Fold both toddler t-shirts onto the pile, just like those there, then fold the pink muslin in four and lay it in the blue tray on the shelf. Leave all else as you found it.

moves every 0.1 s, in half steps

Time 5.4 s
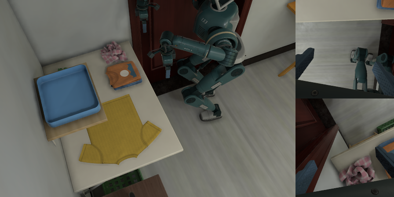C557 R484815588500600500513500401110e520771653 L515808496500600500487500599110e587769482

hold
B500502500
B500505500
B500511500
B500517500
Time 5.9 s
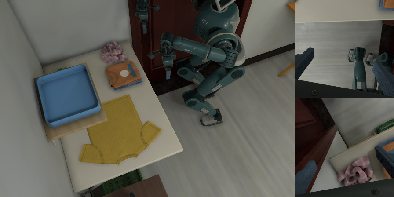C557 R485815586500600500513500401110e521771651 L515808494500600500487500599110e588769480

B500522500
B500526500
B500530500
B500533500
B500535500
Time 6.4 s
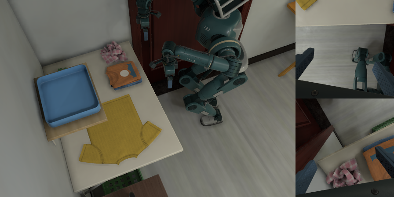C557 R487815569500600500513500401110e522771636 L517808478500600500487500599110e589769465

B500536500
B500537500
B500536500
B500535500
B500532500
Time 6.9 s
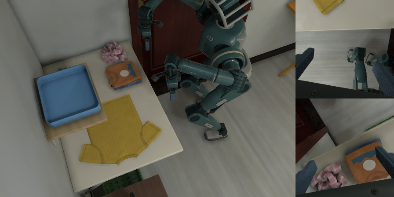C557 R489815550500600500513500401110e525771617 L520808458500600500487500599110e592769446

B500529500
B500526500
B500521500
B500516500
B500511500
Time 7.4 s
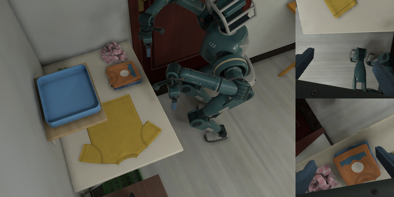C557 R490815538500600500513500401110e526771604 L521808447500600500487500599110e593769433

hold
B502503501
B506505504
B511511508
B516517511
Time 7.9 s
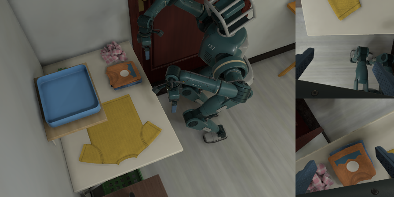C557 R488815533500600500514500401110e524771600 L520808442499600500486500599110e593769429

B520523514
B524527517
B528530520
B531533523
B533536524
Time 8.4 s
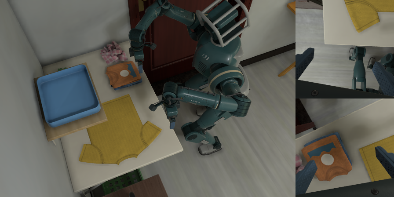C557 R479815510500600500521500402110e509771577 L516808421499600500480500598110e590769412

B534538525
B534538525
B535538525
B534537525
B532534523
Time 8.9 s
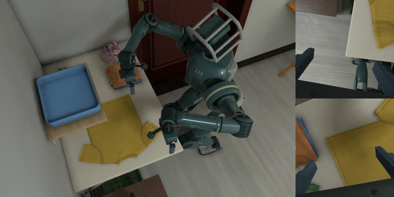C557 R467815471500600500531500405110e492771545 L514809387500600500470500595110e587769388

B529531521
B526529519
B522525517
B518520514
B514514510
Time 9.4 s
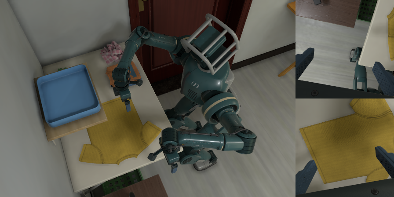C557 R462815447500600500537500407110e481771521 L514808366500600500464500593110e587769371

B509509506
B504504503
hold
hold
hold
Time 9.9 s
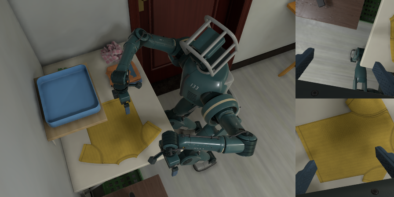C557 R461815445500600500537500407110e480771517 L514808364500600500463500593110e587769368

hold
R499506507500508500460
R498514514500516500460
R499518519500518500460
R499520521500520500460
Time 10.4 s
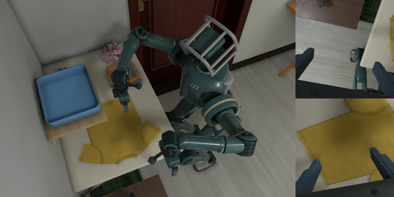C557 R461818448500600500527500404087e479771520 L514808364500600500463500593110e587769368

R498520522500522500460
R499522523500524500460
R500522525500526500462
R500524525500526500500
R498524526500526500500
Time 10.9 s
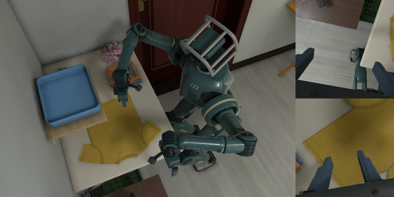C557 R461823454500600500506500400046e477771527 L514808364500600500463500593110e587769368

R498526526500528500500
R499526528500528500500e500496527
R500528530500530500500e500496527
R498526530500532500500e500498530
R498528530500530500500e499500528
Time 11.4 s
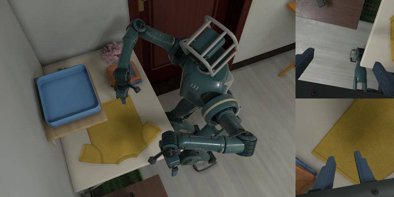C557 R460831462500600500476500403035e477771535 L514808364500600500463500593110e587769368

R498528530500530500500
R500528530500532500500
R498528530500532500500
R498528530500532500500
R498528530500530500500
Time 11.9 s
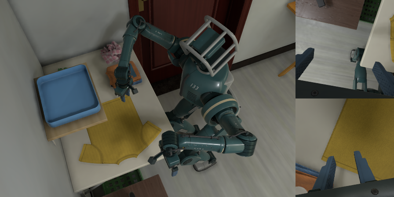C557 R460838469500600500451500413035e476772542 L514808364500600500463500593110e587769368

R498528530500530500500
R500528530500530500500e502498521
R500528530500530500500e504498521
R499526528500530500500e504500521
R497526529499530498500e501504520
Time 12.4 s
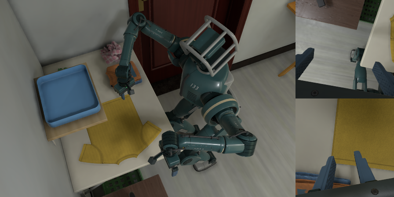C557 R460846478500600500427500432035e477772548 L514808364500600500463500593110e587769368

R498524526500528500500
R498524526500526500500
R500522525500524500500e496514522
R499522523500524500500e492522524
R499522523500522500500e493520522
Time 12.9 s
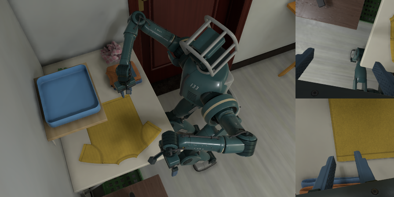C557 R459852485500600500413500451035e477775554 L514808364500600500463500593110e587769368

R498520522500522500500e493522522
R499518519500520500500e494520519
R499516516500516500500e495518516
R500510509500510500500e498510510
Re499504503
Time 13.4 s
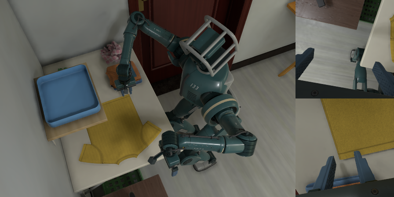C557 R459856489500600500407500464035e475779559 L514808364500600500463500593110e587769368

hold
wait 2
L502500499
L504502495501498502500
L511502490
L518504486502496504500e521508496
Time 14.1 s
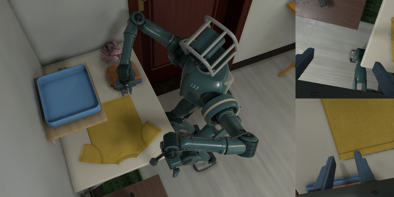C557 R459856489500600500407500464035e475779559 L515809362499600500462499592110e589770367

L523506484505496504500e528510497
R501500502 L526508480505494506500e533516494
L528512476505494506500e536524490
L531518477508494507500e540530490
L534524478509494509500e542536489
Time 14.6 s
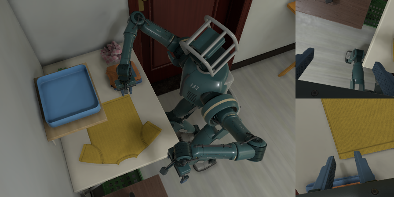C557 R459856489500600500407500464035e475779559 L523812357492599506457491590110e598775365

L533528481511496508500e544542489
L530532484512498510500e541548488
L525540492514500510500e538556487
L517546498515502512500e533564485
L508548507515506512500e524566485
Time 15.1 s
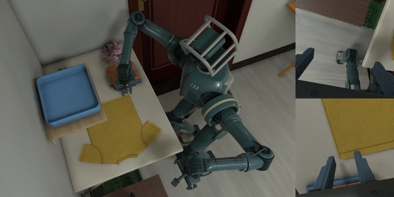C557 R459856489500600500407500464035e475779559 L529821354483597517458477588110e608789362

L499550516517508511500e514572484
L489552526518512513500e505574484
L477552534516518514500e493574483
L469552545515524512500e482572482
L460548557514530513500e467572484
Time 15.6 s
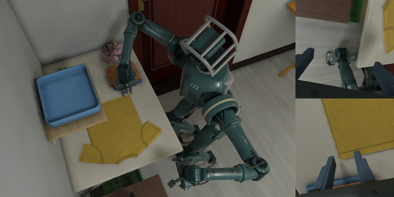C557 R459856489500600500407500464035e475779559 L524837364476590537478458588110e608809357

Re501500502 L452544568511534512500e455568483
L449534576508538511500e444558484
L444526588505544513500e432550486
L445520594500546513500e426538489
L450512594498544514500e422526493
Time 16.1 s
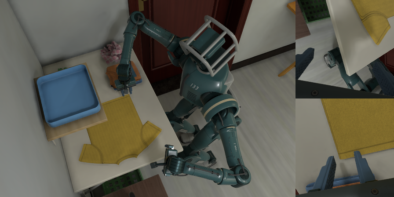C557 R459856489500600500407500464035e475779559 L510844386482585549517453587110e592824353

L454504598496546513500e419512495
L460502597490548512500e411496499
L469498593486548512500e411484503
L476496589483546511500e418478507
L482498582480544510500e420468510
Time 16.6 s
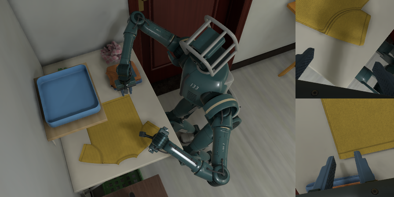C557 R459856489500600500407500464035e475779559 L502844412495590544558467575110e569823354

L488500572480542508500e428462513
Re500500500 L494500562477540508500e432456517
Re500496500 L499500555477536508500e440450520
L502504544476532506500e448450522
L504504534476530506500e454452524
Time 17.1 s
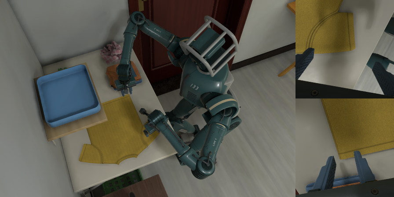C557 R459856489500600500407500464035e476779559 L501845427501597523582486555110e551810359

L505504527478528505500e464454521
L504504521479524504500e467454524
L503506514480520501500e474458520
L503504510483516502500e481462519
L503502505486512503500e486470516
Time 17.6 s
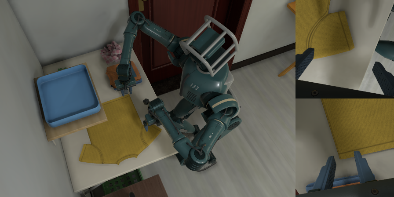C557 R459856489500600500407500464035e476779559 L502846431500600505592498540110e543799365

L504502503489508501500
L504502503491506500500e491484509
L501502502496504500500
R500500500 L500500500
hold
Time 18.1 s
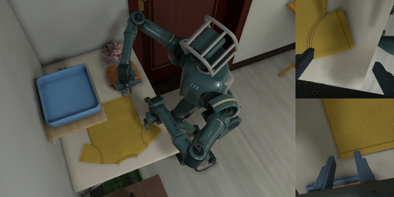C557 R459856489500600500407500464035e475779559 L502846431500600500593500536110e541795367

hold
hold
R498504501 L498508501500500500460
R496508502 L496518502500500500460
R496512502 L497526504500500500460
R496514502 L497530504500500500460
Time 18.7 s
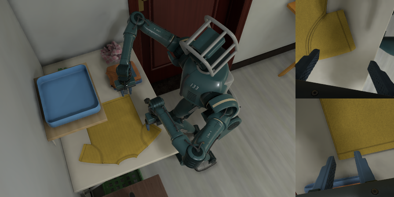C557 R459858489500600500407500464035e475780559 L502850432500600500593500536087e541797367

R496514502 L497530504500500500460
R495516503 L495532503500500500462
R495516503502500499500 L495534503
R495514503 L496532502
R496514502 L496530502
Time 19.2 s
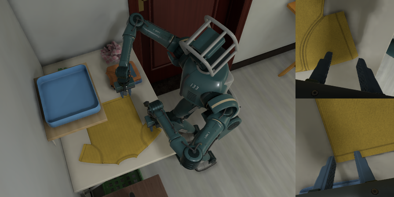C557 R457862490500600501407500464035e474781558 L501858432500600500593500536042e539801367

R496514502e493518504 L497530504
R496512502e492522506 L496526502
R496510502e494518505 L497522504
Re497510504 L498512501
L500504500e502494499
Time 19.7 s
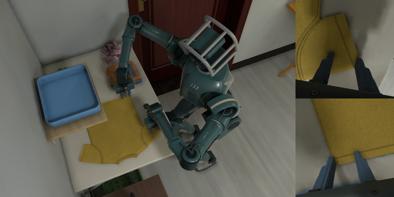C557 R457864490500600500407500464035e472786559 L500864433500600500593500536040e537805368

hold
hold
hold
hold
R500502500
R500504500 L500504500
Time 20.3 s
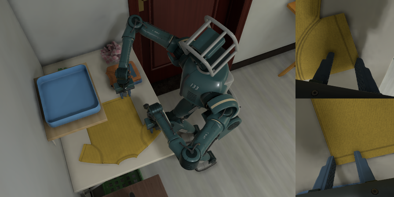C557 R457864490500600500407500464035e472786559 L500864433500600500593500536040e538804368

R498506501 L500506500
R500508500 L500506500
R500508500 L500506500
R500506500 L500506500
R500506500 L500508500
R500508500
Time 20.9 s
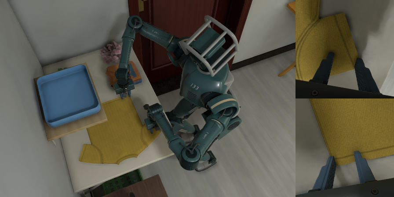C557 R457866490500600500407500464035e472786559 L500866433500600500593500536040e537804368

L500506500500500500500
R500506500
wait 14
R500506500499500498494 L500506500500500500494
hold
hold
hold
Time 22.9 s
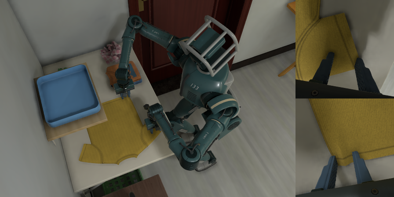C557 R457866490500600500407500464029e472786559 L500866433499600500593500536040e537804368

R501508502
hold
hold
R501506502
R501506502502500499496 L500508500499500498495
L500506500
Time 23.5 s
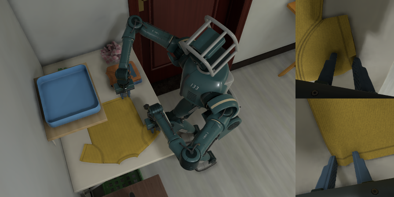C557 R457866490500600500407500464029e472786559 L500866433500600500593500536030e537804368

L500506500500500500500
R501508502
R501508502501500497495 L500506500500500500494
hold
R501506502502500499496 L499506498500500500496
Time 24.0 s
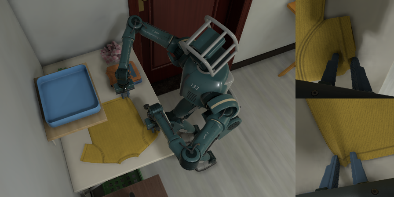C557 R456866490500600500407500464021e472786559 L500866433500600500593500536024e537804368

hold
R503508501500500500495 L500506500500500500494
hold
R501506502501502497496 L500506500499500498495
hold
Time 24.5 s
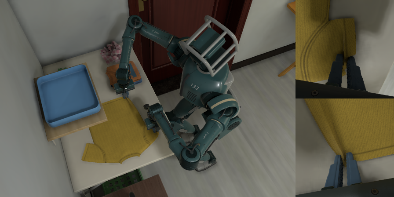C557 R457866490499600500407499464008e472786559 L500866433500600500593500536009e537804368

R501508502501500497497 L499508498500500500497
hold
L502506499
R501506502
hold
R501506502500500500490
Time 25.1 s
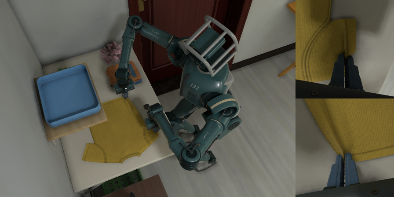C557 R457866490500600500407500464004e472786559 L500866433499600500593501536005e537804368

hold
hold
R501508502
hold
hold
hold
R501506502
hold
hold
hold
R501508502
hold
hold
hold
R501506502
hold
hold
hold
R501508502
hold
hold
hold
R501506502
hold
hold
hold
R501508502
hold
hold
hold
R501506502
hold
hold
R501508502
hold
hold
hold
R501506502
hold
hold
hold
R501508502
hold
hold
hold
R501506502
hold
hold
R501508502
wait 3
R501506502
hold
hold
R505498504 L506498499499500498500
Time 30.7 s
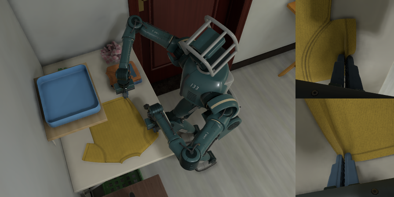C557 R457866490499600500407499464003e472787560 L500866433499600500593501536004e537804368

R513490507501500497500 L513490502
R518488509 L516488505499500498500
R521490510 L520488508
R523494510 L523492509
R527496509502500499500 L525494509
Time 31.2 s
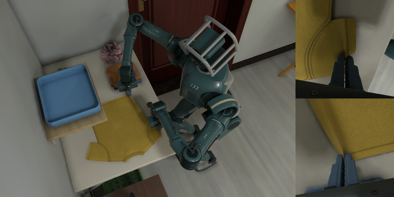C557 R461864492500600500407500464003e474785563 L505863435500600500593500536004e538803367

R528496510 L528494510
R529498512 L531494511
R532498515 L534496514
R534498514 L534498514
R534498514e509492513 L534498514
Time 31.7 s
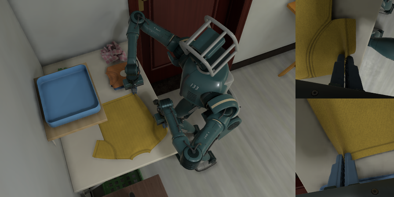C557 R470863495501600501407501464003e476785566 L513862438500600500593500536004e539802367

R534500514e509492513 L534498514
R534500514e508494511 L534498514
R533500512 L534498514
R531500511 L532500513
R525500509 L526500511
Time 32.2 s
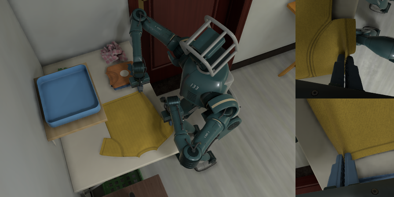C557 R479863499501600501407501464003e478783570 L522861441500600500593500536004e538800368

R514500506 L514500506
L505500502
hold
hold
R500498500 L497490499501500497500
R500494500501500497500 L495480498
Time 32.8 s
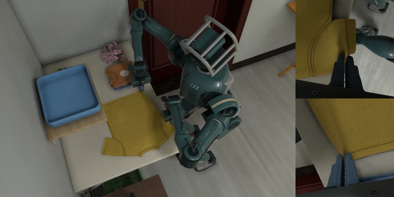C557 R481862499501600501407501464003e478783570 L524860442501600500593499536004e538800368

R499492498 L489476497501500497500
R497492499501500497500 L486474494501500497500e508484498
R496492497501500497500 L483472493501498497500
R495492498500500496500 L480474492503500496500
R495494498 L477476491503500496500
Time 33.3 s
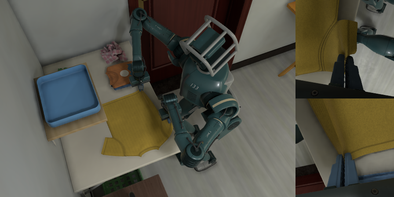C557 R480860499504600501407504464003e478783570 L519853440504600502593495536004e540797368

R494494497503500496500 L474478489503500496500
R492492497503500494500 L468478487502500495500
R489494497504500491500 L462480484503500492500
R487494496503500489500 L455482483503500489500
R486496494503500489500 L450484478503500489500
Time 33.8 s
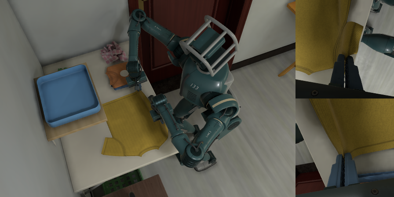C557 R477858498511599504407512464003e477783568 L509847436511599504592488536004e539797368

R486496494503500489500 L448486478504500491500
R485498492503500489500 L448492478504500491500
R483500493503500489500 L449500479503500489500e483504511
R486502494505500488500 L451506480503500489500e481506512
R486502494505500488500 L454512481505500488500e480512513
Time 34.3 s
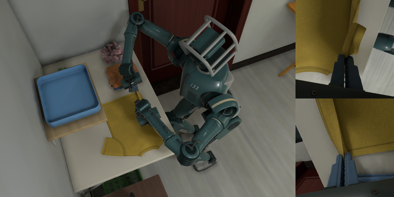C557 R473858496521597508409522465003e474785564 L496846431521597508591477535004e535799370

R485502492505500488500 L456518480505500488500e480514513
R486504494505500488500 L459520481503500489500
R488504495503500489500 L463520485504500491500
R489506497504500491500 L467522488504500491500
R491506496504500491500 L468522487503500492500
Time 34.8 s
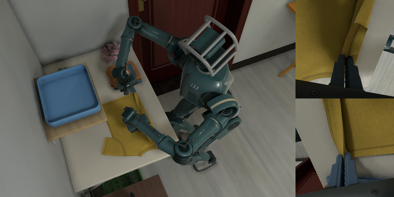C557 R469859495530595511412533466003e472787559 L486852427531594512588467534004e529804374

R492508497504500491500 L471524488503500492500
R492508497504500491500 L476526488503500492500
R494508497503500492500 L479526490503500494500
R495508498503500492500 L480524492503500494500
R495506498503500494500 L483524493503500494500
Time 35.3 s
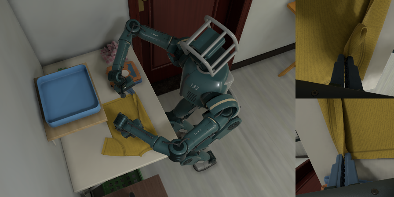C557 R467861494538592514415540467003e470790555 L479859424538591515585459533004e525808378

R497506499503500494500 L488522495502500495500
R499504498 L494514497
L497504499
hold
hold
R498500501500500500529 L500500500500500500528
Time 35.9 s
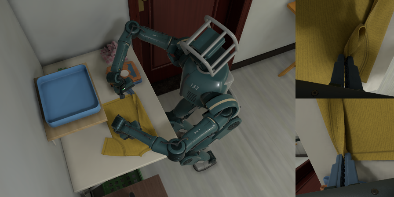C557 R467862494540591515415542468003e469790554 L478861423540591515584458533004e523810380

hold
hold
hold
hold
hold
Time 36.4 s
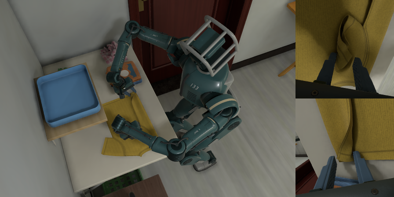C557 R467862494540591515415542468032e469790554 L478861423540591515584458533032e523810380

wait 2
R497500499497500504500 L495500498499500503500
R494502497497500506500e504490503 L489502497497500506500
R490502494496500509500 L487502496496500509500
R487502493495500512500 L486502494497500511500
R486502494496500513500 L483502493498500513500
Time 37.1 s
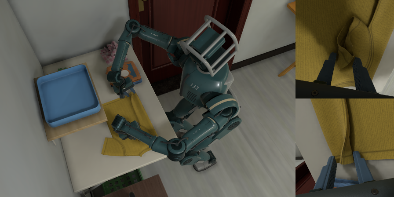C557 R465862493534593512413536466032e469789554 L475861422534593513587464534032e523810380

R483500493496500513500 L481502494496500513500
R482500491496500513500 L480502492493500513500
R481502490494500514500 L477502491493500513500
R479502490494500514500 L475502491496500513500e504490498
R477500490494500514500 L474502489496500513500
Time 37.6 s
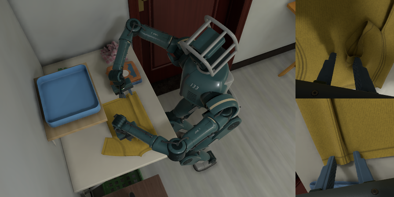C557 R460863491521597508409523465032e470787555 L470862420523597509591476535032e524808380

R474500489494500514500 L473500487494498514500
R474502489494500514500 L472502490494500514500
R472500490494500514500 L472500490494500514500
R472498490496500513500 L472500490494500514500
R471492488495500512500 L474494489495500512500
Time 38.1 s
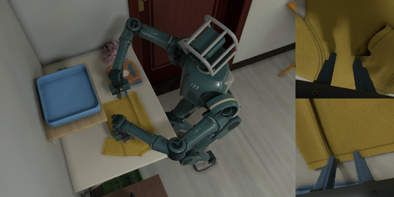C557 R453863488510599504407510464032e470787555 L463862418511599504593488536032e523807380

R473484487496500509500 L474488489496500509500
R474478489497500506500 L475480491497500508500
R476474488498500505500 L477476491497500508500
R476474488498500505500 L480474492497500508500
R479476490498500505500 L483476493497500506500
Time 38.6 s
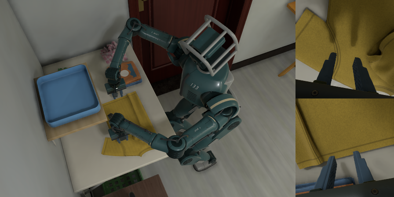C557 R446857484502600501407502464032e470785553 L456857415502600501593498536032e523804381

R487486493 L489484497
R496494497499500503500
R500500500 L499500498
hold
hold
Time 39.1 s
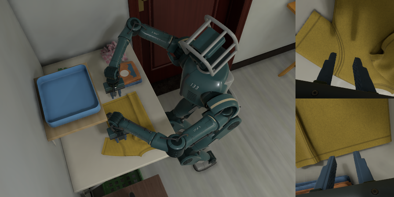C557 R444855484500600500407500464032e471784553 L454855414500600500593500536032e522804382

hold
R497504499 L500508500501500502505
R494508497 L499516498
R492512493 L498520496e502502499
R489512492e499502485 L497520495
R485512492 L495518494
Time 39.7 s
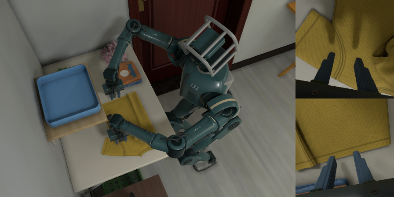C557 R442857483500600500407500464032e470786551 L454859414500600500593500536037e522804382

R482510491 L491516491
R478514489 L484514490
R472512485 L477508485
R467510484 L462506479
R461510482 L450504474
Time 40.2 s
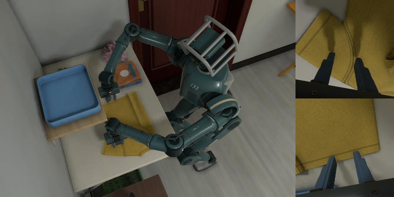C557 R436860479500600500407500464032e468788545 L448862410500600500593500536037e520807385

R459512481 L447504471
R462510484500500500500 L448504473
R471510488 L459504481
R480510492 L473504487
R488508495500500500500 L485506492
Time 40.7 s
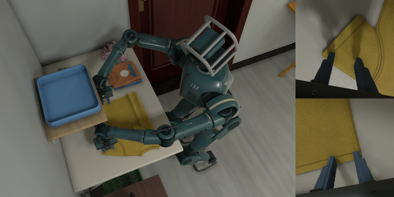C557 R427863476500600500407500464032e466793538 L437863404500600500593500536037e512810398

R494508497 L489508497
R496508497 L492510497
R497508499 L495510498
hold
hold
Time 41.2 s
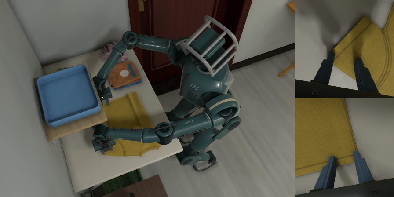C557 R426865475500600500407500464032e466794537 L435865403500600500593500536037e510811401

hold
R500502500 L500500500
R500504500 L500504500
R500506500 L500506500
R500506500 L500506500
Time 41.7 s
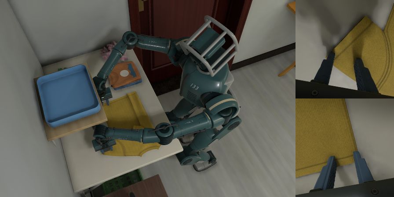C557 R426866475500600500407500464032e466794537 L435865403500600500593500536037e510811401

R500508500 L500508500
R500510500
R500510500
hold
L500508500
hold
R500508500500500500493 L500508500502500499490
L500508500502500499490
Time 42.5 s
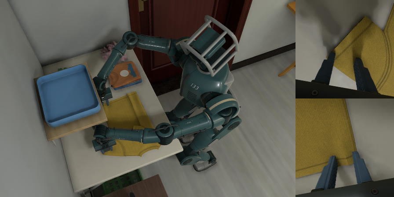C557 R426866475500600500407500464026e466795537 L435865404499600500593501536031e510812401

hold
hold
R498510501500500500494 L500508500499500498492
hold
R498508501
hold
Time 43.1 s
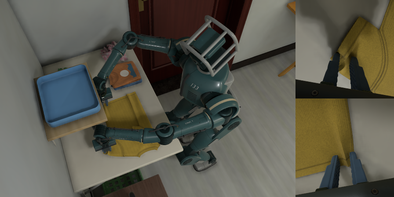C557 R426866475500600500407500464020e466795537 L435865404499600500593501536020e510812401

R498508501500500500492 L500508500500500500492
hold
R500510500
hold
R500508500501500497494 L499508498501500497494
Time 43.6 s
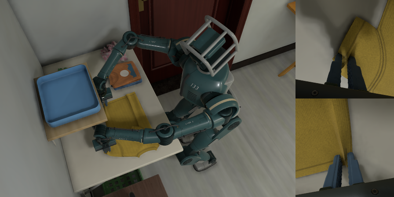C557 R426866475500600500407500464012e466795537 L435865404499600500593501536012e511811400

R500508500501500497494 L499508498501500497494
hold
L500510500500500500500
hold
R500510500 L500508500
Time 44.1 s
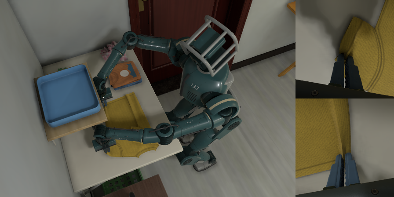C557 R426866475500600500407500464005e466795536 L435865403499600500593501536005e510812401

hold
hold
hold
R500508500
hold
hold
hold
R500510500
hold
hold
hold
R500508500
L500510500
hold
L500508500
R500510500
hold
hold
hold
hold
R500508500 L500510500
hold
hold
L500508500
R500510500
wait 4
R500508500 L500510500
hold
L500508500
R500510500
hold
hold
hold
L500510500
R500508500
hold
L500508500
R500510500
hold
hold
hold
L500510500
R500508500
hold
L500508500
R500510500
hold
hold
R500506500499500503500 L500504500497500504500
R500504500498498505500 L503500501496500509500
R500502500497498506500 L505494502495500512500
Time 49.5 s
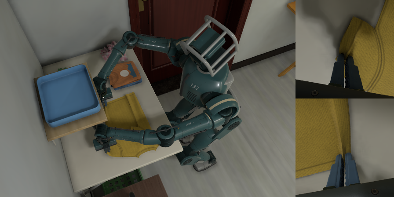C557 R426866475498600499407498464005e466794537 L435865404496600498593504536005e512811397

R500498500497500506500 L506490503495500512500
R500496500497500508500 L506486503496500513500
R501494502497500508500 L509484504494500514500
R501492502496500509500 L511480503494500514500
R501490502496500509500 L512478505494502514500
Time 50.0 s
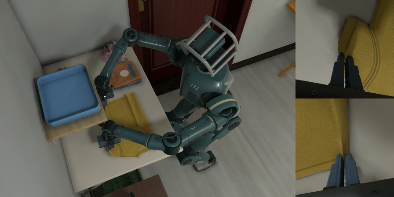C557 R426864475491600496407491464005e467792541 L437861405483598493592518536005e519808386

R503490501496500509500 L514476506495502516500
R503490501496500509500 L519472506493500517500
R504490503496500509500 L520468508493500517500
R505490502497500511500 L523470510494500514500e527478475
R505490502497500511500 L528472510496500513500e526474477
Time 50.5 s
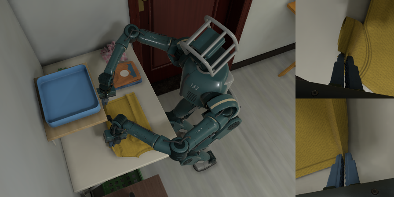C557 R427862476484598493408482464005e468789545 L442855406469595488588533534005e526803378

R506490503497500511500 L533474512497500511500e526482477
R509492504497500511500 L538474516497500508500e526484480
R511494503495500512500 L541474519497500506500
R512494505495500512500 L546478519497500506500
R514494506495500512500 L548484518497500506500
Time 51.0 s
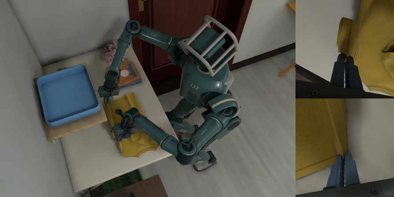C557 R429860477472595489411470465005e470786550 L453847411460591485585542532005e533798372

R513496504495500512500 L546492519497500506500
R512500505497500511500 L544500520498500505500
R512504505497500511500 L543506518
R513502504496500509500 L545512517499500503500
R513502507496500509500e501508520 L542516516497500504500
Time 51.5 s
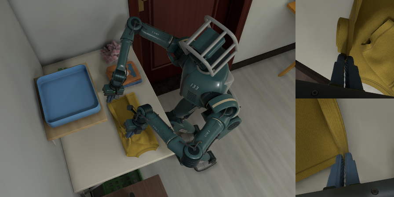C557 R433859478463592485415460466005e472784555 L465847416456588483582547532005e539798368

R512504505496500509500e499516519 L538518516497500504500
R511504503496500509500 L534520514499500503500
R511504503497500508500 L532520513499500503500e507500496
R508504503497500508500 L529522512499500503500
R506508503497500506500 L526524511499500503500
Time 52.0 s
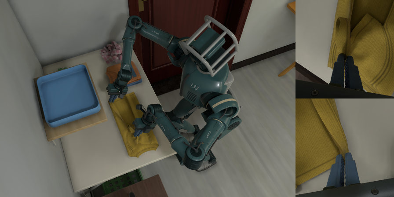C557 R436860479455588482418452468005e472786558 L474852419453586482581551531005e541799366

R506508503497500506500 L523528510499500503500
R506508503498500505500 L521528510
R506508503498500505500 L517528507498500501500
R504508503498500505500 L514524506
L509516504
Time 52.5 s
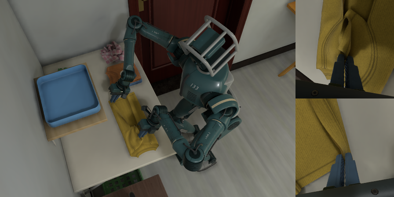C557 R437862480451585480421447469005e472787560 L480859422451585481580552530005e541802366

L503506501500500500500
hold
L500500500
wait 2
R500500500500500500525 L500500500500500500528
hold
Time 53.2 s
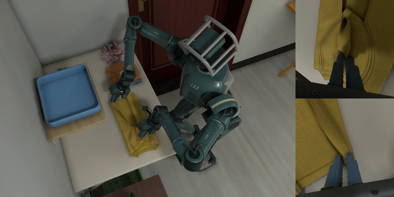C557 R437863480451585480421447469014e472787560 L480860422451585481580552530011e541802366

hold
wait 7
R501502502
hold
hold
hold
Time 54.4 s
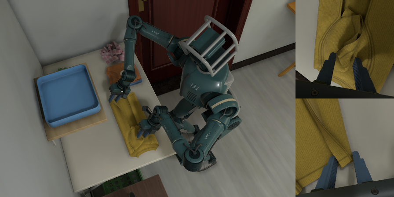C557 R438863480451585480421447469029e472787560 L480860422451585481579552530033e541802366

R501502502503502496500 L505498502501500497500
R505500502503502492500 L509498504503500492500
R508500503503500489500 L512498505503500489500
R509500504505500488500 L513498507505500488500
R512498505507500487500 L514496506507500487500
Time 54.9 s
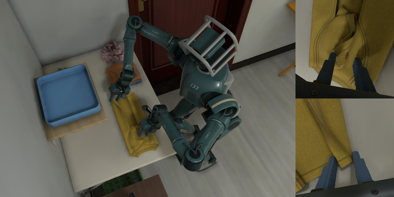C557 R439863481457589483417454468030e472786560 L482860423457589483583546532033e541802366

R513496504506500486500 L517498507506500486500
R516498505506500486500 L520500508506500486500
R517500507506502486500 L523500510506500486500
R520500508505502484500e503492496 L525500509506500486500
R523498509505500484500 L528500510505500484500
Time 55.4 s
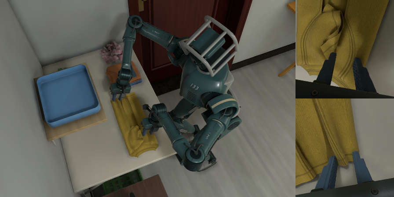C557 R444862483471595489411469467030e472785559 L489859425471595489589531534033e541801365

R523498509506500486500 L528502510505500484500
R521498510506500486500 L526500511506500486500e499494503
R517496507505500484500 L522498511506500486500e500494500
R512490510505500484500 L519492510506500486500e497494504
R506478512506500486500 L514484510506500486500
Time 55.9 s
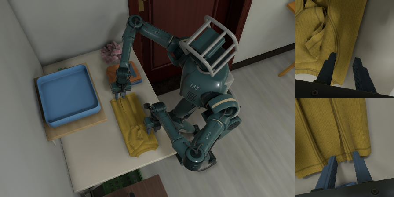C557 R449860485484599494408483465030e473785559 L495858428484599494592517535033e541800366

R504468516505500488500 L511476512505500488500
R501464515503500489500 L508472511503500489500
R498466514504500491500 L506474511504500491500
R498478510503500494500 L503484505
hold
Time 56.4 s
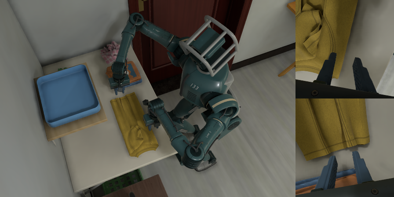C557 R449853488492600497407492465030e474783561 L497853430491600497593509536033e540798367

hold
hold
R491498505502500499506 L487500509501500497540
R483496511501500497500 L473500518500500496540
R481498515502500495500 L466502522500500496540
R479496516502498495500 L465502523503500496540
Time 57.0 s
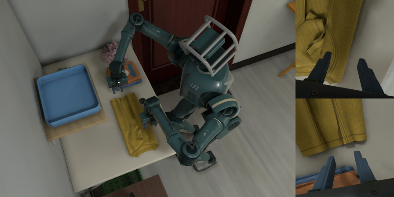C557 R446852490494600498407494465036e474784562 L492853433494600497593507536054e535798371

R478496514502498495500 L461502525503500496540
R476496515503500494500 L459502526502500495537
R476498515503500494500 L457504527502500495500
R479498511502500495500 L459506526502500495500e467498535
R479500511495500496500 L459506526503500496500
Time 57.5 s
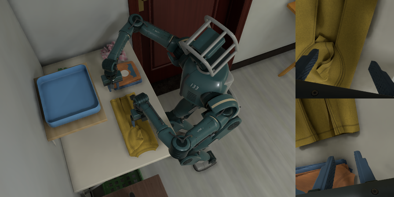C557 R441851494499600500407499464036e473786561 L482853440498600499593502536095e526799379

R479500511492500497500 L458508524
R480500510492500497500 L462516522
R484500508491500496500 L465524520500500500500
R486500507491500496500 L468530517
R487500505492500497500 L472532515
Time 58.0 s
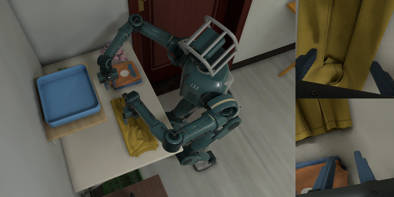C557 R436851496503600493407500464036e473789565 L472858446500600500593500536100e519802388

R488500504492500497500 L475530513
R490500503492500497500 L479526511
L488516506
hold
hold
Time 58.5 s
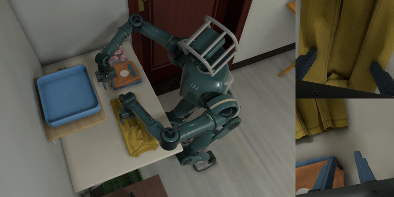C557 R433851497505599487407500464036e473791566 L467864449500600500593500536100e516805391

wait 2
L500502500
L500504500
L500506500
L500506500
L500506500
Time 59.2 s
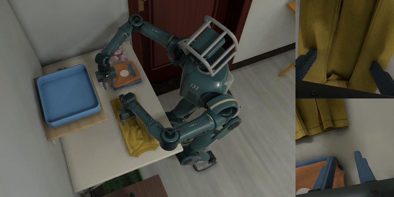C557 R433851497505599487407500464036e473791566 L467865448500600500593500536100e516805391

hold
L500504500
hold
L500504500
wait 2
L500504500499496498500
L502506499499490498500
L503504501500484500500
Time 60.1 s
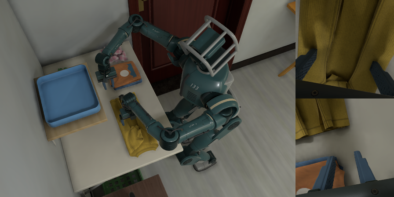C557 R433851497505599487407500464036e473791566 L467865449500600499592500539100e516806391

L503504501500482500500
L503504501502480499500
L504504500501480497500
L504504500499478498500
L505504502500476500500
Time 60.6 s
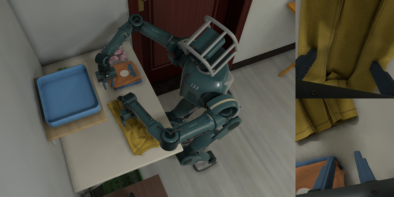C557 R433851497505599487407500464036e473791566 L468865449500600500584500554100e516806391

L505506502500476500500
L505504502499476498500
L504504503499474498500
L504504503502472499500
L504504500502472499500
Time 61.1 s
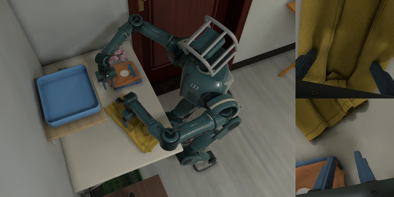C557 R433851497505599487407500464036e473791566 L469865449500600500570500572100e516805391

L504506500499472498500
L505504502499472498500
L505504502500472500500
L505506502500472500500
L505504502499472498500
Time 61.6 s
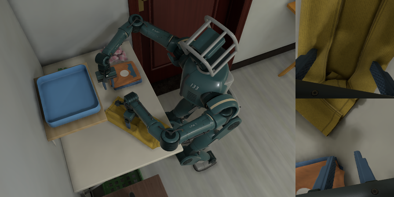C557 R433851497505599487407500464036e473791566 L470865450500600500550501587100e516805390

L505504502501470497500
L504504500502470499500
L504504500500470500500
L505504502499470498500
L505504502499472498500
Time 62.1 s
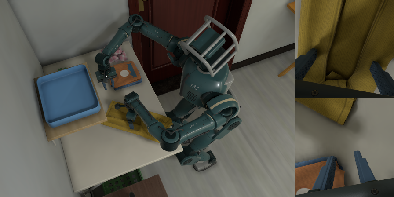C557 R433851497505599487407500464036e473791566 L471865450500600500525500597100e516805390

L503504501500472500500
L503504501500472500500
L504504500500472500500
L505504502500472500500
L504504500500474500500
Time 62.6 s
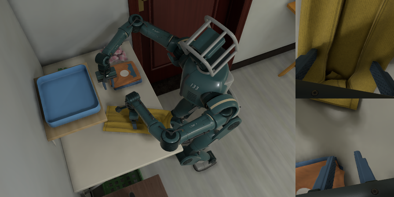C557 R433851497505599487407500464036e473791566 L472865450500600500501500600100e517805390

L503504501501474497500
L503504501501474497500
L504504500500476500500
L504504500500478500500
L503504501500478500500
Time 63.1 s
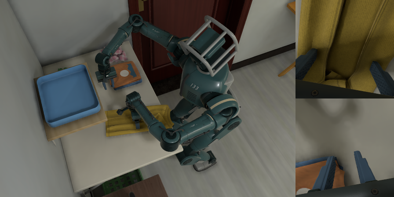C557 R433851497505599487407500464036e473791566 L473865451500600500480500598100e517805390

L503504501500480500500
L503504501500482500500
L503504501499482498500
L502504499499486498500
L502504499
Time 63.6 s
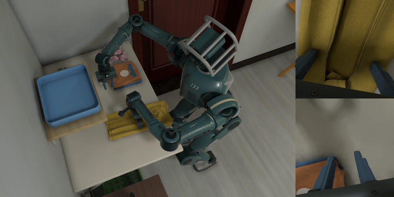C557 R433851497505599487407500464036e473791566 L473865451501600500465500594100e517805390

hold
L502504499500498500500
hold
L499504498
R500500500500500500504
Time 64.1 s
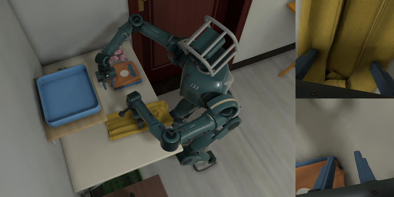C557 R433851497505599487407500464036e473791566 L473865451500600500464500593100e517805390

R499502498 L499498498500502500500
R498504496 L501490497500506500500
R499504494 L498482496500508500500
R499504494499500498500 L497476495500510500500
R499504494 L497478495500510500500
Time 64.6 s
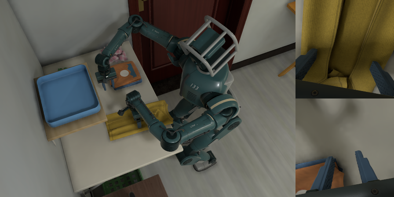C557 R433852496505599487407500464040e473791565 L473862450500600500469500595100e517803389

R501506493 L495480494500510500500
R500504491 L495484494500512500500
R499504489497500499500 L494490492501516502500
R499506489e498496492 L492496489502522504500
R500506487 L489500488502528504460
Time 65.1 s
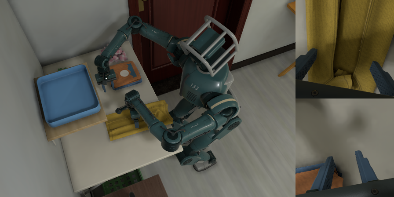C557 R433853494506599485407500464040e472791564 L472858448499600501483499599100e518802388

R501506484498502501500 L487502484504532503460
R502506483497502499500 L485500481505536504460
R503508480 L484500477505536506460e511504483
R504508478499502498500 L480500474503536505463e510502486
R503508476499502498500 L476500472503538505500e506506490
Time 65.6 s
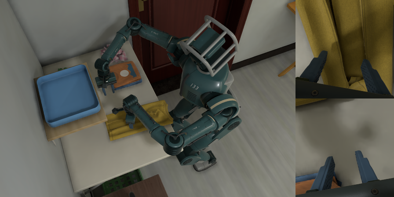C557 R434855489506599484406500465040e471791560 L467858443496600505515496599060e520804384

R503508476497502499500 L475500473505538504500e506508490
R502506474 L476500472505538504500
R503506471497500499500 L475500473505538506500
R503508471 L475502473505540506500
R503508471499502498500 L474502475503540505500
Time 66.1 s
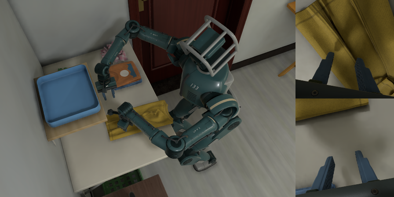C557 R434857482507598482406501466040e469792555 L461858436495599511546493588041e522807382

R502506470497502499500 L475500477503540505500
R502504470497502499500 L475500482504538507500
R502504465 L475500482504534507500
R502504461497502499500 L474500484503528505500
R502504456 L472502485501526506500
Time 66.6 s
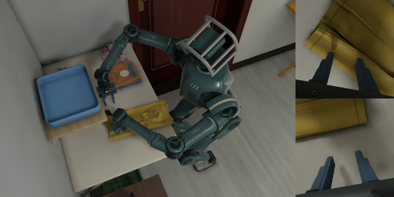C557 R435858473508598481406501467040e467793548 L454858431494599516574494567041e521810383

R500502453 L472504485502526508500
R499502451499502498500 L473504487502524508500
R498502454 L475502486504524507500
R498504458497502499500 L476502488503524505500
R500504462 L481504490501524506500
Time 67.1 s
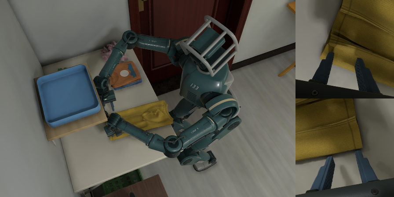C557 R434859460509597479405502469040e466795537 L446859427493598520589497546041e519812385

R499504469 L486506494502522508500e496498505
R499502476498502501500e501498477 L487504493502520508500
R499502485 L491504496502516504500
R497502490 L495504498501510502500
R498512496499500498500 L497510499
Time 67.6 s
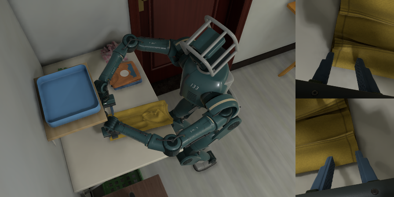C557 R434860454508597478405501470040e466795531 L443860425492597523595501531041e518812386

R498510496 L497508499
R501508497 L500508500
R501508497 L500510500
R499510498 L500510500
R499510498 L500510500
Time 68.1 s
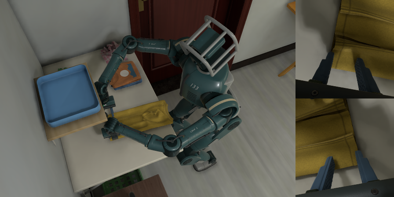C557 R434863453509597477405502470040e465797531 L443863425492597523595501531041e518813386

R500506500
L499502498
hold
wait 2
R500502500 L501502502
R499506498 L499504503
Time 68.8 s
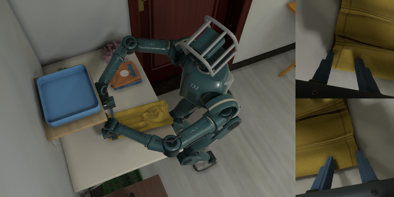C557 R434863453509597477405502470040e465797531 L443864425492597523595501531041e518814386

R501508497 L498508501
R501508497 L498508501
R502508499 L501508502
R500508500
R500508500 L500508500
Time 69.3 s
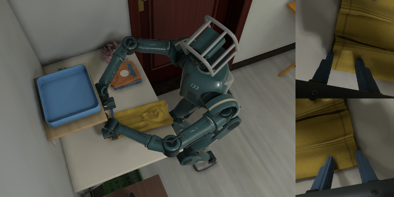C557 R434865453508597477405501470040e465798530 L443865425491597522595502531041e518814386

R502508499
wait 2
R500510500
hold
R502508499
R502508499502500499495 L499510503500500500494
L501508502
R504510500501500497490 L504508503500500500490
R505508502 L504508500
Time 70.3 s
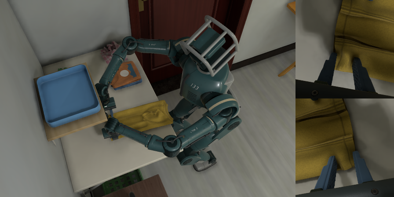C557 R434865453508597478405501470030e465798530 L443865426491597522595502531029e518814386

R508508503499500498496 L504508500500500500497
L505510502
R505510502502500499495 L505510502499500498495
R508510503 L507508501
R508508503501498497496 L505510502501500497496
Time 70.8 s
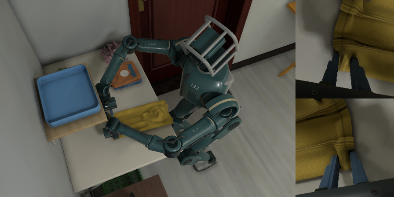C557 R436865453508597477405501470021e465797531 L444865426491597522595502531022e519814385

R506508503 L505510502
R506508503501500497495 L505508502500500500495
R508508503 L508510503
R506510503502500499493 L507510501499500498493
R506510503502500499493 L508508503501500497493
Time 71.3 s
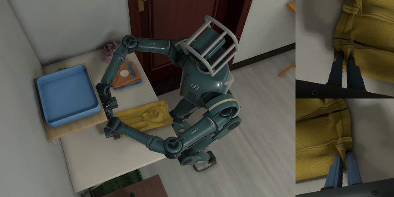C557 R437865454508597477405501470007e465797532 L446865427491597522595502531007e520814384

R509508504 L508510503
hold
L505510502
R503510501
hold
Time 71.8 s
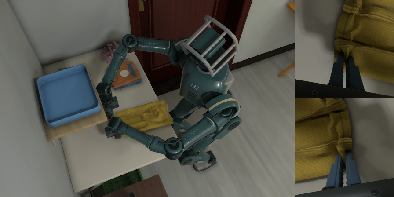C557 R438865454508597478405501470007e465797533 L447865427491597523595502531007e520814383

hold
R503502501499500503500 L502502499498502501500
R503494501498500505500 L504494500497502506500
R505486502497500506500 L505486502496500509500
R505478502496500509500 L505478502497500511500
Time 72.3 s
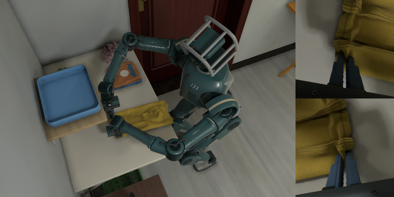C557 R439863454504597476405497470007e466795535 L447863427486597520595507530007e522813382

R505472502495500512500 L505474502497500511500
R507472501495500512500 L507472501495500512500
R510470502493500513500 L511470503495500512500
R512468505495500512500 L512468505495500512500
R514464506496500513500 L514466506494502514500
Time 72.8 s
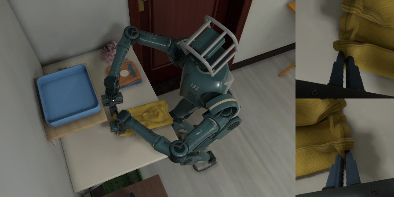C557 R441855455493596471406484470007e468789541 L450855428475596516594519529007e525810378

R519466506494500514500 L519466506494502514500
R522468507495500512500 L522468507495500512500
R523472509495500512500 L522470507495500512500e519476485
R524474508497500511500 L524476508497500511500
R527476509497500511500 L527476509496500509500
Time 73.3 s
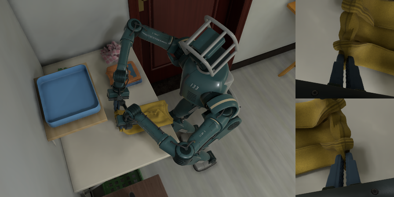C557 R448847457482593467408472471007e471782547 L456847430464593512591531528007e531804373

R527478509496500509500e515474517 L527478509497500508500
R527482509497500508500 L527480509497500508500
R526484507497500506500 L527486509497500508500
R522488507498500505500 L524488508497500506500
R513492504
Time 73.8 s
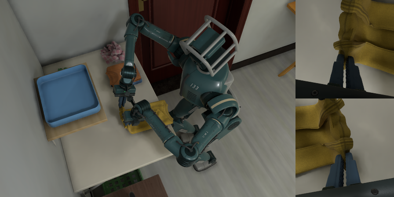C557 R454842459476590465410465472006e475776551 L463842432458590510588538527007e535802370

R505498502 L504498500
hold
R500500500498500501500
R500500500
hold
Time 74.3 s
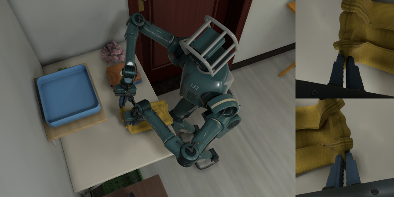C557 R454842459475590464411465472006e475776552 L463842432458590510588538527007e535802370

B499500500
B492500500
B479501500
B463502500
B451503500
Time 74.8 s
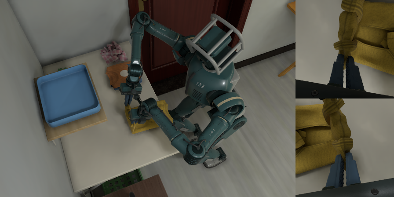C557 R462843462476590464411465472006e483776555 L471843434459591510589538527007e543802373

B444504501
B442504501
B444503501
B450503500
B461503500
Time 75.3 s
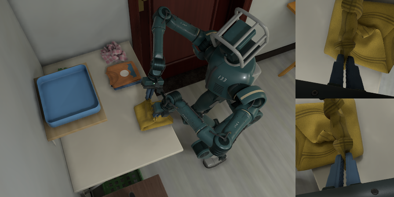C557 R493842471475590464411464472006e511776563 L502842444458590509588538527007e571802382

B475502500
L497502499500500500500
hold
hold
hold
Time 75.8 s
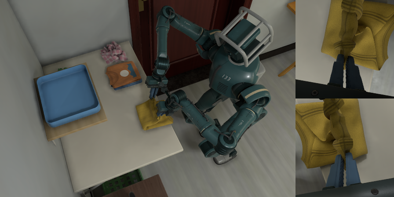C557 R496842472476590464411465472006e517776565 L505842445458590509588538527007e577802383

hold
hold
hold
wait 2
R505506502499500503500 L505506502499500503500
R513512502 L513512502
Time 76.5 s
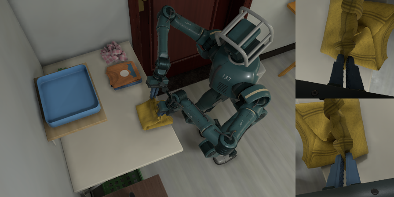C557 R498843473475590464411464472006e517776565 L506843446457590509588539527007e578802383

R515516503498500505500 L515516503498500505500
R516518505498500505500 L516518505497500506500
R518520504497500506500 L516522505498500505500
R518522504497502506500 L516524505498500505500
R515526503497502508500 L515526503497500508500
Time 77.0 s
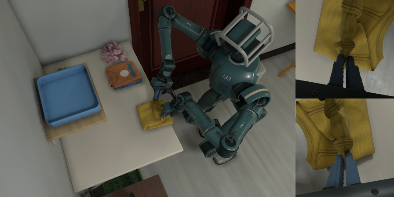C557 R502848474470587462413458474006e517776566 L510849447452588507586544526007e580804381

R513526504499500507500 L513526502497500508500
R513528504498500505500 L511526503498500505500
R510526502498500505500 L508526503497500504500
R508526503498500505500 L508526503497500504500
R508526503497500504500e496504493 L507524501498500505500
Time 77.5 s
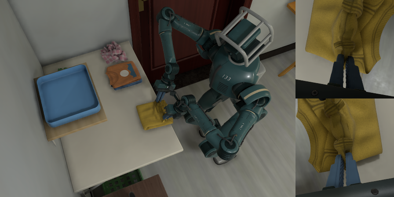C557 R505855474465585461415454474006e516777564 L513855447449586506584549526007e581808380

R505524502497500504500 L505522502498500505500
R504518500 L503520501
R503510501499500503500 L501512502
R500504500
hold
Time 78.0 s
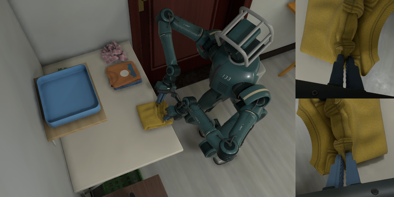C557 R506859475463584460416451475006e515778563 L514859448447584505582551525007e581810380

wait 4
R497498499
hold
hold
L500500500499500503500
hold
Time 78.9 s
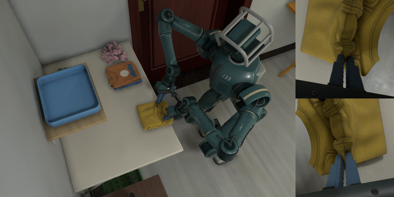C557 R505859474463584460416451475006e515778563 L514859448446584505582551525007e581810380

R500500500500500500520 L502500499500500500520
hold
L499500498
hold
hold
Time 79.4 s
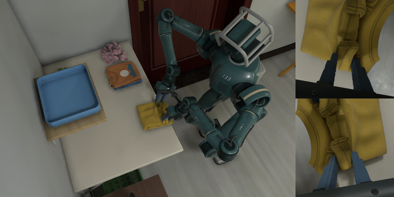C557 R505859474463584460416451475026e515778563 L514859448446584505582551525027e581810379

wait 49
L498500501
hold
hold
hold
R501502502503500494500 L502502499502500495500
R503502501505500488500 L502502499505500488500
R504502500507500483500 L503502501507500483500
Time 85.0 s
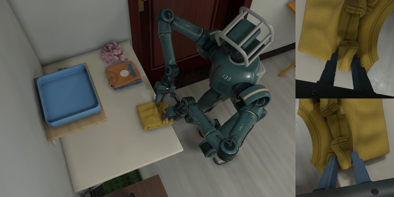C557 R506859475468587462414457474026e515778563 L514859447451587507585546526027e581810380

R505502502506500481500 L506502503506500481500
R508504503508500480500 L509502504508502480500
R511504503508500480500 L511502503508502480500e498494501
R513502504509500482500 L513502502507500483500e500490500
R513502507506500486500 L513500504506500486500e500494500
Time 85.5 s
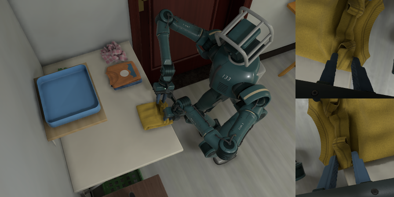C557 R508860475483593468408473472026e514780563 L516860448465593513591530528027e580809380

R517502507504500487500 L519502506504500487500e498504501
R522502507505500488500 L522502507505500488500e500504500
R524502508504500491500 L524502508504500491500
R524502508503500492500 L523502506503500492500
R522502507 L523502509
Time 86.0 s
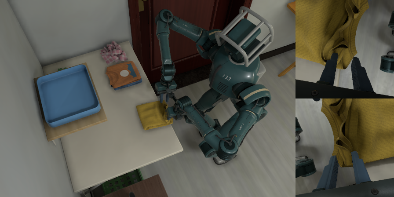C557 R514860477492595471406483471026e514780563 L522860450475595516594520529027e580809380

R522504507500500500500e507490501 L522502507500500500500
R522502507 L521502505
R519502506499500503500 L519502506499500503500
R516502505 L517502507
R516502505499500503500 L516504505499500503500
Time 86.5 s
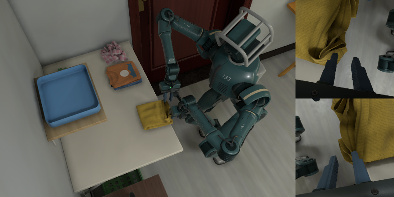C557 R519861479491595471406482471026e515778563 L527861452474595516593521529027e582810379

R516502505 L515504503
R513502504 L513502504
hold
hold
L500500500
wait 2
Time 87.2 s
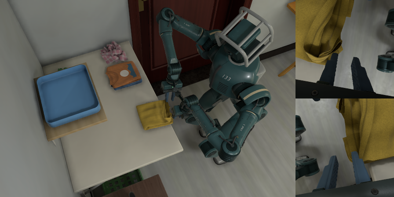C557 R521861480490595471406481471026e516778563 L530861452473595516593522529027e582810379

L498490501499500498500
L498480501500498496500
L496474502501498493500
L494476501500500491500
L489478501500500491500e488480511
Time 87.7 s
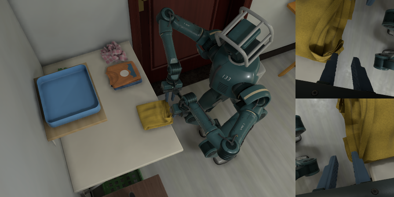C557 R521861480490595471406481471026e516778563 L529856453477596515594518529027e581807380

L488482499500500491539
L486488498502500490500
L479494499502500490500
L471498497500498491500
L465500493500498491500
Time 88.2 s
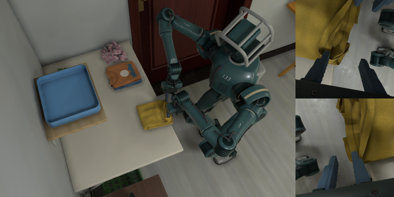C557 R521861480490595471406481471026e516778563 L525854452485598516595510530055e577805383

L462500493500500491500
L464500492500500491500
L472502494501500493500
L480504497502500495500
L487508498
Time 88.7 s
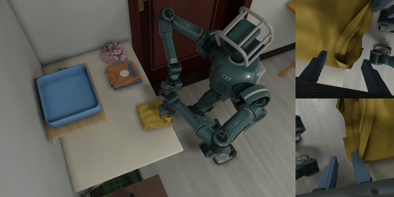C557 R521861480490595471406481471026e516778563 L516854451493598516595502530066e572806388

L491516500
L494522501
L496526500
L497528499
L499524498
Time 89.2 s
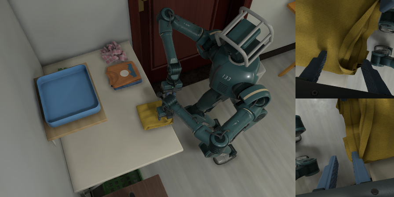C557 R521861480490595471406481471026e516778563 L514860451493598516595501530066e571809388

L499514498
hold
hold
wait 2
L505500502
L512500505
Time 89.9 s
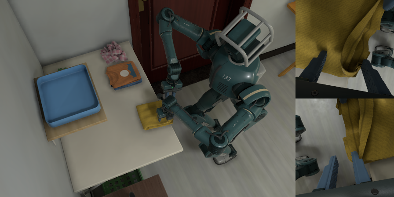C557 R521861480490595471406481471026e516778563 L515862451493598516595502530066e571810388

L516500505e504490498
L518500504499500498500e506494495
L519500506e506494495
L520500508e506496495
L521502505
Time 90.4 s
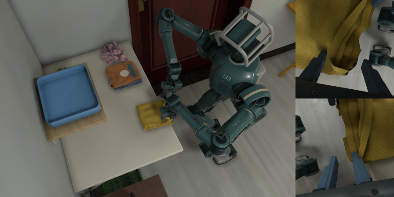C557 R521861480490595471406481471026e516778563 L519862452494599516595501530066e572809387

L522502507
L522502507
L523502506
L523502506
L523502506
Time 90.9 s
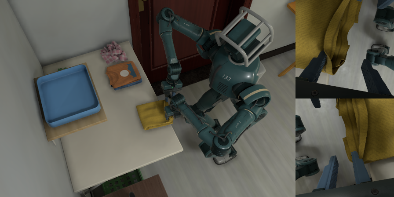C557 R521861480490595471406481471026e516778563 L525862454494599516595501530066e574809385

L522504507501500502500
L521504505500500504500
L518504504499500507500
L518504504499500507500
L516504505501502506500
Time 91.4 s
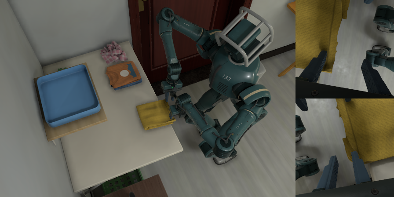C557 R521861480490595471406481471026e516778563 L531863455489598516595506530066e577809383

L513504504501500506500
L511504503500500504500
L511504503500500504500
hold
hold
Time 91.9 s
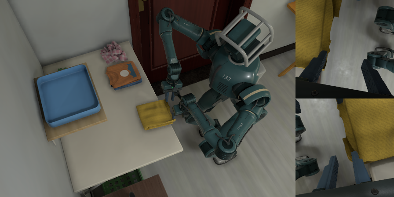C557 R521861480490595471406481471026e516778563 L534864456485597516595510530066e579810381

hold
R503496501497500504500 L501494497498500505500
R504492500497500508500 L500486496497500511500
R506492499497500508500 L500482496496500513500
R504492498496498509500 L499484494497502515500
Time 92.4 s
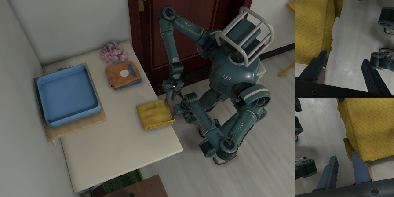C557 R522860480487594469407477471026e517776563 L534862455480597515594515530066e580809380

R504492498496498509500 L499486494495502516500
R504492498497500511540 L499486494496500518520
R504496498497500511540 L497488495494500519500
R502498499495500512540 L497492495494500519500
R500498500495500512540e506488495 L495496496494500519500
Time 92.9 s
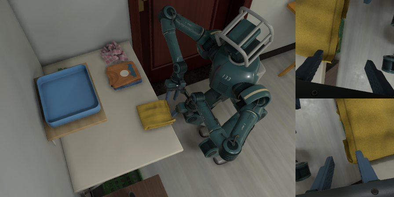C557 R523858479477591465410467472045e518774563 L533859454463592510590533528083e583807378

R497500499496500513540 L494498497494500519500
R495504498494500514500 L492504497495500516500
R495508498494500514500 L492508497494500514500
R492510497494500514500 L491510496494500514500e497500504
R489510497494500514500 L491510496492502515500
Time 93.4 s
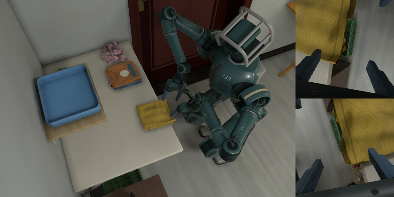C557 R522859479467586461415455473085e518773560 L531859453450586506584547526086e583808378

R487512496495500516500e492508484 L488512495494502514500
R487514496493500517500e490510480 L487514498495500516500
R486510494492500515500 L487512496495498516500
R487510496494500514500 L489510497494500514500
R487508496494500514500 L488508495494500514500
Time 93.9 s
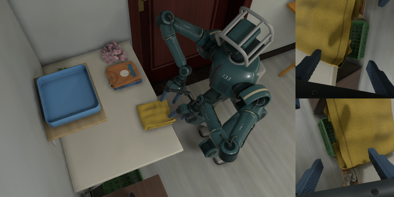C557 R518863478454577456423441476085e515777557 L528863452437578502576561522086e582811379

R488508495494500514500 L488510495494500514500
R487508496496502513500 L487508496494500514500
R487506496495502512500 L487506496495500512500
R487502496495500512500 L487504496497500511500
R487500498497500511500e490520503 L487500496496500509500
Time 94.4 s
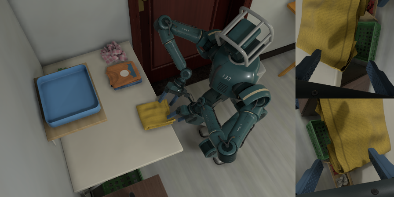C557 R515864476446570453430432480085e512782554 L525864451429570499569570519086e581814379

R489500497497500508500e489524506 L488500495496500509500
R489500497497500506500e490522507 L489500497497500508500
R487500496497500506500e495516503 L489500497498500505500
R487500498498500505500 L489498497498500505500
R490498498498500505500 L489498497497500506500
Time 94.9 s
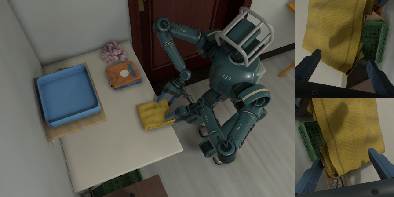C557 R511864475441564451435426482085e510787555 L521864450424564497563576517086e581815379

R492498497498500505500 L492498497
L495500498499500503500
hold
hold
hold
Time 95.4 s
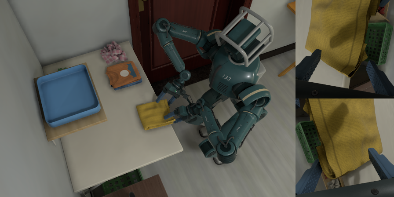C557 R510864475439562451437424482085e510787554 L520864449422562496561577517086e581816380

R497498499500500500460 L499498498500500500460
R496496497500500500460 L497498499500500500460
R496496497500500500460 L497496499500500500460
R497496499500500500460 L497498499500500500460
R497498499500500500460 L497498499500500500460
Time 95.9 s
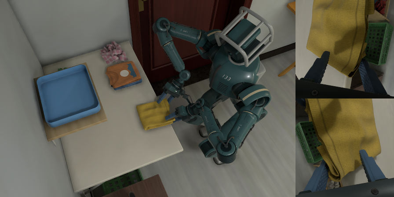C557 R510863475439562451437424482055e510787555 L519863449422562496561577517056e581816379

R497500499500500500460 L497500499500500500460
R500500500500500500460 L500500500500500500460
R500500500500500500463 L500500500500500500490
L500500500500500500490
R500500500 L500500500500500500490
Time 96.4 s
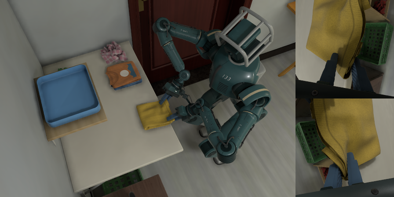C557 R509863475439562451437424482008e510787555 L519863449422563496561577516022e581816379

L500500500500500500490
L500500500500500500491
R500502500500500500500 L500500500500500500492
hold
hold
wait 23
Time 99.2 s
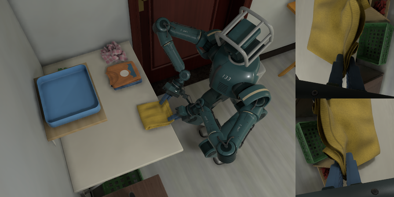C557 R509863475439562450437424482008e510787555 L519863449422562496561578516008e581816379

R498494501501500497500 L500494500503500496500
R497488499504500495500 L497488499503498494500
R496484497504498495500 L495482498503498494500
R495482498504498495500 L495480498506500495500
R493478499503498494500 L494478497505498493500
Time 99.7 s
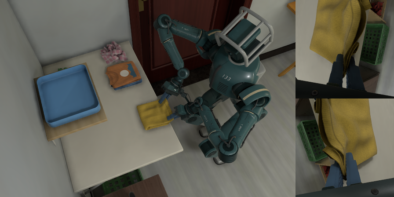C557 R508860475442566452435427479007e512783557 L518860449425566498565574520008e582813379

R494476497505498493500 L492476497505498493500
R492474497505500493500e518466509 L490472498505498493500
R492472497506500495500 L492472497507498492500
R490470498506498495500 L489468497507498492500e506470499
R487468498506498490500 L489468497506500490500
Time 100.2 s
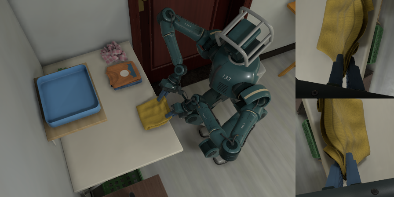C557 R506853474446571455431432475007e517775560 L516853448430571500569568525008e583807379

R487466496506500486500 L485464497506500486500
R484462495509502482500 L481460494507500483500
R479458495508502480500 L479456495508502480500
R479454495507500478500e517480511 L479454495508502480500
R480452497507500478500 L479450495508502480500
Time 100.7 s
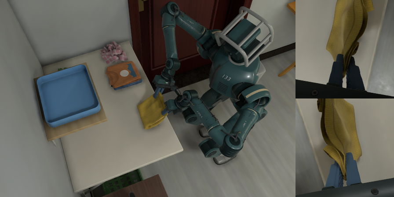C557 R501841472460582460420447472007e522769564 L511841447444582506580553528008e583800380

R482452496509502477500 L480448497510502479500
R486454498509500477500 L483450498509500477500
R488454499509498477500 L488450499507498478500
R490452503509498477500 L492448502507498478500
R493450504510498477500 L495446503509498477500
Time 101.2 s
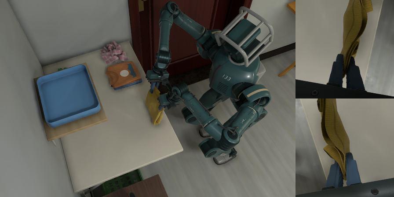C557 R497829472475591466412464469007e522769565 L507828446460591511588535531008e578794385

R495452503510498477500 L495448503509498477500
R495456503509498477500 L496450505510496479500
R495460507507496478500 L497458508508496480500e480472531
R496468509508494480500 L498466510508496480500
R500474513507494483500 L501472515505494484500
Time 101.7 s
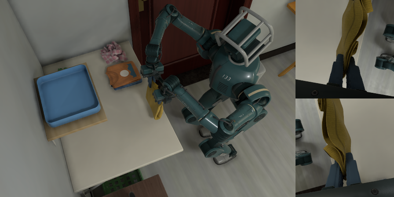C557 R496818474495596472408485464007e520770561 L506816448478596517592515536008e573787392

R506478520507492487500 L508476520505490488500
R509480527506490490500 L517480529504488491500
R512482532506488490500e505496513 L524482537504488491500
R514488536505488488500 L525486539504490491500
R517490536503490489500 L526490541504490491500
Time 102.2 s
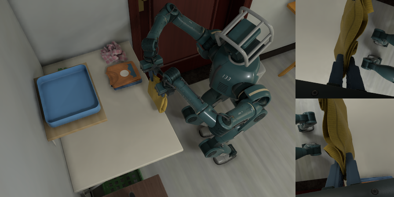C557 R499813481508597477411496455007e520770563 L511811456485597520589504545008e571784397

R516496535503490494500 L526496541504490491500
R513498534504488495500 L523498540502490495500
R513500534503488496500 L523500540502490499500
R514500536501490497500 L520500539500490500500
R516500535500490500500 L522500538500490500500
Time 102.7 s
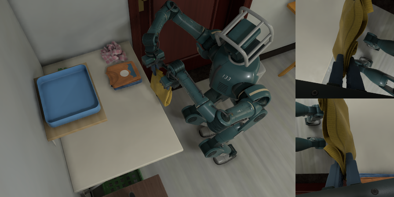C557 R503812490514597480416501446007e521772571 L517810467487597520584500554008e569781400

R514500536500490500500 L521500541500490500500e501482515
R514500536502490499500 L521500541500490500500
R514500536502490499500 L520498539500490500500
R513500534500490500500 L520498539502492499500
R513500534500492500500e511502530 L519500537502492499500
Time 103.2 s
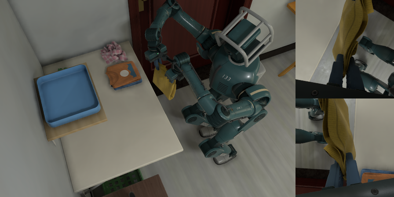C557 R507812500515597481421500438007e523775579 L524810478485597519579500562008e569777405

R512500532502492499500 L519500537500492500500
R514500531502492499500 L518500535500494500500
R513500529500492500500 L518500534500494500500
R511500526500492500500 L516500530500494500500
R507500517 L510500520
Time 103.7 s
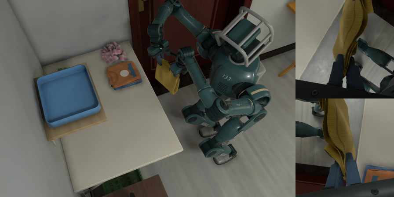C557 R510812507516597482425500434007e525777586 L528810487484597518575500566008e567774410

L504500507
hold
hold
hold
hold
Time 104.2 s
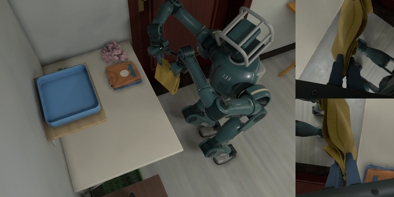C557 R510812508516597482425500433007e526777587 L529810488484597518575500566008e567774411

hold
hold
hold
hold
hold
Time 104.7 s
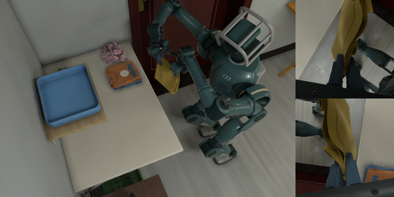C557 R510812508516597482425500434007e526777587 L528810488484597518575500566008e567774411

hold
hold
hold
hold
hold
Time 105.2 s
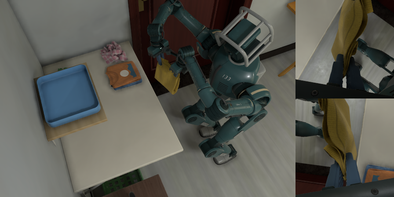C557 R510812508516597482425500434007e526777587 L528810488484597518575500566008e567774411

hold
hold
hold
hold
hold
hold
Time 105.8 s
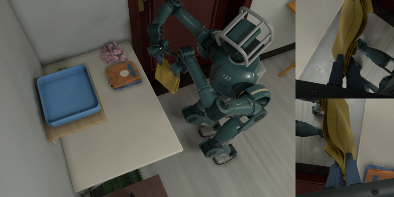C557 R510812508516597482425500434007e526777587 L528810488484597518575500566008e567774411

Re507492501
Re518476500
Re524466499
Re528462497
Re529460494
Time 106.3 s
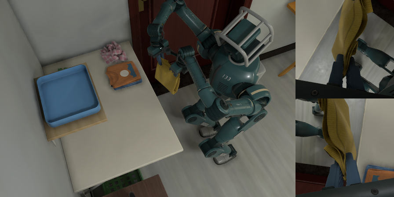C557 R510812508517597482425501434007e530771586 L529810488484597518575500566008e567774411

Re531460491
Re533460490
Re525472492
hold
hold
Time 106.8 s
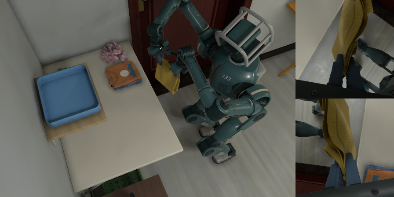C557 R510812508516597482425500434007e537763584 L529810488484597518575500566008e567774411

hold
hold
B505499496
B515495485
B528491471
L496502500499498498500 B539486458
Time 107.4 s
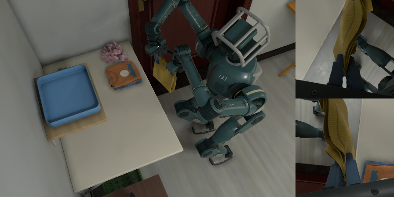C557 R505812512515597481422500437007e534763587 L522810491485597519578500563008e557774412

B549482447
R500500500 B556479440
B558478438
B555479441
L503498501 B550482446
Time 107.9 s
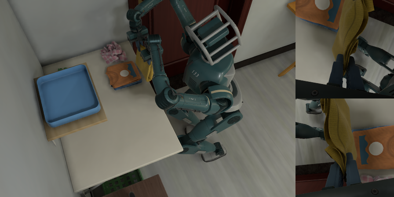C557 R479812537512597478411501455007e524763604 L491810512489597521589500546008e509774428

B541485455
B531489466
B517494481
hold
hold
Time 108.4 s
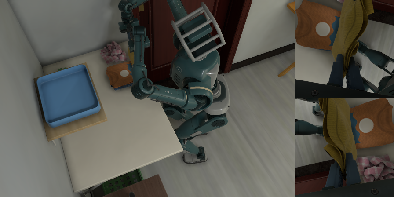C557 R468812551509597477407501464007e520763612 L478810525492597522593500536008e487774440

R502498499
hold
hold
hold
hold
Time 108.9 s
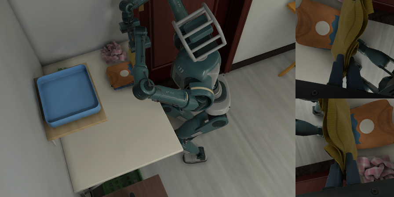C557 R469812550509597478407500464007e520763612 L478810524492597522593500536008e488774439

hold
hold
hold
hold
hold
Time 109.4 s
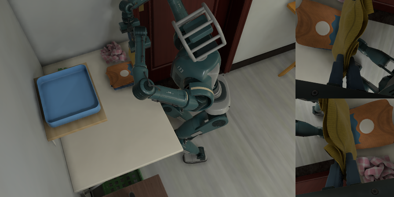C557 R469812550509597478407500464007e520763612 L478810525492597522593500536008e488774439

hold
hold
hold
hold
hold
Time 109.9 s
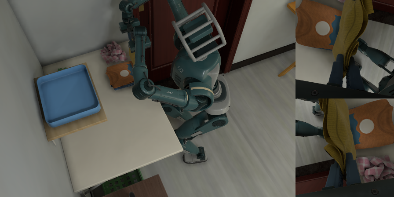C557 R469812550509597478407500464007e520763612 L478810525492597522593500536008e488774439

hold
hold
hold
hold
hold
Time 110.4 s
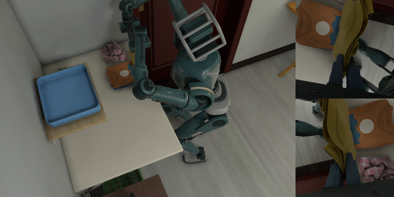C557 R469812550509597478407500464007e520763612 L478810525492597522593500536008e488774439

hold
hold
hold
hold
hold
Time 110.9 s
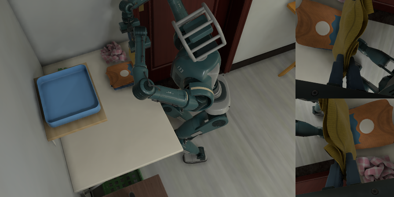C557 R469812550509597478407500464007e520763612 L478810525492597522593500536008e488774439

hold
hold
hold
hold
R501510497 L502508499
R503518496e491514509 L503518496
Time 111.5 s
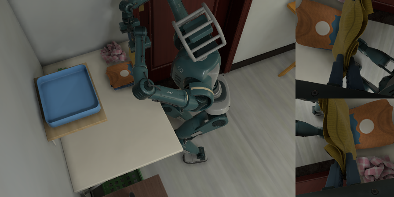C557 R469812550509597478407500464007e520763612 L478810525492597522593500536008e487774439

R503524496e489518513 L503522496
R501524497e489516510 L503522496
R502524495500500500500e490516507 L503522494
R500524496e489518508 L503524494
R501522497e491516509 L501522497
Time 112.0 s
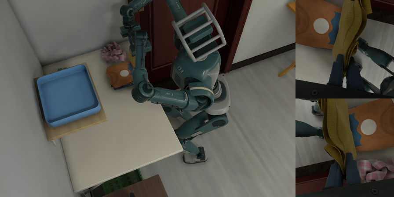C557 R469819549509597478407500464007e517768615 L479817523492597522593500536008e486777437

R499520498500500500500e490514507 L501518497
R496516497501500497500e485512501 L496514497503498496500
R491514496503500494500e476512492 L491514496503498494500
R482510491505500488500e466510482 L479512490504500491500
R474510489505500488500e460506471 L471508488505500488500
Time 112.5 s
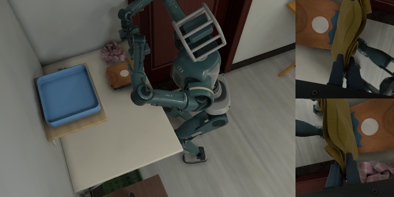C557 R467823548513597479407505463007e511771614 L477821522495597524593495537008e485780435

R469508489505500488500 L466508486505500488500
R469510489505500488500 L467510488505500488500
R472512490503500489500 L469512489505500488500
R472512490504502491500 L469514489503500489500
R473512491504502491500 L470514491503500492500
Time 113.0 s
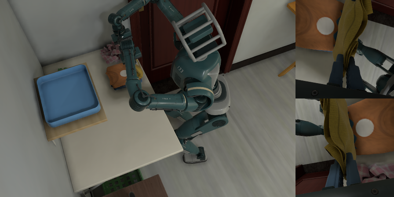C557 R459826545523596483408516464007e502772605 L468824519506596528592483536008e482787432

R475514491504500491500 L472514490503500492500
R476516492504500491500 L475514491504500491500
R477514491504500491500 L476514492503500494500
R478512493503500492500 L477514491503500494500
R481512494502500495500 L480512492502500495500
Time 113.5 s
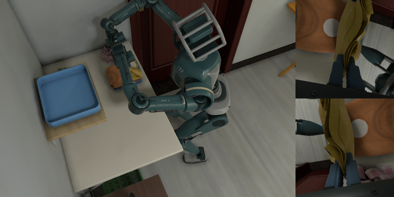C557 R453830543531594486410524464007e494775598 L462828517513594531590476536008e481793431

R489508497 L488508495
R497502499502500499500
L500500500500500500500
hold
hold
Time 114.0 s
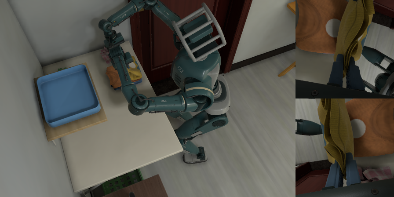C557 R451831542532594487410526464007e493775596 L460829516514594531590474536008e480794431

hold
R502500499 L503498501
hold
R503498501
hold
R500500500
hold
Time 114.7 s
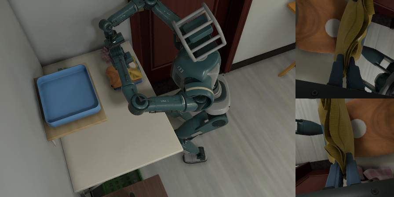C557 R452831542532594487410526464007e493775596 L460828516514594531590475536008e480794431

R496504497501500497500 L497504499501500497500
R489510497502500495500 L489510497502500495500e499504498
R484516495503500492500 L483518493503500494500
R479520495504500491500 L478522493505500493500
R478522493504500491500 L478524493504500491500
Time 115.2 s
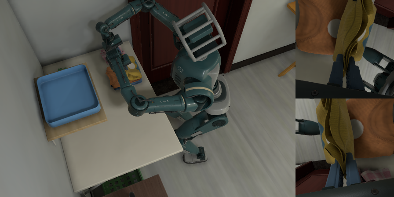C557 R448833541536592488411530465007e489778592 L457832515518592533589470535008e480796431

R476524492504500491500 L476526492504500491500
R476524492504500491500 L476528492504500491500
R476526492506500490500 L473528491503500489500
R476528492505500488500 L473530491503500489500
R476530492503502489500 L474532493504500491500
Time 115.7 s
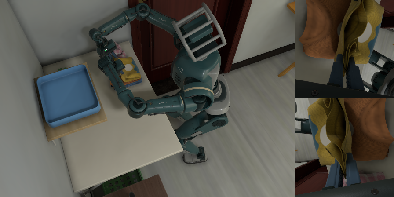C557 R442840539545589492415540466007e482785582 L450839513527589537585460534008e478803432

R477528494504500491500 L476532492504500491500
R478528493504500491500 L478530493504500491500
R481528494504500491500 L478528493504500491500
R484528495504500491500 L482530496503500492500
R485526497504500491500 L487528496503500492500
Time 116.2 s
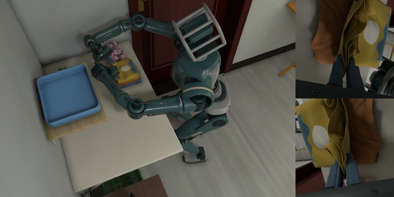C557 R436848538552585494418548468007e476795571 L445847511535585540582452532008e476810435

R487524498504500491500 L489526497503498494500
R492518497 L492518497502498495500
L496508500501500497500
hold
L500500500
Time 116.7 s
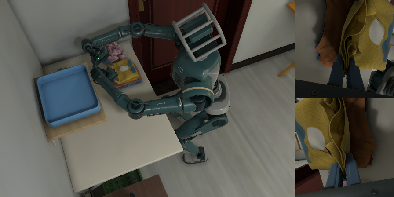C557 R434851537555583496420552469007e475801564 L443851511538583541580448531008e476813436

hold
hold
R500500500500500500525 L500500500500500500524
Le500492500
hold
R500500500
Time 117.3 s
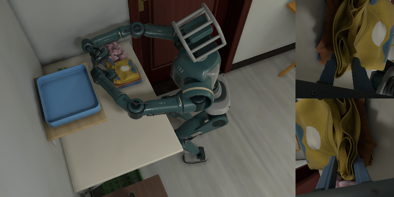C557 R434851537555583496420552469032e475802564 L443851511538583541580448531032e476812436

L500500500
hold
hold
hold
hold
R497500499498500505500 L497500499498500505500
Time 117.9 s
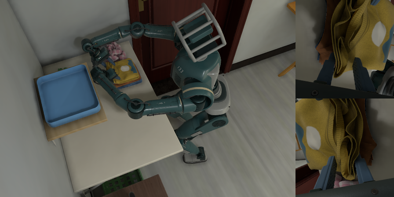C557 R434851537555583496420552469032e475802564 L443851511538583541580448531032e476812436

R492498497495500512500e504476521 L492500497495500512500
R489498497494500514500 L491498496492500515500
R489498497492500515500 L489498497493500517500
R488500495491500518500 L488500495493500517500
R486498494492500520500 L486500494491500518500
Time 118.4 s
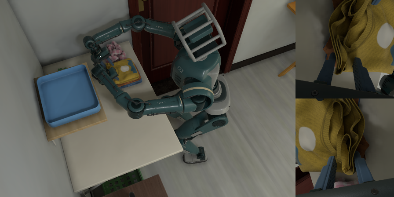C557 R432851536544589491414539466032e476795571 L440851510526589536586461534032e477809435

R483498493492500520500 L485500492490500521500
R481498494490500521500 L483500493491500523500
R480500492491500523500 L480500492491500523500
R479502490491500523500 L480500492490500521500
R477502490491500523500 L477502491491500523500
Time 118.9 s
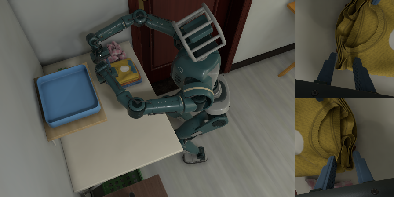C557 R426851534524596484408517463032e479791578 L435851508506596528592484536032e477805433

R475502491490500523500e508484520 L477504490491500523500
R475500491490500523500 L474502489491500523500
R475502491490502521500 L475500491490500521500
R475500491492500520500 L475500491492500520500
R475498491492500520500 L475500491492500520500
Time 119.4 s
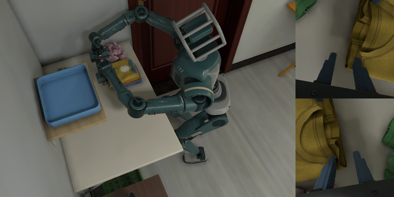C557 R419851531505597476407495463032e481788583 L428851505487597521593505536032e478802432

R477496490492500520500 L476496488492500520500e504482498
R477498490493500517500 L477496491493500517500
R477496491494500514500 L477496491494500514500
R480498492493500513500 L480498492495500512500
R489498497 L491498496497500508500
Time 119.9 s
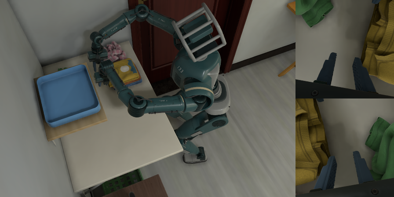C557 R414851529491595470409480464032e482788586 L422851503473595515591520536032e479799432

R497500499499500503500 L497498499
hold
hold
R496496502500508500500 L505498493498498501500
R493492504499516498500 L510494486
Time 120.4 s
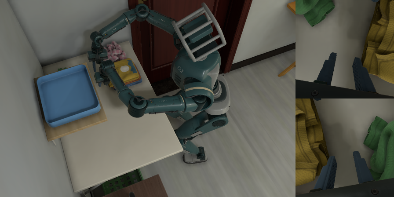C557 R413850529490595470408480467032e482788586 L423850502472595515591521536032e479799431

R492490506501522497500 L515492481499498503500
R492492506501524497500 L515490481
R492492506501524497500 L516490478
R491490509501526497500 L519488476499498503500
R489490510501528497500 L523488475
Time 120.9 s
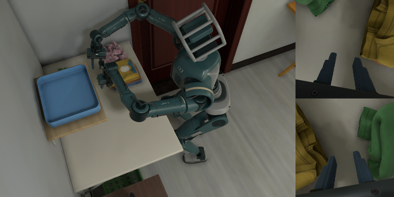C557 R411848531486595474402482489032e482785585 L428847496469594514590524537032e482797424

R488492511501530497500 L525488474499498503500
R488494511500530496500 L524488472
R488494511500530496500e499500498 L525486469498498501500e520486469
R487496514498532496500 L528486467496498502500e522480468
R486500516498534496500e499504503 L531486468496498502500e523486466
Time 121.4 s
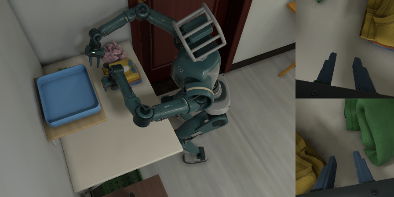C557 R408846535482596478403486518032e482785584 L434844488467594512589526538032e486794415

R486500516496538497500e499508507 L534486466496498502500
R484502517496538497500 L535484464496500502500
R483504520495538498500 L538484464495500503500
R482504523495538498500 L540484464
R485504523494538497500e498508510 L540484464496498502500
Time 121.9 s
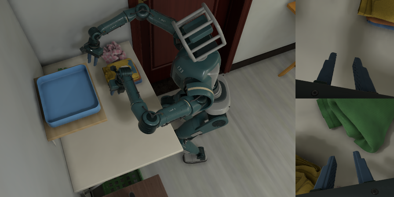C557 R404847539477595480413489548032e482786585 L443840479465593509588529538032e493792405

R484504522494538497500e497512508 L541484463495498503500
R483504520494540497500e497508504 L545484461
R484504517495538498500e499502498 L545484461496500500500
R487506514495536498500e498500496 L544484459494500501500
R486506512495536498500e496512500 L543486462494498501500
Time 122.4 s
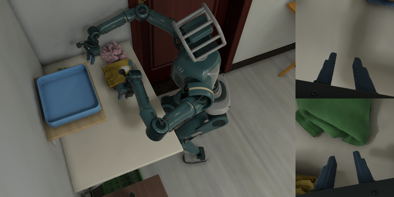C557 R399848545473595484438496578032e482787586 L456835468463593504587533537032e502790396

R486506507495532498500 L542486460495498503500
R488510504497524499500 L541488461495498503500
R491510500498518501500 L541488461494498501500
R491512500496514502500 L541488463492500502500
R489516501496512502500 L540488464492500502500
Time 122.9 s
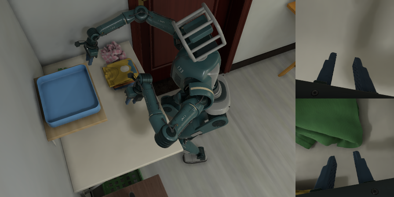C557 R397850545471595486454499589032e481790585 L466832458460592499585537537032e512791388

R488520499498510501500 L538490464492498502500
R490520498498508501500 L536492465492498502500
R492518497498508501500 L534490466495498503500e539502480
R492516497498508501500 L531490468495498503500
R494516497499508503500 L528494472
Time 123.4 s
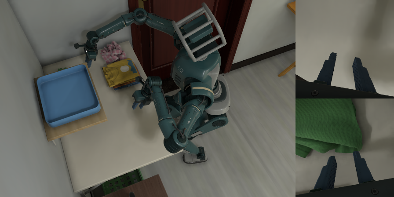C557 R394856545468594487462500593032e479793583 L476829448457590493583542536032e522792382

L517498485496500500500
R500502500500502500500
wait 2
R500500500
hold
R500500500500502500500
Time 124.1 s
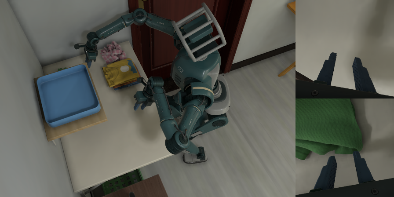C557 R394857545468594487464500593032e479793583 L478829447458590492583543535032e524793381

R500502500499508503500
R499502498500512504500e501500506
R499504498500514504500
R496508497497516504500
R496510497497518504500e499502498
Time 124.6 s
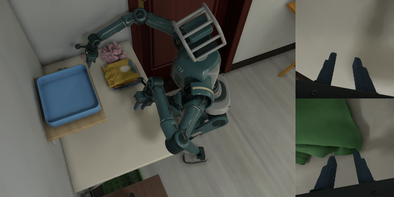C557 R393857545464593490472499596032e479793583 L478829447458590492583542535032e524793381

R495514498500518504500e497510499
R494516497500518504500e496512497
R489520497498514505500e495514494
R485524497499506503500
R486522498
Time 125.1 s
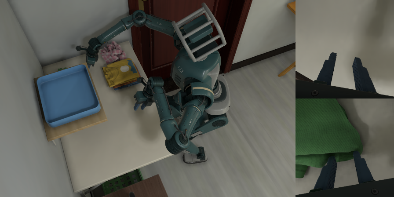C557 R391863544460591495487500599032e478796582 L478829447458590492583543535032e524793381

R492510497
hold
R500500500
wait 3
R500502500
R497504499
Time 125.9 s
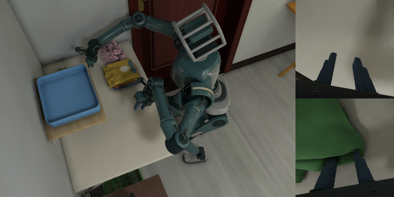C557 R390864544459591495487500599032e477798581 L478829447458590492583543535032e524793381

R497506499
R497506499
R497506499
R497508499
R498508501
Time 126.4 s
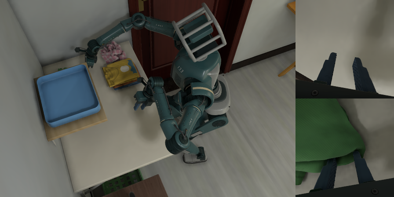C557 R389865543459591495487500599032e477799580 L478829447458590492583543535032e524793381

R498508501
hold
R498510501
hold
R500510500499500498496
hold
R500510500500500500496
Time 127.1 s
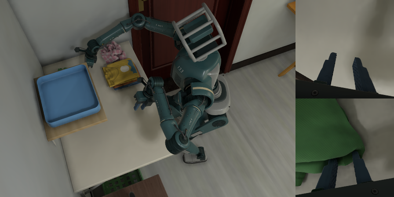C557 R389865544459591495487500599028e477799580 L478829447458590492583543535032e524793381

hold
R501510502501500497497
R500510500501500497496
R500510500499500498496
hold
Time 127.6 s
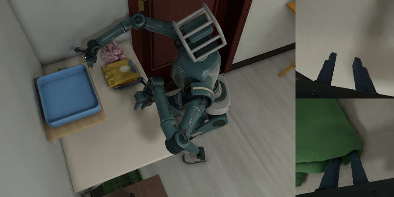C557 R389865544459591495487500599021e477799579 L478829447458590492583543535032e524793381

R501510502499500498497
hold
R502512499500500500497
hold
hold
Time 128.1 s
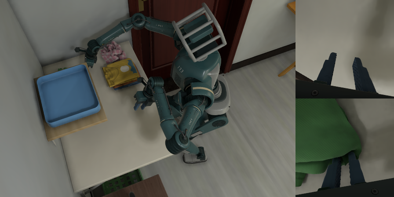C557 R389865544459591495487500599015e477799580 L478829447457590492583543535032e524793381

R500512500501500497497
hold
hold
R502510499499498498487
hold
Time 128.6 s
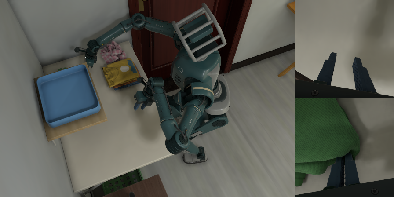C557 R389865543459591495486500599003e477799579 L478829447458590492583543535032e524793381

R501512502
hold
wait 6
R503490501
R507478501501502497500
R509464500
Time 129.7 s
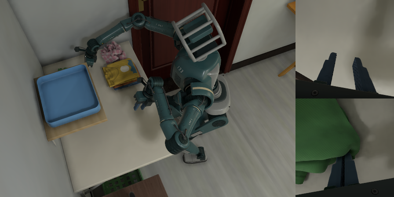C557 R389863544460591495487500599003e477798580 L478829447458590492583542535032e524793381

R508454498
R504446495
R503444492499498503500
R500446491500496504500
R499444489499496507500
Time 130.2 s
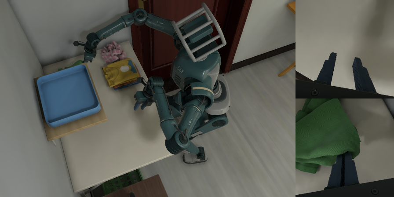C557 R390849542458591494486500599003e479791581 L478829447458590492583543535032e524793381

R497444486499496507500
R496444484499496507500
R493448483498496505500
R493454483498496505500
R492460484498496505500
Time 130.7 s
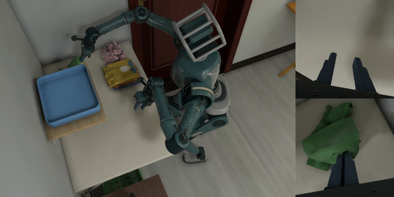C557 R389835538454588491482500598003e481786579 L478829447458590492583542535032e524793381

R493464486500496504500
R495480491
hold
R500500500
hold
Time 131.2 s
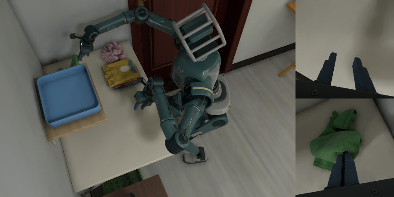C557 R388830536452587491480500598003e481785577 L478829447458590492583542535032e524793381

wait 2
L500498500
R500494500e503488501 L500492500e502494499
R500482500e503478501 L500482500e502484499
R500472500e501470502 L500474500e502474499
R500464500e501462502 L500464500e502464499
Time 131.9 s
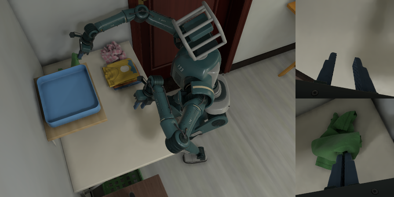C557 R388827536452587491480500598003e481781577 L478826447457590492583543535032e524790381

R500456500e501456502 L500456500e502456499
R500448500e502452499 L502448499e500454500
R501444502e502450499 L500444500e501452502
R500450500e502454499 L500452500e501454502
R500456500e501456502 L500456500e500456500
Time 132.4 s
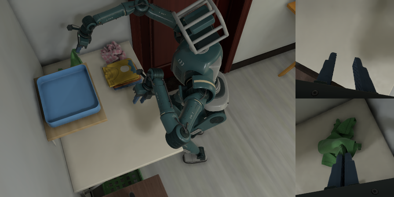C557 R388813536452587491480500598003e481769576 L478812447458590492583542535032e524777381

R500456500e501456502 L500456500e500456500
R498456501e501456502 L500456500e500456500
R498456501e500456500 L500458500e500456500
R499454498e500454500 L500454500e500454500
R500452500e501452502 L500452500e500454500
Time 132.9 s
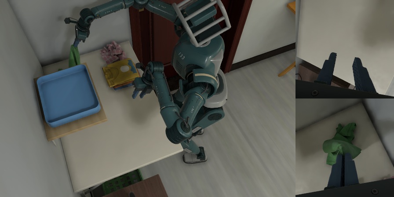C557 R388801536452587491480500598003e481757576 L478800447458590492583542535032e524765381

R500454500e501454502 L500454500e500454500
R500456500e501454502 L500456500e500456500
R500454500e501454502 L500454500e500454500
R500452500e501452502 L500452500e500454500
R500454500e501452502 L500454500e502454499
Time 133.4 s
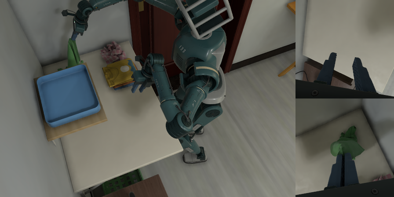C557 R388790536452587491480500598003e481744577 L478788447458590492583542535032e524753381

R500456500e501454502 L500456500e502454499
R500454500e501454502 L500454500e500454500
R500454500e501454502 L500454500e500454500
R500458500e501454502 L500458500e500456500
R500464500e501456502 L500464500e502458499
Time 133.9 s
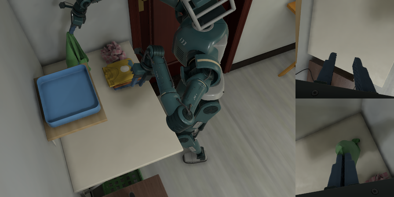C557 R388777536452587491480500598003e481732577 L478775447458590492583543535032e524740381

R500472500e499464503 L500474500e502466499
R500484500e499480503 L500484500e502480499
Re501494502
hold
R500498500
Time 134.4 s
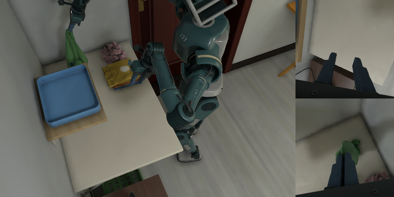C557 R388773536452587491480500598003e481727577 L478771447458590492583542535032e524736381

hold
hold
hold
hold
hold
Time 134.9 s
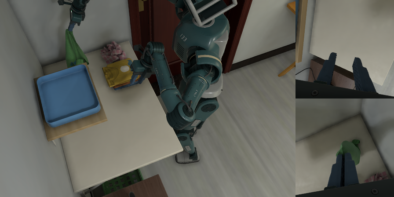C557 R388773536452587491480500598003e481727577 L478771447458590492583542535032e524735381

hold
hold
hold
hold
hold
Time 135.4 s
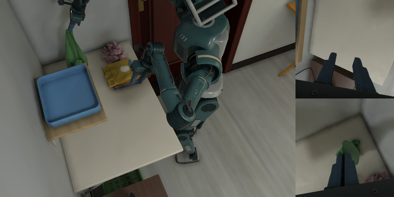C557 R388773536452587491480500598003e481727577 L478771447458590492583543535032e524735381

hold
hold
hold
hold
hold
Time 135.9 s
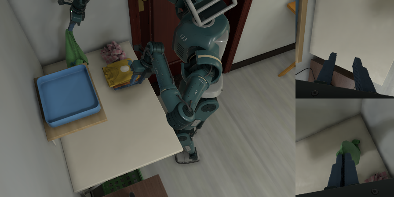C557 R388773536452587491480500598003e481727577 L478771447458590492583542535032e524735381

hold
hold
hold
R503484496498500505500
R504466495497500508500
R508452494497500508500
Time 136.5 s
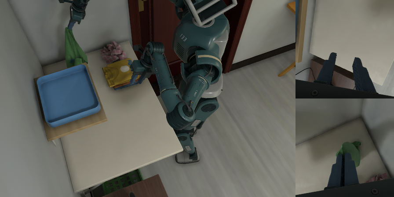C557 R389768535449585490480500598003e482725578 L478771447458590492583542535032e524735381

R508450489498500510500
R508446489498500510500
R511442490497500511500
R512438489498498513500
R512438489498498513500
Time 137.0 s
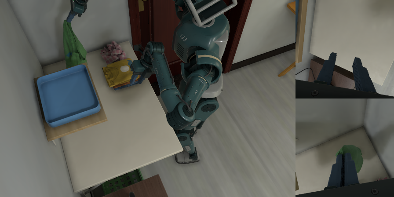C557 R392753533441579488480500598003e486718580 L478771447458590492583542535032e524735381

R514436488498500513500
R514436488496500513500
R516436487497500515500
R516438487497500515500e526468502
R516440487498500514500
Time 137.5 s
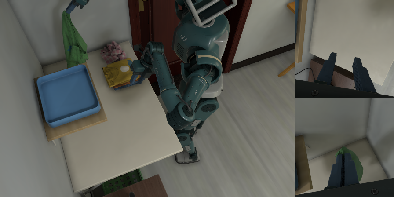C557 R396736529431571486480500598003e492710582 L478771447458590492583542535032e524736381

R517442489498500513500 L500500500
R517446489498500513500
R516452492498500513500
R516456492497500511500
R513462491497500508500
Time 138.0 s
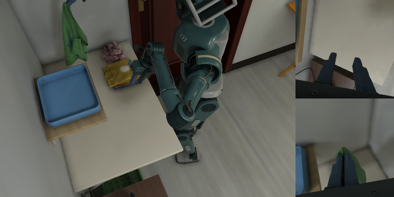C557 R400723527423562484480500598003e498705583 L478771447458590492583542535032e524736381

R508478494
R502494499501500502500
hold
hold
hold
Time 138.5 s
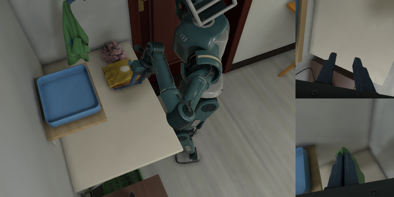C557 R401721526423561484480500598003e499704583 L478771447458590492583542535032e524736381

hold
hold
hold
hold
hold
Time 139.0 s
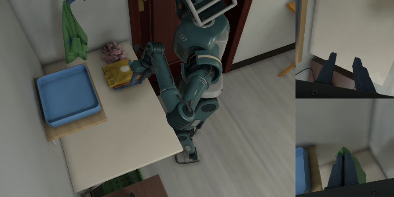C557 R401721526423561484480500598003e499704583 L478771447458590492583542535032e524736381

hold
hold
hold
hold
hold
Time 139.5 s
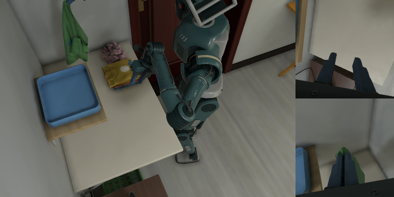C557 R401721526423561484480500598003e499704583 L478771447458590492583542535032e524736381

hold
hold
hold
hold
hold
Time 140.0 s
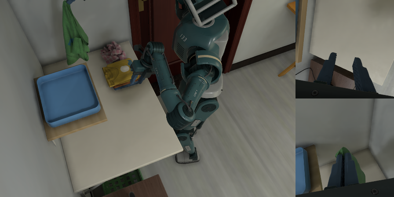C557 R401721526423561484480500598003e499704583 L478771447458590492583543535032e524736381

hold
hold
hold
hold
hold
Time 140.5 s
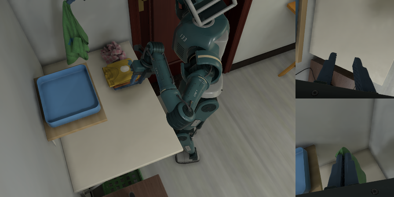C557 R401721526423561484480500598003e499704583 L478771447458590492583542535032e524736381

hold
hold
hold
hold
hold
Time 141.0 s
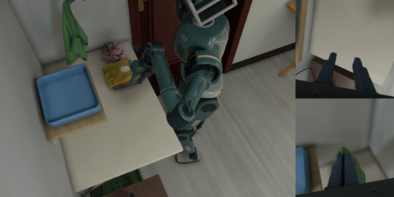C557 R401721526423561484480500598003e499704583 L478771447458590492583542535032e524736381

hold
hold
hold
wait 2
B492500500
B478500500
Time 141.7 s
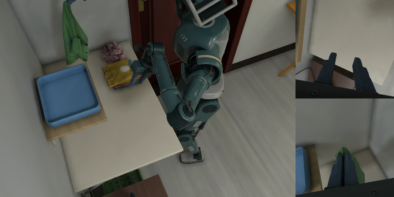C557 R402722526423562484480500598003e500704583 L479772447458590492584542535032e525736381

R506496499 B462500500
B451500500
B446500500
B449500500
B458500500
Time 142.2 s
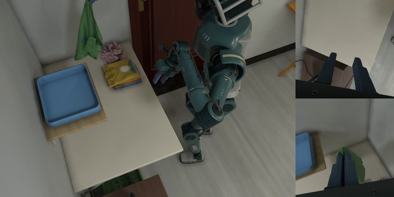C557 R429721526423561484480500598003e524703583 L506771447457590492583543535032e549736381

B472500500
B488500501
B495499509
B493498524
B485497542
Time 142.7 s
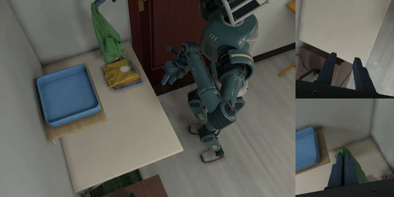C557 R434722520424562481475500597003e531704582 L515772444458590490582542539032e562736381

B478496556
B474495565
B473494568
B474494566
B477495558
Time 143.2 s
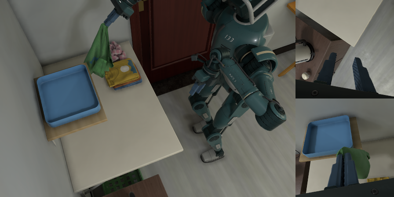C557 R450721484430561463453500588003e528703568 L547771430462590480570543557032e605736380

B481496548
B487498533
B494499516
hold
hold
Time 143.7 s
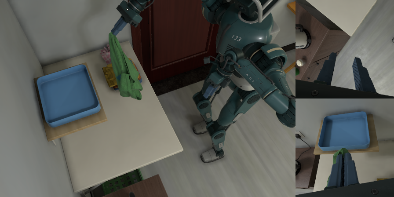C557 R457721473433561458446500584003e528703562 L558771427463590477565543563032e625736383

hold
hold
hold
hold
hold
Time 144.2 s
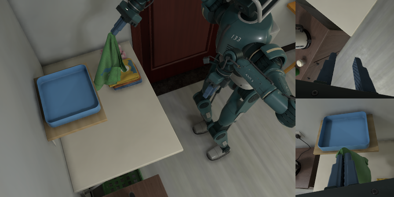C557 R457721474433561458446500584003e528704562 L558771427463590477565542563032e624736382

hold
hold
hold
hold
hold
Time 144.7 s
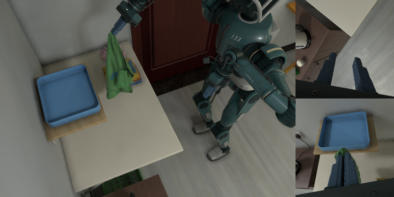C557 R457721474433561458446500584003e528704562 L558771427463590477565542563032e624736382

hold
hold
hold
hold
hold
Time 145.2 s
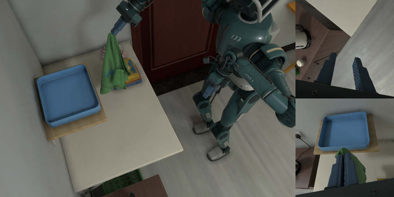C557 R457721473433561458446500584003e528704562 L558771427463590477565542563032e624736382

hold
hold
hold
hold
hold
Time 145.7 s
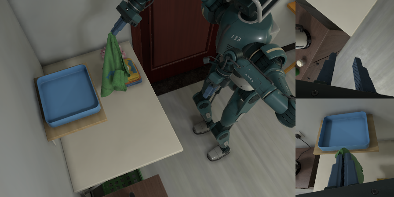C557 R457721473433561458446500584003e528704562 L558771427463590477565542563032e624736382

hold
hold
hold
hold
hold
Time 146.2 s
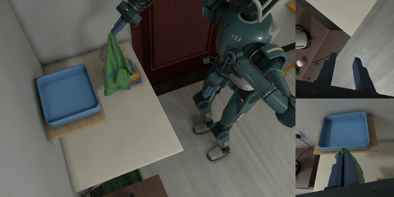C557 R457721474433561458446500584003e528704562 L558771427463590477565542563032e624736382

hold
hold
hold
hold
hold
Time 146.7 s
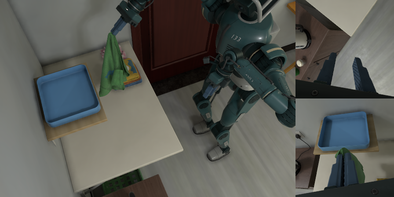C557 R457721474433561458446500584003e528704562 L558771427463590477565542563032e624736382

hold
hold
hold
hold
hold
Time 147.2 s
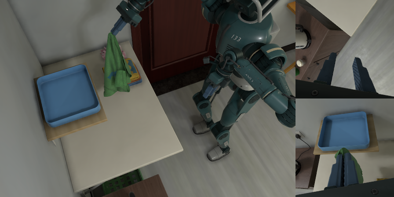C557 R457721474433561458446500584003e528704562 L558771427463590477565542563032e624736382

hold
hold
hold
hold
hold
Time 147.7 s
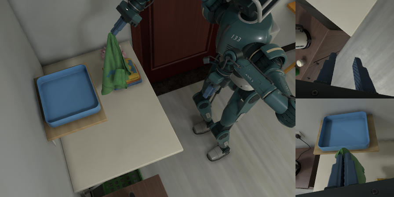C557 R457721474433561458446500584003e528704562 L558771427463590477565542563032e624736382

hold
hold
hold
hold
hold
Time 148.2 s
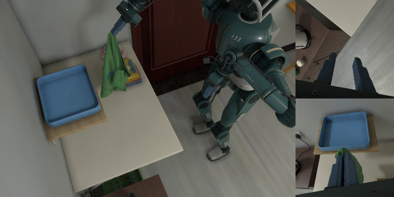C557 R457721473433561458446500584003e528704562 L558771427463590477565542563032e624736382

hold
hold
hold
hold
hold
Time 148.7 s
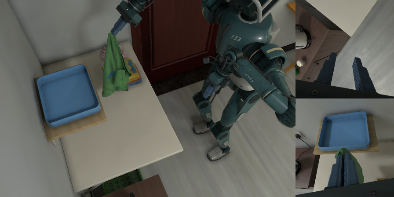C557 R457721474433561458446500584003e528704562 L558771427463590477565542563032e624736382

hold
hold
hold
hold
hold
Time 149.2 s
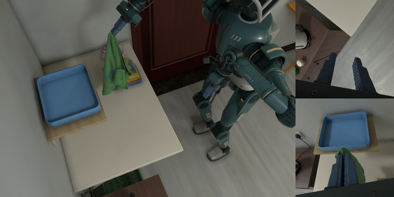C557 R457721474433561458446500584003e528704562 L558771427463590477565542563032e624736382

hold
hold
hold
hold
hold
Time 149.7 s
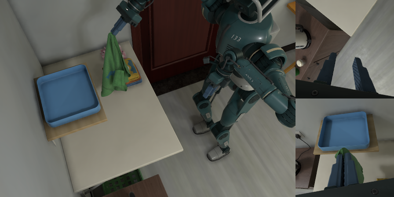C557 R457721474433561458446500584003e528704562 L558771427463590477565542563032e624736382

hold
hold
hold
hold
hold
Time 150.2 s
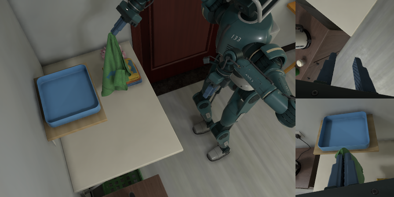C557 R457721474433561458446500584003e528704562 L558771427463590477565542563032e624736382

hold
hold
hold
hold
hold
hold
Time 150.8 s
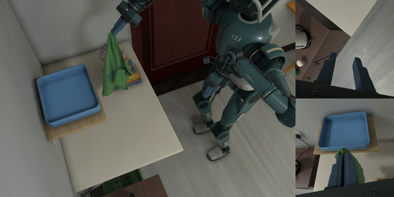C557 R457721474433561458446500584003e528704562 L558771427463590477565542563032e624736382

hold
hold
hold
hold
hold
hold
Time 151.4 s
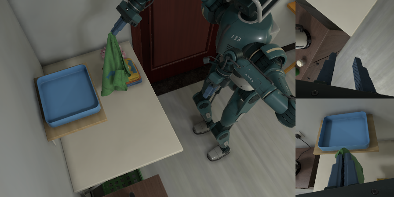C557 R457721474433561458446500584003e528704562 L558771427463590477565542563032e624736382

L477504499504500507500
L452510498506500512500
L436514499508500516500
L433512501507500519500
L433512501509500522500
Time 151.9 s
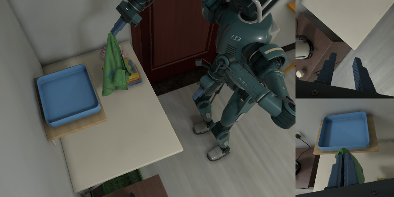C557 R457721474433561458446500584003e528704562 L544774427452586482560547566032e621738382

L434512503509502522500
L436512506510502524500
L438512510513500525500e488510499
L443512512514500527500
L446510513512500528500
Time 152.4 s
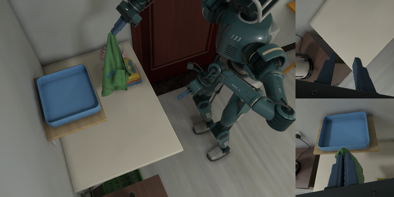C557 R457721474433561458446500584003e528703562 L527777430434575492549551570032e617741382

L448512513512500528500
L450512517513502529500
L453512518514502531500
L454510520514500531500
L456510520513500529500
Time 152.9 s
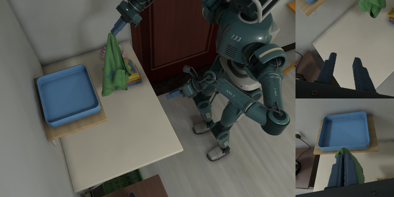C557 R457721473433561458446500584003e528704562 L514780435417556500536553577032e614748381

L456510520513500529500
L456510523515502528500
L456508523515502528500
L456508523513500529500
L456510523513500529500
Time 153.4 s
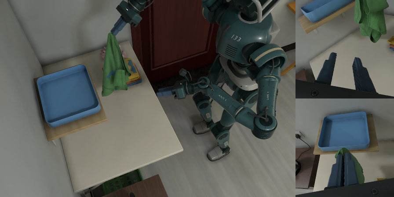C557 R457721474433561458446500584003e528703562 L503783441406532507523550583032e606758382

L455510526513502529500
L453510527512502528500e462552518
L456510528511500526500e461550520
L457510529511500526500
L458508528511500526500
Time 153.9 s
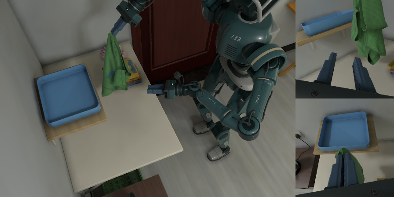C557 R457721474433561458446500584003e528703562 L490786449401508510512545589032e596773387

L459508526510500524500
L462508527509500522500
L464508526508500520500
L469508523507500519500
L473508521508500516500
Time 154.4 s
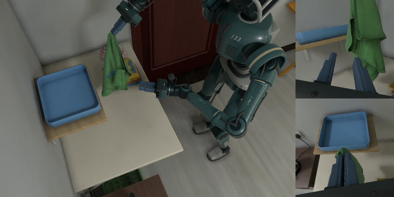C557 R457721474433561458446500584003e528703562 L482788455401490510505539592032e589788396

L485504515
L496500505502500504500
hold
hold
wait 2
L498500501
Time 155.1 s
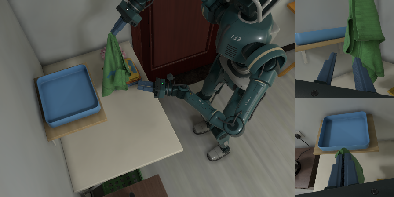C557 R457721474433561458446500584003e528703562 L480789457402485510503537593032e587792399

L497500499
hold
hold
hold
L489498501
L479496502e483492507
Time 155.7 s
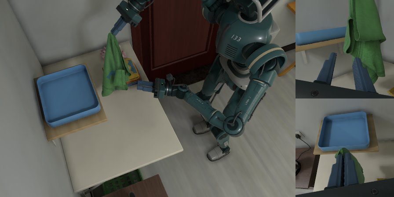C557 R457721473433561458446500584003e528703562 L478788457402485510503537593032e587792399

L471496504e476490510
L466498504
L464496505
L462496504
L462496504
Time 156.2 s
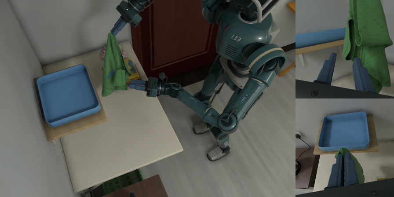C557 R457721473433561458446500584003e528704562 L469787458402485510503537593032e580790403

L462496504
L464496505
L466496504
L469496505
L475496504e482490514
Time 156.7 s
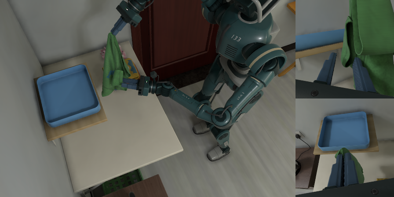C557 R457721473433561458446500584003e528704562 L460786459402485510503537593032e574790409

L487498500
hold
hold
L500500500
hold
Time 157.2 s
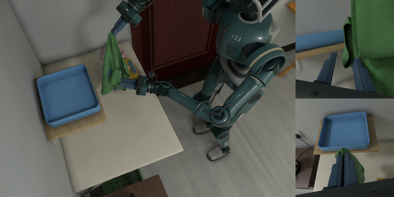C557 R457721473433561458446500584003e528703562 L458786459402485510504537593032e573789410

hold
L500500500500500500468
hold
hold
hold
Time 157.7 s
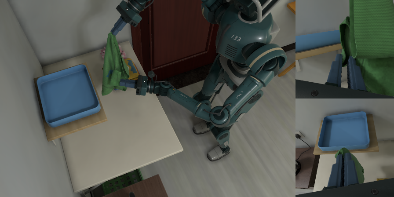C557 R457721474433561458446500584003e528703562 L458786459402485510504537593007e573789410

hold
hold
hold
hold
hold
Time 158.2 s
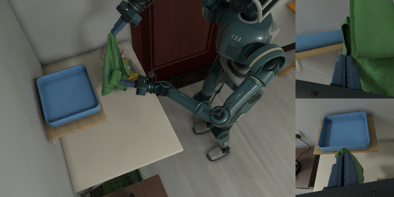C557 R457721474433561458446500584003e528703562 L458786460402485510504537593002e573789410

hold
hold
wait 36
R504502503503496501500 L507498492498502496500
R505504504507494501500 L514496484494502492500
R507504505507492501500 L518494477493502490500
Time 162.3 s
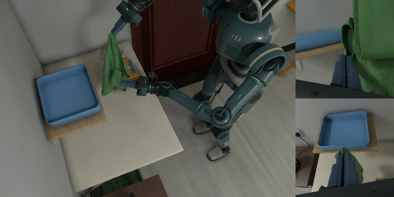C557 R457722474434562458444498583003e528704562 L459786458401488511505539592002e574787407

R509506504507490501500 L519494476493502490500
R508506507509490500500 L520492478492502489500
R508506507509490500500 L520490478492502489500
R508506507510490502500 L521488476492502489500
R508508507512488501500 L522490477491504487500
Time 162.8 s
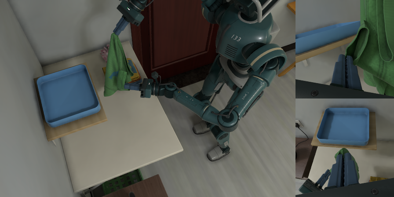C557 R460723476438565457437491577002e528704565 L464783451401499513511545589002e579777399

R508506507512488501500 L522488477490504485500
R509508509512488501500 L523486475490504485500e521434471
R511508508512488501500 L523484475490502485500
R511508508512488501500 L524484476490502485500
R511508508512488501500 L525482478490504485500
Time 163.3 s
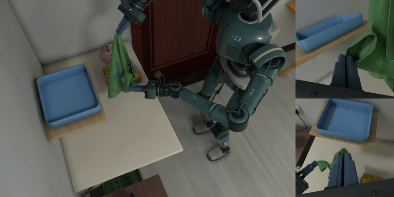C557 R462725477442569457430484569002e527705566 L470780445402512515519550585002e584761392

R511508508512486501500 L524480476490504485500
R511508508512486501500 L525478478489504483500
R512508510512486501500 L525478478489504483500
R512508510513486500500 L525476478489504483500
R512510510513486500500 L523474479487504484500
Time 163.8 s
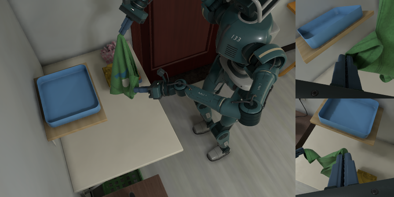C557 R465727480447574459421475556002e527706568 L477774438406529516530555578002e591743389

R511510508512486501500 L525472483486504482500e524402519
R510510511514486502500 L526472484488504481500
R512508510514486502500 L524472485488502481500e524406533
R513508507514486502500 L524472485488504481500e523412540
R511508508512488501500 L521470484489504483500e520414548
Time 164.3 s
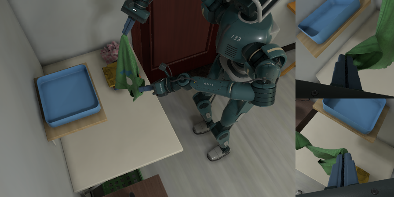C557 R468730482452579462415468542002e526706569 L484766434412545515542558570002e598719396

R509508509512488501500 L520472487490502485500e519420553
R510508511512486501500 L520468490490502485500e519440542
R512508510512486501500 L520466490489502483500
R514508509513486500500 L522466491488504481500
R513510507514486502500 L524468494488506481500e514522475
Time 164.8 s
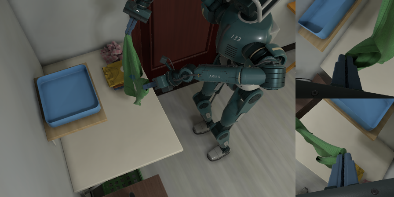C557 R471732485456583465411464528002e526706570 L489757430420559511551558563002e603707402

R511510508514486502500 L521466498488506481500e507522478
R510510511514486502500 L520466499489504483500e500514487
R510508511513486500500 L518464500489504483500e497502499
R512508510513486500500 L518462500489504483500
R511508508512486501500 L518462500487504484500
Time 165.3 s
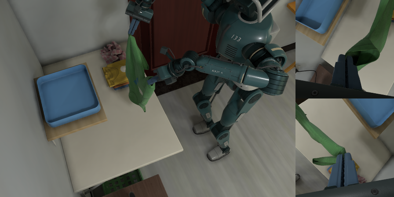C557 R474735487459586470409461513002e526707570 L494749429429570508562556555002e604710400

R511508508512486501500 L516462501487504484500
R512508510512486501500 L517464502489504483500
R512508510513486500500 L516464505489504483500
R511508508514486502500 L516466505490502485500
R510508506512488501500 L514466506490502485500
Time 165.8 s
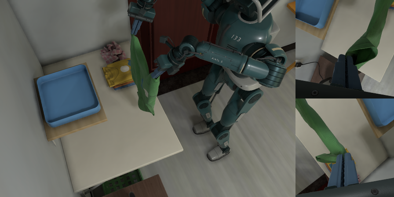C557 R477737489462589475408460496002e526707570 L499739430441581501571552547002e602705405

R511508508512488501500 L513466507490504485500
R511508508512488501500 L512466510490504485500e487478532
R509508509510488502500 L510468511491502487500e486478534
R509506509510488502500 L510470511489502488500e485482532
R508506507510490502500 L508470511489504488500e484486531
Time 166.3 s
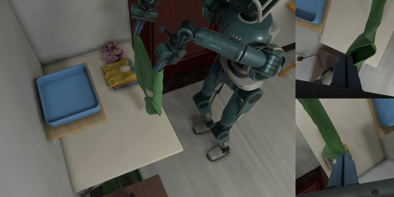C557 R480739492464591480410460481002e526707571 L502729432453588494579546540002e598700414

R509506504509490500500 L509470513491504487500e483486532
R507506505509490500500 L508474511492502489500e483488532
R508506507509490500500 L506474512493502490500e484490531
R507506505509492500500 L506476512493502490500
R507506505509492500500 L506476511493502490500
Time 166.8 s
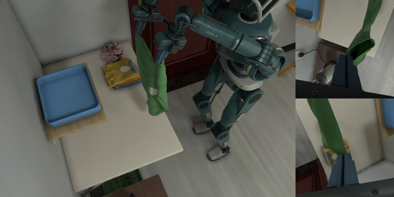C557 R482741493465592485413462470002e526707571 L505722436462592488585540535002e593697422

R505504504507494501500 L504484507495502491500
L502494504
hold
hold
hold
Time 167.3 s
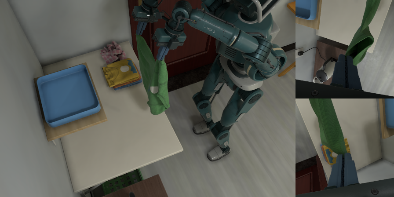C557 R483741494465593487414463466002e526706570 L505720437465593486586537534002e591697425

hold
hold
hold
hold
hold
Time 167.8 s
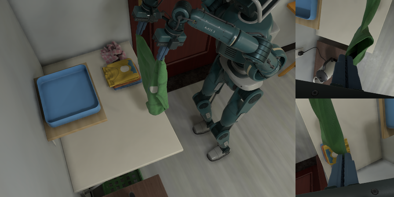C557 R483741494465593487414463466002e526706570 L505720437465593486586537534002e591697425

hold
hold
hold
hold
R517502507 L517500507
R534502514e511490526 L534502514
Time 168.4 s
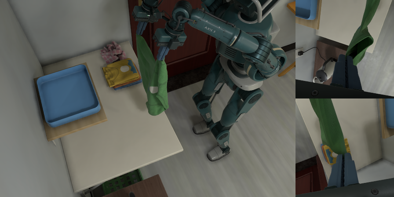C557 R484741494465593487413463466002e526706571 L506720437465593486586537534002e593696424

R545502517e514488531 L546502519
R549504520e514492531 L549504520
R549508520e512496532 L549508520
R546510519e511496530 L546510519e530504475
R546512519e510498528 L546512519e527506475
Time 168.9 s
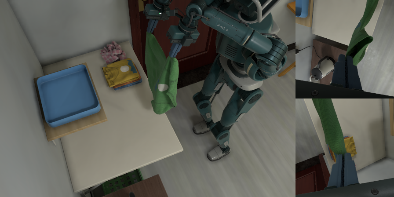C557 R496743499465593487414462467002e530704579 L519721442465593486586538534002e603694419

R545516517e510500528 L545516517
R543518518500498500500e509500527 L543518518
R541520517e508500525 L541520517e522508477
R535524516499500498500e507502521 L536524513500500500500e513516473
R531530511 L531528511e512514476
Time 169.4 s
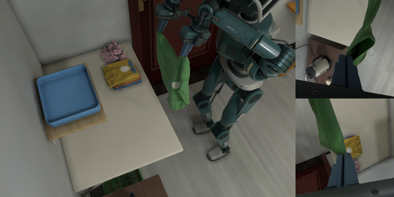C557 R507747503465592486414462466002e533704586 L529726446464592486586538534002e609696413

R529538512 L528538510
R527546513 L528546510e508516476
R524556512 L528556510e500526470
R521560510 L523560509
R517564507 L516564505
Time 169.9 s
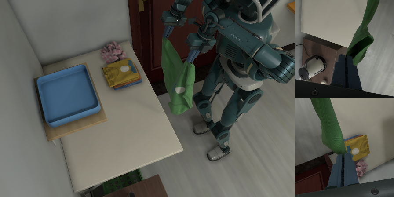C557 R514760506465593486414463466002e532707590 L537738449464592486586538534002e611701406

R512564505 L512564505
R506562503 L506562503
R503560501e487508493 L503558501e495510491
R500556500 L500556500e495506494
R500554500 L500554500
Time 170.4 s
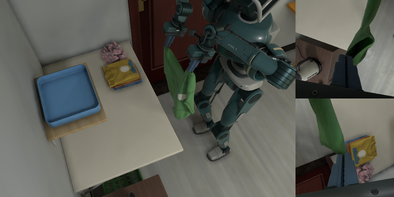C557 R516778507466593486413463466002e528710588 L539756450465593487586538534002e610705402

R500554500 L500554500
R498552501 L500552500500498500500
R500550500 L500550500
R500548500 L500548500
R500546500 L500544500e490506498
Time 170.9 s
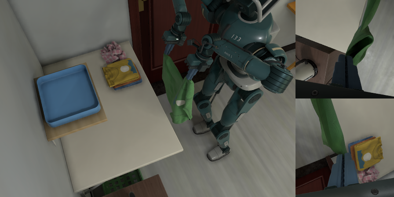C557 R516792507466593486413463466002e523714585 L539770450465593486586538534002e606708401

R500542500 L500542500
R500538500e491508482 L500538500
R500534500 L500534500
R500522500 L502520499
hold
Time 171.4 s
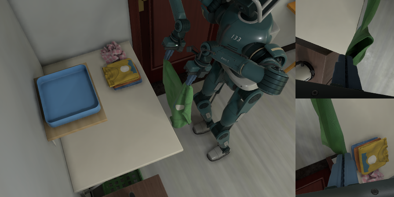C557 R516801507466593486413463466002e520717581 L539779450465593486586538534002e604710400

L500500500
hold
hold
R500500500 L500500500
R500506500e502506499 L500506500e501504502
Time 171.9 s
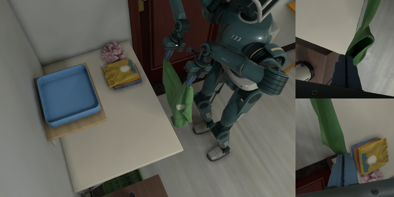C557 R516801507466593486413463466002e520717581 L538780450465593486586538534002e603710400

R500516500e502516499 L500516500e501514502
R500528500e500528500 L500526500e501528502
R500536500e500536500 L500536500e500538500
R500544500e499542498 L500544500e500542500
R500550500e495546496 L500550500e497544499
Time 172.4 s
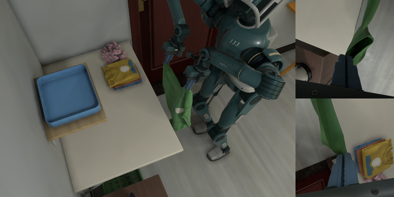C557 R516811507466593486413463466002e520725581 L538789450465593486586538534002e603717400

R500550500e495546496 L500550500e496544500
R500544500e499542498 L500544500e497542499
R500542500e500540500 L501540502e500540500
R500538500e500540500 L501538502e502540499
R500540500e500540500 L500540500e500540500
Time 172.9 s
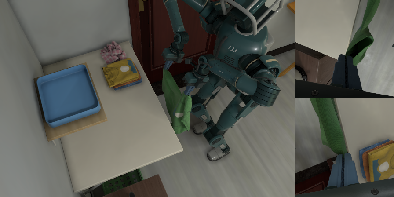C557 R516822507466593486413463466002e520736580 L539800450465593486586538534002e603729400

R500538500e500540500 L500540500e500540500
R500538500e500538500 L500538500e502540499
R500540500e500540500 L500540500e500540500
R500540500e500540500 L500538500e500540500
R500538500e500540500 L500538500e503540501
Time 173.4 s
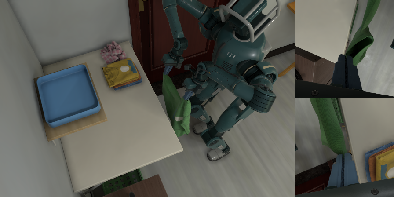C557 R516834507466593486413463466002e520747580 L538812450465593486586538534002e603739400

R500538500e500540500 L500538500e502540499
R500538500e500540500 L500538500e500540500
R500540500e500540500 L500540500e500540500
R500542500e500540500 L500542500e500540500
R500540500e500538500 L500538500e500540500
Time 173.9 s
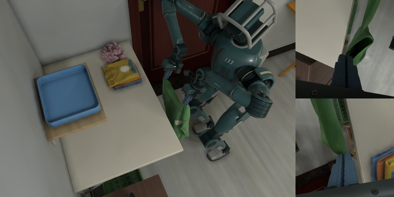C557 R516844507466593486413463466002e520758580 L538822450465593486586538534002e603750400

R500540500e500540500 L500538500e500540500
R500540500e500540500 L500540500e500540500
R500538500e500540500 L500540500e500540500
R500538500e501538502 L500538500e500540500
R501536502e503538501 L500536500e503538501
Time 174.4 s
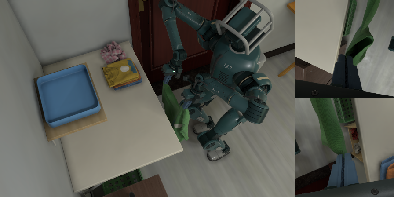C557 R516855507466593486413463466002e520768580 L538833450465593486586538534002e603761400

R501528502e505534504 L500528500e505536502
R500520500e505526504 L500520500e504528500
Re503512501
hold
hold
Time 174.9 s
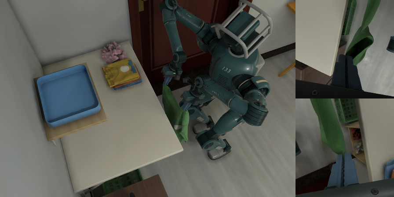C557 R516858507466593486413463466002e521774581 L538836450465593486586538534002e604767400

hold
hold
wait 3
R495500498 L491502496501500497500
R487500496502500499500 L482502491
R483502493503500496500 L477502490502502495500
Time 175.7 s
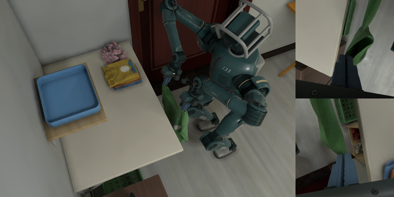C557 R515858507466593486413463466002e520774581 L537836449466593487586537534002e603767400

R481502494502500495500 L472500490502502495500
R481500494502500495500 L471500488502500495500
R478500493502500495500 L471502488502500495500
R479500490502500495500 L468504487502500495500
R477500491502498495500 L467502488502500495500
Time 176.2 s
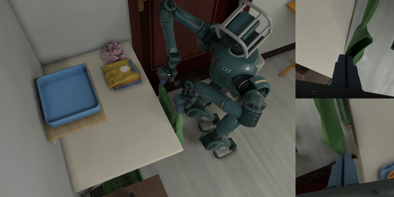C557 R509858505471595488411468466002e519776580 L529837446471595489588531535002e598770401

R477500491504498495500 L466502486502500495500e480504508
R475500491503500494500 L466504486502500495500
R474500489 L466506486502502495500
R474502489501500497500 L465506484503502496500
R474502489 L463506485
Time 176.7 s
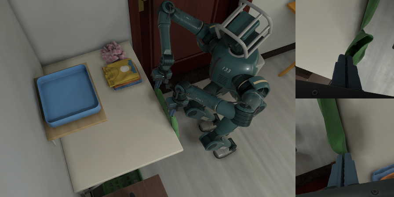C557 R503858503475596490410473465002e517778578 L519838442476597490590526534002e592772402

R472502490 L463510485
R472502490 L463514485
R474502489 L462518484e476508510
R474502489 L462520484
R472502490500500500500 L460520485
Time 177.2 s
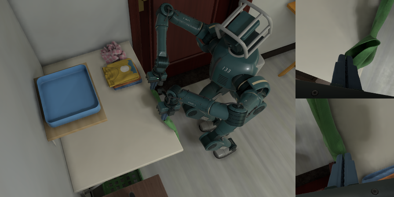C557 R496859500475596490410473465002e515780575 L510842438476597491590526534002e585775404

R469502489 L463520485
R469502489e496502484 L463518485
R471500488 L462518484
R472500490 L460518485
R472502490 L460518485
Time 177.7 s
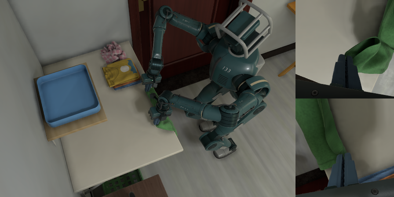C557 R488859497475596490410473465002e514782572 L500847434476597491590526534002e579781406

R471502488 L461518486
R471500488 L463518485
R472500490 L462516484e473516518
R472500490 L463516485
R474500489499500503500 L463514485
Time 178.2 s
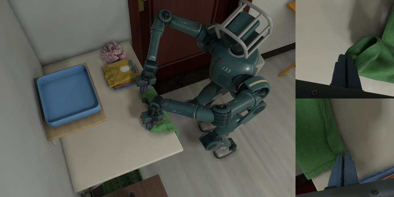C557 R480859494475596490410473465002e513784569 L489852430476597491590526534002e572786410

R474500489498500505500 L465514484
R474502489497500506500 L465514484497500504500
R475502491498500505500 L466512486497498506500
R475500491498500505500 L464512487497500506500
R477500490498500505500 L466510486498500505500
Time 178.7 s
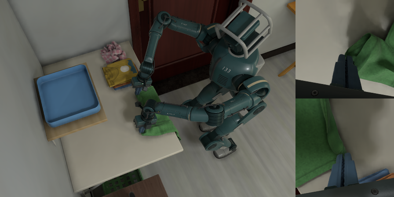C557 R474860491471595489411469465002e512786566 L480855427473596489589529535002e566792414

R477500490498500505500 L468512487498500505500
R479500490498500505500 L471510488497500508500
R477500491498500505500 L471510488497500508500e485508515
R480500492497500504500 L472508490498500505500
R481500494497500504500 L472506490497500504500
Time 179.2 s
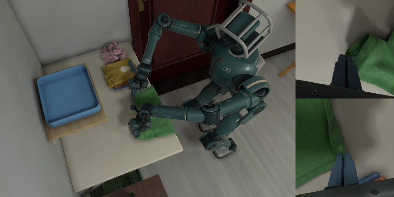C557 R467860489467593487413464466002e511787563 L471858423468594487587535534002e562795418

R483500493 L475508491497500504500
R483500493499498503500 L479506490498500505500
R491502496499498503500 L488504495
hold
hold
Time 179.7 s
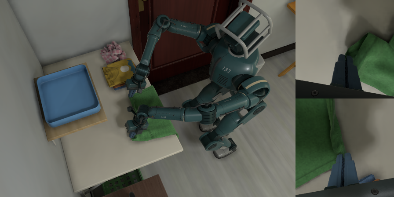C557 R464860487465592486414462466002e511789562 L467859422465593486587537533002e560799420

hold
L499500498
hold
hold
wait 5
R502490499 L500486500497500504500
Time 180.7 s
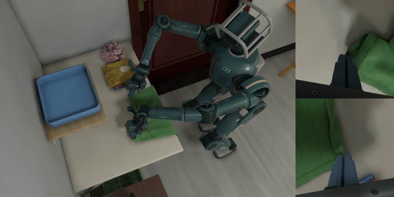C557 R464860487465592486414462466002e511789562 L467859422465593486586538533002e560799420

R504482500499500503500 L500474500496500509500
R509476500e509478504 L501464502495500512500
R510476502499500503500 L501462502496500513500
R509472500499500503500 L501458502495500516500
R507470501498500505500 L499454503493500517500
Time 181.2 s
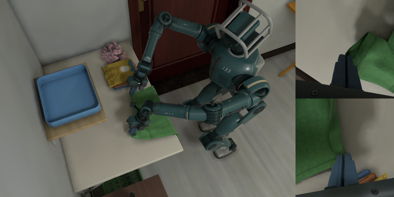C557 R466854488462592485415460467002e513784564 L467850422455588483582548532002e565792416

R509468500498500505500 L499452503493500517500e521460493
R510468502 L501452502493500517500
R512468501499500503500 L501452502493500517500
R509470500498500505500 L501454502493500517500
R509472500 L501456502494500514500
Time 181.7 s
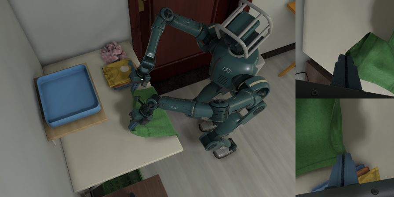C557 R469845488458589484417455467002e515779566 L467836423441577477572564528002e570782414

R510474502499500503500 L501458502494500514500
R507476501499500503500 L501464502496500513500
R505480502499500503500 L501472502497500511500
R504488500 L498482501497500506500
R502496499
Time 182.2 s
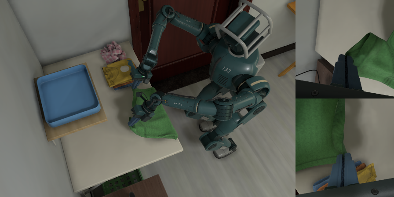C557 R470840488457589483418454468002e516777568 L467829423434571474566571525002e574778413

hold
hold
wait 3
R497500499
hold
hold
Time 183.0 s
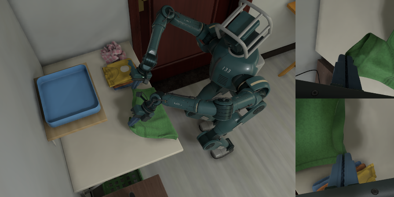C557 R470840488457589483417454468002e516777567 L467829423434571474566571525002e574778413

hold
B504500500
B516500500
B532500500
B545500500
R497504499 B551500500
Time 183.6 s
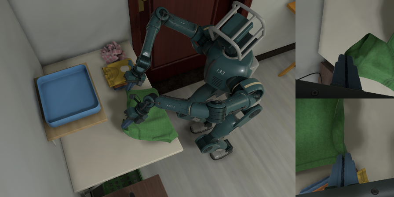C557 R459840483457588483418453468002e505777563 L456829419434571474566571525002e563778409

B550500500
B541500501
B526500501
hold
R504496503499500503500
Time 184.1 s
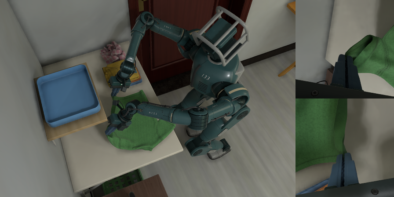C557 R442840476457589484417454468002e488777556 L439829411435571474566570526002e546778402

R503498501
hold
hold
hold
hold
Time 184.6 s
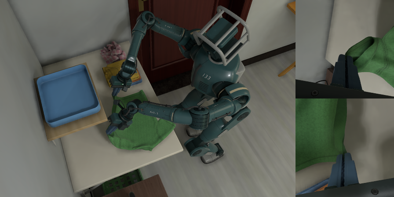C557 R443840476456588483418453468002e489777556 L440829412434571474566571525002e547778402

hold
hold
hold
hold
hold
R504500503 L509494504501500497500
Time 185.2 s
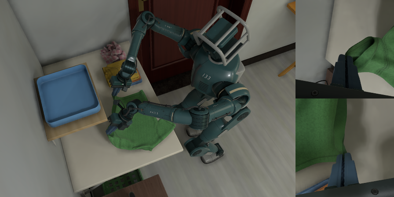C557 R443840476456588483418453468002e489777556 L440829412434571474566571525002e547778402

R506502503501500497500 L521486510502500495500
R509502504 L529480512503500494500
R511504503501500497500 L532482513503500494500
R512504505501500497500 L532482515503500492500
R512504505503500496500 L533480516504500491500
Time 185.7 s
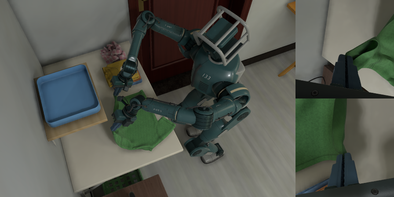C557 R445841477458589484417455468002e489777557 L447824415439575476570566527002e551775401

R513504507503500496500 L537482515503500489500
R512506505501498497500 L539484514503500489500e520480499
R513506507500498496500 L538486516504500491500
R513506507502500495500 L538486516504500491500
R513506504 L540490515506500486500
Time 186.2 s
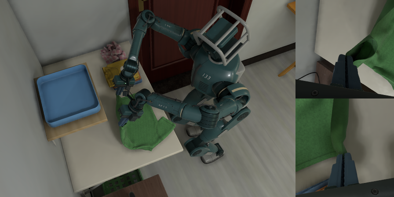C557 R448842479461591485415458467002e489777559 L456820419445580478575559529002e556770399

R513506504503500496500 L540490515505500484500
R513504507502500495500 L538494516505500484500
R514504506502500495500 L538494516506500486500
R513506504 L535494516506500486500e510490502
R511506503501500497500 L533494512506500486500
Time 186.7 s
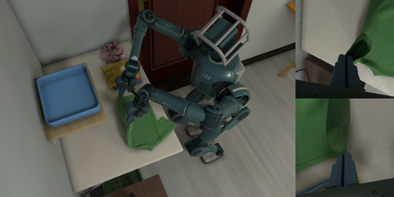C557 R452844480465593486414462466002e489777560 L468818423457589483583546532002e559768399

R509506504502500495500 L530496514506500486500
R511504503 L529498512505500488500
R509504504501500497500 L526498511505500488500
R509504504501500497500 L523498509503500489500
L512500505
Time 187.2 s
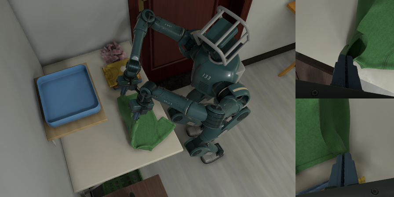C557 R455845482468594487413465466002e489777560 L475817426467594487587535534002e560768398

L505502502501500497500
hold
L500500500
hold
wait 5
R506494503502498499500 L509492504501500497500
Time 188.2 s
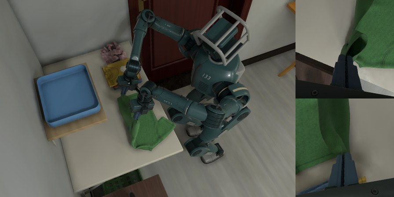C557 R455845482468594487412466466002e489777560 L476817426468594487588534534002e560768398

R514486506503498496500 L518482509503500496500
R520482508502500495500 L526476511502500495500
R523482509503500494500 L529474512503500494500e515484503
R521480510503500494500 L530474514503500494500
R523478509503500494500 L532474513503500494500
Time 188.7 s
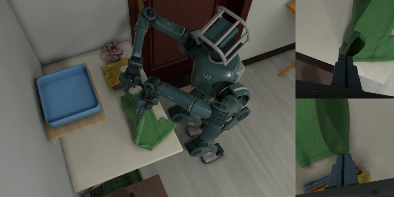C557 R460840484472595489411470465002e490775562 L482811429472595489589530535002e563765399

R520482508503500494500 L529476512503500494500
R517486507502500495500 L523480509503500494500
R509492504 L512488505
L504496503
hold
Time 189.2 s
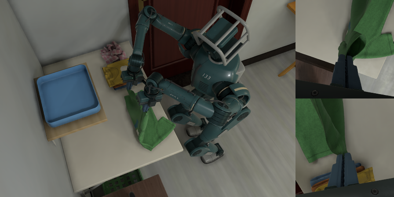C557 R463837485476597491410474465002e491774563 L487807431476597491590526536002e565763399

hold
hold
hold
L501502502
hold
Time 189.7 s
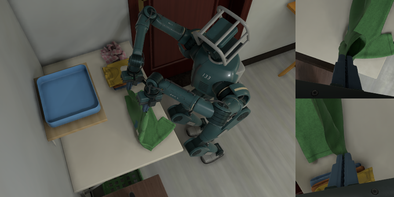C557 R463837485476596491410474465002e491774563 L487808431476597491590526536002e565763399

hold
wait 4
B505501500
B517503500
B532506500
B542508500
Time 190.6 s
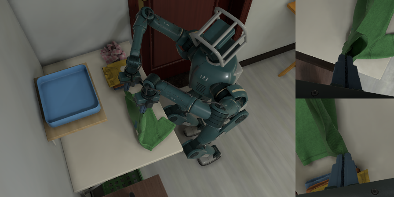C557 R458837482475596490410473465002e486774560 L482807428475597491590526536002e560763395

B542508500
B532506501
B515503501
hold
hold
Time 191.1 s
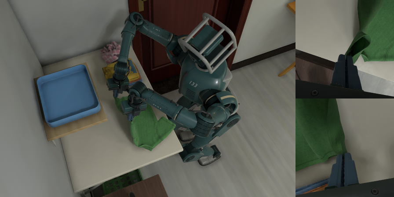C557 R445838473476597491410474464002e474774552 L469808419476597491590525536002e548763387

hold
hold
hold
hold
hold
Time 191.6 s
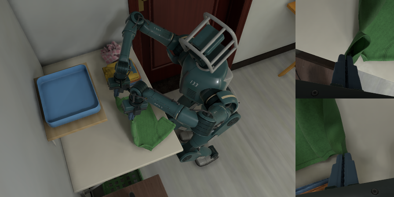C557 R446837474476596491410474464002e474774552 L470808420476597491590526536002e548763388

hold
hold
hold
hold
R496504502 L493508499497500504500
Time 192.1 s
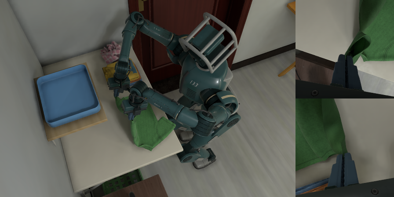C557 R446837474476596491410474464002e474774552 L470808420476597491590526536002e548763388

R492508502499500503500 L488514499497500508500
R488512504 L484520499497500511500
R490512503499500503500 L480520497495500512500
R488514502499500503500 L478524498495500512500
R488514502499500503500 L478524498496500513500
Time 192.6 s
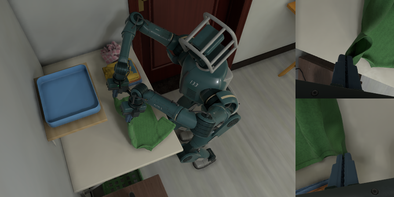C557 R444840474474596490411472465002e473775553 L466812420468594488587534535002e548765387

R486514503499500503500 L478524496494500514500
R485514501497500504500 L475526495494500514500
R485516501497500504500 L473528496494500514500
R485516501499500503500 L472530494492500515500e495500503
R484514499499500503500 L471530492493500517500
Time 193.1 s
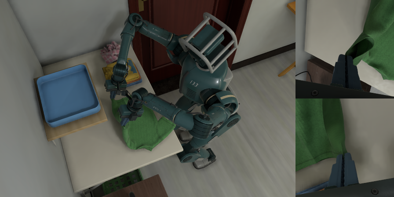C557 R440844475471595489412468465002e472778553 L459820418455587482581549532002e546766386

R485516497497500504500 L469530492493500517500
R485518497 L468532490493500517500
R484516495499500503500 L468534490493500517500
R484514495 L466534486495500512500
R483516493 L463534485498500505500
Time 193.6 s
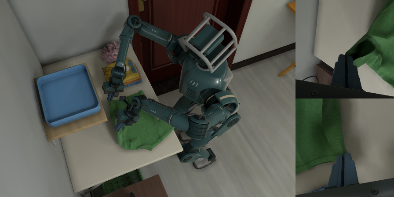C557 R435849474468594487412466466002e471780552 L450829416443579478574561529002e542769387

R481518494 L461534486499500503500e472518508
R483516493 L461534486499500503500e473516509
R483514493 L460534485499500503500
R481516494 L459536483499500503500
R481516494 L459536481
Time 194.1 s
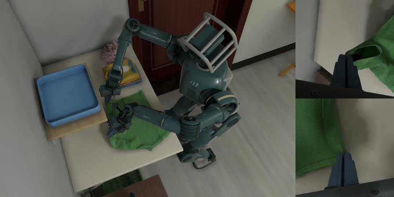C557 R431852472468594487412466466002e469783549 L440837412442578477573563528002e534775388

R483514493 L459534483499500503500
R482512491 L460534485
R480512492 L462534484499500503500
R481512494 L463534485
R483510493 L465532484500500500500e474524516
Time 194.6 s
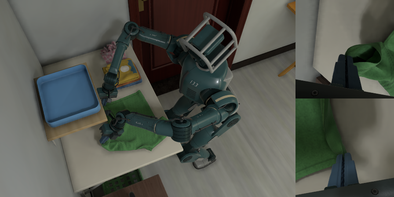C557 R426856470468594487412466466002e467786546 L430847408441577477572564528002e527783390

R483510493 L466530486
R483510493 L467528488502500499500
R484510495 L468528487
R484508495 L471526488499500498500
R486508494 L472524490499500498500
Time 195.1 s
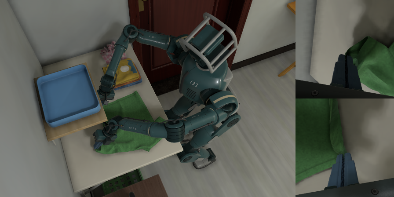C557 R421859469468594487412466466002e466789543 L420855404442578477573562528002e521791394

R486506494 L472524490
R486506494 L474522489
R488506495 L477518491502500499500
L487510496
hold
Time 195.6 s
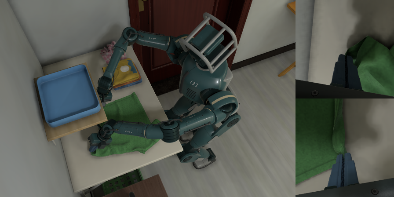C557 R418861467468594487412466466002e465791541 L414861402443579478574561529002e516799398

L500500500499500503500
hold
hold
hold
L500500500500500500518
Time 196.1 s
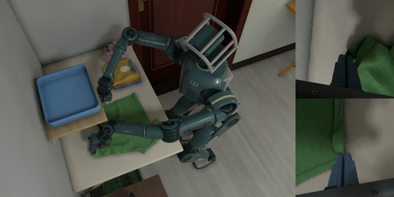C557 R418861467468594487412466466002e466791541 L414861402442579478573562529002e517798397

hold
hold
hold
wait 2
L494496497498500501500
L488490495
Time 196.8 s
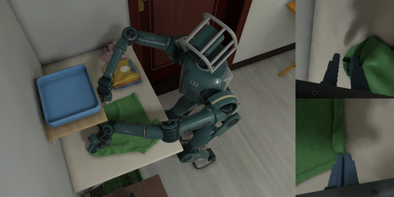C557 R418861467468594487412466466002e466791541 L414860402442578477573562529020e516799398

L484488495497500504500
L484486495498500505500
L487484496498500505500
L489484497498500505500
L493482499498500505500
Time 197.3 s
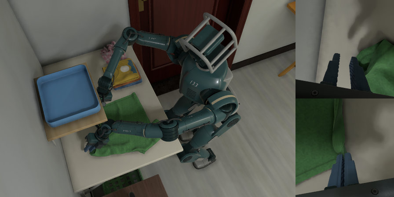C557 R418861467468594487412466466002e466791541 L410857401439576476571565528020e515799399

L496482500497500504500
L499478503
L502476504e504482503
L507476505e506478499
L510478506e507480496
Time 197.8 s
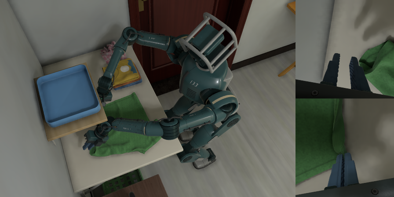C557 R418861467468594487412466466002e465791541 L410851401438574475569567527020e516795399

L514486509503500496500e506488495
L520494512504500491540e507488496
L535500520504500487540
L552504527505500484540
L565506534509500482540
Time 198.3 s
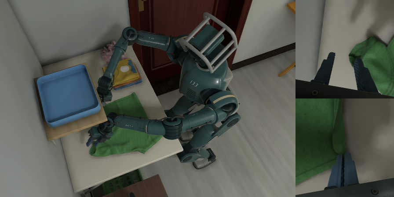C557 R418861467468594487412466466002e465791541 L418849406445580478575560529041e519790397

L571508537509500482540e524472481
L572510539508500480540e524472485
L571510537508500480540e519478488
L566512536509500477532
L564512532509500475500
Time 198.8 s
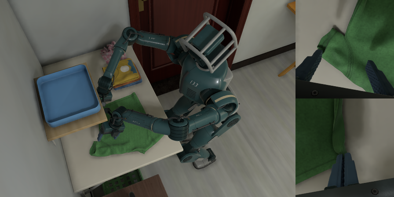C557 R418861467468594487412466466002e465791541 L437852415460590484584543533086e525784392

L563514535511500474500
L562516533512500476500
L559518530510500477500e504498495
L552518527509500475500
L544516524508500476500
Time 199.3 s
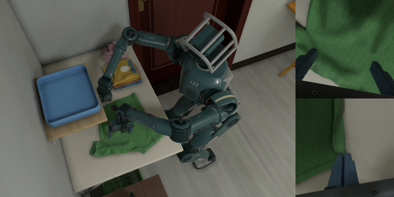C557 R418861467468594487412466466002e465791541 L453856423481598492591520536100e526784391

L537518519509500477500
L527516513507500483500
L520514508505500488500
L514516506504500491500
L513516504503500494500
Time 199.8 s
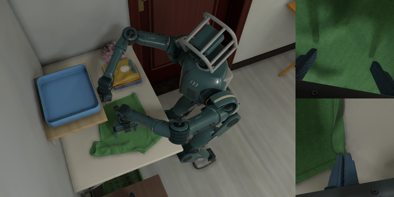C557 R418861467468594487412466466002e465791541 L460860426495600498593506536100e525788390

L509514504502500495500
L508514503502500495500
L505514502
L503512501501500497500
hold
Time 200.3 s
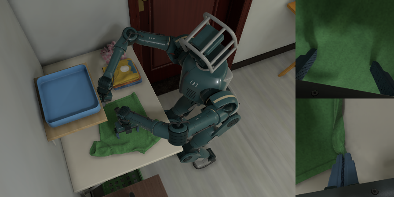C557 R418861467468594487412466466002e465791541 L462864427499600499593501537100e524790390

L500502500
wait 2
L500502500
L500504500
L500506500
L500508500
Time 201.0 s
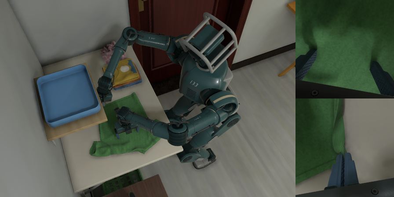C557 R418861467468594487412466466002e465791541 L462865427500600499593500537100e524790390

L500508500
L500506500
L500506500
hold
L500506500
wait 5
R503500492 L503508492
R505500484 L508508485
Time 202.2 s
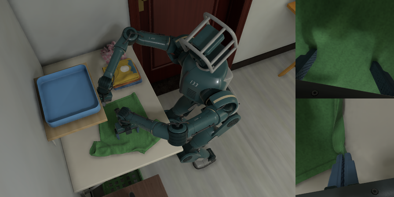C557 R418860467468594487412466466002e466791541 L462866427499600499593501537100e524791389

R509502477 L510508477
R509502475 L511508474
R509502475e503494476 L512508471
R510502472 L513508468
R511500469 L514508466
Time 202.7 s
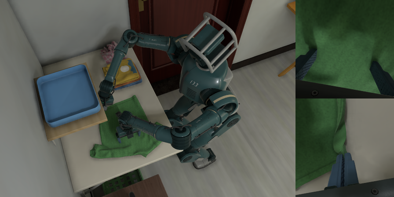C557 R420861461468594487412466466002e466790535 L464866422499600500593501537100e528791385

R511502469 L516508465
R511502469 L516508465
R513502468 L516508465
R514502466 L515508463e519500484
R514502466 L516508462e520500483
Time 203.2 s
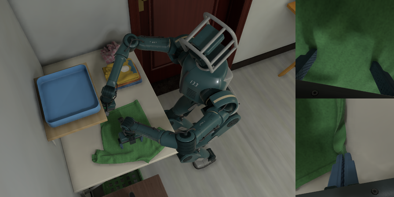C557 R424861452468594487412466466002e467791527 L468866412499600500593501536100e533791380

R514502466 L516508462e520502483
R514502466 L515508460e520502483
R514502466 L516508462
R512500467 L516508462
R512502467 L516508462
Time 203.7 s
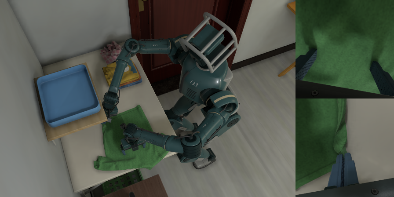C557 R427861444468594487412466466002e468792519 L471866404499600500593501536100e539791375

R512502467 L516508465
R513502468 L516508465
R511502469 L514508466
R511502469 L514508466
R510502472 L515508468
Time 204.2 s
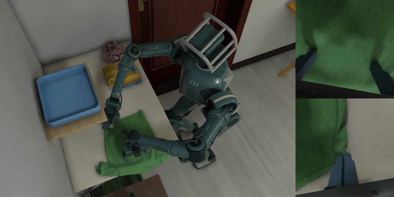C557 R431862435468594487412466466002e471794512 L474866395499600500593501536100e544793371

R511502474 L514508470e516500492
R511502474 L512508471e514500493
R509502477 L511508474e510504493
R508502480 L510508477e511504492
L508508485e507502496
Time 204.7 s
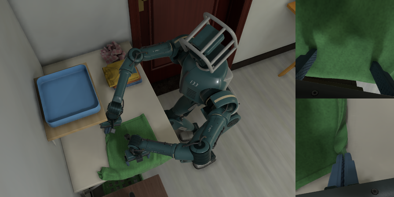C557 R433862429468594487412466466002e473796506 L477866389500600500593501536100e547793369

R502500495
hold
hold
hold
hold
hold
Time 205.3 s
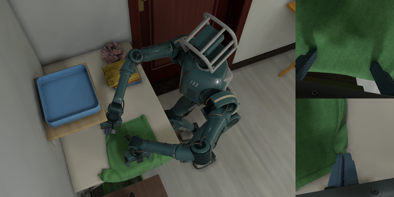C557 R433862428468594487413466466002e473796505 L477866388500600499593501537100e548793369

hold
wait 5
R497502508 L500508504
R494502514 L498508513
R492500520 L495508521
R492500520 L494508523502500499500
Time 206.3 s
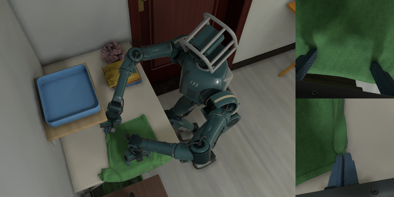C557 R433862431468594487413466466002e472795508 L477866390500600499593501537100e547792370

R491500523 L494508523
R492502524 L493508526
R491500527 L492508529
R491500527 L493508531
R490500528 L493508531
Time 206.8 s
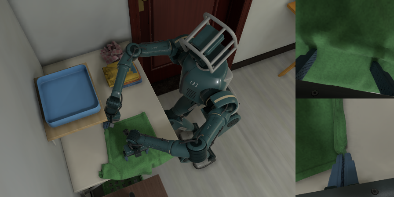C557 R431862437468594487413466466002e470793515 L475866397500600499593501537100e543792372

R490502528 L492508531
R490502528 L492508531e481494515
R491500530 L492508531
R491500530e497486524 L492508531
R491500530e497488524 L492508531
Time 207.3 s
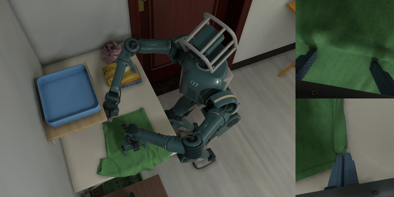C557 R428862444468594487412466466002e468791522 L473866404500600499593501537100e539791375

R490500528 L492508531
R491502527 L492508531
R491502525 L492508529
R492502524 L493508526
R491500525 L493508526
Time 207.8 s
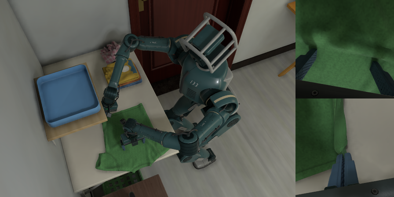C557 R426862452468594487412466466002e467790528 L470866412500600499593501537100e535791379

R491500523 L495508525
R492500520 L496508522
R495500516 L496508518
R496500509 L498508513
hold
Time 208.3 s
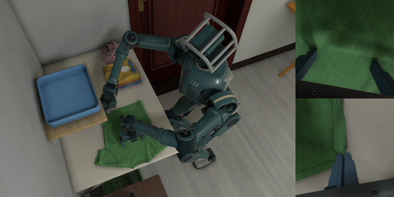C557 R424862457468594487412466466002e466790533 L469866416500600499593501537100e532791381

R500502500
hold
hold
R504500507 L505508509
R509500513 L508508516
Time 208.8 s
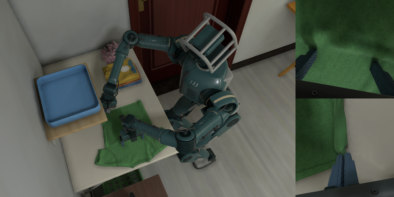C557 R425862458468594487413466466002e466790533 L469866417499600500593501537100e532791381

R513500520 L514508522
R515502524 L515508524
R515502524 L516508526e495492507
R514500527 L517508527
R517500527 L517508527
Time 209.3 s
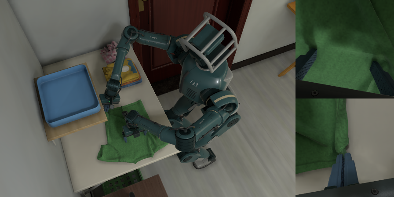C557 R429862465468594487412466466002e467787540 L473866423499600500593501537100e532789382

R516500526 L517508527
R515500524 L516508526
R515500524 L516508526
R513502520 L514508522
R511502517 L513506520
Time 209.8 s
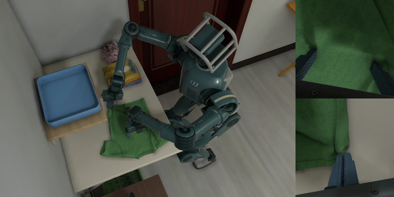C557 R433862471468594487412466466002e467786547 L476866429499600500593501537100e531787383

hold
R502500504
hold
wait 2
L501496502
L500486500501500497500
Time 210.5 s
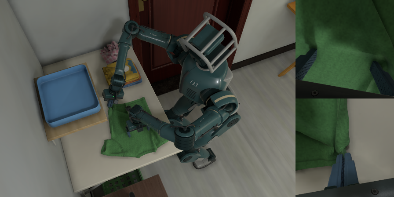C557 R434862472468594487412466466002e468785548 L477865430500600500593500536100e531787384

L495476496
L490474494
L486482490
L479492486500500500460e497496506
L467498476500500500460
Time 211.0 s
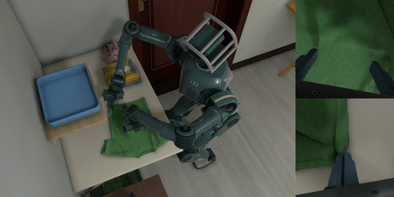C557 R434862472468594487412466466002e468785548 L474861428501600500593499537099e531786384

L454500468500500500460
L444502457500500500460
L437502452500500500460
L431500450500500500466e472518524
L431500450
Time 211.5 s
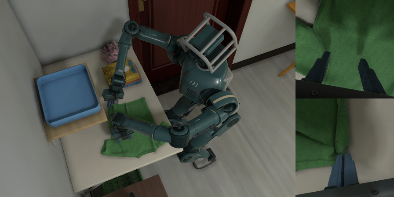C557 R434862472468594487412466466002e468785548 L458860417501600500593499536054e525791388

L438502454
L447502462
L454502468
L458504472
L463504476
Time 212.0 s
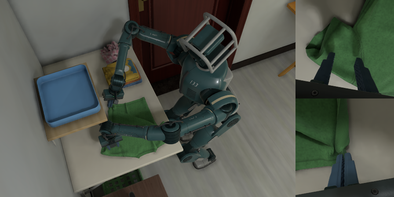C557 R434862472468594487412466466002e468785548 L443861406502600500593498536038e517799396

L467504481
L473504483
L478504484
L486502491
hold
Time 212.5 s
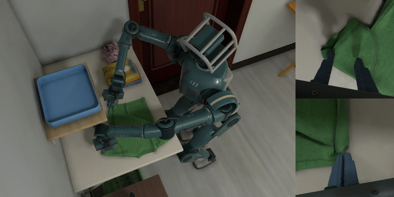C557 R434862472468594487412466466002e468785548 L437862403501600500593499536038e512804404

hold
hold
L500504496
L500508496501500502500
L499510494
L497510495
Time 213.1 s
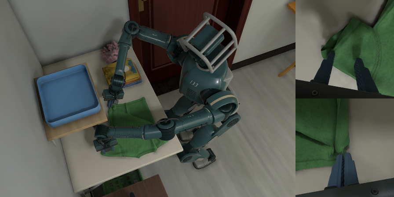C557 R434862472468594487412466466002e468785548 L437863402501600500593499537038e512805403

L496510497498500501500
L498508496
hold
L499502498501500502500
hold
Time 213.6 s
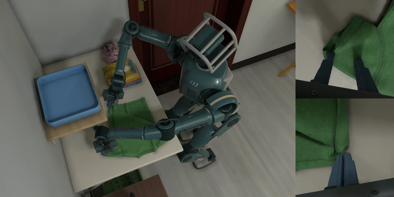C557 R434862472468594487412466466002e468785548 L437865401500600500593500536038e512806403

hold
hold
L500502500
L500504500
L500508500
L500508500
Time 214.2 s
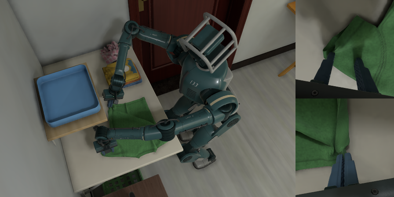C557 R434862472468594487412466466002e468785548 L437865401499600500593501536038e512806403

L500508500
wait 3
L500508500
L500508500499500498494
hold
hold
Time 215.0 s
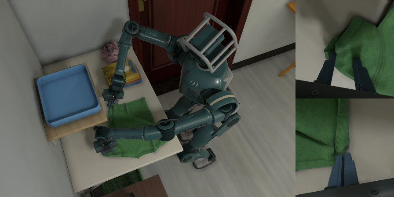C557 R434862472468594487412466466002e468786548 L437865401499600500593501537032e512806403

hold
L503508501502500499496
hold
L500510500500500500494
L500508500
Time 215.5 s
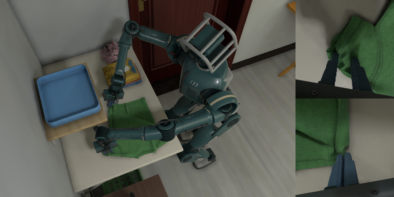C557 R434862472468594487412466466002e468785548 L437865401499600500593501537023e512806403

hold
hold
L502508499499500498495
hold
hold
hold
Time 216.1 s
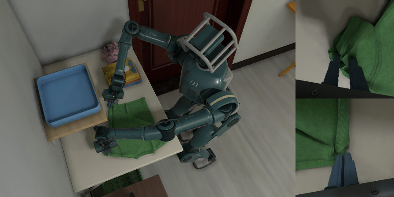C557 R434862472468594487412466466002e468785548 L437865401499600500593501537018e512806403

L500508500502500499495
hold
L500508500499500498494
L502508499499500498494
hold
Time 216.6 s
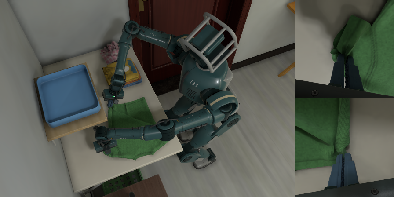C557 R434862472468594487412466466002e468785548 L437865401499600500593501537005e512806403

L500508500500500500495
hold
hold
hold
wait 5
R496500497 L500504500499502503500
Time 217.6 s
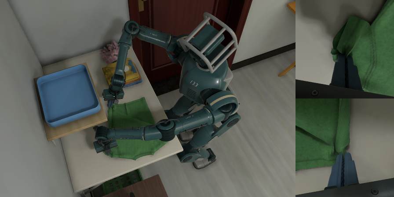C557 R434862472468594487412466466002e468785548 L437865401499600500593501537003e512806403

R494500497 L499500498497502506500
R493500495 L498496496496500509500
R492500493 L495492496496500509500
R489500492 L495490496497500511500
R488500490 L495490494495500512500
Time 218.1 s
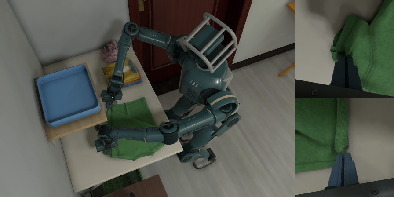C557 R431862470468594487412466466002e467786546 L436864400490599496593510536003e515803397

R486500487 L493492490494500514500
R486502482 L492494489495500516500
R483502480e499502476 L492494484493500517500
R482500478 L490494480493500517500
R480498474 L489496479493500517500
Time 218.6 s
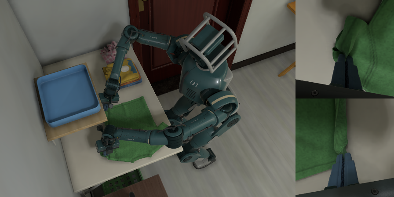C557 R427862465468594488412466466002e467787541 L434862396476597491590526535003e520799391

R481500472 L487498475494500514500
R481500472 L486496473494500514500
R481500472 L487496475494500514500
R480500474 L488498477496500513500
R484500477 L491500478497500511500
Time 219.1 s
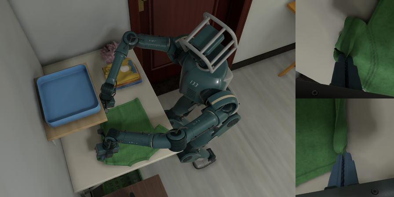C557 R422862458468594488412466466002e466791533 L430861390464592486586539533003e523799387

R491498487 L494502485e504494498
L497500495e499494503
R500500500 L498498501498500501500
hold
hold
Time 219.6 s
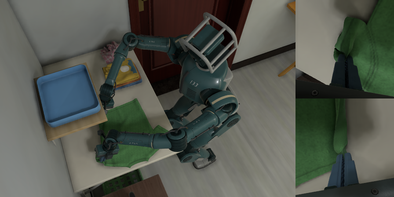C557 R421862456468594487412466466002e466791531 L430861389462591485585541533003e524798387

hold
hold
R500500500501500502500 L505488502499500503500
R500500500499500503500 L509478504497500508500
R500498500498500505500 L514472506497500511500
L517472507497500508500
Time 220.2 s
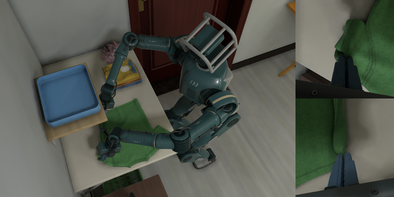C557 R421862456466593487413464466002e466791531 L431858390458589484583545532003e527795384

R501498502498500505500 L521470510497500508500
R501498502498498505500 L523470510497500508500
R501496502498498505500 L529472512497500506500
R502498499498500505500 L532476515498500505500
R502498499498500505500 L536480517498500505500e530472489
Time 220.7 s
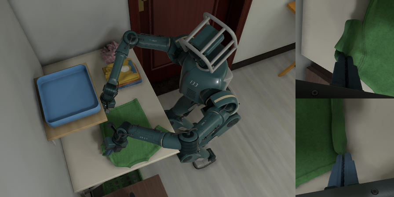C557 R421861457461591485415459466002e466789533 L439849393451586482580552531003e535789379

R503498501498500505500 L539482518
R501498502497500506500 L541486519
R500498500497500506500 L542492521500500500500
R502498499497500506500 L542498521
R503498501497500506500 L544504520
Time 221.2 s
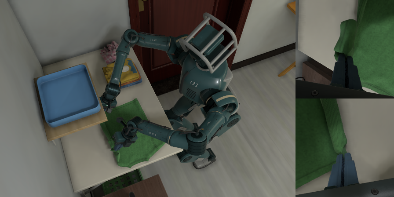C557 R422861457457589483417454468002e467788534 L450847398451585481579553531003e543784376

R503500501499500507500 L541510519e520488492
R501500502499500507500 L540516520
R503500501498500505500 L536520517
R503500501498500505500 L535524516
R503500501498500505500 L532526515
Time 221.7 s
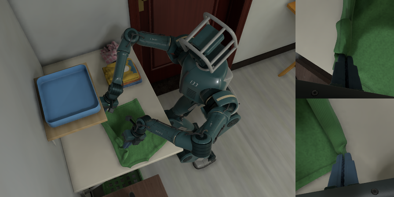C557 R422861457452586482420448468002e467786535 L461852403451585481579553531003e547783373

R504500503497500504500 L529526512
R507502505 L524526512
R510506506 L523526510
R509506504 L521524510
R508506503 L517520507
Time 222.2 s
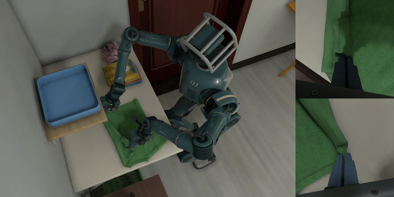C557 R424861458451585481421447469002e467786536 L467858406451585482579553531003e549785372

R505504502 L510512506
L504504503
hold
hold
R500500500500500500526 L500500500500500500528
hold
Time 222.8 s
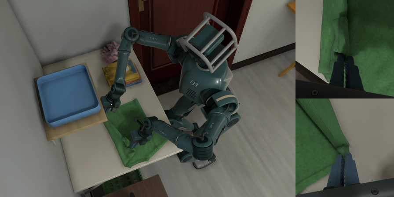C557 R425862458451585481421447469004e467786536 L468860406451585482579553531005e549785371

hold
hold
hold
hold
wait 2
R503502501502500495500 L503500501502498495500
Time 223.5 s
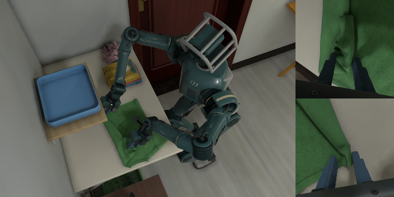C557 R425862458451585481421447469028e467786536 L468860406451585482579553531031e549785371

R505502502505500488500 L505502502503498489500
R506500503506500486500 L506502503506500486500e493492508
R509500504507498483500 L509504504507500483500
R512500505508500480500 L510502506508500480500
R512502505508500480500 L513502507508500480500
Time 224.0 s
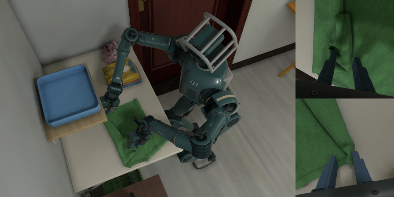C557 R427862459463592486415461466028e467787536 L470860407463592486585539534031e547784373

R513502504509500477500 L513504507508500480500
R514502506509500477500 L515504508509500477500
R517502507509500477500 L517504507510500477500
R518502509510500477500 L518502509510500477500
R518502509510500477500 L521502510509500477500
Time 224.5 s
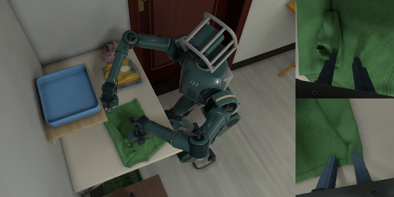C557 R431862461483598493409482464028e466791533 L474861409483598493591519536031e545786374

R519502510510500477500e501508484 L521502510509500477500
R522502511509500477500e502506486 L521500510509500477500e488502506
R521498510509500477500 L522500511510500477500e489498508
R523498510509500477500 L523500510509500477500e489502506
R526498511508500480500 L526500511508500480500
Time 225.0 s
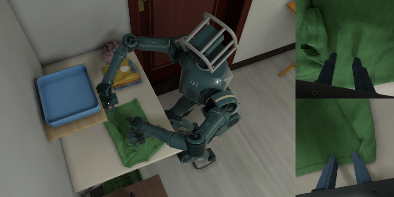C557 R436862463502600501407502463028e466793530 L480861411502600501593498537031e542787375

R530492514505500488500 L527492513504500487500
R531484516 L530484514503500494500
R533474516 L532474515
R532468515 L532470513498500501500
R520478508 L518480509498500501500
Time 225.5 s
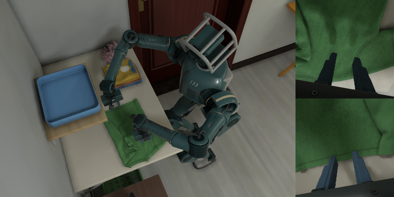C557 R445857467509600504407510463028e466789535 L488857415510599503592490537031e545785374

L505494502
R500502500
hold
hold
R504498503500500500512 L490496498502500499540
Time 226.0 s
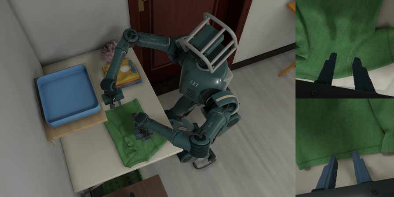C557 R446856468509599504407510464028e466789535 L489856415510599503592490537031e546784374

R506496503 L480492497501500497500
R509496504499500503500 L478490496501500497500
R509496504 L475492495503500496500
R510496506 L471492492503500496500e481498515
R512496505 L471494492502500495500
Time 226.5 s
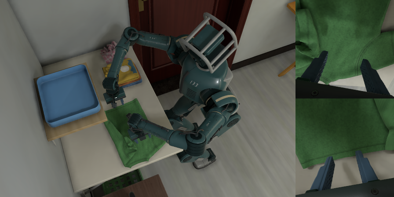C557 R448855469508600504407509463040e467787538 L483854414513599505592486537067e541785376

R512496505 L471496492
R512496505498500501500 L469498493503500496500
R513496507499500503500 L467500492503500496500
R513496507 L464502492501500497500
R513496507 L463506490501500497500
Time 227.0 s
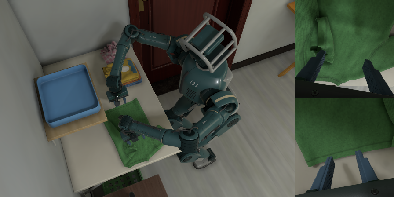C557 R451854470507600503407508464040e467786540 L475853412516598507592483536071e534787381

R514498506 L461510491501500497500
R514498506498500501500 L465514493501500497500
R515498508499500503500 L469518493501500497500e471514522
R515498508 L477526494e477514516
R515498508 L487530498e486514507
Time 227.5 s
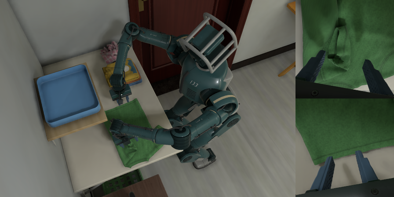C557 R456854472506600503407506464040e468784543 L466857410519598508591479536071e527792386

R515500508498500501500 L510524506
R515500508 L531510516
R515500508499500503500 L539502518
R515500508 L538500516
R513500507 L537500515
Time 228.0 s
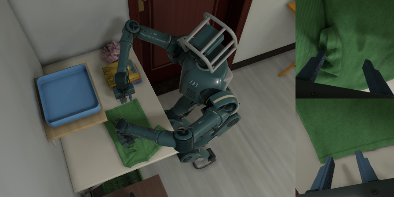C557 R460854475504600502407504463040e469783546 L472861413519598508591480536071e531791382

R513502507 L538500516e520486487
R515502508499500503500 L538500516e521484489
R515504508e506488508 L538500516
R515504508 L539498514
R514504506 L536500513
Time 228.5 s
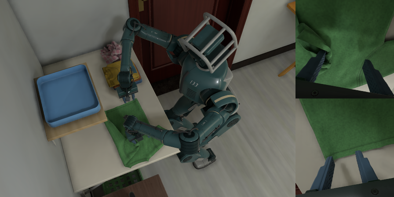C557 R463854476503600501407503463040e470781548 L482861417519598508591480536071e536788378

R513504507498500501500 L534500514
R513504507499500503500 L532500515
R513504507 L532498513500500500500
R512504505 L530496509499500503500
R512506505498500501500 L528492506497500506500
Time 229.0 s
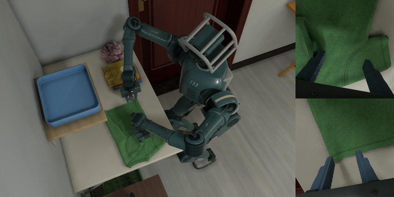C557 R467856478501600501407502463040e470781550 L491860421518598507591480536071e541787375

R510506506 L525488505497500506500e527482491
R510506506 L524484503497500506500e526482493
R510504506501500502500 L522482500497500506500e528482492
R510504506 L522482500497500506500
R509504504 L520484499498500505500
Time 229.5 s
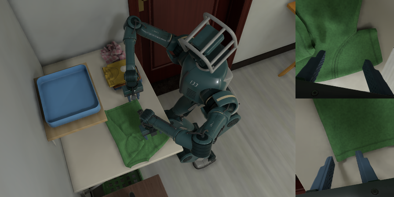C557 R470857480500600501407500463040e471780552 L498856421511599504592488537071e548782373

L511490499
hold
hold
R500500500498500501500
hold
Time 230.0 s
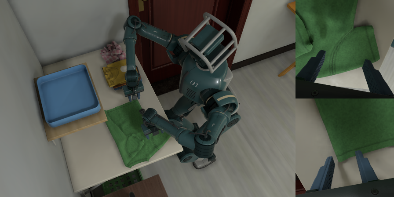C557 R471857480500600500407500463040e471780552 L499855421510599504592489537071e550782372

R500500500500500500500
R500500500500500500496 L501500502500502500466
R498502501 L508500503499502503500
R496504502 L514502506
R496506502 L520502508499500503500
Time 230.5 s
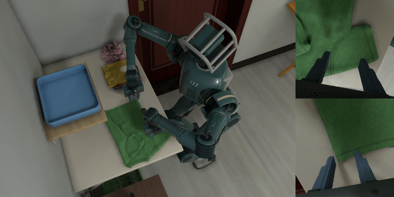C557 R470858480500600500407500463036e470781552 L501855422509600504593491536049e551782372

R496508502 L523504509497500504500
R496508502 L524504508498500505500
R496508502 L525506509498500505500
R496508502502500499500 L523508510
R496510502 L525508509497500504500
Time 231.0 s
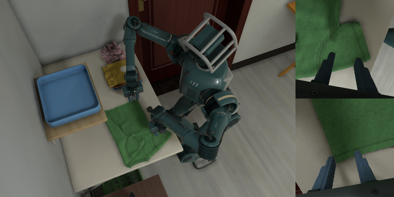C557 R470860481500600500407500463036e470782552 L507856424505600502593495536037e554782371

R496510502 L525510509498500505500
R497510499 L526512511498500505500e511494499
R497510499 L525514509
R498510501 L521516510499500503500
R500508500 L514518506499500503500
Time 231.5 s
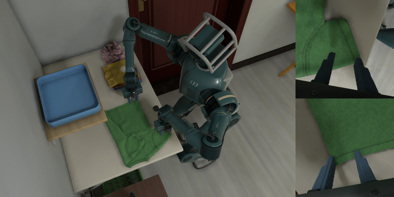C557 R469863481500600501407500463036e469783552 L514860427501600500593499536037e557781370

R500508500 L508518503
R500508500 L503520501
R500506500 L501518502
L500512500
hold
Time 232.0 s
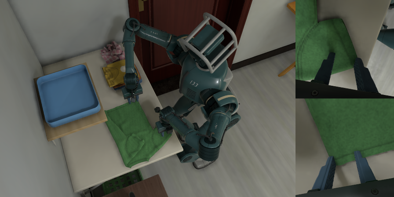C557 R469864481500600501407500463036e469784551 L515864427500600500593500536037e555783370

L500500500
hold
R500502500
R500504500 L500502500
R500506500 L500504500
R500506500 L500506500
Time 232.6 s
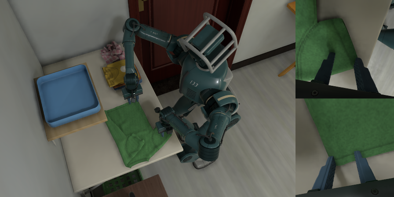C557 R469865481500600501407500463036e469784551 L515865427500600500593500536037e555783370

R500506500 L500506500
R500506500 L500504500
R500506500 L500504500
R500508500 L500504500
hold
L500504500
L500506500
R500506500
R500506500499500498494 L500504500500500500494
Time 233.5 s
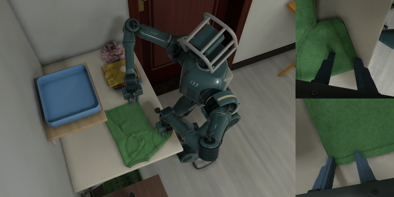C557 R469866481500600501407500463036e468785551 L515866427500600500593500536037e555783369

L499504498
R497506499500500500492 L496504497500500500490
R495506498 L496504497
R495506498502500499497 L495506498500500500497
R495506498 L494504497
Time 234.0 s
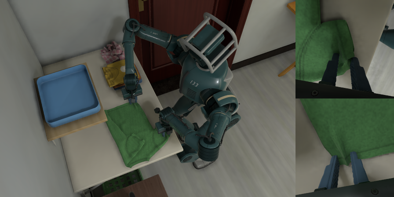C557 R468866480500600500407500463022e468785551 L514866427499600500593500536022e555784369

R495506498499500498495 L494504497500500500495
R495506498 L494506497
R495506498500500500496 L495504498499500498496
R492506497 L494504497
R493508499500500500493 L494504497500500500493
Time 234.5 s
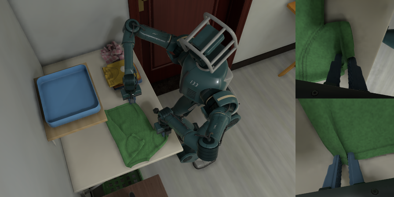C557 R467866480500600500407500463014e468785551 L513866427500600500593500536014e554784370

R492508497500500500493 L491506496500498500493
R492506497 L492504497
R495506498502500499495 L494504497500500500500
R497508499
L499506498
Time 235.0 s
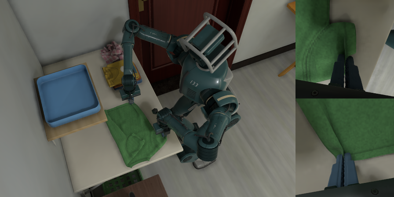C557 R465866479500600501407500463002e468786550 L511866426500600500593500536005e554784370

hold
hold
R498506501
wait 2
R497502499500500496500 L496492497
R497496499 L494478497501500497500
R496492500501502493500 L491466496502500495500
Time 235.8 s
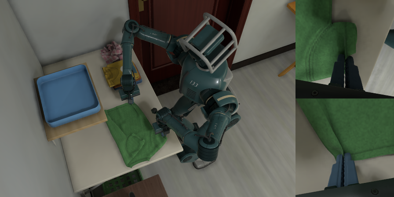C557 R465865479502600501407502463002e468786550 L511863425501600500593499536005e554784370

R496488500503502492500 L491462496503500494500
R496488497503500492500 L487462496503500492500
R496490497503500492500 L483462493503500492500
R495492498503500492500 L477460490504500491500
R495494498504500491500 L473462487505500488500e491488509
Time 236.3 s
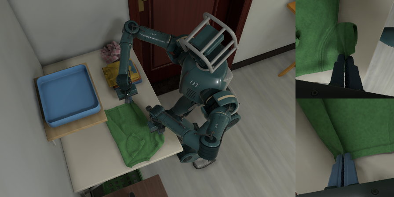C557 R464863479509600503407510464002e467787549 L507853424508600503593491536005e555782370

R494494497504500491500 L467466484505500488500
R494496497504500491500 L464472483503500489500
R494496497503500489500 L459476481505500488500
R492494497503500489500 L453480479505500488500
R491494496504500491500 L450486478505500488500
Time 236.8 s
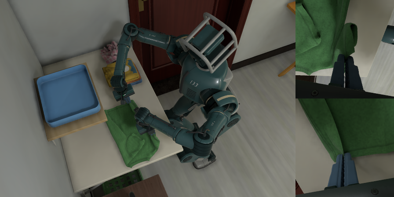C557 R462861478519598507409520464002e466789546 L495845419520598508591478535005e548781374

R491496496504500491500 L452492478503500489500e461504520
R491498496503500489500 L451500476503500489500e459508521
R491500496503500489500 L450506477503500489500e457514522
R491502496504500491500 L452514478504500491500e456520523
R491502496504500491500 L455518478504500491500
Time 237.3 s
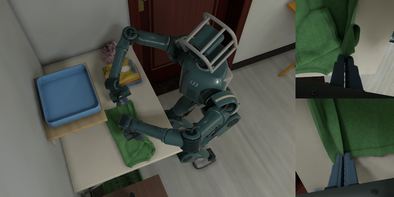C557 R459860477528596510411529465002e465791542 L482846412530595512588468534005e537785380

R491500496504500491500 L458522479503500492500
R489502497504500491500 L461526482502500495500
R491504496504500491500 L465528484502500495500
R491504496503500492500 L468530485502500495500
R491506496503500492500 L473530487502500495500
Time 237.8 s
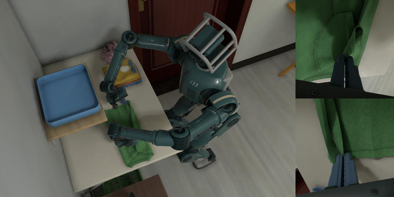C557 R457861476535593513413537466002e465794537 L473852408536592514586462534005e527793386

R491506496503500492500 L478530489502500495500
R494506497503500494500 L482530491
R495506498502500495500 L485528492501500497500
R497506499 L491516496501500497500
hold
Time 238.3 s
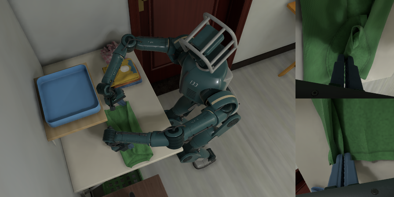C557 R455863475540591514416542467002e464797534 L468859406540591515584458533005e521799390

hold
hold
hold
hold
R495494498502500499500
R491488496
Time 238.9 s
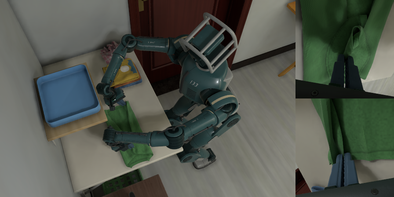C557 R455862475540591515416542467002e464797534 L468859406539591515584458533005e521799390

R487488493
R486492494501498502500
R485498492
R485502492501500502500
R486504494
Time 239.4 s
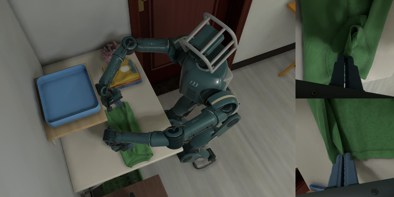C557 R451861473539591516415542467002e464798530 L468859406539591515584458533005e521799390

R487506496499500503500
hold
hold
R500500500
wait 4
R500500500500500500524 L500500500500500500522
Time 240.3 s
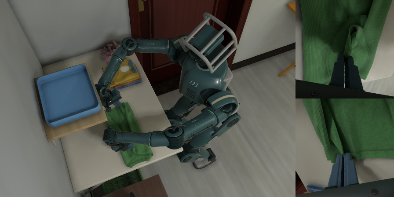C557 R449861472538591515415541467002e464798529 L468859406539591515584458533005e521799390

hold
hold
hold
hold
hold
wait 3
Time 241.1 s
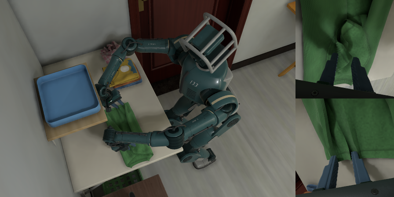C557 R449861472538591515415541467026e464798529 L468859406539591515584458533027e521799390

R500492500498500505500 L500498500497500508500e510482493
R502484499496500513500 L500494500494500514534
R502478499491500518500 L501490502492500520500
R499478498490500521540e507462530 L502492504491500523500
R499484498490500523540 L501494502491498525500
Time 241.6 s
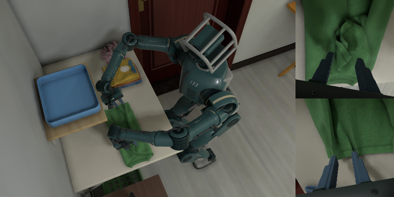C557 R449858472528595511411531465026e465792534 L468858406529595511589469534042e527793385

R502490499491500525540 L501496502489498526500
R507494501490500523533 L502496504489500526500
R511496503490500523500 L502498504491500525500
R515496503490500523500 L503498505491500525500
R517498502491500523500 L503500505491500523500
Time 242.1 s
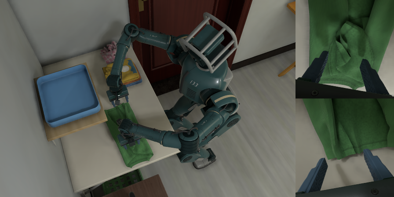C557 R451856472506600503407507463068e468785543 L469857407505600502593495537061e536787379

R515498503492500520500 L502500504490500521500
R513500504494500514500 L504500503493500517500e520482494
R509500504496500509500 L501498502496500509500
hold
L500502500500500500500
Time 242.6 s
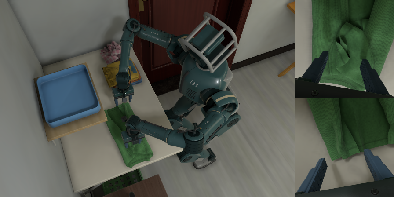C557 R455855473492600497407491463070e469782547 L469857408490599496593511536061e540784378

hold
hold
R499504498499500503500 L498502501499500503500
R501508497498500505500 L498504501498500505500
R501512497498500505500 L499506503497500506500
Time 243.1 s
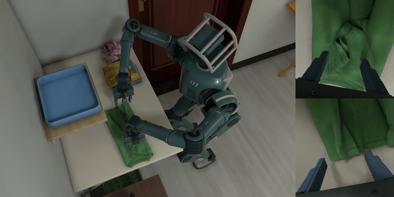C557 R455856473490599496408489463070e469782547 L469858408488599495592513536061e540784377

R499512498497500506500 L499506503497500506500
R496512497497502508500 L498506501497500508500
R496510497496502509500 L497506499497500508500
R493510495497500508500 L488506495498500505500
R487510496497500506500e502498495 L477506491497500504500
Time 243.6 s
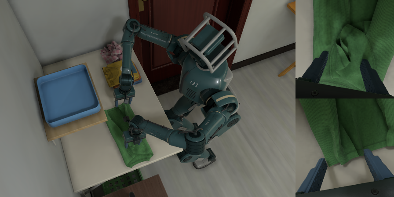C557 R454859472484598494408483464070e469782547 L469859409482598493591519536061e541784377

R479510490497500504500 L472504490499500503500
R472504490499500503500 L474502489
R469502489 L473500487
R470502486 L471500488
R470500486 L471500488
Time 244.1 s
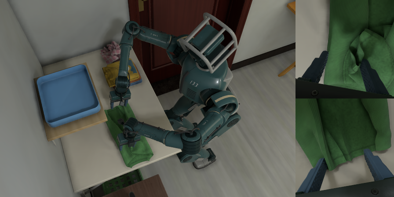C557 R447861470481598493409480465070e468784544 L461860405481598493591520536061e537787378

R470500486 L470500486
R468500487 L470500486e481504512
R468500485 L468500485e481504515
R468498487 L468500487
R471500488 L471500488
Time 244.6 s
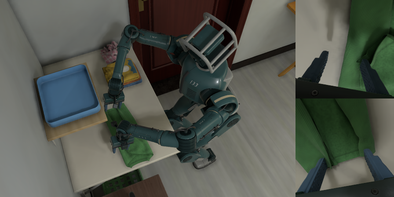C557 R438861466481598493409480465070e467786540 L452860402481598493591520536061e532789382

R477498491 L479498490
R487496496 L486498494
R493488499 L490492498
R495482503 L494484501
R497476506 L496476502
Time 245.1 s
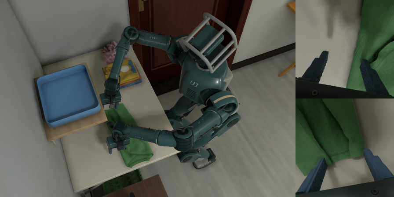C557 R434859465481598493409480465070e467787539 L449858400481598493591520536061e530790383

R497476506 L497478504
R497484504 L497486504
hold
hold
hold
hold
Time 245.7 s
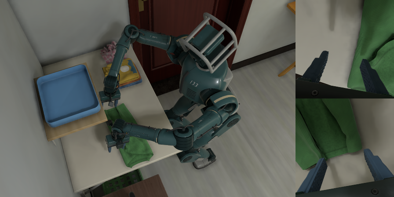C557 R434855466481598493409480465070e467786540 L448855401481598493591521536061e530789384

R498496505500500500470 L504498512501500497540
R497492511499500503500 L508494523503498496500
R496490513 L508492532502496495500
R496490513 L509494534502496495500e492488515
R495488516498500501500 L510496537503496494500e492488515
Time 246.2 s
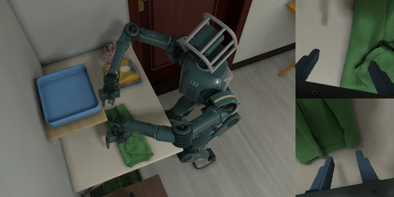C557 R433853469480598492409478465040e468785542 L450853408485599494591516539096e529787386

R494486519499500503500 L512498541505496493500e491492514
R494486519 L512498541504496491500
R494488519499500503500 L513500543504496491500
R495488521 L514500544503496494500
R493488522496498502500 L516502548503496494500
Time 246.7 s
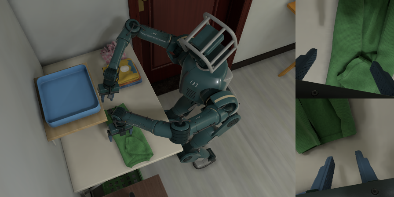C557 R431849474478597491410476465040e469783548 L454853420492600497590509542101e526786390

R493488522496498500500 L517506550503496492500
R493488522493498499500 L517510550503496492500
R495490521492498497500 L516512544503496492500
R495490521495498498500e506498529 L514514536503498494500e490500514
R496490518495498498500e507496526 L508520523503498494500
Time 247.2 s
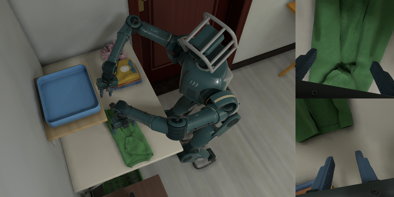C557 R430847479478597485410475465040e470783556 L458856430498600499589502545101e523786394

R496492518495498498500 L505522513
R496494518495500498500 L503528505
R498494513495500498500 L501528502
R499496507 L500518500
hold
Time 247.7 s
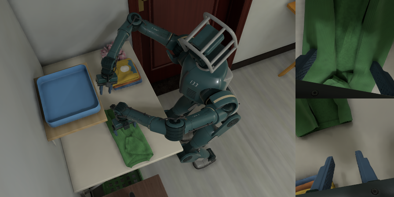C557 R429845483480596481410474465040e471784562 L458862432500600500589500546101e521789395

hold
L500500500
hold
L500502500
L500504500
L500504500
L500504500
L500504500
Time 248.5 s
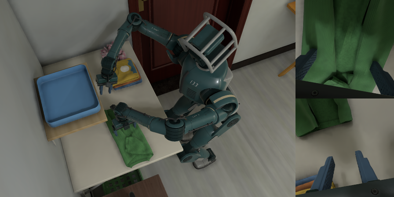C557 R429845483480596481410474465040e471784562 L458863432500600500589500546101e521789395

L500504500
hold
L500502500
L500502500
L500504500
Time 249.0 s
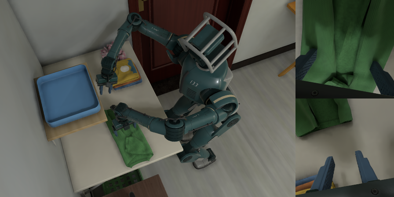C557 R429845483480596481410474465040e471784562 L458864432500600500589500546101e521790395

L500504500
hold
L500502500
hold
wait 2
L501500502500496500500
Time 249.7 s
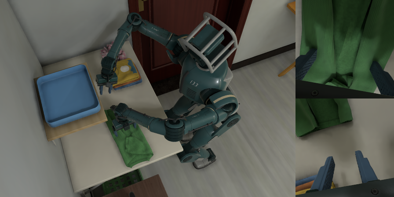C557 R429845483480596481410474465040e471784562 L458864432500600500589500546101e521790395

L502502504500490500500
L503504505500486500500
L505504504500484500500
L505502506500482500500
L504502507500480500500
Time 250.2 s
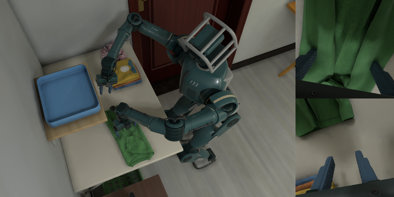C557 R429845483480596481410474465040e471784562 L459865434499600500581501558101e521789395

L505502509502478499500
L506502508502478499500
L506502508500478500500
L506504508499476498500
L507504510499476498500
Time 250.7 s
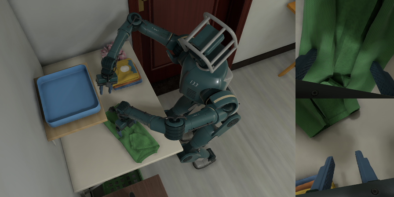C557 R429845483480596481410474465040e471784562 L461865436500600500569500573101e521788395

L507502510500474500500
L508504511502474499500
L510504511501474497500
L511504512499474498500
L511504512500472500500
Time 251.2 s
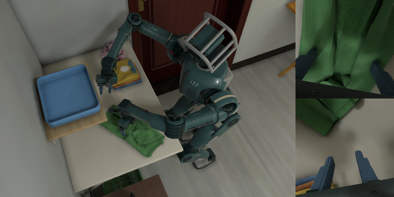C557 R429845483480596481410474465040e471784562 L463865439500600500547500588101e521787396

L511504512500472500500
L511504512502472499500
L512504514502474499500
L514504513501472497500
L515504515499472498500
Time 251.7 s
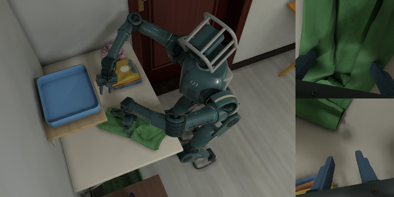C557 R429845483480596481410474465040e471784562 L466865442500600500523500597100e521785397

L514504513500472500500
L514504513502472499500
L514504513502472499500
L512504514500474500500
L512504514499474498500
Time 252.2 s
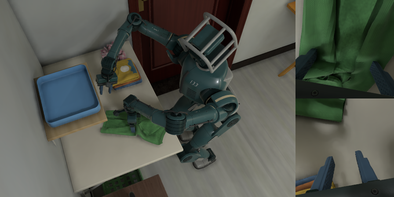C557 R429845483480596481410474465040e471784562 L469865445499600500498500600100e522782399

L512504514501474497500
L513504511502476499500
L513504511500476500500
L513504511500476500500
L511504512502478499500
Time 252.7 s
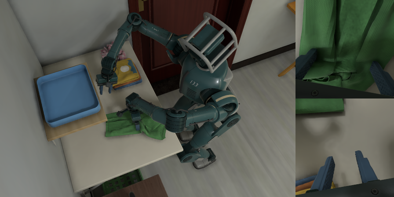C557 R429845483480596481410474465040e471784562 L472865448500600500476500597100e522780400

L511504512502480499500
L510504511500480500500
L510504511500480500500
L507504510502482499500
L506504508502484499500
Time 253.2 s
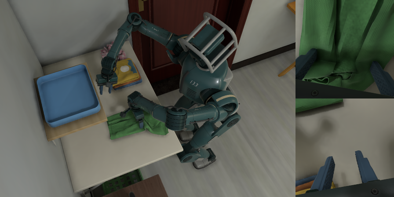C557 R429845483480596481410474465040e471784562 L475865451500600500459500591100e522778402

L505504506500488500500
hold
hold
hold
hold
L500486500
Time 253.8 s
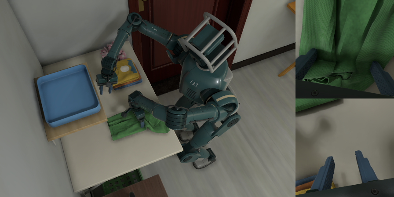C557 R429845483480596481410474465040e471784562 L475865451500600500455500589100e522778402

L498472501501502497500
L498464501502504499500
L500462500502506499500
L509460500500512500500
L518460500500516500500
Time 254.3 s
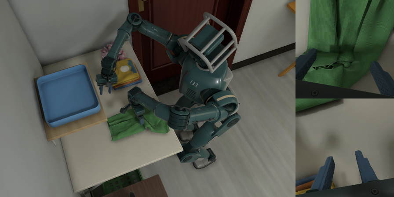C557 R429845483480596481410474465040e471784562 L476856451500600501460500592101e525775401

L529470499500518500500
L533480499500518500500e523482488
L537490497500520500500e522484486
L540496495500520500500
L542502494500520500500
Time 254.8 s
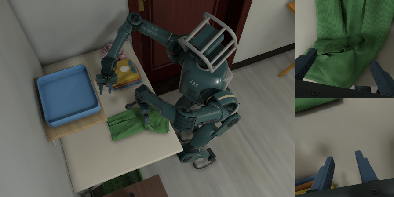C557 R429845483480596481410474465040e471784562 L486851450500600500478500598101e531771396

L545504495500520500500
L545504495500520500500
L545506495500518500500
L543512496499518498500
L541516497499518498500
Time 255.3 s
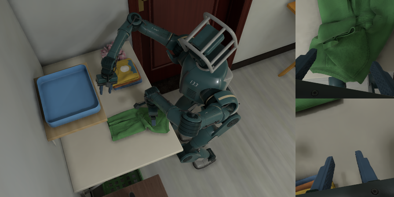C557 R429845483480596481410474465040e471784562 L498853449500600500496500600101e536771391

L534524496500516500500e508502489
L528530497502514499500e503504494
L517534498
L509532500500502500500
L503520501
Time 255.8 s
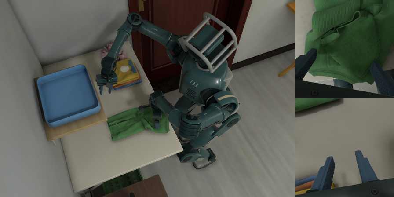C557 R429845483480596481410474465040e471784562 L503861448500600501505499600101e536773389

hold
hold
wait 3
L500502500
hold
L500504500
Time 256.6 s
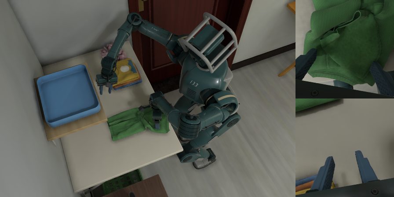C557 R429845483480596481410474465040e471784562 L503862448500600500505500600101e535773389

L500504500
L500504500
L500504500
L500504500
L500504500
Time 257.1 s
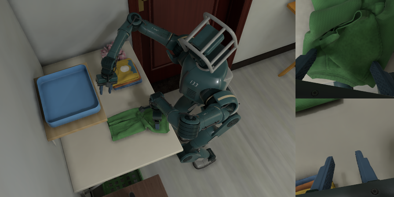C557 R429845483480596481410474465040e471784562 L503863448500600500505500600101e535773389

L500504500
L500504500
hold
L500504500
L500504500
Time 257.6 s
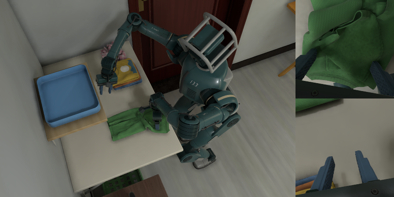C557 R429845483480596481410474465040e471784562 L503864448500600500505500600101e534774389

L500504500
hold
L500502500
hold
L500502500
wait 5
L501502502500498500500
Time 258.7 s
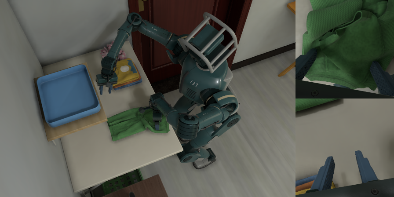C557 R429845483480596481410474465040e471784562 L503864448500600500505500600101e534774389

L505502504500496500500
L506502508500492500500
L506502511500490500500
L506502512500488500500
L507502514500488500500
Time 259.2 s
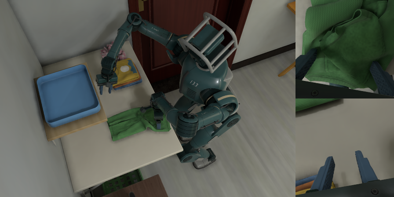C557 R429845483480596481410474465040e471784562 L504865450500600500498500600100e533773391

L508502516500488500500
L508502516500486500500
L507502514500486500500
L506502515500486500500
L507502517500486500500
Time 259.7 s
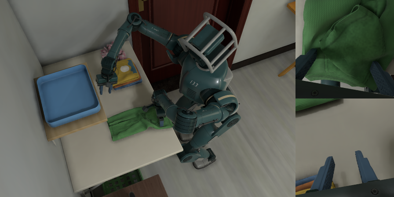C557 R429845483480596481410474465040e471784562 L506865454500600500486500599100e532771395

L507502517500486500500
L507504517500486500500
L505502518500486500500
L504502516500486500500
L504504516500486500500
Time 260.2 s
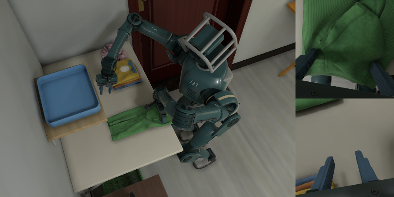C557 R429845483480596481410474465040e471784562 L508865459500600500472500596100e530770400

L504502516500488500500
L503502514501490497500
L502504512502490499500
L501504511500490500500
L502502508500492500500
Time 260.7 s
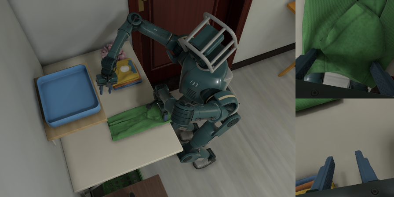C557 R429845483480596481410474465040e471784562 L509865462500600500462500592100e529769403

L500502504
hold
hold
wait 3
R502500495 L496478497500504500500
R503502489499498498500 L492454493500508500500
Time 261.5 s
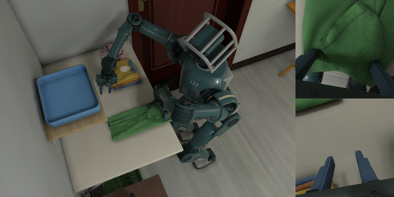C557 R429845483480596481410474465040e471784562 L509863463500600500461500592101e529768403

R505502484498498496500 L490452489500510500500
R505504484498498496500 L486466487501514502460
R507504483500498496500 L483476484501520502460
R508504480500500496500 L478480480502524504460
R508504480498500496500 L475482477502526504460
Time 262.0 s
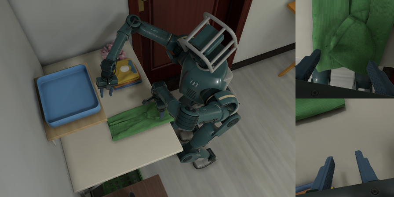C557 R431846479483596480410477464040e470785558 L505855460499600501473499596087e534768396

R508504480498500496500 L472484476502526504460e512508476
R508504480498500496500 L468486474502526504467e510510477
R507506478498498496500 L466490470502528504500e509516475
R507506478497498495500 L464492469503530505500e509520473
R509506477 L464494469503530505500
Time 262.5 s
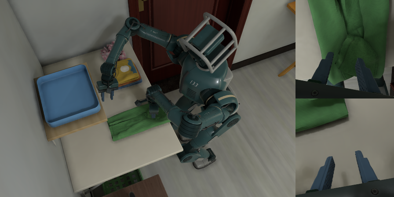C557 R433847473487597478409480464040e468786554 L496851452496600504502496600041e536772389

R509506477500500496500 L464496469503530505500
R508508476499500494500 L464500469501532506500
R508508476497500495500 L462502470501532506500
R508508476497500495500 L462502470501532506500
R508510476499500494500 L464502469502532508500
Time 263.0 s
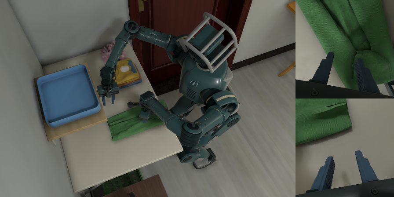C557 R435849467491597476408483464040e467787549 L487850445493599507528495596041e537779383

R506510477499498494500 L464500469502532508500e504516487
R506510477 L462500470502532508500
R509510477499500494500 L459500469502532508500
R508512476499500494500 L458502472501532506500
R506512477499500494500 L458502475499532507500
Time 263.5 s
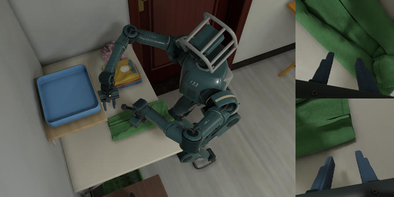C557 R437852461497597476408488464040e466790543 L476851436489599512555496583041e537785379

R504512478500500496500 L458504477499532507500
R505512479500500496500 L458504475501530506500
R505514479499500494500 L458506475501528506500e489518501
R504514482501500493500 L458506479501528506500e488514504
R503514485502500495500 L459508481501528506500
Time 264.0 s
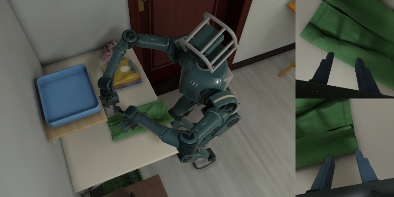C557 R438855455502597475407493464040e465793537 L465852430487598516576500565041e534790380

R503514485500500496500 L460512480501528506500
R502516487500500496500 L460514480501526506500
R502514490501500497500 L462514484501524506500
R503516492503500496500 L463518485502522504500
R501518493503500496500 L466524486501518502500
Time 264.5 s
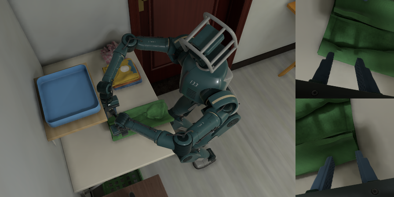C557 R439860451506597477407498463040e464796533 L453856425487597521591503542041e528797382

R499516494501500497500 L470536491501512497500
R502514495501500497500 L473542496502506495500
L483528498
L495510498500502500500e494502505
R500500500 Le500496500
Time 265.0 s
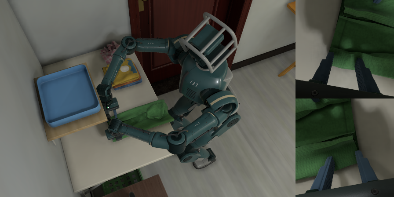C557 R439862450508597478407500463040e464798531 L448863423491597522593500536041e523803386

L500500500500500500500
hold
hold
R503502501
R503504501 L502502499
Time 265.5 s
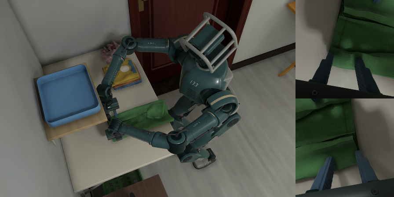C557 R439863450508597478407500463040e464798531 L448863423492597522593500536041e523803386

R503506501 L502504499500498500500
R503504501499500498500 L502504499
R503502501 L502504499
hold
hold
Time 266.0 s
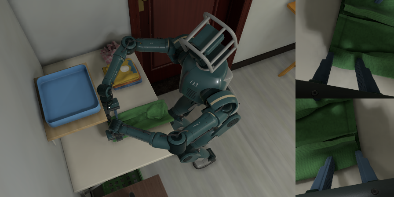C557 R440864450509597477407500463040e464798531 L448864423491597522593500537041e524803385

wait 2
R500504500 L500502500
R499506498 L499504503
R501508497 L499506503
R501508497 L499508503
R502510499
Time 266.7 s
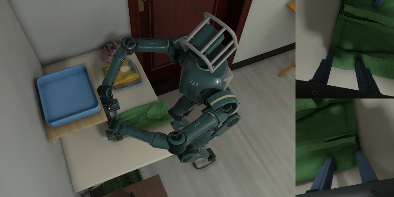C557 R440865450509597477407500463040e464799531 L448864424491597522593500537041e523803386

R502510499 L500506500
R502510499 L500508500
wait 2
L500508500
hold
R501510497502500499495 L500510500502500499494
R502510499 L501510502
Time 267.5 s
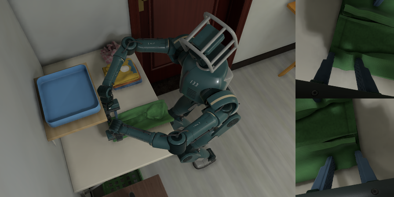C557 R440865450509597478407500464035e464799530 L448864424490597523593501537035e524804385

R504510500500498500490 L504508503500500500490
R505510502500498500495 L506508503499500498496
R504510503499500498497 L505510502501500497497
R506510503 L505510502
R506510503502500499496 L506510503501502497494
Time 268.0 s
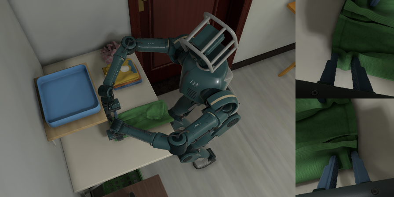C557 R441865450509597477407500463022e464799531 L449864424490597523593501537022e524803385

R506510503 L506508503
R505510502502500499495 L508508503499500498495
R506510503 L508510503
R506510503500500500495 L505510502501500497496
R506510503 L505508502
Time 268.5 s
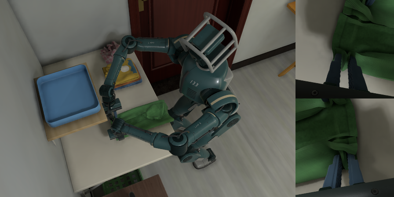C557 R442865450508597477407499463013e464798532 L450865425490597522593501537014e525803384

R506510503502500499494 L508510503501500497493
R506510503501500497494 L509510504499500498493
R507510505 L508508503
R507510505 L508508503
L505510502
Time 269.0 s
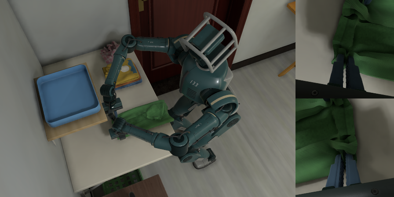C557 R444865451509597476407500463007e464798534 L452865425490597522593501537007e526803383

hold
R503510501
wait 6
R501500502500500504500 L504498500498500505500
R501488502498500513500 L506486499497500511500
R501476502495498516500 L507476501494502514500
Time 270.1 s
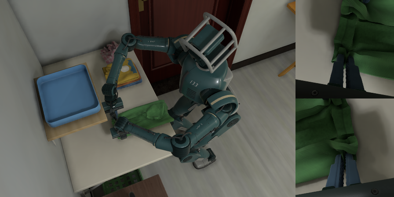C557 R444863451503597475407494463006e464796535 L453863425485597520593506537007e528802381

R500466500494498519500 L508468503493502517500
R504464503492500520500 L511464503492500520500
R509464504492500520500 L513464504492500520500
R514464506492500520500 L516466505492500520500
R519466506490500521500 L517468507492500520500
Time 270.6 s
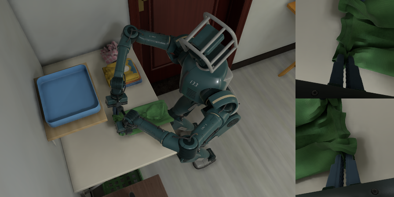C557 R446854452486594469410474464006e466788541 L456853427468594514590526535006e535796377

R522470507492500520500 L520470508492500520500e529474487
R521474510493500517500 L520474508491500518500e528472490
R520478508493500517500 L520478508493500517500
R517482507494500514500 L517484507496500513500
R511490503497500508500 L512490505
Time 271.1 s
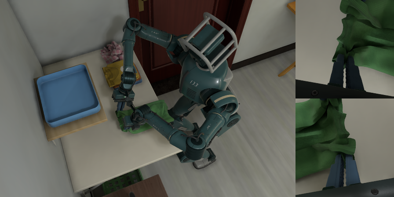C557 R451847454472588463416459466006e470780547 L461847428454588509585541533006e542790374

L504496503498500501500
hold
R500502500500500500490 L500502500
hold
hold
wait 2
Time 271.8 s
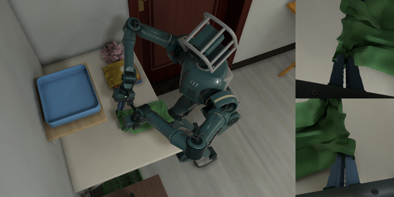C557 R451848454471588463416458466005e470780547 L461847429454588508585541533006e542789374

B499500500
B491500500
B477500500
R504496503 B462501500
Re504492500 B450501500
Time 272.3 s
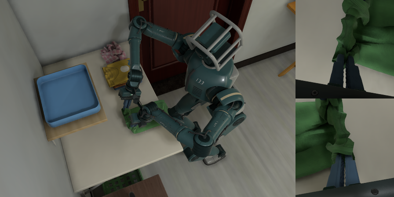C557 R459848457471589463416459466005e478780551 L469847432454589508585541533006e550790377

B443501499
B441501499
B444501499
R499500498 B452501500
B463500500
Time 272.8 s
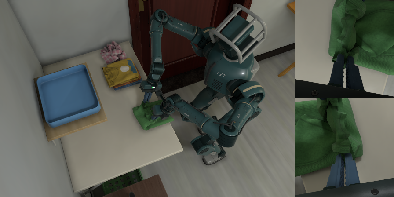C557 R489847469471588463416458466005e507779561 L499847444454588508585541533006e577790387

B478500500
hold
hold
hold
hold
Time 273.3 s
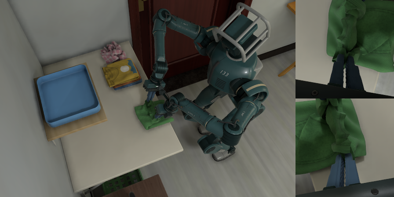C557 R492848470471588463416458466005e511779563 L502847445454588508585541533006e582790389

hold
hold
R506506503499500503500 L506506503499500503500
R514510509497500506500 L514512506498500505500
R519514510495500507500 L520516508497498508500
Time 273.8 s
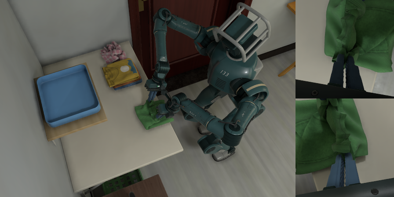C557 R494849471469587462417456467005e512779564 L504848445452588508584543532006e583790389

R519518510495500507500 L521518510496498509500
R521522510497500506500 L521522510496500509500
R521522510497500508500 L520524508497500508500
R518524509497500508500 L520526508497500506500
R517524507498500505500 L517524507498500505500
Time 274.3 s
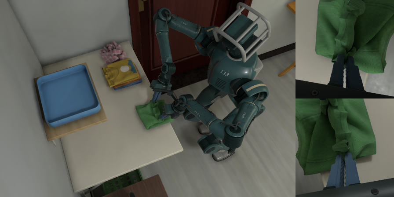C557 R500855474463584459420449468005e512779565 L510855448445584505580551531006e585792387

R514524506498500505500 L514524506498500505500
R511520503 L511520503
R505512502499500503500 L506512503
L503504501498500501500
hold
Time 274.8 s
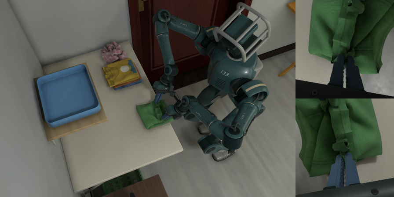C557 R502858475461582459421447469005e511781565 L512858449443582504579553531006e584794387

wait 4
R498498501 L497500499
hold
hold
hold
R500500500500502500521 L500500500500500500520
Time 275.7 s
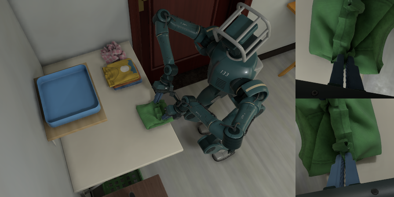C557 R501858475461582459421447469005e511781565 L511858449443582504579553531006e584794387

hold
R500500500500500500500
hold
hold
hold
hold
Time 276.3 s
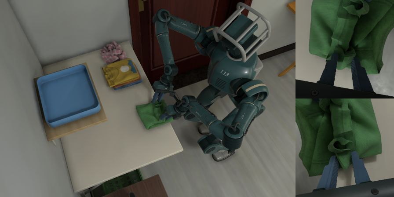C557 R501858475461582459421447469026e511781565 L511858449443582504579553530026e584794387

R502498499503500492500e504490498 L500496500505500493500
R502496499506500486534 L503494501508498485534
R501492497508500480500 L503490501508498480500
R501492497510500477500 L501492502509500477500
R500492500511500474500 L498492501511500474500e491490509
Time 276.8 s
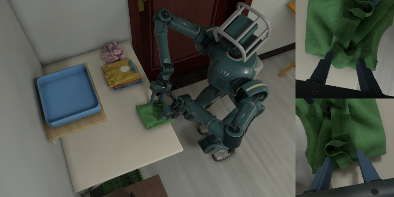C557 R502856474475590465414463466049e511780564 L512856449457590509586537534050e584792388

R500492500510500472500 L498492501512500471500
R496492500510500472500 L497488499512500471500
R495490498512500471500 L495490498512500471500
R494492497512500471500 L492494497510502472500
R492496497510500472500 L492496497511502474500
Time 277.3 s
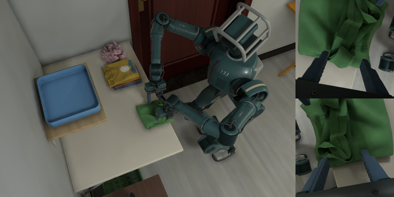C557 R500854474500597474407490464060e509784562 L510854448482597519593510536060e579793391

R494502497509498473500 L492500497511500474500
R494504497509498475500 L494502497510500477500
R494506497510500479500 L495506498510500479500
R496506497507500483500 L495506498509500482500
R497504499503500489500
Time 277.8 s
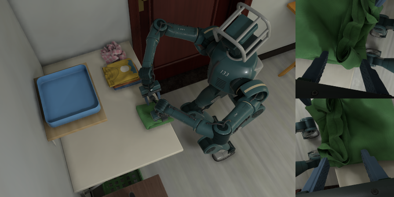C557 R499855473519596481408511463060e506791556 L509855448502596527592488536060e573797394

L500502500501500497500
hold
hold
R501510502502502499500 L502510499499500498500
R505520504504502498500 L505518502500500496500e497498504
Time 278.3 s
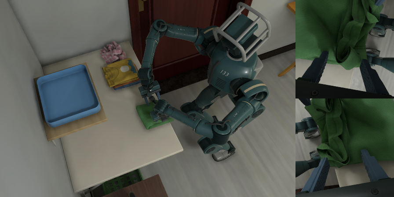C557 R499856473520596482408513464060e506791556 L509856448503596527592487536060e572798394

R512520505504500498500 L509520504e500502500
R515512508504500498500 L514512506501500497500e503504496
R521506510501500497500 L523508509e504500495
R526504511501500497500 L526504511501500497500
R529502512e504488512 L529500512
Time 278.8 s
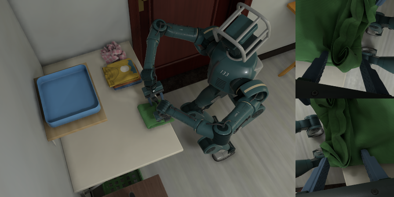C557 R504859475522596484408515464060e506792557 L514859450505596528592485536060e573798394

R531500511 L531500511
R532500513 L532500513
R532500513 L532500513
R532502513 L532500513
R533502512 L534502514
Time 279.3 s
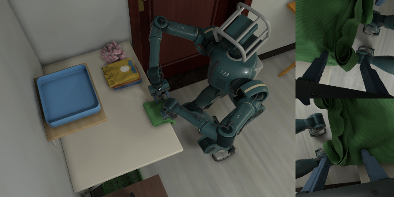C557 R513859479522596484408515464060e507789561 L523859453505596528592485536060e577797391

R534502514 L534504514
R534502514498500501500 L534504514498500501500
R534504514497500504500 L534504514497500504500
R534506514498500505500 L534506514498500505500e518490491
R528504510498500505500 L528504510498500505500e513488495
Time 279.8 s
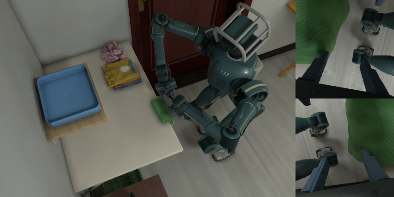C557 R522861483519597482407512464060e508787565 L532861457502596527592488536060e581796388

R520502508497500508500 L520500508497500508500
R514500506496500509500 L514498506496500509500
R513498504496500509500e510478506 L512498505496500509500
R511494503497500511500e509478504 L510496506496500509500
R511494503497498511500e508482503 L509496504496500509500
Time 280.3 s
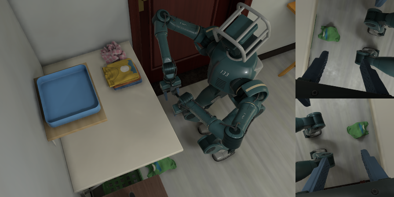C557 R526860484512597479407504464060e510783566 L535860458495597524593496537060e584793387

R506494503496500509500 L508494503496500509500
R504494503496500509500 L505494502496500509500
R503492501497500508500 L503492501497500508500
R503494501498500505500 L503492501498500505500
R500496500 L500496500499500503500
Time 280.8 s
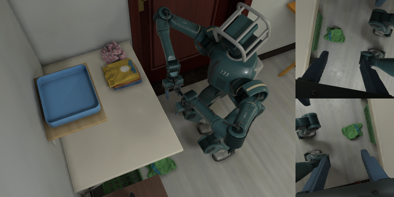C557 R527858484504597476407495464060e512780567 L537858459487597520593505537060e586791387

hold
L500500500
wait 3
B500500498
B500499493
B499499486
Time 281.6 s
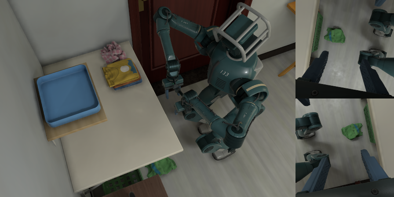C557 R527858485504597476407495464060e512780568 L537858459487597520593505536060e585791387

R500500500 B498498478
B496498471
B495497463
B495496456
B494495449
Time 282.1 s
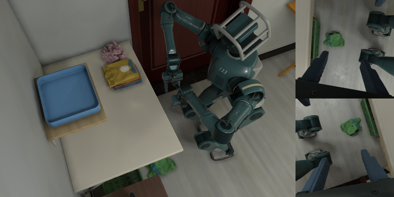C557 R526858497501597476403495476060e521780582 L533858471490597522597505525060e572791393

B493495444
B492495439
R500500500501500502500 B492495433
R500500500 B491495428
B491494426
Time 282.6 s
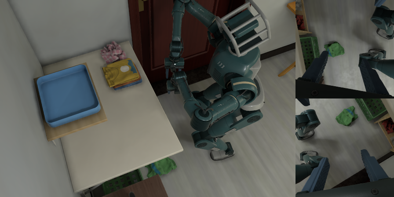C557 R529858522495597477400495499060e544779605 L529858495495597524600505501060e549791410

L500500500501500502500 B491494422
B490494420
B490493417
B490493416
B490493415
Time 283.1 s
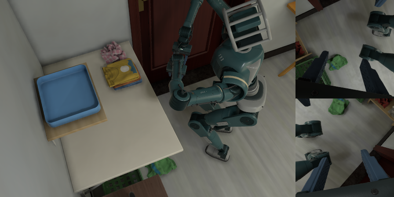C557 R541858552488597479405495529060e580779626 L533858526502597524596505471060e527791438

B489494415
B489494417
B490493418
B491493421
B491494422
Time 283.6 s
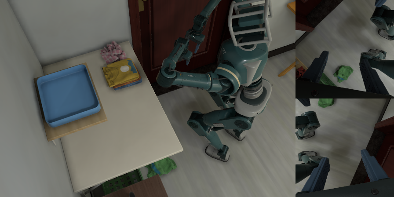C557 R562858577482597484418495557060e622779636 L546858555509597523582505444060e514791473

B491494426
B491494431
B492495436
B493496441
B494496448
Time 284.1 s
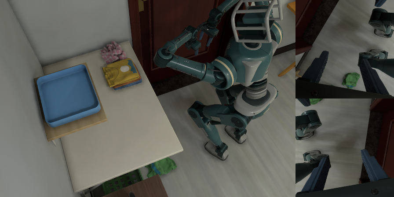C557 R584858592479597489435495576060e657779633 L563858574515597520565505425060e511791503

B494496454
B495496459
B496497466
B497498474
B498499482
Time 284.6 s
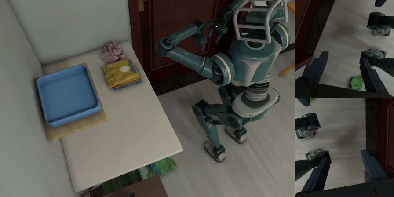C557 R597858597478597492446495584060e676779628 L574858583517597517555505416060e513791520

B499499489
hold
hold
hold
hold
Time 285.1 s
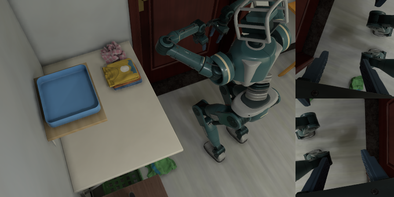C557 R600858598477597492448495585060e678779627 L576858584518597517552505415060e514791523

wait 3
L502502504
L504504507501498497500
L506506508502496495500e496520505
L507506510502494495500e494526505
L507510514502492495500e496528509
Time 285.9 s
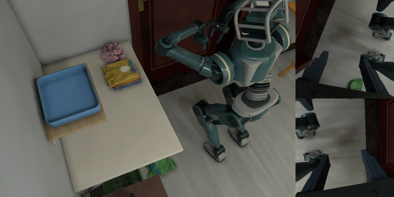C557 R600858598478597492448495585060e678779627 L577859585520596518554505416060e513794524

L509510518501492493500e497528511
L512512519502490490500e497532511
L510514520503488489500e496542509
L511516521502486487500e495548507
L510516524502484487500e494554505
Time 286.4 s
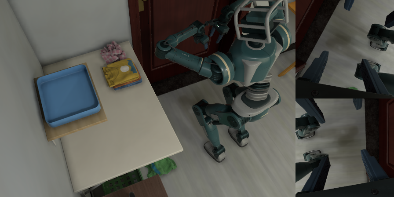C557 R600858598478597492448495585060e678779627 L580863591527594522563500423060e512804526

L512518528502482486500e497556508
L510522528501480484500e498558505
Re500504500 L508524528502478483500e500564500
L505524527501476481500e504568498
L503528528499472480500e503570494
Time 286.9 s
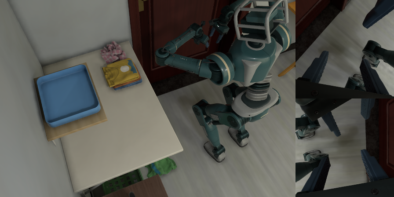C557 R600858598478597492448495585060e679779627 L583868597535590528575492434060e512821527

L499534528497470481500e507574492
L494538528497466481500e511580487
L488540524496464479500e514578479
L484548522493462479500e516578474
L478554518492458480500e520578469
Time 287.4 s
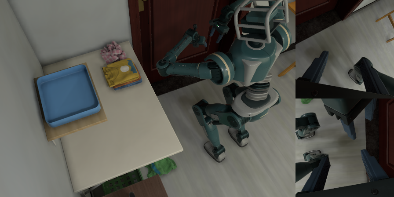C557 R600858598477597492448495585060e678779627 L581879605541583537589472464060e515841523

L472560512490456480500e524578463
L466566504488456481500e525574458
L460576496486454482500e530572453
L456582489485452483500e533568447
L452590478483450484500e538564442
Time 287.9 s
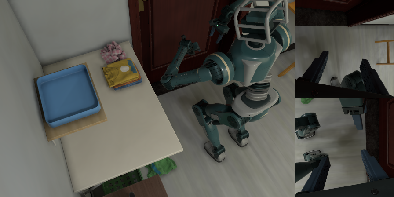C557 R600858598477597492448495585060e679779627 L571898606538581544589454507060e523861512

L450596465479448486500e540558439
L447602451477448487500e541552436
L445606438477450490500e544546432
L448606426476450492500e544538430
L449608411472450494500e544532430
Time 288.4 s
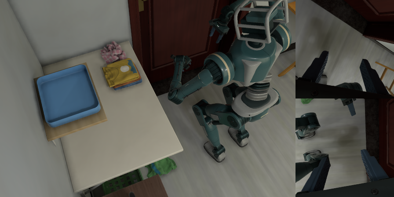C557 R600858598477597492448495585060e679779627 L557925592527587542568452555060e534874494

L450610400472456499500e547526430
L454610393476466506500e551522433
L457612383478476509500e558520434
L464608374477484512500e558516438
L470602360475488513500e558510438
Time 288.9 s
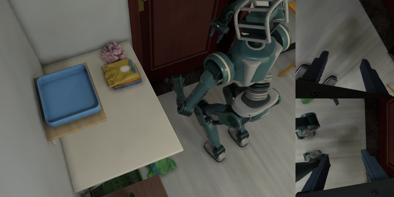C557 R600858598477597492448495585060e678779627 L545955561512596527549471582060e547880475

L477594352474494516500e557504441
L488584351475510517500e561502444
L496572362479526516500e563502452
L505562371481536515500e562500459
L510550380480538513500e556496464
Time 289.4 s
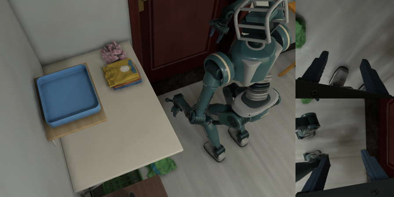C557 R600858598478597492448495585060e679780627 L541977524500600506562495578060e563880461

L514542380479536511500e552492466
L517534385480534508500e550490470
L519526389479532504500e546490472
L516520401481530503500e540490477
L518516405482526500500e536488479
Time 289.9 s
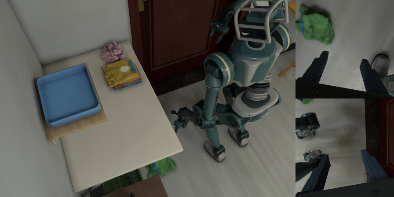C557 R600858598478597492448495585060e678779627 L545985496494599491582511557060e575878453

L517510417484522499500e531488482
L516506431487520500500e526490484
L513504443488516499500e522492486
L513504455490512498500e518494491
L508502469493508499500e511496494
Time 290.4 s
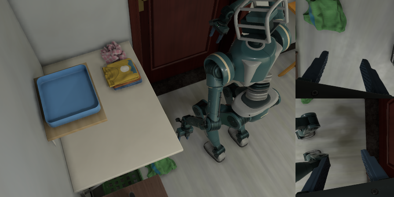C557 R600858598478597492448495585060e678780627 L549987475491597479591517537060e582875449

L502500483e505496497
hold
L500500500500500500500
hold
L501500502
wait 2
L502500499
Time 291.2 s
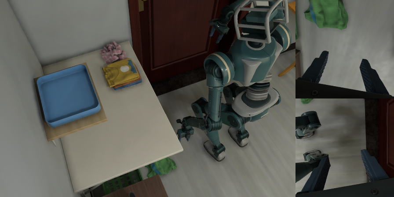C557 R600858598478597492448495585060e678779627 L550987473491597478592517536060e583875448

hold
hold
hold
B500503500
B501510500
B503518500
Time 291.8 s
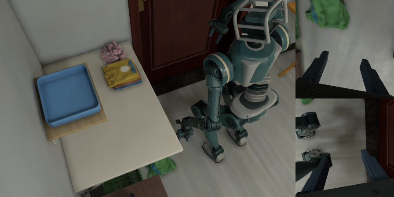C557 R598858598477597492448495585060e677779627 L549987472490597478592517536060e581874447

B504525500
B504527500
B504526500
B504521501
B502513501
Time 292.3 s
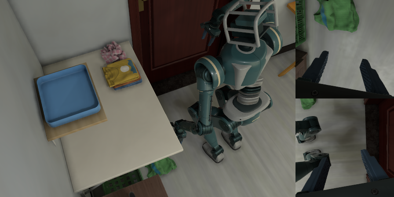C557 R585858592478597492448495585060e665779622 L536987467491597478592517536060e569874442

hold
hold
hold
hold
hold
hold
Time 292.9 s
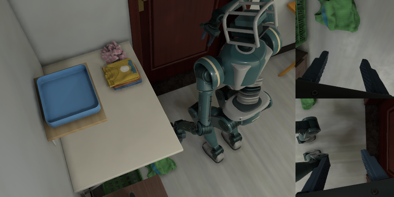C557 R585858592478597492448495585060e664779621 L535987467491597478592517536060e568874442

R500504500 L500504500
R500512500e500512500 L500512500e500512500
R500522500e500522500 L500522500e499522498
R500530500e502532499 L500530500e501532497
R500538500e500538500 L500538500e500538500
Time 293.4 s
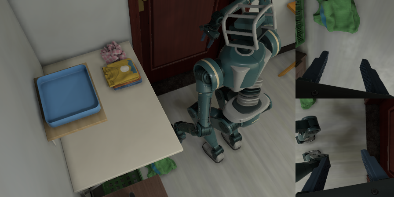C557 R585863592478597492448495585060e663784621 L535992466491597478592517536060e568879442

R500546500e498544501 L500546500e500544504
R500552500e496546502 L500552500e499546507
R500548500e498544501 L500548500e500546504
R500544500e500542500 L500544500e498544501
R500542500e500542500 L500542500e500542500
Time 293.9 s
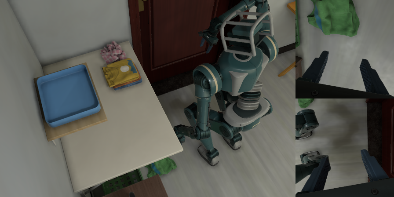C557 R585877592478597492448495585060e663795621 L535999466491597478592517536060e568891443

R500540500e500542500 L500540500e499540498
R500540500e500540500 L500540500e500540500
R500538500e500540500 L500540500e500540500
R500538500e500540500 L500538500e502540499
R500542500e500542500 L500540500e500542500
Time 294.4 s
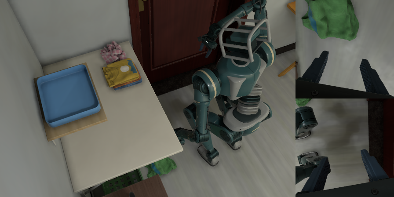C557 R585887592478597492448495585060e663806622 L535999466491597478592517536060e568902443

R500540500e500540500 L500540500e499540498
R500542500e500542500 L500542500e500542500
R500540500e500540500 L500540500e502540499
R500542500e500540500 L502542499e500540500
R500538500e500540500 L500538500e499540498
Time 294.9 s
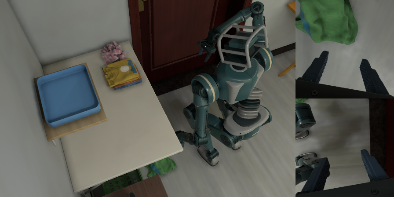C557 R585899592478597492448495585060e663817621 L536999466491597478592517536060e568913443

R500538500e500540500 L500538500e499540498
R500538500e500540500 L500540500e500540500
R500542500e500540500 L500542500e501542502
R500542500e500542500 L500542500e501542502
R500540500e500542500 L500540500e500540500
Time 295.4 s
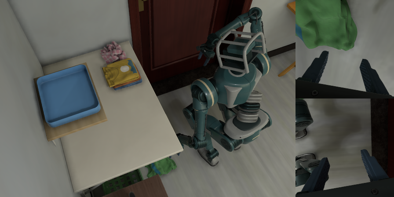C557 R585909592478597492448495585060e663828621 L535999466491597478592517536060e568924443

R500540500e500540500 L500540500e499540498
R500540500e500540500 L500540500e499540498
R500538500e500540500 L500538500e501540497
R500530500e504538498 L500530500e503536492
R500518500e504526498 L500518500e503524492
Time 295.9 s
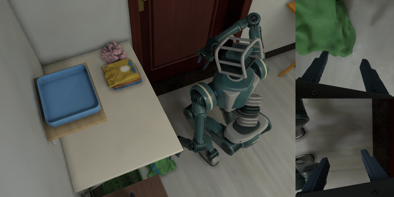C557 R585918592478597492448495585060e663839621 L535999467491597478592517536060e568934442

R500510500 L500510500e501512497
hold
L500502500
hold
hold
L496506502503496501494
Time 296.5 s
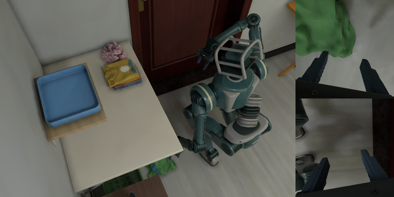C557 R585919592477597492448495585060e664841621 L535999467491597478592517536060e568936442

R500500500 L490512503505492502500
L488516504508490503500
L488520504510490502500
L488526502512490501500
L488530502510488502500
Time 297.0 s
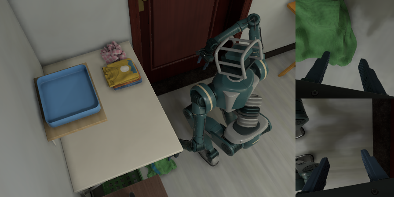C557 R585919592478597492448495585060e664841621 L533999467491598484588515545054e567938444

L488532504511488503500
L490534503513488502500
L489536501510490502500
L492538502510492502500
L495538503510492502500
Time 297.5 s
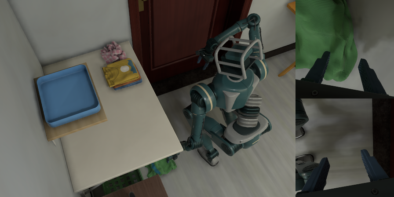C557 R585919592478597492448495585060e664841621 L530999468490599494583511555054e564942450

L496532500507494501500
L496518500
L497506499
hold
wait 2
L500502500
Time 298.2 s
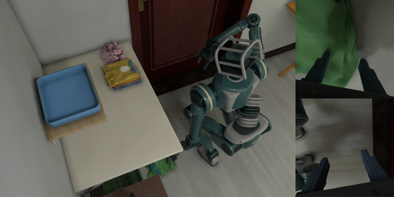C557 R585919592478597492448495585060e664841621 L529999468490599496581510557054e561944454

L500504500
L500506500
hold
L500504500
L500504500
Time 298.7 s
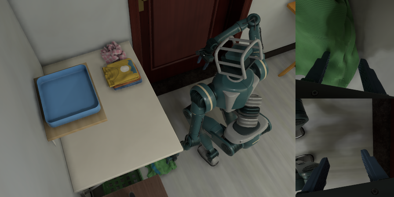C557 R585919592478597492448495585060e664841621 L529999468490599496581510557054e561944456

L500506500
hold
L500504500
L500504500
L500506500
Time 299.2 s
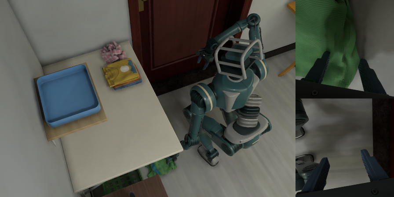C557 R585919592478597492448495585060e664841621 L529999468490599496581510557054e560945457

hold
L500502500
L500502500
L500504500
L500504500500500500492
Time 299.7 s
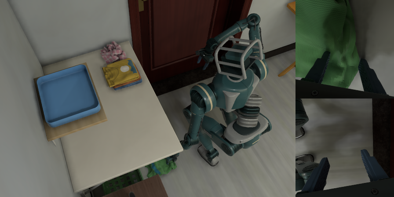C557 R585919592478597492448495585060e664841621 L529999468490599496581510557054e559946458

hold
L497504499
hold
L497502499500500500495
hold
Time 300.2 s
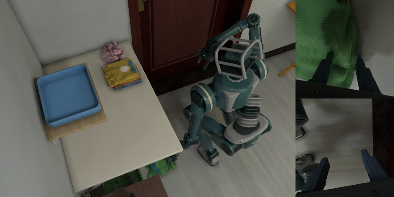C557 R585919592478597492448495585060e664841621 L529999468491600496581509557042e559946459

L500504500
hold
L500504500499500503494
hold
hold
hold
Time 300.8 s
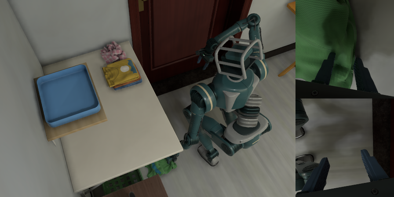C557 R585919592478597492448495585060e664841621 L529999468490599496581510557036e559946459

L499504498500500500494
hold
hold
hold
L499502498500500500494
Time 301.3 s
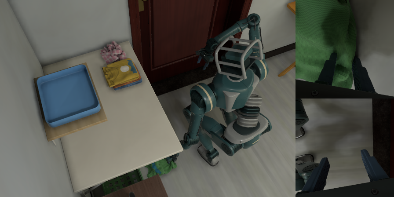C557 R585919592478597492448495585060e664841621 L529999468491600496581510557030e559946459

L499504498
hold
hold
L500504500499500503495
hold
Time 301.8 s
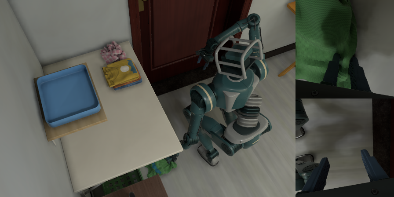C557 R585919592477597492448495585060e664841621 L529999468491599496581510557020e559946459

L503502501500500500500
hold
L502504499500500500493
hold
L503504501
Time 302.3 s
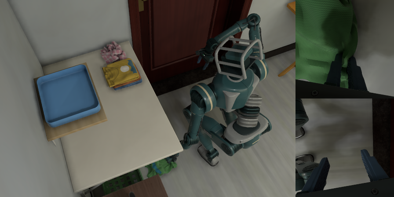C557 R585919592477597492448495585060e664841621 L528999468490599496581511557013e559946459

hold
L503504501502500499494
L503504501502500499494
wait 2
L505504502
hold
L505504502499500498490
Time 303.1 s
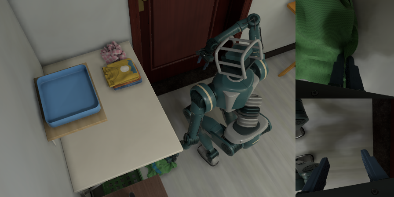C557 R585919592477597492448495585060e664841621 L528999468490599496581511557006e559946459

hold
hold
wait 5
R500498500 L506502503
R500492500e500490500 L506496503e500494504
R500482500e500480500 L505486502e498482505
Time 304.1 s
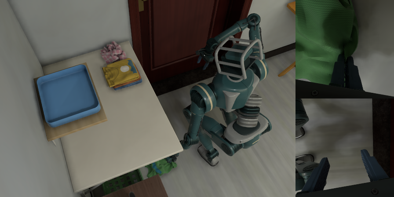C557 R585919592478597492448495585060e664840621 L528999468490599496581511557004e559945459

R500472500e498470501 L503474501e498472505
R500464500e498462501 L500464500e499462503
R500456500e500456500 L500454500e503456496
R500448500e502454499 L500448500e506452486
R500448500e502456499 L500448500e506452486
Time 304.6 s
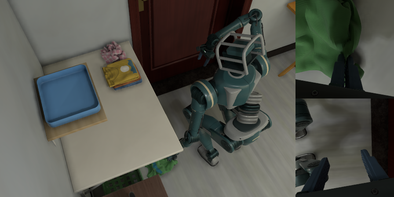C557 R585908592478597492448495585060e664830621 L529999468491599496581510557004e560935458

R500456500e500458500 L500456500e502456495
R500460500e498460501 L502460499e500460500
R500460500e500460500 L500458500e500458500
R500458500e500458500 L500458500e502458499
R500460500e498458501 L500460500e501460502
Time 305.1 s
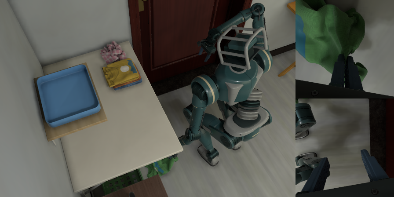C557 R585896592478597492448495585060e664818621 L529999468490599496581510557004e560923457

R500458500e498460501 L500460500e500458500
R500460500e498460501 L500460500e498458501
R500462500e498458501 L500460500e499458503
R500460500e498458501 L500458500e500458500
R500456500e500458500 L500456500e501458497
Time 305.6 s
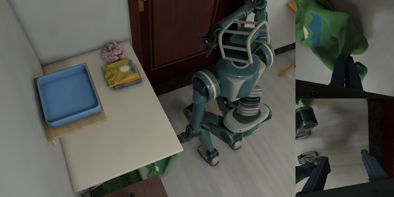C557 R585885592478597492448495585060e664807621 L529999468490599496581510557004e560912457

R500458500e500458500 L500460500e500458500
R500460500e500458500 L500460500e500460500
R500462500e498460501 L500462500e499460503
R500458500e498460501 L500458500e500458500
R500460500e498458501 L501458502e499458503
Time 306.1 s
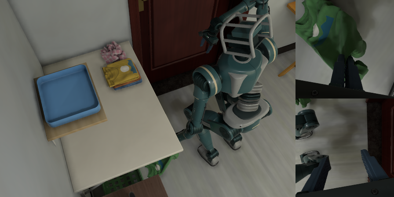C557 R585874592478597492448495585060e664796621 L529999468490599496581510557004e560901457

R500458500e500456500 L500458500e500456500
R500460500e500458500 L500460500e500458500
R500460500e500460500 L500460500e500460500
R500460500e498460501 L500460500e500460500
R500462500e498462501 L500462500e497460504
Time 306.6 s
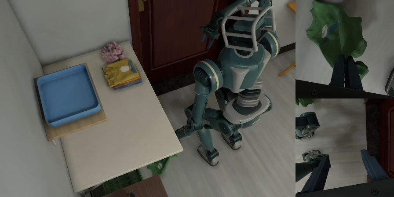C557 R585863592478597492448495585060e664785621 L529999468490599496581510557004e560890457

R500470500e496462502 L500470500e492464515
R500482500e496472502 L500480500e494476514
R500492500 Le497488508
hold
hold
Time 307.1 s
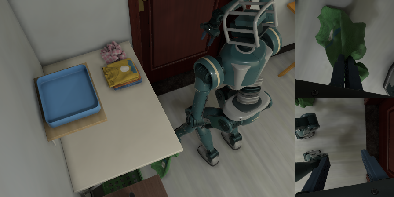C557 R585858592478597492448495585060e663779621 L529999468491599496581510557004e559885460

hold
L499498498
hold
hold
hold
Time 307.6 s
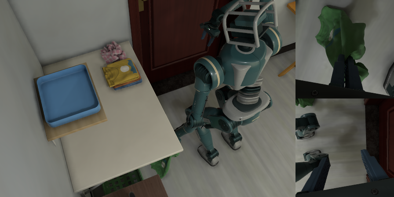C557 R585858592478597492448495585060e664779621 L529999468490599496581510557004e559885460

hold
hold
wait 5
L503482505503500501500
L506466512503502501500
L507454514504502500500
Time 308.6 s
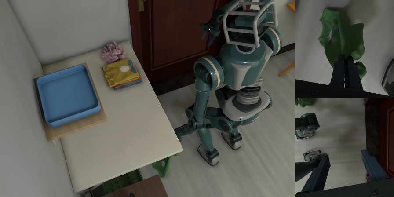C557 R585858592478597492448495585060e664779621 L530999470490599497582510557004e561883455

L506450520504504498500
L507446521504504498500
L507444526506504499500
L505442527506504499500
L502442530504506500500
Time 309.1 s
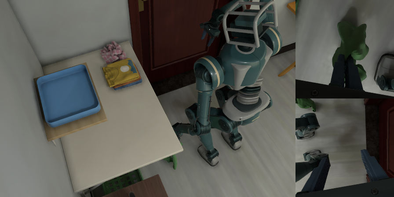C557 R585858592478597492448495585060e664779621 L531992475491600501584507554004e566875443

L501442533504508500500
L500444534504510500500
L496444536504510500500
L495446539505510502500
L495448539505510502500
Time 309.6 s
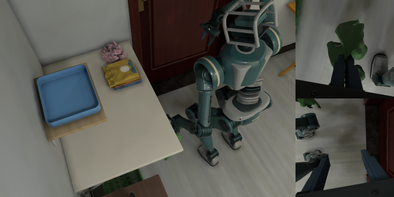C557 R585858592478597492448495585060e664779621 L531976484491599506588505548004e566869436

L495452539504510500500
L493456539504510500500
L492458540504510500500
L492464536504508500500
L491470530503506501500
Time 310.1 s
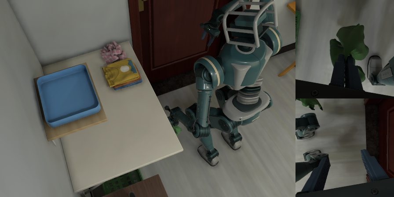C557 R585858592478597492448495585060e664779621 L529964495491599511591504540004e563867434

L496484518502504499500
L499494507
L500500500
hold
hold
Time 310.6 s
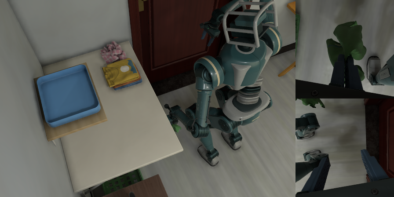C557 R585858592478597492448495585060e664779621 L528962497492599512592503539004e562867434

hold
hold
hold
hold
hold
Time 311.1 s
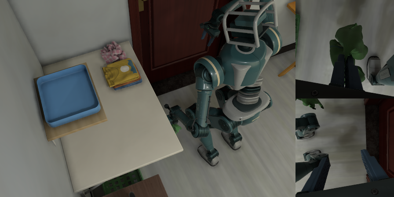C557 R585858592478597492448495585060e664779621 L528962497491599512592503539004e562867434

hold
hold
hold
hold
hold
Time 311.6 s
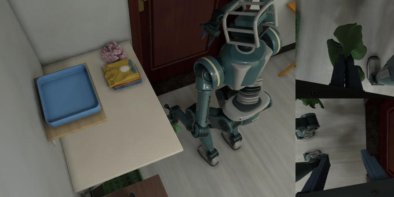C557 R585858592478597492448495585060e664779621 L528962497491599512592503539004e562867434

hold
hold
hold
hold
hold
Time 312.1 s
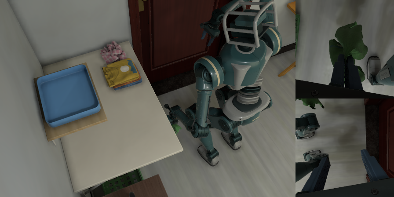C557 R585858592478597492448495585060e664779621 L528962497492599512592503539004e562867434

hold
hold
hold
hold
hold
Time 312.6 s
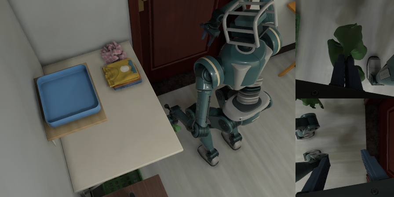C557 R585858592478597492448495585060e664779621 L528962497492599512592503539004e562867434

hold
hold
hold
hold
hold
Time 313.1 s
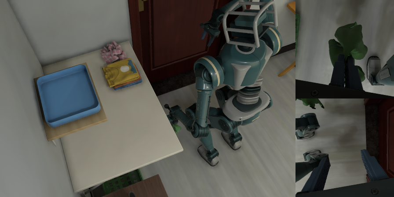C557 R585858592478597492448495585060e664779621 L528962497492599512592503539004e562867434

hold
hold
B500500501
B500499505
B500499513
B500499521
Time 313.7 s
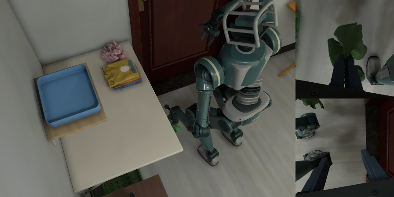C557 R584858592478597492447495585060e662779622 L529962496491599512592503540004e563867433

L500500500500502500500 B500499528
B499498535
B499498543
B499498549
B500498554
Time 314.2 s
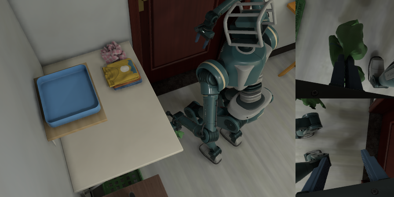C557 R574858585479597489435495576060e647779626 L533962483490599510585503552004e576867426

B500497561
B500496566
B499496569
B499497575
B499497577
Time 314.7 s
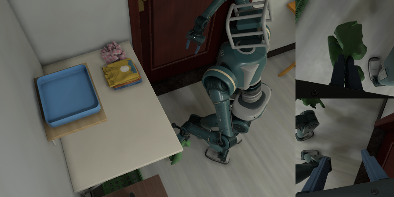C557 R560858573482597485420495560060e619779629 L543962464488599508572503569004e600867417

L500500500500498500500 B499496580
B499496583
B500496585
B500496586
B499496584
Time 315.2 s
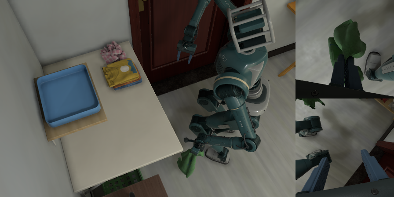C557 R545858549488597480405495530060e585779623 L565962441486599503544503590004e632867415

B499496584
B499496583
B499496579
B499496576
B500496574
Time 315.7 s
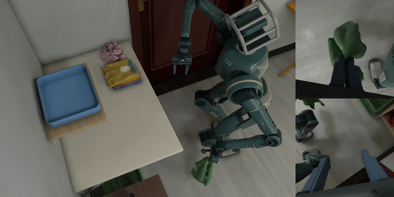C557 R539858525495597477400495500060e555779607 L591962427485599499515503599004e662867423

B500497570
B499497566
B499497560
B499497555
B500498548
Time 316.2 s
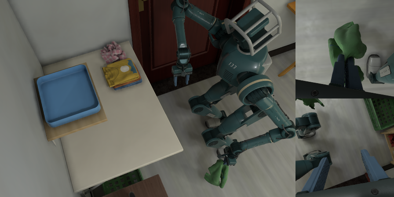C557 R540858506500597476403495478060e536779589 L612962423486599496493503600004e683867435

B500498541
B500498534
B500499527
B500499520
B499499513
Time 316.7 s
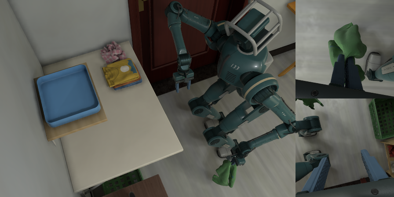C557 R542858495503597477407495465060e528779578 L625962422487599494479503598004e693867443

hold
hold
hold
hold
hold
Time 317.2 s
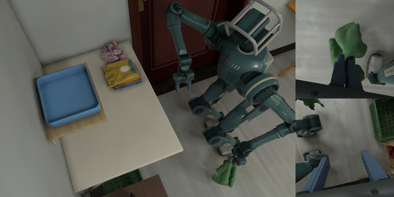C557 R542858495503597477407495464060e527779577 L626962422487599494478503598004e693867444

hold
hold
hold
hold
hold
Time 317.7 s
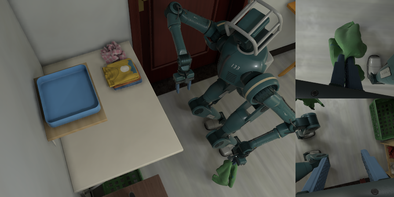C557 R542858495504597477407495464060e527779577 L626962422487599494478503598004e693867444

hold
hold
hold
hold
hold
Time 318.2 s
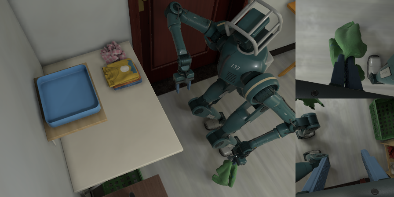C557 R542858495504597477407495464060e527779577 L626962422487599494478503598004e693867444

hold
hold
hold
hold
hold
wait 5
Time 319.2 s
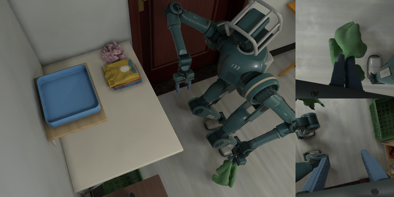C557 R542858495504597477407495464060e527779577 L626962422487599494478503598004e693867444

R500498504497500499500 L492486493500502500500
R500496509 L481474485500504500500
R499494512496500500500 L475466482499506498500
R499494512495500498500 L474466480501506497500
R499494512495500498500 L471462479501508497500
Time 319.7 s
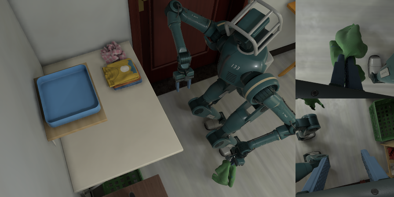C557 R542857496504596474407494464060e528780582 L622957419487599494482504598004e692866439

R499494512495498498500 L470460482499508498500
R499494512495498498500 L469458484500508500500
R500494513495500498500 L468458483500508500500
R500494513495500498500 L468456483501508497500
R498494514495500498500 L467454484501508497500
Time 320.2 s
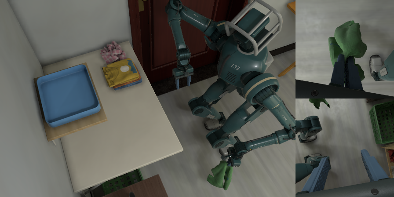C557 R542855500506595468407494464060e529782589 L613944414489599495490504599004e689865430

R498492514495500498500 L467452484499510498500
R501492515494498497500 L468450485499510498500
R501492515492498497500 L466448486501510497500
R499494516493500499500 L466446486501510497500
R498494514493500499500 L466446486498512501500
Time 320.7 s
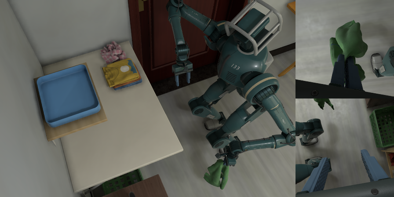C557 R542853504508592462407493463060e531785598 L604931410490599496499504600004e683864421

R500492513494500497500 L465444489497512504500
R501492515494500497500 L462442493496514502500
R501494515492498497500 L461440495495516503500
R500492513492498497500 L461438498496516505500
R500492513493500499500 L458438502496516505500
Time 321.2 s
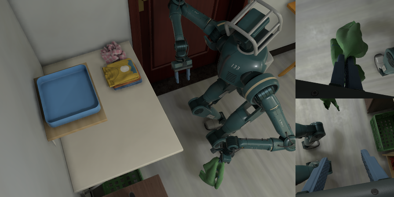C557 R542851508510589456407492463060e534789606 L594915408487599494512508599004e676862412

R502492512493500499500 L457436504496516505500e461500473
R502494512492500497500 L457434509496516505500
R502494512492500497500 L458436511496516505500
R502492512492498497500 L459436512496518505500
R502492512492498497500 L461436516496518505500
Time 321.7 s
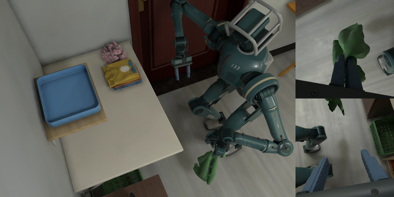C557 R543849511512586450407491464060e538793614 L582897411482598492527513596004e665861405

R501494511492500497500 L464436517496516505500e449484468
R503494510492500497500 L465436518496516505500e453464457
R503494510492498497500 L468438521496518505500e456452455
R503494510492498497500 L470438525497520504500e455450458
R503494510492500497500 L472440528499520503500e453458466
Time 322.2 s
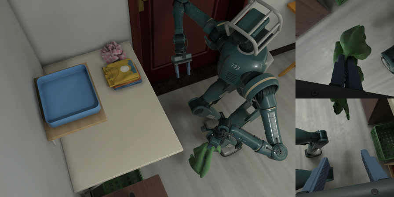C557 R544848514514581443407490463060e542798620 L573880416477597491541518589004e652852394

R503492510493500499500 L471440531497520504500e448464473
R501492511493498499500 L471438535497518504500e442468479
R501494511492498497500 L468440539499518503500e436470481
R503494510492500497500 L469440543499520503500e432474486
R505494509492500497500 L470444543498520505500e433470492
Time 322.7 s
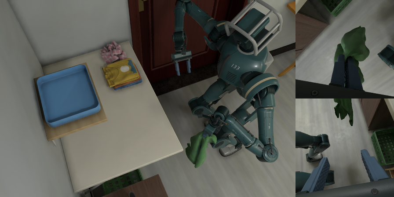C557 R544846517516577438407489464060e546802626 L565864426473596494555521581004e635844389

R504494507493498499500 L471446544498520505500e433466497
R502494508493498499500 L470452547499518503500e435462496
R502494508494500497500 L470456547499518503500e436458499
R504496507494500497500 L470460547497518504500e440458502
R504494507493498499500 L472464546497518504500e447454503
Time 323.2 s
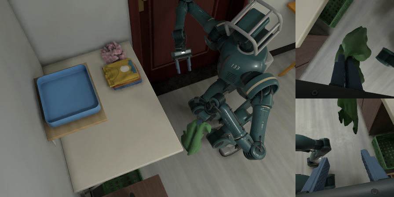C557 R545844519517572433408488464060e550805629 L558851439469595497567525570004e618833389

R504496507493498499500 L475470547499516503500e453452504
R504496507492500497500 L475474547501514502500e455454508
R503496505494500497500 L475476547501514502500e455454512
R501494506495500498500 L474476550499514503500e452460516
R503494505495498498500 L475480547499514503500e456464519
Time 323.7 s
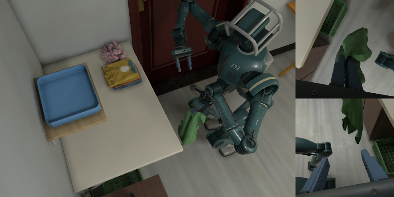C557 R546843520519567429408487464060e554809633 L551844451467594500576527560004e605821391

R505496504493498499500 L476482549499514503500e456470520
R502498504493500499500 L477484546499512503500
R503496505495500498500 L478486548498512501500e455476526
R504496503495500498500 L478488545500512500500e462470527
R504496503 L478488545501510502500e466478525
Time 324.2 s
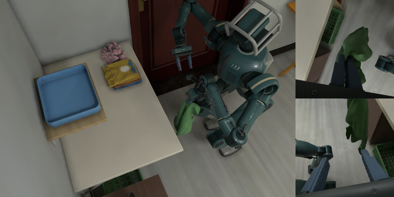C557 R547842522520564425408487464060e558811635 L546841463466594502581528551004e593814398

R504498503496498500500 L481492541499510503500e466484526
R502498504495498498500 L484494538498510501500
R501498502 L490494523
hold
L499500498
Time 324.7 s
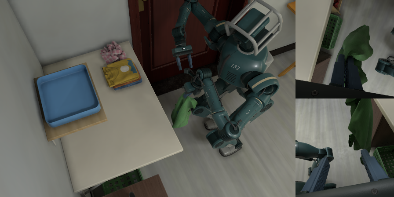C557 R547841522521561423408486464060e559812636 L542839472466594504584529545004e587811403

hold
hold
L500500500
hold
R503500501
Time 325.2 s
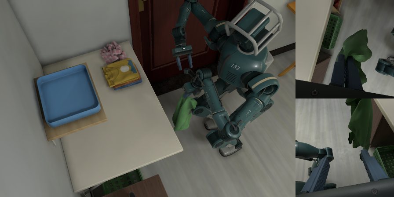C557 R547841522521561423408486464060e559812636 L542839472466594504584529546004e587811403

hold
hold
hold
hold
hold
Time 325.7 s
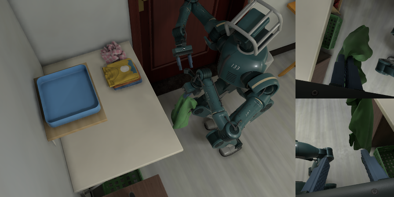C557 R548841522521561423408486464060e560812636 L542839472466594504584529546004e587811403

hold
hold
hold
hold
hold
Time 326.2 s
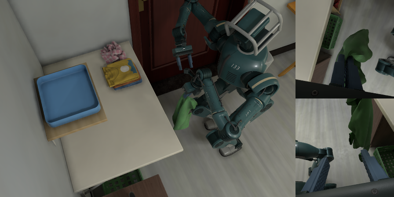C557 R548841522521561423408486464060e560812636 L542839472466594504584529546004e587811403

hold
hold
hold
hold
hold
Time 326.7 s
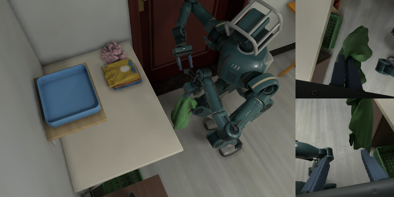C557 R548841522521561423408486464060e560812636 L542839472466594504584529546004e587811403

hold
hold
hold
hold
hold
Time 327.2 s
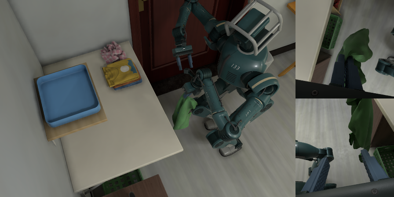C557 R548841522521561423408486464060e560812636 L542839472466594504584529546004e587811403

hold
hold
hold
hold
hold
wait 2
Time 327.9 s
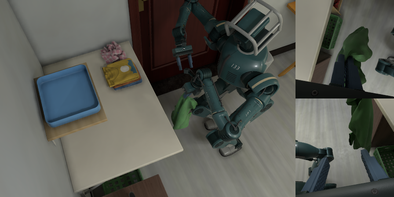C557 R548841522521561423408486464060e560812636 L542839472466594504584529546004e587811403

hold
hold
hold
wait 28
R494496501499502498500 L497488499498502505500
R488490499495502496500 L497474499496502509500
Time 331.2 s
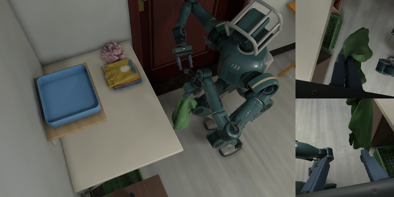C557 R547841522521561423408486464060e560812636 L542839472465594504584529546004e587811403

R487486500495502494500 L496466497495502512500
R485486501495504494500 L495464498493504513500
R484484499493504495500 L494460497494504514500
R484482499492504493500 L494458497494502514500
R482480500492504493500 L494458497492502515500e507462501
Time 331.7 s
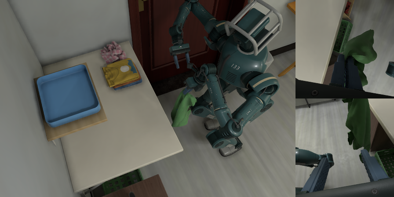C557 R543837522522554419406490468060e560812636 L540828471453588500581542542004e587805403

R482480500492504493500 L492454497490502516500e512450498
R482478500492504493500 L492450497491502518500e513454500
R482476500491504491500 L491448496493504517500
R481474499491504491500 L489448497491504518500
R483474498491506491500 L488446495491502518500
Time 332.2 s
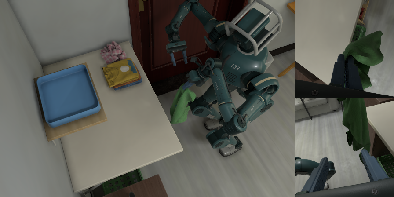C557 R538831522522546414404494472060e560813636 L538815470440580495574557536004e590795404

R484474499491506491500 L489446497491502518500
R482472500491504491500 L490446494491502518500
R482470500491504491500 L488444495491502518500
R484470499490506494500 L488444495491504518500
R484470499488506495500 L488444495491504518500
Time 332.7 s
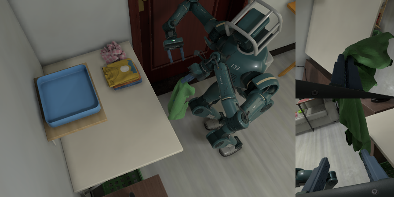C557 R533823522521537410403499477060e560812636 L535800469428569491564571529004e591789405

R486470498489504497500 L488446495493502517500
R486470498487504498500 L486444494493502517500
R486468498487506498500 L487446496493502517500
R487468500487506498500 L487448496493502517500
R488466499488504499500 L487448496492502515500
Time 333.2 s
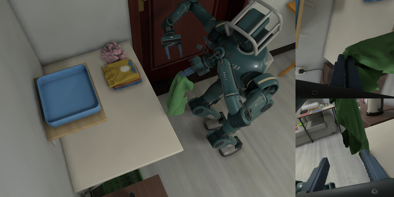C557 R529815522518526405402500482060e561813636 L531786467418556489553582523004e593784406

R488468499490504498500 L488450495492502515500
R490470498490504498500 L488452495494502514500
R490472498490504498500 L488456495495502512500e510484502
R491474500492504497500 L488460495495502512500
R493474499492504497500 L489462497495502512500
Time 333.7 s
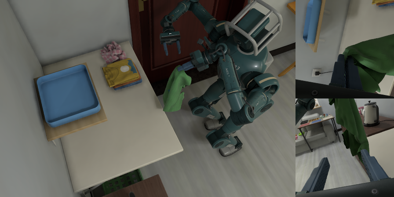C557 R527807522515518403401500485060e560812636 L528774466412547488544588518004e595780407

R493478499493504499500 L491468496495502512500
R496486500496502500500 L495480498
hold
hold
L500500500
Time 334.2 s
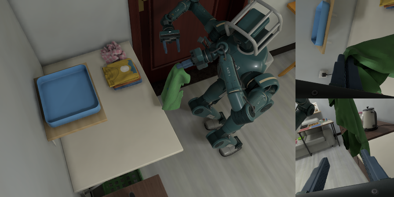C557 R526804522513514402401500487060e561812636 L527769466410541487539591515004e595779407

hold
hold
hold
hold
hold
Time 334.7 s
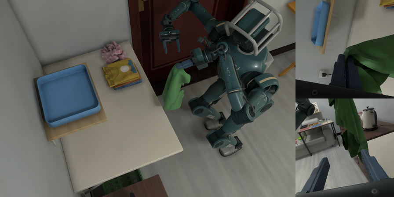C557 R526804522513514402401500487060e561812636 L527769466410541487539591515004e595779407

hold
hold
R509492495495500498500
R520484490488502499500
R527480486486502498500
R527478483483502498500
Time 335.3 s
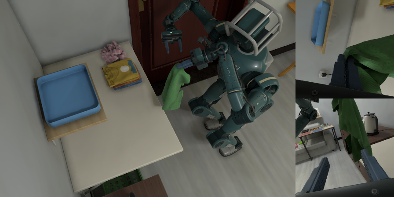C557 R529801520512508401401500488060e562813637 L527769466410541487539591515004e595779407

R527478479480502497500
R528480476478504498500
R528482476478504498500
R527484475478502498500
R525486474481502499500
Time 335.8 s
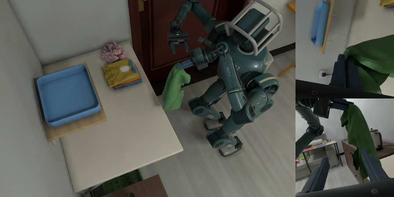C557 R537796514509488401400500491060e561813636 L527769466410541487539591515004e595779407

R522488473481504499500
R520490474484504499500
R516494478486504498500
R507496487
hold
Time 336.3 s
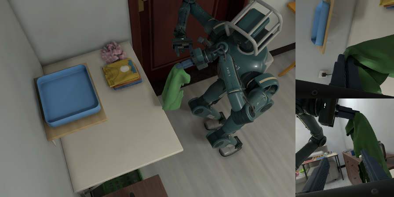C557 R541794508506476403400500494060e556812634 L527769466410541487539591515004e595779407

R500500500
hold
hold
R489492497503498501540e493484495 Le498500501
R479484490505494502500
R472478485507490501500
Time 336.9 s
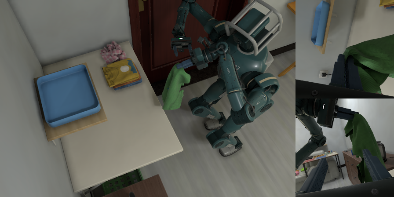C557 R539792507508478403400499492071e554809632 L527769466410541487539591515004e595779407

R468478483507490501500
R467476479507490501500
R467474476509488500500
R469474475510488502500
R469474475511490503500
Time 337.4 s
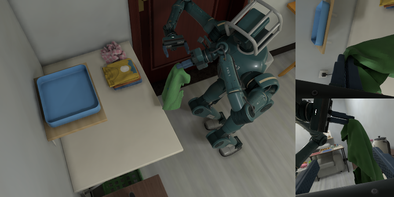C557 R530786501519485403402500481100e546800625 L527769466410541487539591515004e595779407

R471476475511490503500
R472478472511490503500
R475480470511490503500
R478480471511490503500e482456457
R482484473510492502500e486460460
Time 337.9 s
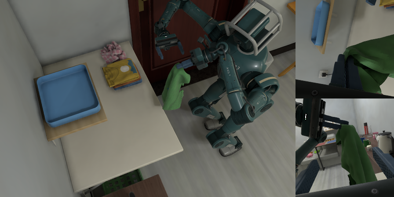C557 R523780493529496404404499471100e540789614 L527769466410541487539591515004e595779407

R486486478507494501500
R493492486505496502500
hold
hold
hold
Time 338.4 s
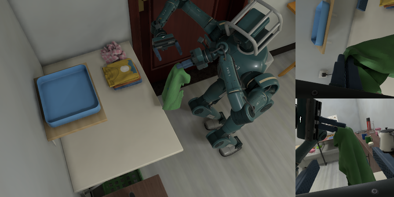C557 R521778490532501405405500468100e538784609 L527769466410541487539591515004e595779407

hold
R505500484
R512500467
R517500455
R519498450497500499500
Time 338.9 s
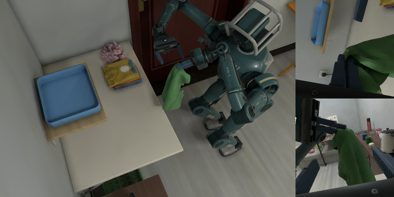C557 R524778483532500405405500468100e536783605 L527769465410541487539591516004e595779407

R518498448
R519500445e485486458
R519498445
R520498447
R516500453
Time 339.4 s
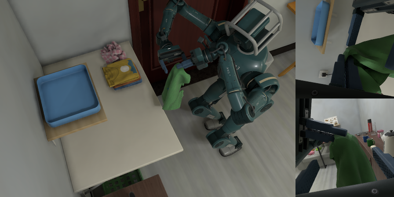C557 R529778469532500405405500468100e531781594 L527769466410541487539591515004e595779407

R514500461
R507500478
R503500492
hold
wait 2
R501500502500500500460
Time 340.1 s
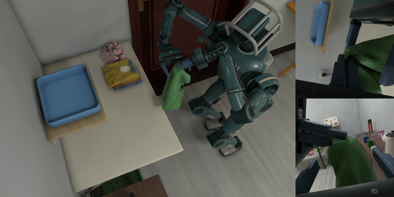C557 R530778464532499405405500468100e530781590 L527769466410541487539591515004e595779407

R501500502500500500460
R500500500500500500460
R500500500500500500460
R500500500500500500460
R500500500500500500460
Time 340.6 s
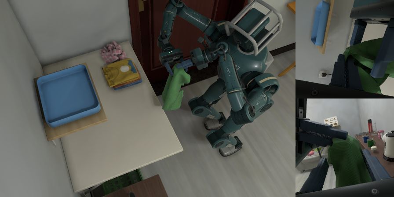C557 R530778465532499405405500468059e530781590 L527769466410541487539591515004e595779407

R500498500500500500460
R500500500500500500460
R500500500500500500490
R500500500500500500490
R500500500500500500490
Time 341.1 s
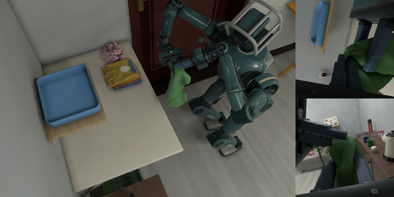C557 R530778464532499405405500468030e530781590 L527769466410541487539591515004e595779407

R500500500500500500490
R500500500500500500490
R500500500500500500490
R500500500500500500490
R500500500500500500495
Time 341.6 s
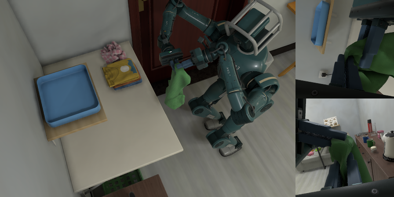C557 R530778464531499405405500469009e530781590 L527769466410541487539591515004e595779407

R503500501500500500495
hold
hold
hold
hold
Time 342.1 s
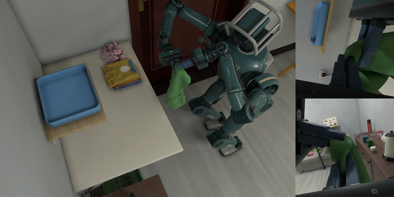C557 R530778464531499405405500469006e530781590 L527769466410541488539591515004e595779407

hold
hold
hold
hold
hold
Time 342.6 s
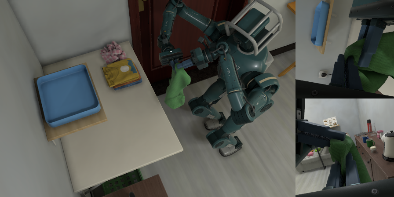C557 R530778465531499405405500469006e530781590 L527769466410541488539591515004e595779407

hold
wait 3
L496496497500500500514
L494492497
L494490497
R500500500
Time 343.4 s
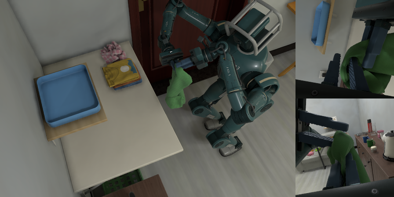C557 R530778465531499405405500469006e530781590 L526767465410542488540591515018e595779408

hold
hold
hold
hold
hold
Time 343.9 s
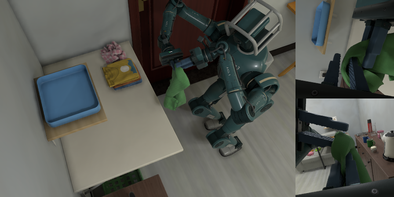C557 R530778465531499405405500469006e530781590 L526767465410541488539591515018e595778408

hold
hold
hold
hold
hold
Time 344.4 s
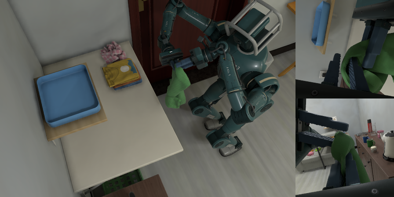C557 R530778465531499405405500469006e530781590 L526767465410541488539591515018e595779408

hold
hold
hold
hold
hold
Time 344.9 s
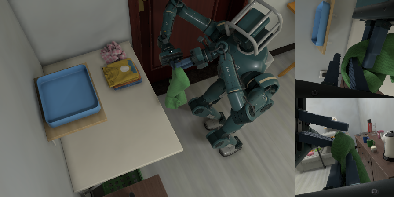C557 R530778464531499405405500469006e530781590 L526767465410541488539591515018e595779408

hold
hold
hold
hold
hold
hold
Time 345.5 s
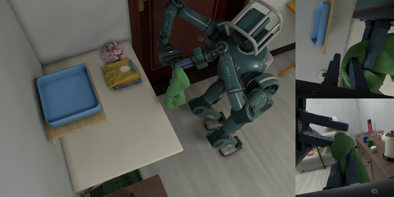C557 R530778465531499405405500469006e530781590 L526767465410541488539591515018e595779408

hold
hold
hold
hold
hold
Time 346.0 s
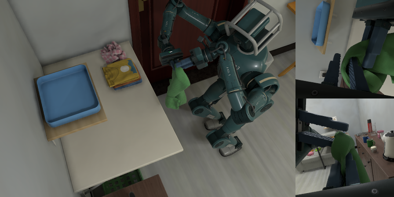C557 R530778465531499405405500469006e530781590 L526767465410541488539591515018e595779408

R496500497 L513486502
R491500496 L524474503501500502500
R487500498 L527478500505498504500
R485500497 L522494491509496509500
R484502495 L519506484513494511500
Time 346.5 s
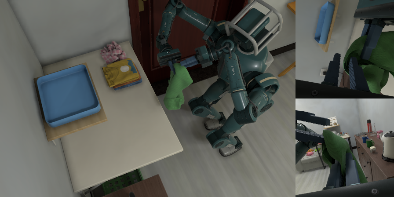C557 R527778464531499405405500469005e529781589 L532764464408538488535591520018e597777407

R484502495500502500500 L517510480515494512527
R484500495 L517512480516494514500
R482498496 L516514478516494514500
R481500494 L514514479518494513500
R481500494501502502500 L510514484520494512500
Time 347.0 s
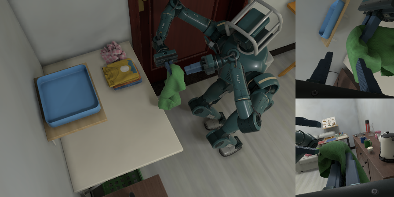C557 R522778462531500405405500469005e528781587 L536767459405528488522590537045e602784400

R481500494e502492490 L507514487522494511500
R479498495500502500500 L506514490523496510500e515518485
R479498495 L507512492523496510500
R481500494500502500500 L507512492523496510500
R479500495 L506514490523496509500
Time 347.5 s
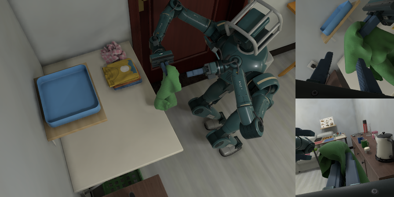C557 R517778461529500404404500471005e528780584 L538771456403521489512582557045e605790395

R479498495500502500500 L504514491524498508500
R479496495 L503512494525498509500
R481498494500502500500 L503512494523496510500
R479498495500504500500 L503512494523496509500
R480498497 L503512494523496509500
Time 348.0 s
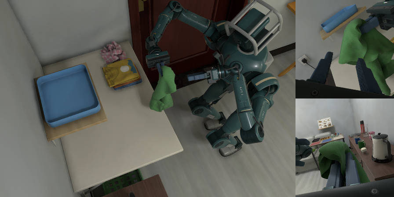C557 R511777460527500404404500473005e527781581 L539774454402516491504568574045e607796392

R482498496500502500500 L504512495523496509500
R482498496500502500500 L503512496521498510500
R482498496500504500500 L501510497521498510500
R484498495 L501510497520498508500
R485498497 L502510499517498507500
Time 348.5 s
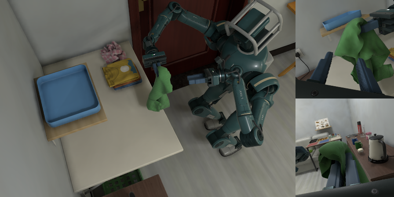C557 R507777458525500403403500475005e527781579 L539777453401510491497552585045e608802391

R485498497500502500500 L502510499517498507500
R486498498 L499508498516496505500
R487498498 L500506500513498504500
R493498499500502500500 L500504500
L500502500503500501500
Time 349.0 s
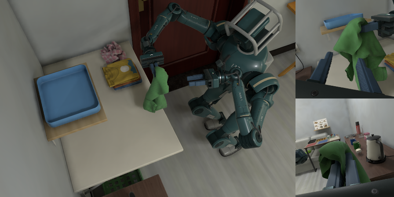C557 R504776458524500403403500476005e527781578 L539779453401507491494542590045e607805391

L500500500
hold
hold
hold
hold
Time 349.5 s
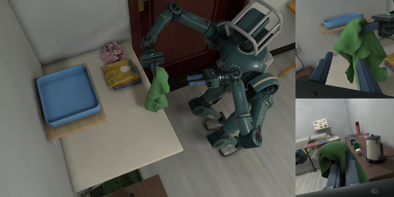C557 R504776458523500403403500477005e527781578 L539779453401507490494542591045e607805391

hold
hold
hold
hold
hold
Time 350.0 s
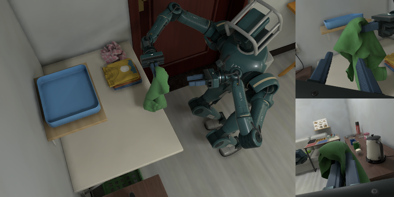C557 R504776458523500403403500477005e527781578 L539779453401507490494542591045e607805391

hold
hold
hold
hold
hold
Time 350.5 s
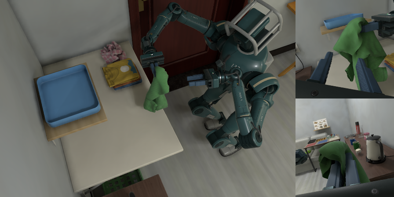C557 R504776458523500403403500477005e527781578 L539779453401507490494542591045e607805391

hold
hold
hold
hold
hold
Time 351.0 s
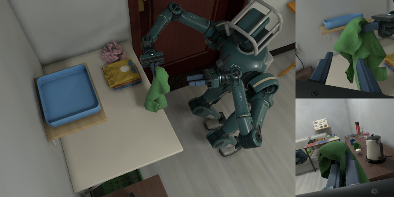C557 R504776458523500403403500477005e527781578 L539779453401507490494542591045e607805391

hold
hold
hold
hold
hold
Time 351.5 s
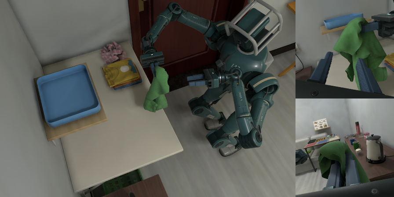C557 R504776458523500403403500477005e527781578 L539779453401507490494542591045e607805391

hold
hold
L502500499498500501500
R499498503 L499500494494502501500
R497496508500498500500 L498502488488504502500
R498496513e505494504 L498502483484506504500
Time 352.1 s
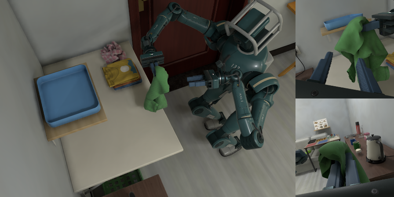C557 R504776459524500403403500476005e527781578 L539779452401505492495546589045e610806389

R498496513500498500500e505494504 L498502483482508505500
R499496512499498498500e501498506 L500500482481508503500
R500496513500496500500 L499500480481508503500
R500496513500496500500 L500502482481508503500
R499494512 L500502482479508504500
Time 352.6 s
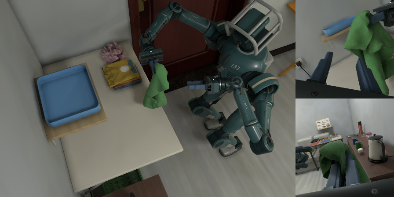C557 R504775462526500404404500474005e527780580 L539779448400501497499559581045e621810385

R502496512500498500500 L500502482479510504500
R502496512500496500500 L499502480479510504500
R502496512 L499502480478510505500
R504494512500496500500 L500504482475510504500
R505494513 L501504484475510504500
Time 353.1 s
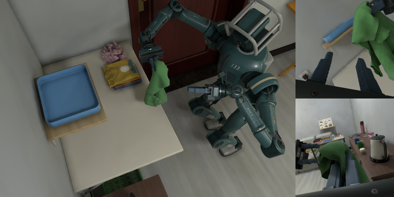C557 R504773466529500404404500471005e528780582 L538780442400498507503576565045e634813383

R505494513500496500500 L502502486475510504500
R506496512 L500504487475510504500
R508494511500496500500 L500504487475510504500
R509494513 L502504490475512504500
R510494515500496500500 L503502492474512507500
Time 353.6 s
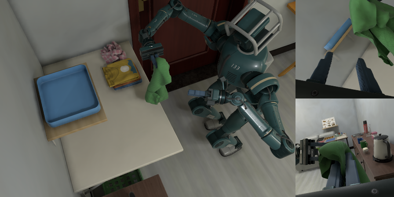C557 R506772469532500405405500468005e529780584 L539781439402496518505589545045e644813384

R511494517 L502504495476510510500
R512494514500496500500 L503506496478508514500
R514496513500496500500 L503506496477508516500
R515496515500496500500 L504504495476510519500
R515494515500496500500 L505504497477510521500
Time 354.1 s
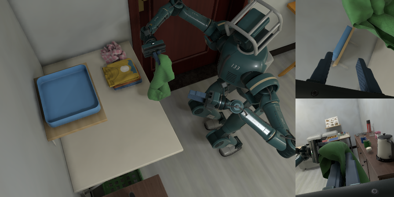C557 R509771473535500406406500465005e530780588 L539782437405488528495597524045e652814384

R516494514500496500500 L506504499479508520500
R515494512498496501500 L506506499479508520500
R515494512498496501500e507494510 L506504499479510520500
R516496510500496500500 L507506501478510518500
R516496510500496500500 L507506501478508518500
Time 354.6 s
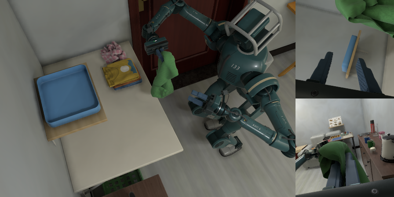C557 R514769476538500407407500462005e531779591 L541784437411477539478597505045e656816385

R514496509500496500500 L508506503480508517500
R515496508500496500500 L508508503480508517500
R517496507500496500500 L509506500479508520500
R515498508500496500500 L510506502479510520500
R515498508500496500500 L510508502479510520500e496522502
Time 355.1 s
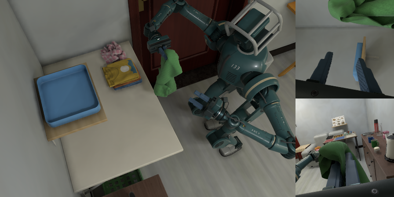C557 R518768478541500409409500459005e532779593 L544786438419471551461591489045e657821386

R517498507500496500500 L511508503477508521500e496522502
R517496507500496500500 L511508503476508519500e498518501
R517498507500496500500 L511506503476510519500e491514500
R516498505500496500500 L509506504482508521500e491520500
R516496505 L510506506485504523500e490530503
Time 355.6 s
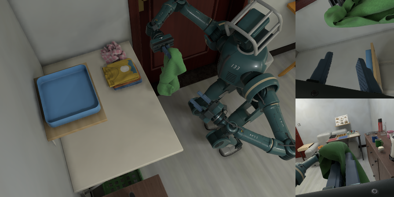C557 R522768480544500410410500456005e533779595 L546788438429468563443578475045e655826386

R517496507500496500500 L511506508488502524500
R517498507500496500500 L511506512489500526500
R514498506500496500500 L510506515490500528500
R515498508 L512508519490500528500
R517498507500496500500 L512506519491500527500
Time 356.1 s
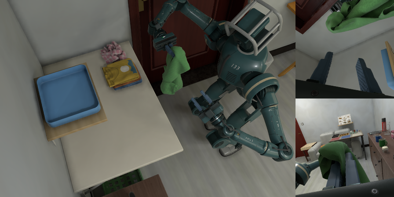C557 R527767482546500411411500454005e534779597 L549789442439459567425559468045e652838388

R517498507500496500500 L513506520491502525500
R514498506500496500500 L512506523491502525500
R514498506 L513506525491500525500
R514498506500496500500 L513506525492500524500
R514498506 L513506525491500523500
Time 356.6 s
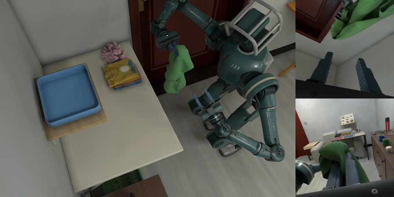C557 R531767483549500413413500451005e535779599 L553791448450451571414537465045e647850392

R514500506 L511508526491500523500
R514498506500498500500e507494505 L512506528491500523500
R512498505500496500500 L512506528492502520500
R513500504 L511506526492502520500
R513500504500496500500 L510506524494500519500
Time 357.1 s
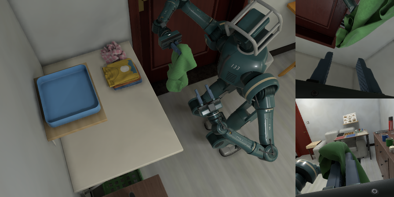C557 R534766485551500414414500449005e536778601 L556793455461447575408516463045e642857396

R512498505 L510504524494500519500
R511498503 L509504522493500517500
R509500504500498500500 L509504522493500517500e488508506
R507500505 L508504516495500512500
R504500503
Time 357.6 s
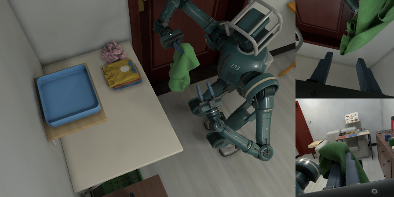C557 R537766486552500415415500448005e537778602 L559794461469446578407500463045e638861399

hold
hold
hold
hold
hold
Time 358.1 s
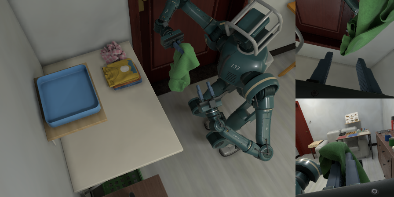C557 R537766486552500415415500448005e537778602 L559794461469446578407500463045e638861399

hold
hold
hold
hold
hold
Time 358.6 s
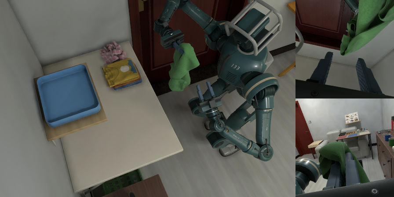C557 R537766486552500415415500448005e537778602 L559794461469446578407500463045e638861399

hold
hold
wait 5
R501500502500504500500 L498498505500500500492
R502500504500508500500 L497494508
R501500506498510501500 L498492510
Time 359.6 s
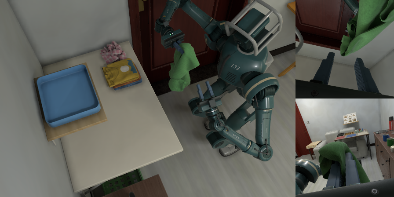C557 R537766486550500414414500450005e537778603 L558794461469446578407500463039e638861399

R501500506500512500500 L497492511
R501500506500512500500 L495492512
R504498507500514500500 L496492513500502500500
R504500507500514500500 L496492513
R504500507500516500500 L496490513
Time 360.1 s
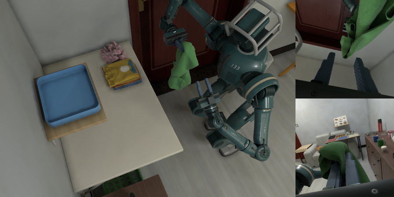C557 R538766488539499408408500461005e541779609 L557791465470446578407500464037e634860398

R502500508500516500500 L496490513
R504500507500516500500 L496490513
R504500507500516500500 L496490513
R504500507500516500500 L496490513499500498500
R504500507500516500500 L496492513
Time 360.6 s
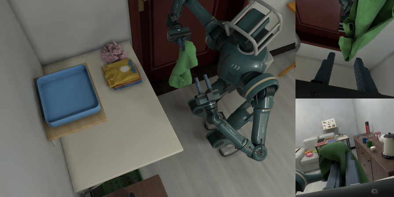C557 R539766490525499403403500475005e546780615 L556788469469446578407500464037e630859398

R503500505500514500500 L498492513
R503498505501514502500 L498492513
R503500505500514500500 L497492511
R505500504500512500500 L496494509
R504500503500510500500 L497494508
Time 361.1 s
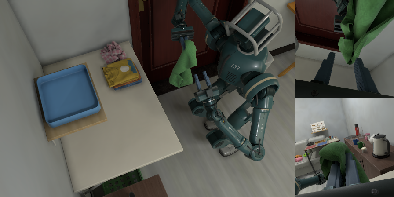C557 R540766492512500401401500488005e550779618 L555786472469446579407500464037e627858398

L498496505
R501500502 L499498503498500501500
hold
hold
hold
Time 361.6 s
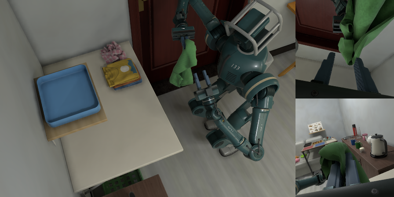C557 R540766492510500401401500490005e551778619 L555786473469447579407500464037e626857397

hold
hold
hold
hold
hold
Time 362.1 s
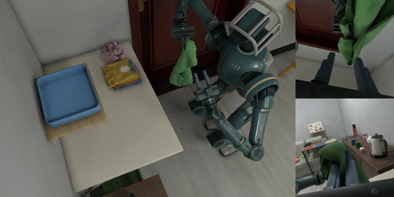C557 R540766492510500401401500490005e551778619 L555786472469447579407500464037e626857397

hold
hold
hold
hold
hold
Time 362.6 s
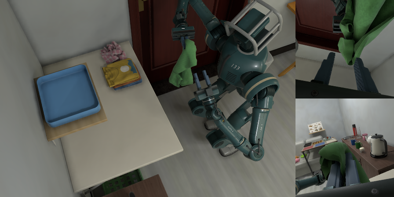C557 R540766492510500401401500490005e551778619 L555786472469447579407500464037e626857397

hold
hold
hold
hold
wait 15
L498496505500500500503
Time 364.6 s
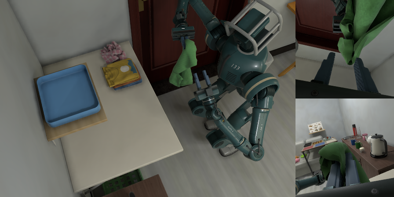C557 R540766492510500401401500490005e551778619 L555786472469447579407500464037e626857397

L495492512
L491488518
L490488521
L490486521
L491484523
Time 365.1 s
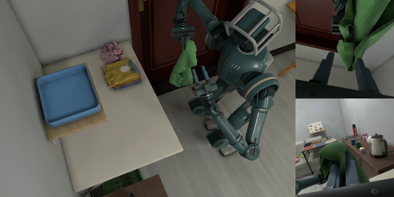C557 R540766492510500401401500490005e551778619 L553782478469447579407500464040e620855398

L490484523
L490484523
L490484523
L490484523
L490486521
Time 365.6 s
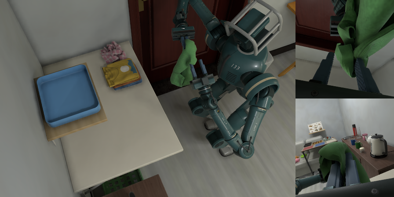C557 R540766492510500401401500490005e551778619 L550778484470447579407500464040e612851398

L491486518499498498500
L491488518
L495490516
L496494509
hold
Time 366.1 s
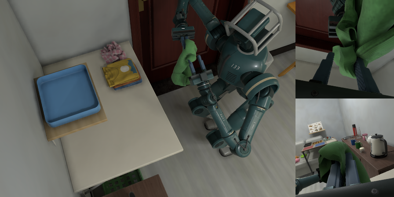C557 R540766492510499401401500490005e551778619 L549775488469447579407500463040e607848398

hold
hold
hold
L500500500500500500460
hold
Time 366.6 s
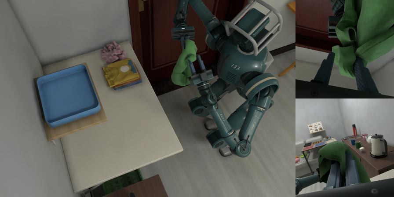C557 R540766492510500401401500490005e551778619 L549775488468447579407500463033e607848398

hold
hold
hold
hold
hold
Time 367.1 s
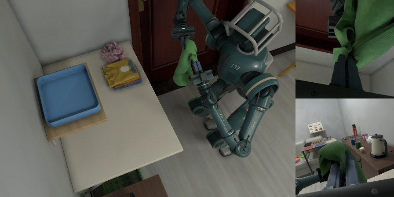C557 R540766492510500401401500490005e551778619 L548775488468447579407500463003e607848398

hold
hold
hold
hold
hold
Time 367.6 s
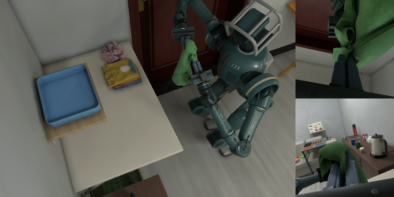C557 R540766492510500401401500490005e551778619 L549775488469447579407500463003e607848398

hold
hold
hold
hold
hold
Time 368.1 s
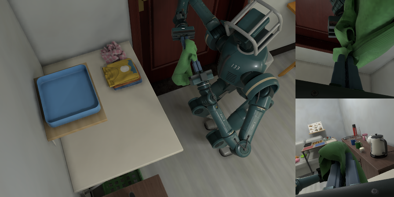C557 R540766492510500401401500490005e551778619 L548775488469447579407500463003e607848398

hold
hold
hold
hold
hold
hold
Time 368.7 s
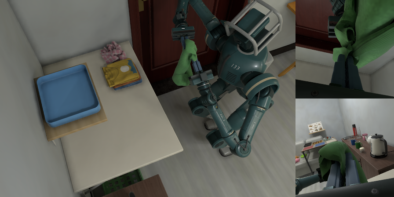C557 R540766492510500401401500490005e551778619 L548775488469447579407500463003e607848398

hold
hold
hold
hold
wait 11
L502502495499500498500
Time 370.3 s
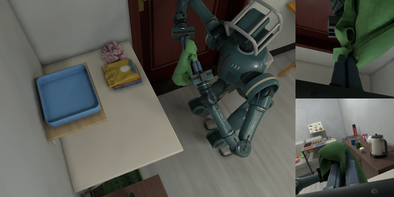C557 R540766492510500401401500490005e551778619 L548775488469447579407500463003e607848398

L506504490496500497500
L507504487495498498500
L506504486493498499500
L505504484492498497500
L505504484492498497500
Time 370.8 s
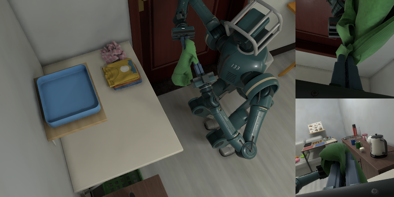C557 R540766492510500401401500490005e551778619 L550777484466453581408500462003e612844394

L507504487494498497500
L505504488495498498500
hold
L501502497
hold
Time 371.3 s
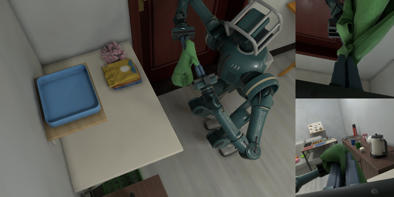C557 R540766492510500401401500490005e551778619 L551777482465456583408500461003e616841392

hold
hold
hold
hold
hold
hold
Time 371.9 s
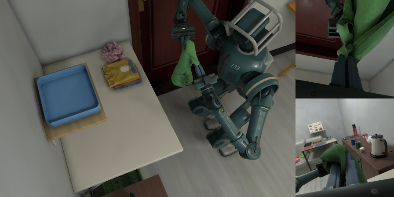C557 R540766492510500401401500490005e551778619 L551777482465456583408500461003e616842392

hold
hold
hold
hold
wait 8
R500500500500500500540
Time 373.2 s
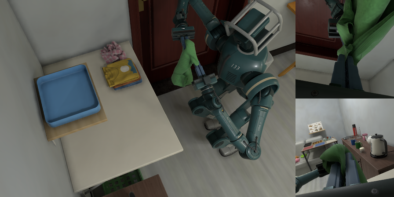C557 R540766492510500401401500490005e551778619 L551777482465456583408500461003e616842392

R500500500500500500540
R500500500500502500540
R500500500500502500535
R500500500500500500500
hold
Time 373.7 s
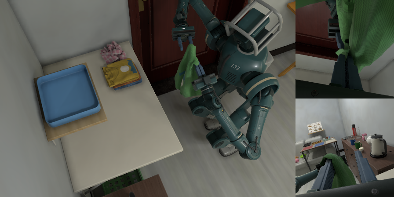C557 R540766492510500400400500490043e551778619 L551777482465456583408500461003e616842392

hold
hold
hold
hold
hold
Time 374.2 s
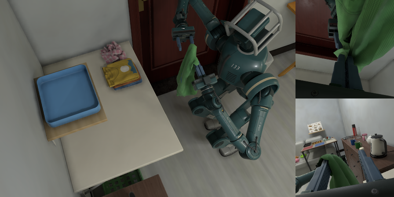C557 R540766492510500400400500490051e551778619 L551777482465456583408500461003e616842392

R500502509 L497498495498496492500
R499504519 L494498489495494487500
R498504526503498501500 L495498487493492483500
R498506526 L494498485493492481500
R496506527 L494498485492492480500
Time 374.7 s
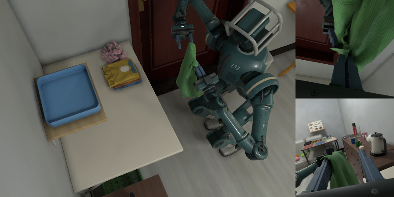C557 R539767497511501401401500489051e554781623 L550777479456464582411509456003e622831387

R497508529502498499500e506528520 L493498486492490480500
R497510529e501534520 L493498486493490479500
R497512529e503534519 L492496484492490477500
R496514527503498501500e503532519 L492498484492490475500
R496514527e503532514 L493498483492490475500
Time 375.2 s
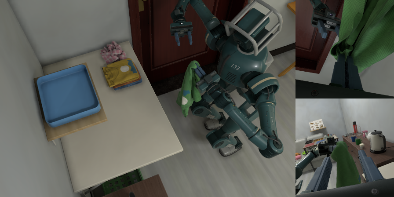C557 R539770504512502401401500488051e555789628 L548777475443481580418523447003e632811384

R493514526e505530513 L492498484492488475500
R494516523502498499500e506528515 L493498486492488475500
R493516522504498500500e504524512 L491498487494486476500
R492518520e503526510 L491500487499486476500
R491520518503498501500e502524508 L492498489503484476500
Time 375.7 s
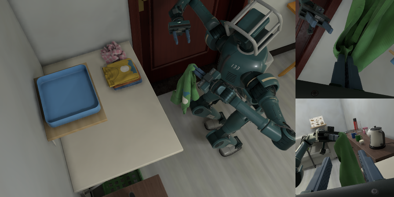C557 R537774510513504401401500487051e556796631 L545776472433498574430535438003e641794386

R491524518503498501500e501526506 L491498491508480476500
R490526516504498500500 L491500491510478477500
R492528515504498500500 L491500491513480477500
R491528514503498501500 L492500489511480478500
R492526511503498501500 L493500490509482482500
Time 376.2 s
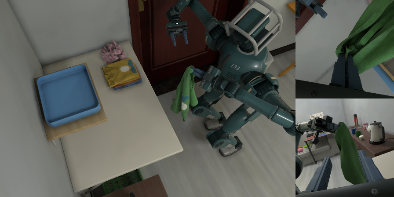C557 R535780514515507401401500485051e557802633 L543776469422508562451554431003e649776394

R494526510 L495500494507484483500e516464526
R493524508503498501500 L495502496507486483500e499490507
R493524508503498501500 L494500492510484484500e495496503
R493526508503498501500 L491498491510484484500e497488508
R491532509503498501500 L492498493510482481500e498482513
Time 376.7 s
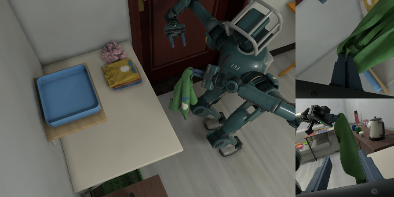C557 R533787517517509402401500483051e558806634 L542776467416516551470564429003e651771398

R489538510504498500500 L492498493513478477500e497478515
R489540510504498500500 L492500493512478476500e495476516
R490540507503498501500 L493500495512478476500e490478514
R490540507503498501500 L493500495515478477500e486482512
R492540506504498500500 L493502495516478478500e486482512
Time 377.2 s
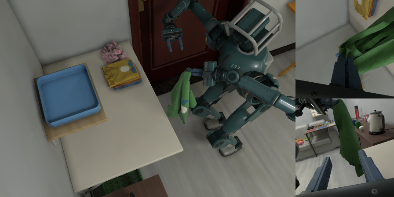C557 R530798520519512402402500481051e559809635 L539776465412531535501576435003e649765402

R491538505504498500500 L494500497519476484500e486484512
R492538502504498500500 L492500497520476487500e487486509
R492536502503498501500 L493502499520476490500e486490507
R492534502503498501500 L495502498520476490500e483492507
R492534502503498501500 L495502498521476489500e482492505
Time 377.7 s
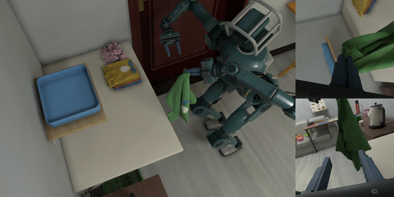C557 R528807520520515403402500480051e559810635 L538776465410537523521584450003e645762404

R491534500503496501500 L494502497522476491500e479492504
R491534500 L494502497520478492500e479494504
R491534500503498501500 L495502498520478490500e475494504
R492532502503498501500 L495502498520478490500e474496502
R491532500503498501500 L495504498518478491500e472498503
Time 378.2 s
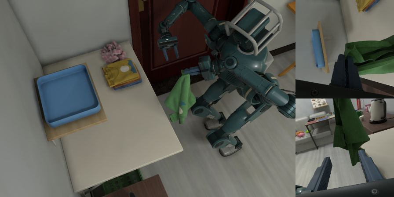C557 R526817521523517404403500477051e558810634 L536777464410542510539589475003e638760405

R491532500503498501500 L496504497518478491500e474498502
R493530499503498501500 L496502497518480491500e474500502
R492530497 L497502499518480491500e471500501
R490528498503498501500e490504494 L497504499516482492500e471502501
R490528498 L497504499515482494500e473502500
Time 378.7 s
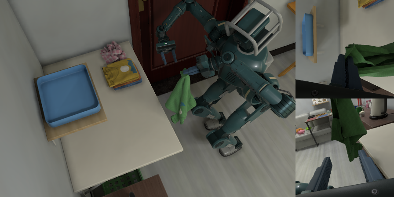C557 R523825521524519405403500475051e555810633 L535778464413549501549587498003e631760406

R493528499 L496502497515482494500
R495524498502498499500 L497502499514484493500
R495524498 L498502501514484493500
R494522497503498501500 L497502499512484494500
R495520498 L499502498511488494500
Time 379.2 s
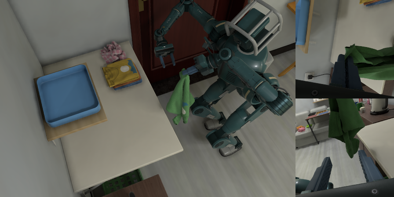C557 R522832520526520406404501474051e552809631 L534778463416554495553584515003e627758408

R496512500 L500502500507492496500
hold
R500500500 L500500500
hold
hold
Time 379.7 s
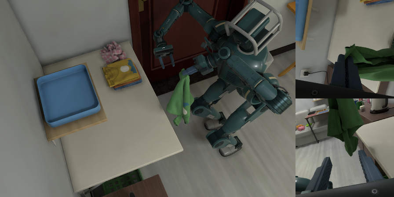C557 R521834520526521406404500473051e552809631 L534779463417556493554582521003e627758409

hold
hold
hold
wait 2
R502500490493500499500
R502500483487500498500
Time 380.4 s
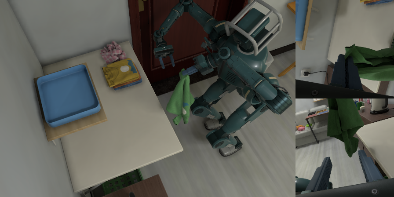C557 R521834519526519405404500473051e551810631 L534779463417556493554582521003e627758409

R501502477484498495500
R500504475481498494500
R501504472478500493500
R501502472478500493500
R504502473479500495500
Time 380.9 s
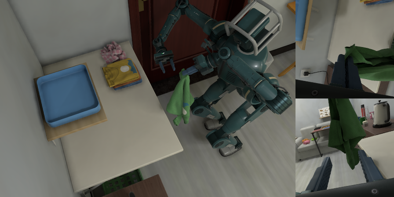C557 R522834513527503404404500473051e545811626 L534779463417556493554582521003e627758409

R504502473479498495500
R503502476482498496500
R501502481487500496500
R502500490492500497500
hold
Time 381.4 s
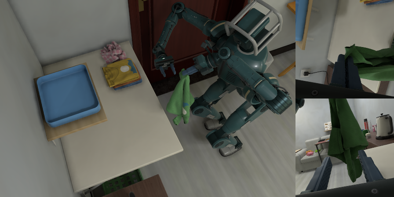C557 R522835507528487405404500471051e540815621 L534779463417556493554582521003e627758409

hold
R505498493504504500483
R511498487510508502500
R515498485513512502500
R516498483514512502500
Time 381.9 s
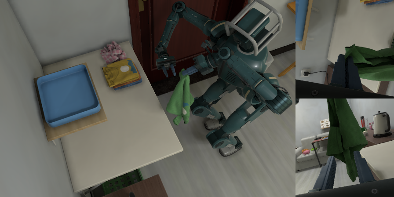C557 R524835505525491404403500475034e541814622 L534779463417556493554582521003e627758409

R517498480517514502500
R518498477518514504500
R517496476518516504500
R517496473517516502500
R516496474516518501500
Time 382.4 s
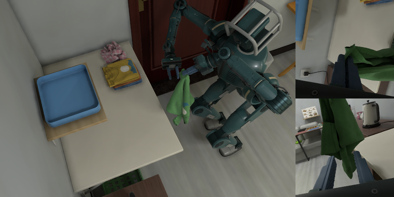C557 R528834499511507401401500489034e543811623 L534779463417556493554582521003e627758409

R515496472516518501500
R512496471513520500500
R512498471511522499500
R513498473509522500500
R511496474509522500500
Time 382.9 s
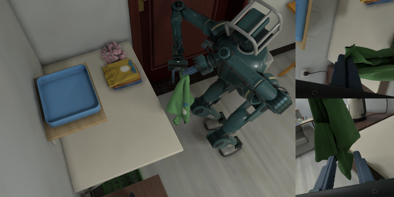C557 R532833491491520402400501509034e538812619 L534779463417556493554582521003e627758409

R509496475509522500500
R510498477508520498500e470512459
R509498477506516499500
R506498481506514499500
R503498489
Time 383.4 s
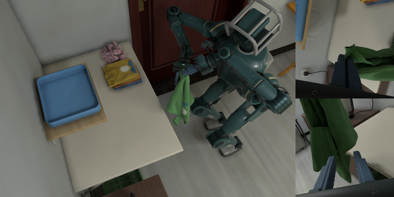C557 R535832485476527407403500526034e531813609 L534779463417556493554582521003e627758409

hold
hold
hold
hold
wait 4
R499498503498496505507 L500496500
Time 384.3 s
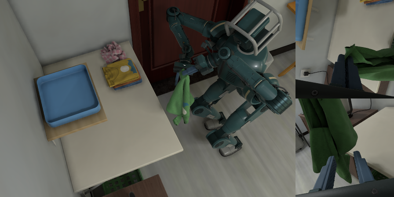C557 R535832484475527407403500526034e530813608 L534779463417556493554582521003e627758409

R498498505495494512500 L500494500
R497500506495492516500 L501492502
R497498506493490517500 L500492500
R495498507493488517500 L500492500
R493498508492488520500 L500492500
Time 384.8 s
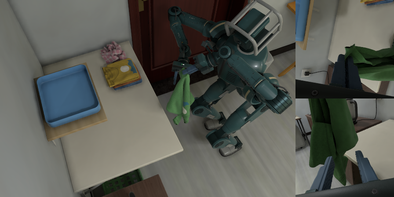C557 R534832486480519404403487518041e533816613 L534777463417556493554582521003e627758409

R495498507492486520500 L500490500
R494498505492486520500 L500490500
R494498505491486523500 L500490500
R494498505491486523500 L500490500
R493498504491486523500 L500490500
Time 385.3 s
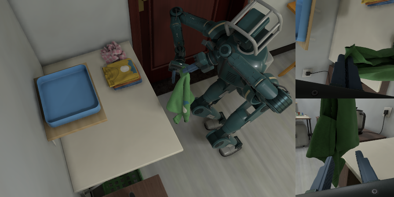C557 R532831488490508401405468507041e537821617 L534774463417556493554582521003e627757410

R493498504492484524500 L500488500
R495498503491484525500 L500488500
R494498501490484523500 L500490500
R495498498487488523500 L500490500
R495498498483492524500 L500488500
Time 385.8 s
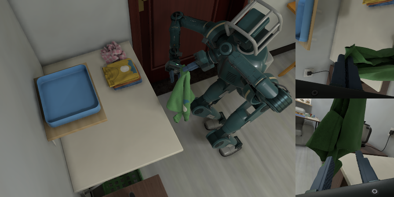C557 R531830488502497400415448499041e539830618 L534771463417556493554582521003e627757411

R495500498479494524500 L500488500
R494500497478494523500 L500488500
R494498497478494523500 L500488500
R494498497478496523500 L500488500
R491500496478496523500 L500488500
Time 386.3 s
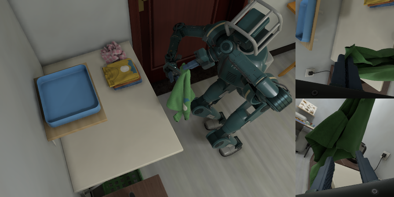C557 R529830487510479403428431508041e544850613 L534768463417556493554582521003e627756411

R491500496478496523500 L500488500
R492498497478496523500 L500488500
R494498497477496521500 L500488500
R493498495477496521500e517552455 L500490500
R493498495478496523500e519552450 L500490500
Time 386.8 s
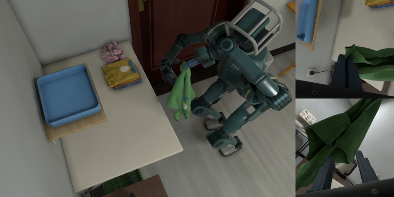C557 R527829486520462410444420521041e548864603 L534765463418556493554582521003e627755412

R495498496480496522500e518548448 L500488500
R495498496481496519500e517544446 L500488500
R495498494480502517500e523544445 L500490500
R496496493478506514500e531544443 L500490500
R499494489477508512500e534542440 L502490499
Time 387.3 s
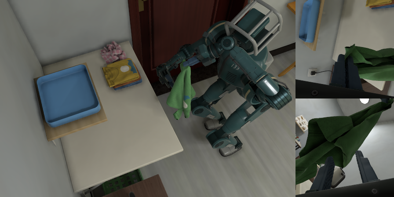C557 R525828485526449418458417537041e554877588 L534762463417556493554582521003e626755413

R500492487479508511500e533536438 L502490499
R500492487480510513500e532532436 L500490500
R500490487481508512500e529524438 L501490502
R502492486480508510500e529520438 L501492502
R502492487482506509500e529516438 L500492500
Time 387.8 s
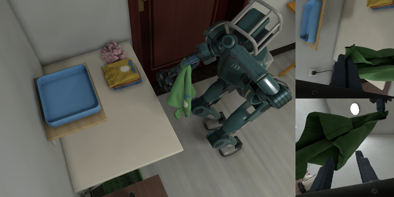C557 R526826481526438426470422555041e562884572 L534760463417556493554582521003e626754414

R501492488484506508500e527512439 L499492498
R501492488486506507500e524508442 L500494500
R501496493491504505500e516504465
R501498497 L500498500
hold
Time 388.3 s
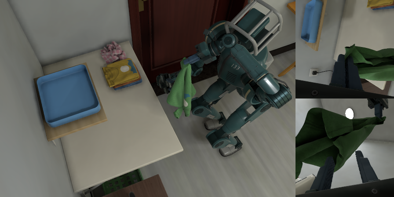C557 R526825479527433431476426563041e567886560 L534758463417556493554582521003e626754414

hold
hold
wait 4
R502494495e502500490
R504488487e504500478
R508482480e508498469 L500500500
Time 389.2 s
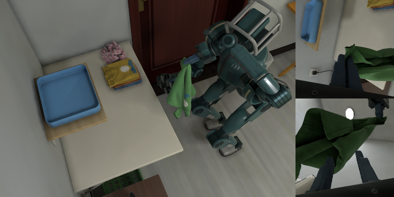C557 R526823477527433431476426563041e568886558 L534759463417556493554582521003e626754414

R509480477e510498463
R509478477e511496460
R509478477e506496468
R509478477e498494479
R509480477e494494485
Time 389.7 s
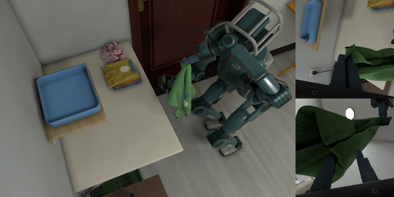C557 R528817471527433431476426563041e569885550 L534759463417556493554582521003e626754414

R508482480502498499500e495494487
R508486485e494496489
R504492491
hold
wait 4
R501498497500500500490
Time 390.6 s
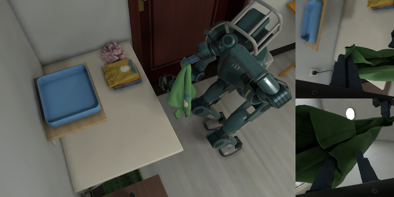C557 R530815469527433431475425562041e568885548 L534759463417556493554582521003e626754414

R501496497500500500480
R502494495
R502496495500500500460
R503496496
R503496496
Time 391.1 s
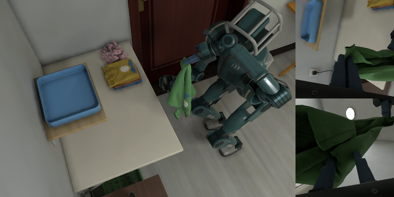C557 R530814467527433431475425562034e568884547 L534759463417556493554582521003e626754414

hold
hold
hold
hold
hold
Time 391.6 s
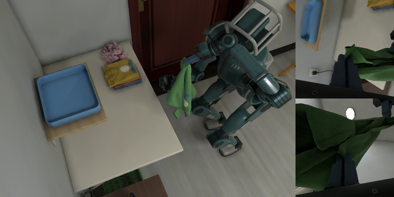C557 R530813467527433431475425562003e568884547 L534759463417556493554582521003e626754414

hold
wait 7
R499500507505498497500 L504500491504504500500
R498500513511496494500 L507502483508506498500
R497500515514494493500 L509502477509508495500
R495498516515494490500 L509502477507508496500
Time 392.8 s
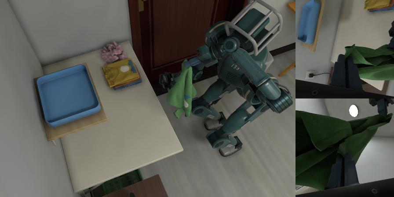C557 R530813470527438426470422555003e566884551 L536759459418558499556580522003e627757410

R496498518517494489500 L509504475509508495500
R496498518520494490500 L511506474509508495500
R496498518520492490500 L511508474509510495500
R497498520519492488500 L509510475512510496500
R497498520519492488500 L509510475512510496500e517524476
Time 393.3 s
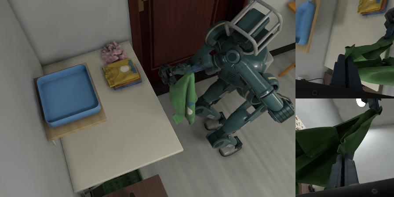C557 R529813475526449418458418538003e560883562 L538761453421560512561575524003e630764403

R497496520520492487500 L511512474511510494500
R494496519521492489500 L514518475511510494500
R494496519523492488500 L513526473512512496500
R494494519522490486500 L513530473512512496500
R495494521524492485500 L513532473512512496500
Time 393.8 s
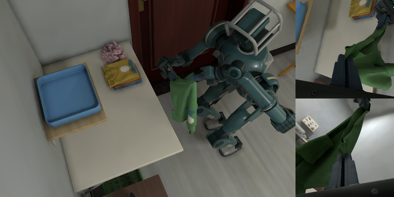C557 R527811480528463411446418518003e552878574 L542767445426561526567570525003e634773395

R494494519523496484500 L510532477513512495500
R494492519523500484500 L510530481513512495500
R494492519523500484500 L507524487512508494500
R494490519524500481500 L505520493514502493500
R492490520524502481500 L503520494515496490500
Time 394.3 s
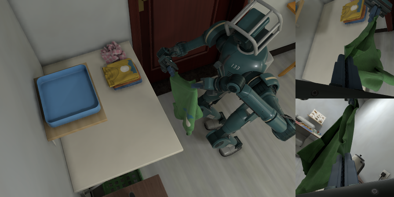C557 R526809485523479405433426500003e544869587 L543775442431561539572563529003e637782391

R494488519524502481500 L503520494515494490500
R494486519524502481500 L503518496515494490500
R493486517526502480500 L503518496515492490500
R493486517526502480500 L503516496514492488500
R495484516525502483500 L502516495514494488500
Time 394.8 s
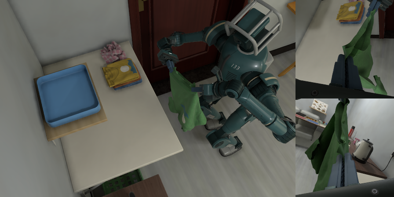C557 R524806489519497402420441486003e537855597 L544779441435562543576551542003e638785389

R495484516525502483500 L502516495515494490500
R494484514526502480500 L503516496515492490500
R496484513524502481500 L503514496515492490500
R496486513522504482500 L503514496515494490500
R497486511522508482500 L503514496515494490500
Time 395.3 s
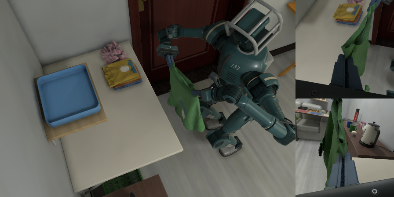C557 R523802493518515403411460477003e532842601 L545784440438562548577537552003e639787388

R497484511522512482500 L503512496515494490500
R497484511521512484500 L501510497515494490500
R497484511519512485500 L501510497513494491500
R496484509519512484500 L501510497513494491500
R497482508519512484500 L503508496513494491500
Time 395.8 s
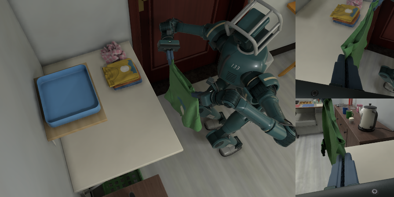C557 R523797495511531406404478482003e529831603 L545787440440560553576522560003e640789387

R497484508519512485500 L501506497513494491500
R497484508519512485500 L500506496511494492500
R497484508519512485500 L501506497511494492500
R499484507518510486500 L501504497511494492500
R499484507516510487500 L501502497511494492500
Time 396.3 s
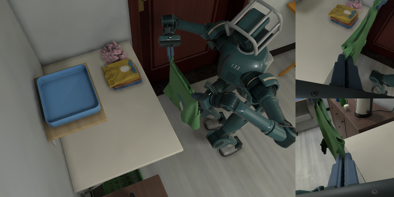C557 R523793497507545411401494489003e526821600 L545788439442559557574509566003e640791387

R497486506516510487500 L501502497511494492500
R497486506514510488500 L503502496510496493500
R498486505514510488500 L503502496508496494500
R500488504513508491500 L501500497508496494500
R500488504511506492500 L501500497508496494500
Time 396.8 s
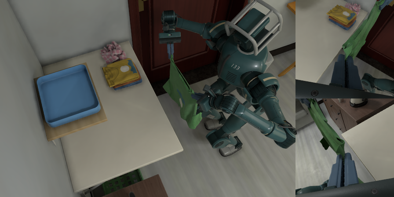C557 R522790498505555417400505498003e524813597 L545789439443557560572499569003e640792387

R499492503509504495500
L501500497501498497500
hold
L501500497
hold
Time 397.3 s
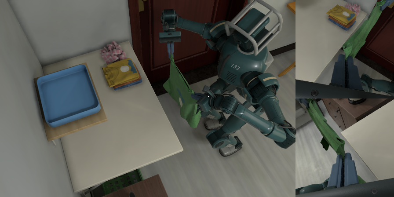C557 R522789498505557418400507499003e524811595 L545789439444557560571496570003e640792387

hold
hold
hold
hold
hold
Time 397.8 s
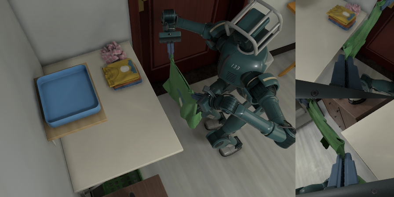C557 R522789498505557418400507499003e524811595 L545789439444557560571496570003e640792387

hold
hold
hold
hold
hold
hold
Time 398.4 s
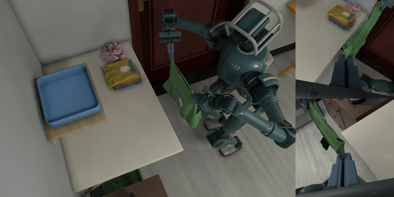C557 R522789498505557418400507499003e524811595 L545789439444557560571496570003e640792387

hold
hold
hold
R496516500501502497500 L501514497497500499500
R495534498502504495500 L498528496496500497500
R494544497503504494500 L495536496498502496500
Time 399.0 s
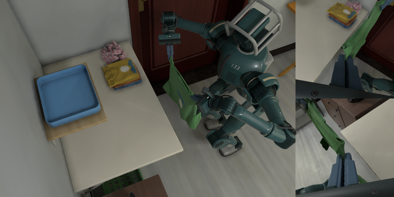C557 R522792497505558418400509501003e524813596 L545792439444558560571497570003e640793386

R494546497505504493500 L495538496498502496500e502504499
R491548496504504491500 L494542497498502496500e502504499
R488550495504506491500 L491542496498502496500
R487554493504506491500 L490546494497502495500
R485554492504506491500 L490546494
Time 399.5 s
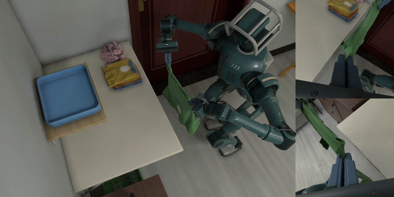C557 R519807495506560421402518506003e525818598 L542804439448560561573494568003e640795386

R483554493505508488500 L487546493498502496500
R480556492506510486500 L485548492497502495500
R477558490506512486500 L482550491498500492500
R472558490506512486500 L482550491500498491500
R469558489507512483500 L478550489500498491500
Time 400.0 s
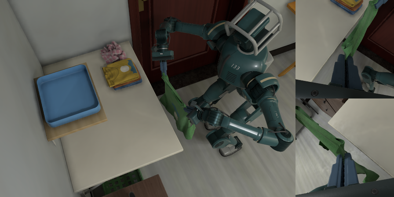C557 R513821493506563423406530517003e525824598 L538817437452563560573490568003e636797385

R466558486507514483500 L474552489500496491500
R463554485507514483500 L470550486500496491500
R463550485507514483500 L469548484502498490500
R463544485507514483500 L467546484502498490500
R464538487505516484500 L467544484500496491500e464498505
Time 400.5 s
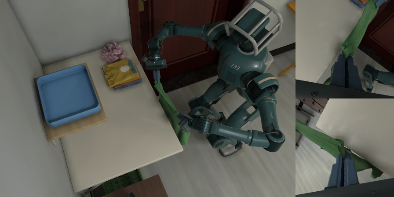C557 R504834489508567426415543530003e524828594 L529830434456566560570483570003e628798386

R464532487506516486500 L467540484502494490500e467496506
R464532487506514486500 L465534484502494490500
R466528486505514484500 L464534483502492487500
R467528488505514484500 L464530483504490487500
R467524488506514486500 L464526483504490487500
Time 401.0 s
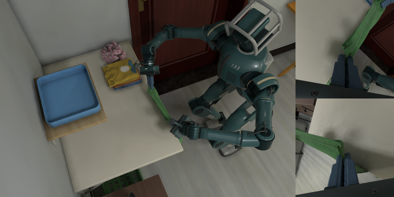C557 R495841485508569428427553543003e523830588 L520839430459569560562474574003e618798388

R467522488504514487500 L463526481504490487500
R468518487505512488500 L461524482502490487500
R469516489505512488500 L461522482502492487500
R470514491505512488500 L464518483502492487500
R472512490503512489500 L467516484503492489500
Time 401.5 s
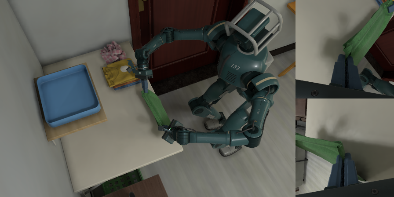C557 R487845483509571430438559552003e521830581 L511844426462571559554465577003e607800392

R475508491503510489500 L468514485502492490500
R477506491504508491500 L472512485502494490500
R487504496 L484506490
L493502495
hold
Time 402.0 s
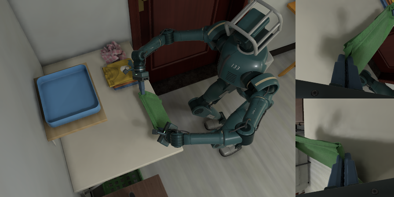C557 R483846481509572431445561557003e520829577 L505846424464572559549461578003e600801395

hold
hold
hold
hold
hold
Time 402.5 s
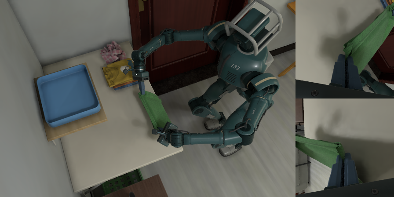C557 R483846481509572431445561557003e520829577 L505846424464572559549461578003e600801395

hold
hold
hold
hold
B503500500
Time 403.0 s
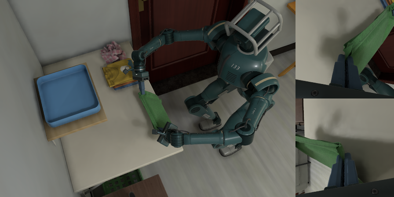C557 R483846481509572431445561557003e520829577 L505846424464572559549461578003e600801395

B512500500
B525500500
B538499500
B549499500
B557499501
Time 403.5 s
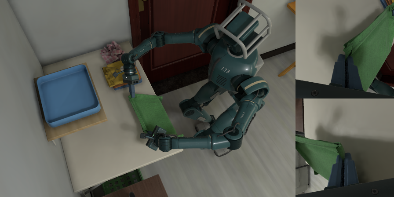C557 R466846474509572431445561557003e506829572 L488846418464572559549461578003e586801390

B561500501
R500502500500500500500 B564500501
B563499500
R498502501 L501500497 B558499500
B551499500
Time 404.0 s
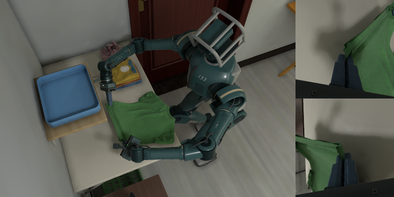C557 R435846462509572431445561557003e475829559 L458846405464572559548460578003e555801377

B542500501
B530500501
B517500500
hold
hold
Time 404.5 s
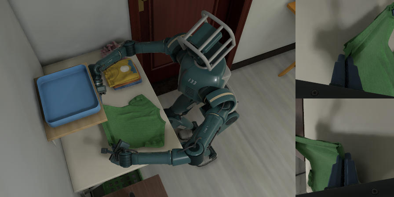C557 R425846458509572431445561557003e462828554 L447846401464572559548460578003e542801372

hold
hold
hold
R500502500
hold
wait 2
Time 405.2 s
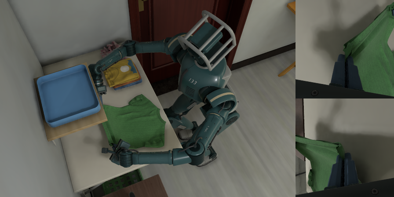C557 R425846458509572431445561557003e462829554 L448846401464572559548461578003e543801372

R496504497501504497500 L495506498503496496500
R494510497501506493500 L489512497505492493500
R489516497500508491500 L487516496506488490500
R488518495501510488500 L486518494508486489500
R487520493501512488500 L485520492508486489500
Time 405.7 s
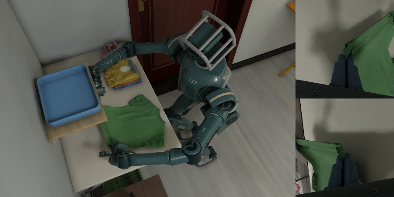C557 R423848457510571431453565560003e462829552 L445849401464571560539454579003e540803374

R485522492501512488500 L482522491508484489500
R483522493501512488500 L483522493510484488500
R483522493500512487500 L483522493510484488500
R482524491502512486500 L482522491509484486500
R480524492502512486500 L482524491509484486500
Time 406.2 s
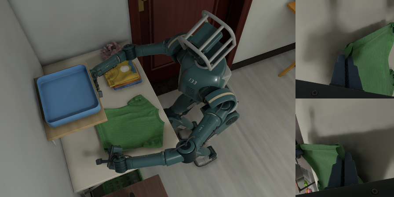C557 R418855454511570430469570565003e462831548 L440856399463570560520443579003e534807377

R481524494501510488500 L483522493510486488500
R483524493501510488500 L485520492508486489500
R484520495502510490500 L486516494506488490500
R488518495501508493500 L488514495507490492500
R492510497500506496500 L494508497504494495500
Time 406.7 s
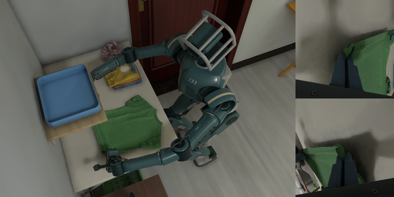C557 R415860453512570429480572567003e462832543 L436860397463570561507436577003e529811381

R497504499
L500500500
hold
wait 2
L500500500500500500521
hold
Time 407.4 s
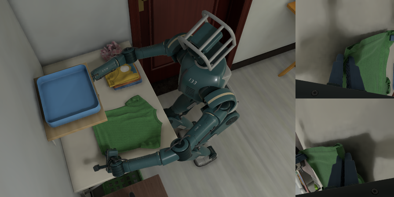C557 R414861453512569429482572567003e462832543 L436861397462569561507436576012e529811381

hold
hold
hold
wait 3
L512490480495502498520
L525480462490504498500
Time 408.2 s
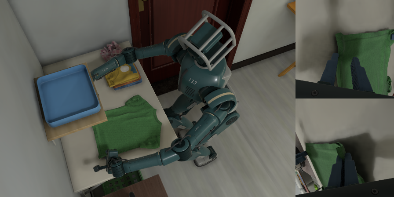C557 R414861453512569429482572567003e462832543 L437860396463570561507437577025e529810381

L535470464487508500500
L543466478484512504500
L555462494480516506500
L567462508480520506500
L571464519484524508500
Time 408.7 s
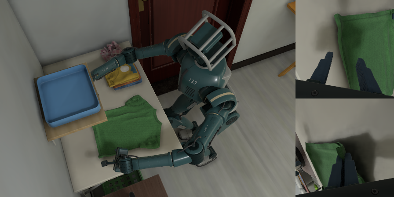C557 R414860453512569429482572567003e462832543 L452850392468579553521452585044e542800373

L568468526488526511500
L568472530489526513500
L571472533489528513500
L573474536490528512500
L570476540490528512500
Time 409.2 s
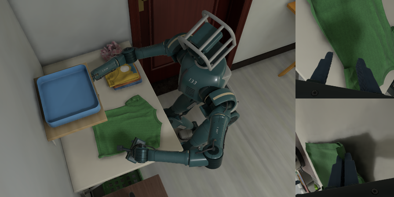C557 R414860453512569429482572567003e462832543 L471842400471580552546464581044e560796366

L568480544490528512500e555492489
L567482546490526512500e554492492
L563488548492524511500
L559492548493522508500
L552494547493520508500
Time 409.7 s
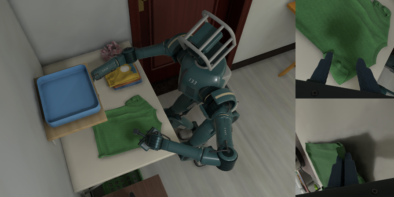C557 R414861453512569429482572567003e462832543 L487839412474582551567477571044e574795363

L544496545495516507500
L525500527497510504500
L509500509
hold
L500500500500500500500
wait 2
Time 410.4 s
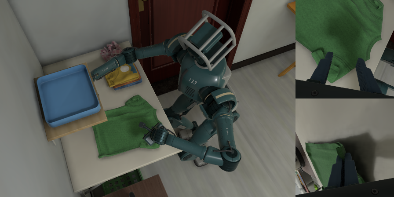C557 R414860453512569429482572567003e462832543 L492839417474582551571480567044e577796363

L497498504501502502500
L495494512504504503500
L489486522508506507500
L484478533513508511500e488490504
L480472544516512514500e487484505
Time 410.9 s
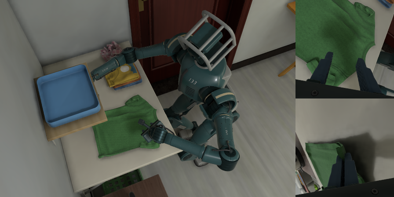C557 R414861453512569429482572567003e462832543 L490835423473576558576480562044e575795363

L475464556519514519500e480486506
L469454566524514524500e475494504
L466446569526514525500e471492506
L461438572528512528500e468488508
L456432575530508532500e464488510
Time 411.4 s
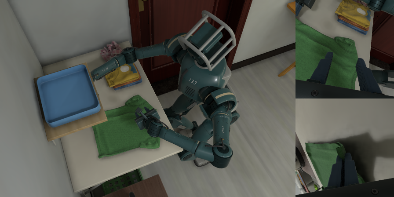C557 R414860453512569429482572567003e462832543 L481821441466554577587487547044e568791365

L451426575531504533500e461486511
L448426570531498533500e460486514
L442428562530492532500e457486518
L436432556526486529500e454488520
L433440549522480525500e452490520
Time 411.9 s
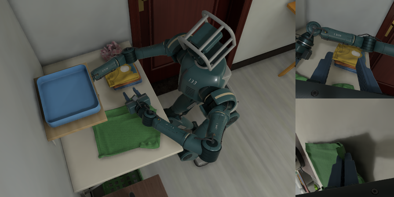C557 R414861453512569429482572567003e462832543 L467804457453523585587498549044e556787370

L431454540516474521500e451490523
L429474532510470515500e450492526
L431494527502468508500e449492529
L434514521494466501500e450494530
L438534514484464495500e450496533
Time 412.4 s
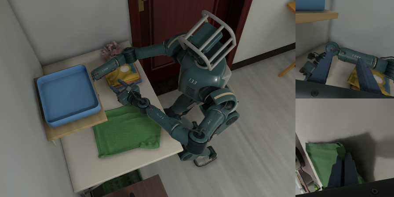C557 R414860453512569429482572567003e462832543 L447799467428514568569505572044e543784378

L444554509474466489500e449500536
L459572508465472480500e451500537
L479588511459480474500e452502538
L499592516457488469500e457502538
L519596519456496462500e459502539
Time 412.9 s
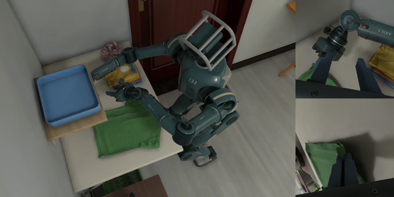C557 R414861453512569429482572567003e462832543 L441820470424549542556519580044e530784388

L538594521456506460500e462502540
L553588524458514459500e466502538
L563578526461520459500e469502536
L572568526465524459500e471504535
L575556522471526461500
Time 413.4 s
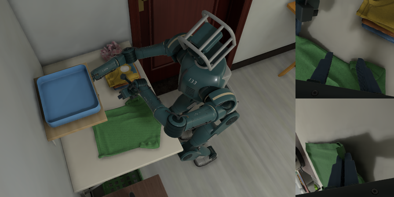C557 R414860453512569429482572567003e462832543 L457842476455585527576522561044e522785397

L571544519474528464500
L566534518481528467500
L559526514485524472500
L548518511488520477500e490500519
L537510510491516482500
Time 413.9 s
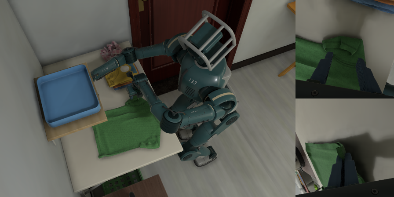C557 R414861453512569429482572567003e462832543 L473849480483597519591508540044e517787404

L523506506494510489500
L513504502
L504502500499502498500
hold
hold
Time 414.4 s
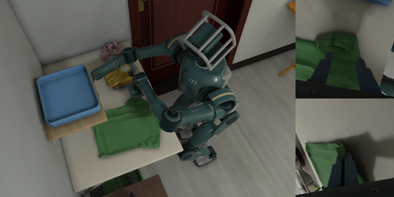C557 R414860453512569429482572567003e462832543 L475850481488598517593505536044e517787405

L495504503497500499506
L490512507493498499500
L489518508490498498500
L489522508487498498500
L490526507486500498500
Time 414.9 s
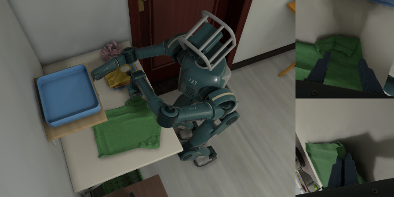C557 R414860453512569429482572567003e462832543 L473854482489599509593507537050e514787411

L492530506486500498500
L496532505490498498500
L497532504495498498500
L499532503497500499500e493508513
L500528500
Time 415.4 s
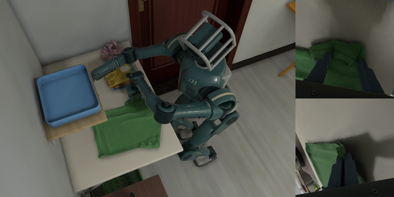C557 R414861453512569429482572567003e462832543 L472863483490600502593508537050e511790417

L500516500
hold
hold
hold
L500502500500500500493
L500504500500500500490
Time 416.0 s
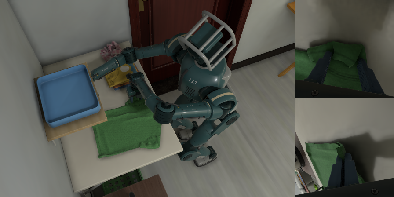C557 R414860453512569429482572567003e462832543 L472864483490599502593508537045e510791417

L500502500500500500490
L498500501
L498500501500500500503
hold
hold
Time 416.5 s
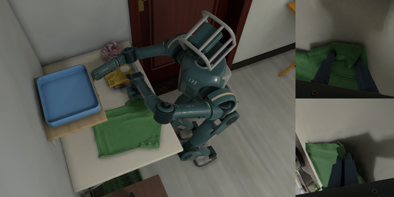C557 R414860453512569429482572567003e462832543 L471864483490599502593508537038e510791417

L500500500500500500490
L499500498500500500490
hold
L499500498500500500503
L500500500500500500495
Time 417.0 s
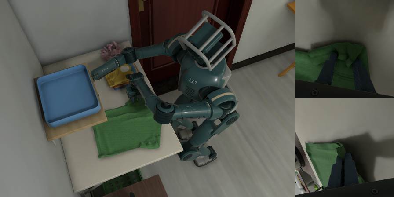C557 R414860453512569429482572567003e462832543 L471864483490599502593508537031e510791417

L498500501
hold
hold
L499500498500500500492
hold
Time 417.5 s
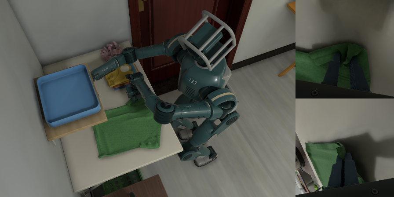C557 R414860453512569429482572567003e462832543 L471864483490599502593508537019e510791417

L497500499
hold
hold
L500500500500500500493
L500500500500500500493
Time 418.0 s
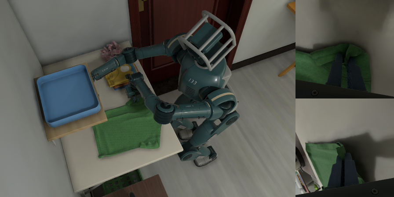C557 R414860453512569429482572567003e462832543 L471864483490599502593508537007e510791417

L500500500500500500495
hold
hold
hold
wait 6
R500498500502498504500 L500494500
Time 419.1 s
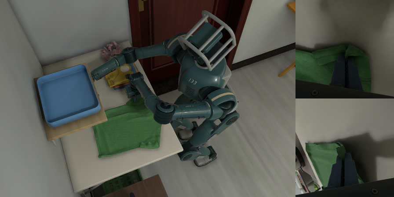C557 R414860453512570429481572567003e462832543 L471864483490599502593508537003e510791417

R499498498504494507500 L500488500
R499496498503492510500 L502484499
R499496498504494512500 L501484497499500498500
R500494500504494512500 L501482497
R499494498504492512500 L501478497501502497500
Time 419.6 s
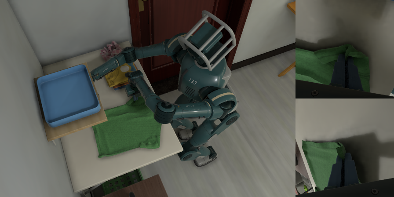C557 R414860452509573432472567568003e462831542 L471860483491600502593508537003e511790417

R501496497506492512500 L502476495
R503496496508496511500 L502474495502500499500
R503494496508498511500 L504472491503500501500
R500492496511500512500 L505470488e512482485
R501494493511502512500 L506468486503500501500e514478484
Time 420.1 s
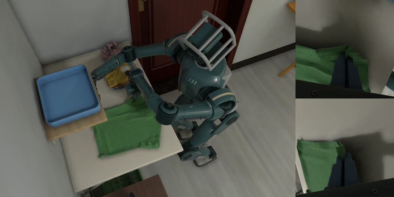C557 R414858451503579439461557572003e461828541 L472852480491600504593507536003e513787414

R504494491511502512500 L507466483503500501500
R504494491514502513500 L508468480503500501500
R503494489515502512500 L509468477505500502500
R505496488516504514500 L511470474505502502500
R506494486518504518500 L511470469508502503500
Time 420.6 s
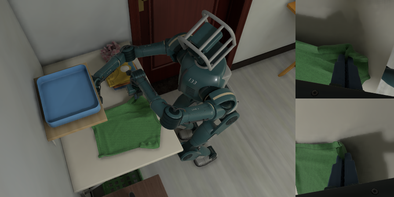C557 R416857448491586450457542580003e461823539 L474844474490599508593507536003e518783406

R506496486520504517500 L515474468508500503500
R507496483520506517500 L515478463508500503500
R507498483520506517500 L516488462508500503500
R505500484519506515500 L516494462508500503500e533504456
R505500484518508513500 L517500459506502503500e537506454
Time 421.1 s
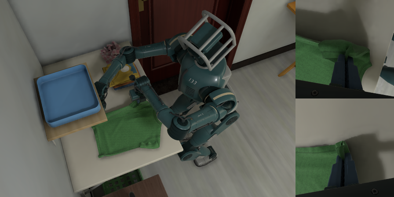C557 R417856444476591467457521588003e461818531 L478840464486598516593507537003e526783394

R508502485520508512500 L518504457506502503500e538512451
R508502485518508513500 L518506457508500503500e537516454
R506504486518508513500 L516508458508500503500e537516458
R505504488517508511500 L515512463505502502500
R505504488516508510500 L514514466505500502500
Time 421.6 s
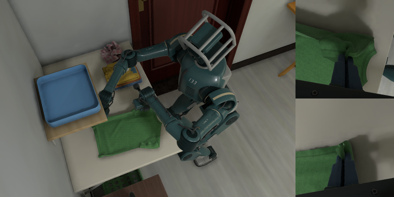C557 R419857441465592483462503592003e464814520 L482842454484596522593507536003e536787382

R503506489514508509500 L511520469505500502500
R504506491514506509500 L512528471505500502500
R503506492513506507500 L511532474505500502500
R503506492511506508500 L510534477
R503506494510506506500 L508532480503500501500
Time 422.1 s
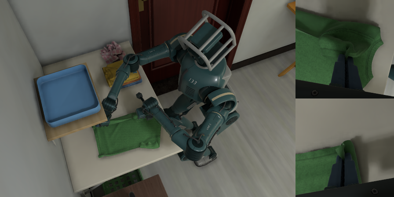C557 R420859438457590497468488594003e468812511 L485850446483595526593507537003e542794374

R503506496508504507500 L507530483503500501500
R501502497505502504500 L505518488503502501500
hold
R500500500 L500500500500500500500
hold
hold
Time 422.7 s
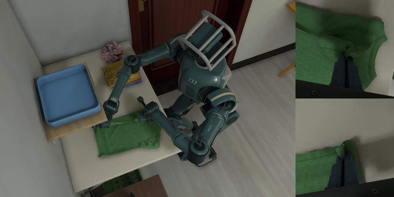C557 R420859437455589500470485594003e469812509 L486853444482594528593507536003e545797372

hold
R502502499503502501500 L503506496
R503506496505504502500 L504514491503500501500
R502506495508504503500 L504520487
R502506495508504503500 L504522487503500501500
R503506496506504503500 L505522488501500502500e512506494
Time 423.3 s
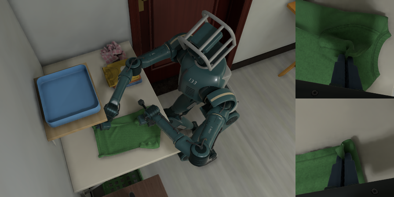C557 R421860436454589505473480594002e472813504 L487857442482594529593507536003e547800370

R503506496506504503500 L504524491
R503506496506502503500 L503522494
R502504495506502503500 L502520495
R501502497 L503512496
hold
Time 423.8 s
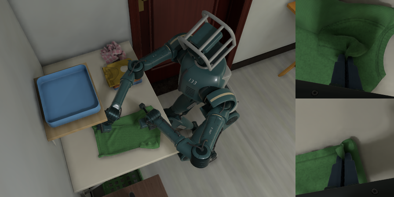C557 R421862435452587511476475594002e474813500 L487862440481594529593507537003e549801369

L500500500
hold
hold
L503500496
L505500493
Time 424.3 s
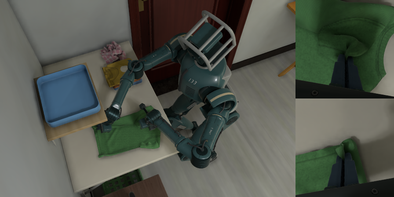C557 R421862435452587511476475594002e474813500 L488862440481594529593507537003e549801369

L508500489
L510500488
L511500490
L507500492
L504500495
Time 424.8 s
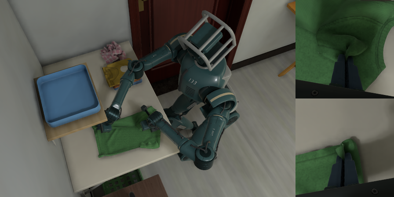C557 R421862435452587511476475594002e474813500 L490862437481594529593507537003e553802367

L502500499501500497500
hold
hold
L497500504
L496500509
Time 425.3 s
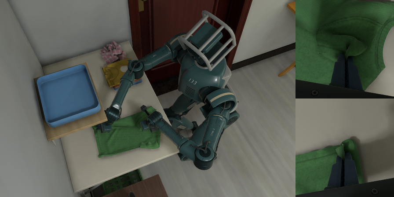C557 R421861435452587511476475594002e474813500 L490862437482594530593506537003e552802367

L493500513
L492500515501500502500
L492498515
L494498514
L493500513
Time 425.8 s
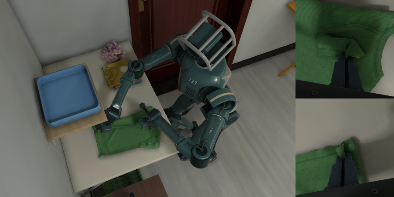C557 R421861435452587511476475594002e474813500 L488862441481594530593507537003e549802369

L494500510498500501500
L497500506
hold
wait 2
R501500497502500499524 L501500497500500500523
hold
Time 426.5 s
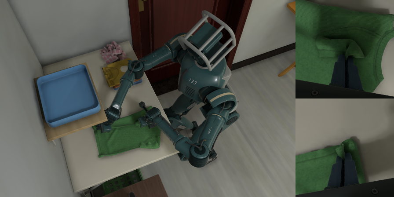C557 R421862435452587511476475594005e475813499 L487862442481594529593508537006e547801370

R503500494 L502500495
R503500494 L502500495
R503500492 L503500494502500499500
R503500492 L502500495
R503500494 L502500495
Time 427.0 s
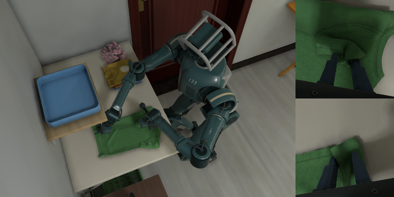C557 R422861433452587511476474593026e477813497 L488862441481594530593507537026e548802369

R503500496 L500500496
R501500497 L501500497
hold
hold
hold
R501496497498500501500 L500496500
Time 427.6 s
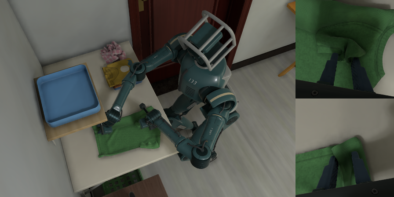C557 R422861433452587511476474594026e477813496 L488862440481594530593507537026e549802369

R503494496 L500490500
R503494496498500501500 L500488500e501488502
R503494496498500501500 L499488498
R502494495496498502500 L499488498498498501500
R502494495496498502520 L501488497498498501514
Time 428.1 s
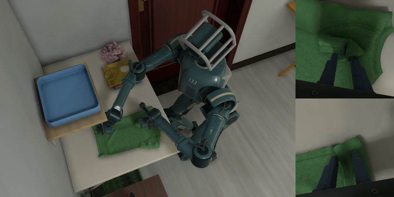C557 R423860432451587509475476594026e477812497 L488859440481594529593507537026e549800369

R503494496 L502488499
R503492496498500501500 L501488497
R503492496496500500500 L501488497501498502500
R504492498 L501488497
R504494498498498501500 L501488497
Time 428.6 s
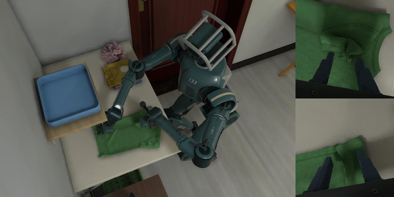C557 R423858431451587507475478594046e476811498 L488856439479593529592508538040e551799368

R505492497496498502500 L500486496498498501500
R504492498 L500486496
R503492501496498502500 L500488496
R504492500498496501500 L499488494503496501500
R504490503500492500500 L499486489504490500500
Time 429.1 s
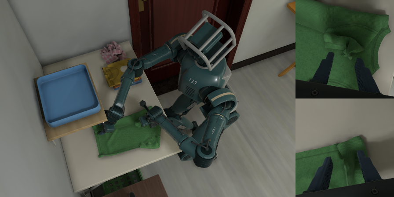C557 R425856431449586503473480594046e474810501 L488852438478593529591509540040e552798368

R506490503502490499500 L499484485504488500500
R509492504501490497500 L496486479505488502500
R513492502501490497500 L493486474507486501500
R512490505501490497500 L491486469506486499500
R514490506501488497500 L489484465506486499500
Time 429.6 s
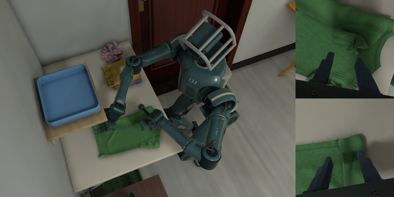C557 R427854431450587500465480592046e471809505 L487849433475592531586507550040e558799366

R515490508501488497500 L488484464507486501500
R520492508502490499500 L487486462507486501500
R521492510504490498500 L485488458507486501500e521498496
R521490510503488496500 L483490459507486501500
R521490510501488497500 L484490461505486502500
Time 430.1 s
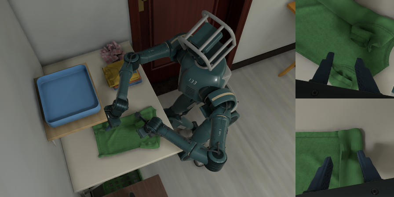C557 R432851434453588496454479586046e468807511 L483844421470589533578503562040e564799364

R523492509501488497500 L482494462504486500500
R524492508501488497500 L481498463506486499500
R527490509504480495500 L477500465510482497500
R530490509506474495500 L478500466512478496500
R534490509506470495500 L475500466512474496500
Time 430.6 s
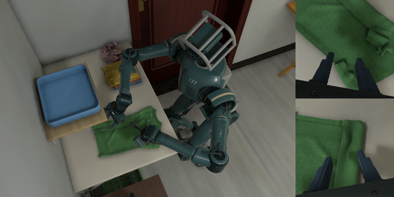C557 R439848436456589490440479577046e466806516 L477844412466587535567497574040e565801363

R539492509505470493500 L472502463512474494500
R542492507507470492500 L471502461512476494500
R544490506508470494500 L469502462511476494500
R550490505506468495500 L467504463511476494500
R550490505505470493500 L468504465512476494500
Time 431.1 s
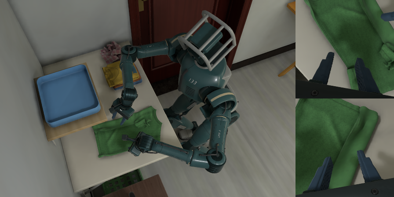C557 R451846438465592484419479555046e464805521 L469844402463585536548484586040e563803364

R549492504505470493500 L466504466513476495500e482496505
R550492501506470495500 L467504467512476496500
R550494501508470494500 L468504469511476494500
R547496500507470492500 L470504473511474494500
R544498498505472493500 L471504479511476494500
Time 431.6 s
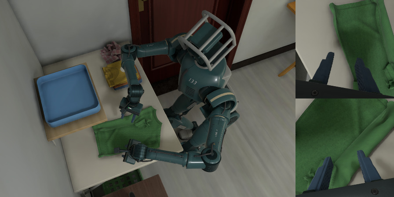C557 R463844439475595482407481532046e464804522 L461845394460584537528473592040e558803365

R541498497506472495500 L473504483511478494500
R537498494504474495500 L476504488511482494500
R536500490503478496500 L477504490509484495500
R535502489503480496500 L479506490507488496500
R533504485503482496500 L480506492505490497500
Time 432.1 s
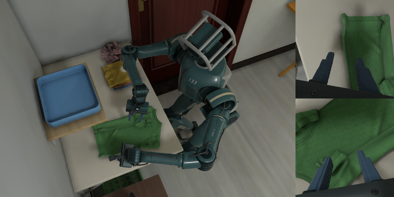C557 R475844437484597480401485507046e465804519 L454847390457582537509463592040e553804367

R532504483503482496500 L480506492505490497500
R533504481501482497500 L481506494507490496500
R535504480501482497500 L483508493506490495500
R532506479501484497500 L486508494504492495500
R531508477503484496500 L486508494505492497500
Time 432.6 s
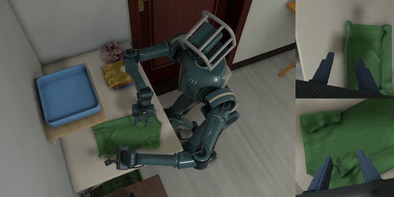C557 R483845432489597480401487492046e467805513 L449848388457582538500458591040e548805369

R528508476503484496500 L486506494505492497500
R528508476501484497500 L487506496505492497500
R527508475501484497500 L489508497505492497500
R527510475501486497500 L491508496505492497500
R525510474501486497500 L489508497505492497500
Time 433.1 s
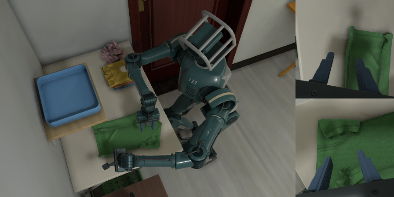C557 R491847425495598480403491476046e471807506 L446851387456581539492453588040e545806370

R523508475501486497500 L490506498504492495500
R521508476501488497500 L492506497504494495500
R522508477501488497500 L494506497504494498500
R520508478500488500500 L495506498504494498500
R511506487500494500500
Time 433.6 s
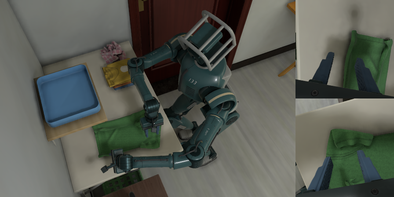C557 R497850418500598481407493464046e475808500 L444852386456581540485450585040e543807371

R504502495
hold
hold
hold
hold
R503506496504500503490 L492504506499498498496e492490506
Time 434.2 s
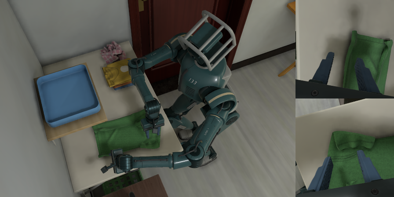C557 R497850417500598481407493464046e475808499 L444852386457581540484450585040e543807371

R507514492506500503500 L484508513
R509522491507500505500 L479512516498500496500
R509526491508500507500 L479514516500498496500
R509528491509500509500 L480516517498498496500
R505530493509500509500 L482520518498498496500
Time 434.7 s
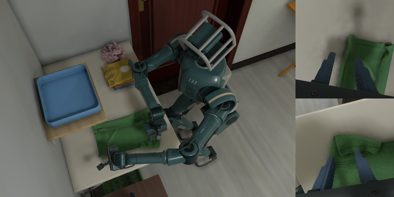C557 R500856415494599489408490463036e480809493 L438856391459583538481452586036e537807375

R503532496507500505500 L484522517
R502532499 L485522515
R502530499 L489520513
R502526499 L490520512
R500516500
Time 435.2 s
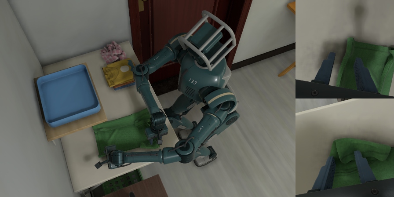C557 R500864415492599491408490463037e481812491 L435862394459583538481452585036e533810378

hold
hold
L500500500
R500500500500502500494 L498502501500500500496
L492502502
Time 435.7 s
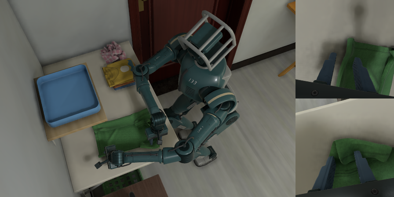C557 R500864415492599491408490463036e481812491 L435862394459583538481452585032e532810378

R499502498500500500490 L485504501500500500494
L484506504
R499502498500500500492 L485508506500500500494
R500500500 L490506507
R498500501500500500495 L494504505500500500494
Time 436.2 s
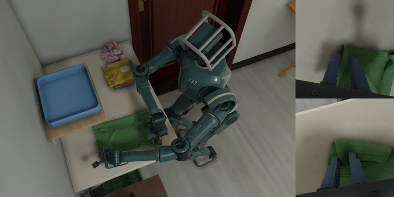C557 R500865414492599491408490463014e481812491 L431863396459583538481452585016e529811381

L495504507
R499500498500500500494 L496504509500500500493
R499500498500500500494 L497504506500500500493
R500500500500500500495 L498504505
L499502503500500500495
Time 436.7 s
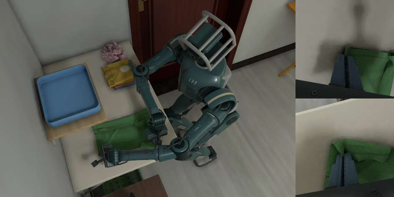C557 R499864414492599491408490463002e481812491 L430864398459583538481452585005e528812382

hold
hold
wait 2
R500492500 L500498500498500501500
R498486501 L500494500496500500500
R498480501499500498500 L500492500
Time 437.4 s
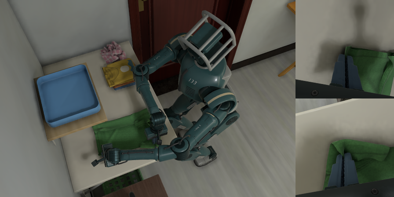C557 R499863414492599491408490463002e481812491 L430863398459584537481453586003e528811382

R496480502501500497500 L499492503496498500500
R497478504 L499494503495498498500
R497474504 L498492501493498499500
R497472506499500498500 L499490503491498500500
R495470507498500496500 L500490504490498498500
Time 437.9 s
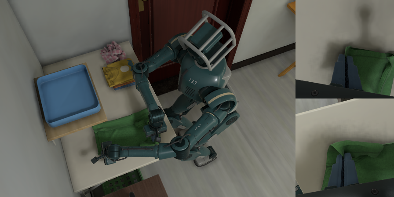C557 R499857415494599491407491463002e481809492 L430861398459586531479458588003e528808382

R494468510 L498492505487496498500e495474507
R493468513498498496500 L497492506486496498500
R491468518496498497500 L497492508486496498500
R490470519496500497500 L497494511485496497500
R488470524494500497500 L497494511482494496500
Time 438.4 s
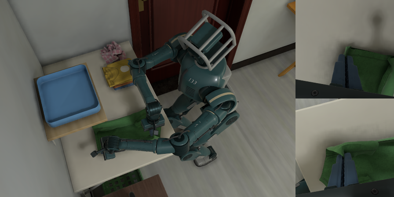C557 R497849419496599489407492463002e477805497 L430859400459589520476468592003e526802384

R487472527493500495500 L495494512480492497500
R485476532491500496500 L494496514480492497500
R483482536491500496500 L495496516479492495500
R482492539491500496500 L497498515479492495500
R482500539491498496500e471522549 L496500513479492495500
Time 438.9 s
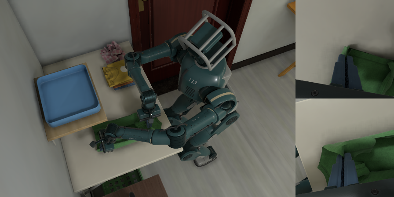C557 R492843428500598480407493464002e469805509 L428858404462592499468488594003e522796391

R485506540492498497500 L496504513479492495500
R483508541494500497500 L494504514480492497500
R484508538494500497500 L496504513482494496500
R486510534494500497500 L498504513482494496500
R490516528494500497500 L497504511485494497500
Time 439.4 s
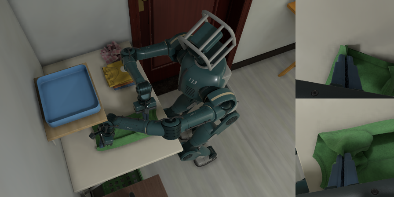C557 R489844438503596474407493463002e463811522 L427859407466592482462504592003e517793399

R491520525494498497500 L496504509487494496500e486492534
R490522521495498498500 L496504509489494497500
R492524520495500498500 L497504508487494498500
R493524517495500498500 L498504505489496497500
R496524513496500497500 L499504507492496497500
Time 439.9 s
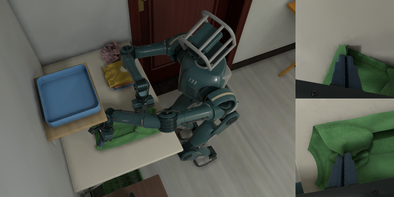C557 R486850444505595468407493463002e461817532 L426860409469590469457516589003e513793407

R497514506 L500504504495498498500e495508507
hold
hold
hold
hold
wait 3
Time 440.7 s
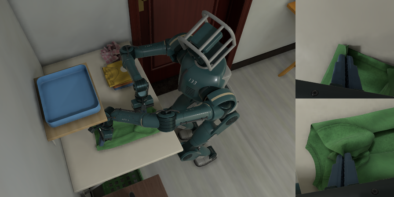C557 R486852445506594467407493463002e461818533 L426860410470589466457519588003e513794408

R497504508498500501500 L498500501497498499500
R495510516 L497502504
R492514520497500499500 L497504506495498498500
R492516520 L498504505494496497500
R492518520 L499504507494496497500
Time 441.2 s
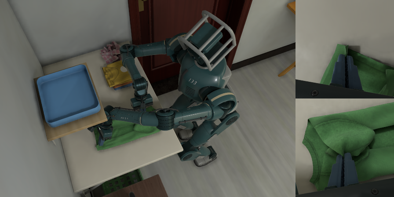C557 R485854448506594466407493463002e461820538 L426861411472589463455522587003e511795411

R491520518 L498504505495498498500
R493520513 L498504505495498498500e491514509
R496518509 L497504504495498498500e494518505
R498512505 L497504504497498499500
hold
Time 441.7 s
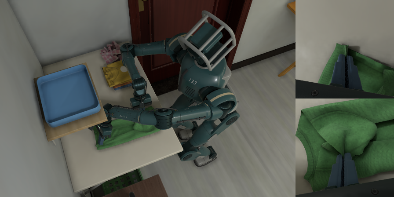C557 R483859452506594466407493463002e461823542 L425862412474587459454527585003e509798413

hold
hold
R500500500500500500524 L500500500500500500524
L501500502
R499500503 L499500503
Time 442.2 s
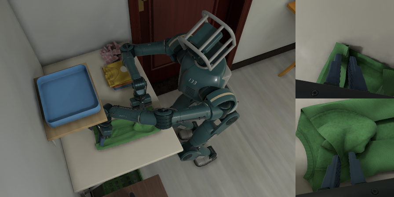C557 R483860452506594466407493463021e461823542 L425862413474587459453526584019e509798413

L498498505
R499500503499500498500 L497500508
L497500508
R499500503 L497500506
L497498506
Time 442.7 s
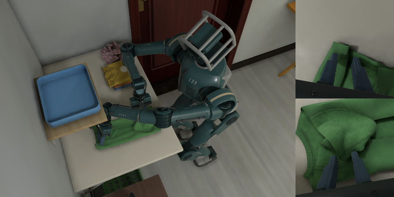C557 R483860453507594465407493463026e461823543 L424862415475587459453527584027e509798415

L498500505
hold
R500502500
hold
hold
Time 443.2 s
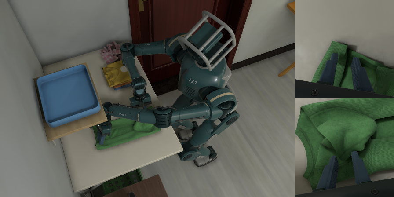C557 R483860453507594465407493463026e461823544 L424862415475587459453527584027e509798416

R498498501 L497484511505504504500
R499496503 L495470521509508509500
R499494503 L496472518508512507500
R500494500501500502500 L500484509505516504500
R498494501 L501490502500520500500
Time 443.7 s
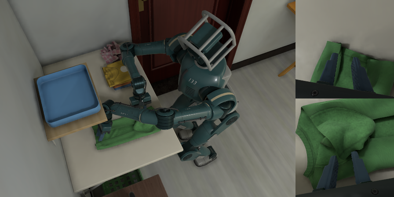C557 R482859453506594466407493463026e461823544 L424857418467588465460520589027e511794411

R498494501 L502490499499522498514
R499494503 L504492498498524496500
R498494501 L504494498496526497500
R498494501501500502500 L504494495495528496500
R498494501 L504494495495528496500e511490483
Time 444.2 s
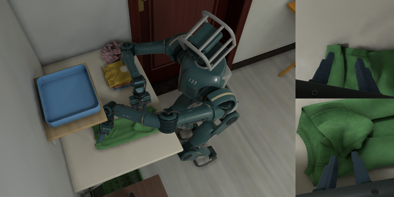C557 R482857454506594466407492463026e461822544 L425855418462588471482524595041e514793406

R500494500 L504496495496528497500
R500494500501500502500 L504496495497530495500
R498494501 L504496495497530495500
R498492501 L504498495495530496500
R498492501 L506500495495532496500
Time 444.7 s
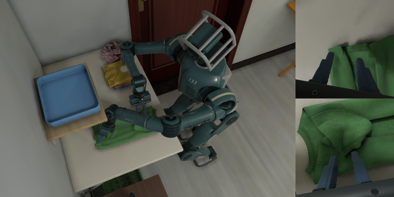C557 R482855454505594467407491463026e460820543 L426854416459589479513528595041e517792400

R499494498501500502500 L503500494495532496500
R499494498 L503500494496530497500e511498483
R499492498503502501500 L504500495495530498500
R497492499503502501500 L504498495494532501500
R499494498 L504500495496532500500
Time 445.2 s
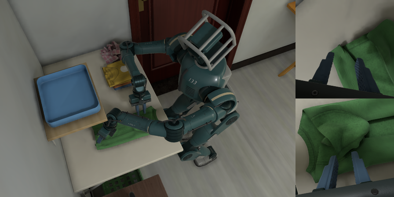C557 R481853454503595468407491464026e460819542 L427853415456589487538532587041e520792395

R499494498501500502500 L502502495495530498500
R496492497 L503500496493530499500
R496494497503500501500 L504500495494530501500
R499494498503500501500 L504500495496530500500
R498494496 L503502496496530500500
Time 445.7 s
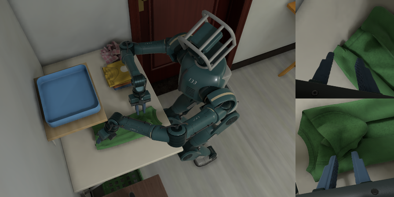C557 R481852453502595470407491464026e460817540 L428854414453588496563536569041e523795390

R498494496501500502500 L503502496496528500500
R498494496502500504500 L502502495496528500500e507502492
R498494496 L502502495494526501500
R498494496503500501500 L503502496494524501500
R498496496 L503504496495524498500
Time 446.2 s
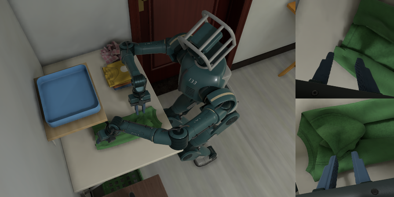C557 R480850452501596471407490464026e460816538 L429855413453588503577539550041e525796388

R498496496 L502502495496522500500
R496496497501500502500 L501502497496522500500
R498496496 L502504499497520499500
R499498498 L501504497497516499500
R499498498 L501502497498510501500
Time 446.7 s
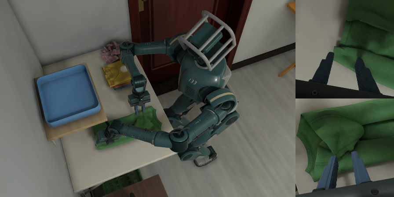C557 R480849451500596472408489463026e461815537 L429855412455589508585541534041e526799386

hold
hold
hold
R505504493506500499514
R510510484510500497500
R513514477512502498500
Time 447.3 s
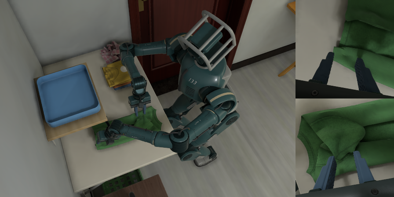C557 R481850449501597475407492463038e461814534 L429855412454589508585541533041e526799386

R512518480514502497500
R512522480514500497500
R511528483515500499500
R509532486516500501500
R506534490513500500500
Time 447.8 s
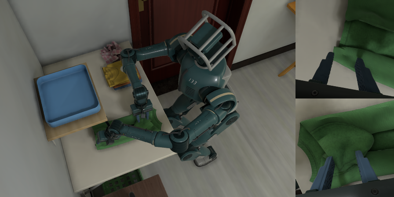C557 R484856445502599488407498463040e463814522 L429855412454589508585541533041e526799386

R504534495509500500500
R502530499504500500500
R500518500
hold
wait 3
R500502500
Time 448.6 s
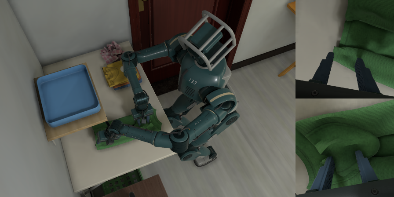C557 R484862444503600494407500463040e464817520 L429855412454589508585541533041e526799386

R500504500
R500506500
R502506499
R502506499
R500506500
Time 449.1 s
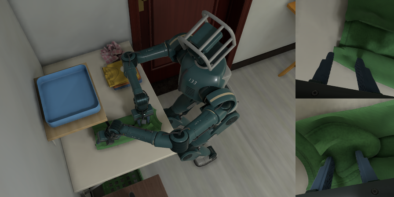C557 R484864444503600494407500463040e464817520 L429855412454589508585541533041e526799386

R500506500
hold
R500504500
hold
R500504500
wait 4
R504504500
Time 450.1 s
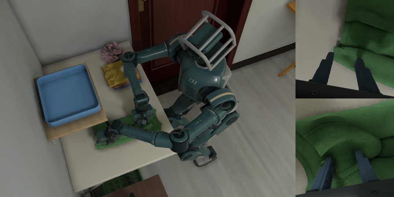C557 R484864444503600494407500463040e464818520 L429855412454589508585541533041e526799386

R508504503
R513504504
R517504507
R520504508
R520504508
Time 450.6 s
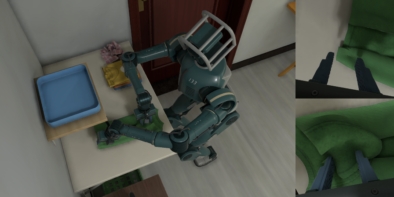C557 R488864445502600493407500463040e464818520 L429855412454589508585541533041e526799386

R520504508
R520504508
R520504508
R517506507
R513504507
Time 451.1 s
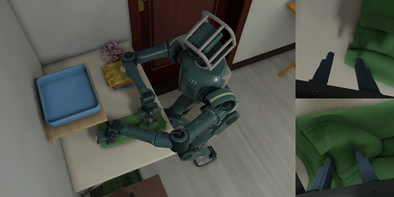C557 R493865447502600493407499463040e464818520 L429855412454589508585541533041e526799386

R509504504
hold
hold
hold
R501484502500500500500 L502502499501500497500
R500466500497500499500 L503502501502500495500
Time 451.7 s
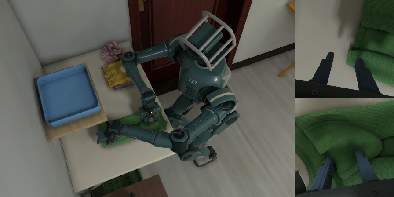C557 R493863447502600493407500463040e464817520 L429855412455589508585540533041e526799386

R496456502494502501500 L504502503502500495500
R492458502495502503500 L504502503502500495500
R488468502495500503500 L505502502503500494500
R480478501492498502500 L505502502503500492500
R465484502492500502500 L505504502503500492500
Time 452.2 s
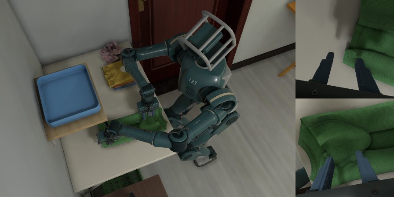C557 R491854448500599488407496463040e463813523 L430856412460591510588534534041e525800387

R452486503493500504500 L506504503503500492500
R437488501491500505500 L507504501503500494500
R428490499491500505500 L505502502503500494500
R421492500491500505500 L505502502503500492500
R422496498492498502500 L506502503503500492500
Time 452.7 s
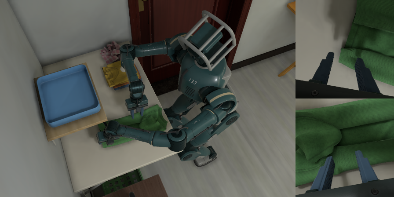C557 R474851448497598480407490464040e461813531 L432857413467593513590527535041e523801388

R424498497492498502500 L508504503504500491500
R429500494 L507504501504500491500
R433504492496500502500 L505504502503500492500
R436506490497500499500 L505504502503500492500
R436508490 L505504502503500492500
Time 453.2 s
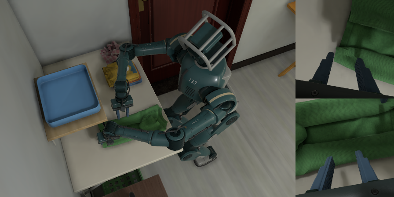C557 R454851446497597476408488464040e461814533 L434858413474595516591519536041e522802390

R438510489497500499500 L507502501504500491500
R441512490497500499500 L505502502504500491500
R443512489499500498500 L505502502503500492500
R448514487499500498500 L505502502502500495500
R451516487499500498500 L507502501503500494500
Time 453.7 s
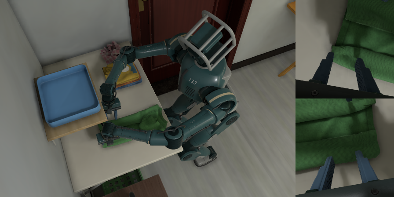C557 R440854444498597474408489464040e462815528 L435858414481596518593512536041e520803392

R455518487500500496500 L505504502503500494500
R458518488503500492500 L504504503502500495500
R462520488503500494500 L504502500502500495500
R469518489502500495500 L504502500502500495500
R483512493501502497500 L503502501
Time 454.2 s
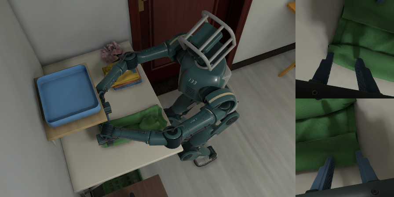C557 R428859440504597476407495463040e465815517 L437859414486597520593506536041e519804393

R495504498
hold
hold
R500506500 L500506500
R503510501502498499500 L500512500499500498500
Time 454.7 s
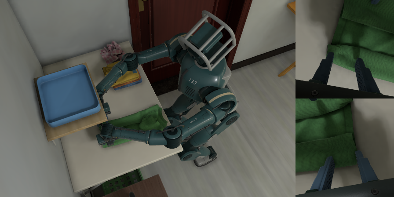C557 R427860440504597476407495464040e466816516 L437859414487597520593505537041e519804393

R503514501 L500516500e492500506
R504514500502500499500 L501516502501500497500
R503514501503500501500 L501514502499498498500
R503512501 L501514502
L500508500499500498500
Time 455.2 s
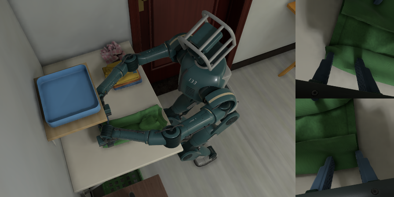C557 R428864440505597478407496463040e466817516 L437863414488597520593504537041e518805394

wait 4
L500502500
hold
hold
hold
R500502500 L500502500
R500506500 L500504500
R499508498 L500506500
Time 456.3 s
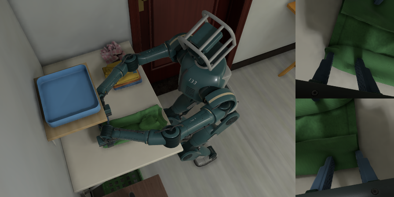C557 R428864440505597478407496463040e466817516 L437864414489597520593503537041e518805394

R501510497 L500506500
L500506500
L498506501
hold
R499510498 L498508501
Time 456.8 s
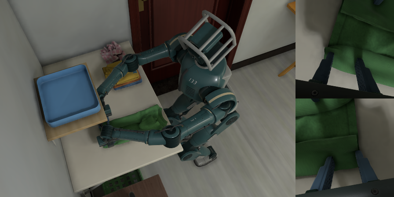C557 R428864440505597478407496463040e466818516 L437864414489597520593503537041e518806394

hold
hold
R502510499500500500494 L500508500500500500494
R504510500 L501510502
R504510500500500500490 L503508501500500500494
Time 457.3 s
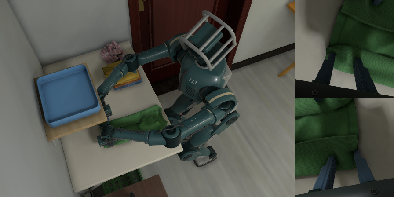C557 R429864440505597478407496463030e466818516 L437865415489597520593503537031e518806394

R503510501502500499496 L504508503
R503510501502500499497 L504510503500500500496
R505510502 L505510502
R504510503500500500495 L504510503500500500495
R505510502 L505508502
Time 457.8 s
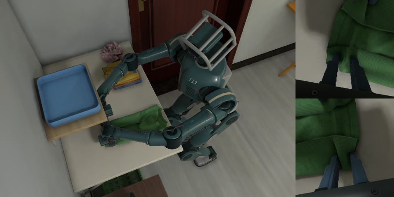C557 R430864441505597478407496463021e465818517 L439865415488597520593504537022e519805393

R503510501499500498496 L504510500500500500496
R505510502 L505510502
R505512502502500499495 L504510503500502500495
R505512502 L505510502
R505510502502500499493 L505508502501500497493
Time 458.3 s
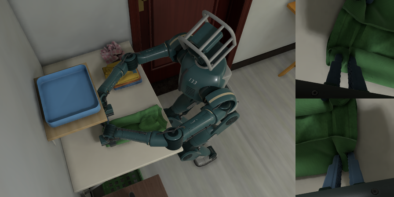C557 R431864441505597478407496463013e465818518 L440865415488597520593504537013e520805391

R509510504499500498493 L508510503501500497493
L506510503
R504512503502500499500
hold
R503512501502500499490
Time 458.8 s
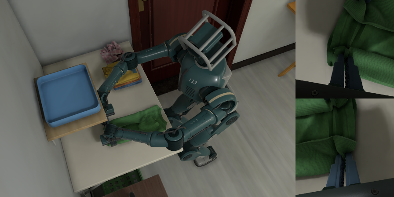C557 R432864441504597477407496463005e464819520 L441865416488597520593504537005e521805391

hold
hold
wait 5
R501506502501500502500 L503504501499500503500
R503502501498500505500 L503498501497500506500
R503496501496500509500 L503494501494500510500
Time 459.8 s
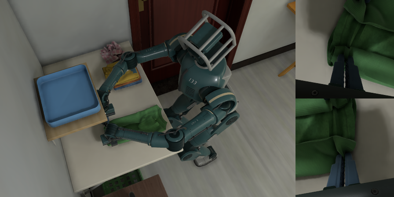C557 R432864442503597477407494463004e464819522 L441865416487597519593505537005e522804389

R503488501495502512500 L504488500495500512500
R504482503496502513500 L504482500495500512500
R504480503496500513500 L505478502493500513500
R506478503494500514500 L508476503494500514500
R511476503494500514500 L510476502494500514500
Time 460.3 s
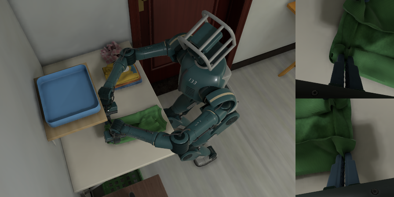C557 R434860442491596473409481464004e462817528 L442860416474596514591519536005e527800384

R514474506494500514500 L513474504494500514500
R517474507496500513500 L518474509494500514500
R520476508496500513500 L522474507496500513500e529474483
R522478507495500512500 L522476507495500512500
R520478508495500512500 L520478508496500509500
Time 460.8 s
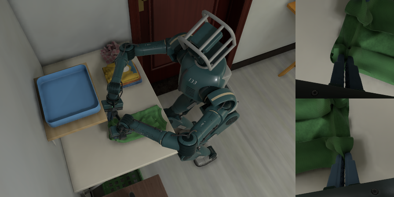C557 R439853444479592468412468465004e461814535 L447853418462592509588533535005e535794379

R517480507496500509500 L520482508497500508500
R511488503 L512488505498500505500
hold
hold
hold
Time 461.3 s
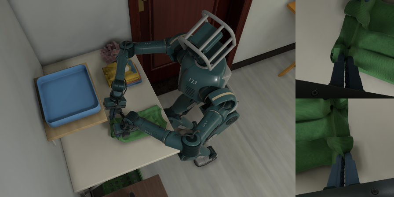C557 R441850445476591466413464466004e461813538 L450850419458591508586537534005e538792378

hold
R504492500497500506500 L504494500498500505500
R508484503495498512500 L508486503497502511500
R509480504493498513500 L511480503498502513500
R509482504492498511500 L508482503498502513500
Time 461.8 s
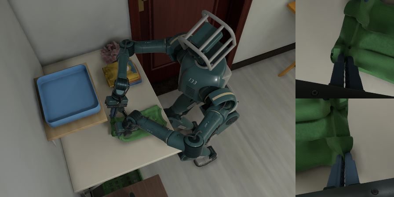C557 R443848445470588463416458466004e460812540 L451848420453588507584542533005e541791376

R505488502495500507500 L505490502
hold
R500500500
hold
hold
B497500500
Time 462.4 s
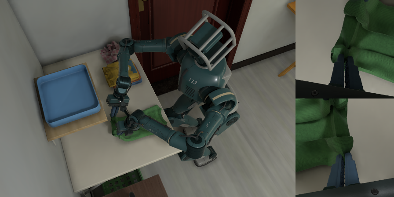C557 R443846446468586461417454467004e460812541 L452846420450587506583545532005e542791375

B488501500
B474502500
B459504500
B449504500
B443505500
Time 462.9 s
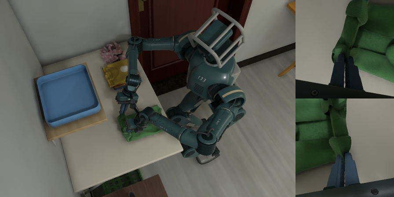C557 R455847449468586461417455467004e475812546 L464847423451587506583545532005e557791380

B443505501
B447505501
B457503500
B470502500
B485501500
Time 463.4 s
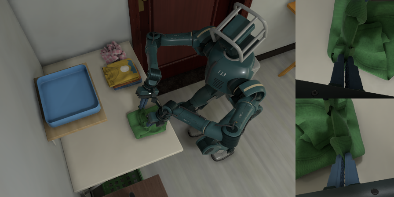C557 R483846458468586461417454467004e500812554 L492846432450586506583546532005e582791388

L497502499
hold
hold
hold
hold
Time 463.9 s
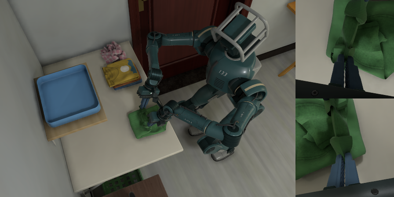C557 R483846458468586461417454467004e500812554 L492846432450587506583545532005e582791388

hold
R509508504503500496500 L511508503501500497500
R520516508503500492500 L520516508503500494500
R525522509503500489500 L524522508504500491500
R525524509505500488500 L525524509505500488500
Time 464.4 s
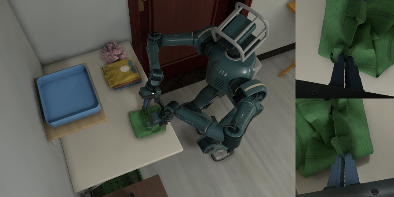C557 R488850460473589463415460466004e500813554 L496850434455589508585540533005e583792387

R521526510507500487500 L524526508506498486500
R520526508506500486500 L522526507506500486500
R517524507504500487500 L517524507504500487500
R514522506505500488500 L513520507504500487500
R510518506505500488500 L510518506505500488500
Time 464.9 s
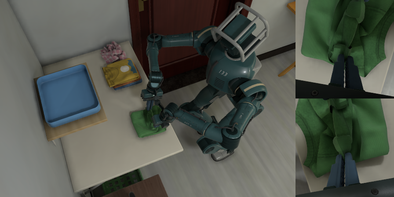C557 R492856461484593468411472465004e500816554 L501856435466593512589528535005e582794387

R506516503504500491500 L506516503504500491500
R503508501502500495500
R503504501 L502504499
hold
R500500500
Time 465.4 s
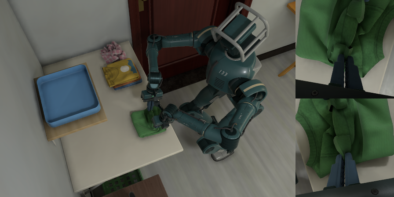C557 R493858462487594469410476465004e500817554 L502858436469594514590525536005e581795387

L500500500
hold
L498498501
R497500499
hold
hold
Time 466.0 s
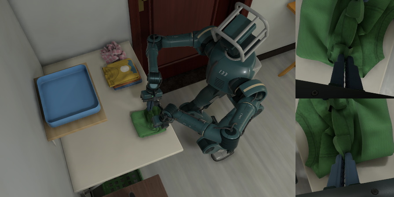C557 R492858462487594469410476465004e500817553 L501858436469594514590525536005e581795387

hold
R503500501501500497530 L503500501501500497530
R506500503502500495500 L505500502502500495500
R508500503503500494500 L508500503503500492500
R508498503505500493500 L508498503503500492500
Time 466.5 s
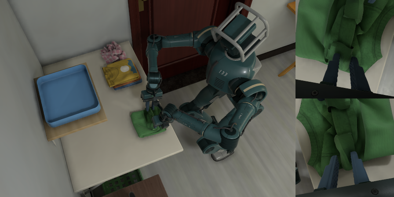C557 R493858462490595470409479464028e501817553 L502857436472595515591521536025e581795388

R511498503505500493500 L508498503505500493500
R509498504503500494500 L508498503505500493500
R506498503501500493500 L508500503503500492500
R506498503502500495500 L506500503e497492504
R504500503503500496500 L504500503501500497500
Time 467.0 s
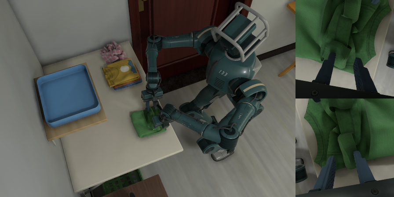C557 R496857463496596472408486464034e501817552 L504857437478596517592514536035e580795388

hold
hold
hold
R499486503501500497500 L503486496503500496500
R496472505501500493500 L502472495503500492500
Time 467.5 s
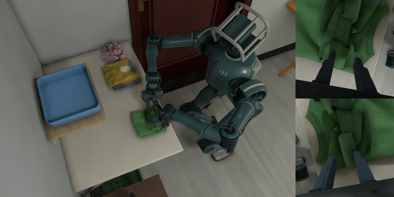C557 R496856463497596474408487463034e501817552 L505856437480596518592512537035e580795388

R493468504502500490500 L498466492503500489500
R490472503505500488500 L496472493505502488500
R483480498504500487500 L488480490505502488500
R474484493504500487500 L478484489505500488500
R468490490505500488500 L471490488505500488500
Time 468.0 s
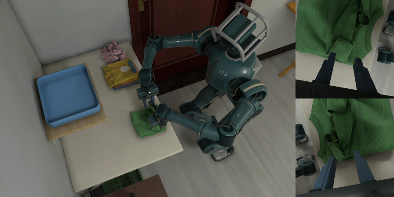C557 R492849463508597476407499463034e501814548 L502849434490597522593501536035e576794391

R468494487504500491500 L471496488504500491500
R480498492 L482498491502500495500
hold
L500500500
hold
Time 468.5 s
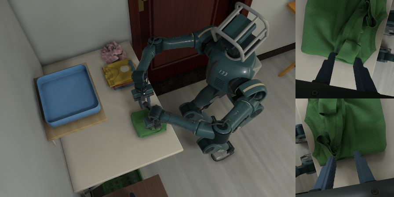C557 R487849462512597478407503463034e501813544 L498849433495597524593496536035e572795394

hold
hold
R487502493500500500479 L484500495500498500479
R475504486501498497500 L470502491e478502518
R470508482 L462506488502500499500e472506524
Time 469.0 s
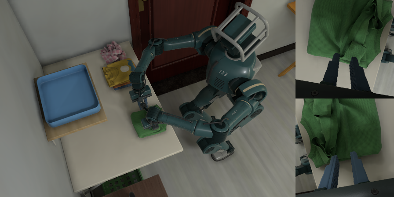C557 R485849460513597479407504463023e502812541 L495849432495597524593496537020e570795396

R471510483499500498500 L462508488503500501500e474508523
R477512485 L467512492503500501500
R482516487499500498500 L475516495
R490522489 L483520498502500499500
R496528493501500497500 L489524501
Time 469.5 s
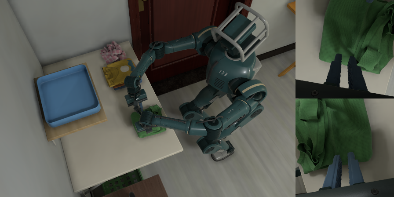C557 R479854456515596478407506462013e503813535 L487853430495596526593494537014e564799401

R499532494 L493530504
R499534494 L496536505499498498500
R500534496 L497536504501498497500
R501530497 L497534504
R501518497 L498520501
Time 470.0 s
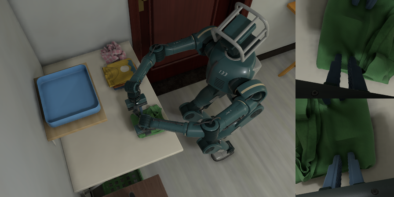C557 R479862455515596478407506463013e504818534 L486862431497596527592493537014e562804402

hold
hold
hold
R500500500501500497500
R500502500
R500504500500500500500 L500502500
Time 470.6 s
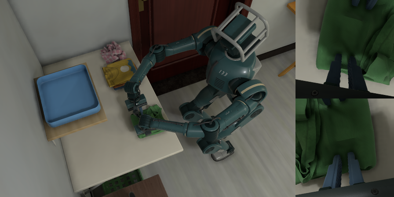C557 R479862455516596479408507463013e504818533 L486862431496596527592493537014e562804402

R500506500 L500504500
hold
R502504499
R502504499 L500502500
L499504503
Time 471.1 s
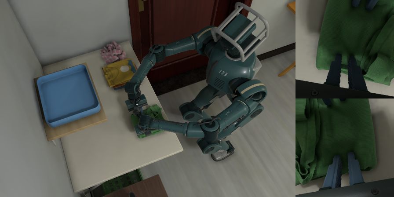C557 R479863455516596479407507463013e504818534 L486863431496596526592493537014e562804402

R499504498
hold
L500502500
R500504500
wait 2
R503506501501502497506 L503504501501502497506
R505506502502502495514 L505504502503502496514
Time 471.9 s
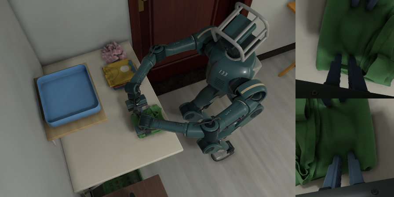C557 R480863455516596479407507463017e504819533 L487863431497596527593493537014e562805402

R508506503 L506504503502502495500
R508506503503500496509 L508504503502500495512
R508506503502500495500 L508502503
R506506503503500496508 L507502501501500497508
R508506503501500497500 L508502503
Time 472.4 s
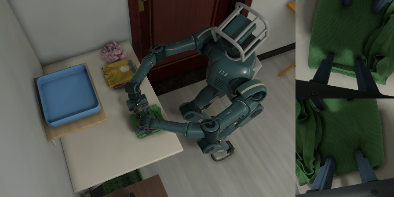C557 R482863456519596480408511464042e504819534 L489863432500596528592489536043e562805402

R508506503501500497509 L508502503501500497509
R509506504 L508502503
R506506503501500497508 L508502503501500497508
R508506503 L508502503
R509506504502500499509 L508502503500500500508
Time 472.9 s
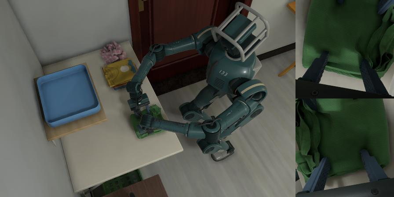C557 R484863456520596480408512464059e503819536 L491862433501596529592488536059e563804400

R509506504 L509504504
R509506504500500500508 L508504503498500501508
R509506504500500500500 L508504503
R506506503 L508504503
R505506502500500500500 L505504502500500500500
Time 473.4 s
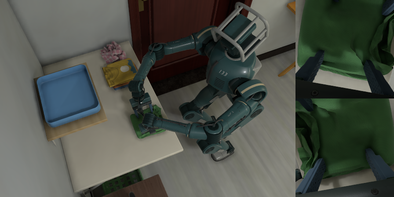C557 R486862457519596479407510464075e503819538 L493862434500596528593489536075e565804398

hold
hold
hold
hold
hold
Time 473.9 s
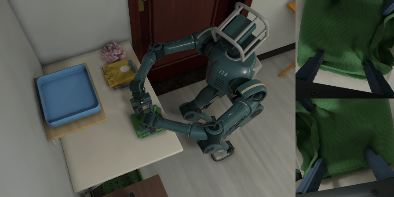C557 R486862457518596479407509463075e503820539 L493862434499596528593490536075e566804398

hold
hold
hold
R506506503504500498507 L505504502500500500507
R509508504504500498514 L509504504500500500514
R509506504 L511504503
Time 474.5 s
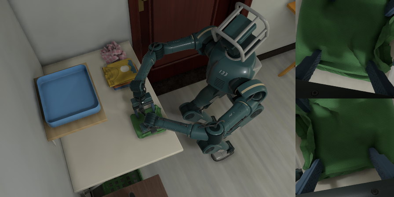C557 R488862458518596480407510464089e503820539 L495862434499596527593491536089e566803397

R507508505500500500510 L508504503500500500512
R507508505 L508504503
R506508503500500500507 L508504503498500501507
R508508503 L508504503
R507508505500500500507 L508504503500500500507
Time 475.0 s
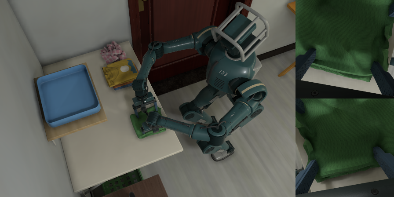C557 R489862459516596479407508463107e502820542 L497862435497596527593492536108e568803395

R509508504 L508504503500500500500
R506508503502500499500 L505504502499500503500
R505508502502500499500 L505504502500500500500
Le500496500
hold
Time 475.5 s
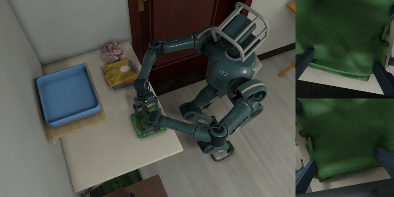C557 R491863459515596478407506463110e502820543 L498862435496596526593494537110e570802394

hold
R506506503 L504504503
R510506506 L506504503
R512506505 L511502503
R512506505 L513502504
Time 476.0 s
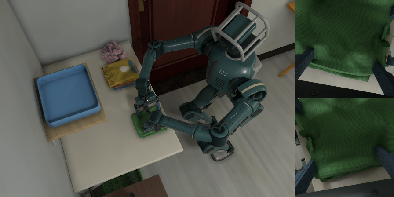C557 R492863460515596478407506463110e502820544 L499862436496596526593494537110e571802393

R514506506 L513504504
R515506508 L514504506
R517506507 L514504506500500500500
R514506506 L514502506
R516506505 L516502505
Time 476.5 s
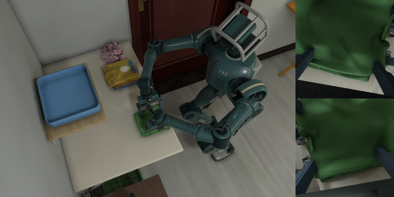C557 R496863461515596478407506463110e501821546 L503863437495596526593495536110e573802391

R517506507 L516504505
R517506507 L514504506
R514506506 L514502506499500498500e506490499
R514506506 L514502506
R514506506501500497500 L512502505
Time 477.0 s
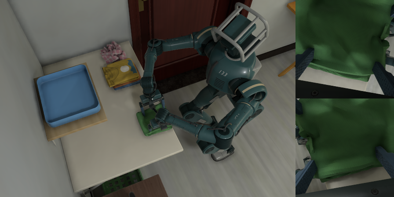C557 R499863462515596478407506463110e501822548 L506863439495597526593495537110e575800390

R512506505 L511502503
R512506505 L509504504
hold
L503502501
hold
hold
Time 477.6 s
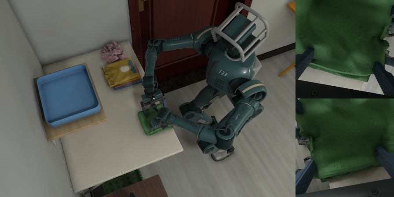C557 R501863463515596478407506463110e501822549 L508863439495597526593495537110e576800389

R506506503 L504504503
R509506504 L506504503
R512506505 L508504503
R512506505 L508504503
R508506503
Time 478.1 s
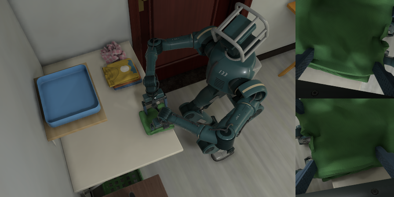C557 R503863464515596478407506463110e501822550 L509863440495597526593495537110e577800389

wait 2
L502502499
hold
R502496504502500499500 L501494497
R498482505503500501500 L502480495497500499500
R499470507502500504500 L503468494496498502500
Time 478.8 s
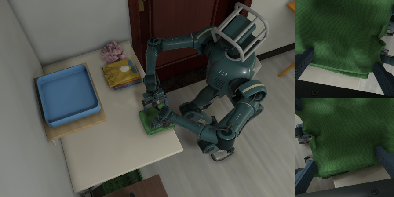C557 R502860465514597479407505463110e501821551 L510860439495597525593496537110e577799389

R501462506499500507500 L507462496497498506500
R510462506498500513500 L514462502494500510500
R521462510495500516475 L527464509494502514475
R530470514493500517500 L537470515493500517500e539474484
R532482515493500517500 L542482516493500517500e540474486
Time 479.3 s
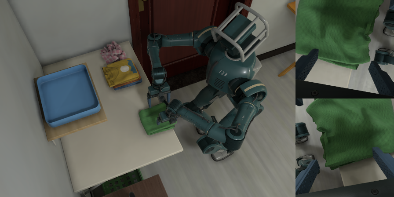C557 R507851468501597475407491464095e500815554 L516851441483597519592509537091e585794386

R536494513493498517500 L541494517493500517500e537486485
R536500513493500517500 L540502515493500517500e534494487
R537502515493500517500 L540504515493500517500
R538506516492500515500 L542506516492500515500
R538510516494500514500 L542508516492500515500
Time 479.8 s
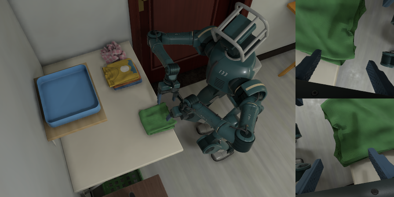C557 R517852472486594468410474465085e500814558 L527852445468594513590526536085e594791382

R539512514494500514500 L540512515494500514500
R536514513496500513500 L537516515496500513500
R533516512495500512500 L533516512495500512500
R523514510497498508500 L523512509497500506500
L509506504499500503500
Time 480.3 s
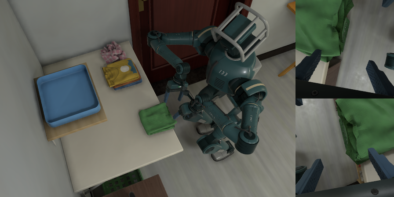C557 R525855475476591465413464465085e500815558 L535855449458590510586536535085e598792380

R503502501500500500500
hold
hold
R500502500 L500502500
Re500494500 Le496490502
Re500488500 Le492482502
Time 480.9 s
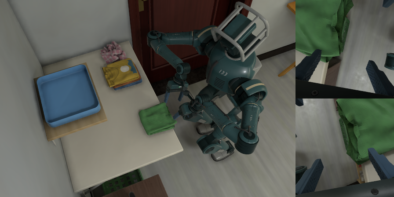C557 R526855475476591465413464465085e500815558 L535855449458590510586536535085e598791380

R498502501e501486502 Le491482500
Re501488502 Le488484499
Re501486502 Le488482499
R500500500e502484499 Le489480501
R500500500e502486499 Le488484499
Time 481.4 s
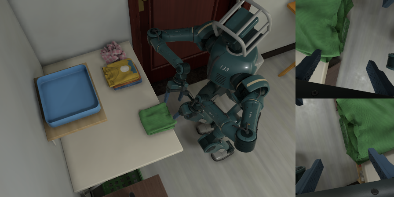C557 R526856475476591465413464465085e501811559 L536855449458590510586536535085e595786380

Re500486500 Le490486498
Re500490500 Le491488500
R500500500 L502500499
hold
L500498500
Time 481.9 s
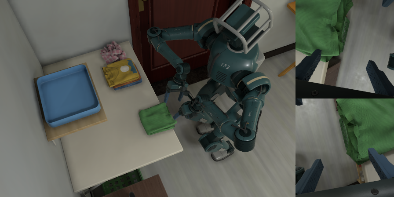C557 R526856475476591465413464465085e501809559 L536855448458590510586536535085e594784380

R500498500501500502500
hold
hold
R494508497497500506491 L494508497495500507491
R487514493494500514500 L487516496492500515500
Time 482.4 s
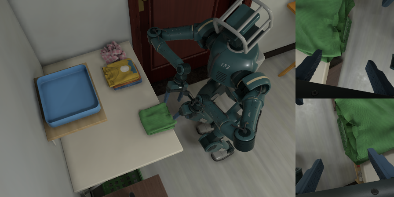C557 R525857474473589464415460466078e501809559 L535856448455589508585540534078e593784380

R485518492491500518500 L485522497491500518500
R483518493490500521500 L484520495490500521500
R481518494490500523500 L481518494490500523500
R483516493489500526500 L481516494491500525500
R483512493489500526500 L483516493489500526500
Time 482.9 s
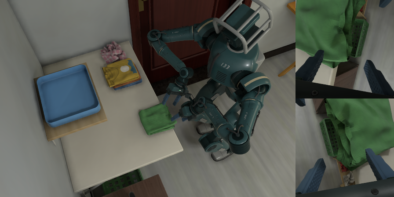C557 R520861472455578456426440470076e501813558 L530861447437578501575560529076e590792380

R484512495489500526500 L483514493489500526500
R484510495489500526500 L484508495490500528500
R486506494490500528500e501498481 L486506494488500529500
R491502491489500526500e493432447 L488504495489500526500
R495500491490500523500 L488500495490500523500
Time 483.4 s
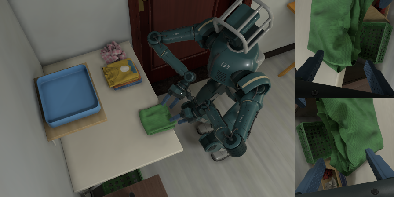C557 R516863470438559449443421478076e501810553 L526863446420560494557579522076e587801381

R493500495490500523500e520334370 L488500495490500523500
R490500498490500521500e551340352 L489500497491500523500
R487498500493502522500e561392376 L494500497493500522500
R491502500495502516500e558446407 L495500498491500518500
R493500499497502511500e538472444 L496500497495500512500e504518503
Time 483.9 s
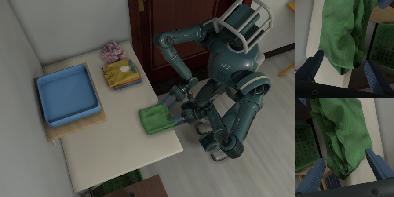C557 R514863470428543445459410483076e512780521 L524863445410543490541590516076e586809382

L499500498
hold
hold
R501500502500500500490 L500500500500500500490
hold
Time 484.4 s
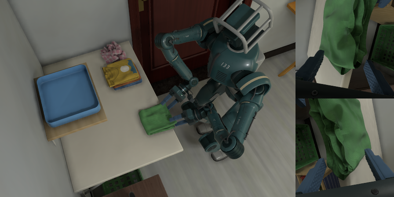C557 R514863470428542446459410484069e514779519 L524863445410542490540590516071e586810382

R500502500 L498500501
hold
R500500500500500500489 L500500500500500500489
R500500500 L500500500
R497500499500500500487 L497500499500500500487
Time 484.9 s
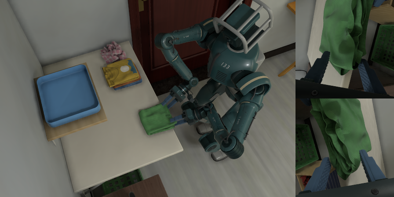C557 R514863470428542446459410484050e513779519 L524863445410542490540590516051e586810382

hold
R495498498500500500490 L496498497500500500487
R495498498500500500490 L496498497
R496498497500500500490 L495500498500500500487
R496498497500500500490 L495500498
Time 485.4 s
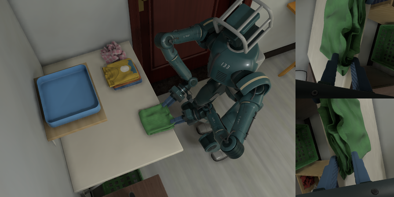C557 R513863470428543446459410484024e513778519 L522863444410542490540590516022e586809382

R495498498500500500490 L496498497500500500490
R495498498500500500490 L496496497500500500490
R497498499500500500492 L496498500500500500493
R497498499500500500493 L497500499500500500494
R500498500500500500495
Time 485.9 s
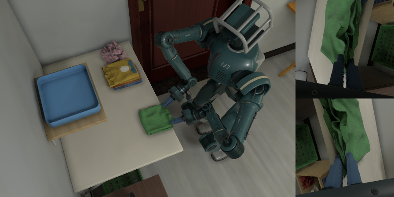C557 R512863469428543446459410484009e513778520 L522863444410542490540590516006e586809382

R500500500
R500500500
L500500500500500500490
hold
hold
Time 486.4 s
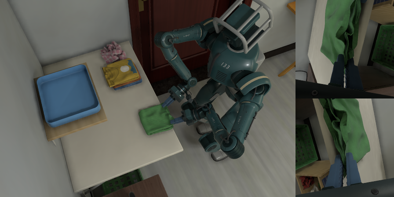C557 R512862469428543446459410484008e513778520 L522863444410542490540590516005e587809382

R497492499502500495500 L497492499502500495500
R495484498503500489500 L495484498503500489500
R495480498504500487500 L495478498504500487500
R495478498506500486500e504458529 L496476497506500486500
R496474497506498486500e504454534 L495474498508500485500
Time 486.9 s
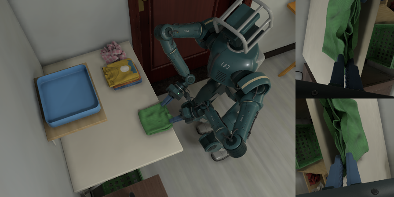C557 R510859469432551447451415481008e513770526 L521858443414551492549585519005e588803381

R495472498506498486500e506454537 L495472498508500485500
R493472499507500483500e506456542 L495470498507500483500
R493470499509500482500e500464552 L495468498506500481500
R493466499509500482500e494474562 L493464499508498480500
R491466500508498480500e493482565 L494464501509498482500
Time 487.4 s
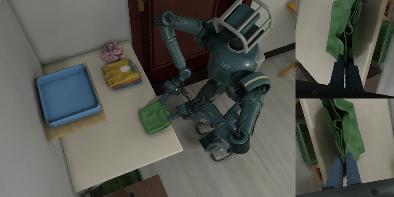C557 R509850469442565451438426475008e513760538 L519849443425565495563574525005e590791380

R491462500508498480500e497480563 L494462501510498481500
R490460503508498480500 L493458504510498479500
R488460504510498479500 L492456506509498477500
R489456506510496479500e520468546 L493456508509498477500
R490456507510496479500e512482548 L493456508510496479500
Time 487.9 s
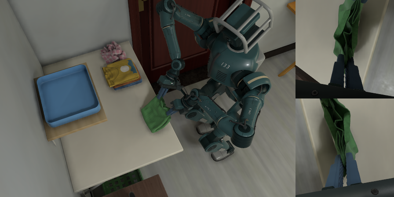C557 R506838470456578455426440468008e516752553 L517837444438579499574559531005e591779382

R492458511510498479500e511484544 L493456513510496479500
R494456514510496479500 L496454518511494478500
R494456519510492481500 L498454526511492478500
R494456528510492481500 L499452537511492478500
R494456537511492478500 L499452546510492481500e470462534
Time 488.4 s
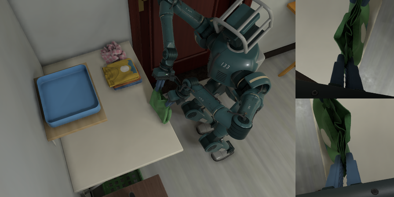C557 R504827474471587459419455461008e518750565 L516826450453588504581542540005e586771388

R494456541511490478500 L502454551510492481500
R494458546512490480500 L503456553510492481500
R494462548510490481500 L503462553510492481500
R494464548510490481500 L504464555510490481500
R495468547511490483500 L505470554510490484500
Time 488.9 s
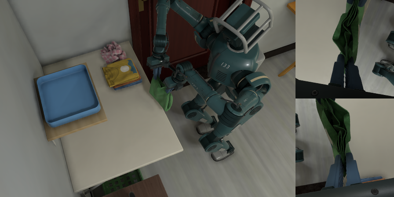C557 R503815487493594467417476450008e518755579 L517814466469595509583522551005e578763398

R497472547510492486500 L506474551509490486500
R501476545510490488500 L508476550508490489500
R502476546508490489500e509504527 L511478551507490492500e484478533
R505478549508490489500 L513480552507490492500
R508480550509490491500 L515482551507490492500
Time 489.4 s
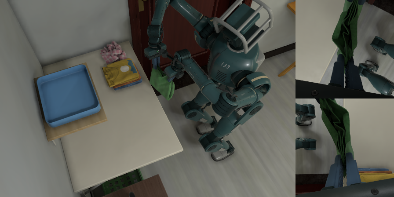C557 R503809498504596472419487442008e519758586 L519808478476596512580512559005e572758407

R508484550509490491500 L515486551507492492500
R509486547507490492500 L514486549507492492500
R511488546507490492500 L516488548507492492500
R512488545507492492500 L517490545505492493500
R511490544507492492500 L515492542506494495500
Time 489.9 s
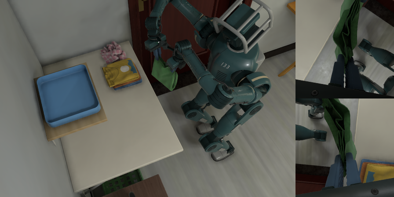C557 R506805511513597479424496435008e522761594 L524805491482597516576503565005e568755415

R509494538505492493500 L513494538506494495500e493488526
R505496522 L508498523
R502498508
hold
R500500500502500499500
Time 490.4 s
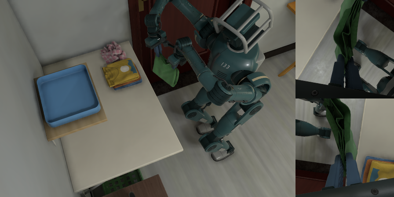C557 R507804516517597481426500433008e523762597 L526804496484597518574500567005e567754418

hold
hold
L500500500
hold
hold
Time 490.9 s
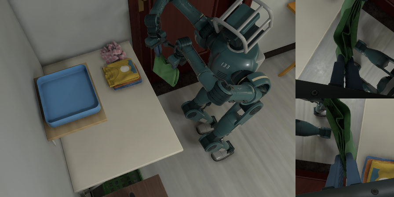C557 R507804516517597482426500433008e523762597 L525804496484597518574500567005e567754418

hold
hold
hold
hold
hold
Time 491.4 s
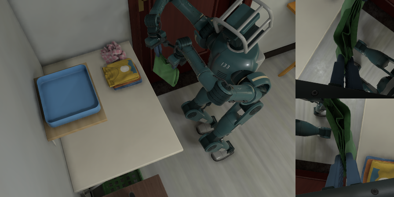C557 R507804516517597482426500433008e523762597 L525804496484597518574500567005e567754418

hold
Re506490499
Re514476497
Re522464495
R502500499e528458492
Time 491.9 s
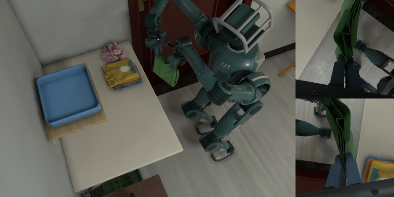C557 R507804516517597482426500433008e525758596 L525804496484597518574500567005e567754418

Re528458490
Re529458487
R500500500500498500500e530458484
Re527466486
hold
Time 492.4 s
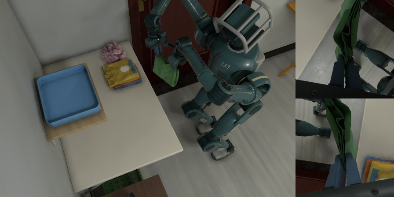C557 R507804516517597482426500432008e533747593 L526804496484597518574500567005e567754418

hold
hold
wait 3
B505499495
B516497483
B530494466
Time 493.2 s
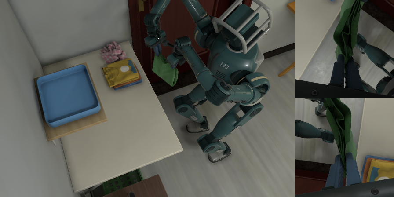C557 R505804518516597481425500434008e532747594 L523804497484597518575500566005e563754419

B542490452
L496502502499500498500 B551488441
R498500501 B557486434
B558486434
B554487437
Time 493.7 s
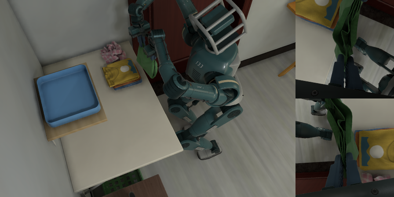C557 R481804538512597478413500451008e525747606 L494804514489597521588500548005e517754429

B546489446
B535492459
L504498498 B521495475
R504498498502502499500
hold
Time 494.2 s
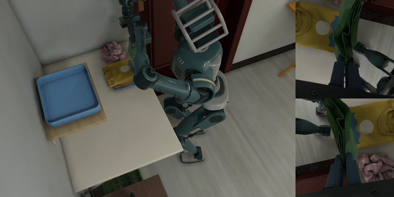C557 R469805553510597477407501464008e522747614 L479804527492597522593500536005e491754440

hold
hold
hold
hold
hold
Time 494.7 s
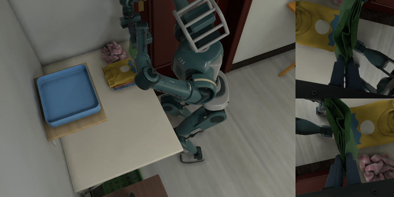C557 R470804552510597477407501464008e522747614 L480804526491597522593500536005e491754439

hold
hold
hold
hold
R500510496 L502510495
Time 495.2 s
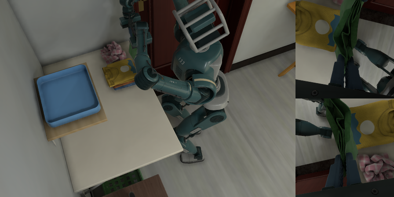C557 R470804552509597477407501464008e522747614 L480804527491597522593500536005e491754439

R499522489e485510501 L501522488502500499500
R497526486502500499500e475518504 L497526486
R493524486e472522503 L494524485501500497500
R489520488501500497500e471518497 L491522487500498496500
R485518488500500496500e471514492 L486520490
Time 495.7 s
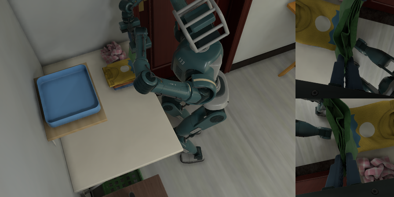C557 R469810549510597478407501463008e516751614 L479810524492597523593499537005e490757436

R477514487502500495500e463514485 L477514487502500495500
R470512486503500494500e457518482 L470510486505500493500
R466512486504500491500e453522479 L466510486504500491500
R464512487504500491500e454522477 L466512486503500492500
R464514487503502492500e459518474 L465514484503500492500
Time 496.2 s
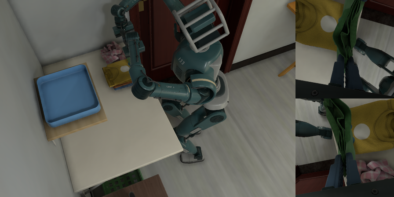C557 R461814545517597481408509463008e505756609 L471814520499597525592492537005e487762432

R465516484503502494500 L465516484505500493500
R467518484503500494500 L466518486505500493500
R468520485503500492500 L466520486503500494500
R468522487503500492500 L466522486503500492500
R468522487503500494500 L468522487503500492500
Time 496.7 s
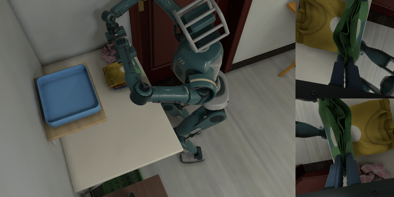C557 R453818542523596483408515463008e495759600 L463818516504596528592485537005e484770430

R468524487503500494500 L471524488503500494500
R469526489503500494500 L471526488502500495500
R472528490502500495500 L471528488502500495500
R474528489502500495500 L474528489502500495500e494518501
R477528490503502496500 L475528491503500496500e496514500
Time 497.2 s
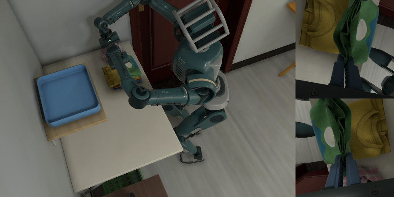C557 R444826538529595485410522463008e487765592 L454826513511595530590478537005e482776429

R477528490503502496500 L477528490503500494500
R477528491502500495500 L477528491
R477530491503500494500 L477528491502500495500
R480528492503500494500 L480528492502500495500
R483526493502500495500 L482526491503500494500
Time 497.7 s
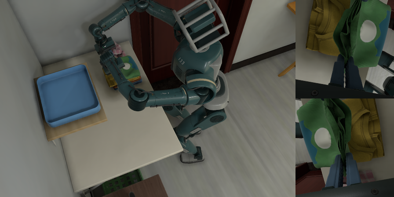C557 R438833536533594487410526464008e481771584 L448833511515594532589474536005e481782430

R485524492503500496500 L483524493
R486524494503500496500 L486524494503500496500
R486522494503500496500 L488522495503500496500
R488520495503500496500 L489520497
R495512498501500497500 L492512497501500497500
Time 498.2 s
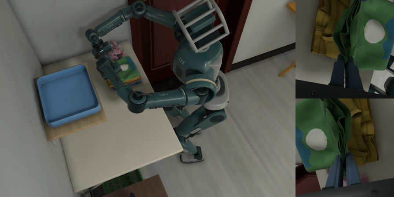C557 R434840534536592489412531465008e478777578 L444840509518592534588469536005e479787430

hold
R500500500
Re502494495
hold
hold
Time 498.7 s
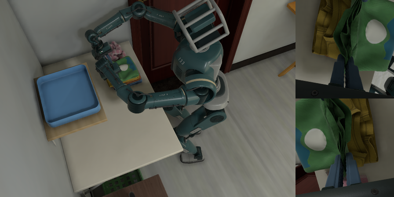C557 R434840534537592489412531465008e478777577 L444840509519592534588469535005e479788430

hold
hold
L502500499
R503500501
L502498499
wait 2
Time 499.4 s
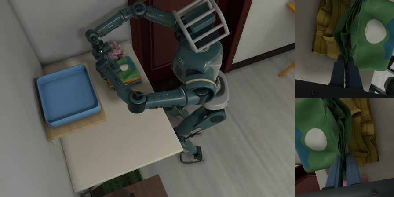C557 R434840534537592489412531465008e478776578 L444840509519592534588469536005e479787430

hold
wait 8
R496504497501500497500 L497506499
R492510497 L495512498501500497500
R491512496501500497500 L492514497
R492512497501500497500 L492512497
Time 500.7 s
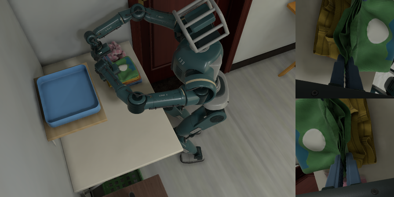C557 R433842534538592489412532465008e477779575 L443842508520592534588468535005e479789430

hold
hold
R500500500 L500500500
hold
R500500500500500500527 L500500500499500498529
R497500499 L497500499500500500500
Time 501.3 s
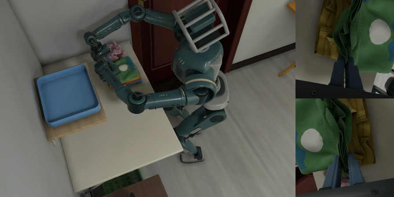C557 R432843533538592489412532465018e477780574 L442843508520592534588468536011e479789431

R495500498501500502500 L495502498
R494502497500500504500 L492502497499500503500
R492504497 L492502497497500504500
R492504497497500504500 L492502497
R492504497497500504500 L491504496499500503500e501492502
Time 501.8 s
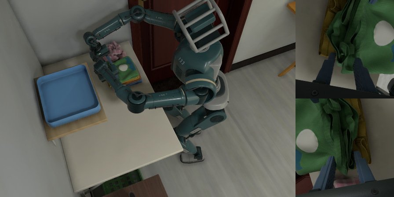C557 R430843533535593488411529464035e476780574 L440843507518593533588470536034e479789431

R494502497500500504500 L493504495499500503500
R495502498 L495500498499500503500
hold
R497502499498500501500 L497500499
R500500500
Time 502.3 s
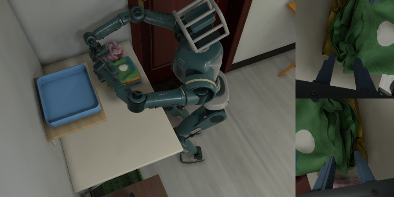C557 R429844532534593488411527464035e476780573 L439844507517593533589472536034e479788431

L500500500
hold
R497500499 L500500500499500503500
R494500497498500505500 L495500498497500508500
R487500493495500512500 L488500495495500512500
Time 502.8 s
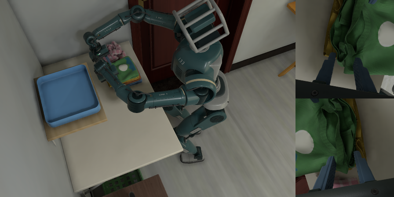C557 R428844532531594487410525464035e476780574 L438844506513594531590475536034e479788431

R480500492493500517500 L483502493493500517500
R477502491492500520500 L480502492492500520500
R477502490490500521500 L477502490490500521500
R474502489490500523500 L474504489490500523500
R471504488490500523500 L472506490490500523500
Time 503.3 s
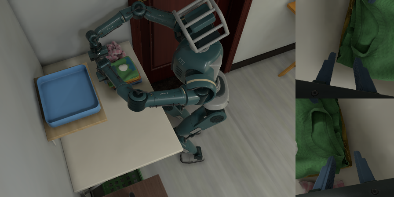C557 R422844530515597480407506463035e478778579 L433844504497597525593494537034e480784431

R471504488490500523500 L471504488490500523500
R472502490491500523500 L471502488491500523500
R475498491492500520500 L474498489492500520500
R477496490491500518500 L476496488492500520500
R479496490494500514500 L480496492493500517500e504482503
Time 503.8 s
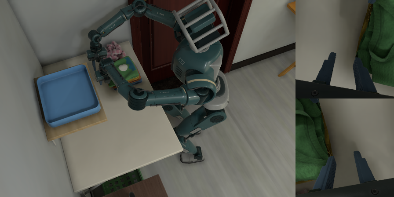C557 R415844527496596472408485463035e479777583 L426844501477596517592515537034e480781430

R488498495496500509500 L487498496
hold
L500500500
hold
R501496502 L500498500500502500500
R501486506502508499500e504484500 L501490502500504500500
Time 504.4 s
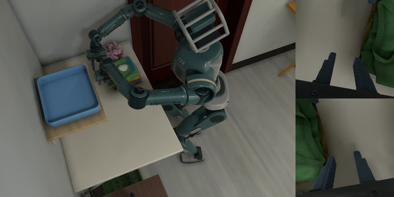C557 R414844526492595470409481463035e479777584 L424844501474595516591519536034e481780431

R504472512501514497500e511472503 L504482503501508497500
R508464516501518497500e514468510 L505476506501512497500
R510462520503520496500 L505474506501512497500
R511462521502522495500 L504472507501514497500
R512468519502524495500 L504474507503514496500
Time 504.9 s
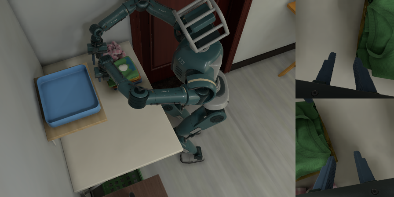C557 R416835530490596473404484479035e483769586 L425838502478596519595517527034e481779431

R515480519500526496500e514484522 L506478508502514495500
R516492523500526496500e514494531 L506480508500516496500
R516496526499526498500 L506486511499516498500
R517496525499528498500 L506488511500516500500
R519498524498528496500e517492529 L507490510501518497500
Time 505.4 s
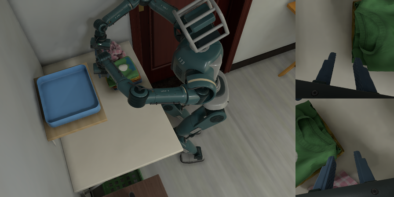C557 R420832536487596475401487501035e487765594 L427833504483596521598514514034e481778432

R519500524498528496500e517500532 L507492510501518497500
R520500526498530496500e519498533 L506494512499518498500
R523498526498530496500e519496533 L508490511500518500500
R524496528498532496500e520500535 L508490511500520500500
R524498528498532496500e521498532 L508492511499520498500
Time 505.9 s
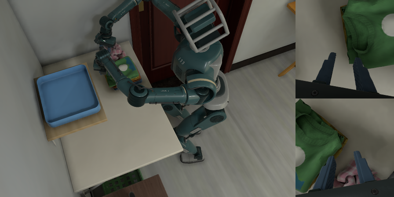C557 R426832543483596478405490531035e493765602 L429830508488596524599513495034e480779434

R525500527498532496500e521500532 L506494512499520498500
R525498527498530496500e521504532 L506492512502518499500
R528500528498530496500e523502531 L508494511501518497500
R528498528499532498500e523504531 L508494511499518498500
R528498528499532498500e523506531 L507496514500520500500
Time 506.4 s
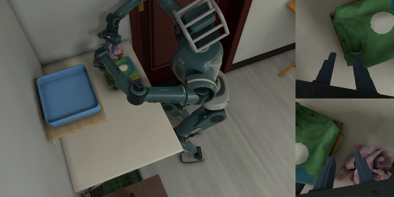C557 R433831551479596482418493557035e499765611 L431829511495597525597511478034e479779437

R527500526498530496500e524504528 L507496514500520500500
R529500525498528496500e524500524 L506496512499518498500
R531500525498528496500e522506525 L508496511499516498500
R529500525498528496500e521514527 L509498513499516498500
R528500524498528496500e522512525 L506498512500516500500
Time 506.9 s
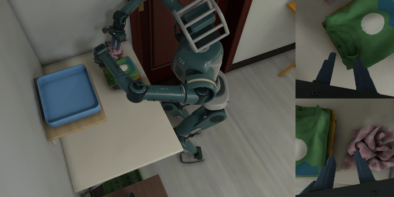C557 R441831558478596486437497577035e506767619 L433828514500597525592510462034e479780441

R527500522498526496500e522506520 L506498512502516499500
R527500522501524497500e520510521 L506498511502516499500
R526500520501522497500e516518523 L506498511499514498500
R526500520498520496500 L506500511499512498500
R524500517498520496500 L506500511500512500500
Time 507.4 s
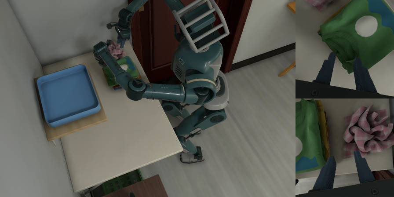C557 R448831563477597490455499589035e511770625 L435827517505597525586509450034e478781444

R521500514499518498500 L505500506500510500500
R511500508 L502500504500506500500
R505500504 L501500502
hold
hold
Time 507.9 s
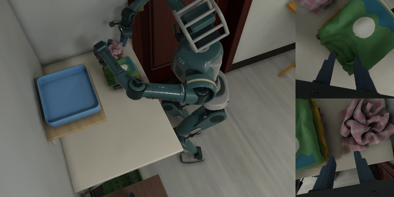C557 R451831565477597491462500593035e514771626 L435828518506597525583509446034e478781445

hold
Re503480492
Re508460485
Re510452479
R499500498e510452477
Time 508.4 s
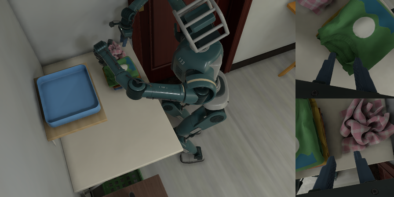C557 R451831565478597491462500593035e515764624 L435827518506597525583509446034e478781445

Re509452473
Re509452470
Re508460476
hold
hold
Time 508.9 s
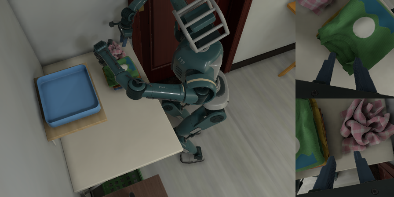C557 R451831565477597491462500593035e517754618 L435827518506597525583509446034e478781445

hold
L499500498
R500500496 L500500496 B500500498
R497500490500498500500 L502500490500498500500 B500499496
R496500484 L501500484 B500498493
R495500482500496500500 L501500479500496500500 B501498491
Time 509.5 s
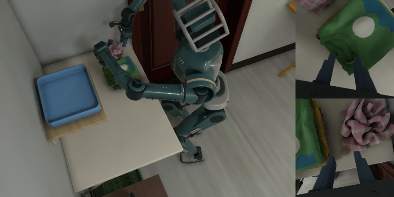C557 R452831565478597491463500593035e517754618 L436827518506597525583509446034e477781444

R493498479500494500500 L501500477500494500500 B501498489
R492500472500494500500 L502500470500494500500 B501497487
R492500468500494500500 L502500465500494500500e506492468 B502496486
R491500466500494500500 L503500462500494500500 B502496484
R490500463500494500500 L501500459499494498500 B502496482
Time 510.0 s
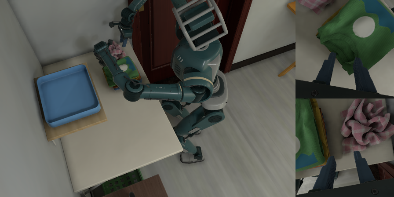C557 R451831565478597491462499593035e516752617 L436827518505597525584509446034e475780442

R490500460500492500500 L502500456499492498500 B502496480
R491500457500492500500 L505500453500492500500 B502495479
R489500454500490500500 L504500451500492500500 B502495478
R488498452498490501500e476492467 L505500448500490500500 B503495477
R488500452498490501500 L504500446500490500500e515494451 B503495476
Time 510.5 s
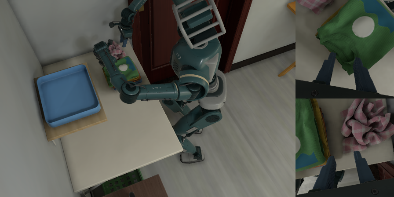C557 R452831565478597492462499592035e517751616 L436827518506597525584509446034e470781439

R487500453500490500500 L504500446500490500500 B502494476
R486500451500490500500 L505498448500490500500 B502494476
R488500450500490500500 L505500445497490499500 B503495476
R488500450500492500500 L503502444499492498500 B503495476
R488500452500492500500 L504502446500492500500 B502495477
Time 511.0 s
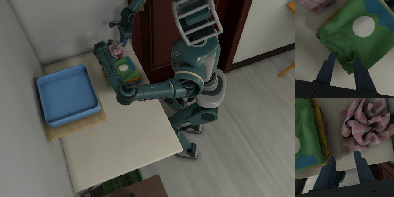C557 R451831565478597492462499593035e517751615 L435828518506597525584509446034e466781437

R489498454498490501500 L505500450500490500500e519498454 B502495477
R490500455500490500500 L505498453500490500500e519494459 B502495478
R489500458500492500500 L503500453499492498500 B502495480
R490500460500492500500 L502500456500494500500 B502495481
R491500462498492501500 L503500458500494500500 B502496482
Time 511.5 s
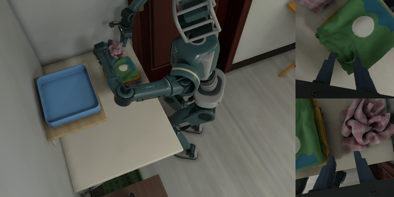C557 R451831565478597492462499593035e518751614 L436828518506597525584509446034e464781436

R491500466500494500500 L503500462500494500500 B502496483
R491500471500494500500 L503500467500494500500 B502497485
R493500474 L501500472500494500500 B502497487
R493500479500496500500 L501500477 B501498489
R495500482 L501500479499496498500 B501498491
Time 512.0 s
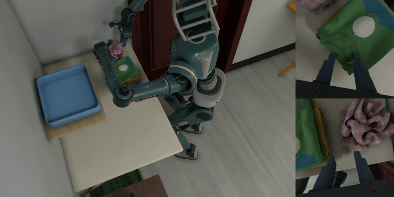C557 R451831565478597492462500593035e519752614 L436828518506597525583509446034e463783435

R497500486500496500500 L502500486 B501498493
R498500492 L500500491500498500500 B500499496
R498500496
hold
hold
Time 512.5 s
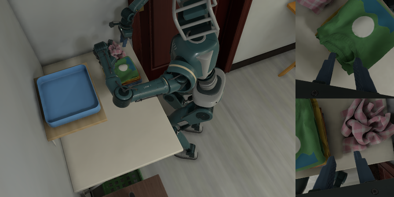C557 R452831565478597491462500593035e519752614 L436827518506597525584509446034e462783435

L500500500
hold
hold
hold
R501506502 L495500512499508498500
R499512503 L491502525499514498500
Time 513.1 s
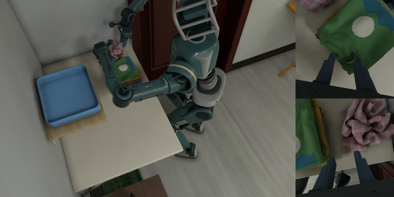C557 R452831565478597491462499593035e519752614 L435827518507597525583509444034e462783436

R499518503 L489506535496520497500
R499518503 L486508539496522497500
R500520504 L486508543496524497500
R500522504 L486512546496526497500
R500522504 L484516551495528496500
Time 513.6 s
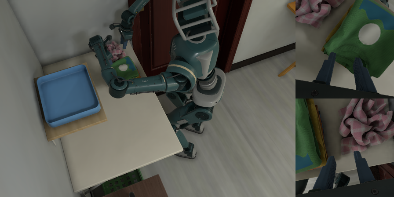C557 R451836566478597491462500593035e517754614 L432829528513597520571505430034e456783451

R500522504 L483520554495528496500
R500522504 L483520558498526496500
R500522504 L483522558499524498500e490506580
R498522505 L485528557499522498500
R500520504 L488536558500518500500
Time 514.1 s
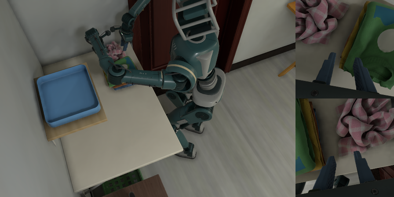C557 R451842567478597491462500593035e516756615 L428835545522597512550500413034e453786472

R500520504498500501500 L489542557501514502500
R499520503 L491544557501514502500
R500516504 L493542551501512502500
R499512503 L495538543501510502500
R501508502 L497522524500506500500
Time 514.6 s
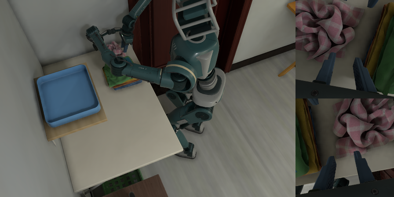C557 R451847568478597491462500593035e515758616 L426846558523597510539500408034e454793490

hold
L498500501
L500500500501500502500
L500500500
hold
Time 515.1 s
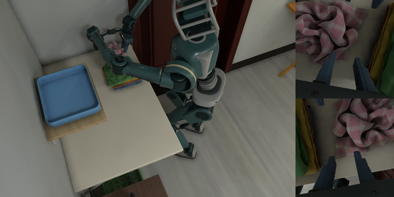C557 R451848568478597491462500593035e515758616 L426848560523597509537500407034e455794492

hold
hold
R500514500500500500496e495512503 L497514504500500500496
R501528502e489524510 L497528506
R499540503e487528509 L496540509
R499540503500502500500e487530509 L496542509
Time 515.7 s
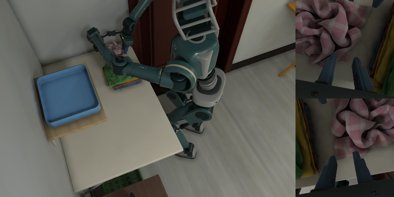C557 R451853568478597491462500593031e513762617 L425852561523597509538500407030e455796494

R501540502e488534511 L496540509
R500534504e491526509 L495534507498500501500
R501520502e495514503 L496520505
Re498504501
hold
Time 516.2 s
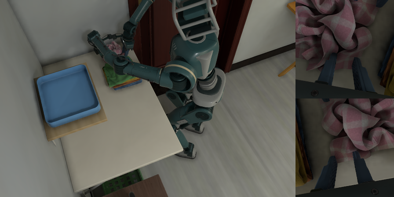C557 R452859569478597491463500593031e511768619 L424860562522597509537500407030e456800497

hold
L500500500
R500502500 L502502499
R500512500 L501512497
R500522500 L502522495
R500526500 L501526493502498499500
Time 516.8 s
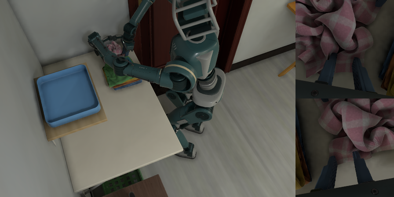C557 R452862569478597491463500593031e510769618 L424862562522597509537500407030e456801496

R500524500e493520504 L501524493
R500514500e496516505
Re499506503
R500500500
L499502498
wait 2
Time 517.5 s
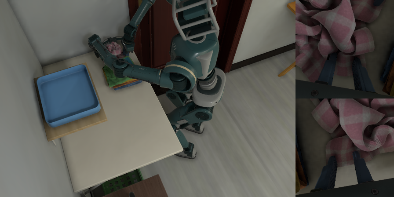C557 R452865569478597491463500593031e509772619 L424865561522597510538500408030e455803495

hold
hold
L500502500
L500504500
R500504500
R497506499 L500506500
R497508499
hold
R500508500 L500508500
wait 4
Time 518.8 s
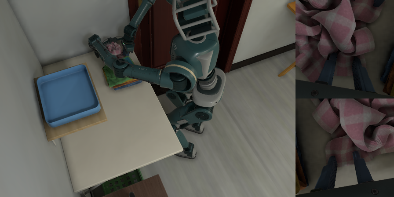C557 R451865569477597491463500593030e509772619 L424865561522597510538501408030e455803495

R498508501502500499496 L500508500499500498497
hold
hold
hold
R500506500500500500497 L501508497497500499497
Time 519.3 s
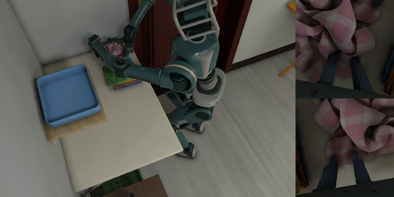C557 R451865569478597491463500593027e509772618 L424865561522597510538501408027e456803495

hold
R498508501
hold
R501508502500500500497 L500508500499500498497
hold
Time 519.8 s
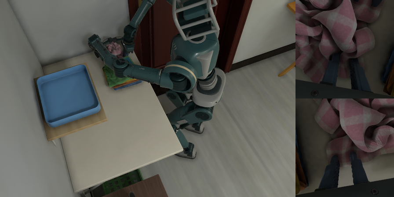C557 R451865568477597491463500593022e509772618 L424865561523597510538501408021e456803495

hold
hold
R500508500501500497497 L501508497498500501497
hold
hold
hold
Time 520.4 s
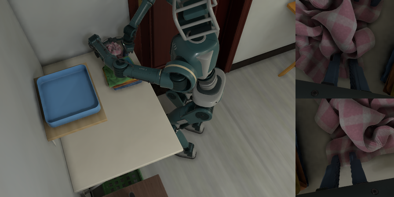C557 R451865569478597491463500593019e509772618 L424865561522597510538501408019e455803495

R501508502500500500497 L500508500499500498497
L500508500499500498496
R500508500
L501508497
R500508500500500500496 L501508497497502499497
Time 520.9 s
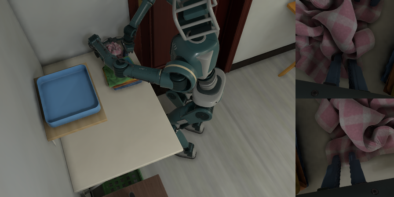C557 R451865569477597491463500593017e509772618 L424865561522597510538501408015e456803495

L501508497497500499509
hold
L500508500500500500500
R498502501 L498502501
hold
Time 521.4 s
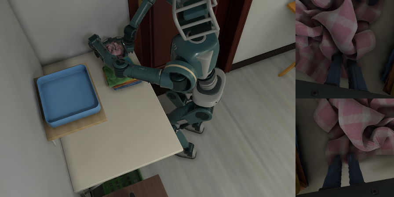C557 R451865568477597491463499593013e509772618 L424865561522597510538501408014e456803495

hold
R500502500
L500502500
hold
R500500500500500500516
R501496497
R503494496
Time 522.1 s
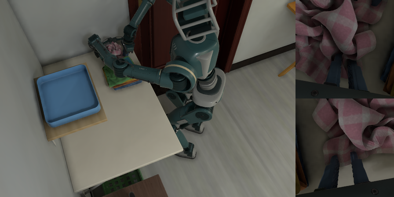C557 R451865568477597491463500593027e509772618 L424865561522597509538500408014e456803495

R502494495
R502494495
hold
R501500497503500501500
R501504497
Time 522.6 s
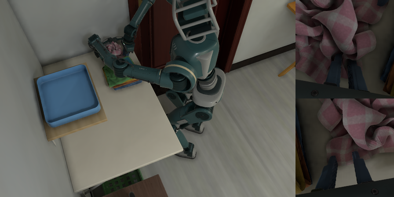C557 R452864567477597491463499593029e509771618 L424865561522597509538500408014e456803495

R501506497503500501500
R500506500503500501500e496506497
R500506500503500501500e496508502
Re498506501
hold
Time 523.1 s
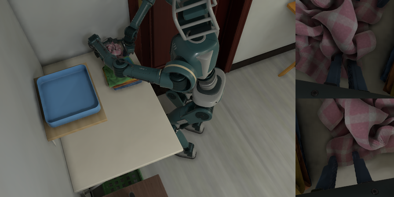C557 R452865567476597494463497593029e508771617 L424865561522597509538500408014e456803495

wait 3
R499504498 L500504500
R497506499
R497508499 L500506500
hold
hold
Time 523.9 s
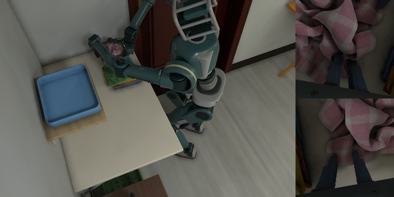C557 R452865567476597494463497593029e508772617 L424865561522597510538500408014e456804495

L501508502
hold
L500506500
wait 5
R501508502497500499500
hold
R500508500
hold
R500510500
hold
hold
hold
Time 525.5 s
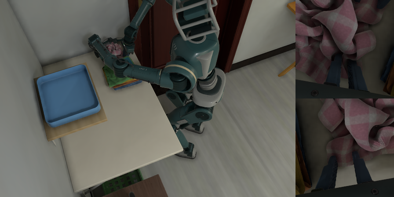C557 R452865567476597492463498593029e508772618 L424865561522597510538500408014e456804495

R500508500499500498500
hold
R500510500499498498500
R500510500497498499500
R500508500496500497500
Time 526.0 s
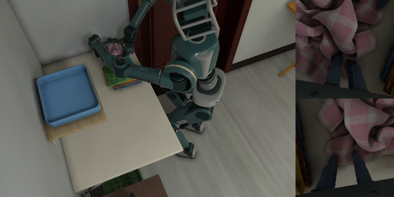C557 R452865567477597490462501593029e508773619 L424865561522597510538500408014e456804495

hold
hold
R500510500500500500500
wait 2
L501508502
R500508500
R499508503502500499496
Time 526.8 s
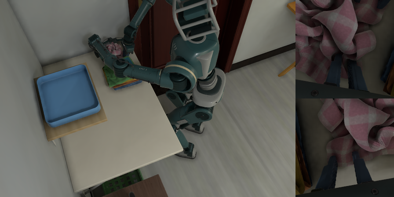C557 R452865567477597490463501593029e508773619 L424865561522597510538500408014e456804495

hold
R497508504500500500493
R498510505
R498508505500500500497
R498510505
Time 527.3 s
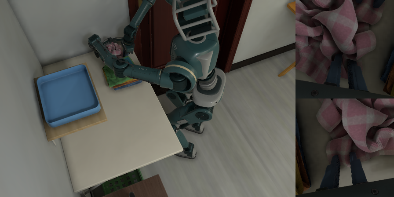C557 R451865567477597490463500593019e509773619 L424865561522597510538500408014e456804495

R498510505499500498497
R499508507
R499510507502500499497
R498510505
R499510507502500499493 L502508499499500498493
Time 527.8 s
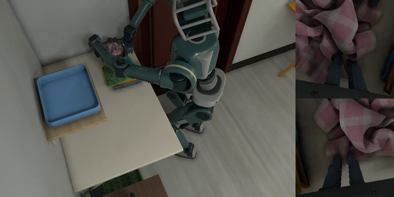C557 R451865568477597491463500593014e509774619 L424865561522597510538500408014e456804495

R497510511499500498493 L503508501499500498493
L501508502500500500493
R498510505
R499510503502500499495
L500510500499500498500
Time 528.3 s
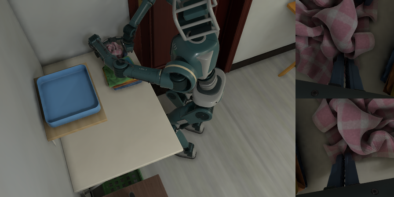C557 R451865569477597490463501593002e509774620 L424865561522597510538501408005e456804495

hold
hold
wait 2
R499494503 L500494500
R500478504 L500480500
R500464504 L500464500
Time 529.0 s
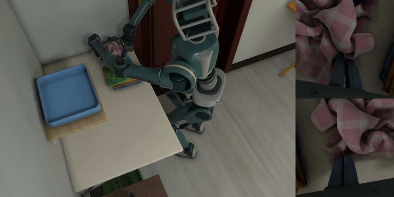C557 R450864570478597491463500593002e510773621 L424864561523597509538500408005e455803495

R502456504 L502456499
R502454504 L502454499
R502452504 L500454500
R505450504 L502450499
R505448504 L501450497500502500500
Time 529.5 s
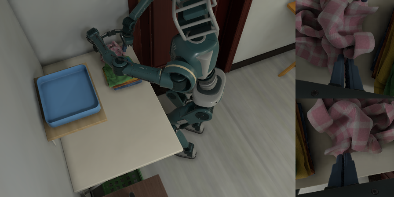C557 R451851571478597491463500593002e514768623 L424851561522597509538500408005e455797494

R506446503 L501448497e501468502
R507446505502498499500 L502446499e503468501
R509444504503496501500 L504444498501498502500e501468493
R511446503505494502500 L505446497504496503500
R515446503507494501500 L508448494504492503500
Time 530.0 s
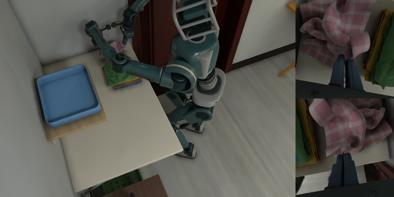C557 R453836572477597492460498592002e520761624 L425837560521597511539502408005e455789492

R518446504507494501500 L511446492505492504500
R522448507508492503500e527468500 L514446493507492505500
R523448506508492503500 L517448493507492505500
R525450505508492503500 L520450492506492503500
R528454506507492501500 L523454492505492504500
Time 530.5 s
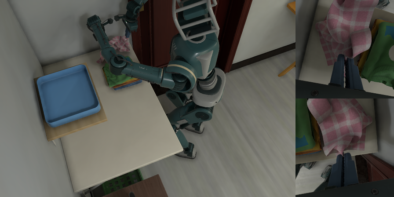C557 R458823573476597497455492589002e527754625 L429824558516597517545508411005e454782482

R528456506507494501500 L523454492505494504500e506470468
R529458503507494501500 L523456492506494503500
R527460504507494501500 L522460491506494503500
R525464505505494502500 L522464491504494503500
R525468505505494502500 L520468492504494503500
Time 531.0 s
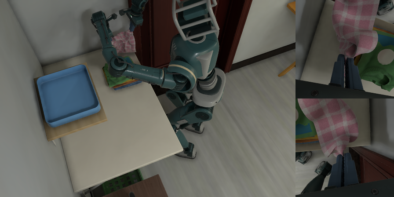C557 R466812574475597502450485585002e534749626 L435812556511597523550515415005e455776475

R522472504505496502500 L520472494504496503495
R514484502 L512484496
hold
hold
R497500499500498500500
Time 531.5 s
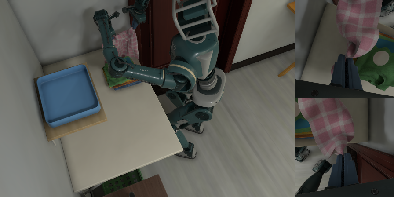C557 R470807575474596503448483584002e537748626 L438807555509596525552517416003e456775472

L500500500
R500500500
hold
hold
L500500500500498500500
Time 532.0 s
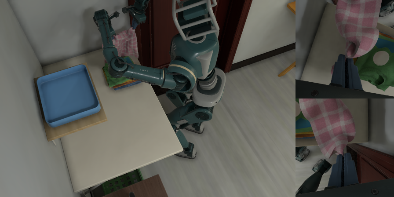C557 R470807575474596503447483583002e537748627 L438807555509596525552517416003e456775472

hold
hold
hold
hold
L500498500
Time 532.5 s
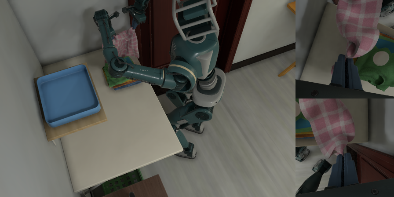C557 R470807575474596503447483583002e537748627 L438807555509596525553517417003e456775472

hold
hold
hold
hold
hold
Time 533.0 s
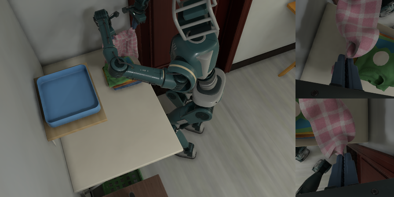C557 R470807575474596503447483583002e537748627 L438807555509596525553517417003e456774472

hold
hold
hold
hold
hold
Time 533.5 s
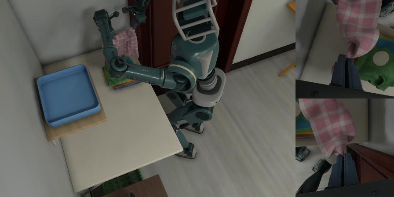C557 R470807575474596503447483583002e537748627 L438807555509596525553517417003e456774472

hold
hold
R505478504503498501500 L504476500501496502500
R509456509505494502500e521484498 L510452497503492505500
R515442512505492502500e526482498 L515438494504490507500
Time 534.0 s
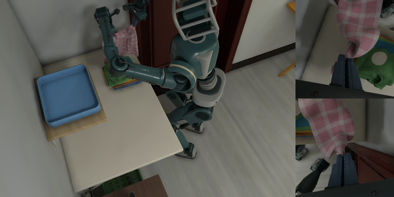C557 R471801576473596505445480581002e539746626 L439801555506596527555519419003e457772472

R517440511505490502500e527486500 L514436493504490507500
R514440510507490501500 L514438493504488507500
R514442510510490502500 L518442491504486507500e518466482
R513450507509486504500 L522450486505484509500
R512456505509484504500 L523458484506482511500
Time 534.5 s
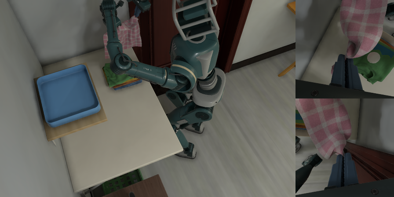C557 R475787578470595508438474574002e545743626 L444786552496595530562526426003e461763468

R510460506510482506500 L525462483506478511500
R510462502511478508500 L526464480504476512500
R512466501511478508500 L528466476504474512500
R509468500511478508500 L529470474504476512500
R508470498511478508500 L529474469503476510500e525472469
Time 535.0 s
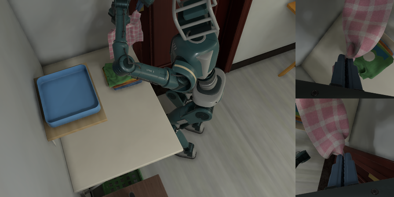C557 R477777579461592511426463556002e549742627 L451776546477592532574537444003e465757460

R508474498511478508500 L531476468503476510500
R509478495508480507500 L533480467504476512500
R508482494508480507500 L530486466501478511500
R505488493508482507500 L528488467502480508500
R505490493508482507500 L529490469502482508500
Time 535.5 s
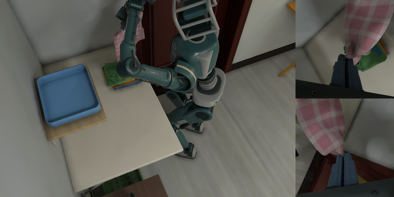C557 R479772578454588510421454539002e552742628 L459772537463588528580546461003e471751452

R505494493507484505500 L527494470502482508500
R503496494506486503500 L522498473502484508500
R502498495504492503500 L514500484
Re508496498
hold
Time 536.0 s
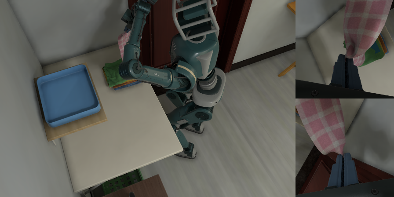C557 R480771576450586510419450531002e553742628 L463771532456586526581550469003e474749448

hold
hold
B499500501
B497501508
B492503519
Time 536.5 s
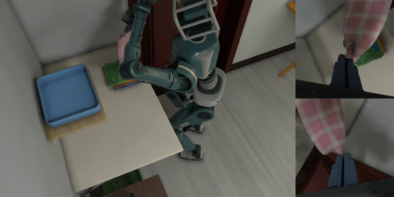C557 R480771575450586509418450530002e553742628 L464771530456586525581550470003e475749447

B487506531
B482508542
R502500499 B477509552
B474509560
B471510568
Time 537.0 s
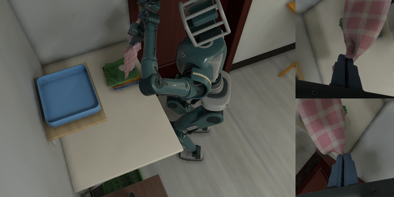C557 R481771551450586500414450514002e544742618 L473771505452586517585550485003e497750427

B468511574
B466512577
B466512578
B466511579
B468511576
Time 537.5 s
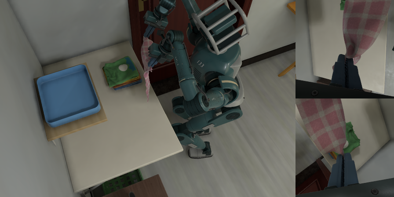C557 R490771519451586487414450492002e532742598 L494771472450586504586550508003e541750402

L499500503500498500500 B469511573
B472510566
B474509559
B479508549
R498500501 B483507540
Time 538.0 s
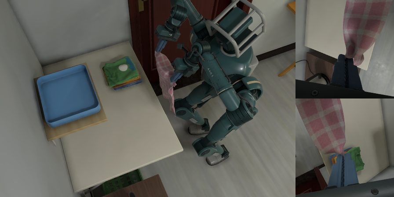C557 R506771492456586475419450470002e527742580 L522771447450586491581550530003e582749391

B488505529
B492503518
hold
hold
hold
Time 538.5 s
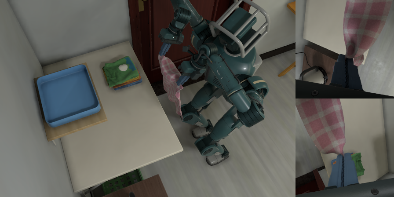C557 R509771487457586473420450467002e527742575 L527771444451586489580550533003e593749390

hold
hold
hold
hold
hold
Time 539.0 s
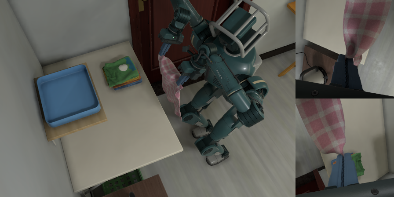C557 R509771487458586473420450467002e527742575 L527771444451586489580550533003e593749390

hold
hold
hold
hold
hold
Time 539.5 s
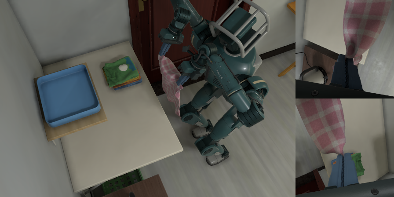C557 R509771487457586473420450467002e527742575 L527771444451586489580550533003e593749390

hold
hold
hold
hold
hold
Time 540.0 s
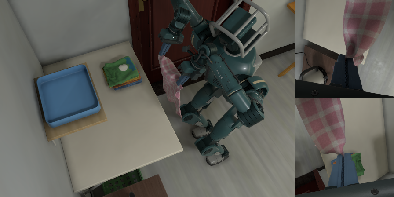C557 R509771487457586473420450467002e527742575 L527771444451586489580550533003e593749390

hold
hold
hold
hold
hold
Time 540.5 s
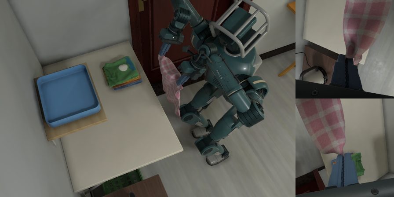C557 R509771487457586473420450467002e527742575 L527771444451586489580550533003e593749390

hold
hold
R505510506501500497500 L507510505501500497500
R513520511503500496500 L512520510502500495500
R516524514503500496500 L515526512502500495500
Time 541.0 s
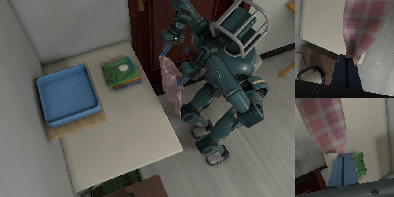C557 R511774489459587474419452466002e526742576 L529774445453587489581548534003e592750390

R516526514503500494500 L515526512502500495500
R517528516503500494500 L516528514503500494500
R515530517503502494500 L515530515503500492500
R515532517503502494500 L515532515503500492500
R515534517505500493500 L515534515503500492500
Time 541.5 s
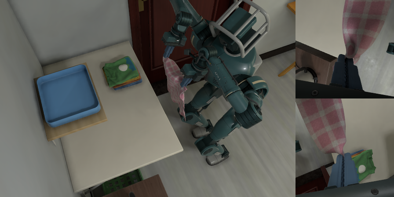C557 R515782493464590477416457466002e526744579 L533782449458590491584542534003e591751390

R514534518505500493500 L514536513503500492500
R511536517505500493500 L511538512503500492500
R508538516503502492500e498510513 L507538514503502492500e493504499
R505540513503502492500 L505538513503502492500
R502540512503500494500 L502542512503500492500
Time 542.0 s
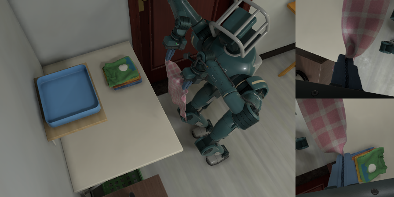C557 R517792497470593480413464466002e524747582 L535792452465593493587535534003e589753389

R498542513505500493500 L497544511503500494500
R494546514503500494500 L495546512503500494500
R494548514503500494500 L495548512502500495500
R493550517503500494500 L496550513501500493500
R493552517504500495500e492518511 L496552513501498493500e479508507
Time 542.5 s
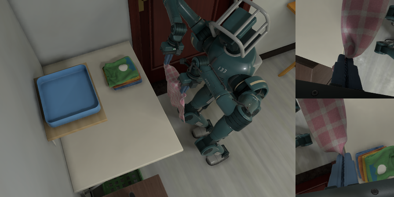C557 R516803501475595483411470465002e520753585 L534804455470595495589530535003e582756390

R494552514504500495500e493514508 L495550512502498495500
R496550513502500495500 L497548511502500495500
R497546511503500494500 L497546508503500494500
R495542507 L496542505502500495500
R492540502503500496500 L490538498501500497500
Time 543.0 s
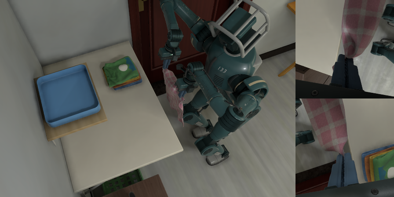C557 R515817504479597486410475464002e518758586 L533818458475597496590525536003e577760391

R487536498 L486534494
R476534492500500500500 L476534488
R466532486 L465532484
R457530482e485508483 L457530482
R452528482499500503500e486506482 L454526481499500503500
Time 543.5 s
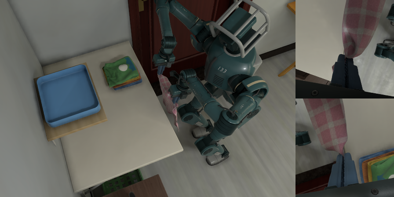C557 R506826501479597486410476464002e513761583 L524827454475597496590524536003e573766390

R450526481 L451526480
R451524480 L451524480e489512501
R454522481 L456522480
R458520484 L459518481
R460518485 L462518484
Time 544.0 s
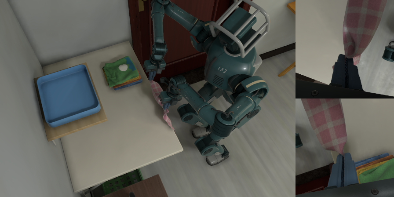C557 R494832496478597486410475464002e509764578 L512833449475597496590525535003e570770390

R460518485 L460518485
R460518485 L460516485
R461516486 L462516484
R463514485 L465516484
R463514485e492504480 L465514484
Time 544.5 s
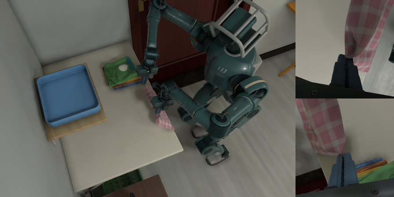C557 R483837492478597486410475464002e505768574 L502837445474597496590525535003e566774391

R463514485 L465512484
R466512486 L466512486
R467510488 L467512488
R467508488 L468508487e489502510
R468508487 L470508486
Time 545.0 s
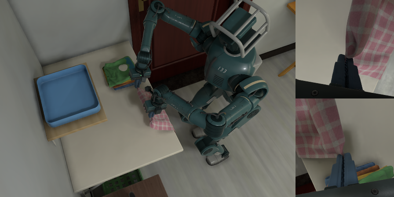C557 R474840489478597486410475464002e503770569 L493840441474597496590526535003e563777393

R471508488 L469506489
R474508489 L471508488
R477506490 L477504490
R485502492 L486502494
hold
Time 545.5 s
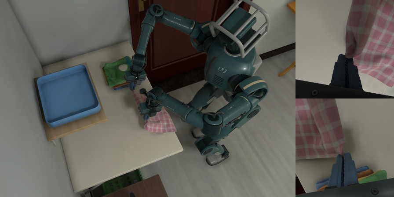C557 R468841486478597486410474464002e501772565 L487841439474597496590526535003e560779395

hold
hold
hold
hold
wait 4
R489502497499502503500 L488504495499500503500
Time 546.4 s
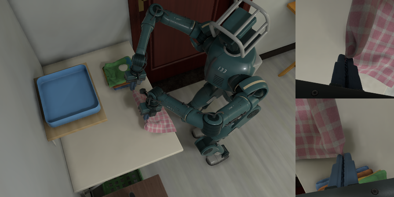C557 R468841486478597486410474464002e501772565 L487841439474597496590526535003e560779396

R477506491498502505500 L477506490498500505500
R468508487498500505500 L470508486498498505500
R464508487497500506500 L466508486497498506500
R463508485497500508500 L463508485497500508500
R461510486497500508500 L460510485497500508500
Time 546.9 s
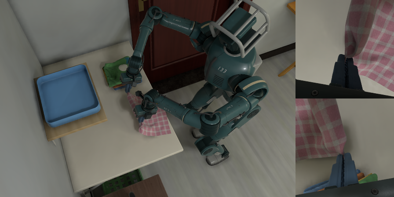C557 R460843483473595484412469465002e500774561 L479843436469595493588531535003e558782397

R458510484497500508500e495506478 L459510483496500509500
R458510484496500509500 L458510484496500509500
R456510485496500509500 L457510482496500509500e486506516
R456510485496500509500 L457510482497500508500
R455510483496500509500 L457510482496500509500
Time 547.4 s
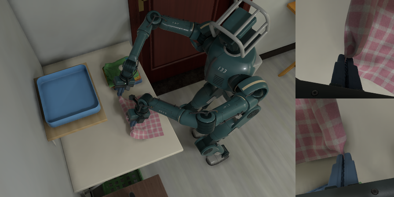C557 R448846479466592481414461466002e498777556 L467846431462592490586539534003e554785401

R457510482496500509500 L458510479496500509500
R459512483496500509500 L459510481497500511500
R459510485497500508500 L459510483497498508500
R461508486497500508500 L461510486497498508500
R464508487497500508500 L466508486497500508500
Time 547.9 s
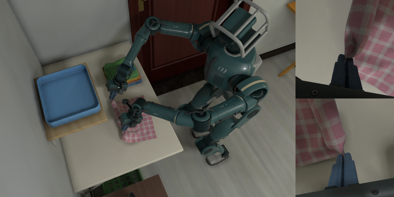C557 R438848475460589478417455468002e497782550 L457848427456589488583545533003e550790406

R469508489497500508500 L468506487497500508500
R474504489497500506500 L474506489497500506500
R484504495 L486504494
L496500497
hold
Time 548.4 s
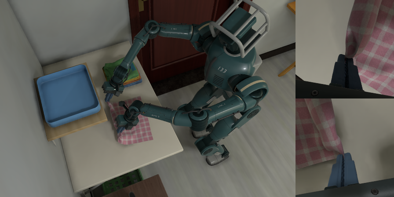C557 R431850473456586477419450469002e496784547 L451850424452586486580550532003e549792409

hold
R500498500
hold
L500500500
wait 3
R503498501 L502498499
R505496502502502499500 L504496498501500497500
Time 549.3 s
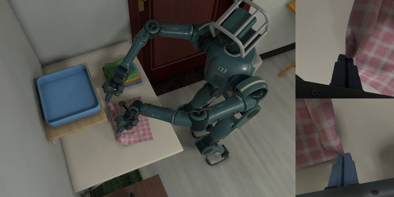C557 R432850473456586477419450469002e496784547 L451850424452586486580550532003e549792408

R505494502 L504494495501502497500
R505494502501502497500 L505494497501502497500
R506494503501502497500 L505492497501502497500
R507494505501502497500 L505492497501502497500
R509494504501502497500 L507492496501502497500
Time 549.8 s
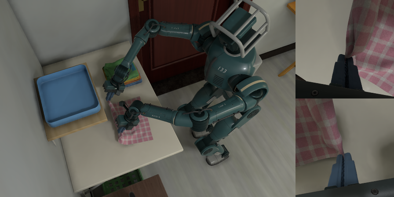C557 R433848474457588479418452470002e497783547 L453848423454588488582548531003e549791407

R508492503503504496500 L509492495501502497500
R508492503 L509492495501502497500
R508492503501502497500 L506492495501502497500
R507492505501502497500 L507494496501504497500e503488496
R507492505503504496500 L507494496500504496500e504490498
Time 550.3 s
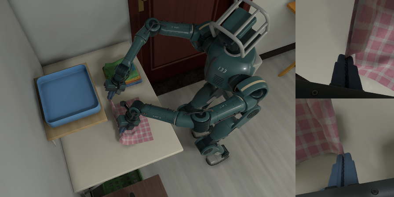C557 R436846474459589481416455471002e497781548 L455846422456589490584545529003e550790406

R507492505 L509492495500502496500
R507492505503502496500 L508492494501502497500
R508492507503504496500 L508492494501502497500
R507492505 L508492494500502496500
R496504500500500500500 L497502499500500500500
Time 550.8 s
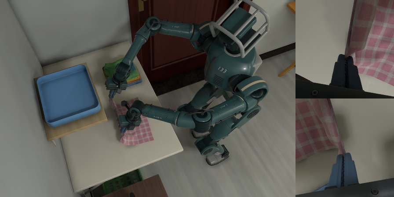C557 R438844475461590483414458473002e497779548 L457844422459591491587542527003e551788405

hold
hold
hold
hold
hold
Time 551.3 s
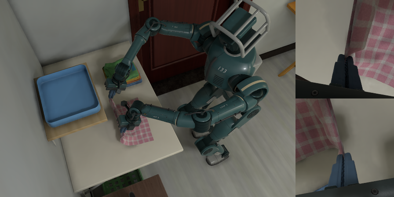C557 R437844475461590483414458472002e497780548 L456845422458590492586543528003e551789405

R510498506503504494500 L506498503501502493500
R523494509506506490500 L514494510502502487500
R530492509505506488500 L519492515502502486500
R534492509504504487500 L521490518502504486500
R531492508504504487500 L520492517504504487500
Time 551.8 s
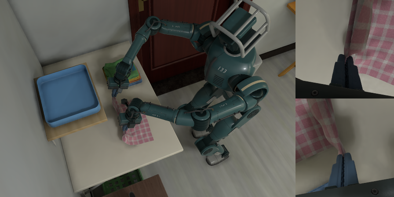C557 R443843477468594487409466475002e498778548 L460843425467594494591533526003e550788407

R528494506505504488500 L518492513503504489500
R517496502 L511496508503502492500
hold
hold
hold
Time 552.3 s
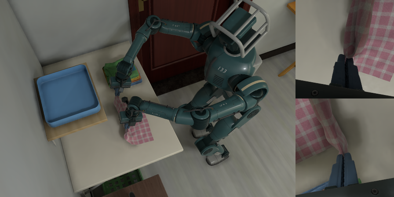C557 R447842478473596490407471475002e498777548 L462842426472596496593528525003e550788408

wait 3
L501500502
R503502501 L504500503 B501500500
R505500502 L505500502 B503500500
R508500503 L509500500 B505500500
R511500503 L513500502 B506499499
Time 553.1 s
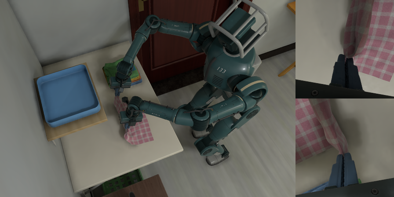C557 R447842478473596490407471475002e497777549 L462842426472596496593528525003e549787406

R515500503 L515500503 B507499499
R518500504 L516500505 B509500499
R521502505 L520500503 B510500499
R521500505 L522500504 B511499499
R523498509 L524500508 B513499499
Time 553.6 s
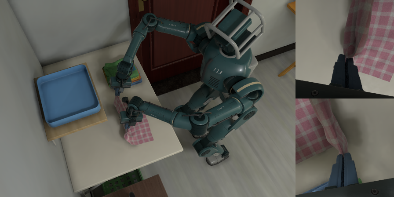C557 R447842478473596490407471476002e493776551 L462842427472596496593528525003e547786400

R524500508 L527500509e514486484 B514499499
R528502506501498497500 L529502508 B514499499
R529500508 L531500507500498500500 B515499499
R531498508500500500500 L531498508 B516499499
R531500507 L531500508 B516499499
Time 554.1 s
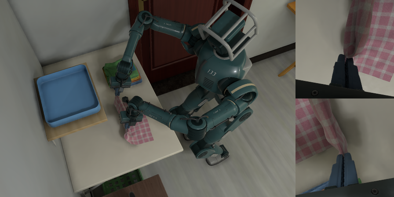C557 R447842478473596490407471475002e486774553 L462842427472596496592528525003e544783393

R531502508 L531502508 B516499499
R532500510 L532498510 B517499499
R531500508e507486514 L532498510 B517499498
R531500508 L534500509 B517499498
R531500508499498498500 L534500509499498498500 B516499499
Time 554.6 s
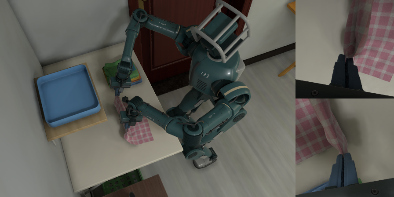C557 R447842478473596490407471476002e480771554 L462842427472596496593528525003e539782386

R531500508 L531500508e513488491 B516499499
R531500507 L531502507e515486490 B516499499
R529500508 L531500507 B515499499
R527500509 L529500508 B514499499
R524500508 L527500509 B514499499
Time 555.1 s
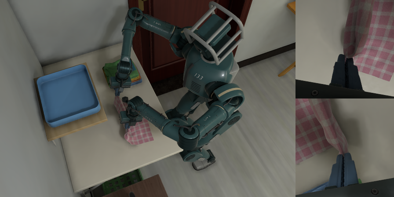C557 R447842478473596490407472476002e473770555 L462842427472596495593528525003e534779380

R523500506 L524500508 B513499499
R521500505 L522500507 B511499499
R519500506 L519500506 B510500499
R518500504 L516498505 B509500499
R514500502 L514500502 B507500499
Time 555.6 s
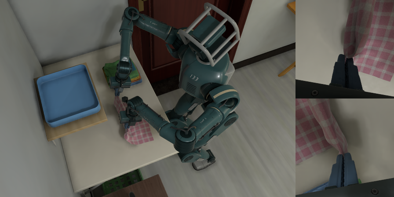C557 R447842478473596490407472476002e469769556 L462842427472596495593528525003e530779377

R511500503 L513500502 B506499500
R509498504501498502500 L511500503 B504499500
R505500502 B503500500
R504500500500500500500
R502500499 L502500499
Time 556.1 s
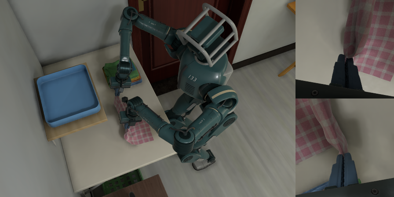C557 R447842478473596490407471475002e467768555 L462842426472596495593528525003e529779375

hold
hold
hold
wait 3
R504502500502498495500 L507502501502500495500
R511502499503498489500 L512504501503498489500
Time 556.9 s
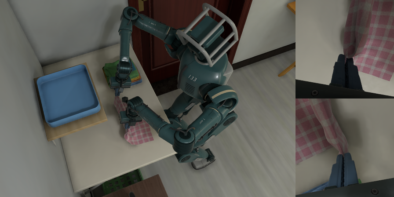C557 R447842478474596490407473475002e467769555 L463842427474596496593527525003e529779375

R513504500504498487500 L515504499504496487500
R513506500505498484500 L516506501505498484500
R515508499504496482500 L519506501507498483500
R518508500506496481500 L519508501507496483500
R518508500506496481500 L519508501506496481500
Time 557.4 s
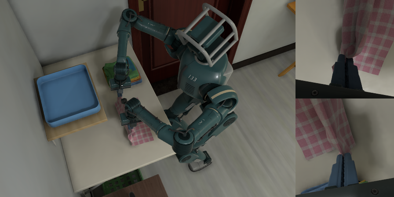C557 R451844478489599494405488472002e466771553 L467844427488599500595512529003e529781375

R516510501505496479500 L519510501506496481500
R517512502507496478500 L519510501507496478500
R517512502507496478500 L518512504507496478500
R518512504507496478500 L516512505507498478500
R516512505507498478500 L516512505507498478500
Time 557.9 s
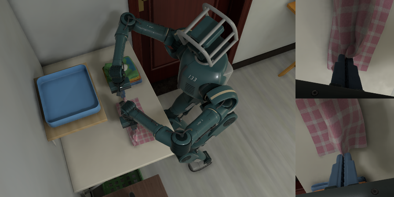C557 R455846478507600499405506468002e464775551 L472847427505600505595494532003e526784377

R516514505507500478500 L516514505509498477500
R516516505507500478500 L516516505510500479500e489512508
R516516505507500478500 L513516504508500480500
R514516506508500480500 L513514504506500481500
R513516504508500480500 L513516504506500481500
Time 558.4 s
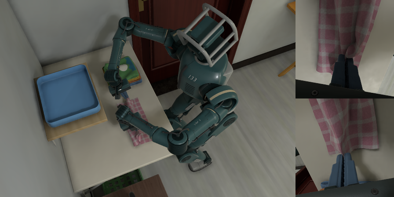C557 R460851479528596506409528469002e462780548 L476851428526596513591472531003e523788379

R513518504508500480500 L512516505506500481500
R512516505507498483500e495512482 L509516504507500483500
R512514505505500484500 L509514504507500483500
R511514503504500487500 L508514503506500486500
R508514503504500487500 L506512503504500487500
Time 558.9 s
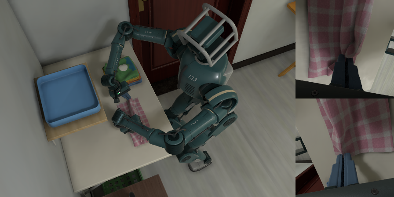C557 R463854481541590510414543471002e460784544 L479855429539590518585457529003e520793381

R505508502 L503508501
hold
hold
hold
R490490498500500504500 L494492497498500505500
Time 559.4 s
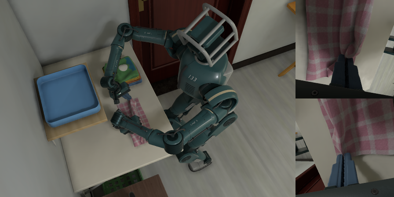C557 R464856481545588512416547471002e460786543 L479856430543588519583453529003e519794382

R481480494497498508500 L486484494496500509500
R475474491496498513500 L480478492495498512500
R473474491494498514500 L478478493496498513500
R472474490495498516500 L477478491495498516500
R469474489493498517500 L477478490493498517500
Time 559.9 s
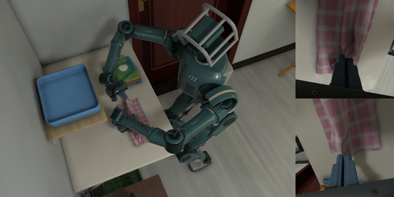C557 R457850479535593509412536468002e461781544 L474851428532593515588464532003e521790381

R468476487493498517500 L474480489493498517500e506474499
R468480490494498519500 L472484490494498519500
R468484487492500520500 L475490491492500520500
R468486487492500520500 L475490491492500520500
R467488488492500520500 L473490491492500520500
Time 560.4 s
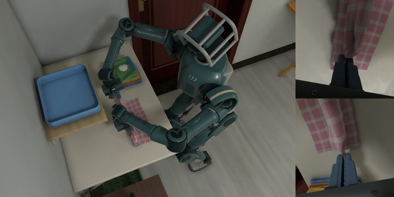C557 R450845476520598504408520466002e462777544 L468847425517598510592480534003e522785380

R468490487492500520500 L475492491492500520500
R469492489494500519500 L477494490493500517500
R472492490493500517500e504488503 L477496490493500517500
R472496490493500517500e505484502 L477496491493500517500
R475496491493500517500e503490501 L480496492495500516500
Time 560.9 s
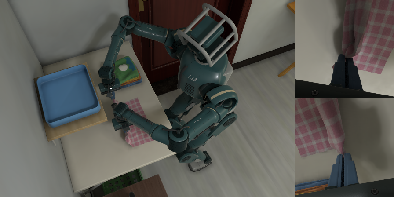C557 R441843473501600497406500465002e463774545 L461845423499600503594500534003e524783380

R479498490494500514500 L483498493496500513500
R482498491495500512500 L486500494495500512500
R487500498 L492500497
L497500499499500503500
hold
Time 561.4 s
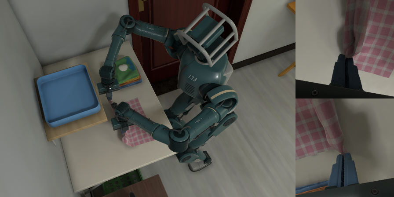C557 R437842471493600494407491465002e463774545 L458845422491600500594509534003e524782379

hold
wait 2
R508506503503500496500 L503508501501500497500
R513512504503500492500 L508514503503498492500
R519516506503500489500 L512518505505498488500
R520518508504500487500 L512518505505500488500
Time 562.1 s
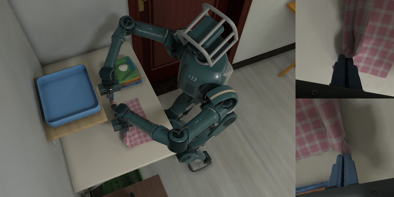C557 R439844472498600496406497465002e463775545 L459847422496600502593503535003e524784379

R523520509506500486500 L514520506504500487500
R523520509506500486500 L514520506506500486500
R523518509506500486500 L515518508506500486500
R524518508507500483500 L517516507505500484500
R524518508507500483500 L517514507507500483500
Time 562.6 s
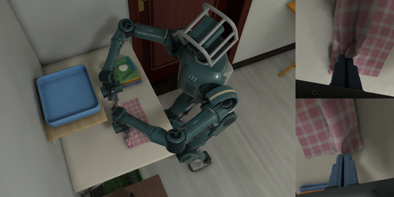C557 R445849474512599501407512466002e462779544 L463852424509599507593489535003e521788380

R523518510505500484500 L517514507507500483500e494510505
R523516510505500484500 L517514507508500485500e492508506
R523516510505500484500 L517512507505500484500
R522514507506500486500 L516510505506500486500
R517512507506500486500 L514508506504500487500
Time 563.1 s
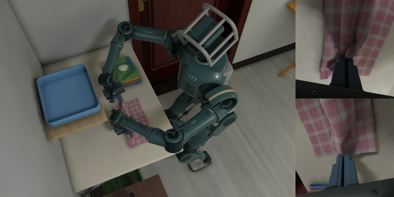C557 R452854477527596506410528467002e461782543 L468856426525596513590472534003e520791382

R517510507505500488500 L513506504505500488500
R514510506503500489500 L512504505503500489500
R509506504 L508502503
L504502503501500497500
L500500500
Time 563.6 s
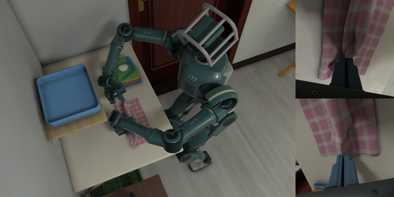C557 R455856478533594508412534467002e460784542 L470857427531594515588466533003e519792383

hold
L500500500
R499498498 L500498500
R492492497499500503500 L494492497498500505500
R486486494497498508500 L486486494497500508500
R480482492497500511500 L481482494497500511500
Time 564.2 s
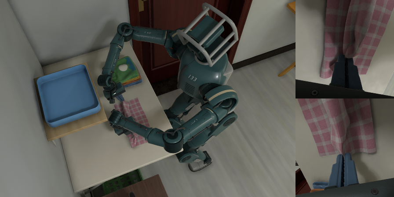C557 R453855477532595508411532467002e460783542 L469856426528595514589468533003e519792383

R478482489496500513500 L478482493496500513500
R477484490494500514500 L477482491494500514500
R477484490494500514500 L477486490494500514500
R474484489495500516500e506480499 L475490491493502517500
R474486489495500516500 L473494491493502517500e503484501
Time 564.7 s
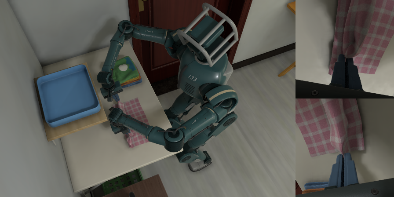C557 R446850474518598503408518466002e461779542 L462851424514599509592483534003e520788382

R477490490493498517500 L474500489493500517500
R476492492493498517500 L472504490493498517500
R477492491493500517500 L474508489493500517500
R477492490493502517500 L472508490493500517500
R477496491493500517500 L472510490493500517500
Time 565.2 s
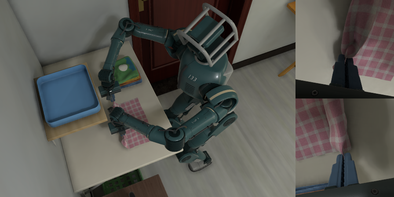C557 R440847472502600497406501465002e462776543 L455852421499600503594500535003e520787382

R475498491494500514500 L472512490495500516500
R473504491496500513500 L471514488496500513500
R472512490495500512500 L468518487497500511500
R472520490497500511500 L469522489496500509500
R473522491497500508500 L473520491497500508500
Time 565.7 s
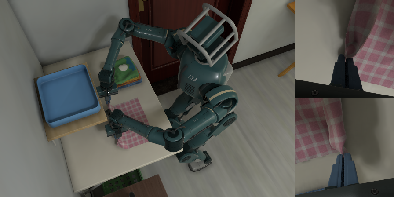C557 R433849469490599493407489465002e462777543 L447856418488599499593512534003e519789383

R483514493498500505500 L484512495498500505500
hold
hold
hold
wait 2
R508500503500500496500 L507498501501500497500
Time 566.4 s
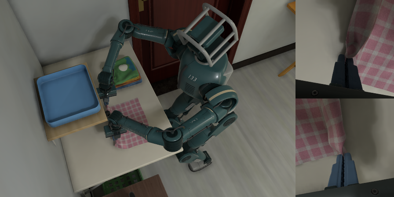C557 R431851468488599492407486465002e462778542 L445858418486599499593514534003e519790383

R514500506503500492500 L513498504503500492500e499492503
R518500509503500489500 L519498506503500489500
R520500508505500488500 L519498506505500488500
R523500509505500488500 L522498507505500488500
R525500509504500487500 L524500508504500487500
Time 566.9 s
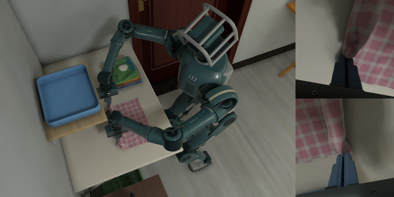C557 R436851470498600496406496465002e461779542 L450857419495600502594504534003e519790383

R526502511505500484500 L527500509505500484500
R526502511505500484500 L525500509505498484500
R525504509506500486500 L526500511506500486500
R526506511506500486500 L528500510506500486500
R528508510507500483500 L528500510507500483500
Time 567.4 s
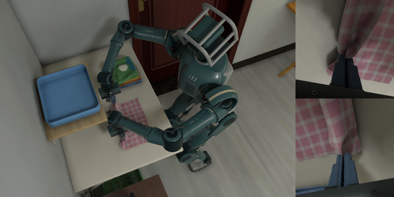C557 R443852473511599500407511465002e461780542 L457857421509599507593490535003e518791383

R526510511507500483500 L528500510507500483500
R527512513507500483500 L528502510505500484500
R529512512506500486500 L528502510505500484500
R528510510506500486500e499504498 L526500511506500486500e499500503
R528510510506500486500e500504500 L526500511506500486500
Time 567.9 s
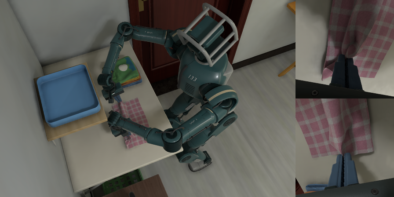C557 R450855476526597506409526467002e460783542 L465858424523597512591474534003e518792384

R526510511504500487500e499506503 L525500509504500487500
R526510511504500487500 L523502509504500487500
R523508509505500488500 L520502508505500488500
R520506508504500491500 L517502507504500491500
R513504504 L511500503502500495500
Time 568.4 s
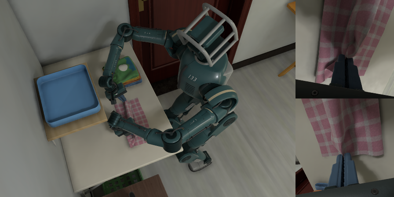C557 R457857479536593510413537468002e460785542 L470858426533593516587463533003e518794384

hold
hold
hold
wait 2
R503500501501500497500 L504500503501500497500
R505500502502500495500 L506500503502500495500
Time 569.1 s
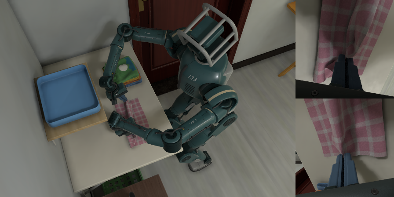C557 R458857479537592510413538468002e460785542 L471858427534592516587462533003e518794384

R505500502503500492500 L509500504503500494500
R508502503503498492500 L511500503504500491500
R511504503504498491500 L513502504504500491500
R511504503504500491500 L512502505504500491500
R512504505503500489500 L514502506504500491500
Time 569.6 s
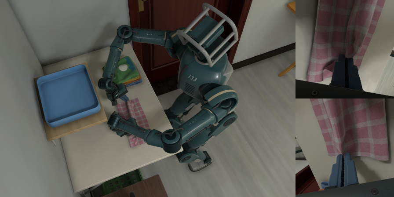C557 R460858480544589513417546469002e460787541 L474858428542589520583454531003e518796384

R513504504502500490500 L514502506504500491500
R514506506503500492500 L514504506503500492500
R514508506504500491500 L514506506502500490500
R514512506504500491500 L514512506503502489500
R511516503503500492500 L511516503504500491500
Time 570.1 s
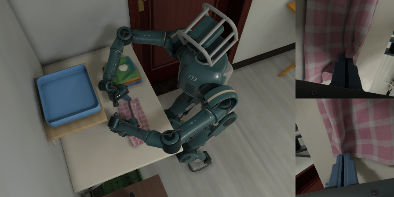C557 R464860481551584515421553470002e459790540 L478860429549584522579446529003e517798384

R508518503502500495500 L507516501
R503518501 L503516501
hold
L500504500
R500500500
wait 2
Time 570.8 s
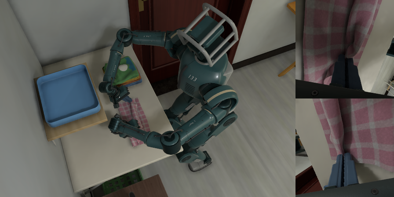C557 R464863481553584516422555471002e459792540 L479863430550584523578445529003e517800384

L500500500500500500509
L501500497
L500500496500500500509
L502500495
L503500494
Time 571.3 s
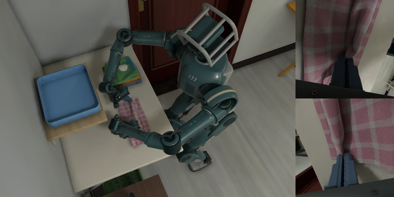C557 R464863481553584516422555471002e459792540 L479863429550584523578445529004e517800384

L503500494e501492497
L503500494
L503500494
L503500492
L503500492
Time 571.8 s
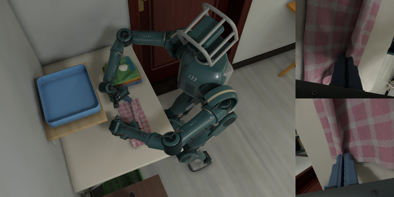C557 R464863481553584516422555471002e459792540 L480863427550584523579445529004e518799383

L503500492
L505500493
L504500491498502501500
L503500492
L501500493
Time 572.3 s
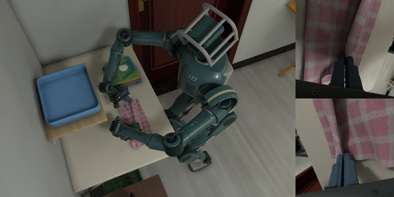C557 R464863481553584515422555471002e459792540 L480863425549584522579446529004e519799382

L503500494499500498509
L502500495
L501502497500500500500
hold
hold
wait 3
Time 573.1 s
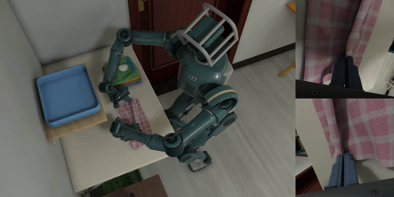C557 R464863481553584516422555471002e459792540 L481863425550584522579446529004e520799381

L503498496
L502498495
L502500495
L503500494
L505500493
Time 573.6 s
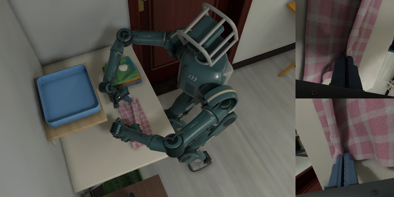C557 R464863481553584515422555471002e459792540 L481863423550584522579446529004e520799380

L503500494
L503500494500500500497
L503500494
L503498494
L503498492500500500509
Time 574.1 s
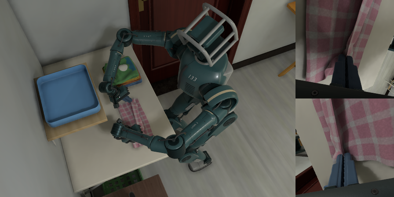C557 R464863481553584515422555471002e459792540 L482863422550584522579446529003e521799379

L503500492
L503500494
L503500494
L503500492
L503500492
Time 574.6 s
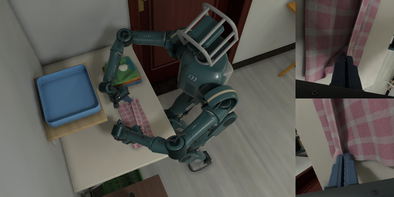C557 R464863481553584515422555471002e459792540 L483862420550584523579446529003e522799378

L503500494497500499500
hold
hold
R499502503500498504500 L502502495497500504500
R500500500498498510500 L503502496496500509500
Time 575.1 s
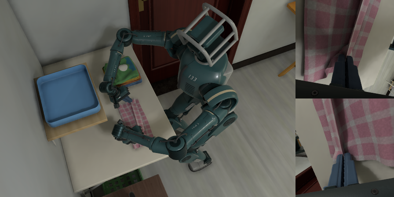C557 R465863481552584515421554470002e459792540 L483863420549584522579447529003e523799377

R502500499498500514500 L503500496493502513500
R502500499498500517500 L501500497491502514500
R501500497496498518500 L501502497490500514500e514482488
R501500497496498518500 L503502496490500514500
R501500497497498520500 L501500497490502516500
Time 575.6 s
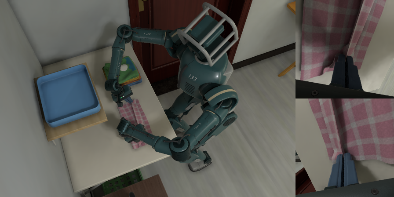C557 R465863480539591512415541468002e459787542 L483863420538591516585459532003e526795374

R501502497497500520500 L502502499490502519500
R501502497495500521500 L502502499490500519500
R500500500495498521500 L500502500491500518500
R500500500494498519500 L500502500491502518500
R499502498492500520500e507478510 L500504500491502518500e515484490
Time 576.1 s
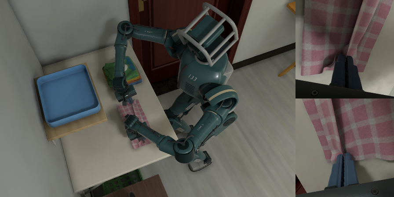C557 R465863479520598508409521466002e460783545 L484863420520598507592479534003e530792371

R498504501492500520500 L501504497493500517500
R498504501494500519500 L499504498493498517500
R500504500495500516500 L500506500493500517500
R500506500494500514500 L500506500494500514500
R500504500494500514500 L500504500496500513500
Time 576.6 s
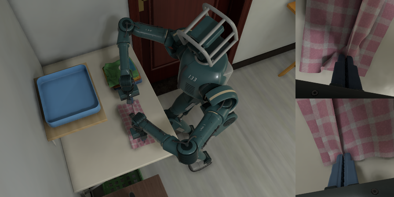C557 R465865479504600502406505465002e462779547 L483864420505600501594495535003e534790369

R500502500495500512500 L500504500497500511500
R500502500 L500504500497500506500
hold
hold
hold
R500502500501500502500
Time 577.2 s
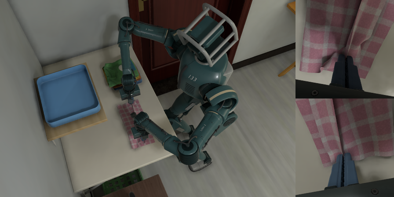C557 R465865479500600500406501465002e462778547 L484865420500600500594500535003e535790368

L502502499
hold
R500504500 L499504498
hold
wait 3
L502504499
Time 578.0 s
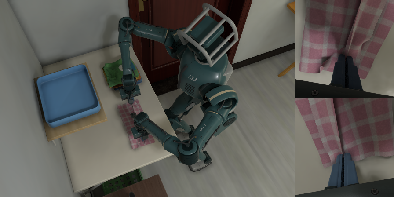C557 R465865479500600501406500465002e462778547 L484865420500600500594500535003e535790368

hold
hold
hold
R501502502500500500510 L502502499500500500510
R505502504500500500508 L504502500500500500507
R506502503500500500509 L505502502500500500508
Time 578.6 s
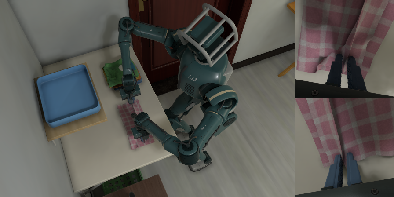C557 R466865479500600501406500465009e462778547 L484866420500600499594500535012e535790368

R505500502 L506500503
R504500500500500500504 L506502503500500500507
R504502500 L506502503
R504504500500500500504 L505502502500500500512
R504506503 L505502502
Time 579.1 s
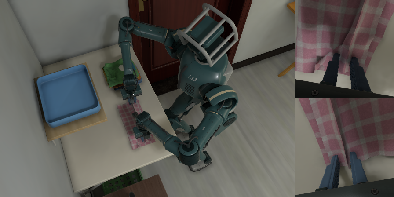C557 R467865480500600501406500465020e462778547 L486866420500600499594500535021e535790368

R504504503500500500503 L505502502500500500506
R504504503 L505502502
L505504502
R503504501
hold
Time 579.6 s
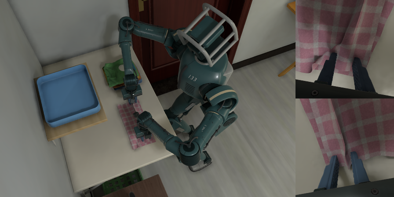C557 R468866480499600500406500465023e462778548 L487866421500600499594501535031e536790368

L500502500
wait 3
L500502500500500500500
R501504502500500500504 L500504500499500503500
R504502503
R504504503500500500507 L497502499500500500508
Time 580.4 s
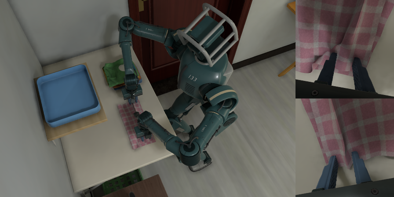C557 R468866480499600500406499465030e462778548 L487866421498600499594502535031e536790367

R504504503 L495502498
R505504502502500499504 L491502496500500500516
R505504502 L489502497
L490502498500500500509
L489502497
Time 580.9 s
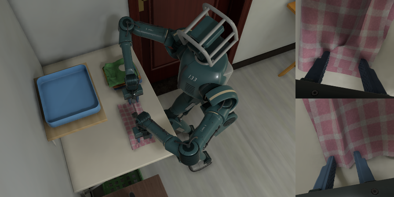C557 R469866480499600501406500465034e462778547 L485865420499600499594501535055e535790368

L491502496500500500508
L489502497
L489504497500500500509
L489502497
L491502496500500500509
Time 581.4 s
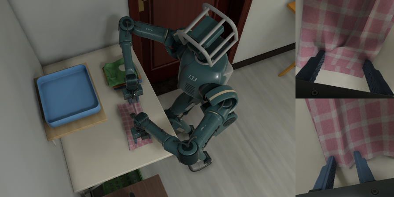C557 R469866480499600501406500465034e462778547 L482865419499600499594501535072e534791368

L489502497
L489502497500500500509
L488502495
L489502497500500500509
L489502497
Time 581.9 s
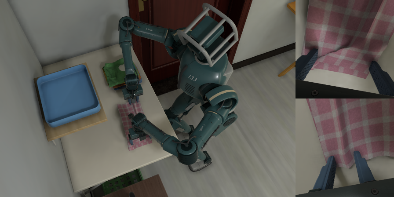C557 R469866480499600501406500465034e462778547 L480865418499600499594501535097e534791369

L489502497500500500508
L488502495
hold
L495502498
hold
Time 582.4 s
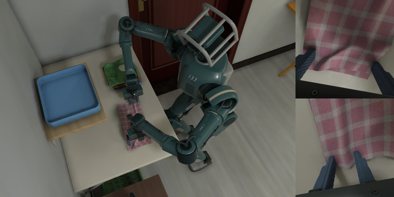C557 R469866480499600501406500465034e462778547 L478865418499600499594501535105e533791370

hold
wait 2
R501480502 L499480498
R501460502499498498500 L499458498
R500460500497496499500 L500458500501496502500
R499474498499492498500 L501474502501492502500
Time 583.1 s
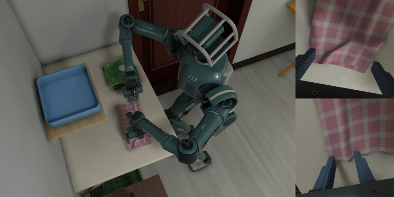C557 R469860481500600500407500464034e463776550 L478860417499600499594501535105e534789369

R495486494499486498500 L503486505504486503500
R493490490499480498500 L506492508504482503460
R491492487499478498500 L510494511505478504460
R486494482497478499500 L514494513505476504460
R482496478497476499500 L518494518505476504460
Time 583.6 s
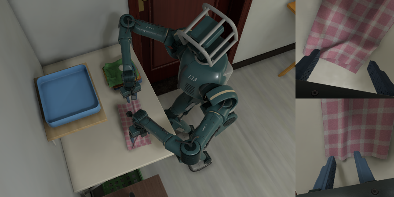C557 R467857478501600499414501448034e463776549 L480857420495600502585503552085e537788367

R480496474499476498500 L521496523505478504460
R479494468498476496500 L523496526506476503460e506490499
R477494465496474497500 L526496529506474503500
R474498464496472497500 L527496531505474504500
R473498460497474499500 L526498532505474504500
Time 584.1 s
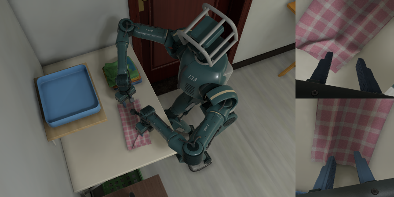C557 R461855470504600497427501431034e462779543 L486855426491599505573503568045e539786366

R474498459499474498500 L526498532506474503500
R479498459498472496500 L524498533506472503500
R482498462496472497500 L519498533506472503500
R484498465497472499500 L516498530505472504500
R491498469497472499500e501504472 L509500527505472504500
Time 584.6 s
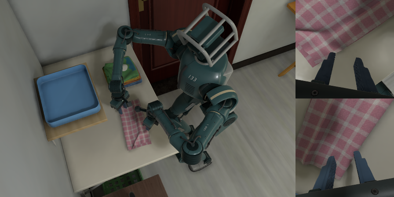C557 R455855459507600497450501414034e461783533 L493855435485599507551502586036e538786367

R497500472496472497500e501504472 L503500523505472504500
R501500477498472496500 L497500520505472504500
R505502479498472496500 L496500518502472504500
R506502481499472498500 L493502517500472504500
R504502482501472497500 L493502517500472504500
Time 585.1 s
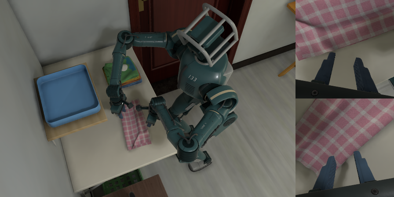C557 R455855453511599497474500403034e461785527 L492855441479598505527501596036e533785370

R504500482501472497500 L492502515500472504500
R506500481500472496500 L491502514500472504500
R505502484498474496500 L490502514500474504500e477492521
R505504484499474498500 L490502514500474504500
R505504484501474497500 L490502514500474504500
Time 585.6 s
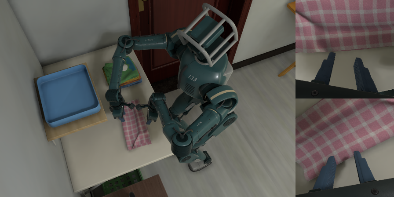C557 R456855448514599500499500400034e462787521 L490855445474597499501501600036e527784376

R505502484501476497500 L490504514500474504500
R506502486501478497500 L489504513500476504500
R506504486499478498500 L488502511501478502500
R504504487499478498500 L488502511501480502500
R505504488499478498500 L488504511499478503500
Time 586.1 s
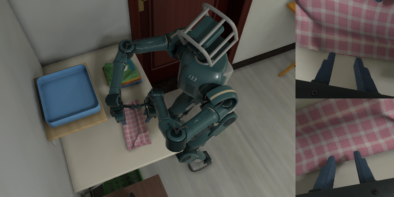C557 R458856444516599504519500402034e463790515 L487856448473596494481501598036e521785381

R503504489501480497500 L487504509500480504500
R503504489501482497500 L487504509500482504500
R503504489501484497500 L488504506499484503500
R504504491499484498500 L488504506499484503500
R503502496499490498500 L493502504501490502500
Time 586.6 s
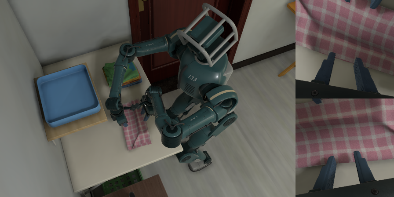C557 R459857441517598507537500407034e464792510 L483857450471595488463500593036e517786386

hold
R500500500
L500500500
hold
R499508498500502500500 L497508499500502500500
R496516497500504500500 L495516498500504500500
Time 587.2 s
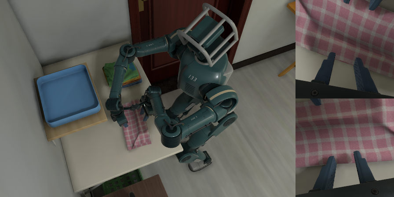C557 R459858441518598507538499408034e464792510 L483858451471595488462500593036e517787386

R496522497500506500500 L493522499499506498500
R498524496500506500500 L491524500499506498500e496504502
R498524496500504500500 L493522499500504500500
R497520499500504500500 L495518498500504500500
L497510499
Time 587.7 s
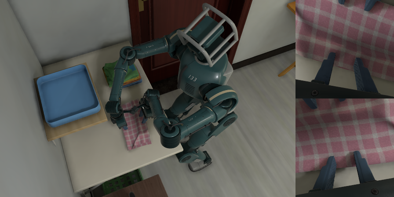C557 R458864440518598506534500406034e464796509 L481864450471595489467500594036e516789387

R500504500
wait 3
R500502500 L499502498
R500506500 L497504499
R500508500 L497506499
R501508502 L498506501
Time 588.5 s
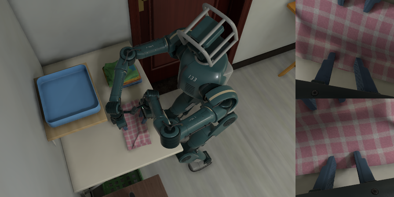C557 R458865440518598506534500406034e464796509 L480865450471595489467500594036e516790387

R501506502 L499506498
R501508502 L499506498
hold
hold
R500508500502500499500
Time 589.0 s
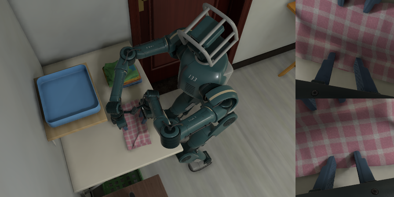C557 R458865440518598506533499406034e464797509 L480865450471595490467500594036e516790387

hold
hold
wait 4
R501508502500500500497 L497506499500500500496
hold
hold
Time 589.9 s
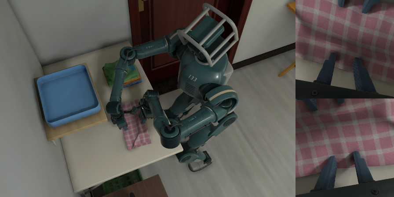C557 R458865440517598506533499406031e464797509 L480865450471595490467500594032e516790387

hold
R500508500502500499497 L499508498500500500497
hold
hold
L499506498
R501508502500500500497 L499506498499500498496
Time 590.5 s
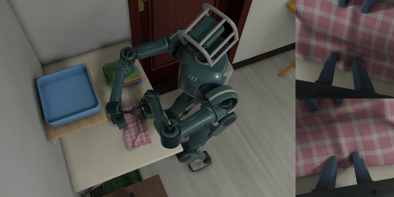C557 R458865440518598506533500406029e464797509 L480865450470595490467500594030e516790387

hold
hold
hold
R501508502502500499497 L499508498500500500497
hold
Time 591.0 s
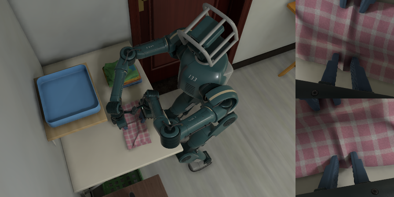C557 R459865440517598506533500406023e464796509 L480865450471595490467500594023e516790387

hold
hold
R501508502502500499496 L502506499500500500496
hold
L499508498
hold
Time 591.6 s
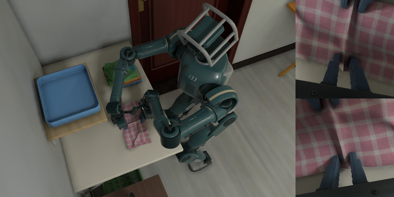C557 R459865440517598506533500406020e464796509 L480865450470595490467500594020e516790387

R499510503502500499497 L501508497501498497497
hold
hold
R499508503 L500508500
R499508503502500499496 L500508500500500500496
hold
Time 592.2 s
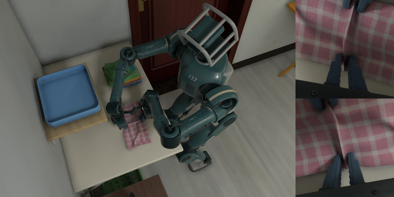C557 R459865440518598506533500406014e464797509 L480865450471595490466500594014e516790387

R499510503
hold
R499510503500500500493 L500506500499500498493
R499508503500500500493 L500508500499500498493
L499508498
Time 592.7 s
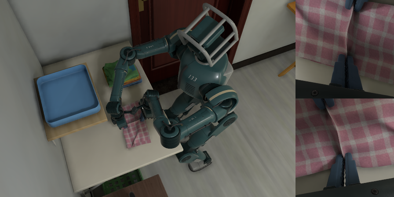C557 R459865440518598505533499406005e464797509 L480865450471595489466500594003e516790387

R499510503502500499495 L499506498500500500495
hold
R499508503 L499508498
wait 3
R499510503
hold
hold
L500506500
hold
hold
L497500499500500500500
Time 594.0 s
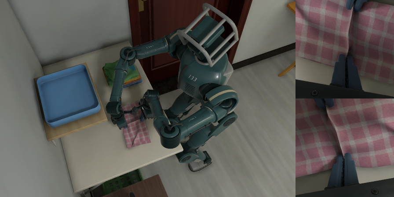C557 R459865440518598505534499406002e464797509 L480865450470595489466500594002e516790387

L496498497499500503500
L494498497498500505500
L494496497497502506500
L492498497497500506500
L491500496497500508500
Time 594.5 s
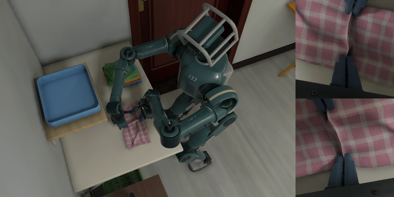C557 R459865440518598505534499406002e464797509 L479864450466593488467500594002e516789387

L491500496499500507500
L491500496498500505500
L491500496498500505500
L492500497498500505500
hold
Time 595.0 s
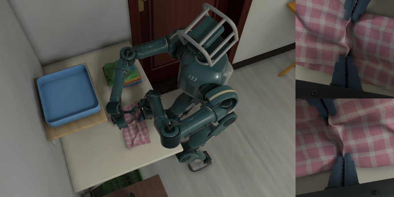C557 R459865440518598505534499406002e464797509 L477864449461591487467500594002e516790387

hold
hold
L497500499498500501518
L497500499498500501532
hold
L500498500500500500529
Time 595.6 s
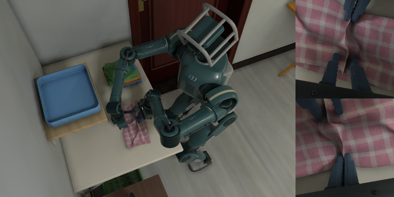C557 R459865440518598505534499406002e464797509 L476864449460591486467500594027e516789387

L503496501
L507494501
L512496501502502495500
L517498502503506489500
L519502501505510488500
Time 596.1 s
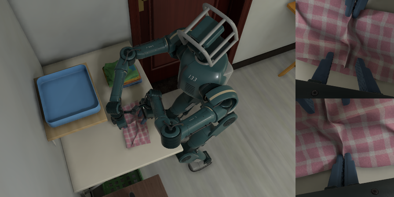C557 R459865440518598505534499406002e464797509 L480862449464593488470500595042e517789386

L517506502503510489500
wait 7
L500502500
hold
hold
hold
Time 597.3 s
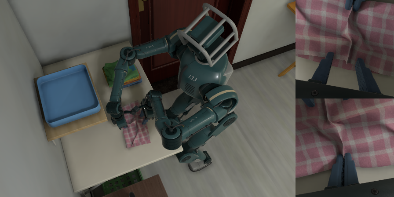C557 R459865440518598505534499406002e464797509 L481863449467594490473500596042e517789385

L500504500500502500500
L500504500501504502500
L501506502501506502500
L501504502499506503500
L500504500
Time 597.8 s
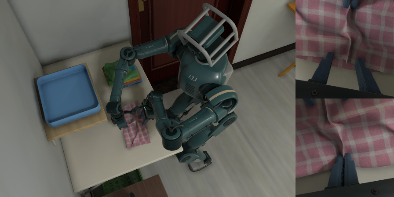C557 R459865440518598505534499406002e464797509 L482864450465593492477500597042e518790384

hold
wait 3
L497502499
L497504499
L497506499
L497506499
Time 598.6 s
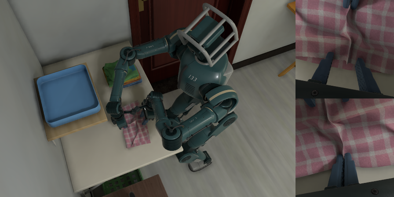C557 R459865440518598505534499406002e464797509 L481865449465593492477500597042e518790384

L497506499
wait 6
L497506499500500500496
hold
L500508500
hold
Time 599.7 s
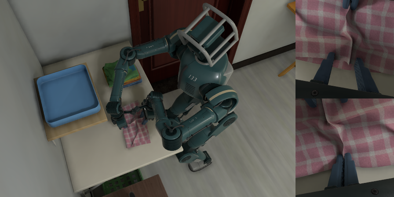C557 R459865440518598505534499406002e464797509 L481865449464593492477500597038e518790385

L499508498501500497496
hold
hold
L500506500
L500506500500500500496
L499508498
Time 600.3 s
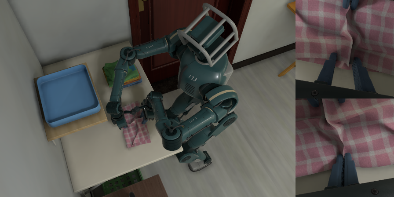C557 R459865440518598505534499406002e464797509 L481865449465593492477500597031e518790384

hold
hold
L500508500499500498497
hold
hold
hold
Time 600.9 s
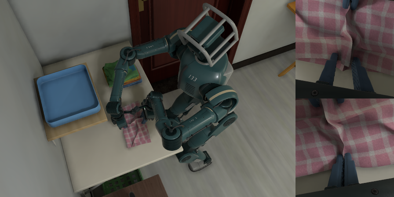C557 R459865440518598505534499406002e464797509 L481865449465593491477500597028e518790385

L499508498502500499496
hold
hold
hold
L500508500499500498497
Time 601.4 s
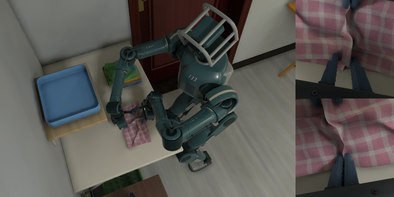C557 R459865440518598505534499406002e464797509 L481865449465593492477500597024e518791384

hold
hold
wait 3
L500508500500500500496
L500506500
hold
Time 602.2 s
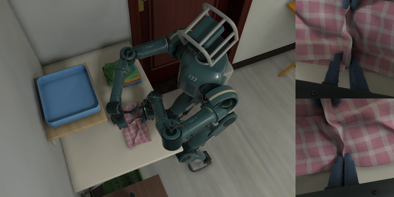C557 R459865440518598505534499406002e464797509 L481865450465593492477500597017e518790385

hold
L502506499499500498496
hold
hold
L499506498502500499500
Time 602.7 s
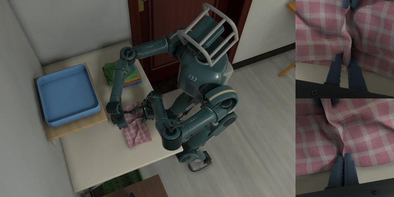C557 R459865440518598505534499406002e464797509 L481865450465593491477500597014e517790385

L500506500502500499493
L500504500500500500493
L500506500499500498500
hold
hold
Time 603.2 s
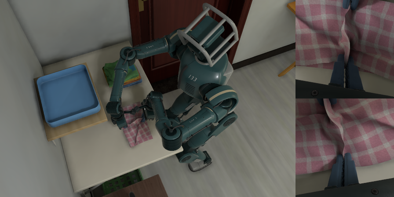C557 R459865440518598505534499406002e464797509 L481865450465593491477500597005e518790385

hold
hold
L500504500
hold
L500506500
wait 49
R502498504503500501500 L504494500502498499500
R505488506 L510484502501496497500
R507478505501502502500 L513476502501494497500
R507472505 L513474504501494497500
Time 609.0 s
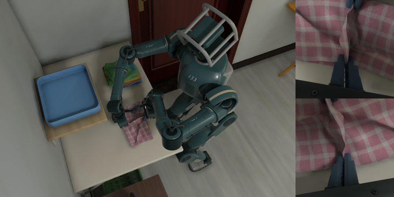C557 R460862441517598506533500406002e464795510 L483861450467594491473500596004e518789384

R508470507 L513472502501494497500
R508470507500502500500 L513472502501494497500
R510468506 L515470503501494497500
R513468507501502502500 L516470505501496497500
R514466509501502502500 L518468504501500497500
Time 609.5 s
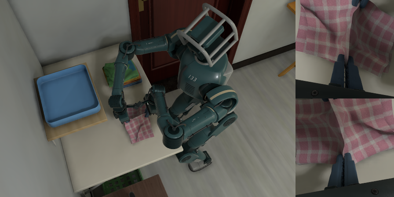C557 R463854443516599506531501405002e463790513 L487853451469595490469500595004e519785384

R514466509500504500500 L520466503501502497500
R515464508501506497500 L522466507501506497500
R518462509501506497500 L523464506501506497500e511472499
R519460510499508498500 L523462506501506497500
R519462510500508500500 L522464507501506497500
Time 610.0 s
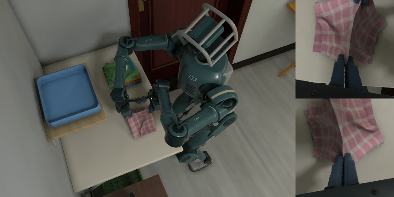C557 R467845445518598505527500404002e463784517 L493844452471595492473500596004e522778383

R516466510502508499500 L518468504501508497500
R512470510501508497500 L514470502498510496500
R510474511497512499500 L511472499498512496500
R510474511496514500500 L509474500496514497500
R509474509497516499500 L510476497497514499500
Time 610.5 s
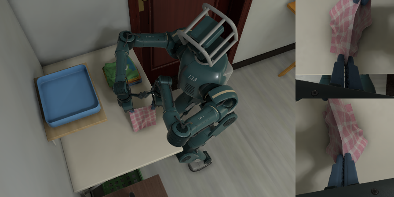C557 R470837448518598502517499401002e463780522 L496836452472596494483501599004e524775382

R507474510496516497500e500480522 L510476497497516499500
R506476512496516497500 L509476495496516497500
R506478515497516499500 L507476496496516497500
R505478513496516500500 L507478496496516497500
R504480512496516500500 L506480495496516497500
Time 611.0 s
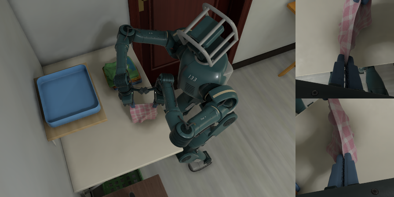C557 R472830451519598495500495400002e463775529 L499829451473596495499505600004e527772380

R504480512497516499500 L505480497497516499500
R504482512497516499500 L505482497497516499500
R501482511497516499500 L504484495495516498500
R501484511496516500500 L503484496495516498500
R499484512494516501500 L502484499496516500500
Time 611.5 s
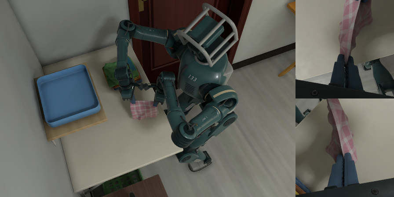C557 R473825454519598489485492401002e463773535 L500824450473596496514508599004e529771379

R501484511494514501500 L500484500494516501500
R501484511494514501500 L499486498492514502500
R501486511493514504500 L499486498492514502500
R500486509493514504500 L499486498495514503500
R500486509493516504500 L499486498495516503500
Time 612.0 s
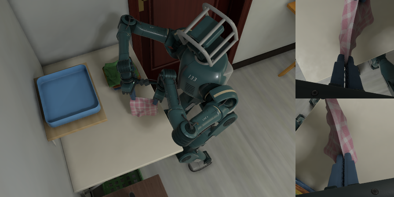C557 R473821457514597481473485405002e464771542 L499820450470595494527515595004e530769379

R500488509493516504500 L498488496493516504500
R499488512493514504500 L496488497492514502500
R498488510494514501500 L496488497492514502500e505488504
R498488510494514501500 L495488498495514503500
R500488509495514503500e509486522 L496490497495514503500
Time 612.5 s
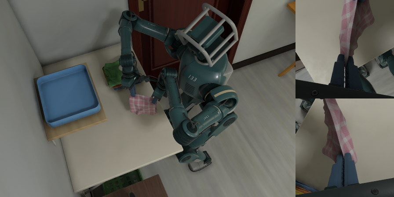C557 R473818460509596473460479411002e465770549 L498817449467594493540521589004e531767380

R500488509493514504500 L496488497495512503500
R500490509495512503500 L494490497492512502500
R497490508495512503500 L492490497492514502500
R499490507495514503500 L492492497495514503500
R499492507495514503500 L494492497495512503500
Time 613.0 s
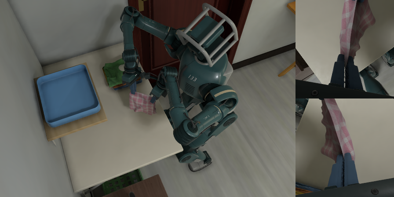C557 R473815462503595468451473417002e468767555 L497815449464593491549527583004e531766380

R499492507495512503500 L494492497495512503500
R497494508495512503500 L492492497495512503500
R499494507495512503500 L491494496495510503500
R499494507495510503500 L493496495494510501500
R498494505495510503500 L493496495494510501500
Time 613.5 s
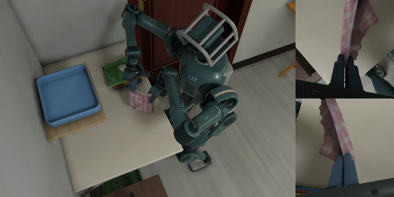C557 R473813464497593463444468424002e469766559 L495813448461591490557532576004e532766379

R497496506494510501500 L492496497496510502500
R497496506496510502500 L492496497496510502500
R498496505496510502500 L492496497496510502500
R500498504496510502500 L493498495496510502500
R498498505496508502500 L494498497496508502500
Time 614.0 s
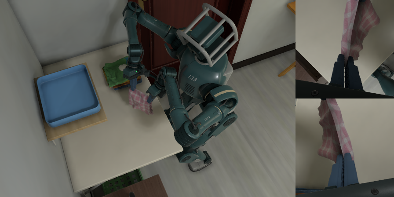C557 R473812465492591459437464431002e470766562 L492812447458590491563536568004e532767378

hold
hold
hold
hold
hold
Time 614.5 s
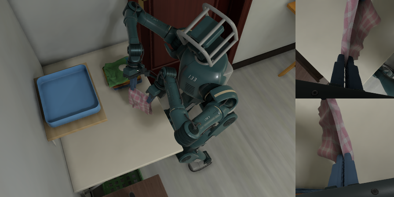C557 R472812465491591459436463432002e471766563 L492812447458590491564537568004e532767378

hold
hold
L502498499
hold
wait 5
L500500500
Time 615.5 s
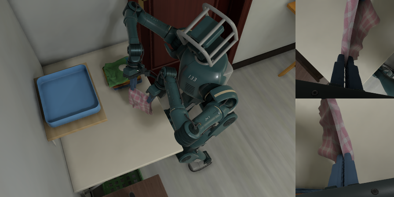C557 R472812465491591459437463432002e471766563 L492812447458590491564537568004e532767378

R500496500e502492504 L500496500
R500486500e504482503 L500486500e501480502
R500472500e501470502 L500474500e501468502
R500462500e501462502 L500462500e500460500
R500454500e501458502 L500454500e500456500
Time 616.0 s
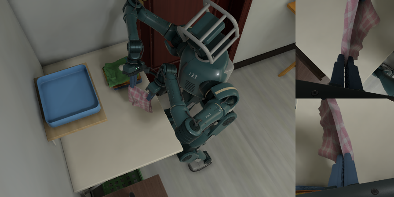C557 R472805465491591459437463432002e471760563 L492805447458590491564537568004e533761379

R500446500e503454501 L500444500e501454502
R500448500e503456501 L500448500e501454502
R500460500e501460502 L502460499e500458500
R498464501e499462503 L502464499e498460501
R498460501e499458503 L500460500e498458501
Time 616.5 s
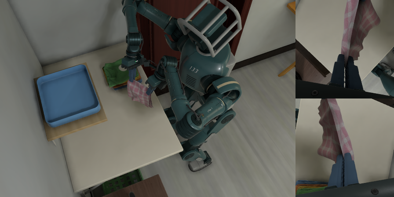C557 R472793466491591459437463432002e471748563 L492792447458590491564537568004e533749379

R500458500e501458502 L500458500e498458501
R500456500e501458502 L500456500e500456500
R500456500e501458502 L500456500e500456500
R500460500e501458502 L500460500e500458500
R500460500e501460502 L500460500e500460500
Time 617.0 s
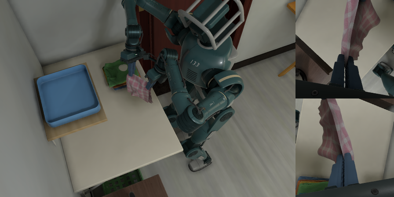C557 R472782466491591459436463432002e471737563 L492781447458590491564537568004e533738379

R500460500e501462502 L502460499e500460500
R500460500e500462500 L502460499e500460500
R500460500e501460502 L500460500e498460501
R498460501e501460502 L500462500e498460501
R498462501e501460502 L500462500e498460501
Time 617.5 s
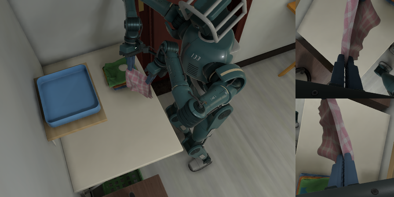C557 R472771466491591459437463432002e471726563 L492770447458590491564537568004e533727379

R500462500e500460500 L500462500e500460500
R500468500e498462501 L500468500e497462499
R500476500e498468501 L500476500e497468499
Re499482503
R500498500
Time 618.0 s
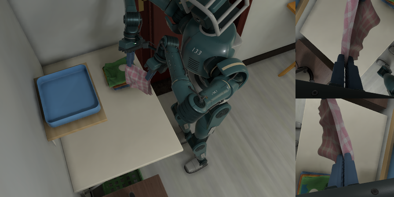C557 R472765466491591459436463432002e471718563 L492764447458590491564537568004e533719379

hold
hold
hold
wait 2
B502496500
B506489500
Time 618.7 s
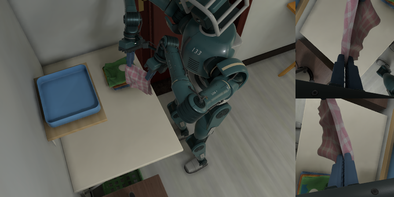C557 R472765466491591459437463432002e471718563 L492764447458590491564537568004e532719379

B510481499
L496500502 B512477499
B511478499
B507485499
hold
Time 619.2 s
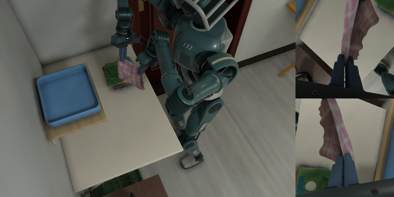C557 R463765474491591459436463432002e462718571 L483764455458590491564537567004e523719387

hold
hold
hold
hold
hold
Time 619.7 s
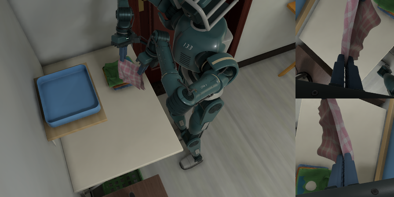C557 R463765474491591459436463432002e463718571 L483764455458590491564537567004e524719386

hold
hold
hold
hold
R500500500
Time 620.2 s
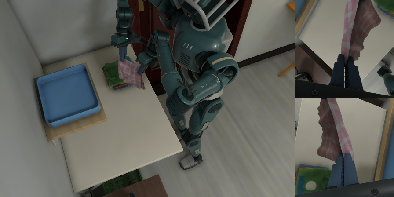C557 R463765474491591459436463432002e462718571 L483764455458590491564537567004e523719386

hold
L500500500
hold
R500494500498502501500 L499494498498502501500
R500484500497504504500 L496484497497504504500
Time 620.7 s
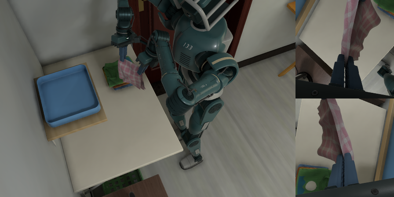C557 R463764474491591459436463433002e463718571 L483764455457590491564537567004e524719386

R498476501495508507500 L493476495495508507500
R498474501493510508500 L492474493493510508500
R497472499493510508500 L490472494493510508500
R495470498493510508500 L487472493493510508500
R492470497493510508500 L486470491493510508500
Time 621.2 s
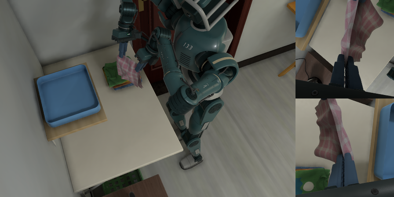C557 R463758474482588455434456439002e465715573 L481758454451587490567544560004e526717386

R491470496493510508500 L484470490493510508500
R489470497493512508500 L481472490494510510500
R489470497491512509500 L478472489492512511500
R487470496491512509500 L477470487492514511500
R486470494492512511500 L476470488492512511500
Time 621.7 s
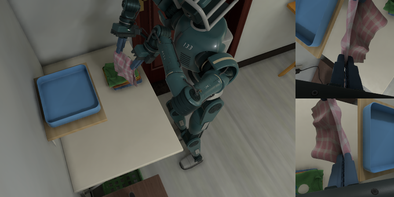C557 R460749473470582451432446451002e467711574 L475749451442581490568555548004e528716384

R483472493490512512500e513482500 L473472487492512511500
R483474493490514512500 L470474486490514512500
R481474494489514510500 L468476485490514512500
R480476492490514512500 L468478485492514511500
R475476491492512511500 L465478484494510510500
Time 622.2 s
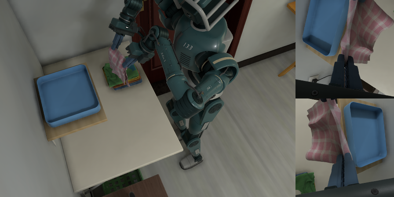C557 R456743471457575450433436463002e470707573 L468743447433574492567564536004e530718382

R471478488496508509500 L459478483496506509500e504500495
R463478485497506506500 L457480482497506506500
R455478483497504506500 L450478481497506508500
R447478480495504507500 L446480479497504508500
R441480477496504509500 L442480476497504506500
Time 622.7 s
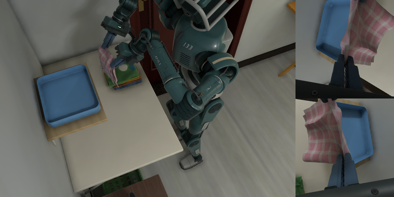C557 R444736467448569449436429470002e469706569 L455736442427568494564571529004e530719382

R438484476497506508500 L440482475497504506500
R437486474497506506500e495498473 L439486473497504508500
R437488474497504506500 L440488475497504508500
R440490475496504509500 L441490477497504508500e489504506
R442496479497504506500 L441494477497504506500
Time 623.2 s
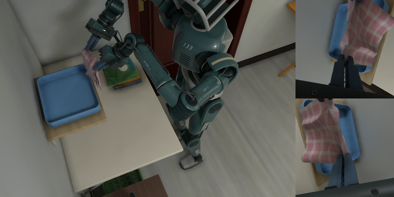C557 R427733460441564450439424475002e466707562 L438733436423564495561575525004e526721383

R444500479 L442498476
R446502479 L445504477
R445504477 L446504479
R446506479 L448506478
R449508479 L448508478
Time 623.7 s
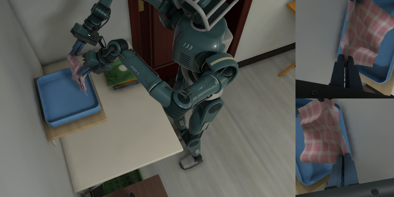C557 R414733454440563450440424476002e462711554 L424733430422563495560576524004e520724387

R450510481 L448508478
R451510480 L449510479
R454510481 L451510480
R455510483 L454510481e482504518
R457512482500500500500 L457512482
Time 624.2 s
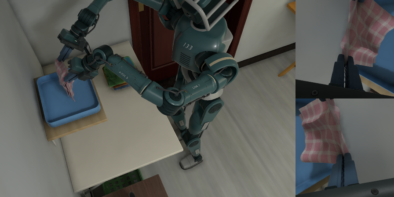C557 R399736449440563450440424476002e459715545 L409736424422563495560576524004e514726392

R458514484 L459514483500500500500
R460516485502502499500 L462516484502500499500
R463520485501502497500 L463518485502500499500
R467520488 L465520484
R467522488499500498500 L466520486499500498500
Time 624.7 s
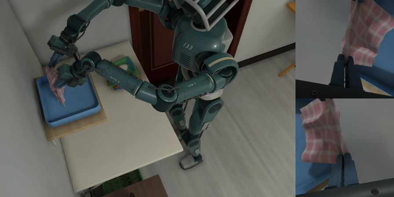C557 R389741445441564451439425476002e457720536 L399741420423564496561575524004e508730397

R469520489 L468520487501500497500
R472518490502500499500 L471520488
R482514491 L480514492
R491506496 L491506496
hold
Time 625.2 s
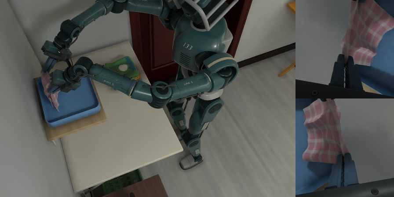C557 R383745442442565451438426475002e457724530 L393745418424565496562574524004e504732402

hold
L500500500
hold
hold
R500500500
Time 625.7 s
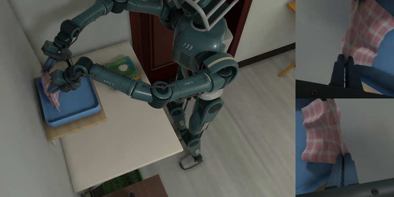C557 R383745442442565451438426475002e457724530 L393745417424565496562575524004e504732402

hold
hold
hold
hold
hold
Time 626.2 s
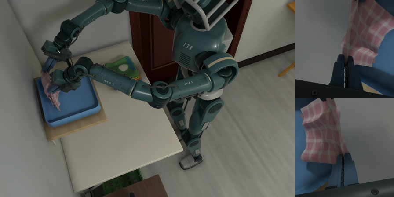C557 R383745442442565451438426475002e457724530 L393745417424565496562574524004e504732402

hold
hold
hold
hold
hold
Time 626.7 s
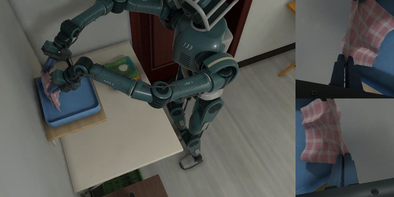C557 R383745442442565451438426475002e457724530 L393745417424565496562574524004e504732402

hold
hold
hold
R487502498499500503500 L489502497499500503500
R477504494498500505500 L478504493498500505500
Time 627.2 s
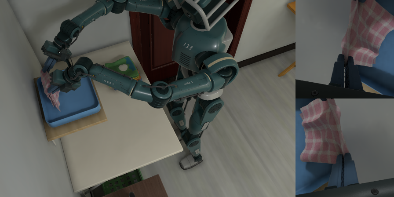C557 R383745442442565451438426475002e457725529 L393745417424565496562575524004e504732403

R471508492497500506500 L471508492497500506500
R471508492496500509500 L471510492496500509500
R475512495494502510500 L477514494496498509500
R482516496496502509500 L482516496496498509500
R488518499497500508500 L489518497497500508500
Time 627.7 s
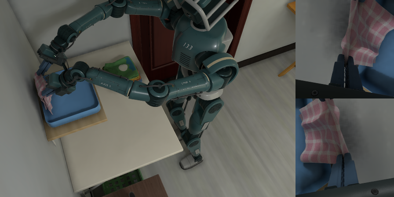C557 R376748440437559449443421478002e456728527 L386748416420559494557579522004e501735406

R496518500497500506500 L496518497497500506500
R503520501497500504500 L502520499
R505520502 L505520502
R503512501 Le507496492
Re503494501
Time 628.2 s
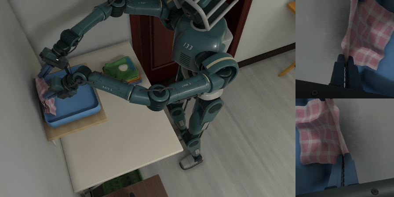C557 R375753440435556448446418479002e455730530 L385753416417556493554582521004e503737403

L500498500
hold
hold
R507502505 L508504503502500499500
R518504509501500497500 L517506507503500496500
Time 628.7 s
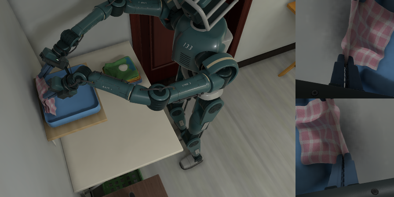C557 R376753441435556448446418479002e455729531 L386753416418556493554582521004e503737402

R523504510503500496500 L525506509502500495500
R526504511503500496500 L528506510502500495500
R528508510502500495500 L528508510502500495500
R529510512503500494500 L528510510502500495500
R526510511 L529512512503500496500
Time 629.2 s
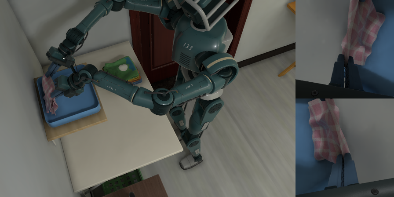C557 R383755444438560449443421477002e455726537 L393755419420560494558579523004e507736397

R526510511503500496500 L526512511503500496500
R523512510502500495500 L523510509502500495500
R520510508 L520508508
L512504505
R503500501
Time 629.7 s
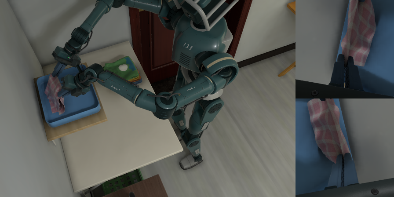C557 R389757446440562450441423476002e455725541 L399757421422562495559577524004e509737393

hold
hold
R500500500
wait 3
R509506504501500497500 L509506504503500496500
R518512509503500494500 L518512509503500494500
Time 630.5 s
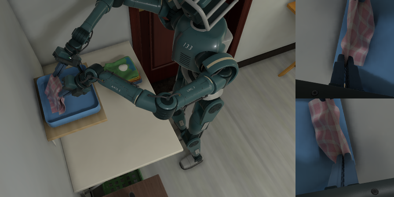C557 R390758446441563450439424476002e455725541 L400758421423564496561575525004e509737393

R523514510504502491500 L523516510504500491500
R525516509503502489500 L525518509503502489500
R525520509503500489500 L525520509503502489500
R526524511505500488500 L526522511505500488500
R526526511504500487500 L526524511504500487500
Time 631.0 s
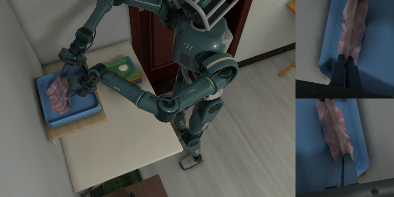C557 R396763449446570453433430474002e455724544 L406763424429570498567569527004e511738391

R525528509506500486500 L523526510506500486500
R523528509506500486500 L523528510506500486500
R523530509507500487500 L523530510504500487500
R523530509505500488500 L523528509504500487500
R523530509504500487500 L523528509505500488500
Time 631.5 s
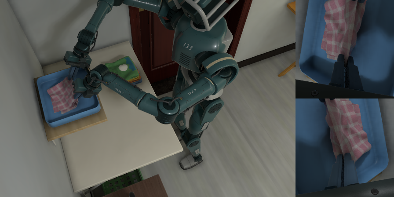C557 R403771451456579457425441471002e454726545 L413771427439579502576558530004e511740390

R521528510504500487500 L520528508505500488500e503502496
R517526507505500488500 L517528507505500488500
R516524505504500491500 L514524506503500489500
R513522504503500492500 L514520506503500492500
R509512504502500495500 L509512504502500495500
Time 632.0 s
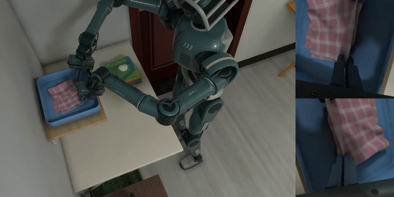C557 R407778453463584459420449469002e454728546 L417777428446584505581550532004e512741389

L503504501
R500500500
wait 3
R500502500
R501504502 L500504500499500503500
R501506502 L500506500
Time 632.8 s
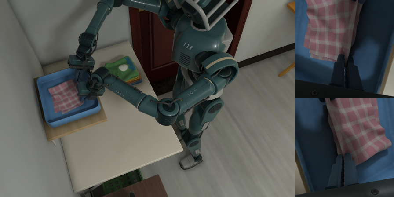C557 R408778453464584459419450469002e454728546 L417778428446584505581550532004e512741389

R501506502501500502500 L502508499499500503500
R501508502 L503506501
R500506500 L502508499
R500506500498500501500 L500506500498500501500
hold
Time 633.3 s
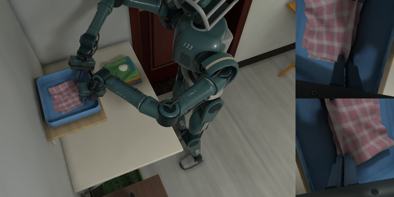C557 R408780453463583459420449469002e453729546 L418780429445583504580551531004e512742388

R501502502500500500500
hold
hold
hold
R495498498500500500512 L496498497500500500510
R492496497500500500521 L493496495500500500519
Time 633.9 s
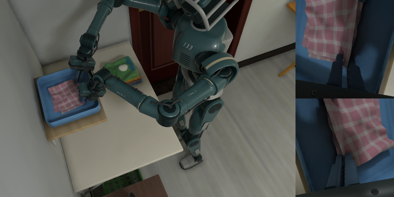C557 R407779453462583459420448469008e453729547 L417779428444583504580552531014e512742388

R491494496 L491494496
R491494496 L492494497
L496496500
R500498500 L498496501
R505492504 L504490500
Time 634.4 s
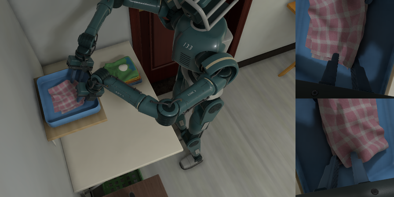C557 R406779453463583459420449469023e453729545 L416778428444583504580552531023e512742389

R508482507 L511484499
R512476510 L518478500
R514474513 L521476501
R515472517 L522472500
R518468518e510476520 L527468500
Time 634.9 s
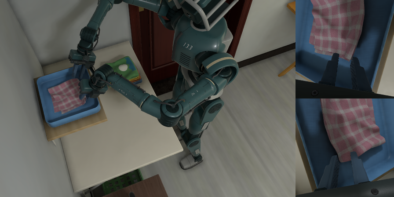C557 R410772456462583459420448469023e454726549 L421772428444583504580552531023e514739386

R520464521 L529464499
R520460521 L528460497e520478487
R511474512 L516474501e512482494
hold
hold
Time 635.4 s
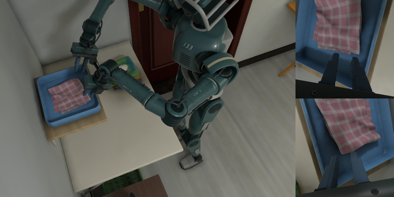C557 R413765460462583459420448469023e457721554 L425765427444583504580552531023e518736384

hold
hold
hold
R512490510502500499500 L514488502
R524478517503502501500 L529478503499498498500
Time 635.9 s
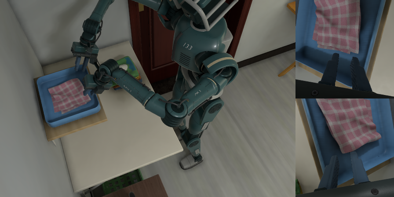C557 R414764461463584460420449468023e457721554 L427764427445583504580552531023e518735384

R533468521503502501500 L539468507498498496500
R535468524504502500500 L543468509496498497500
R537472528504502500500 L546472506496498497500
R540476529504502500540 L548476506498498496540
R543484531504502500540 L553484506497498495540
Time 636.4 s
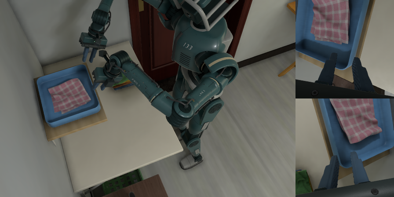C557 R424757468461585464420450468028e460716561 L440757429447585501580550532034e523731381

R545492535506502499540 L557492506495498496540e525484487
R546498537506504499540 L559498505495496496540e527484486
R549500538506504499540 L562500506497496495540
R550502539508504498540 L564502505496496493540
R550500539508502498540 L565502504495498494540
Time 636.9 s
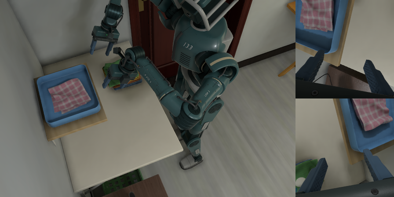C557 R436756477461587469419452468068e464713569 L454756430450587496581548532075e530728377

R551502541506502499540e519488528 L567502503495498494536
R552502543506504499533 L567502503496496493500
R552504543508504498500 L567504503496496493500
R549506542508502498500 L566506502495498496500
R549506542506502499500 L565508500495498496500e531490491
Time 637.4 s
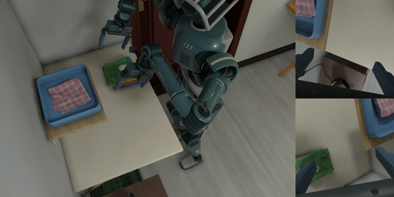C557 R450757488461589476417454467110e469711577 L473757431454588491583546533110e537726374

R549506542506504499500 L565506500496498493500
R547508543506504499500 L565508500496498493500
R544510540506502499500e519496524 L561510500497496495500
R540510538506502499500 L555510498495496496500
R539510536506502499500 L554510499495498496500
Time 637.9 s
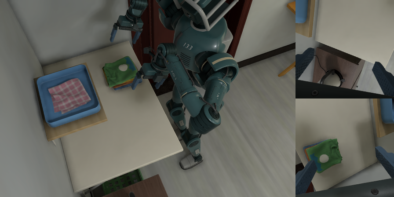C557 R463759500460590482416456467110e474711584 L491760430458590486584544533110e544725371

R535510533506502499500 L549510499497498495500
R531510529 L542508498498498496500
R518506518 L526506498
R505502506502500499500 L509502500499500498500
R500500500
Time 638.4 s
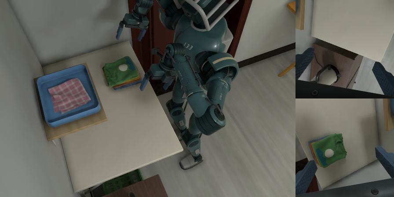C557 R469761505460590484416457467110e476711587 L498761430460590485584543533110e548725370

hold
L500502500
hold
hold
hold
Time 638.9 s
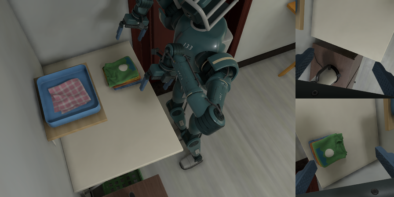C557 R469761505461591485416458466110e476711587 L498761430461591485584542533110e548725370

hold
hold
hold
hold
hold
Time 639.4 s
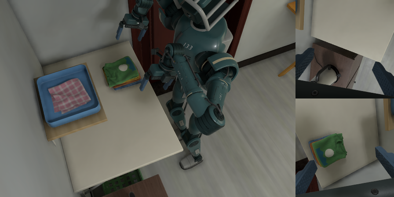C557 R469761505461591485416458466110e476711587 L498761430461591485584542533110e548725370

done
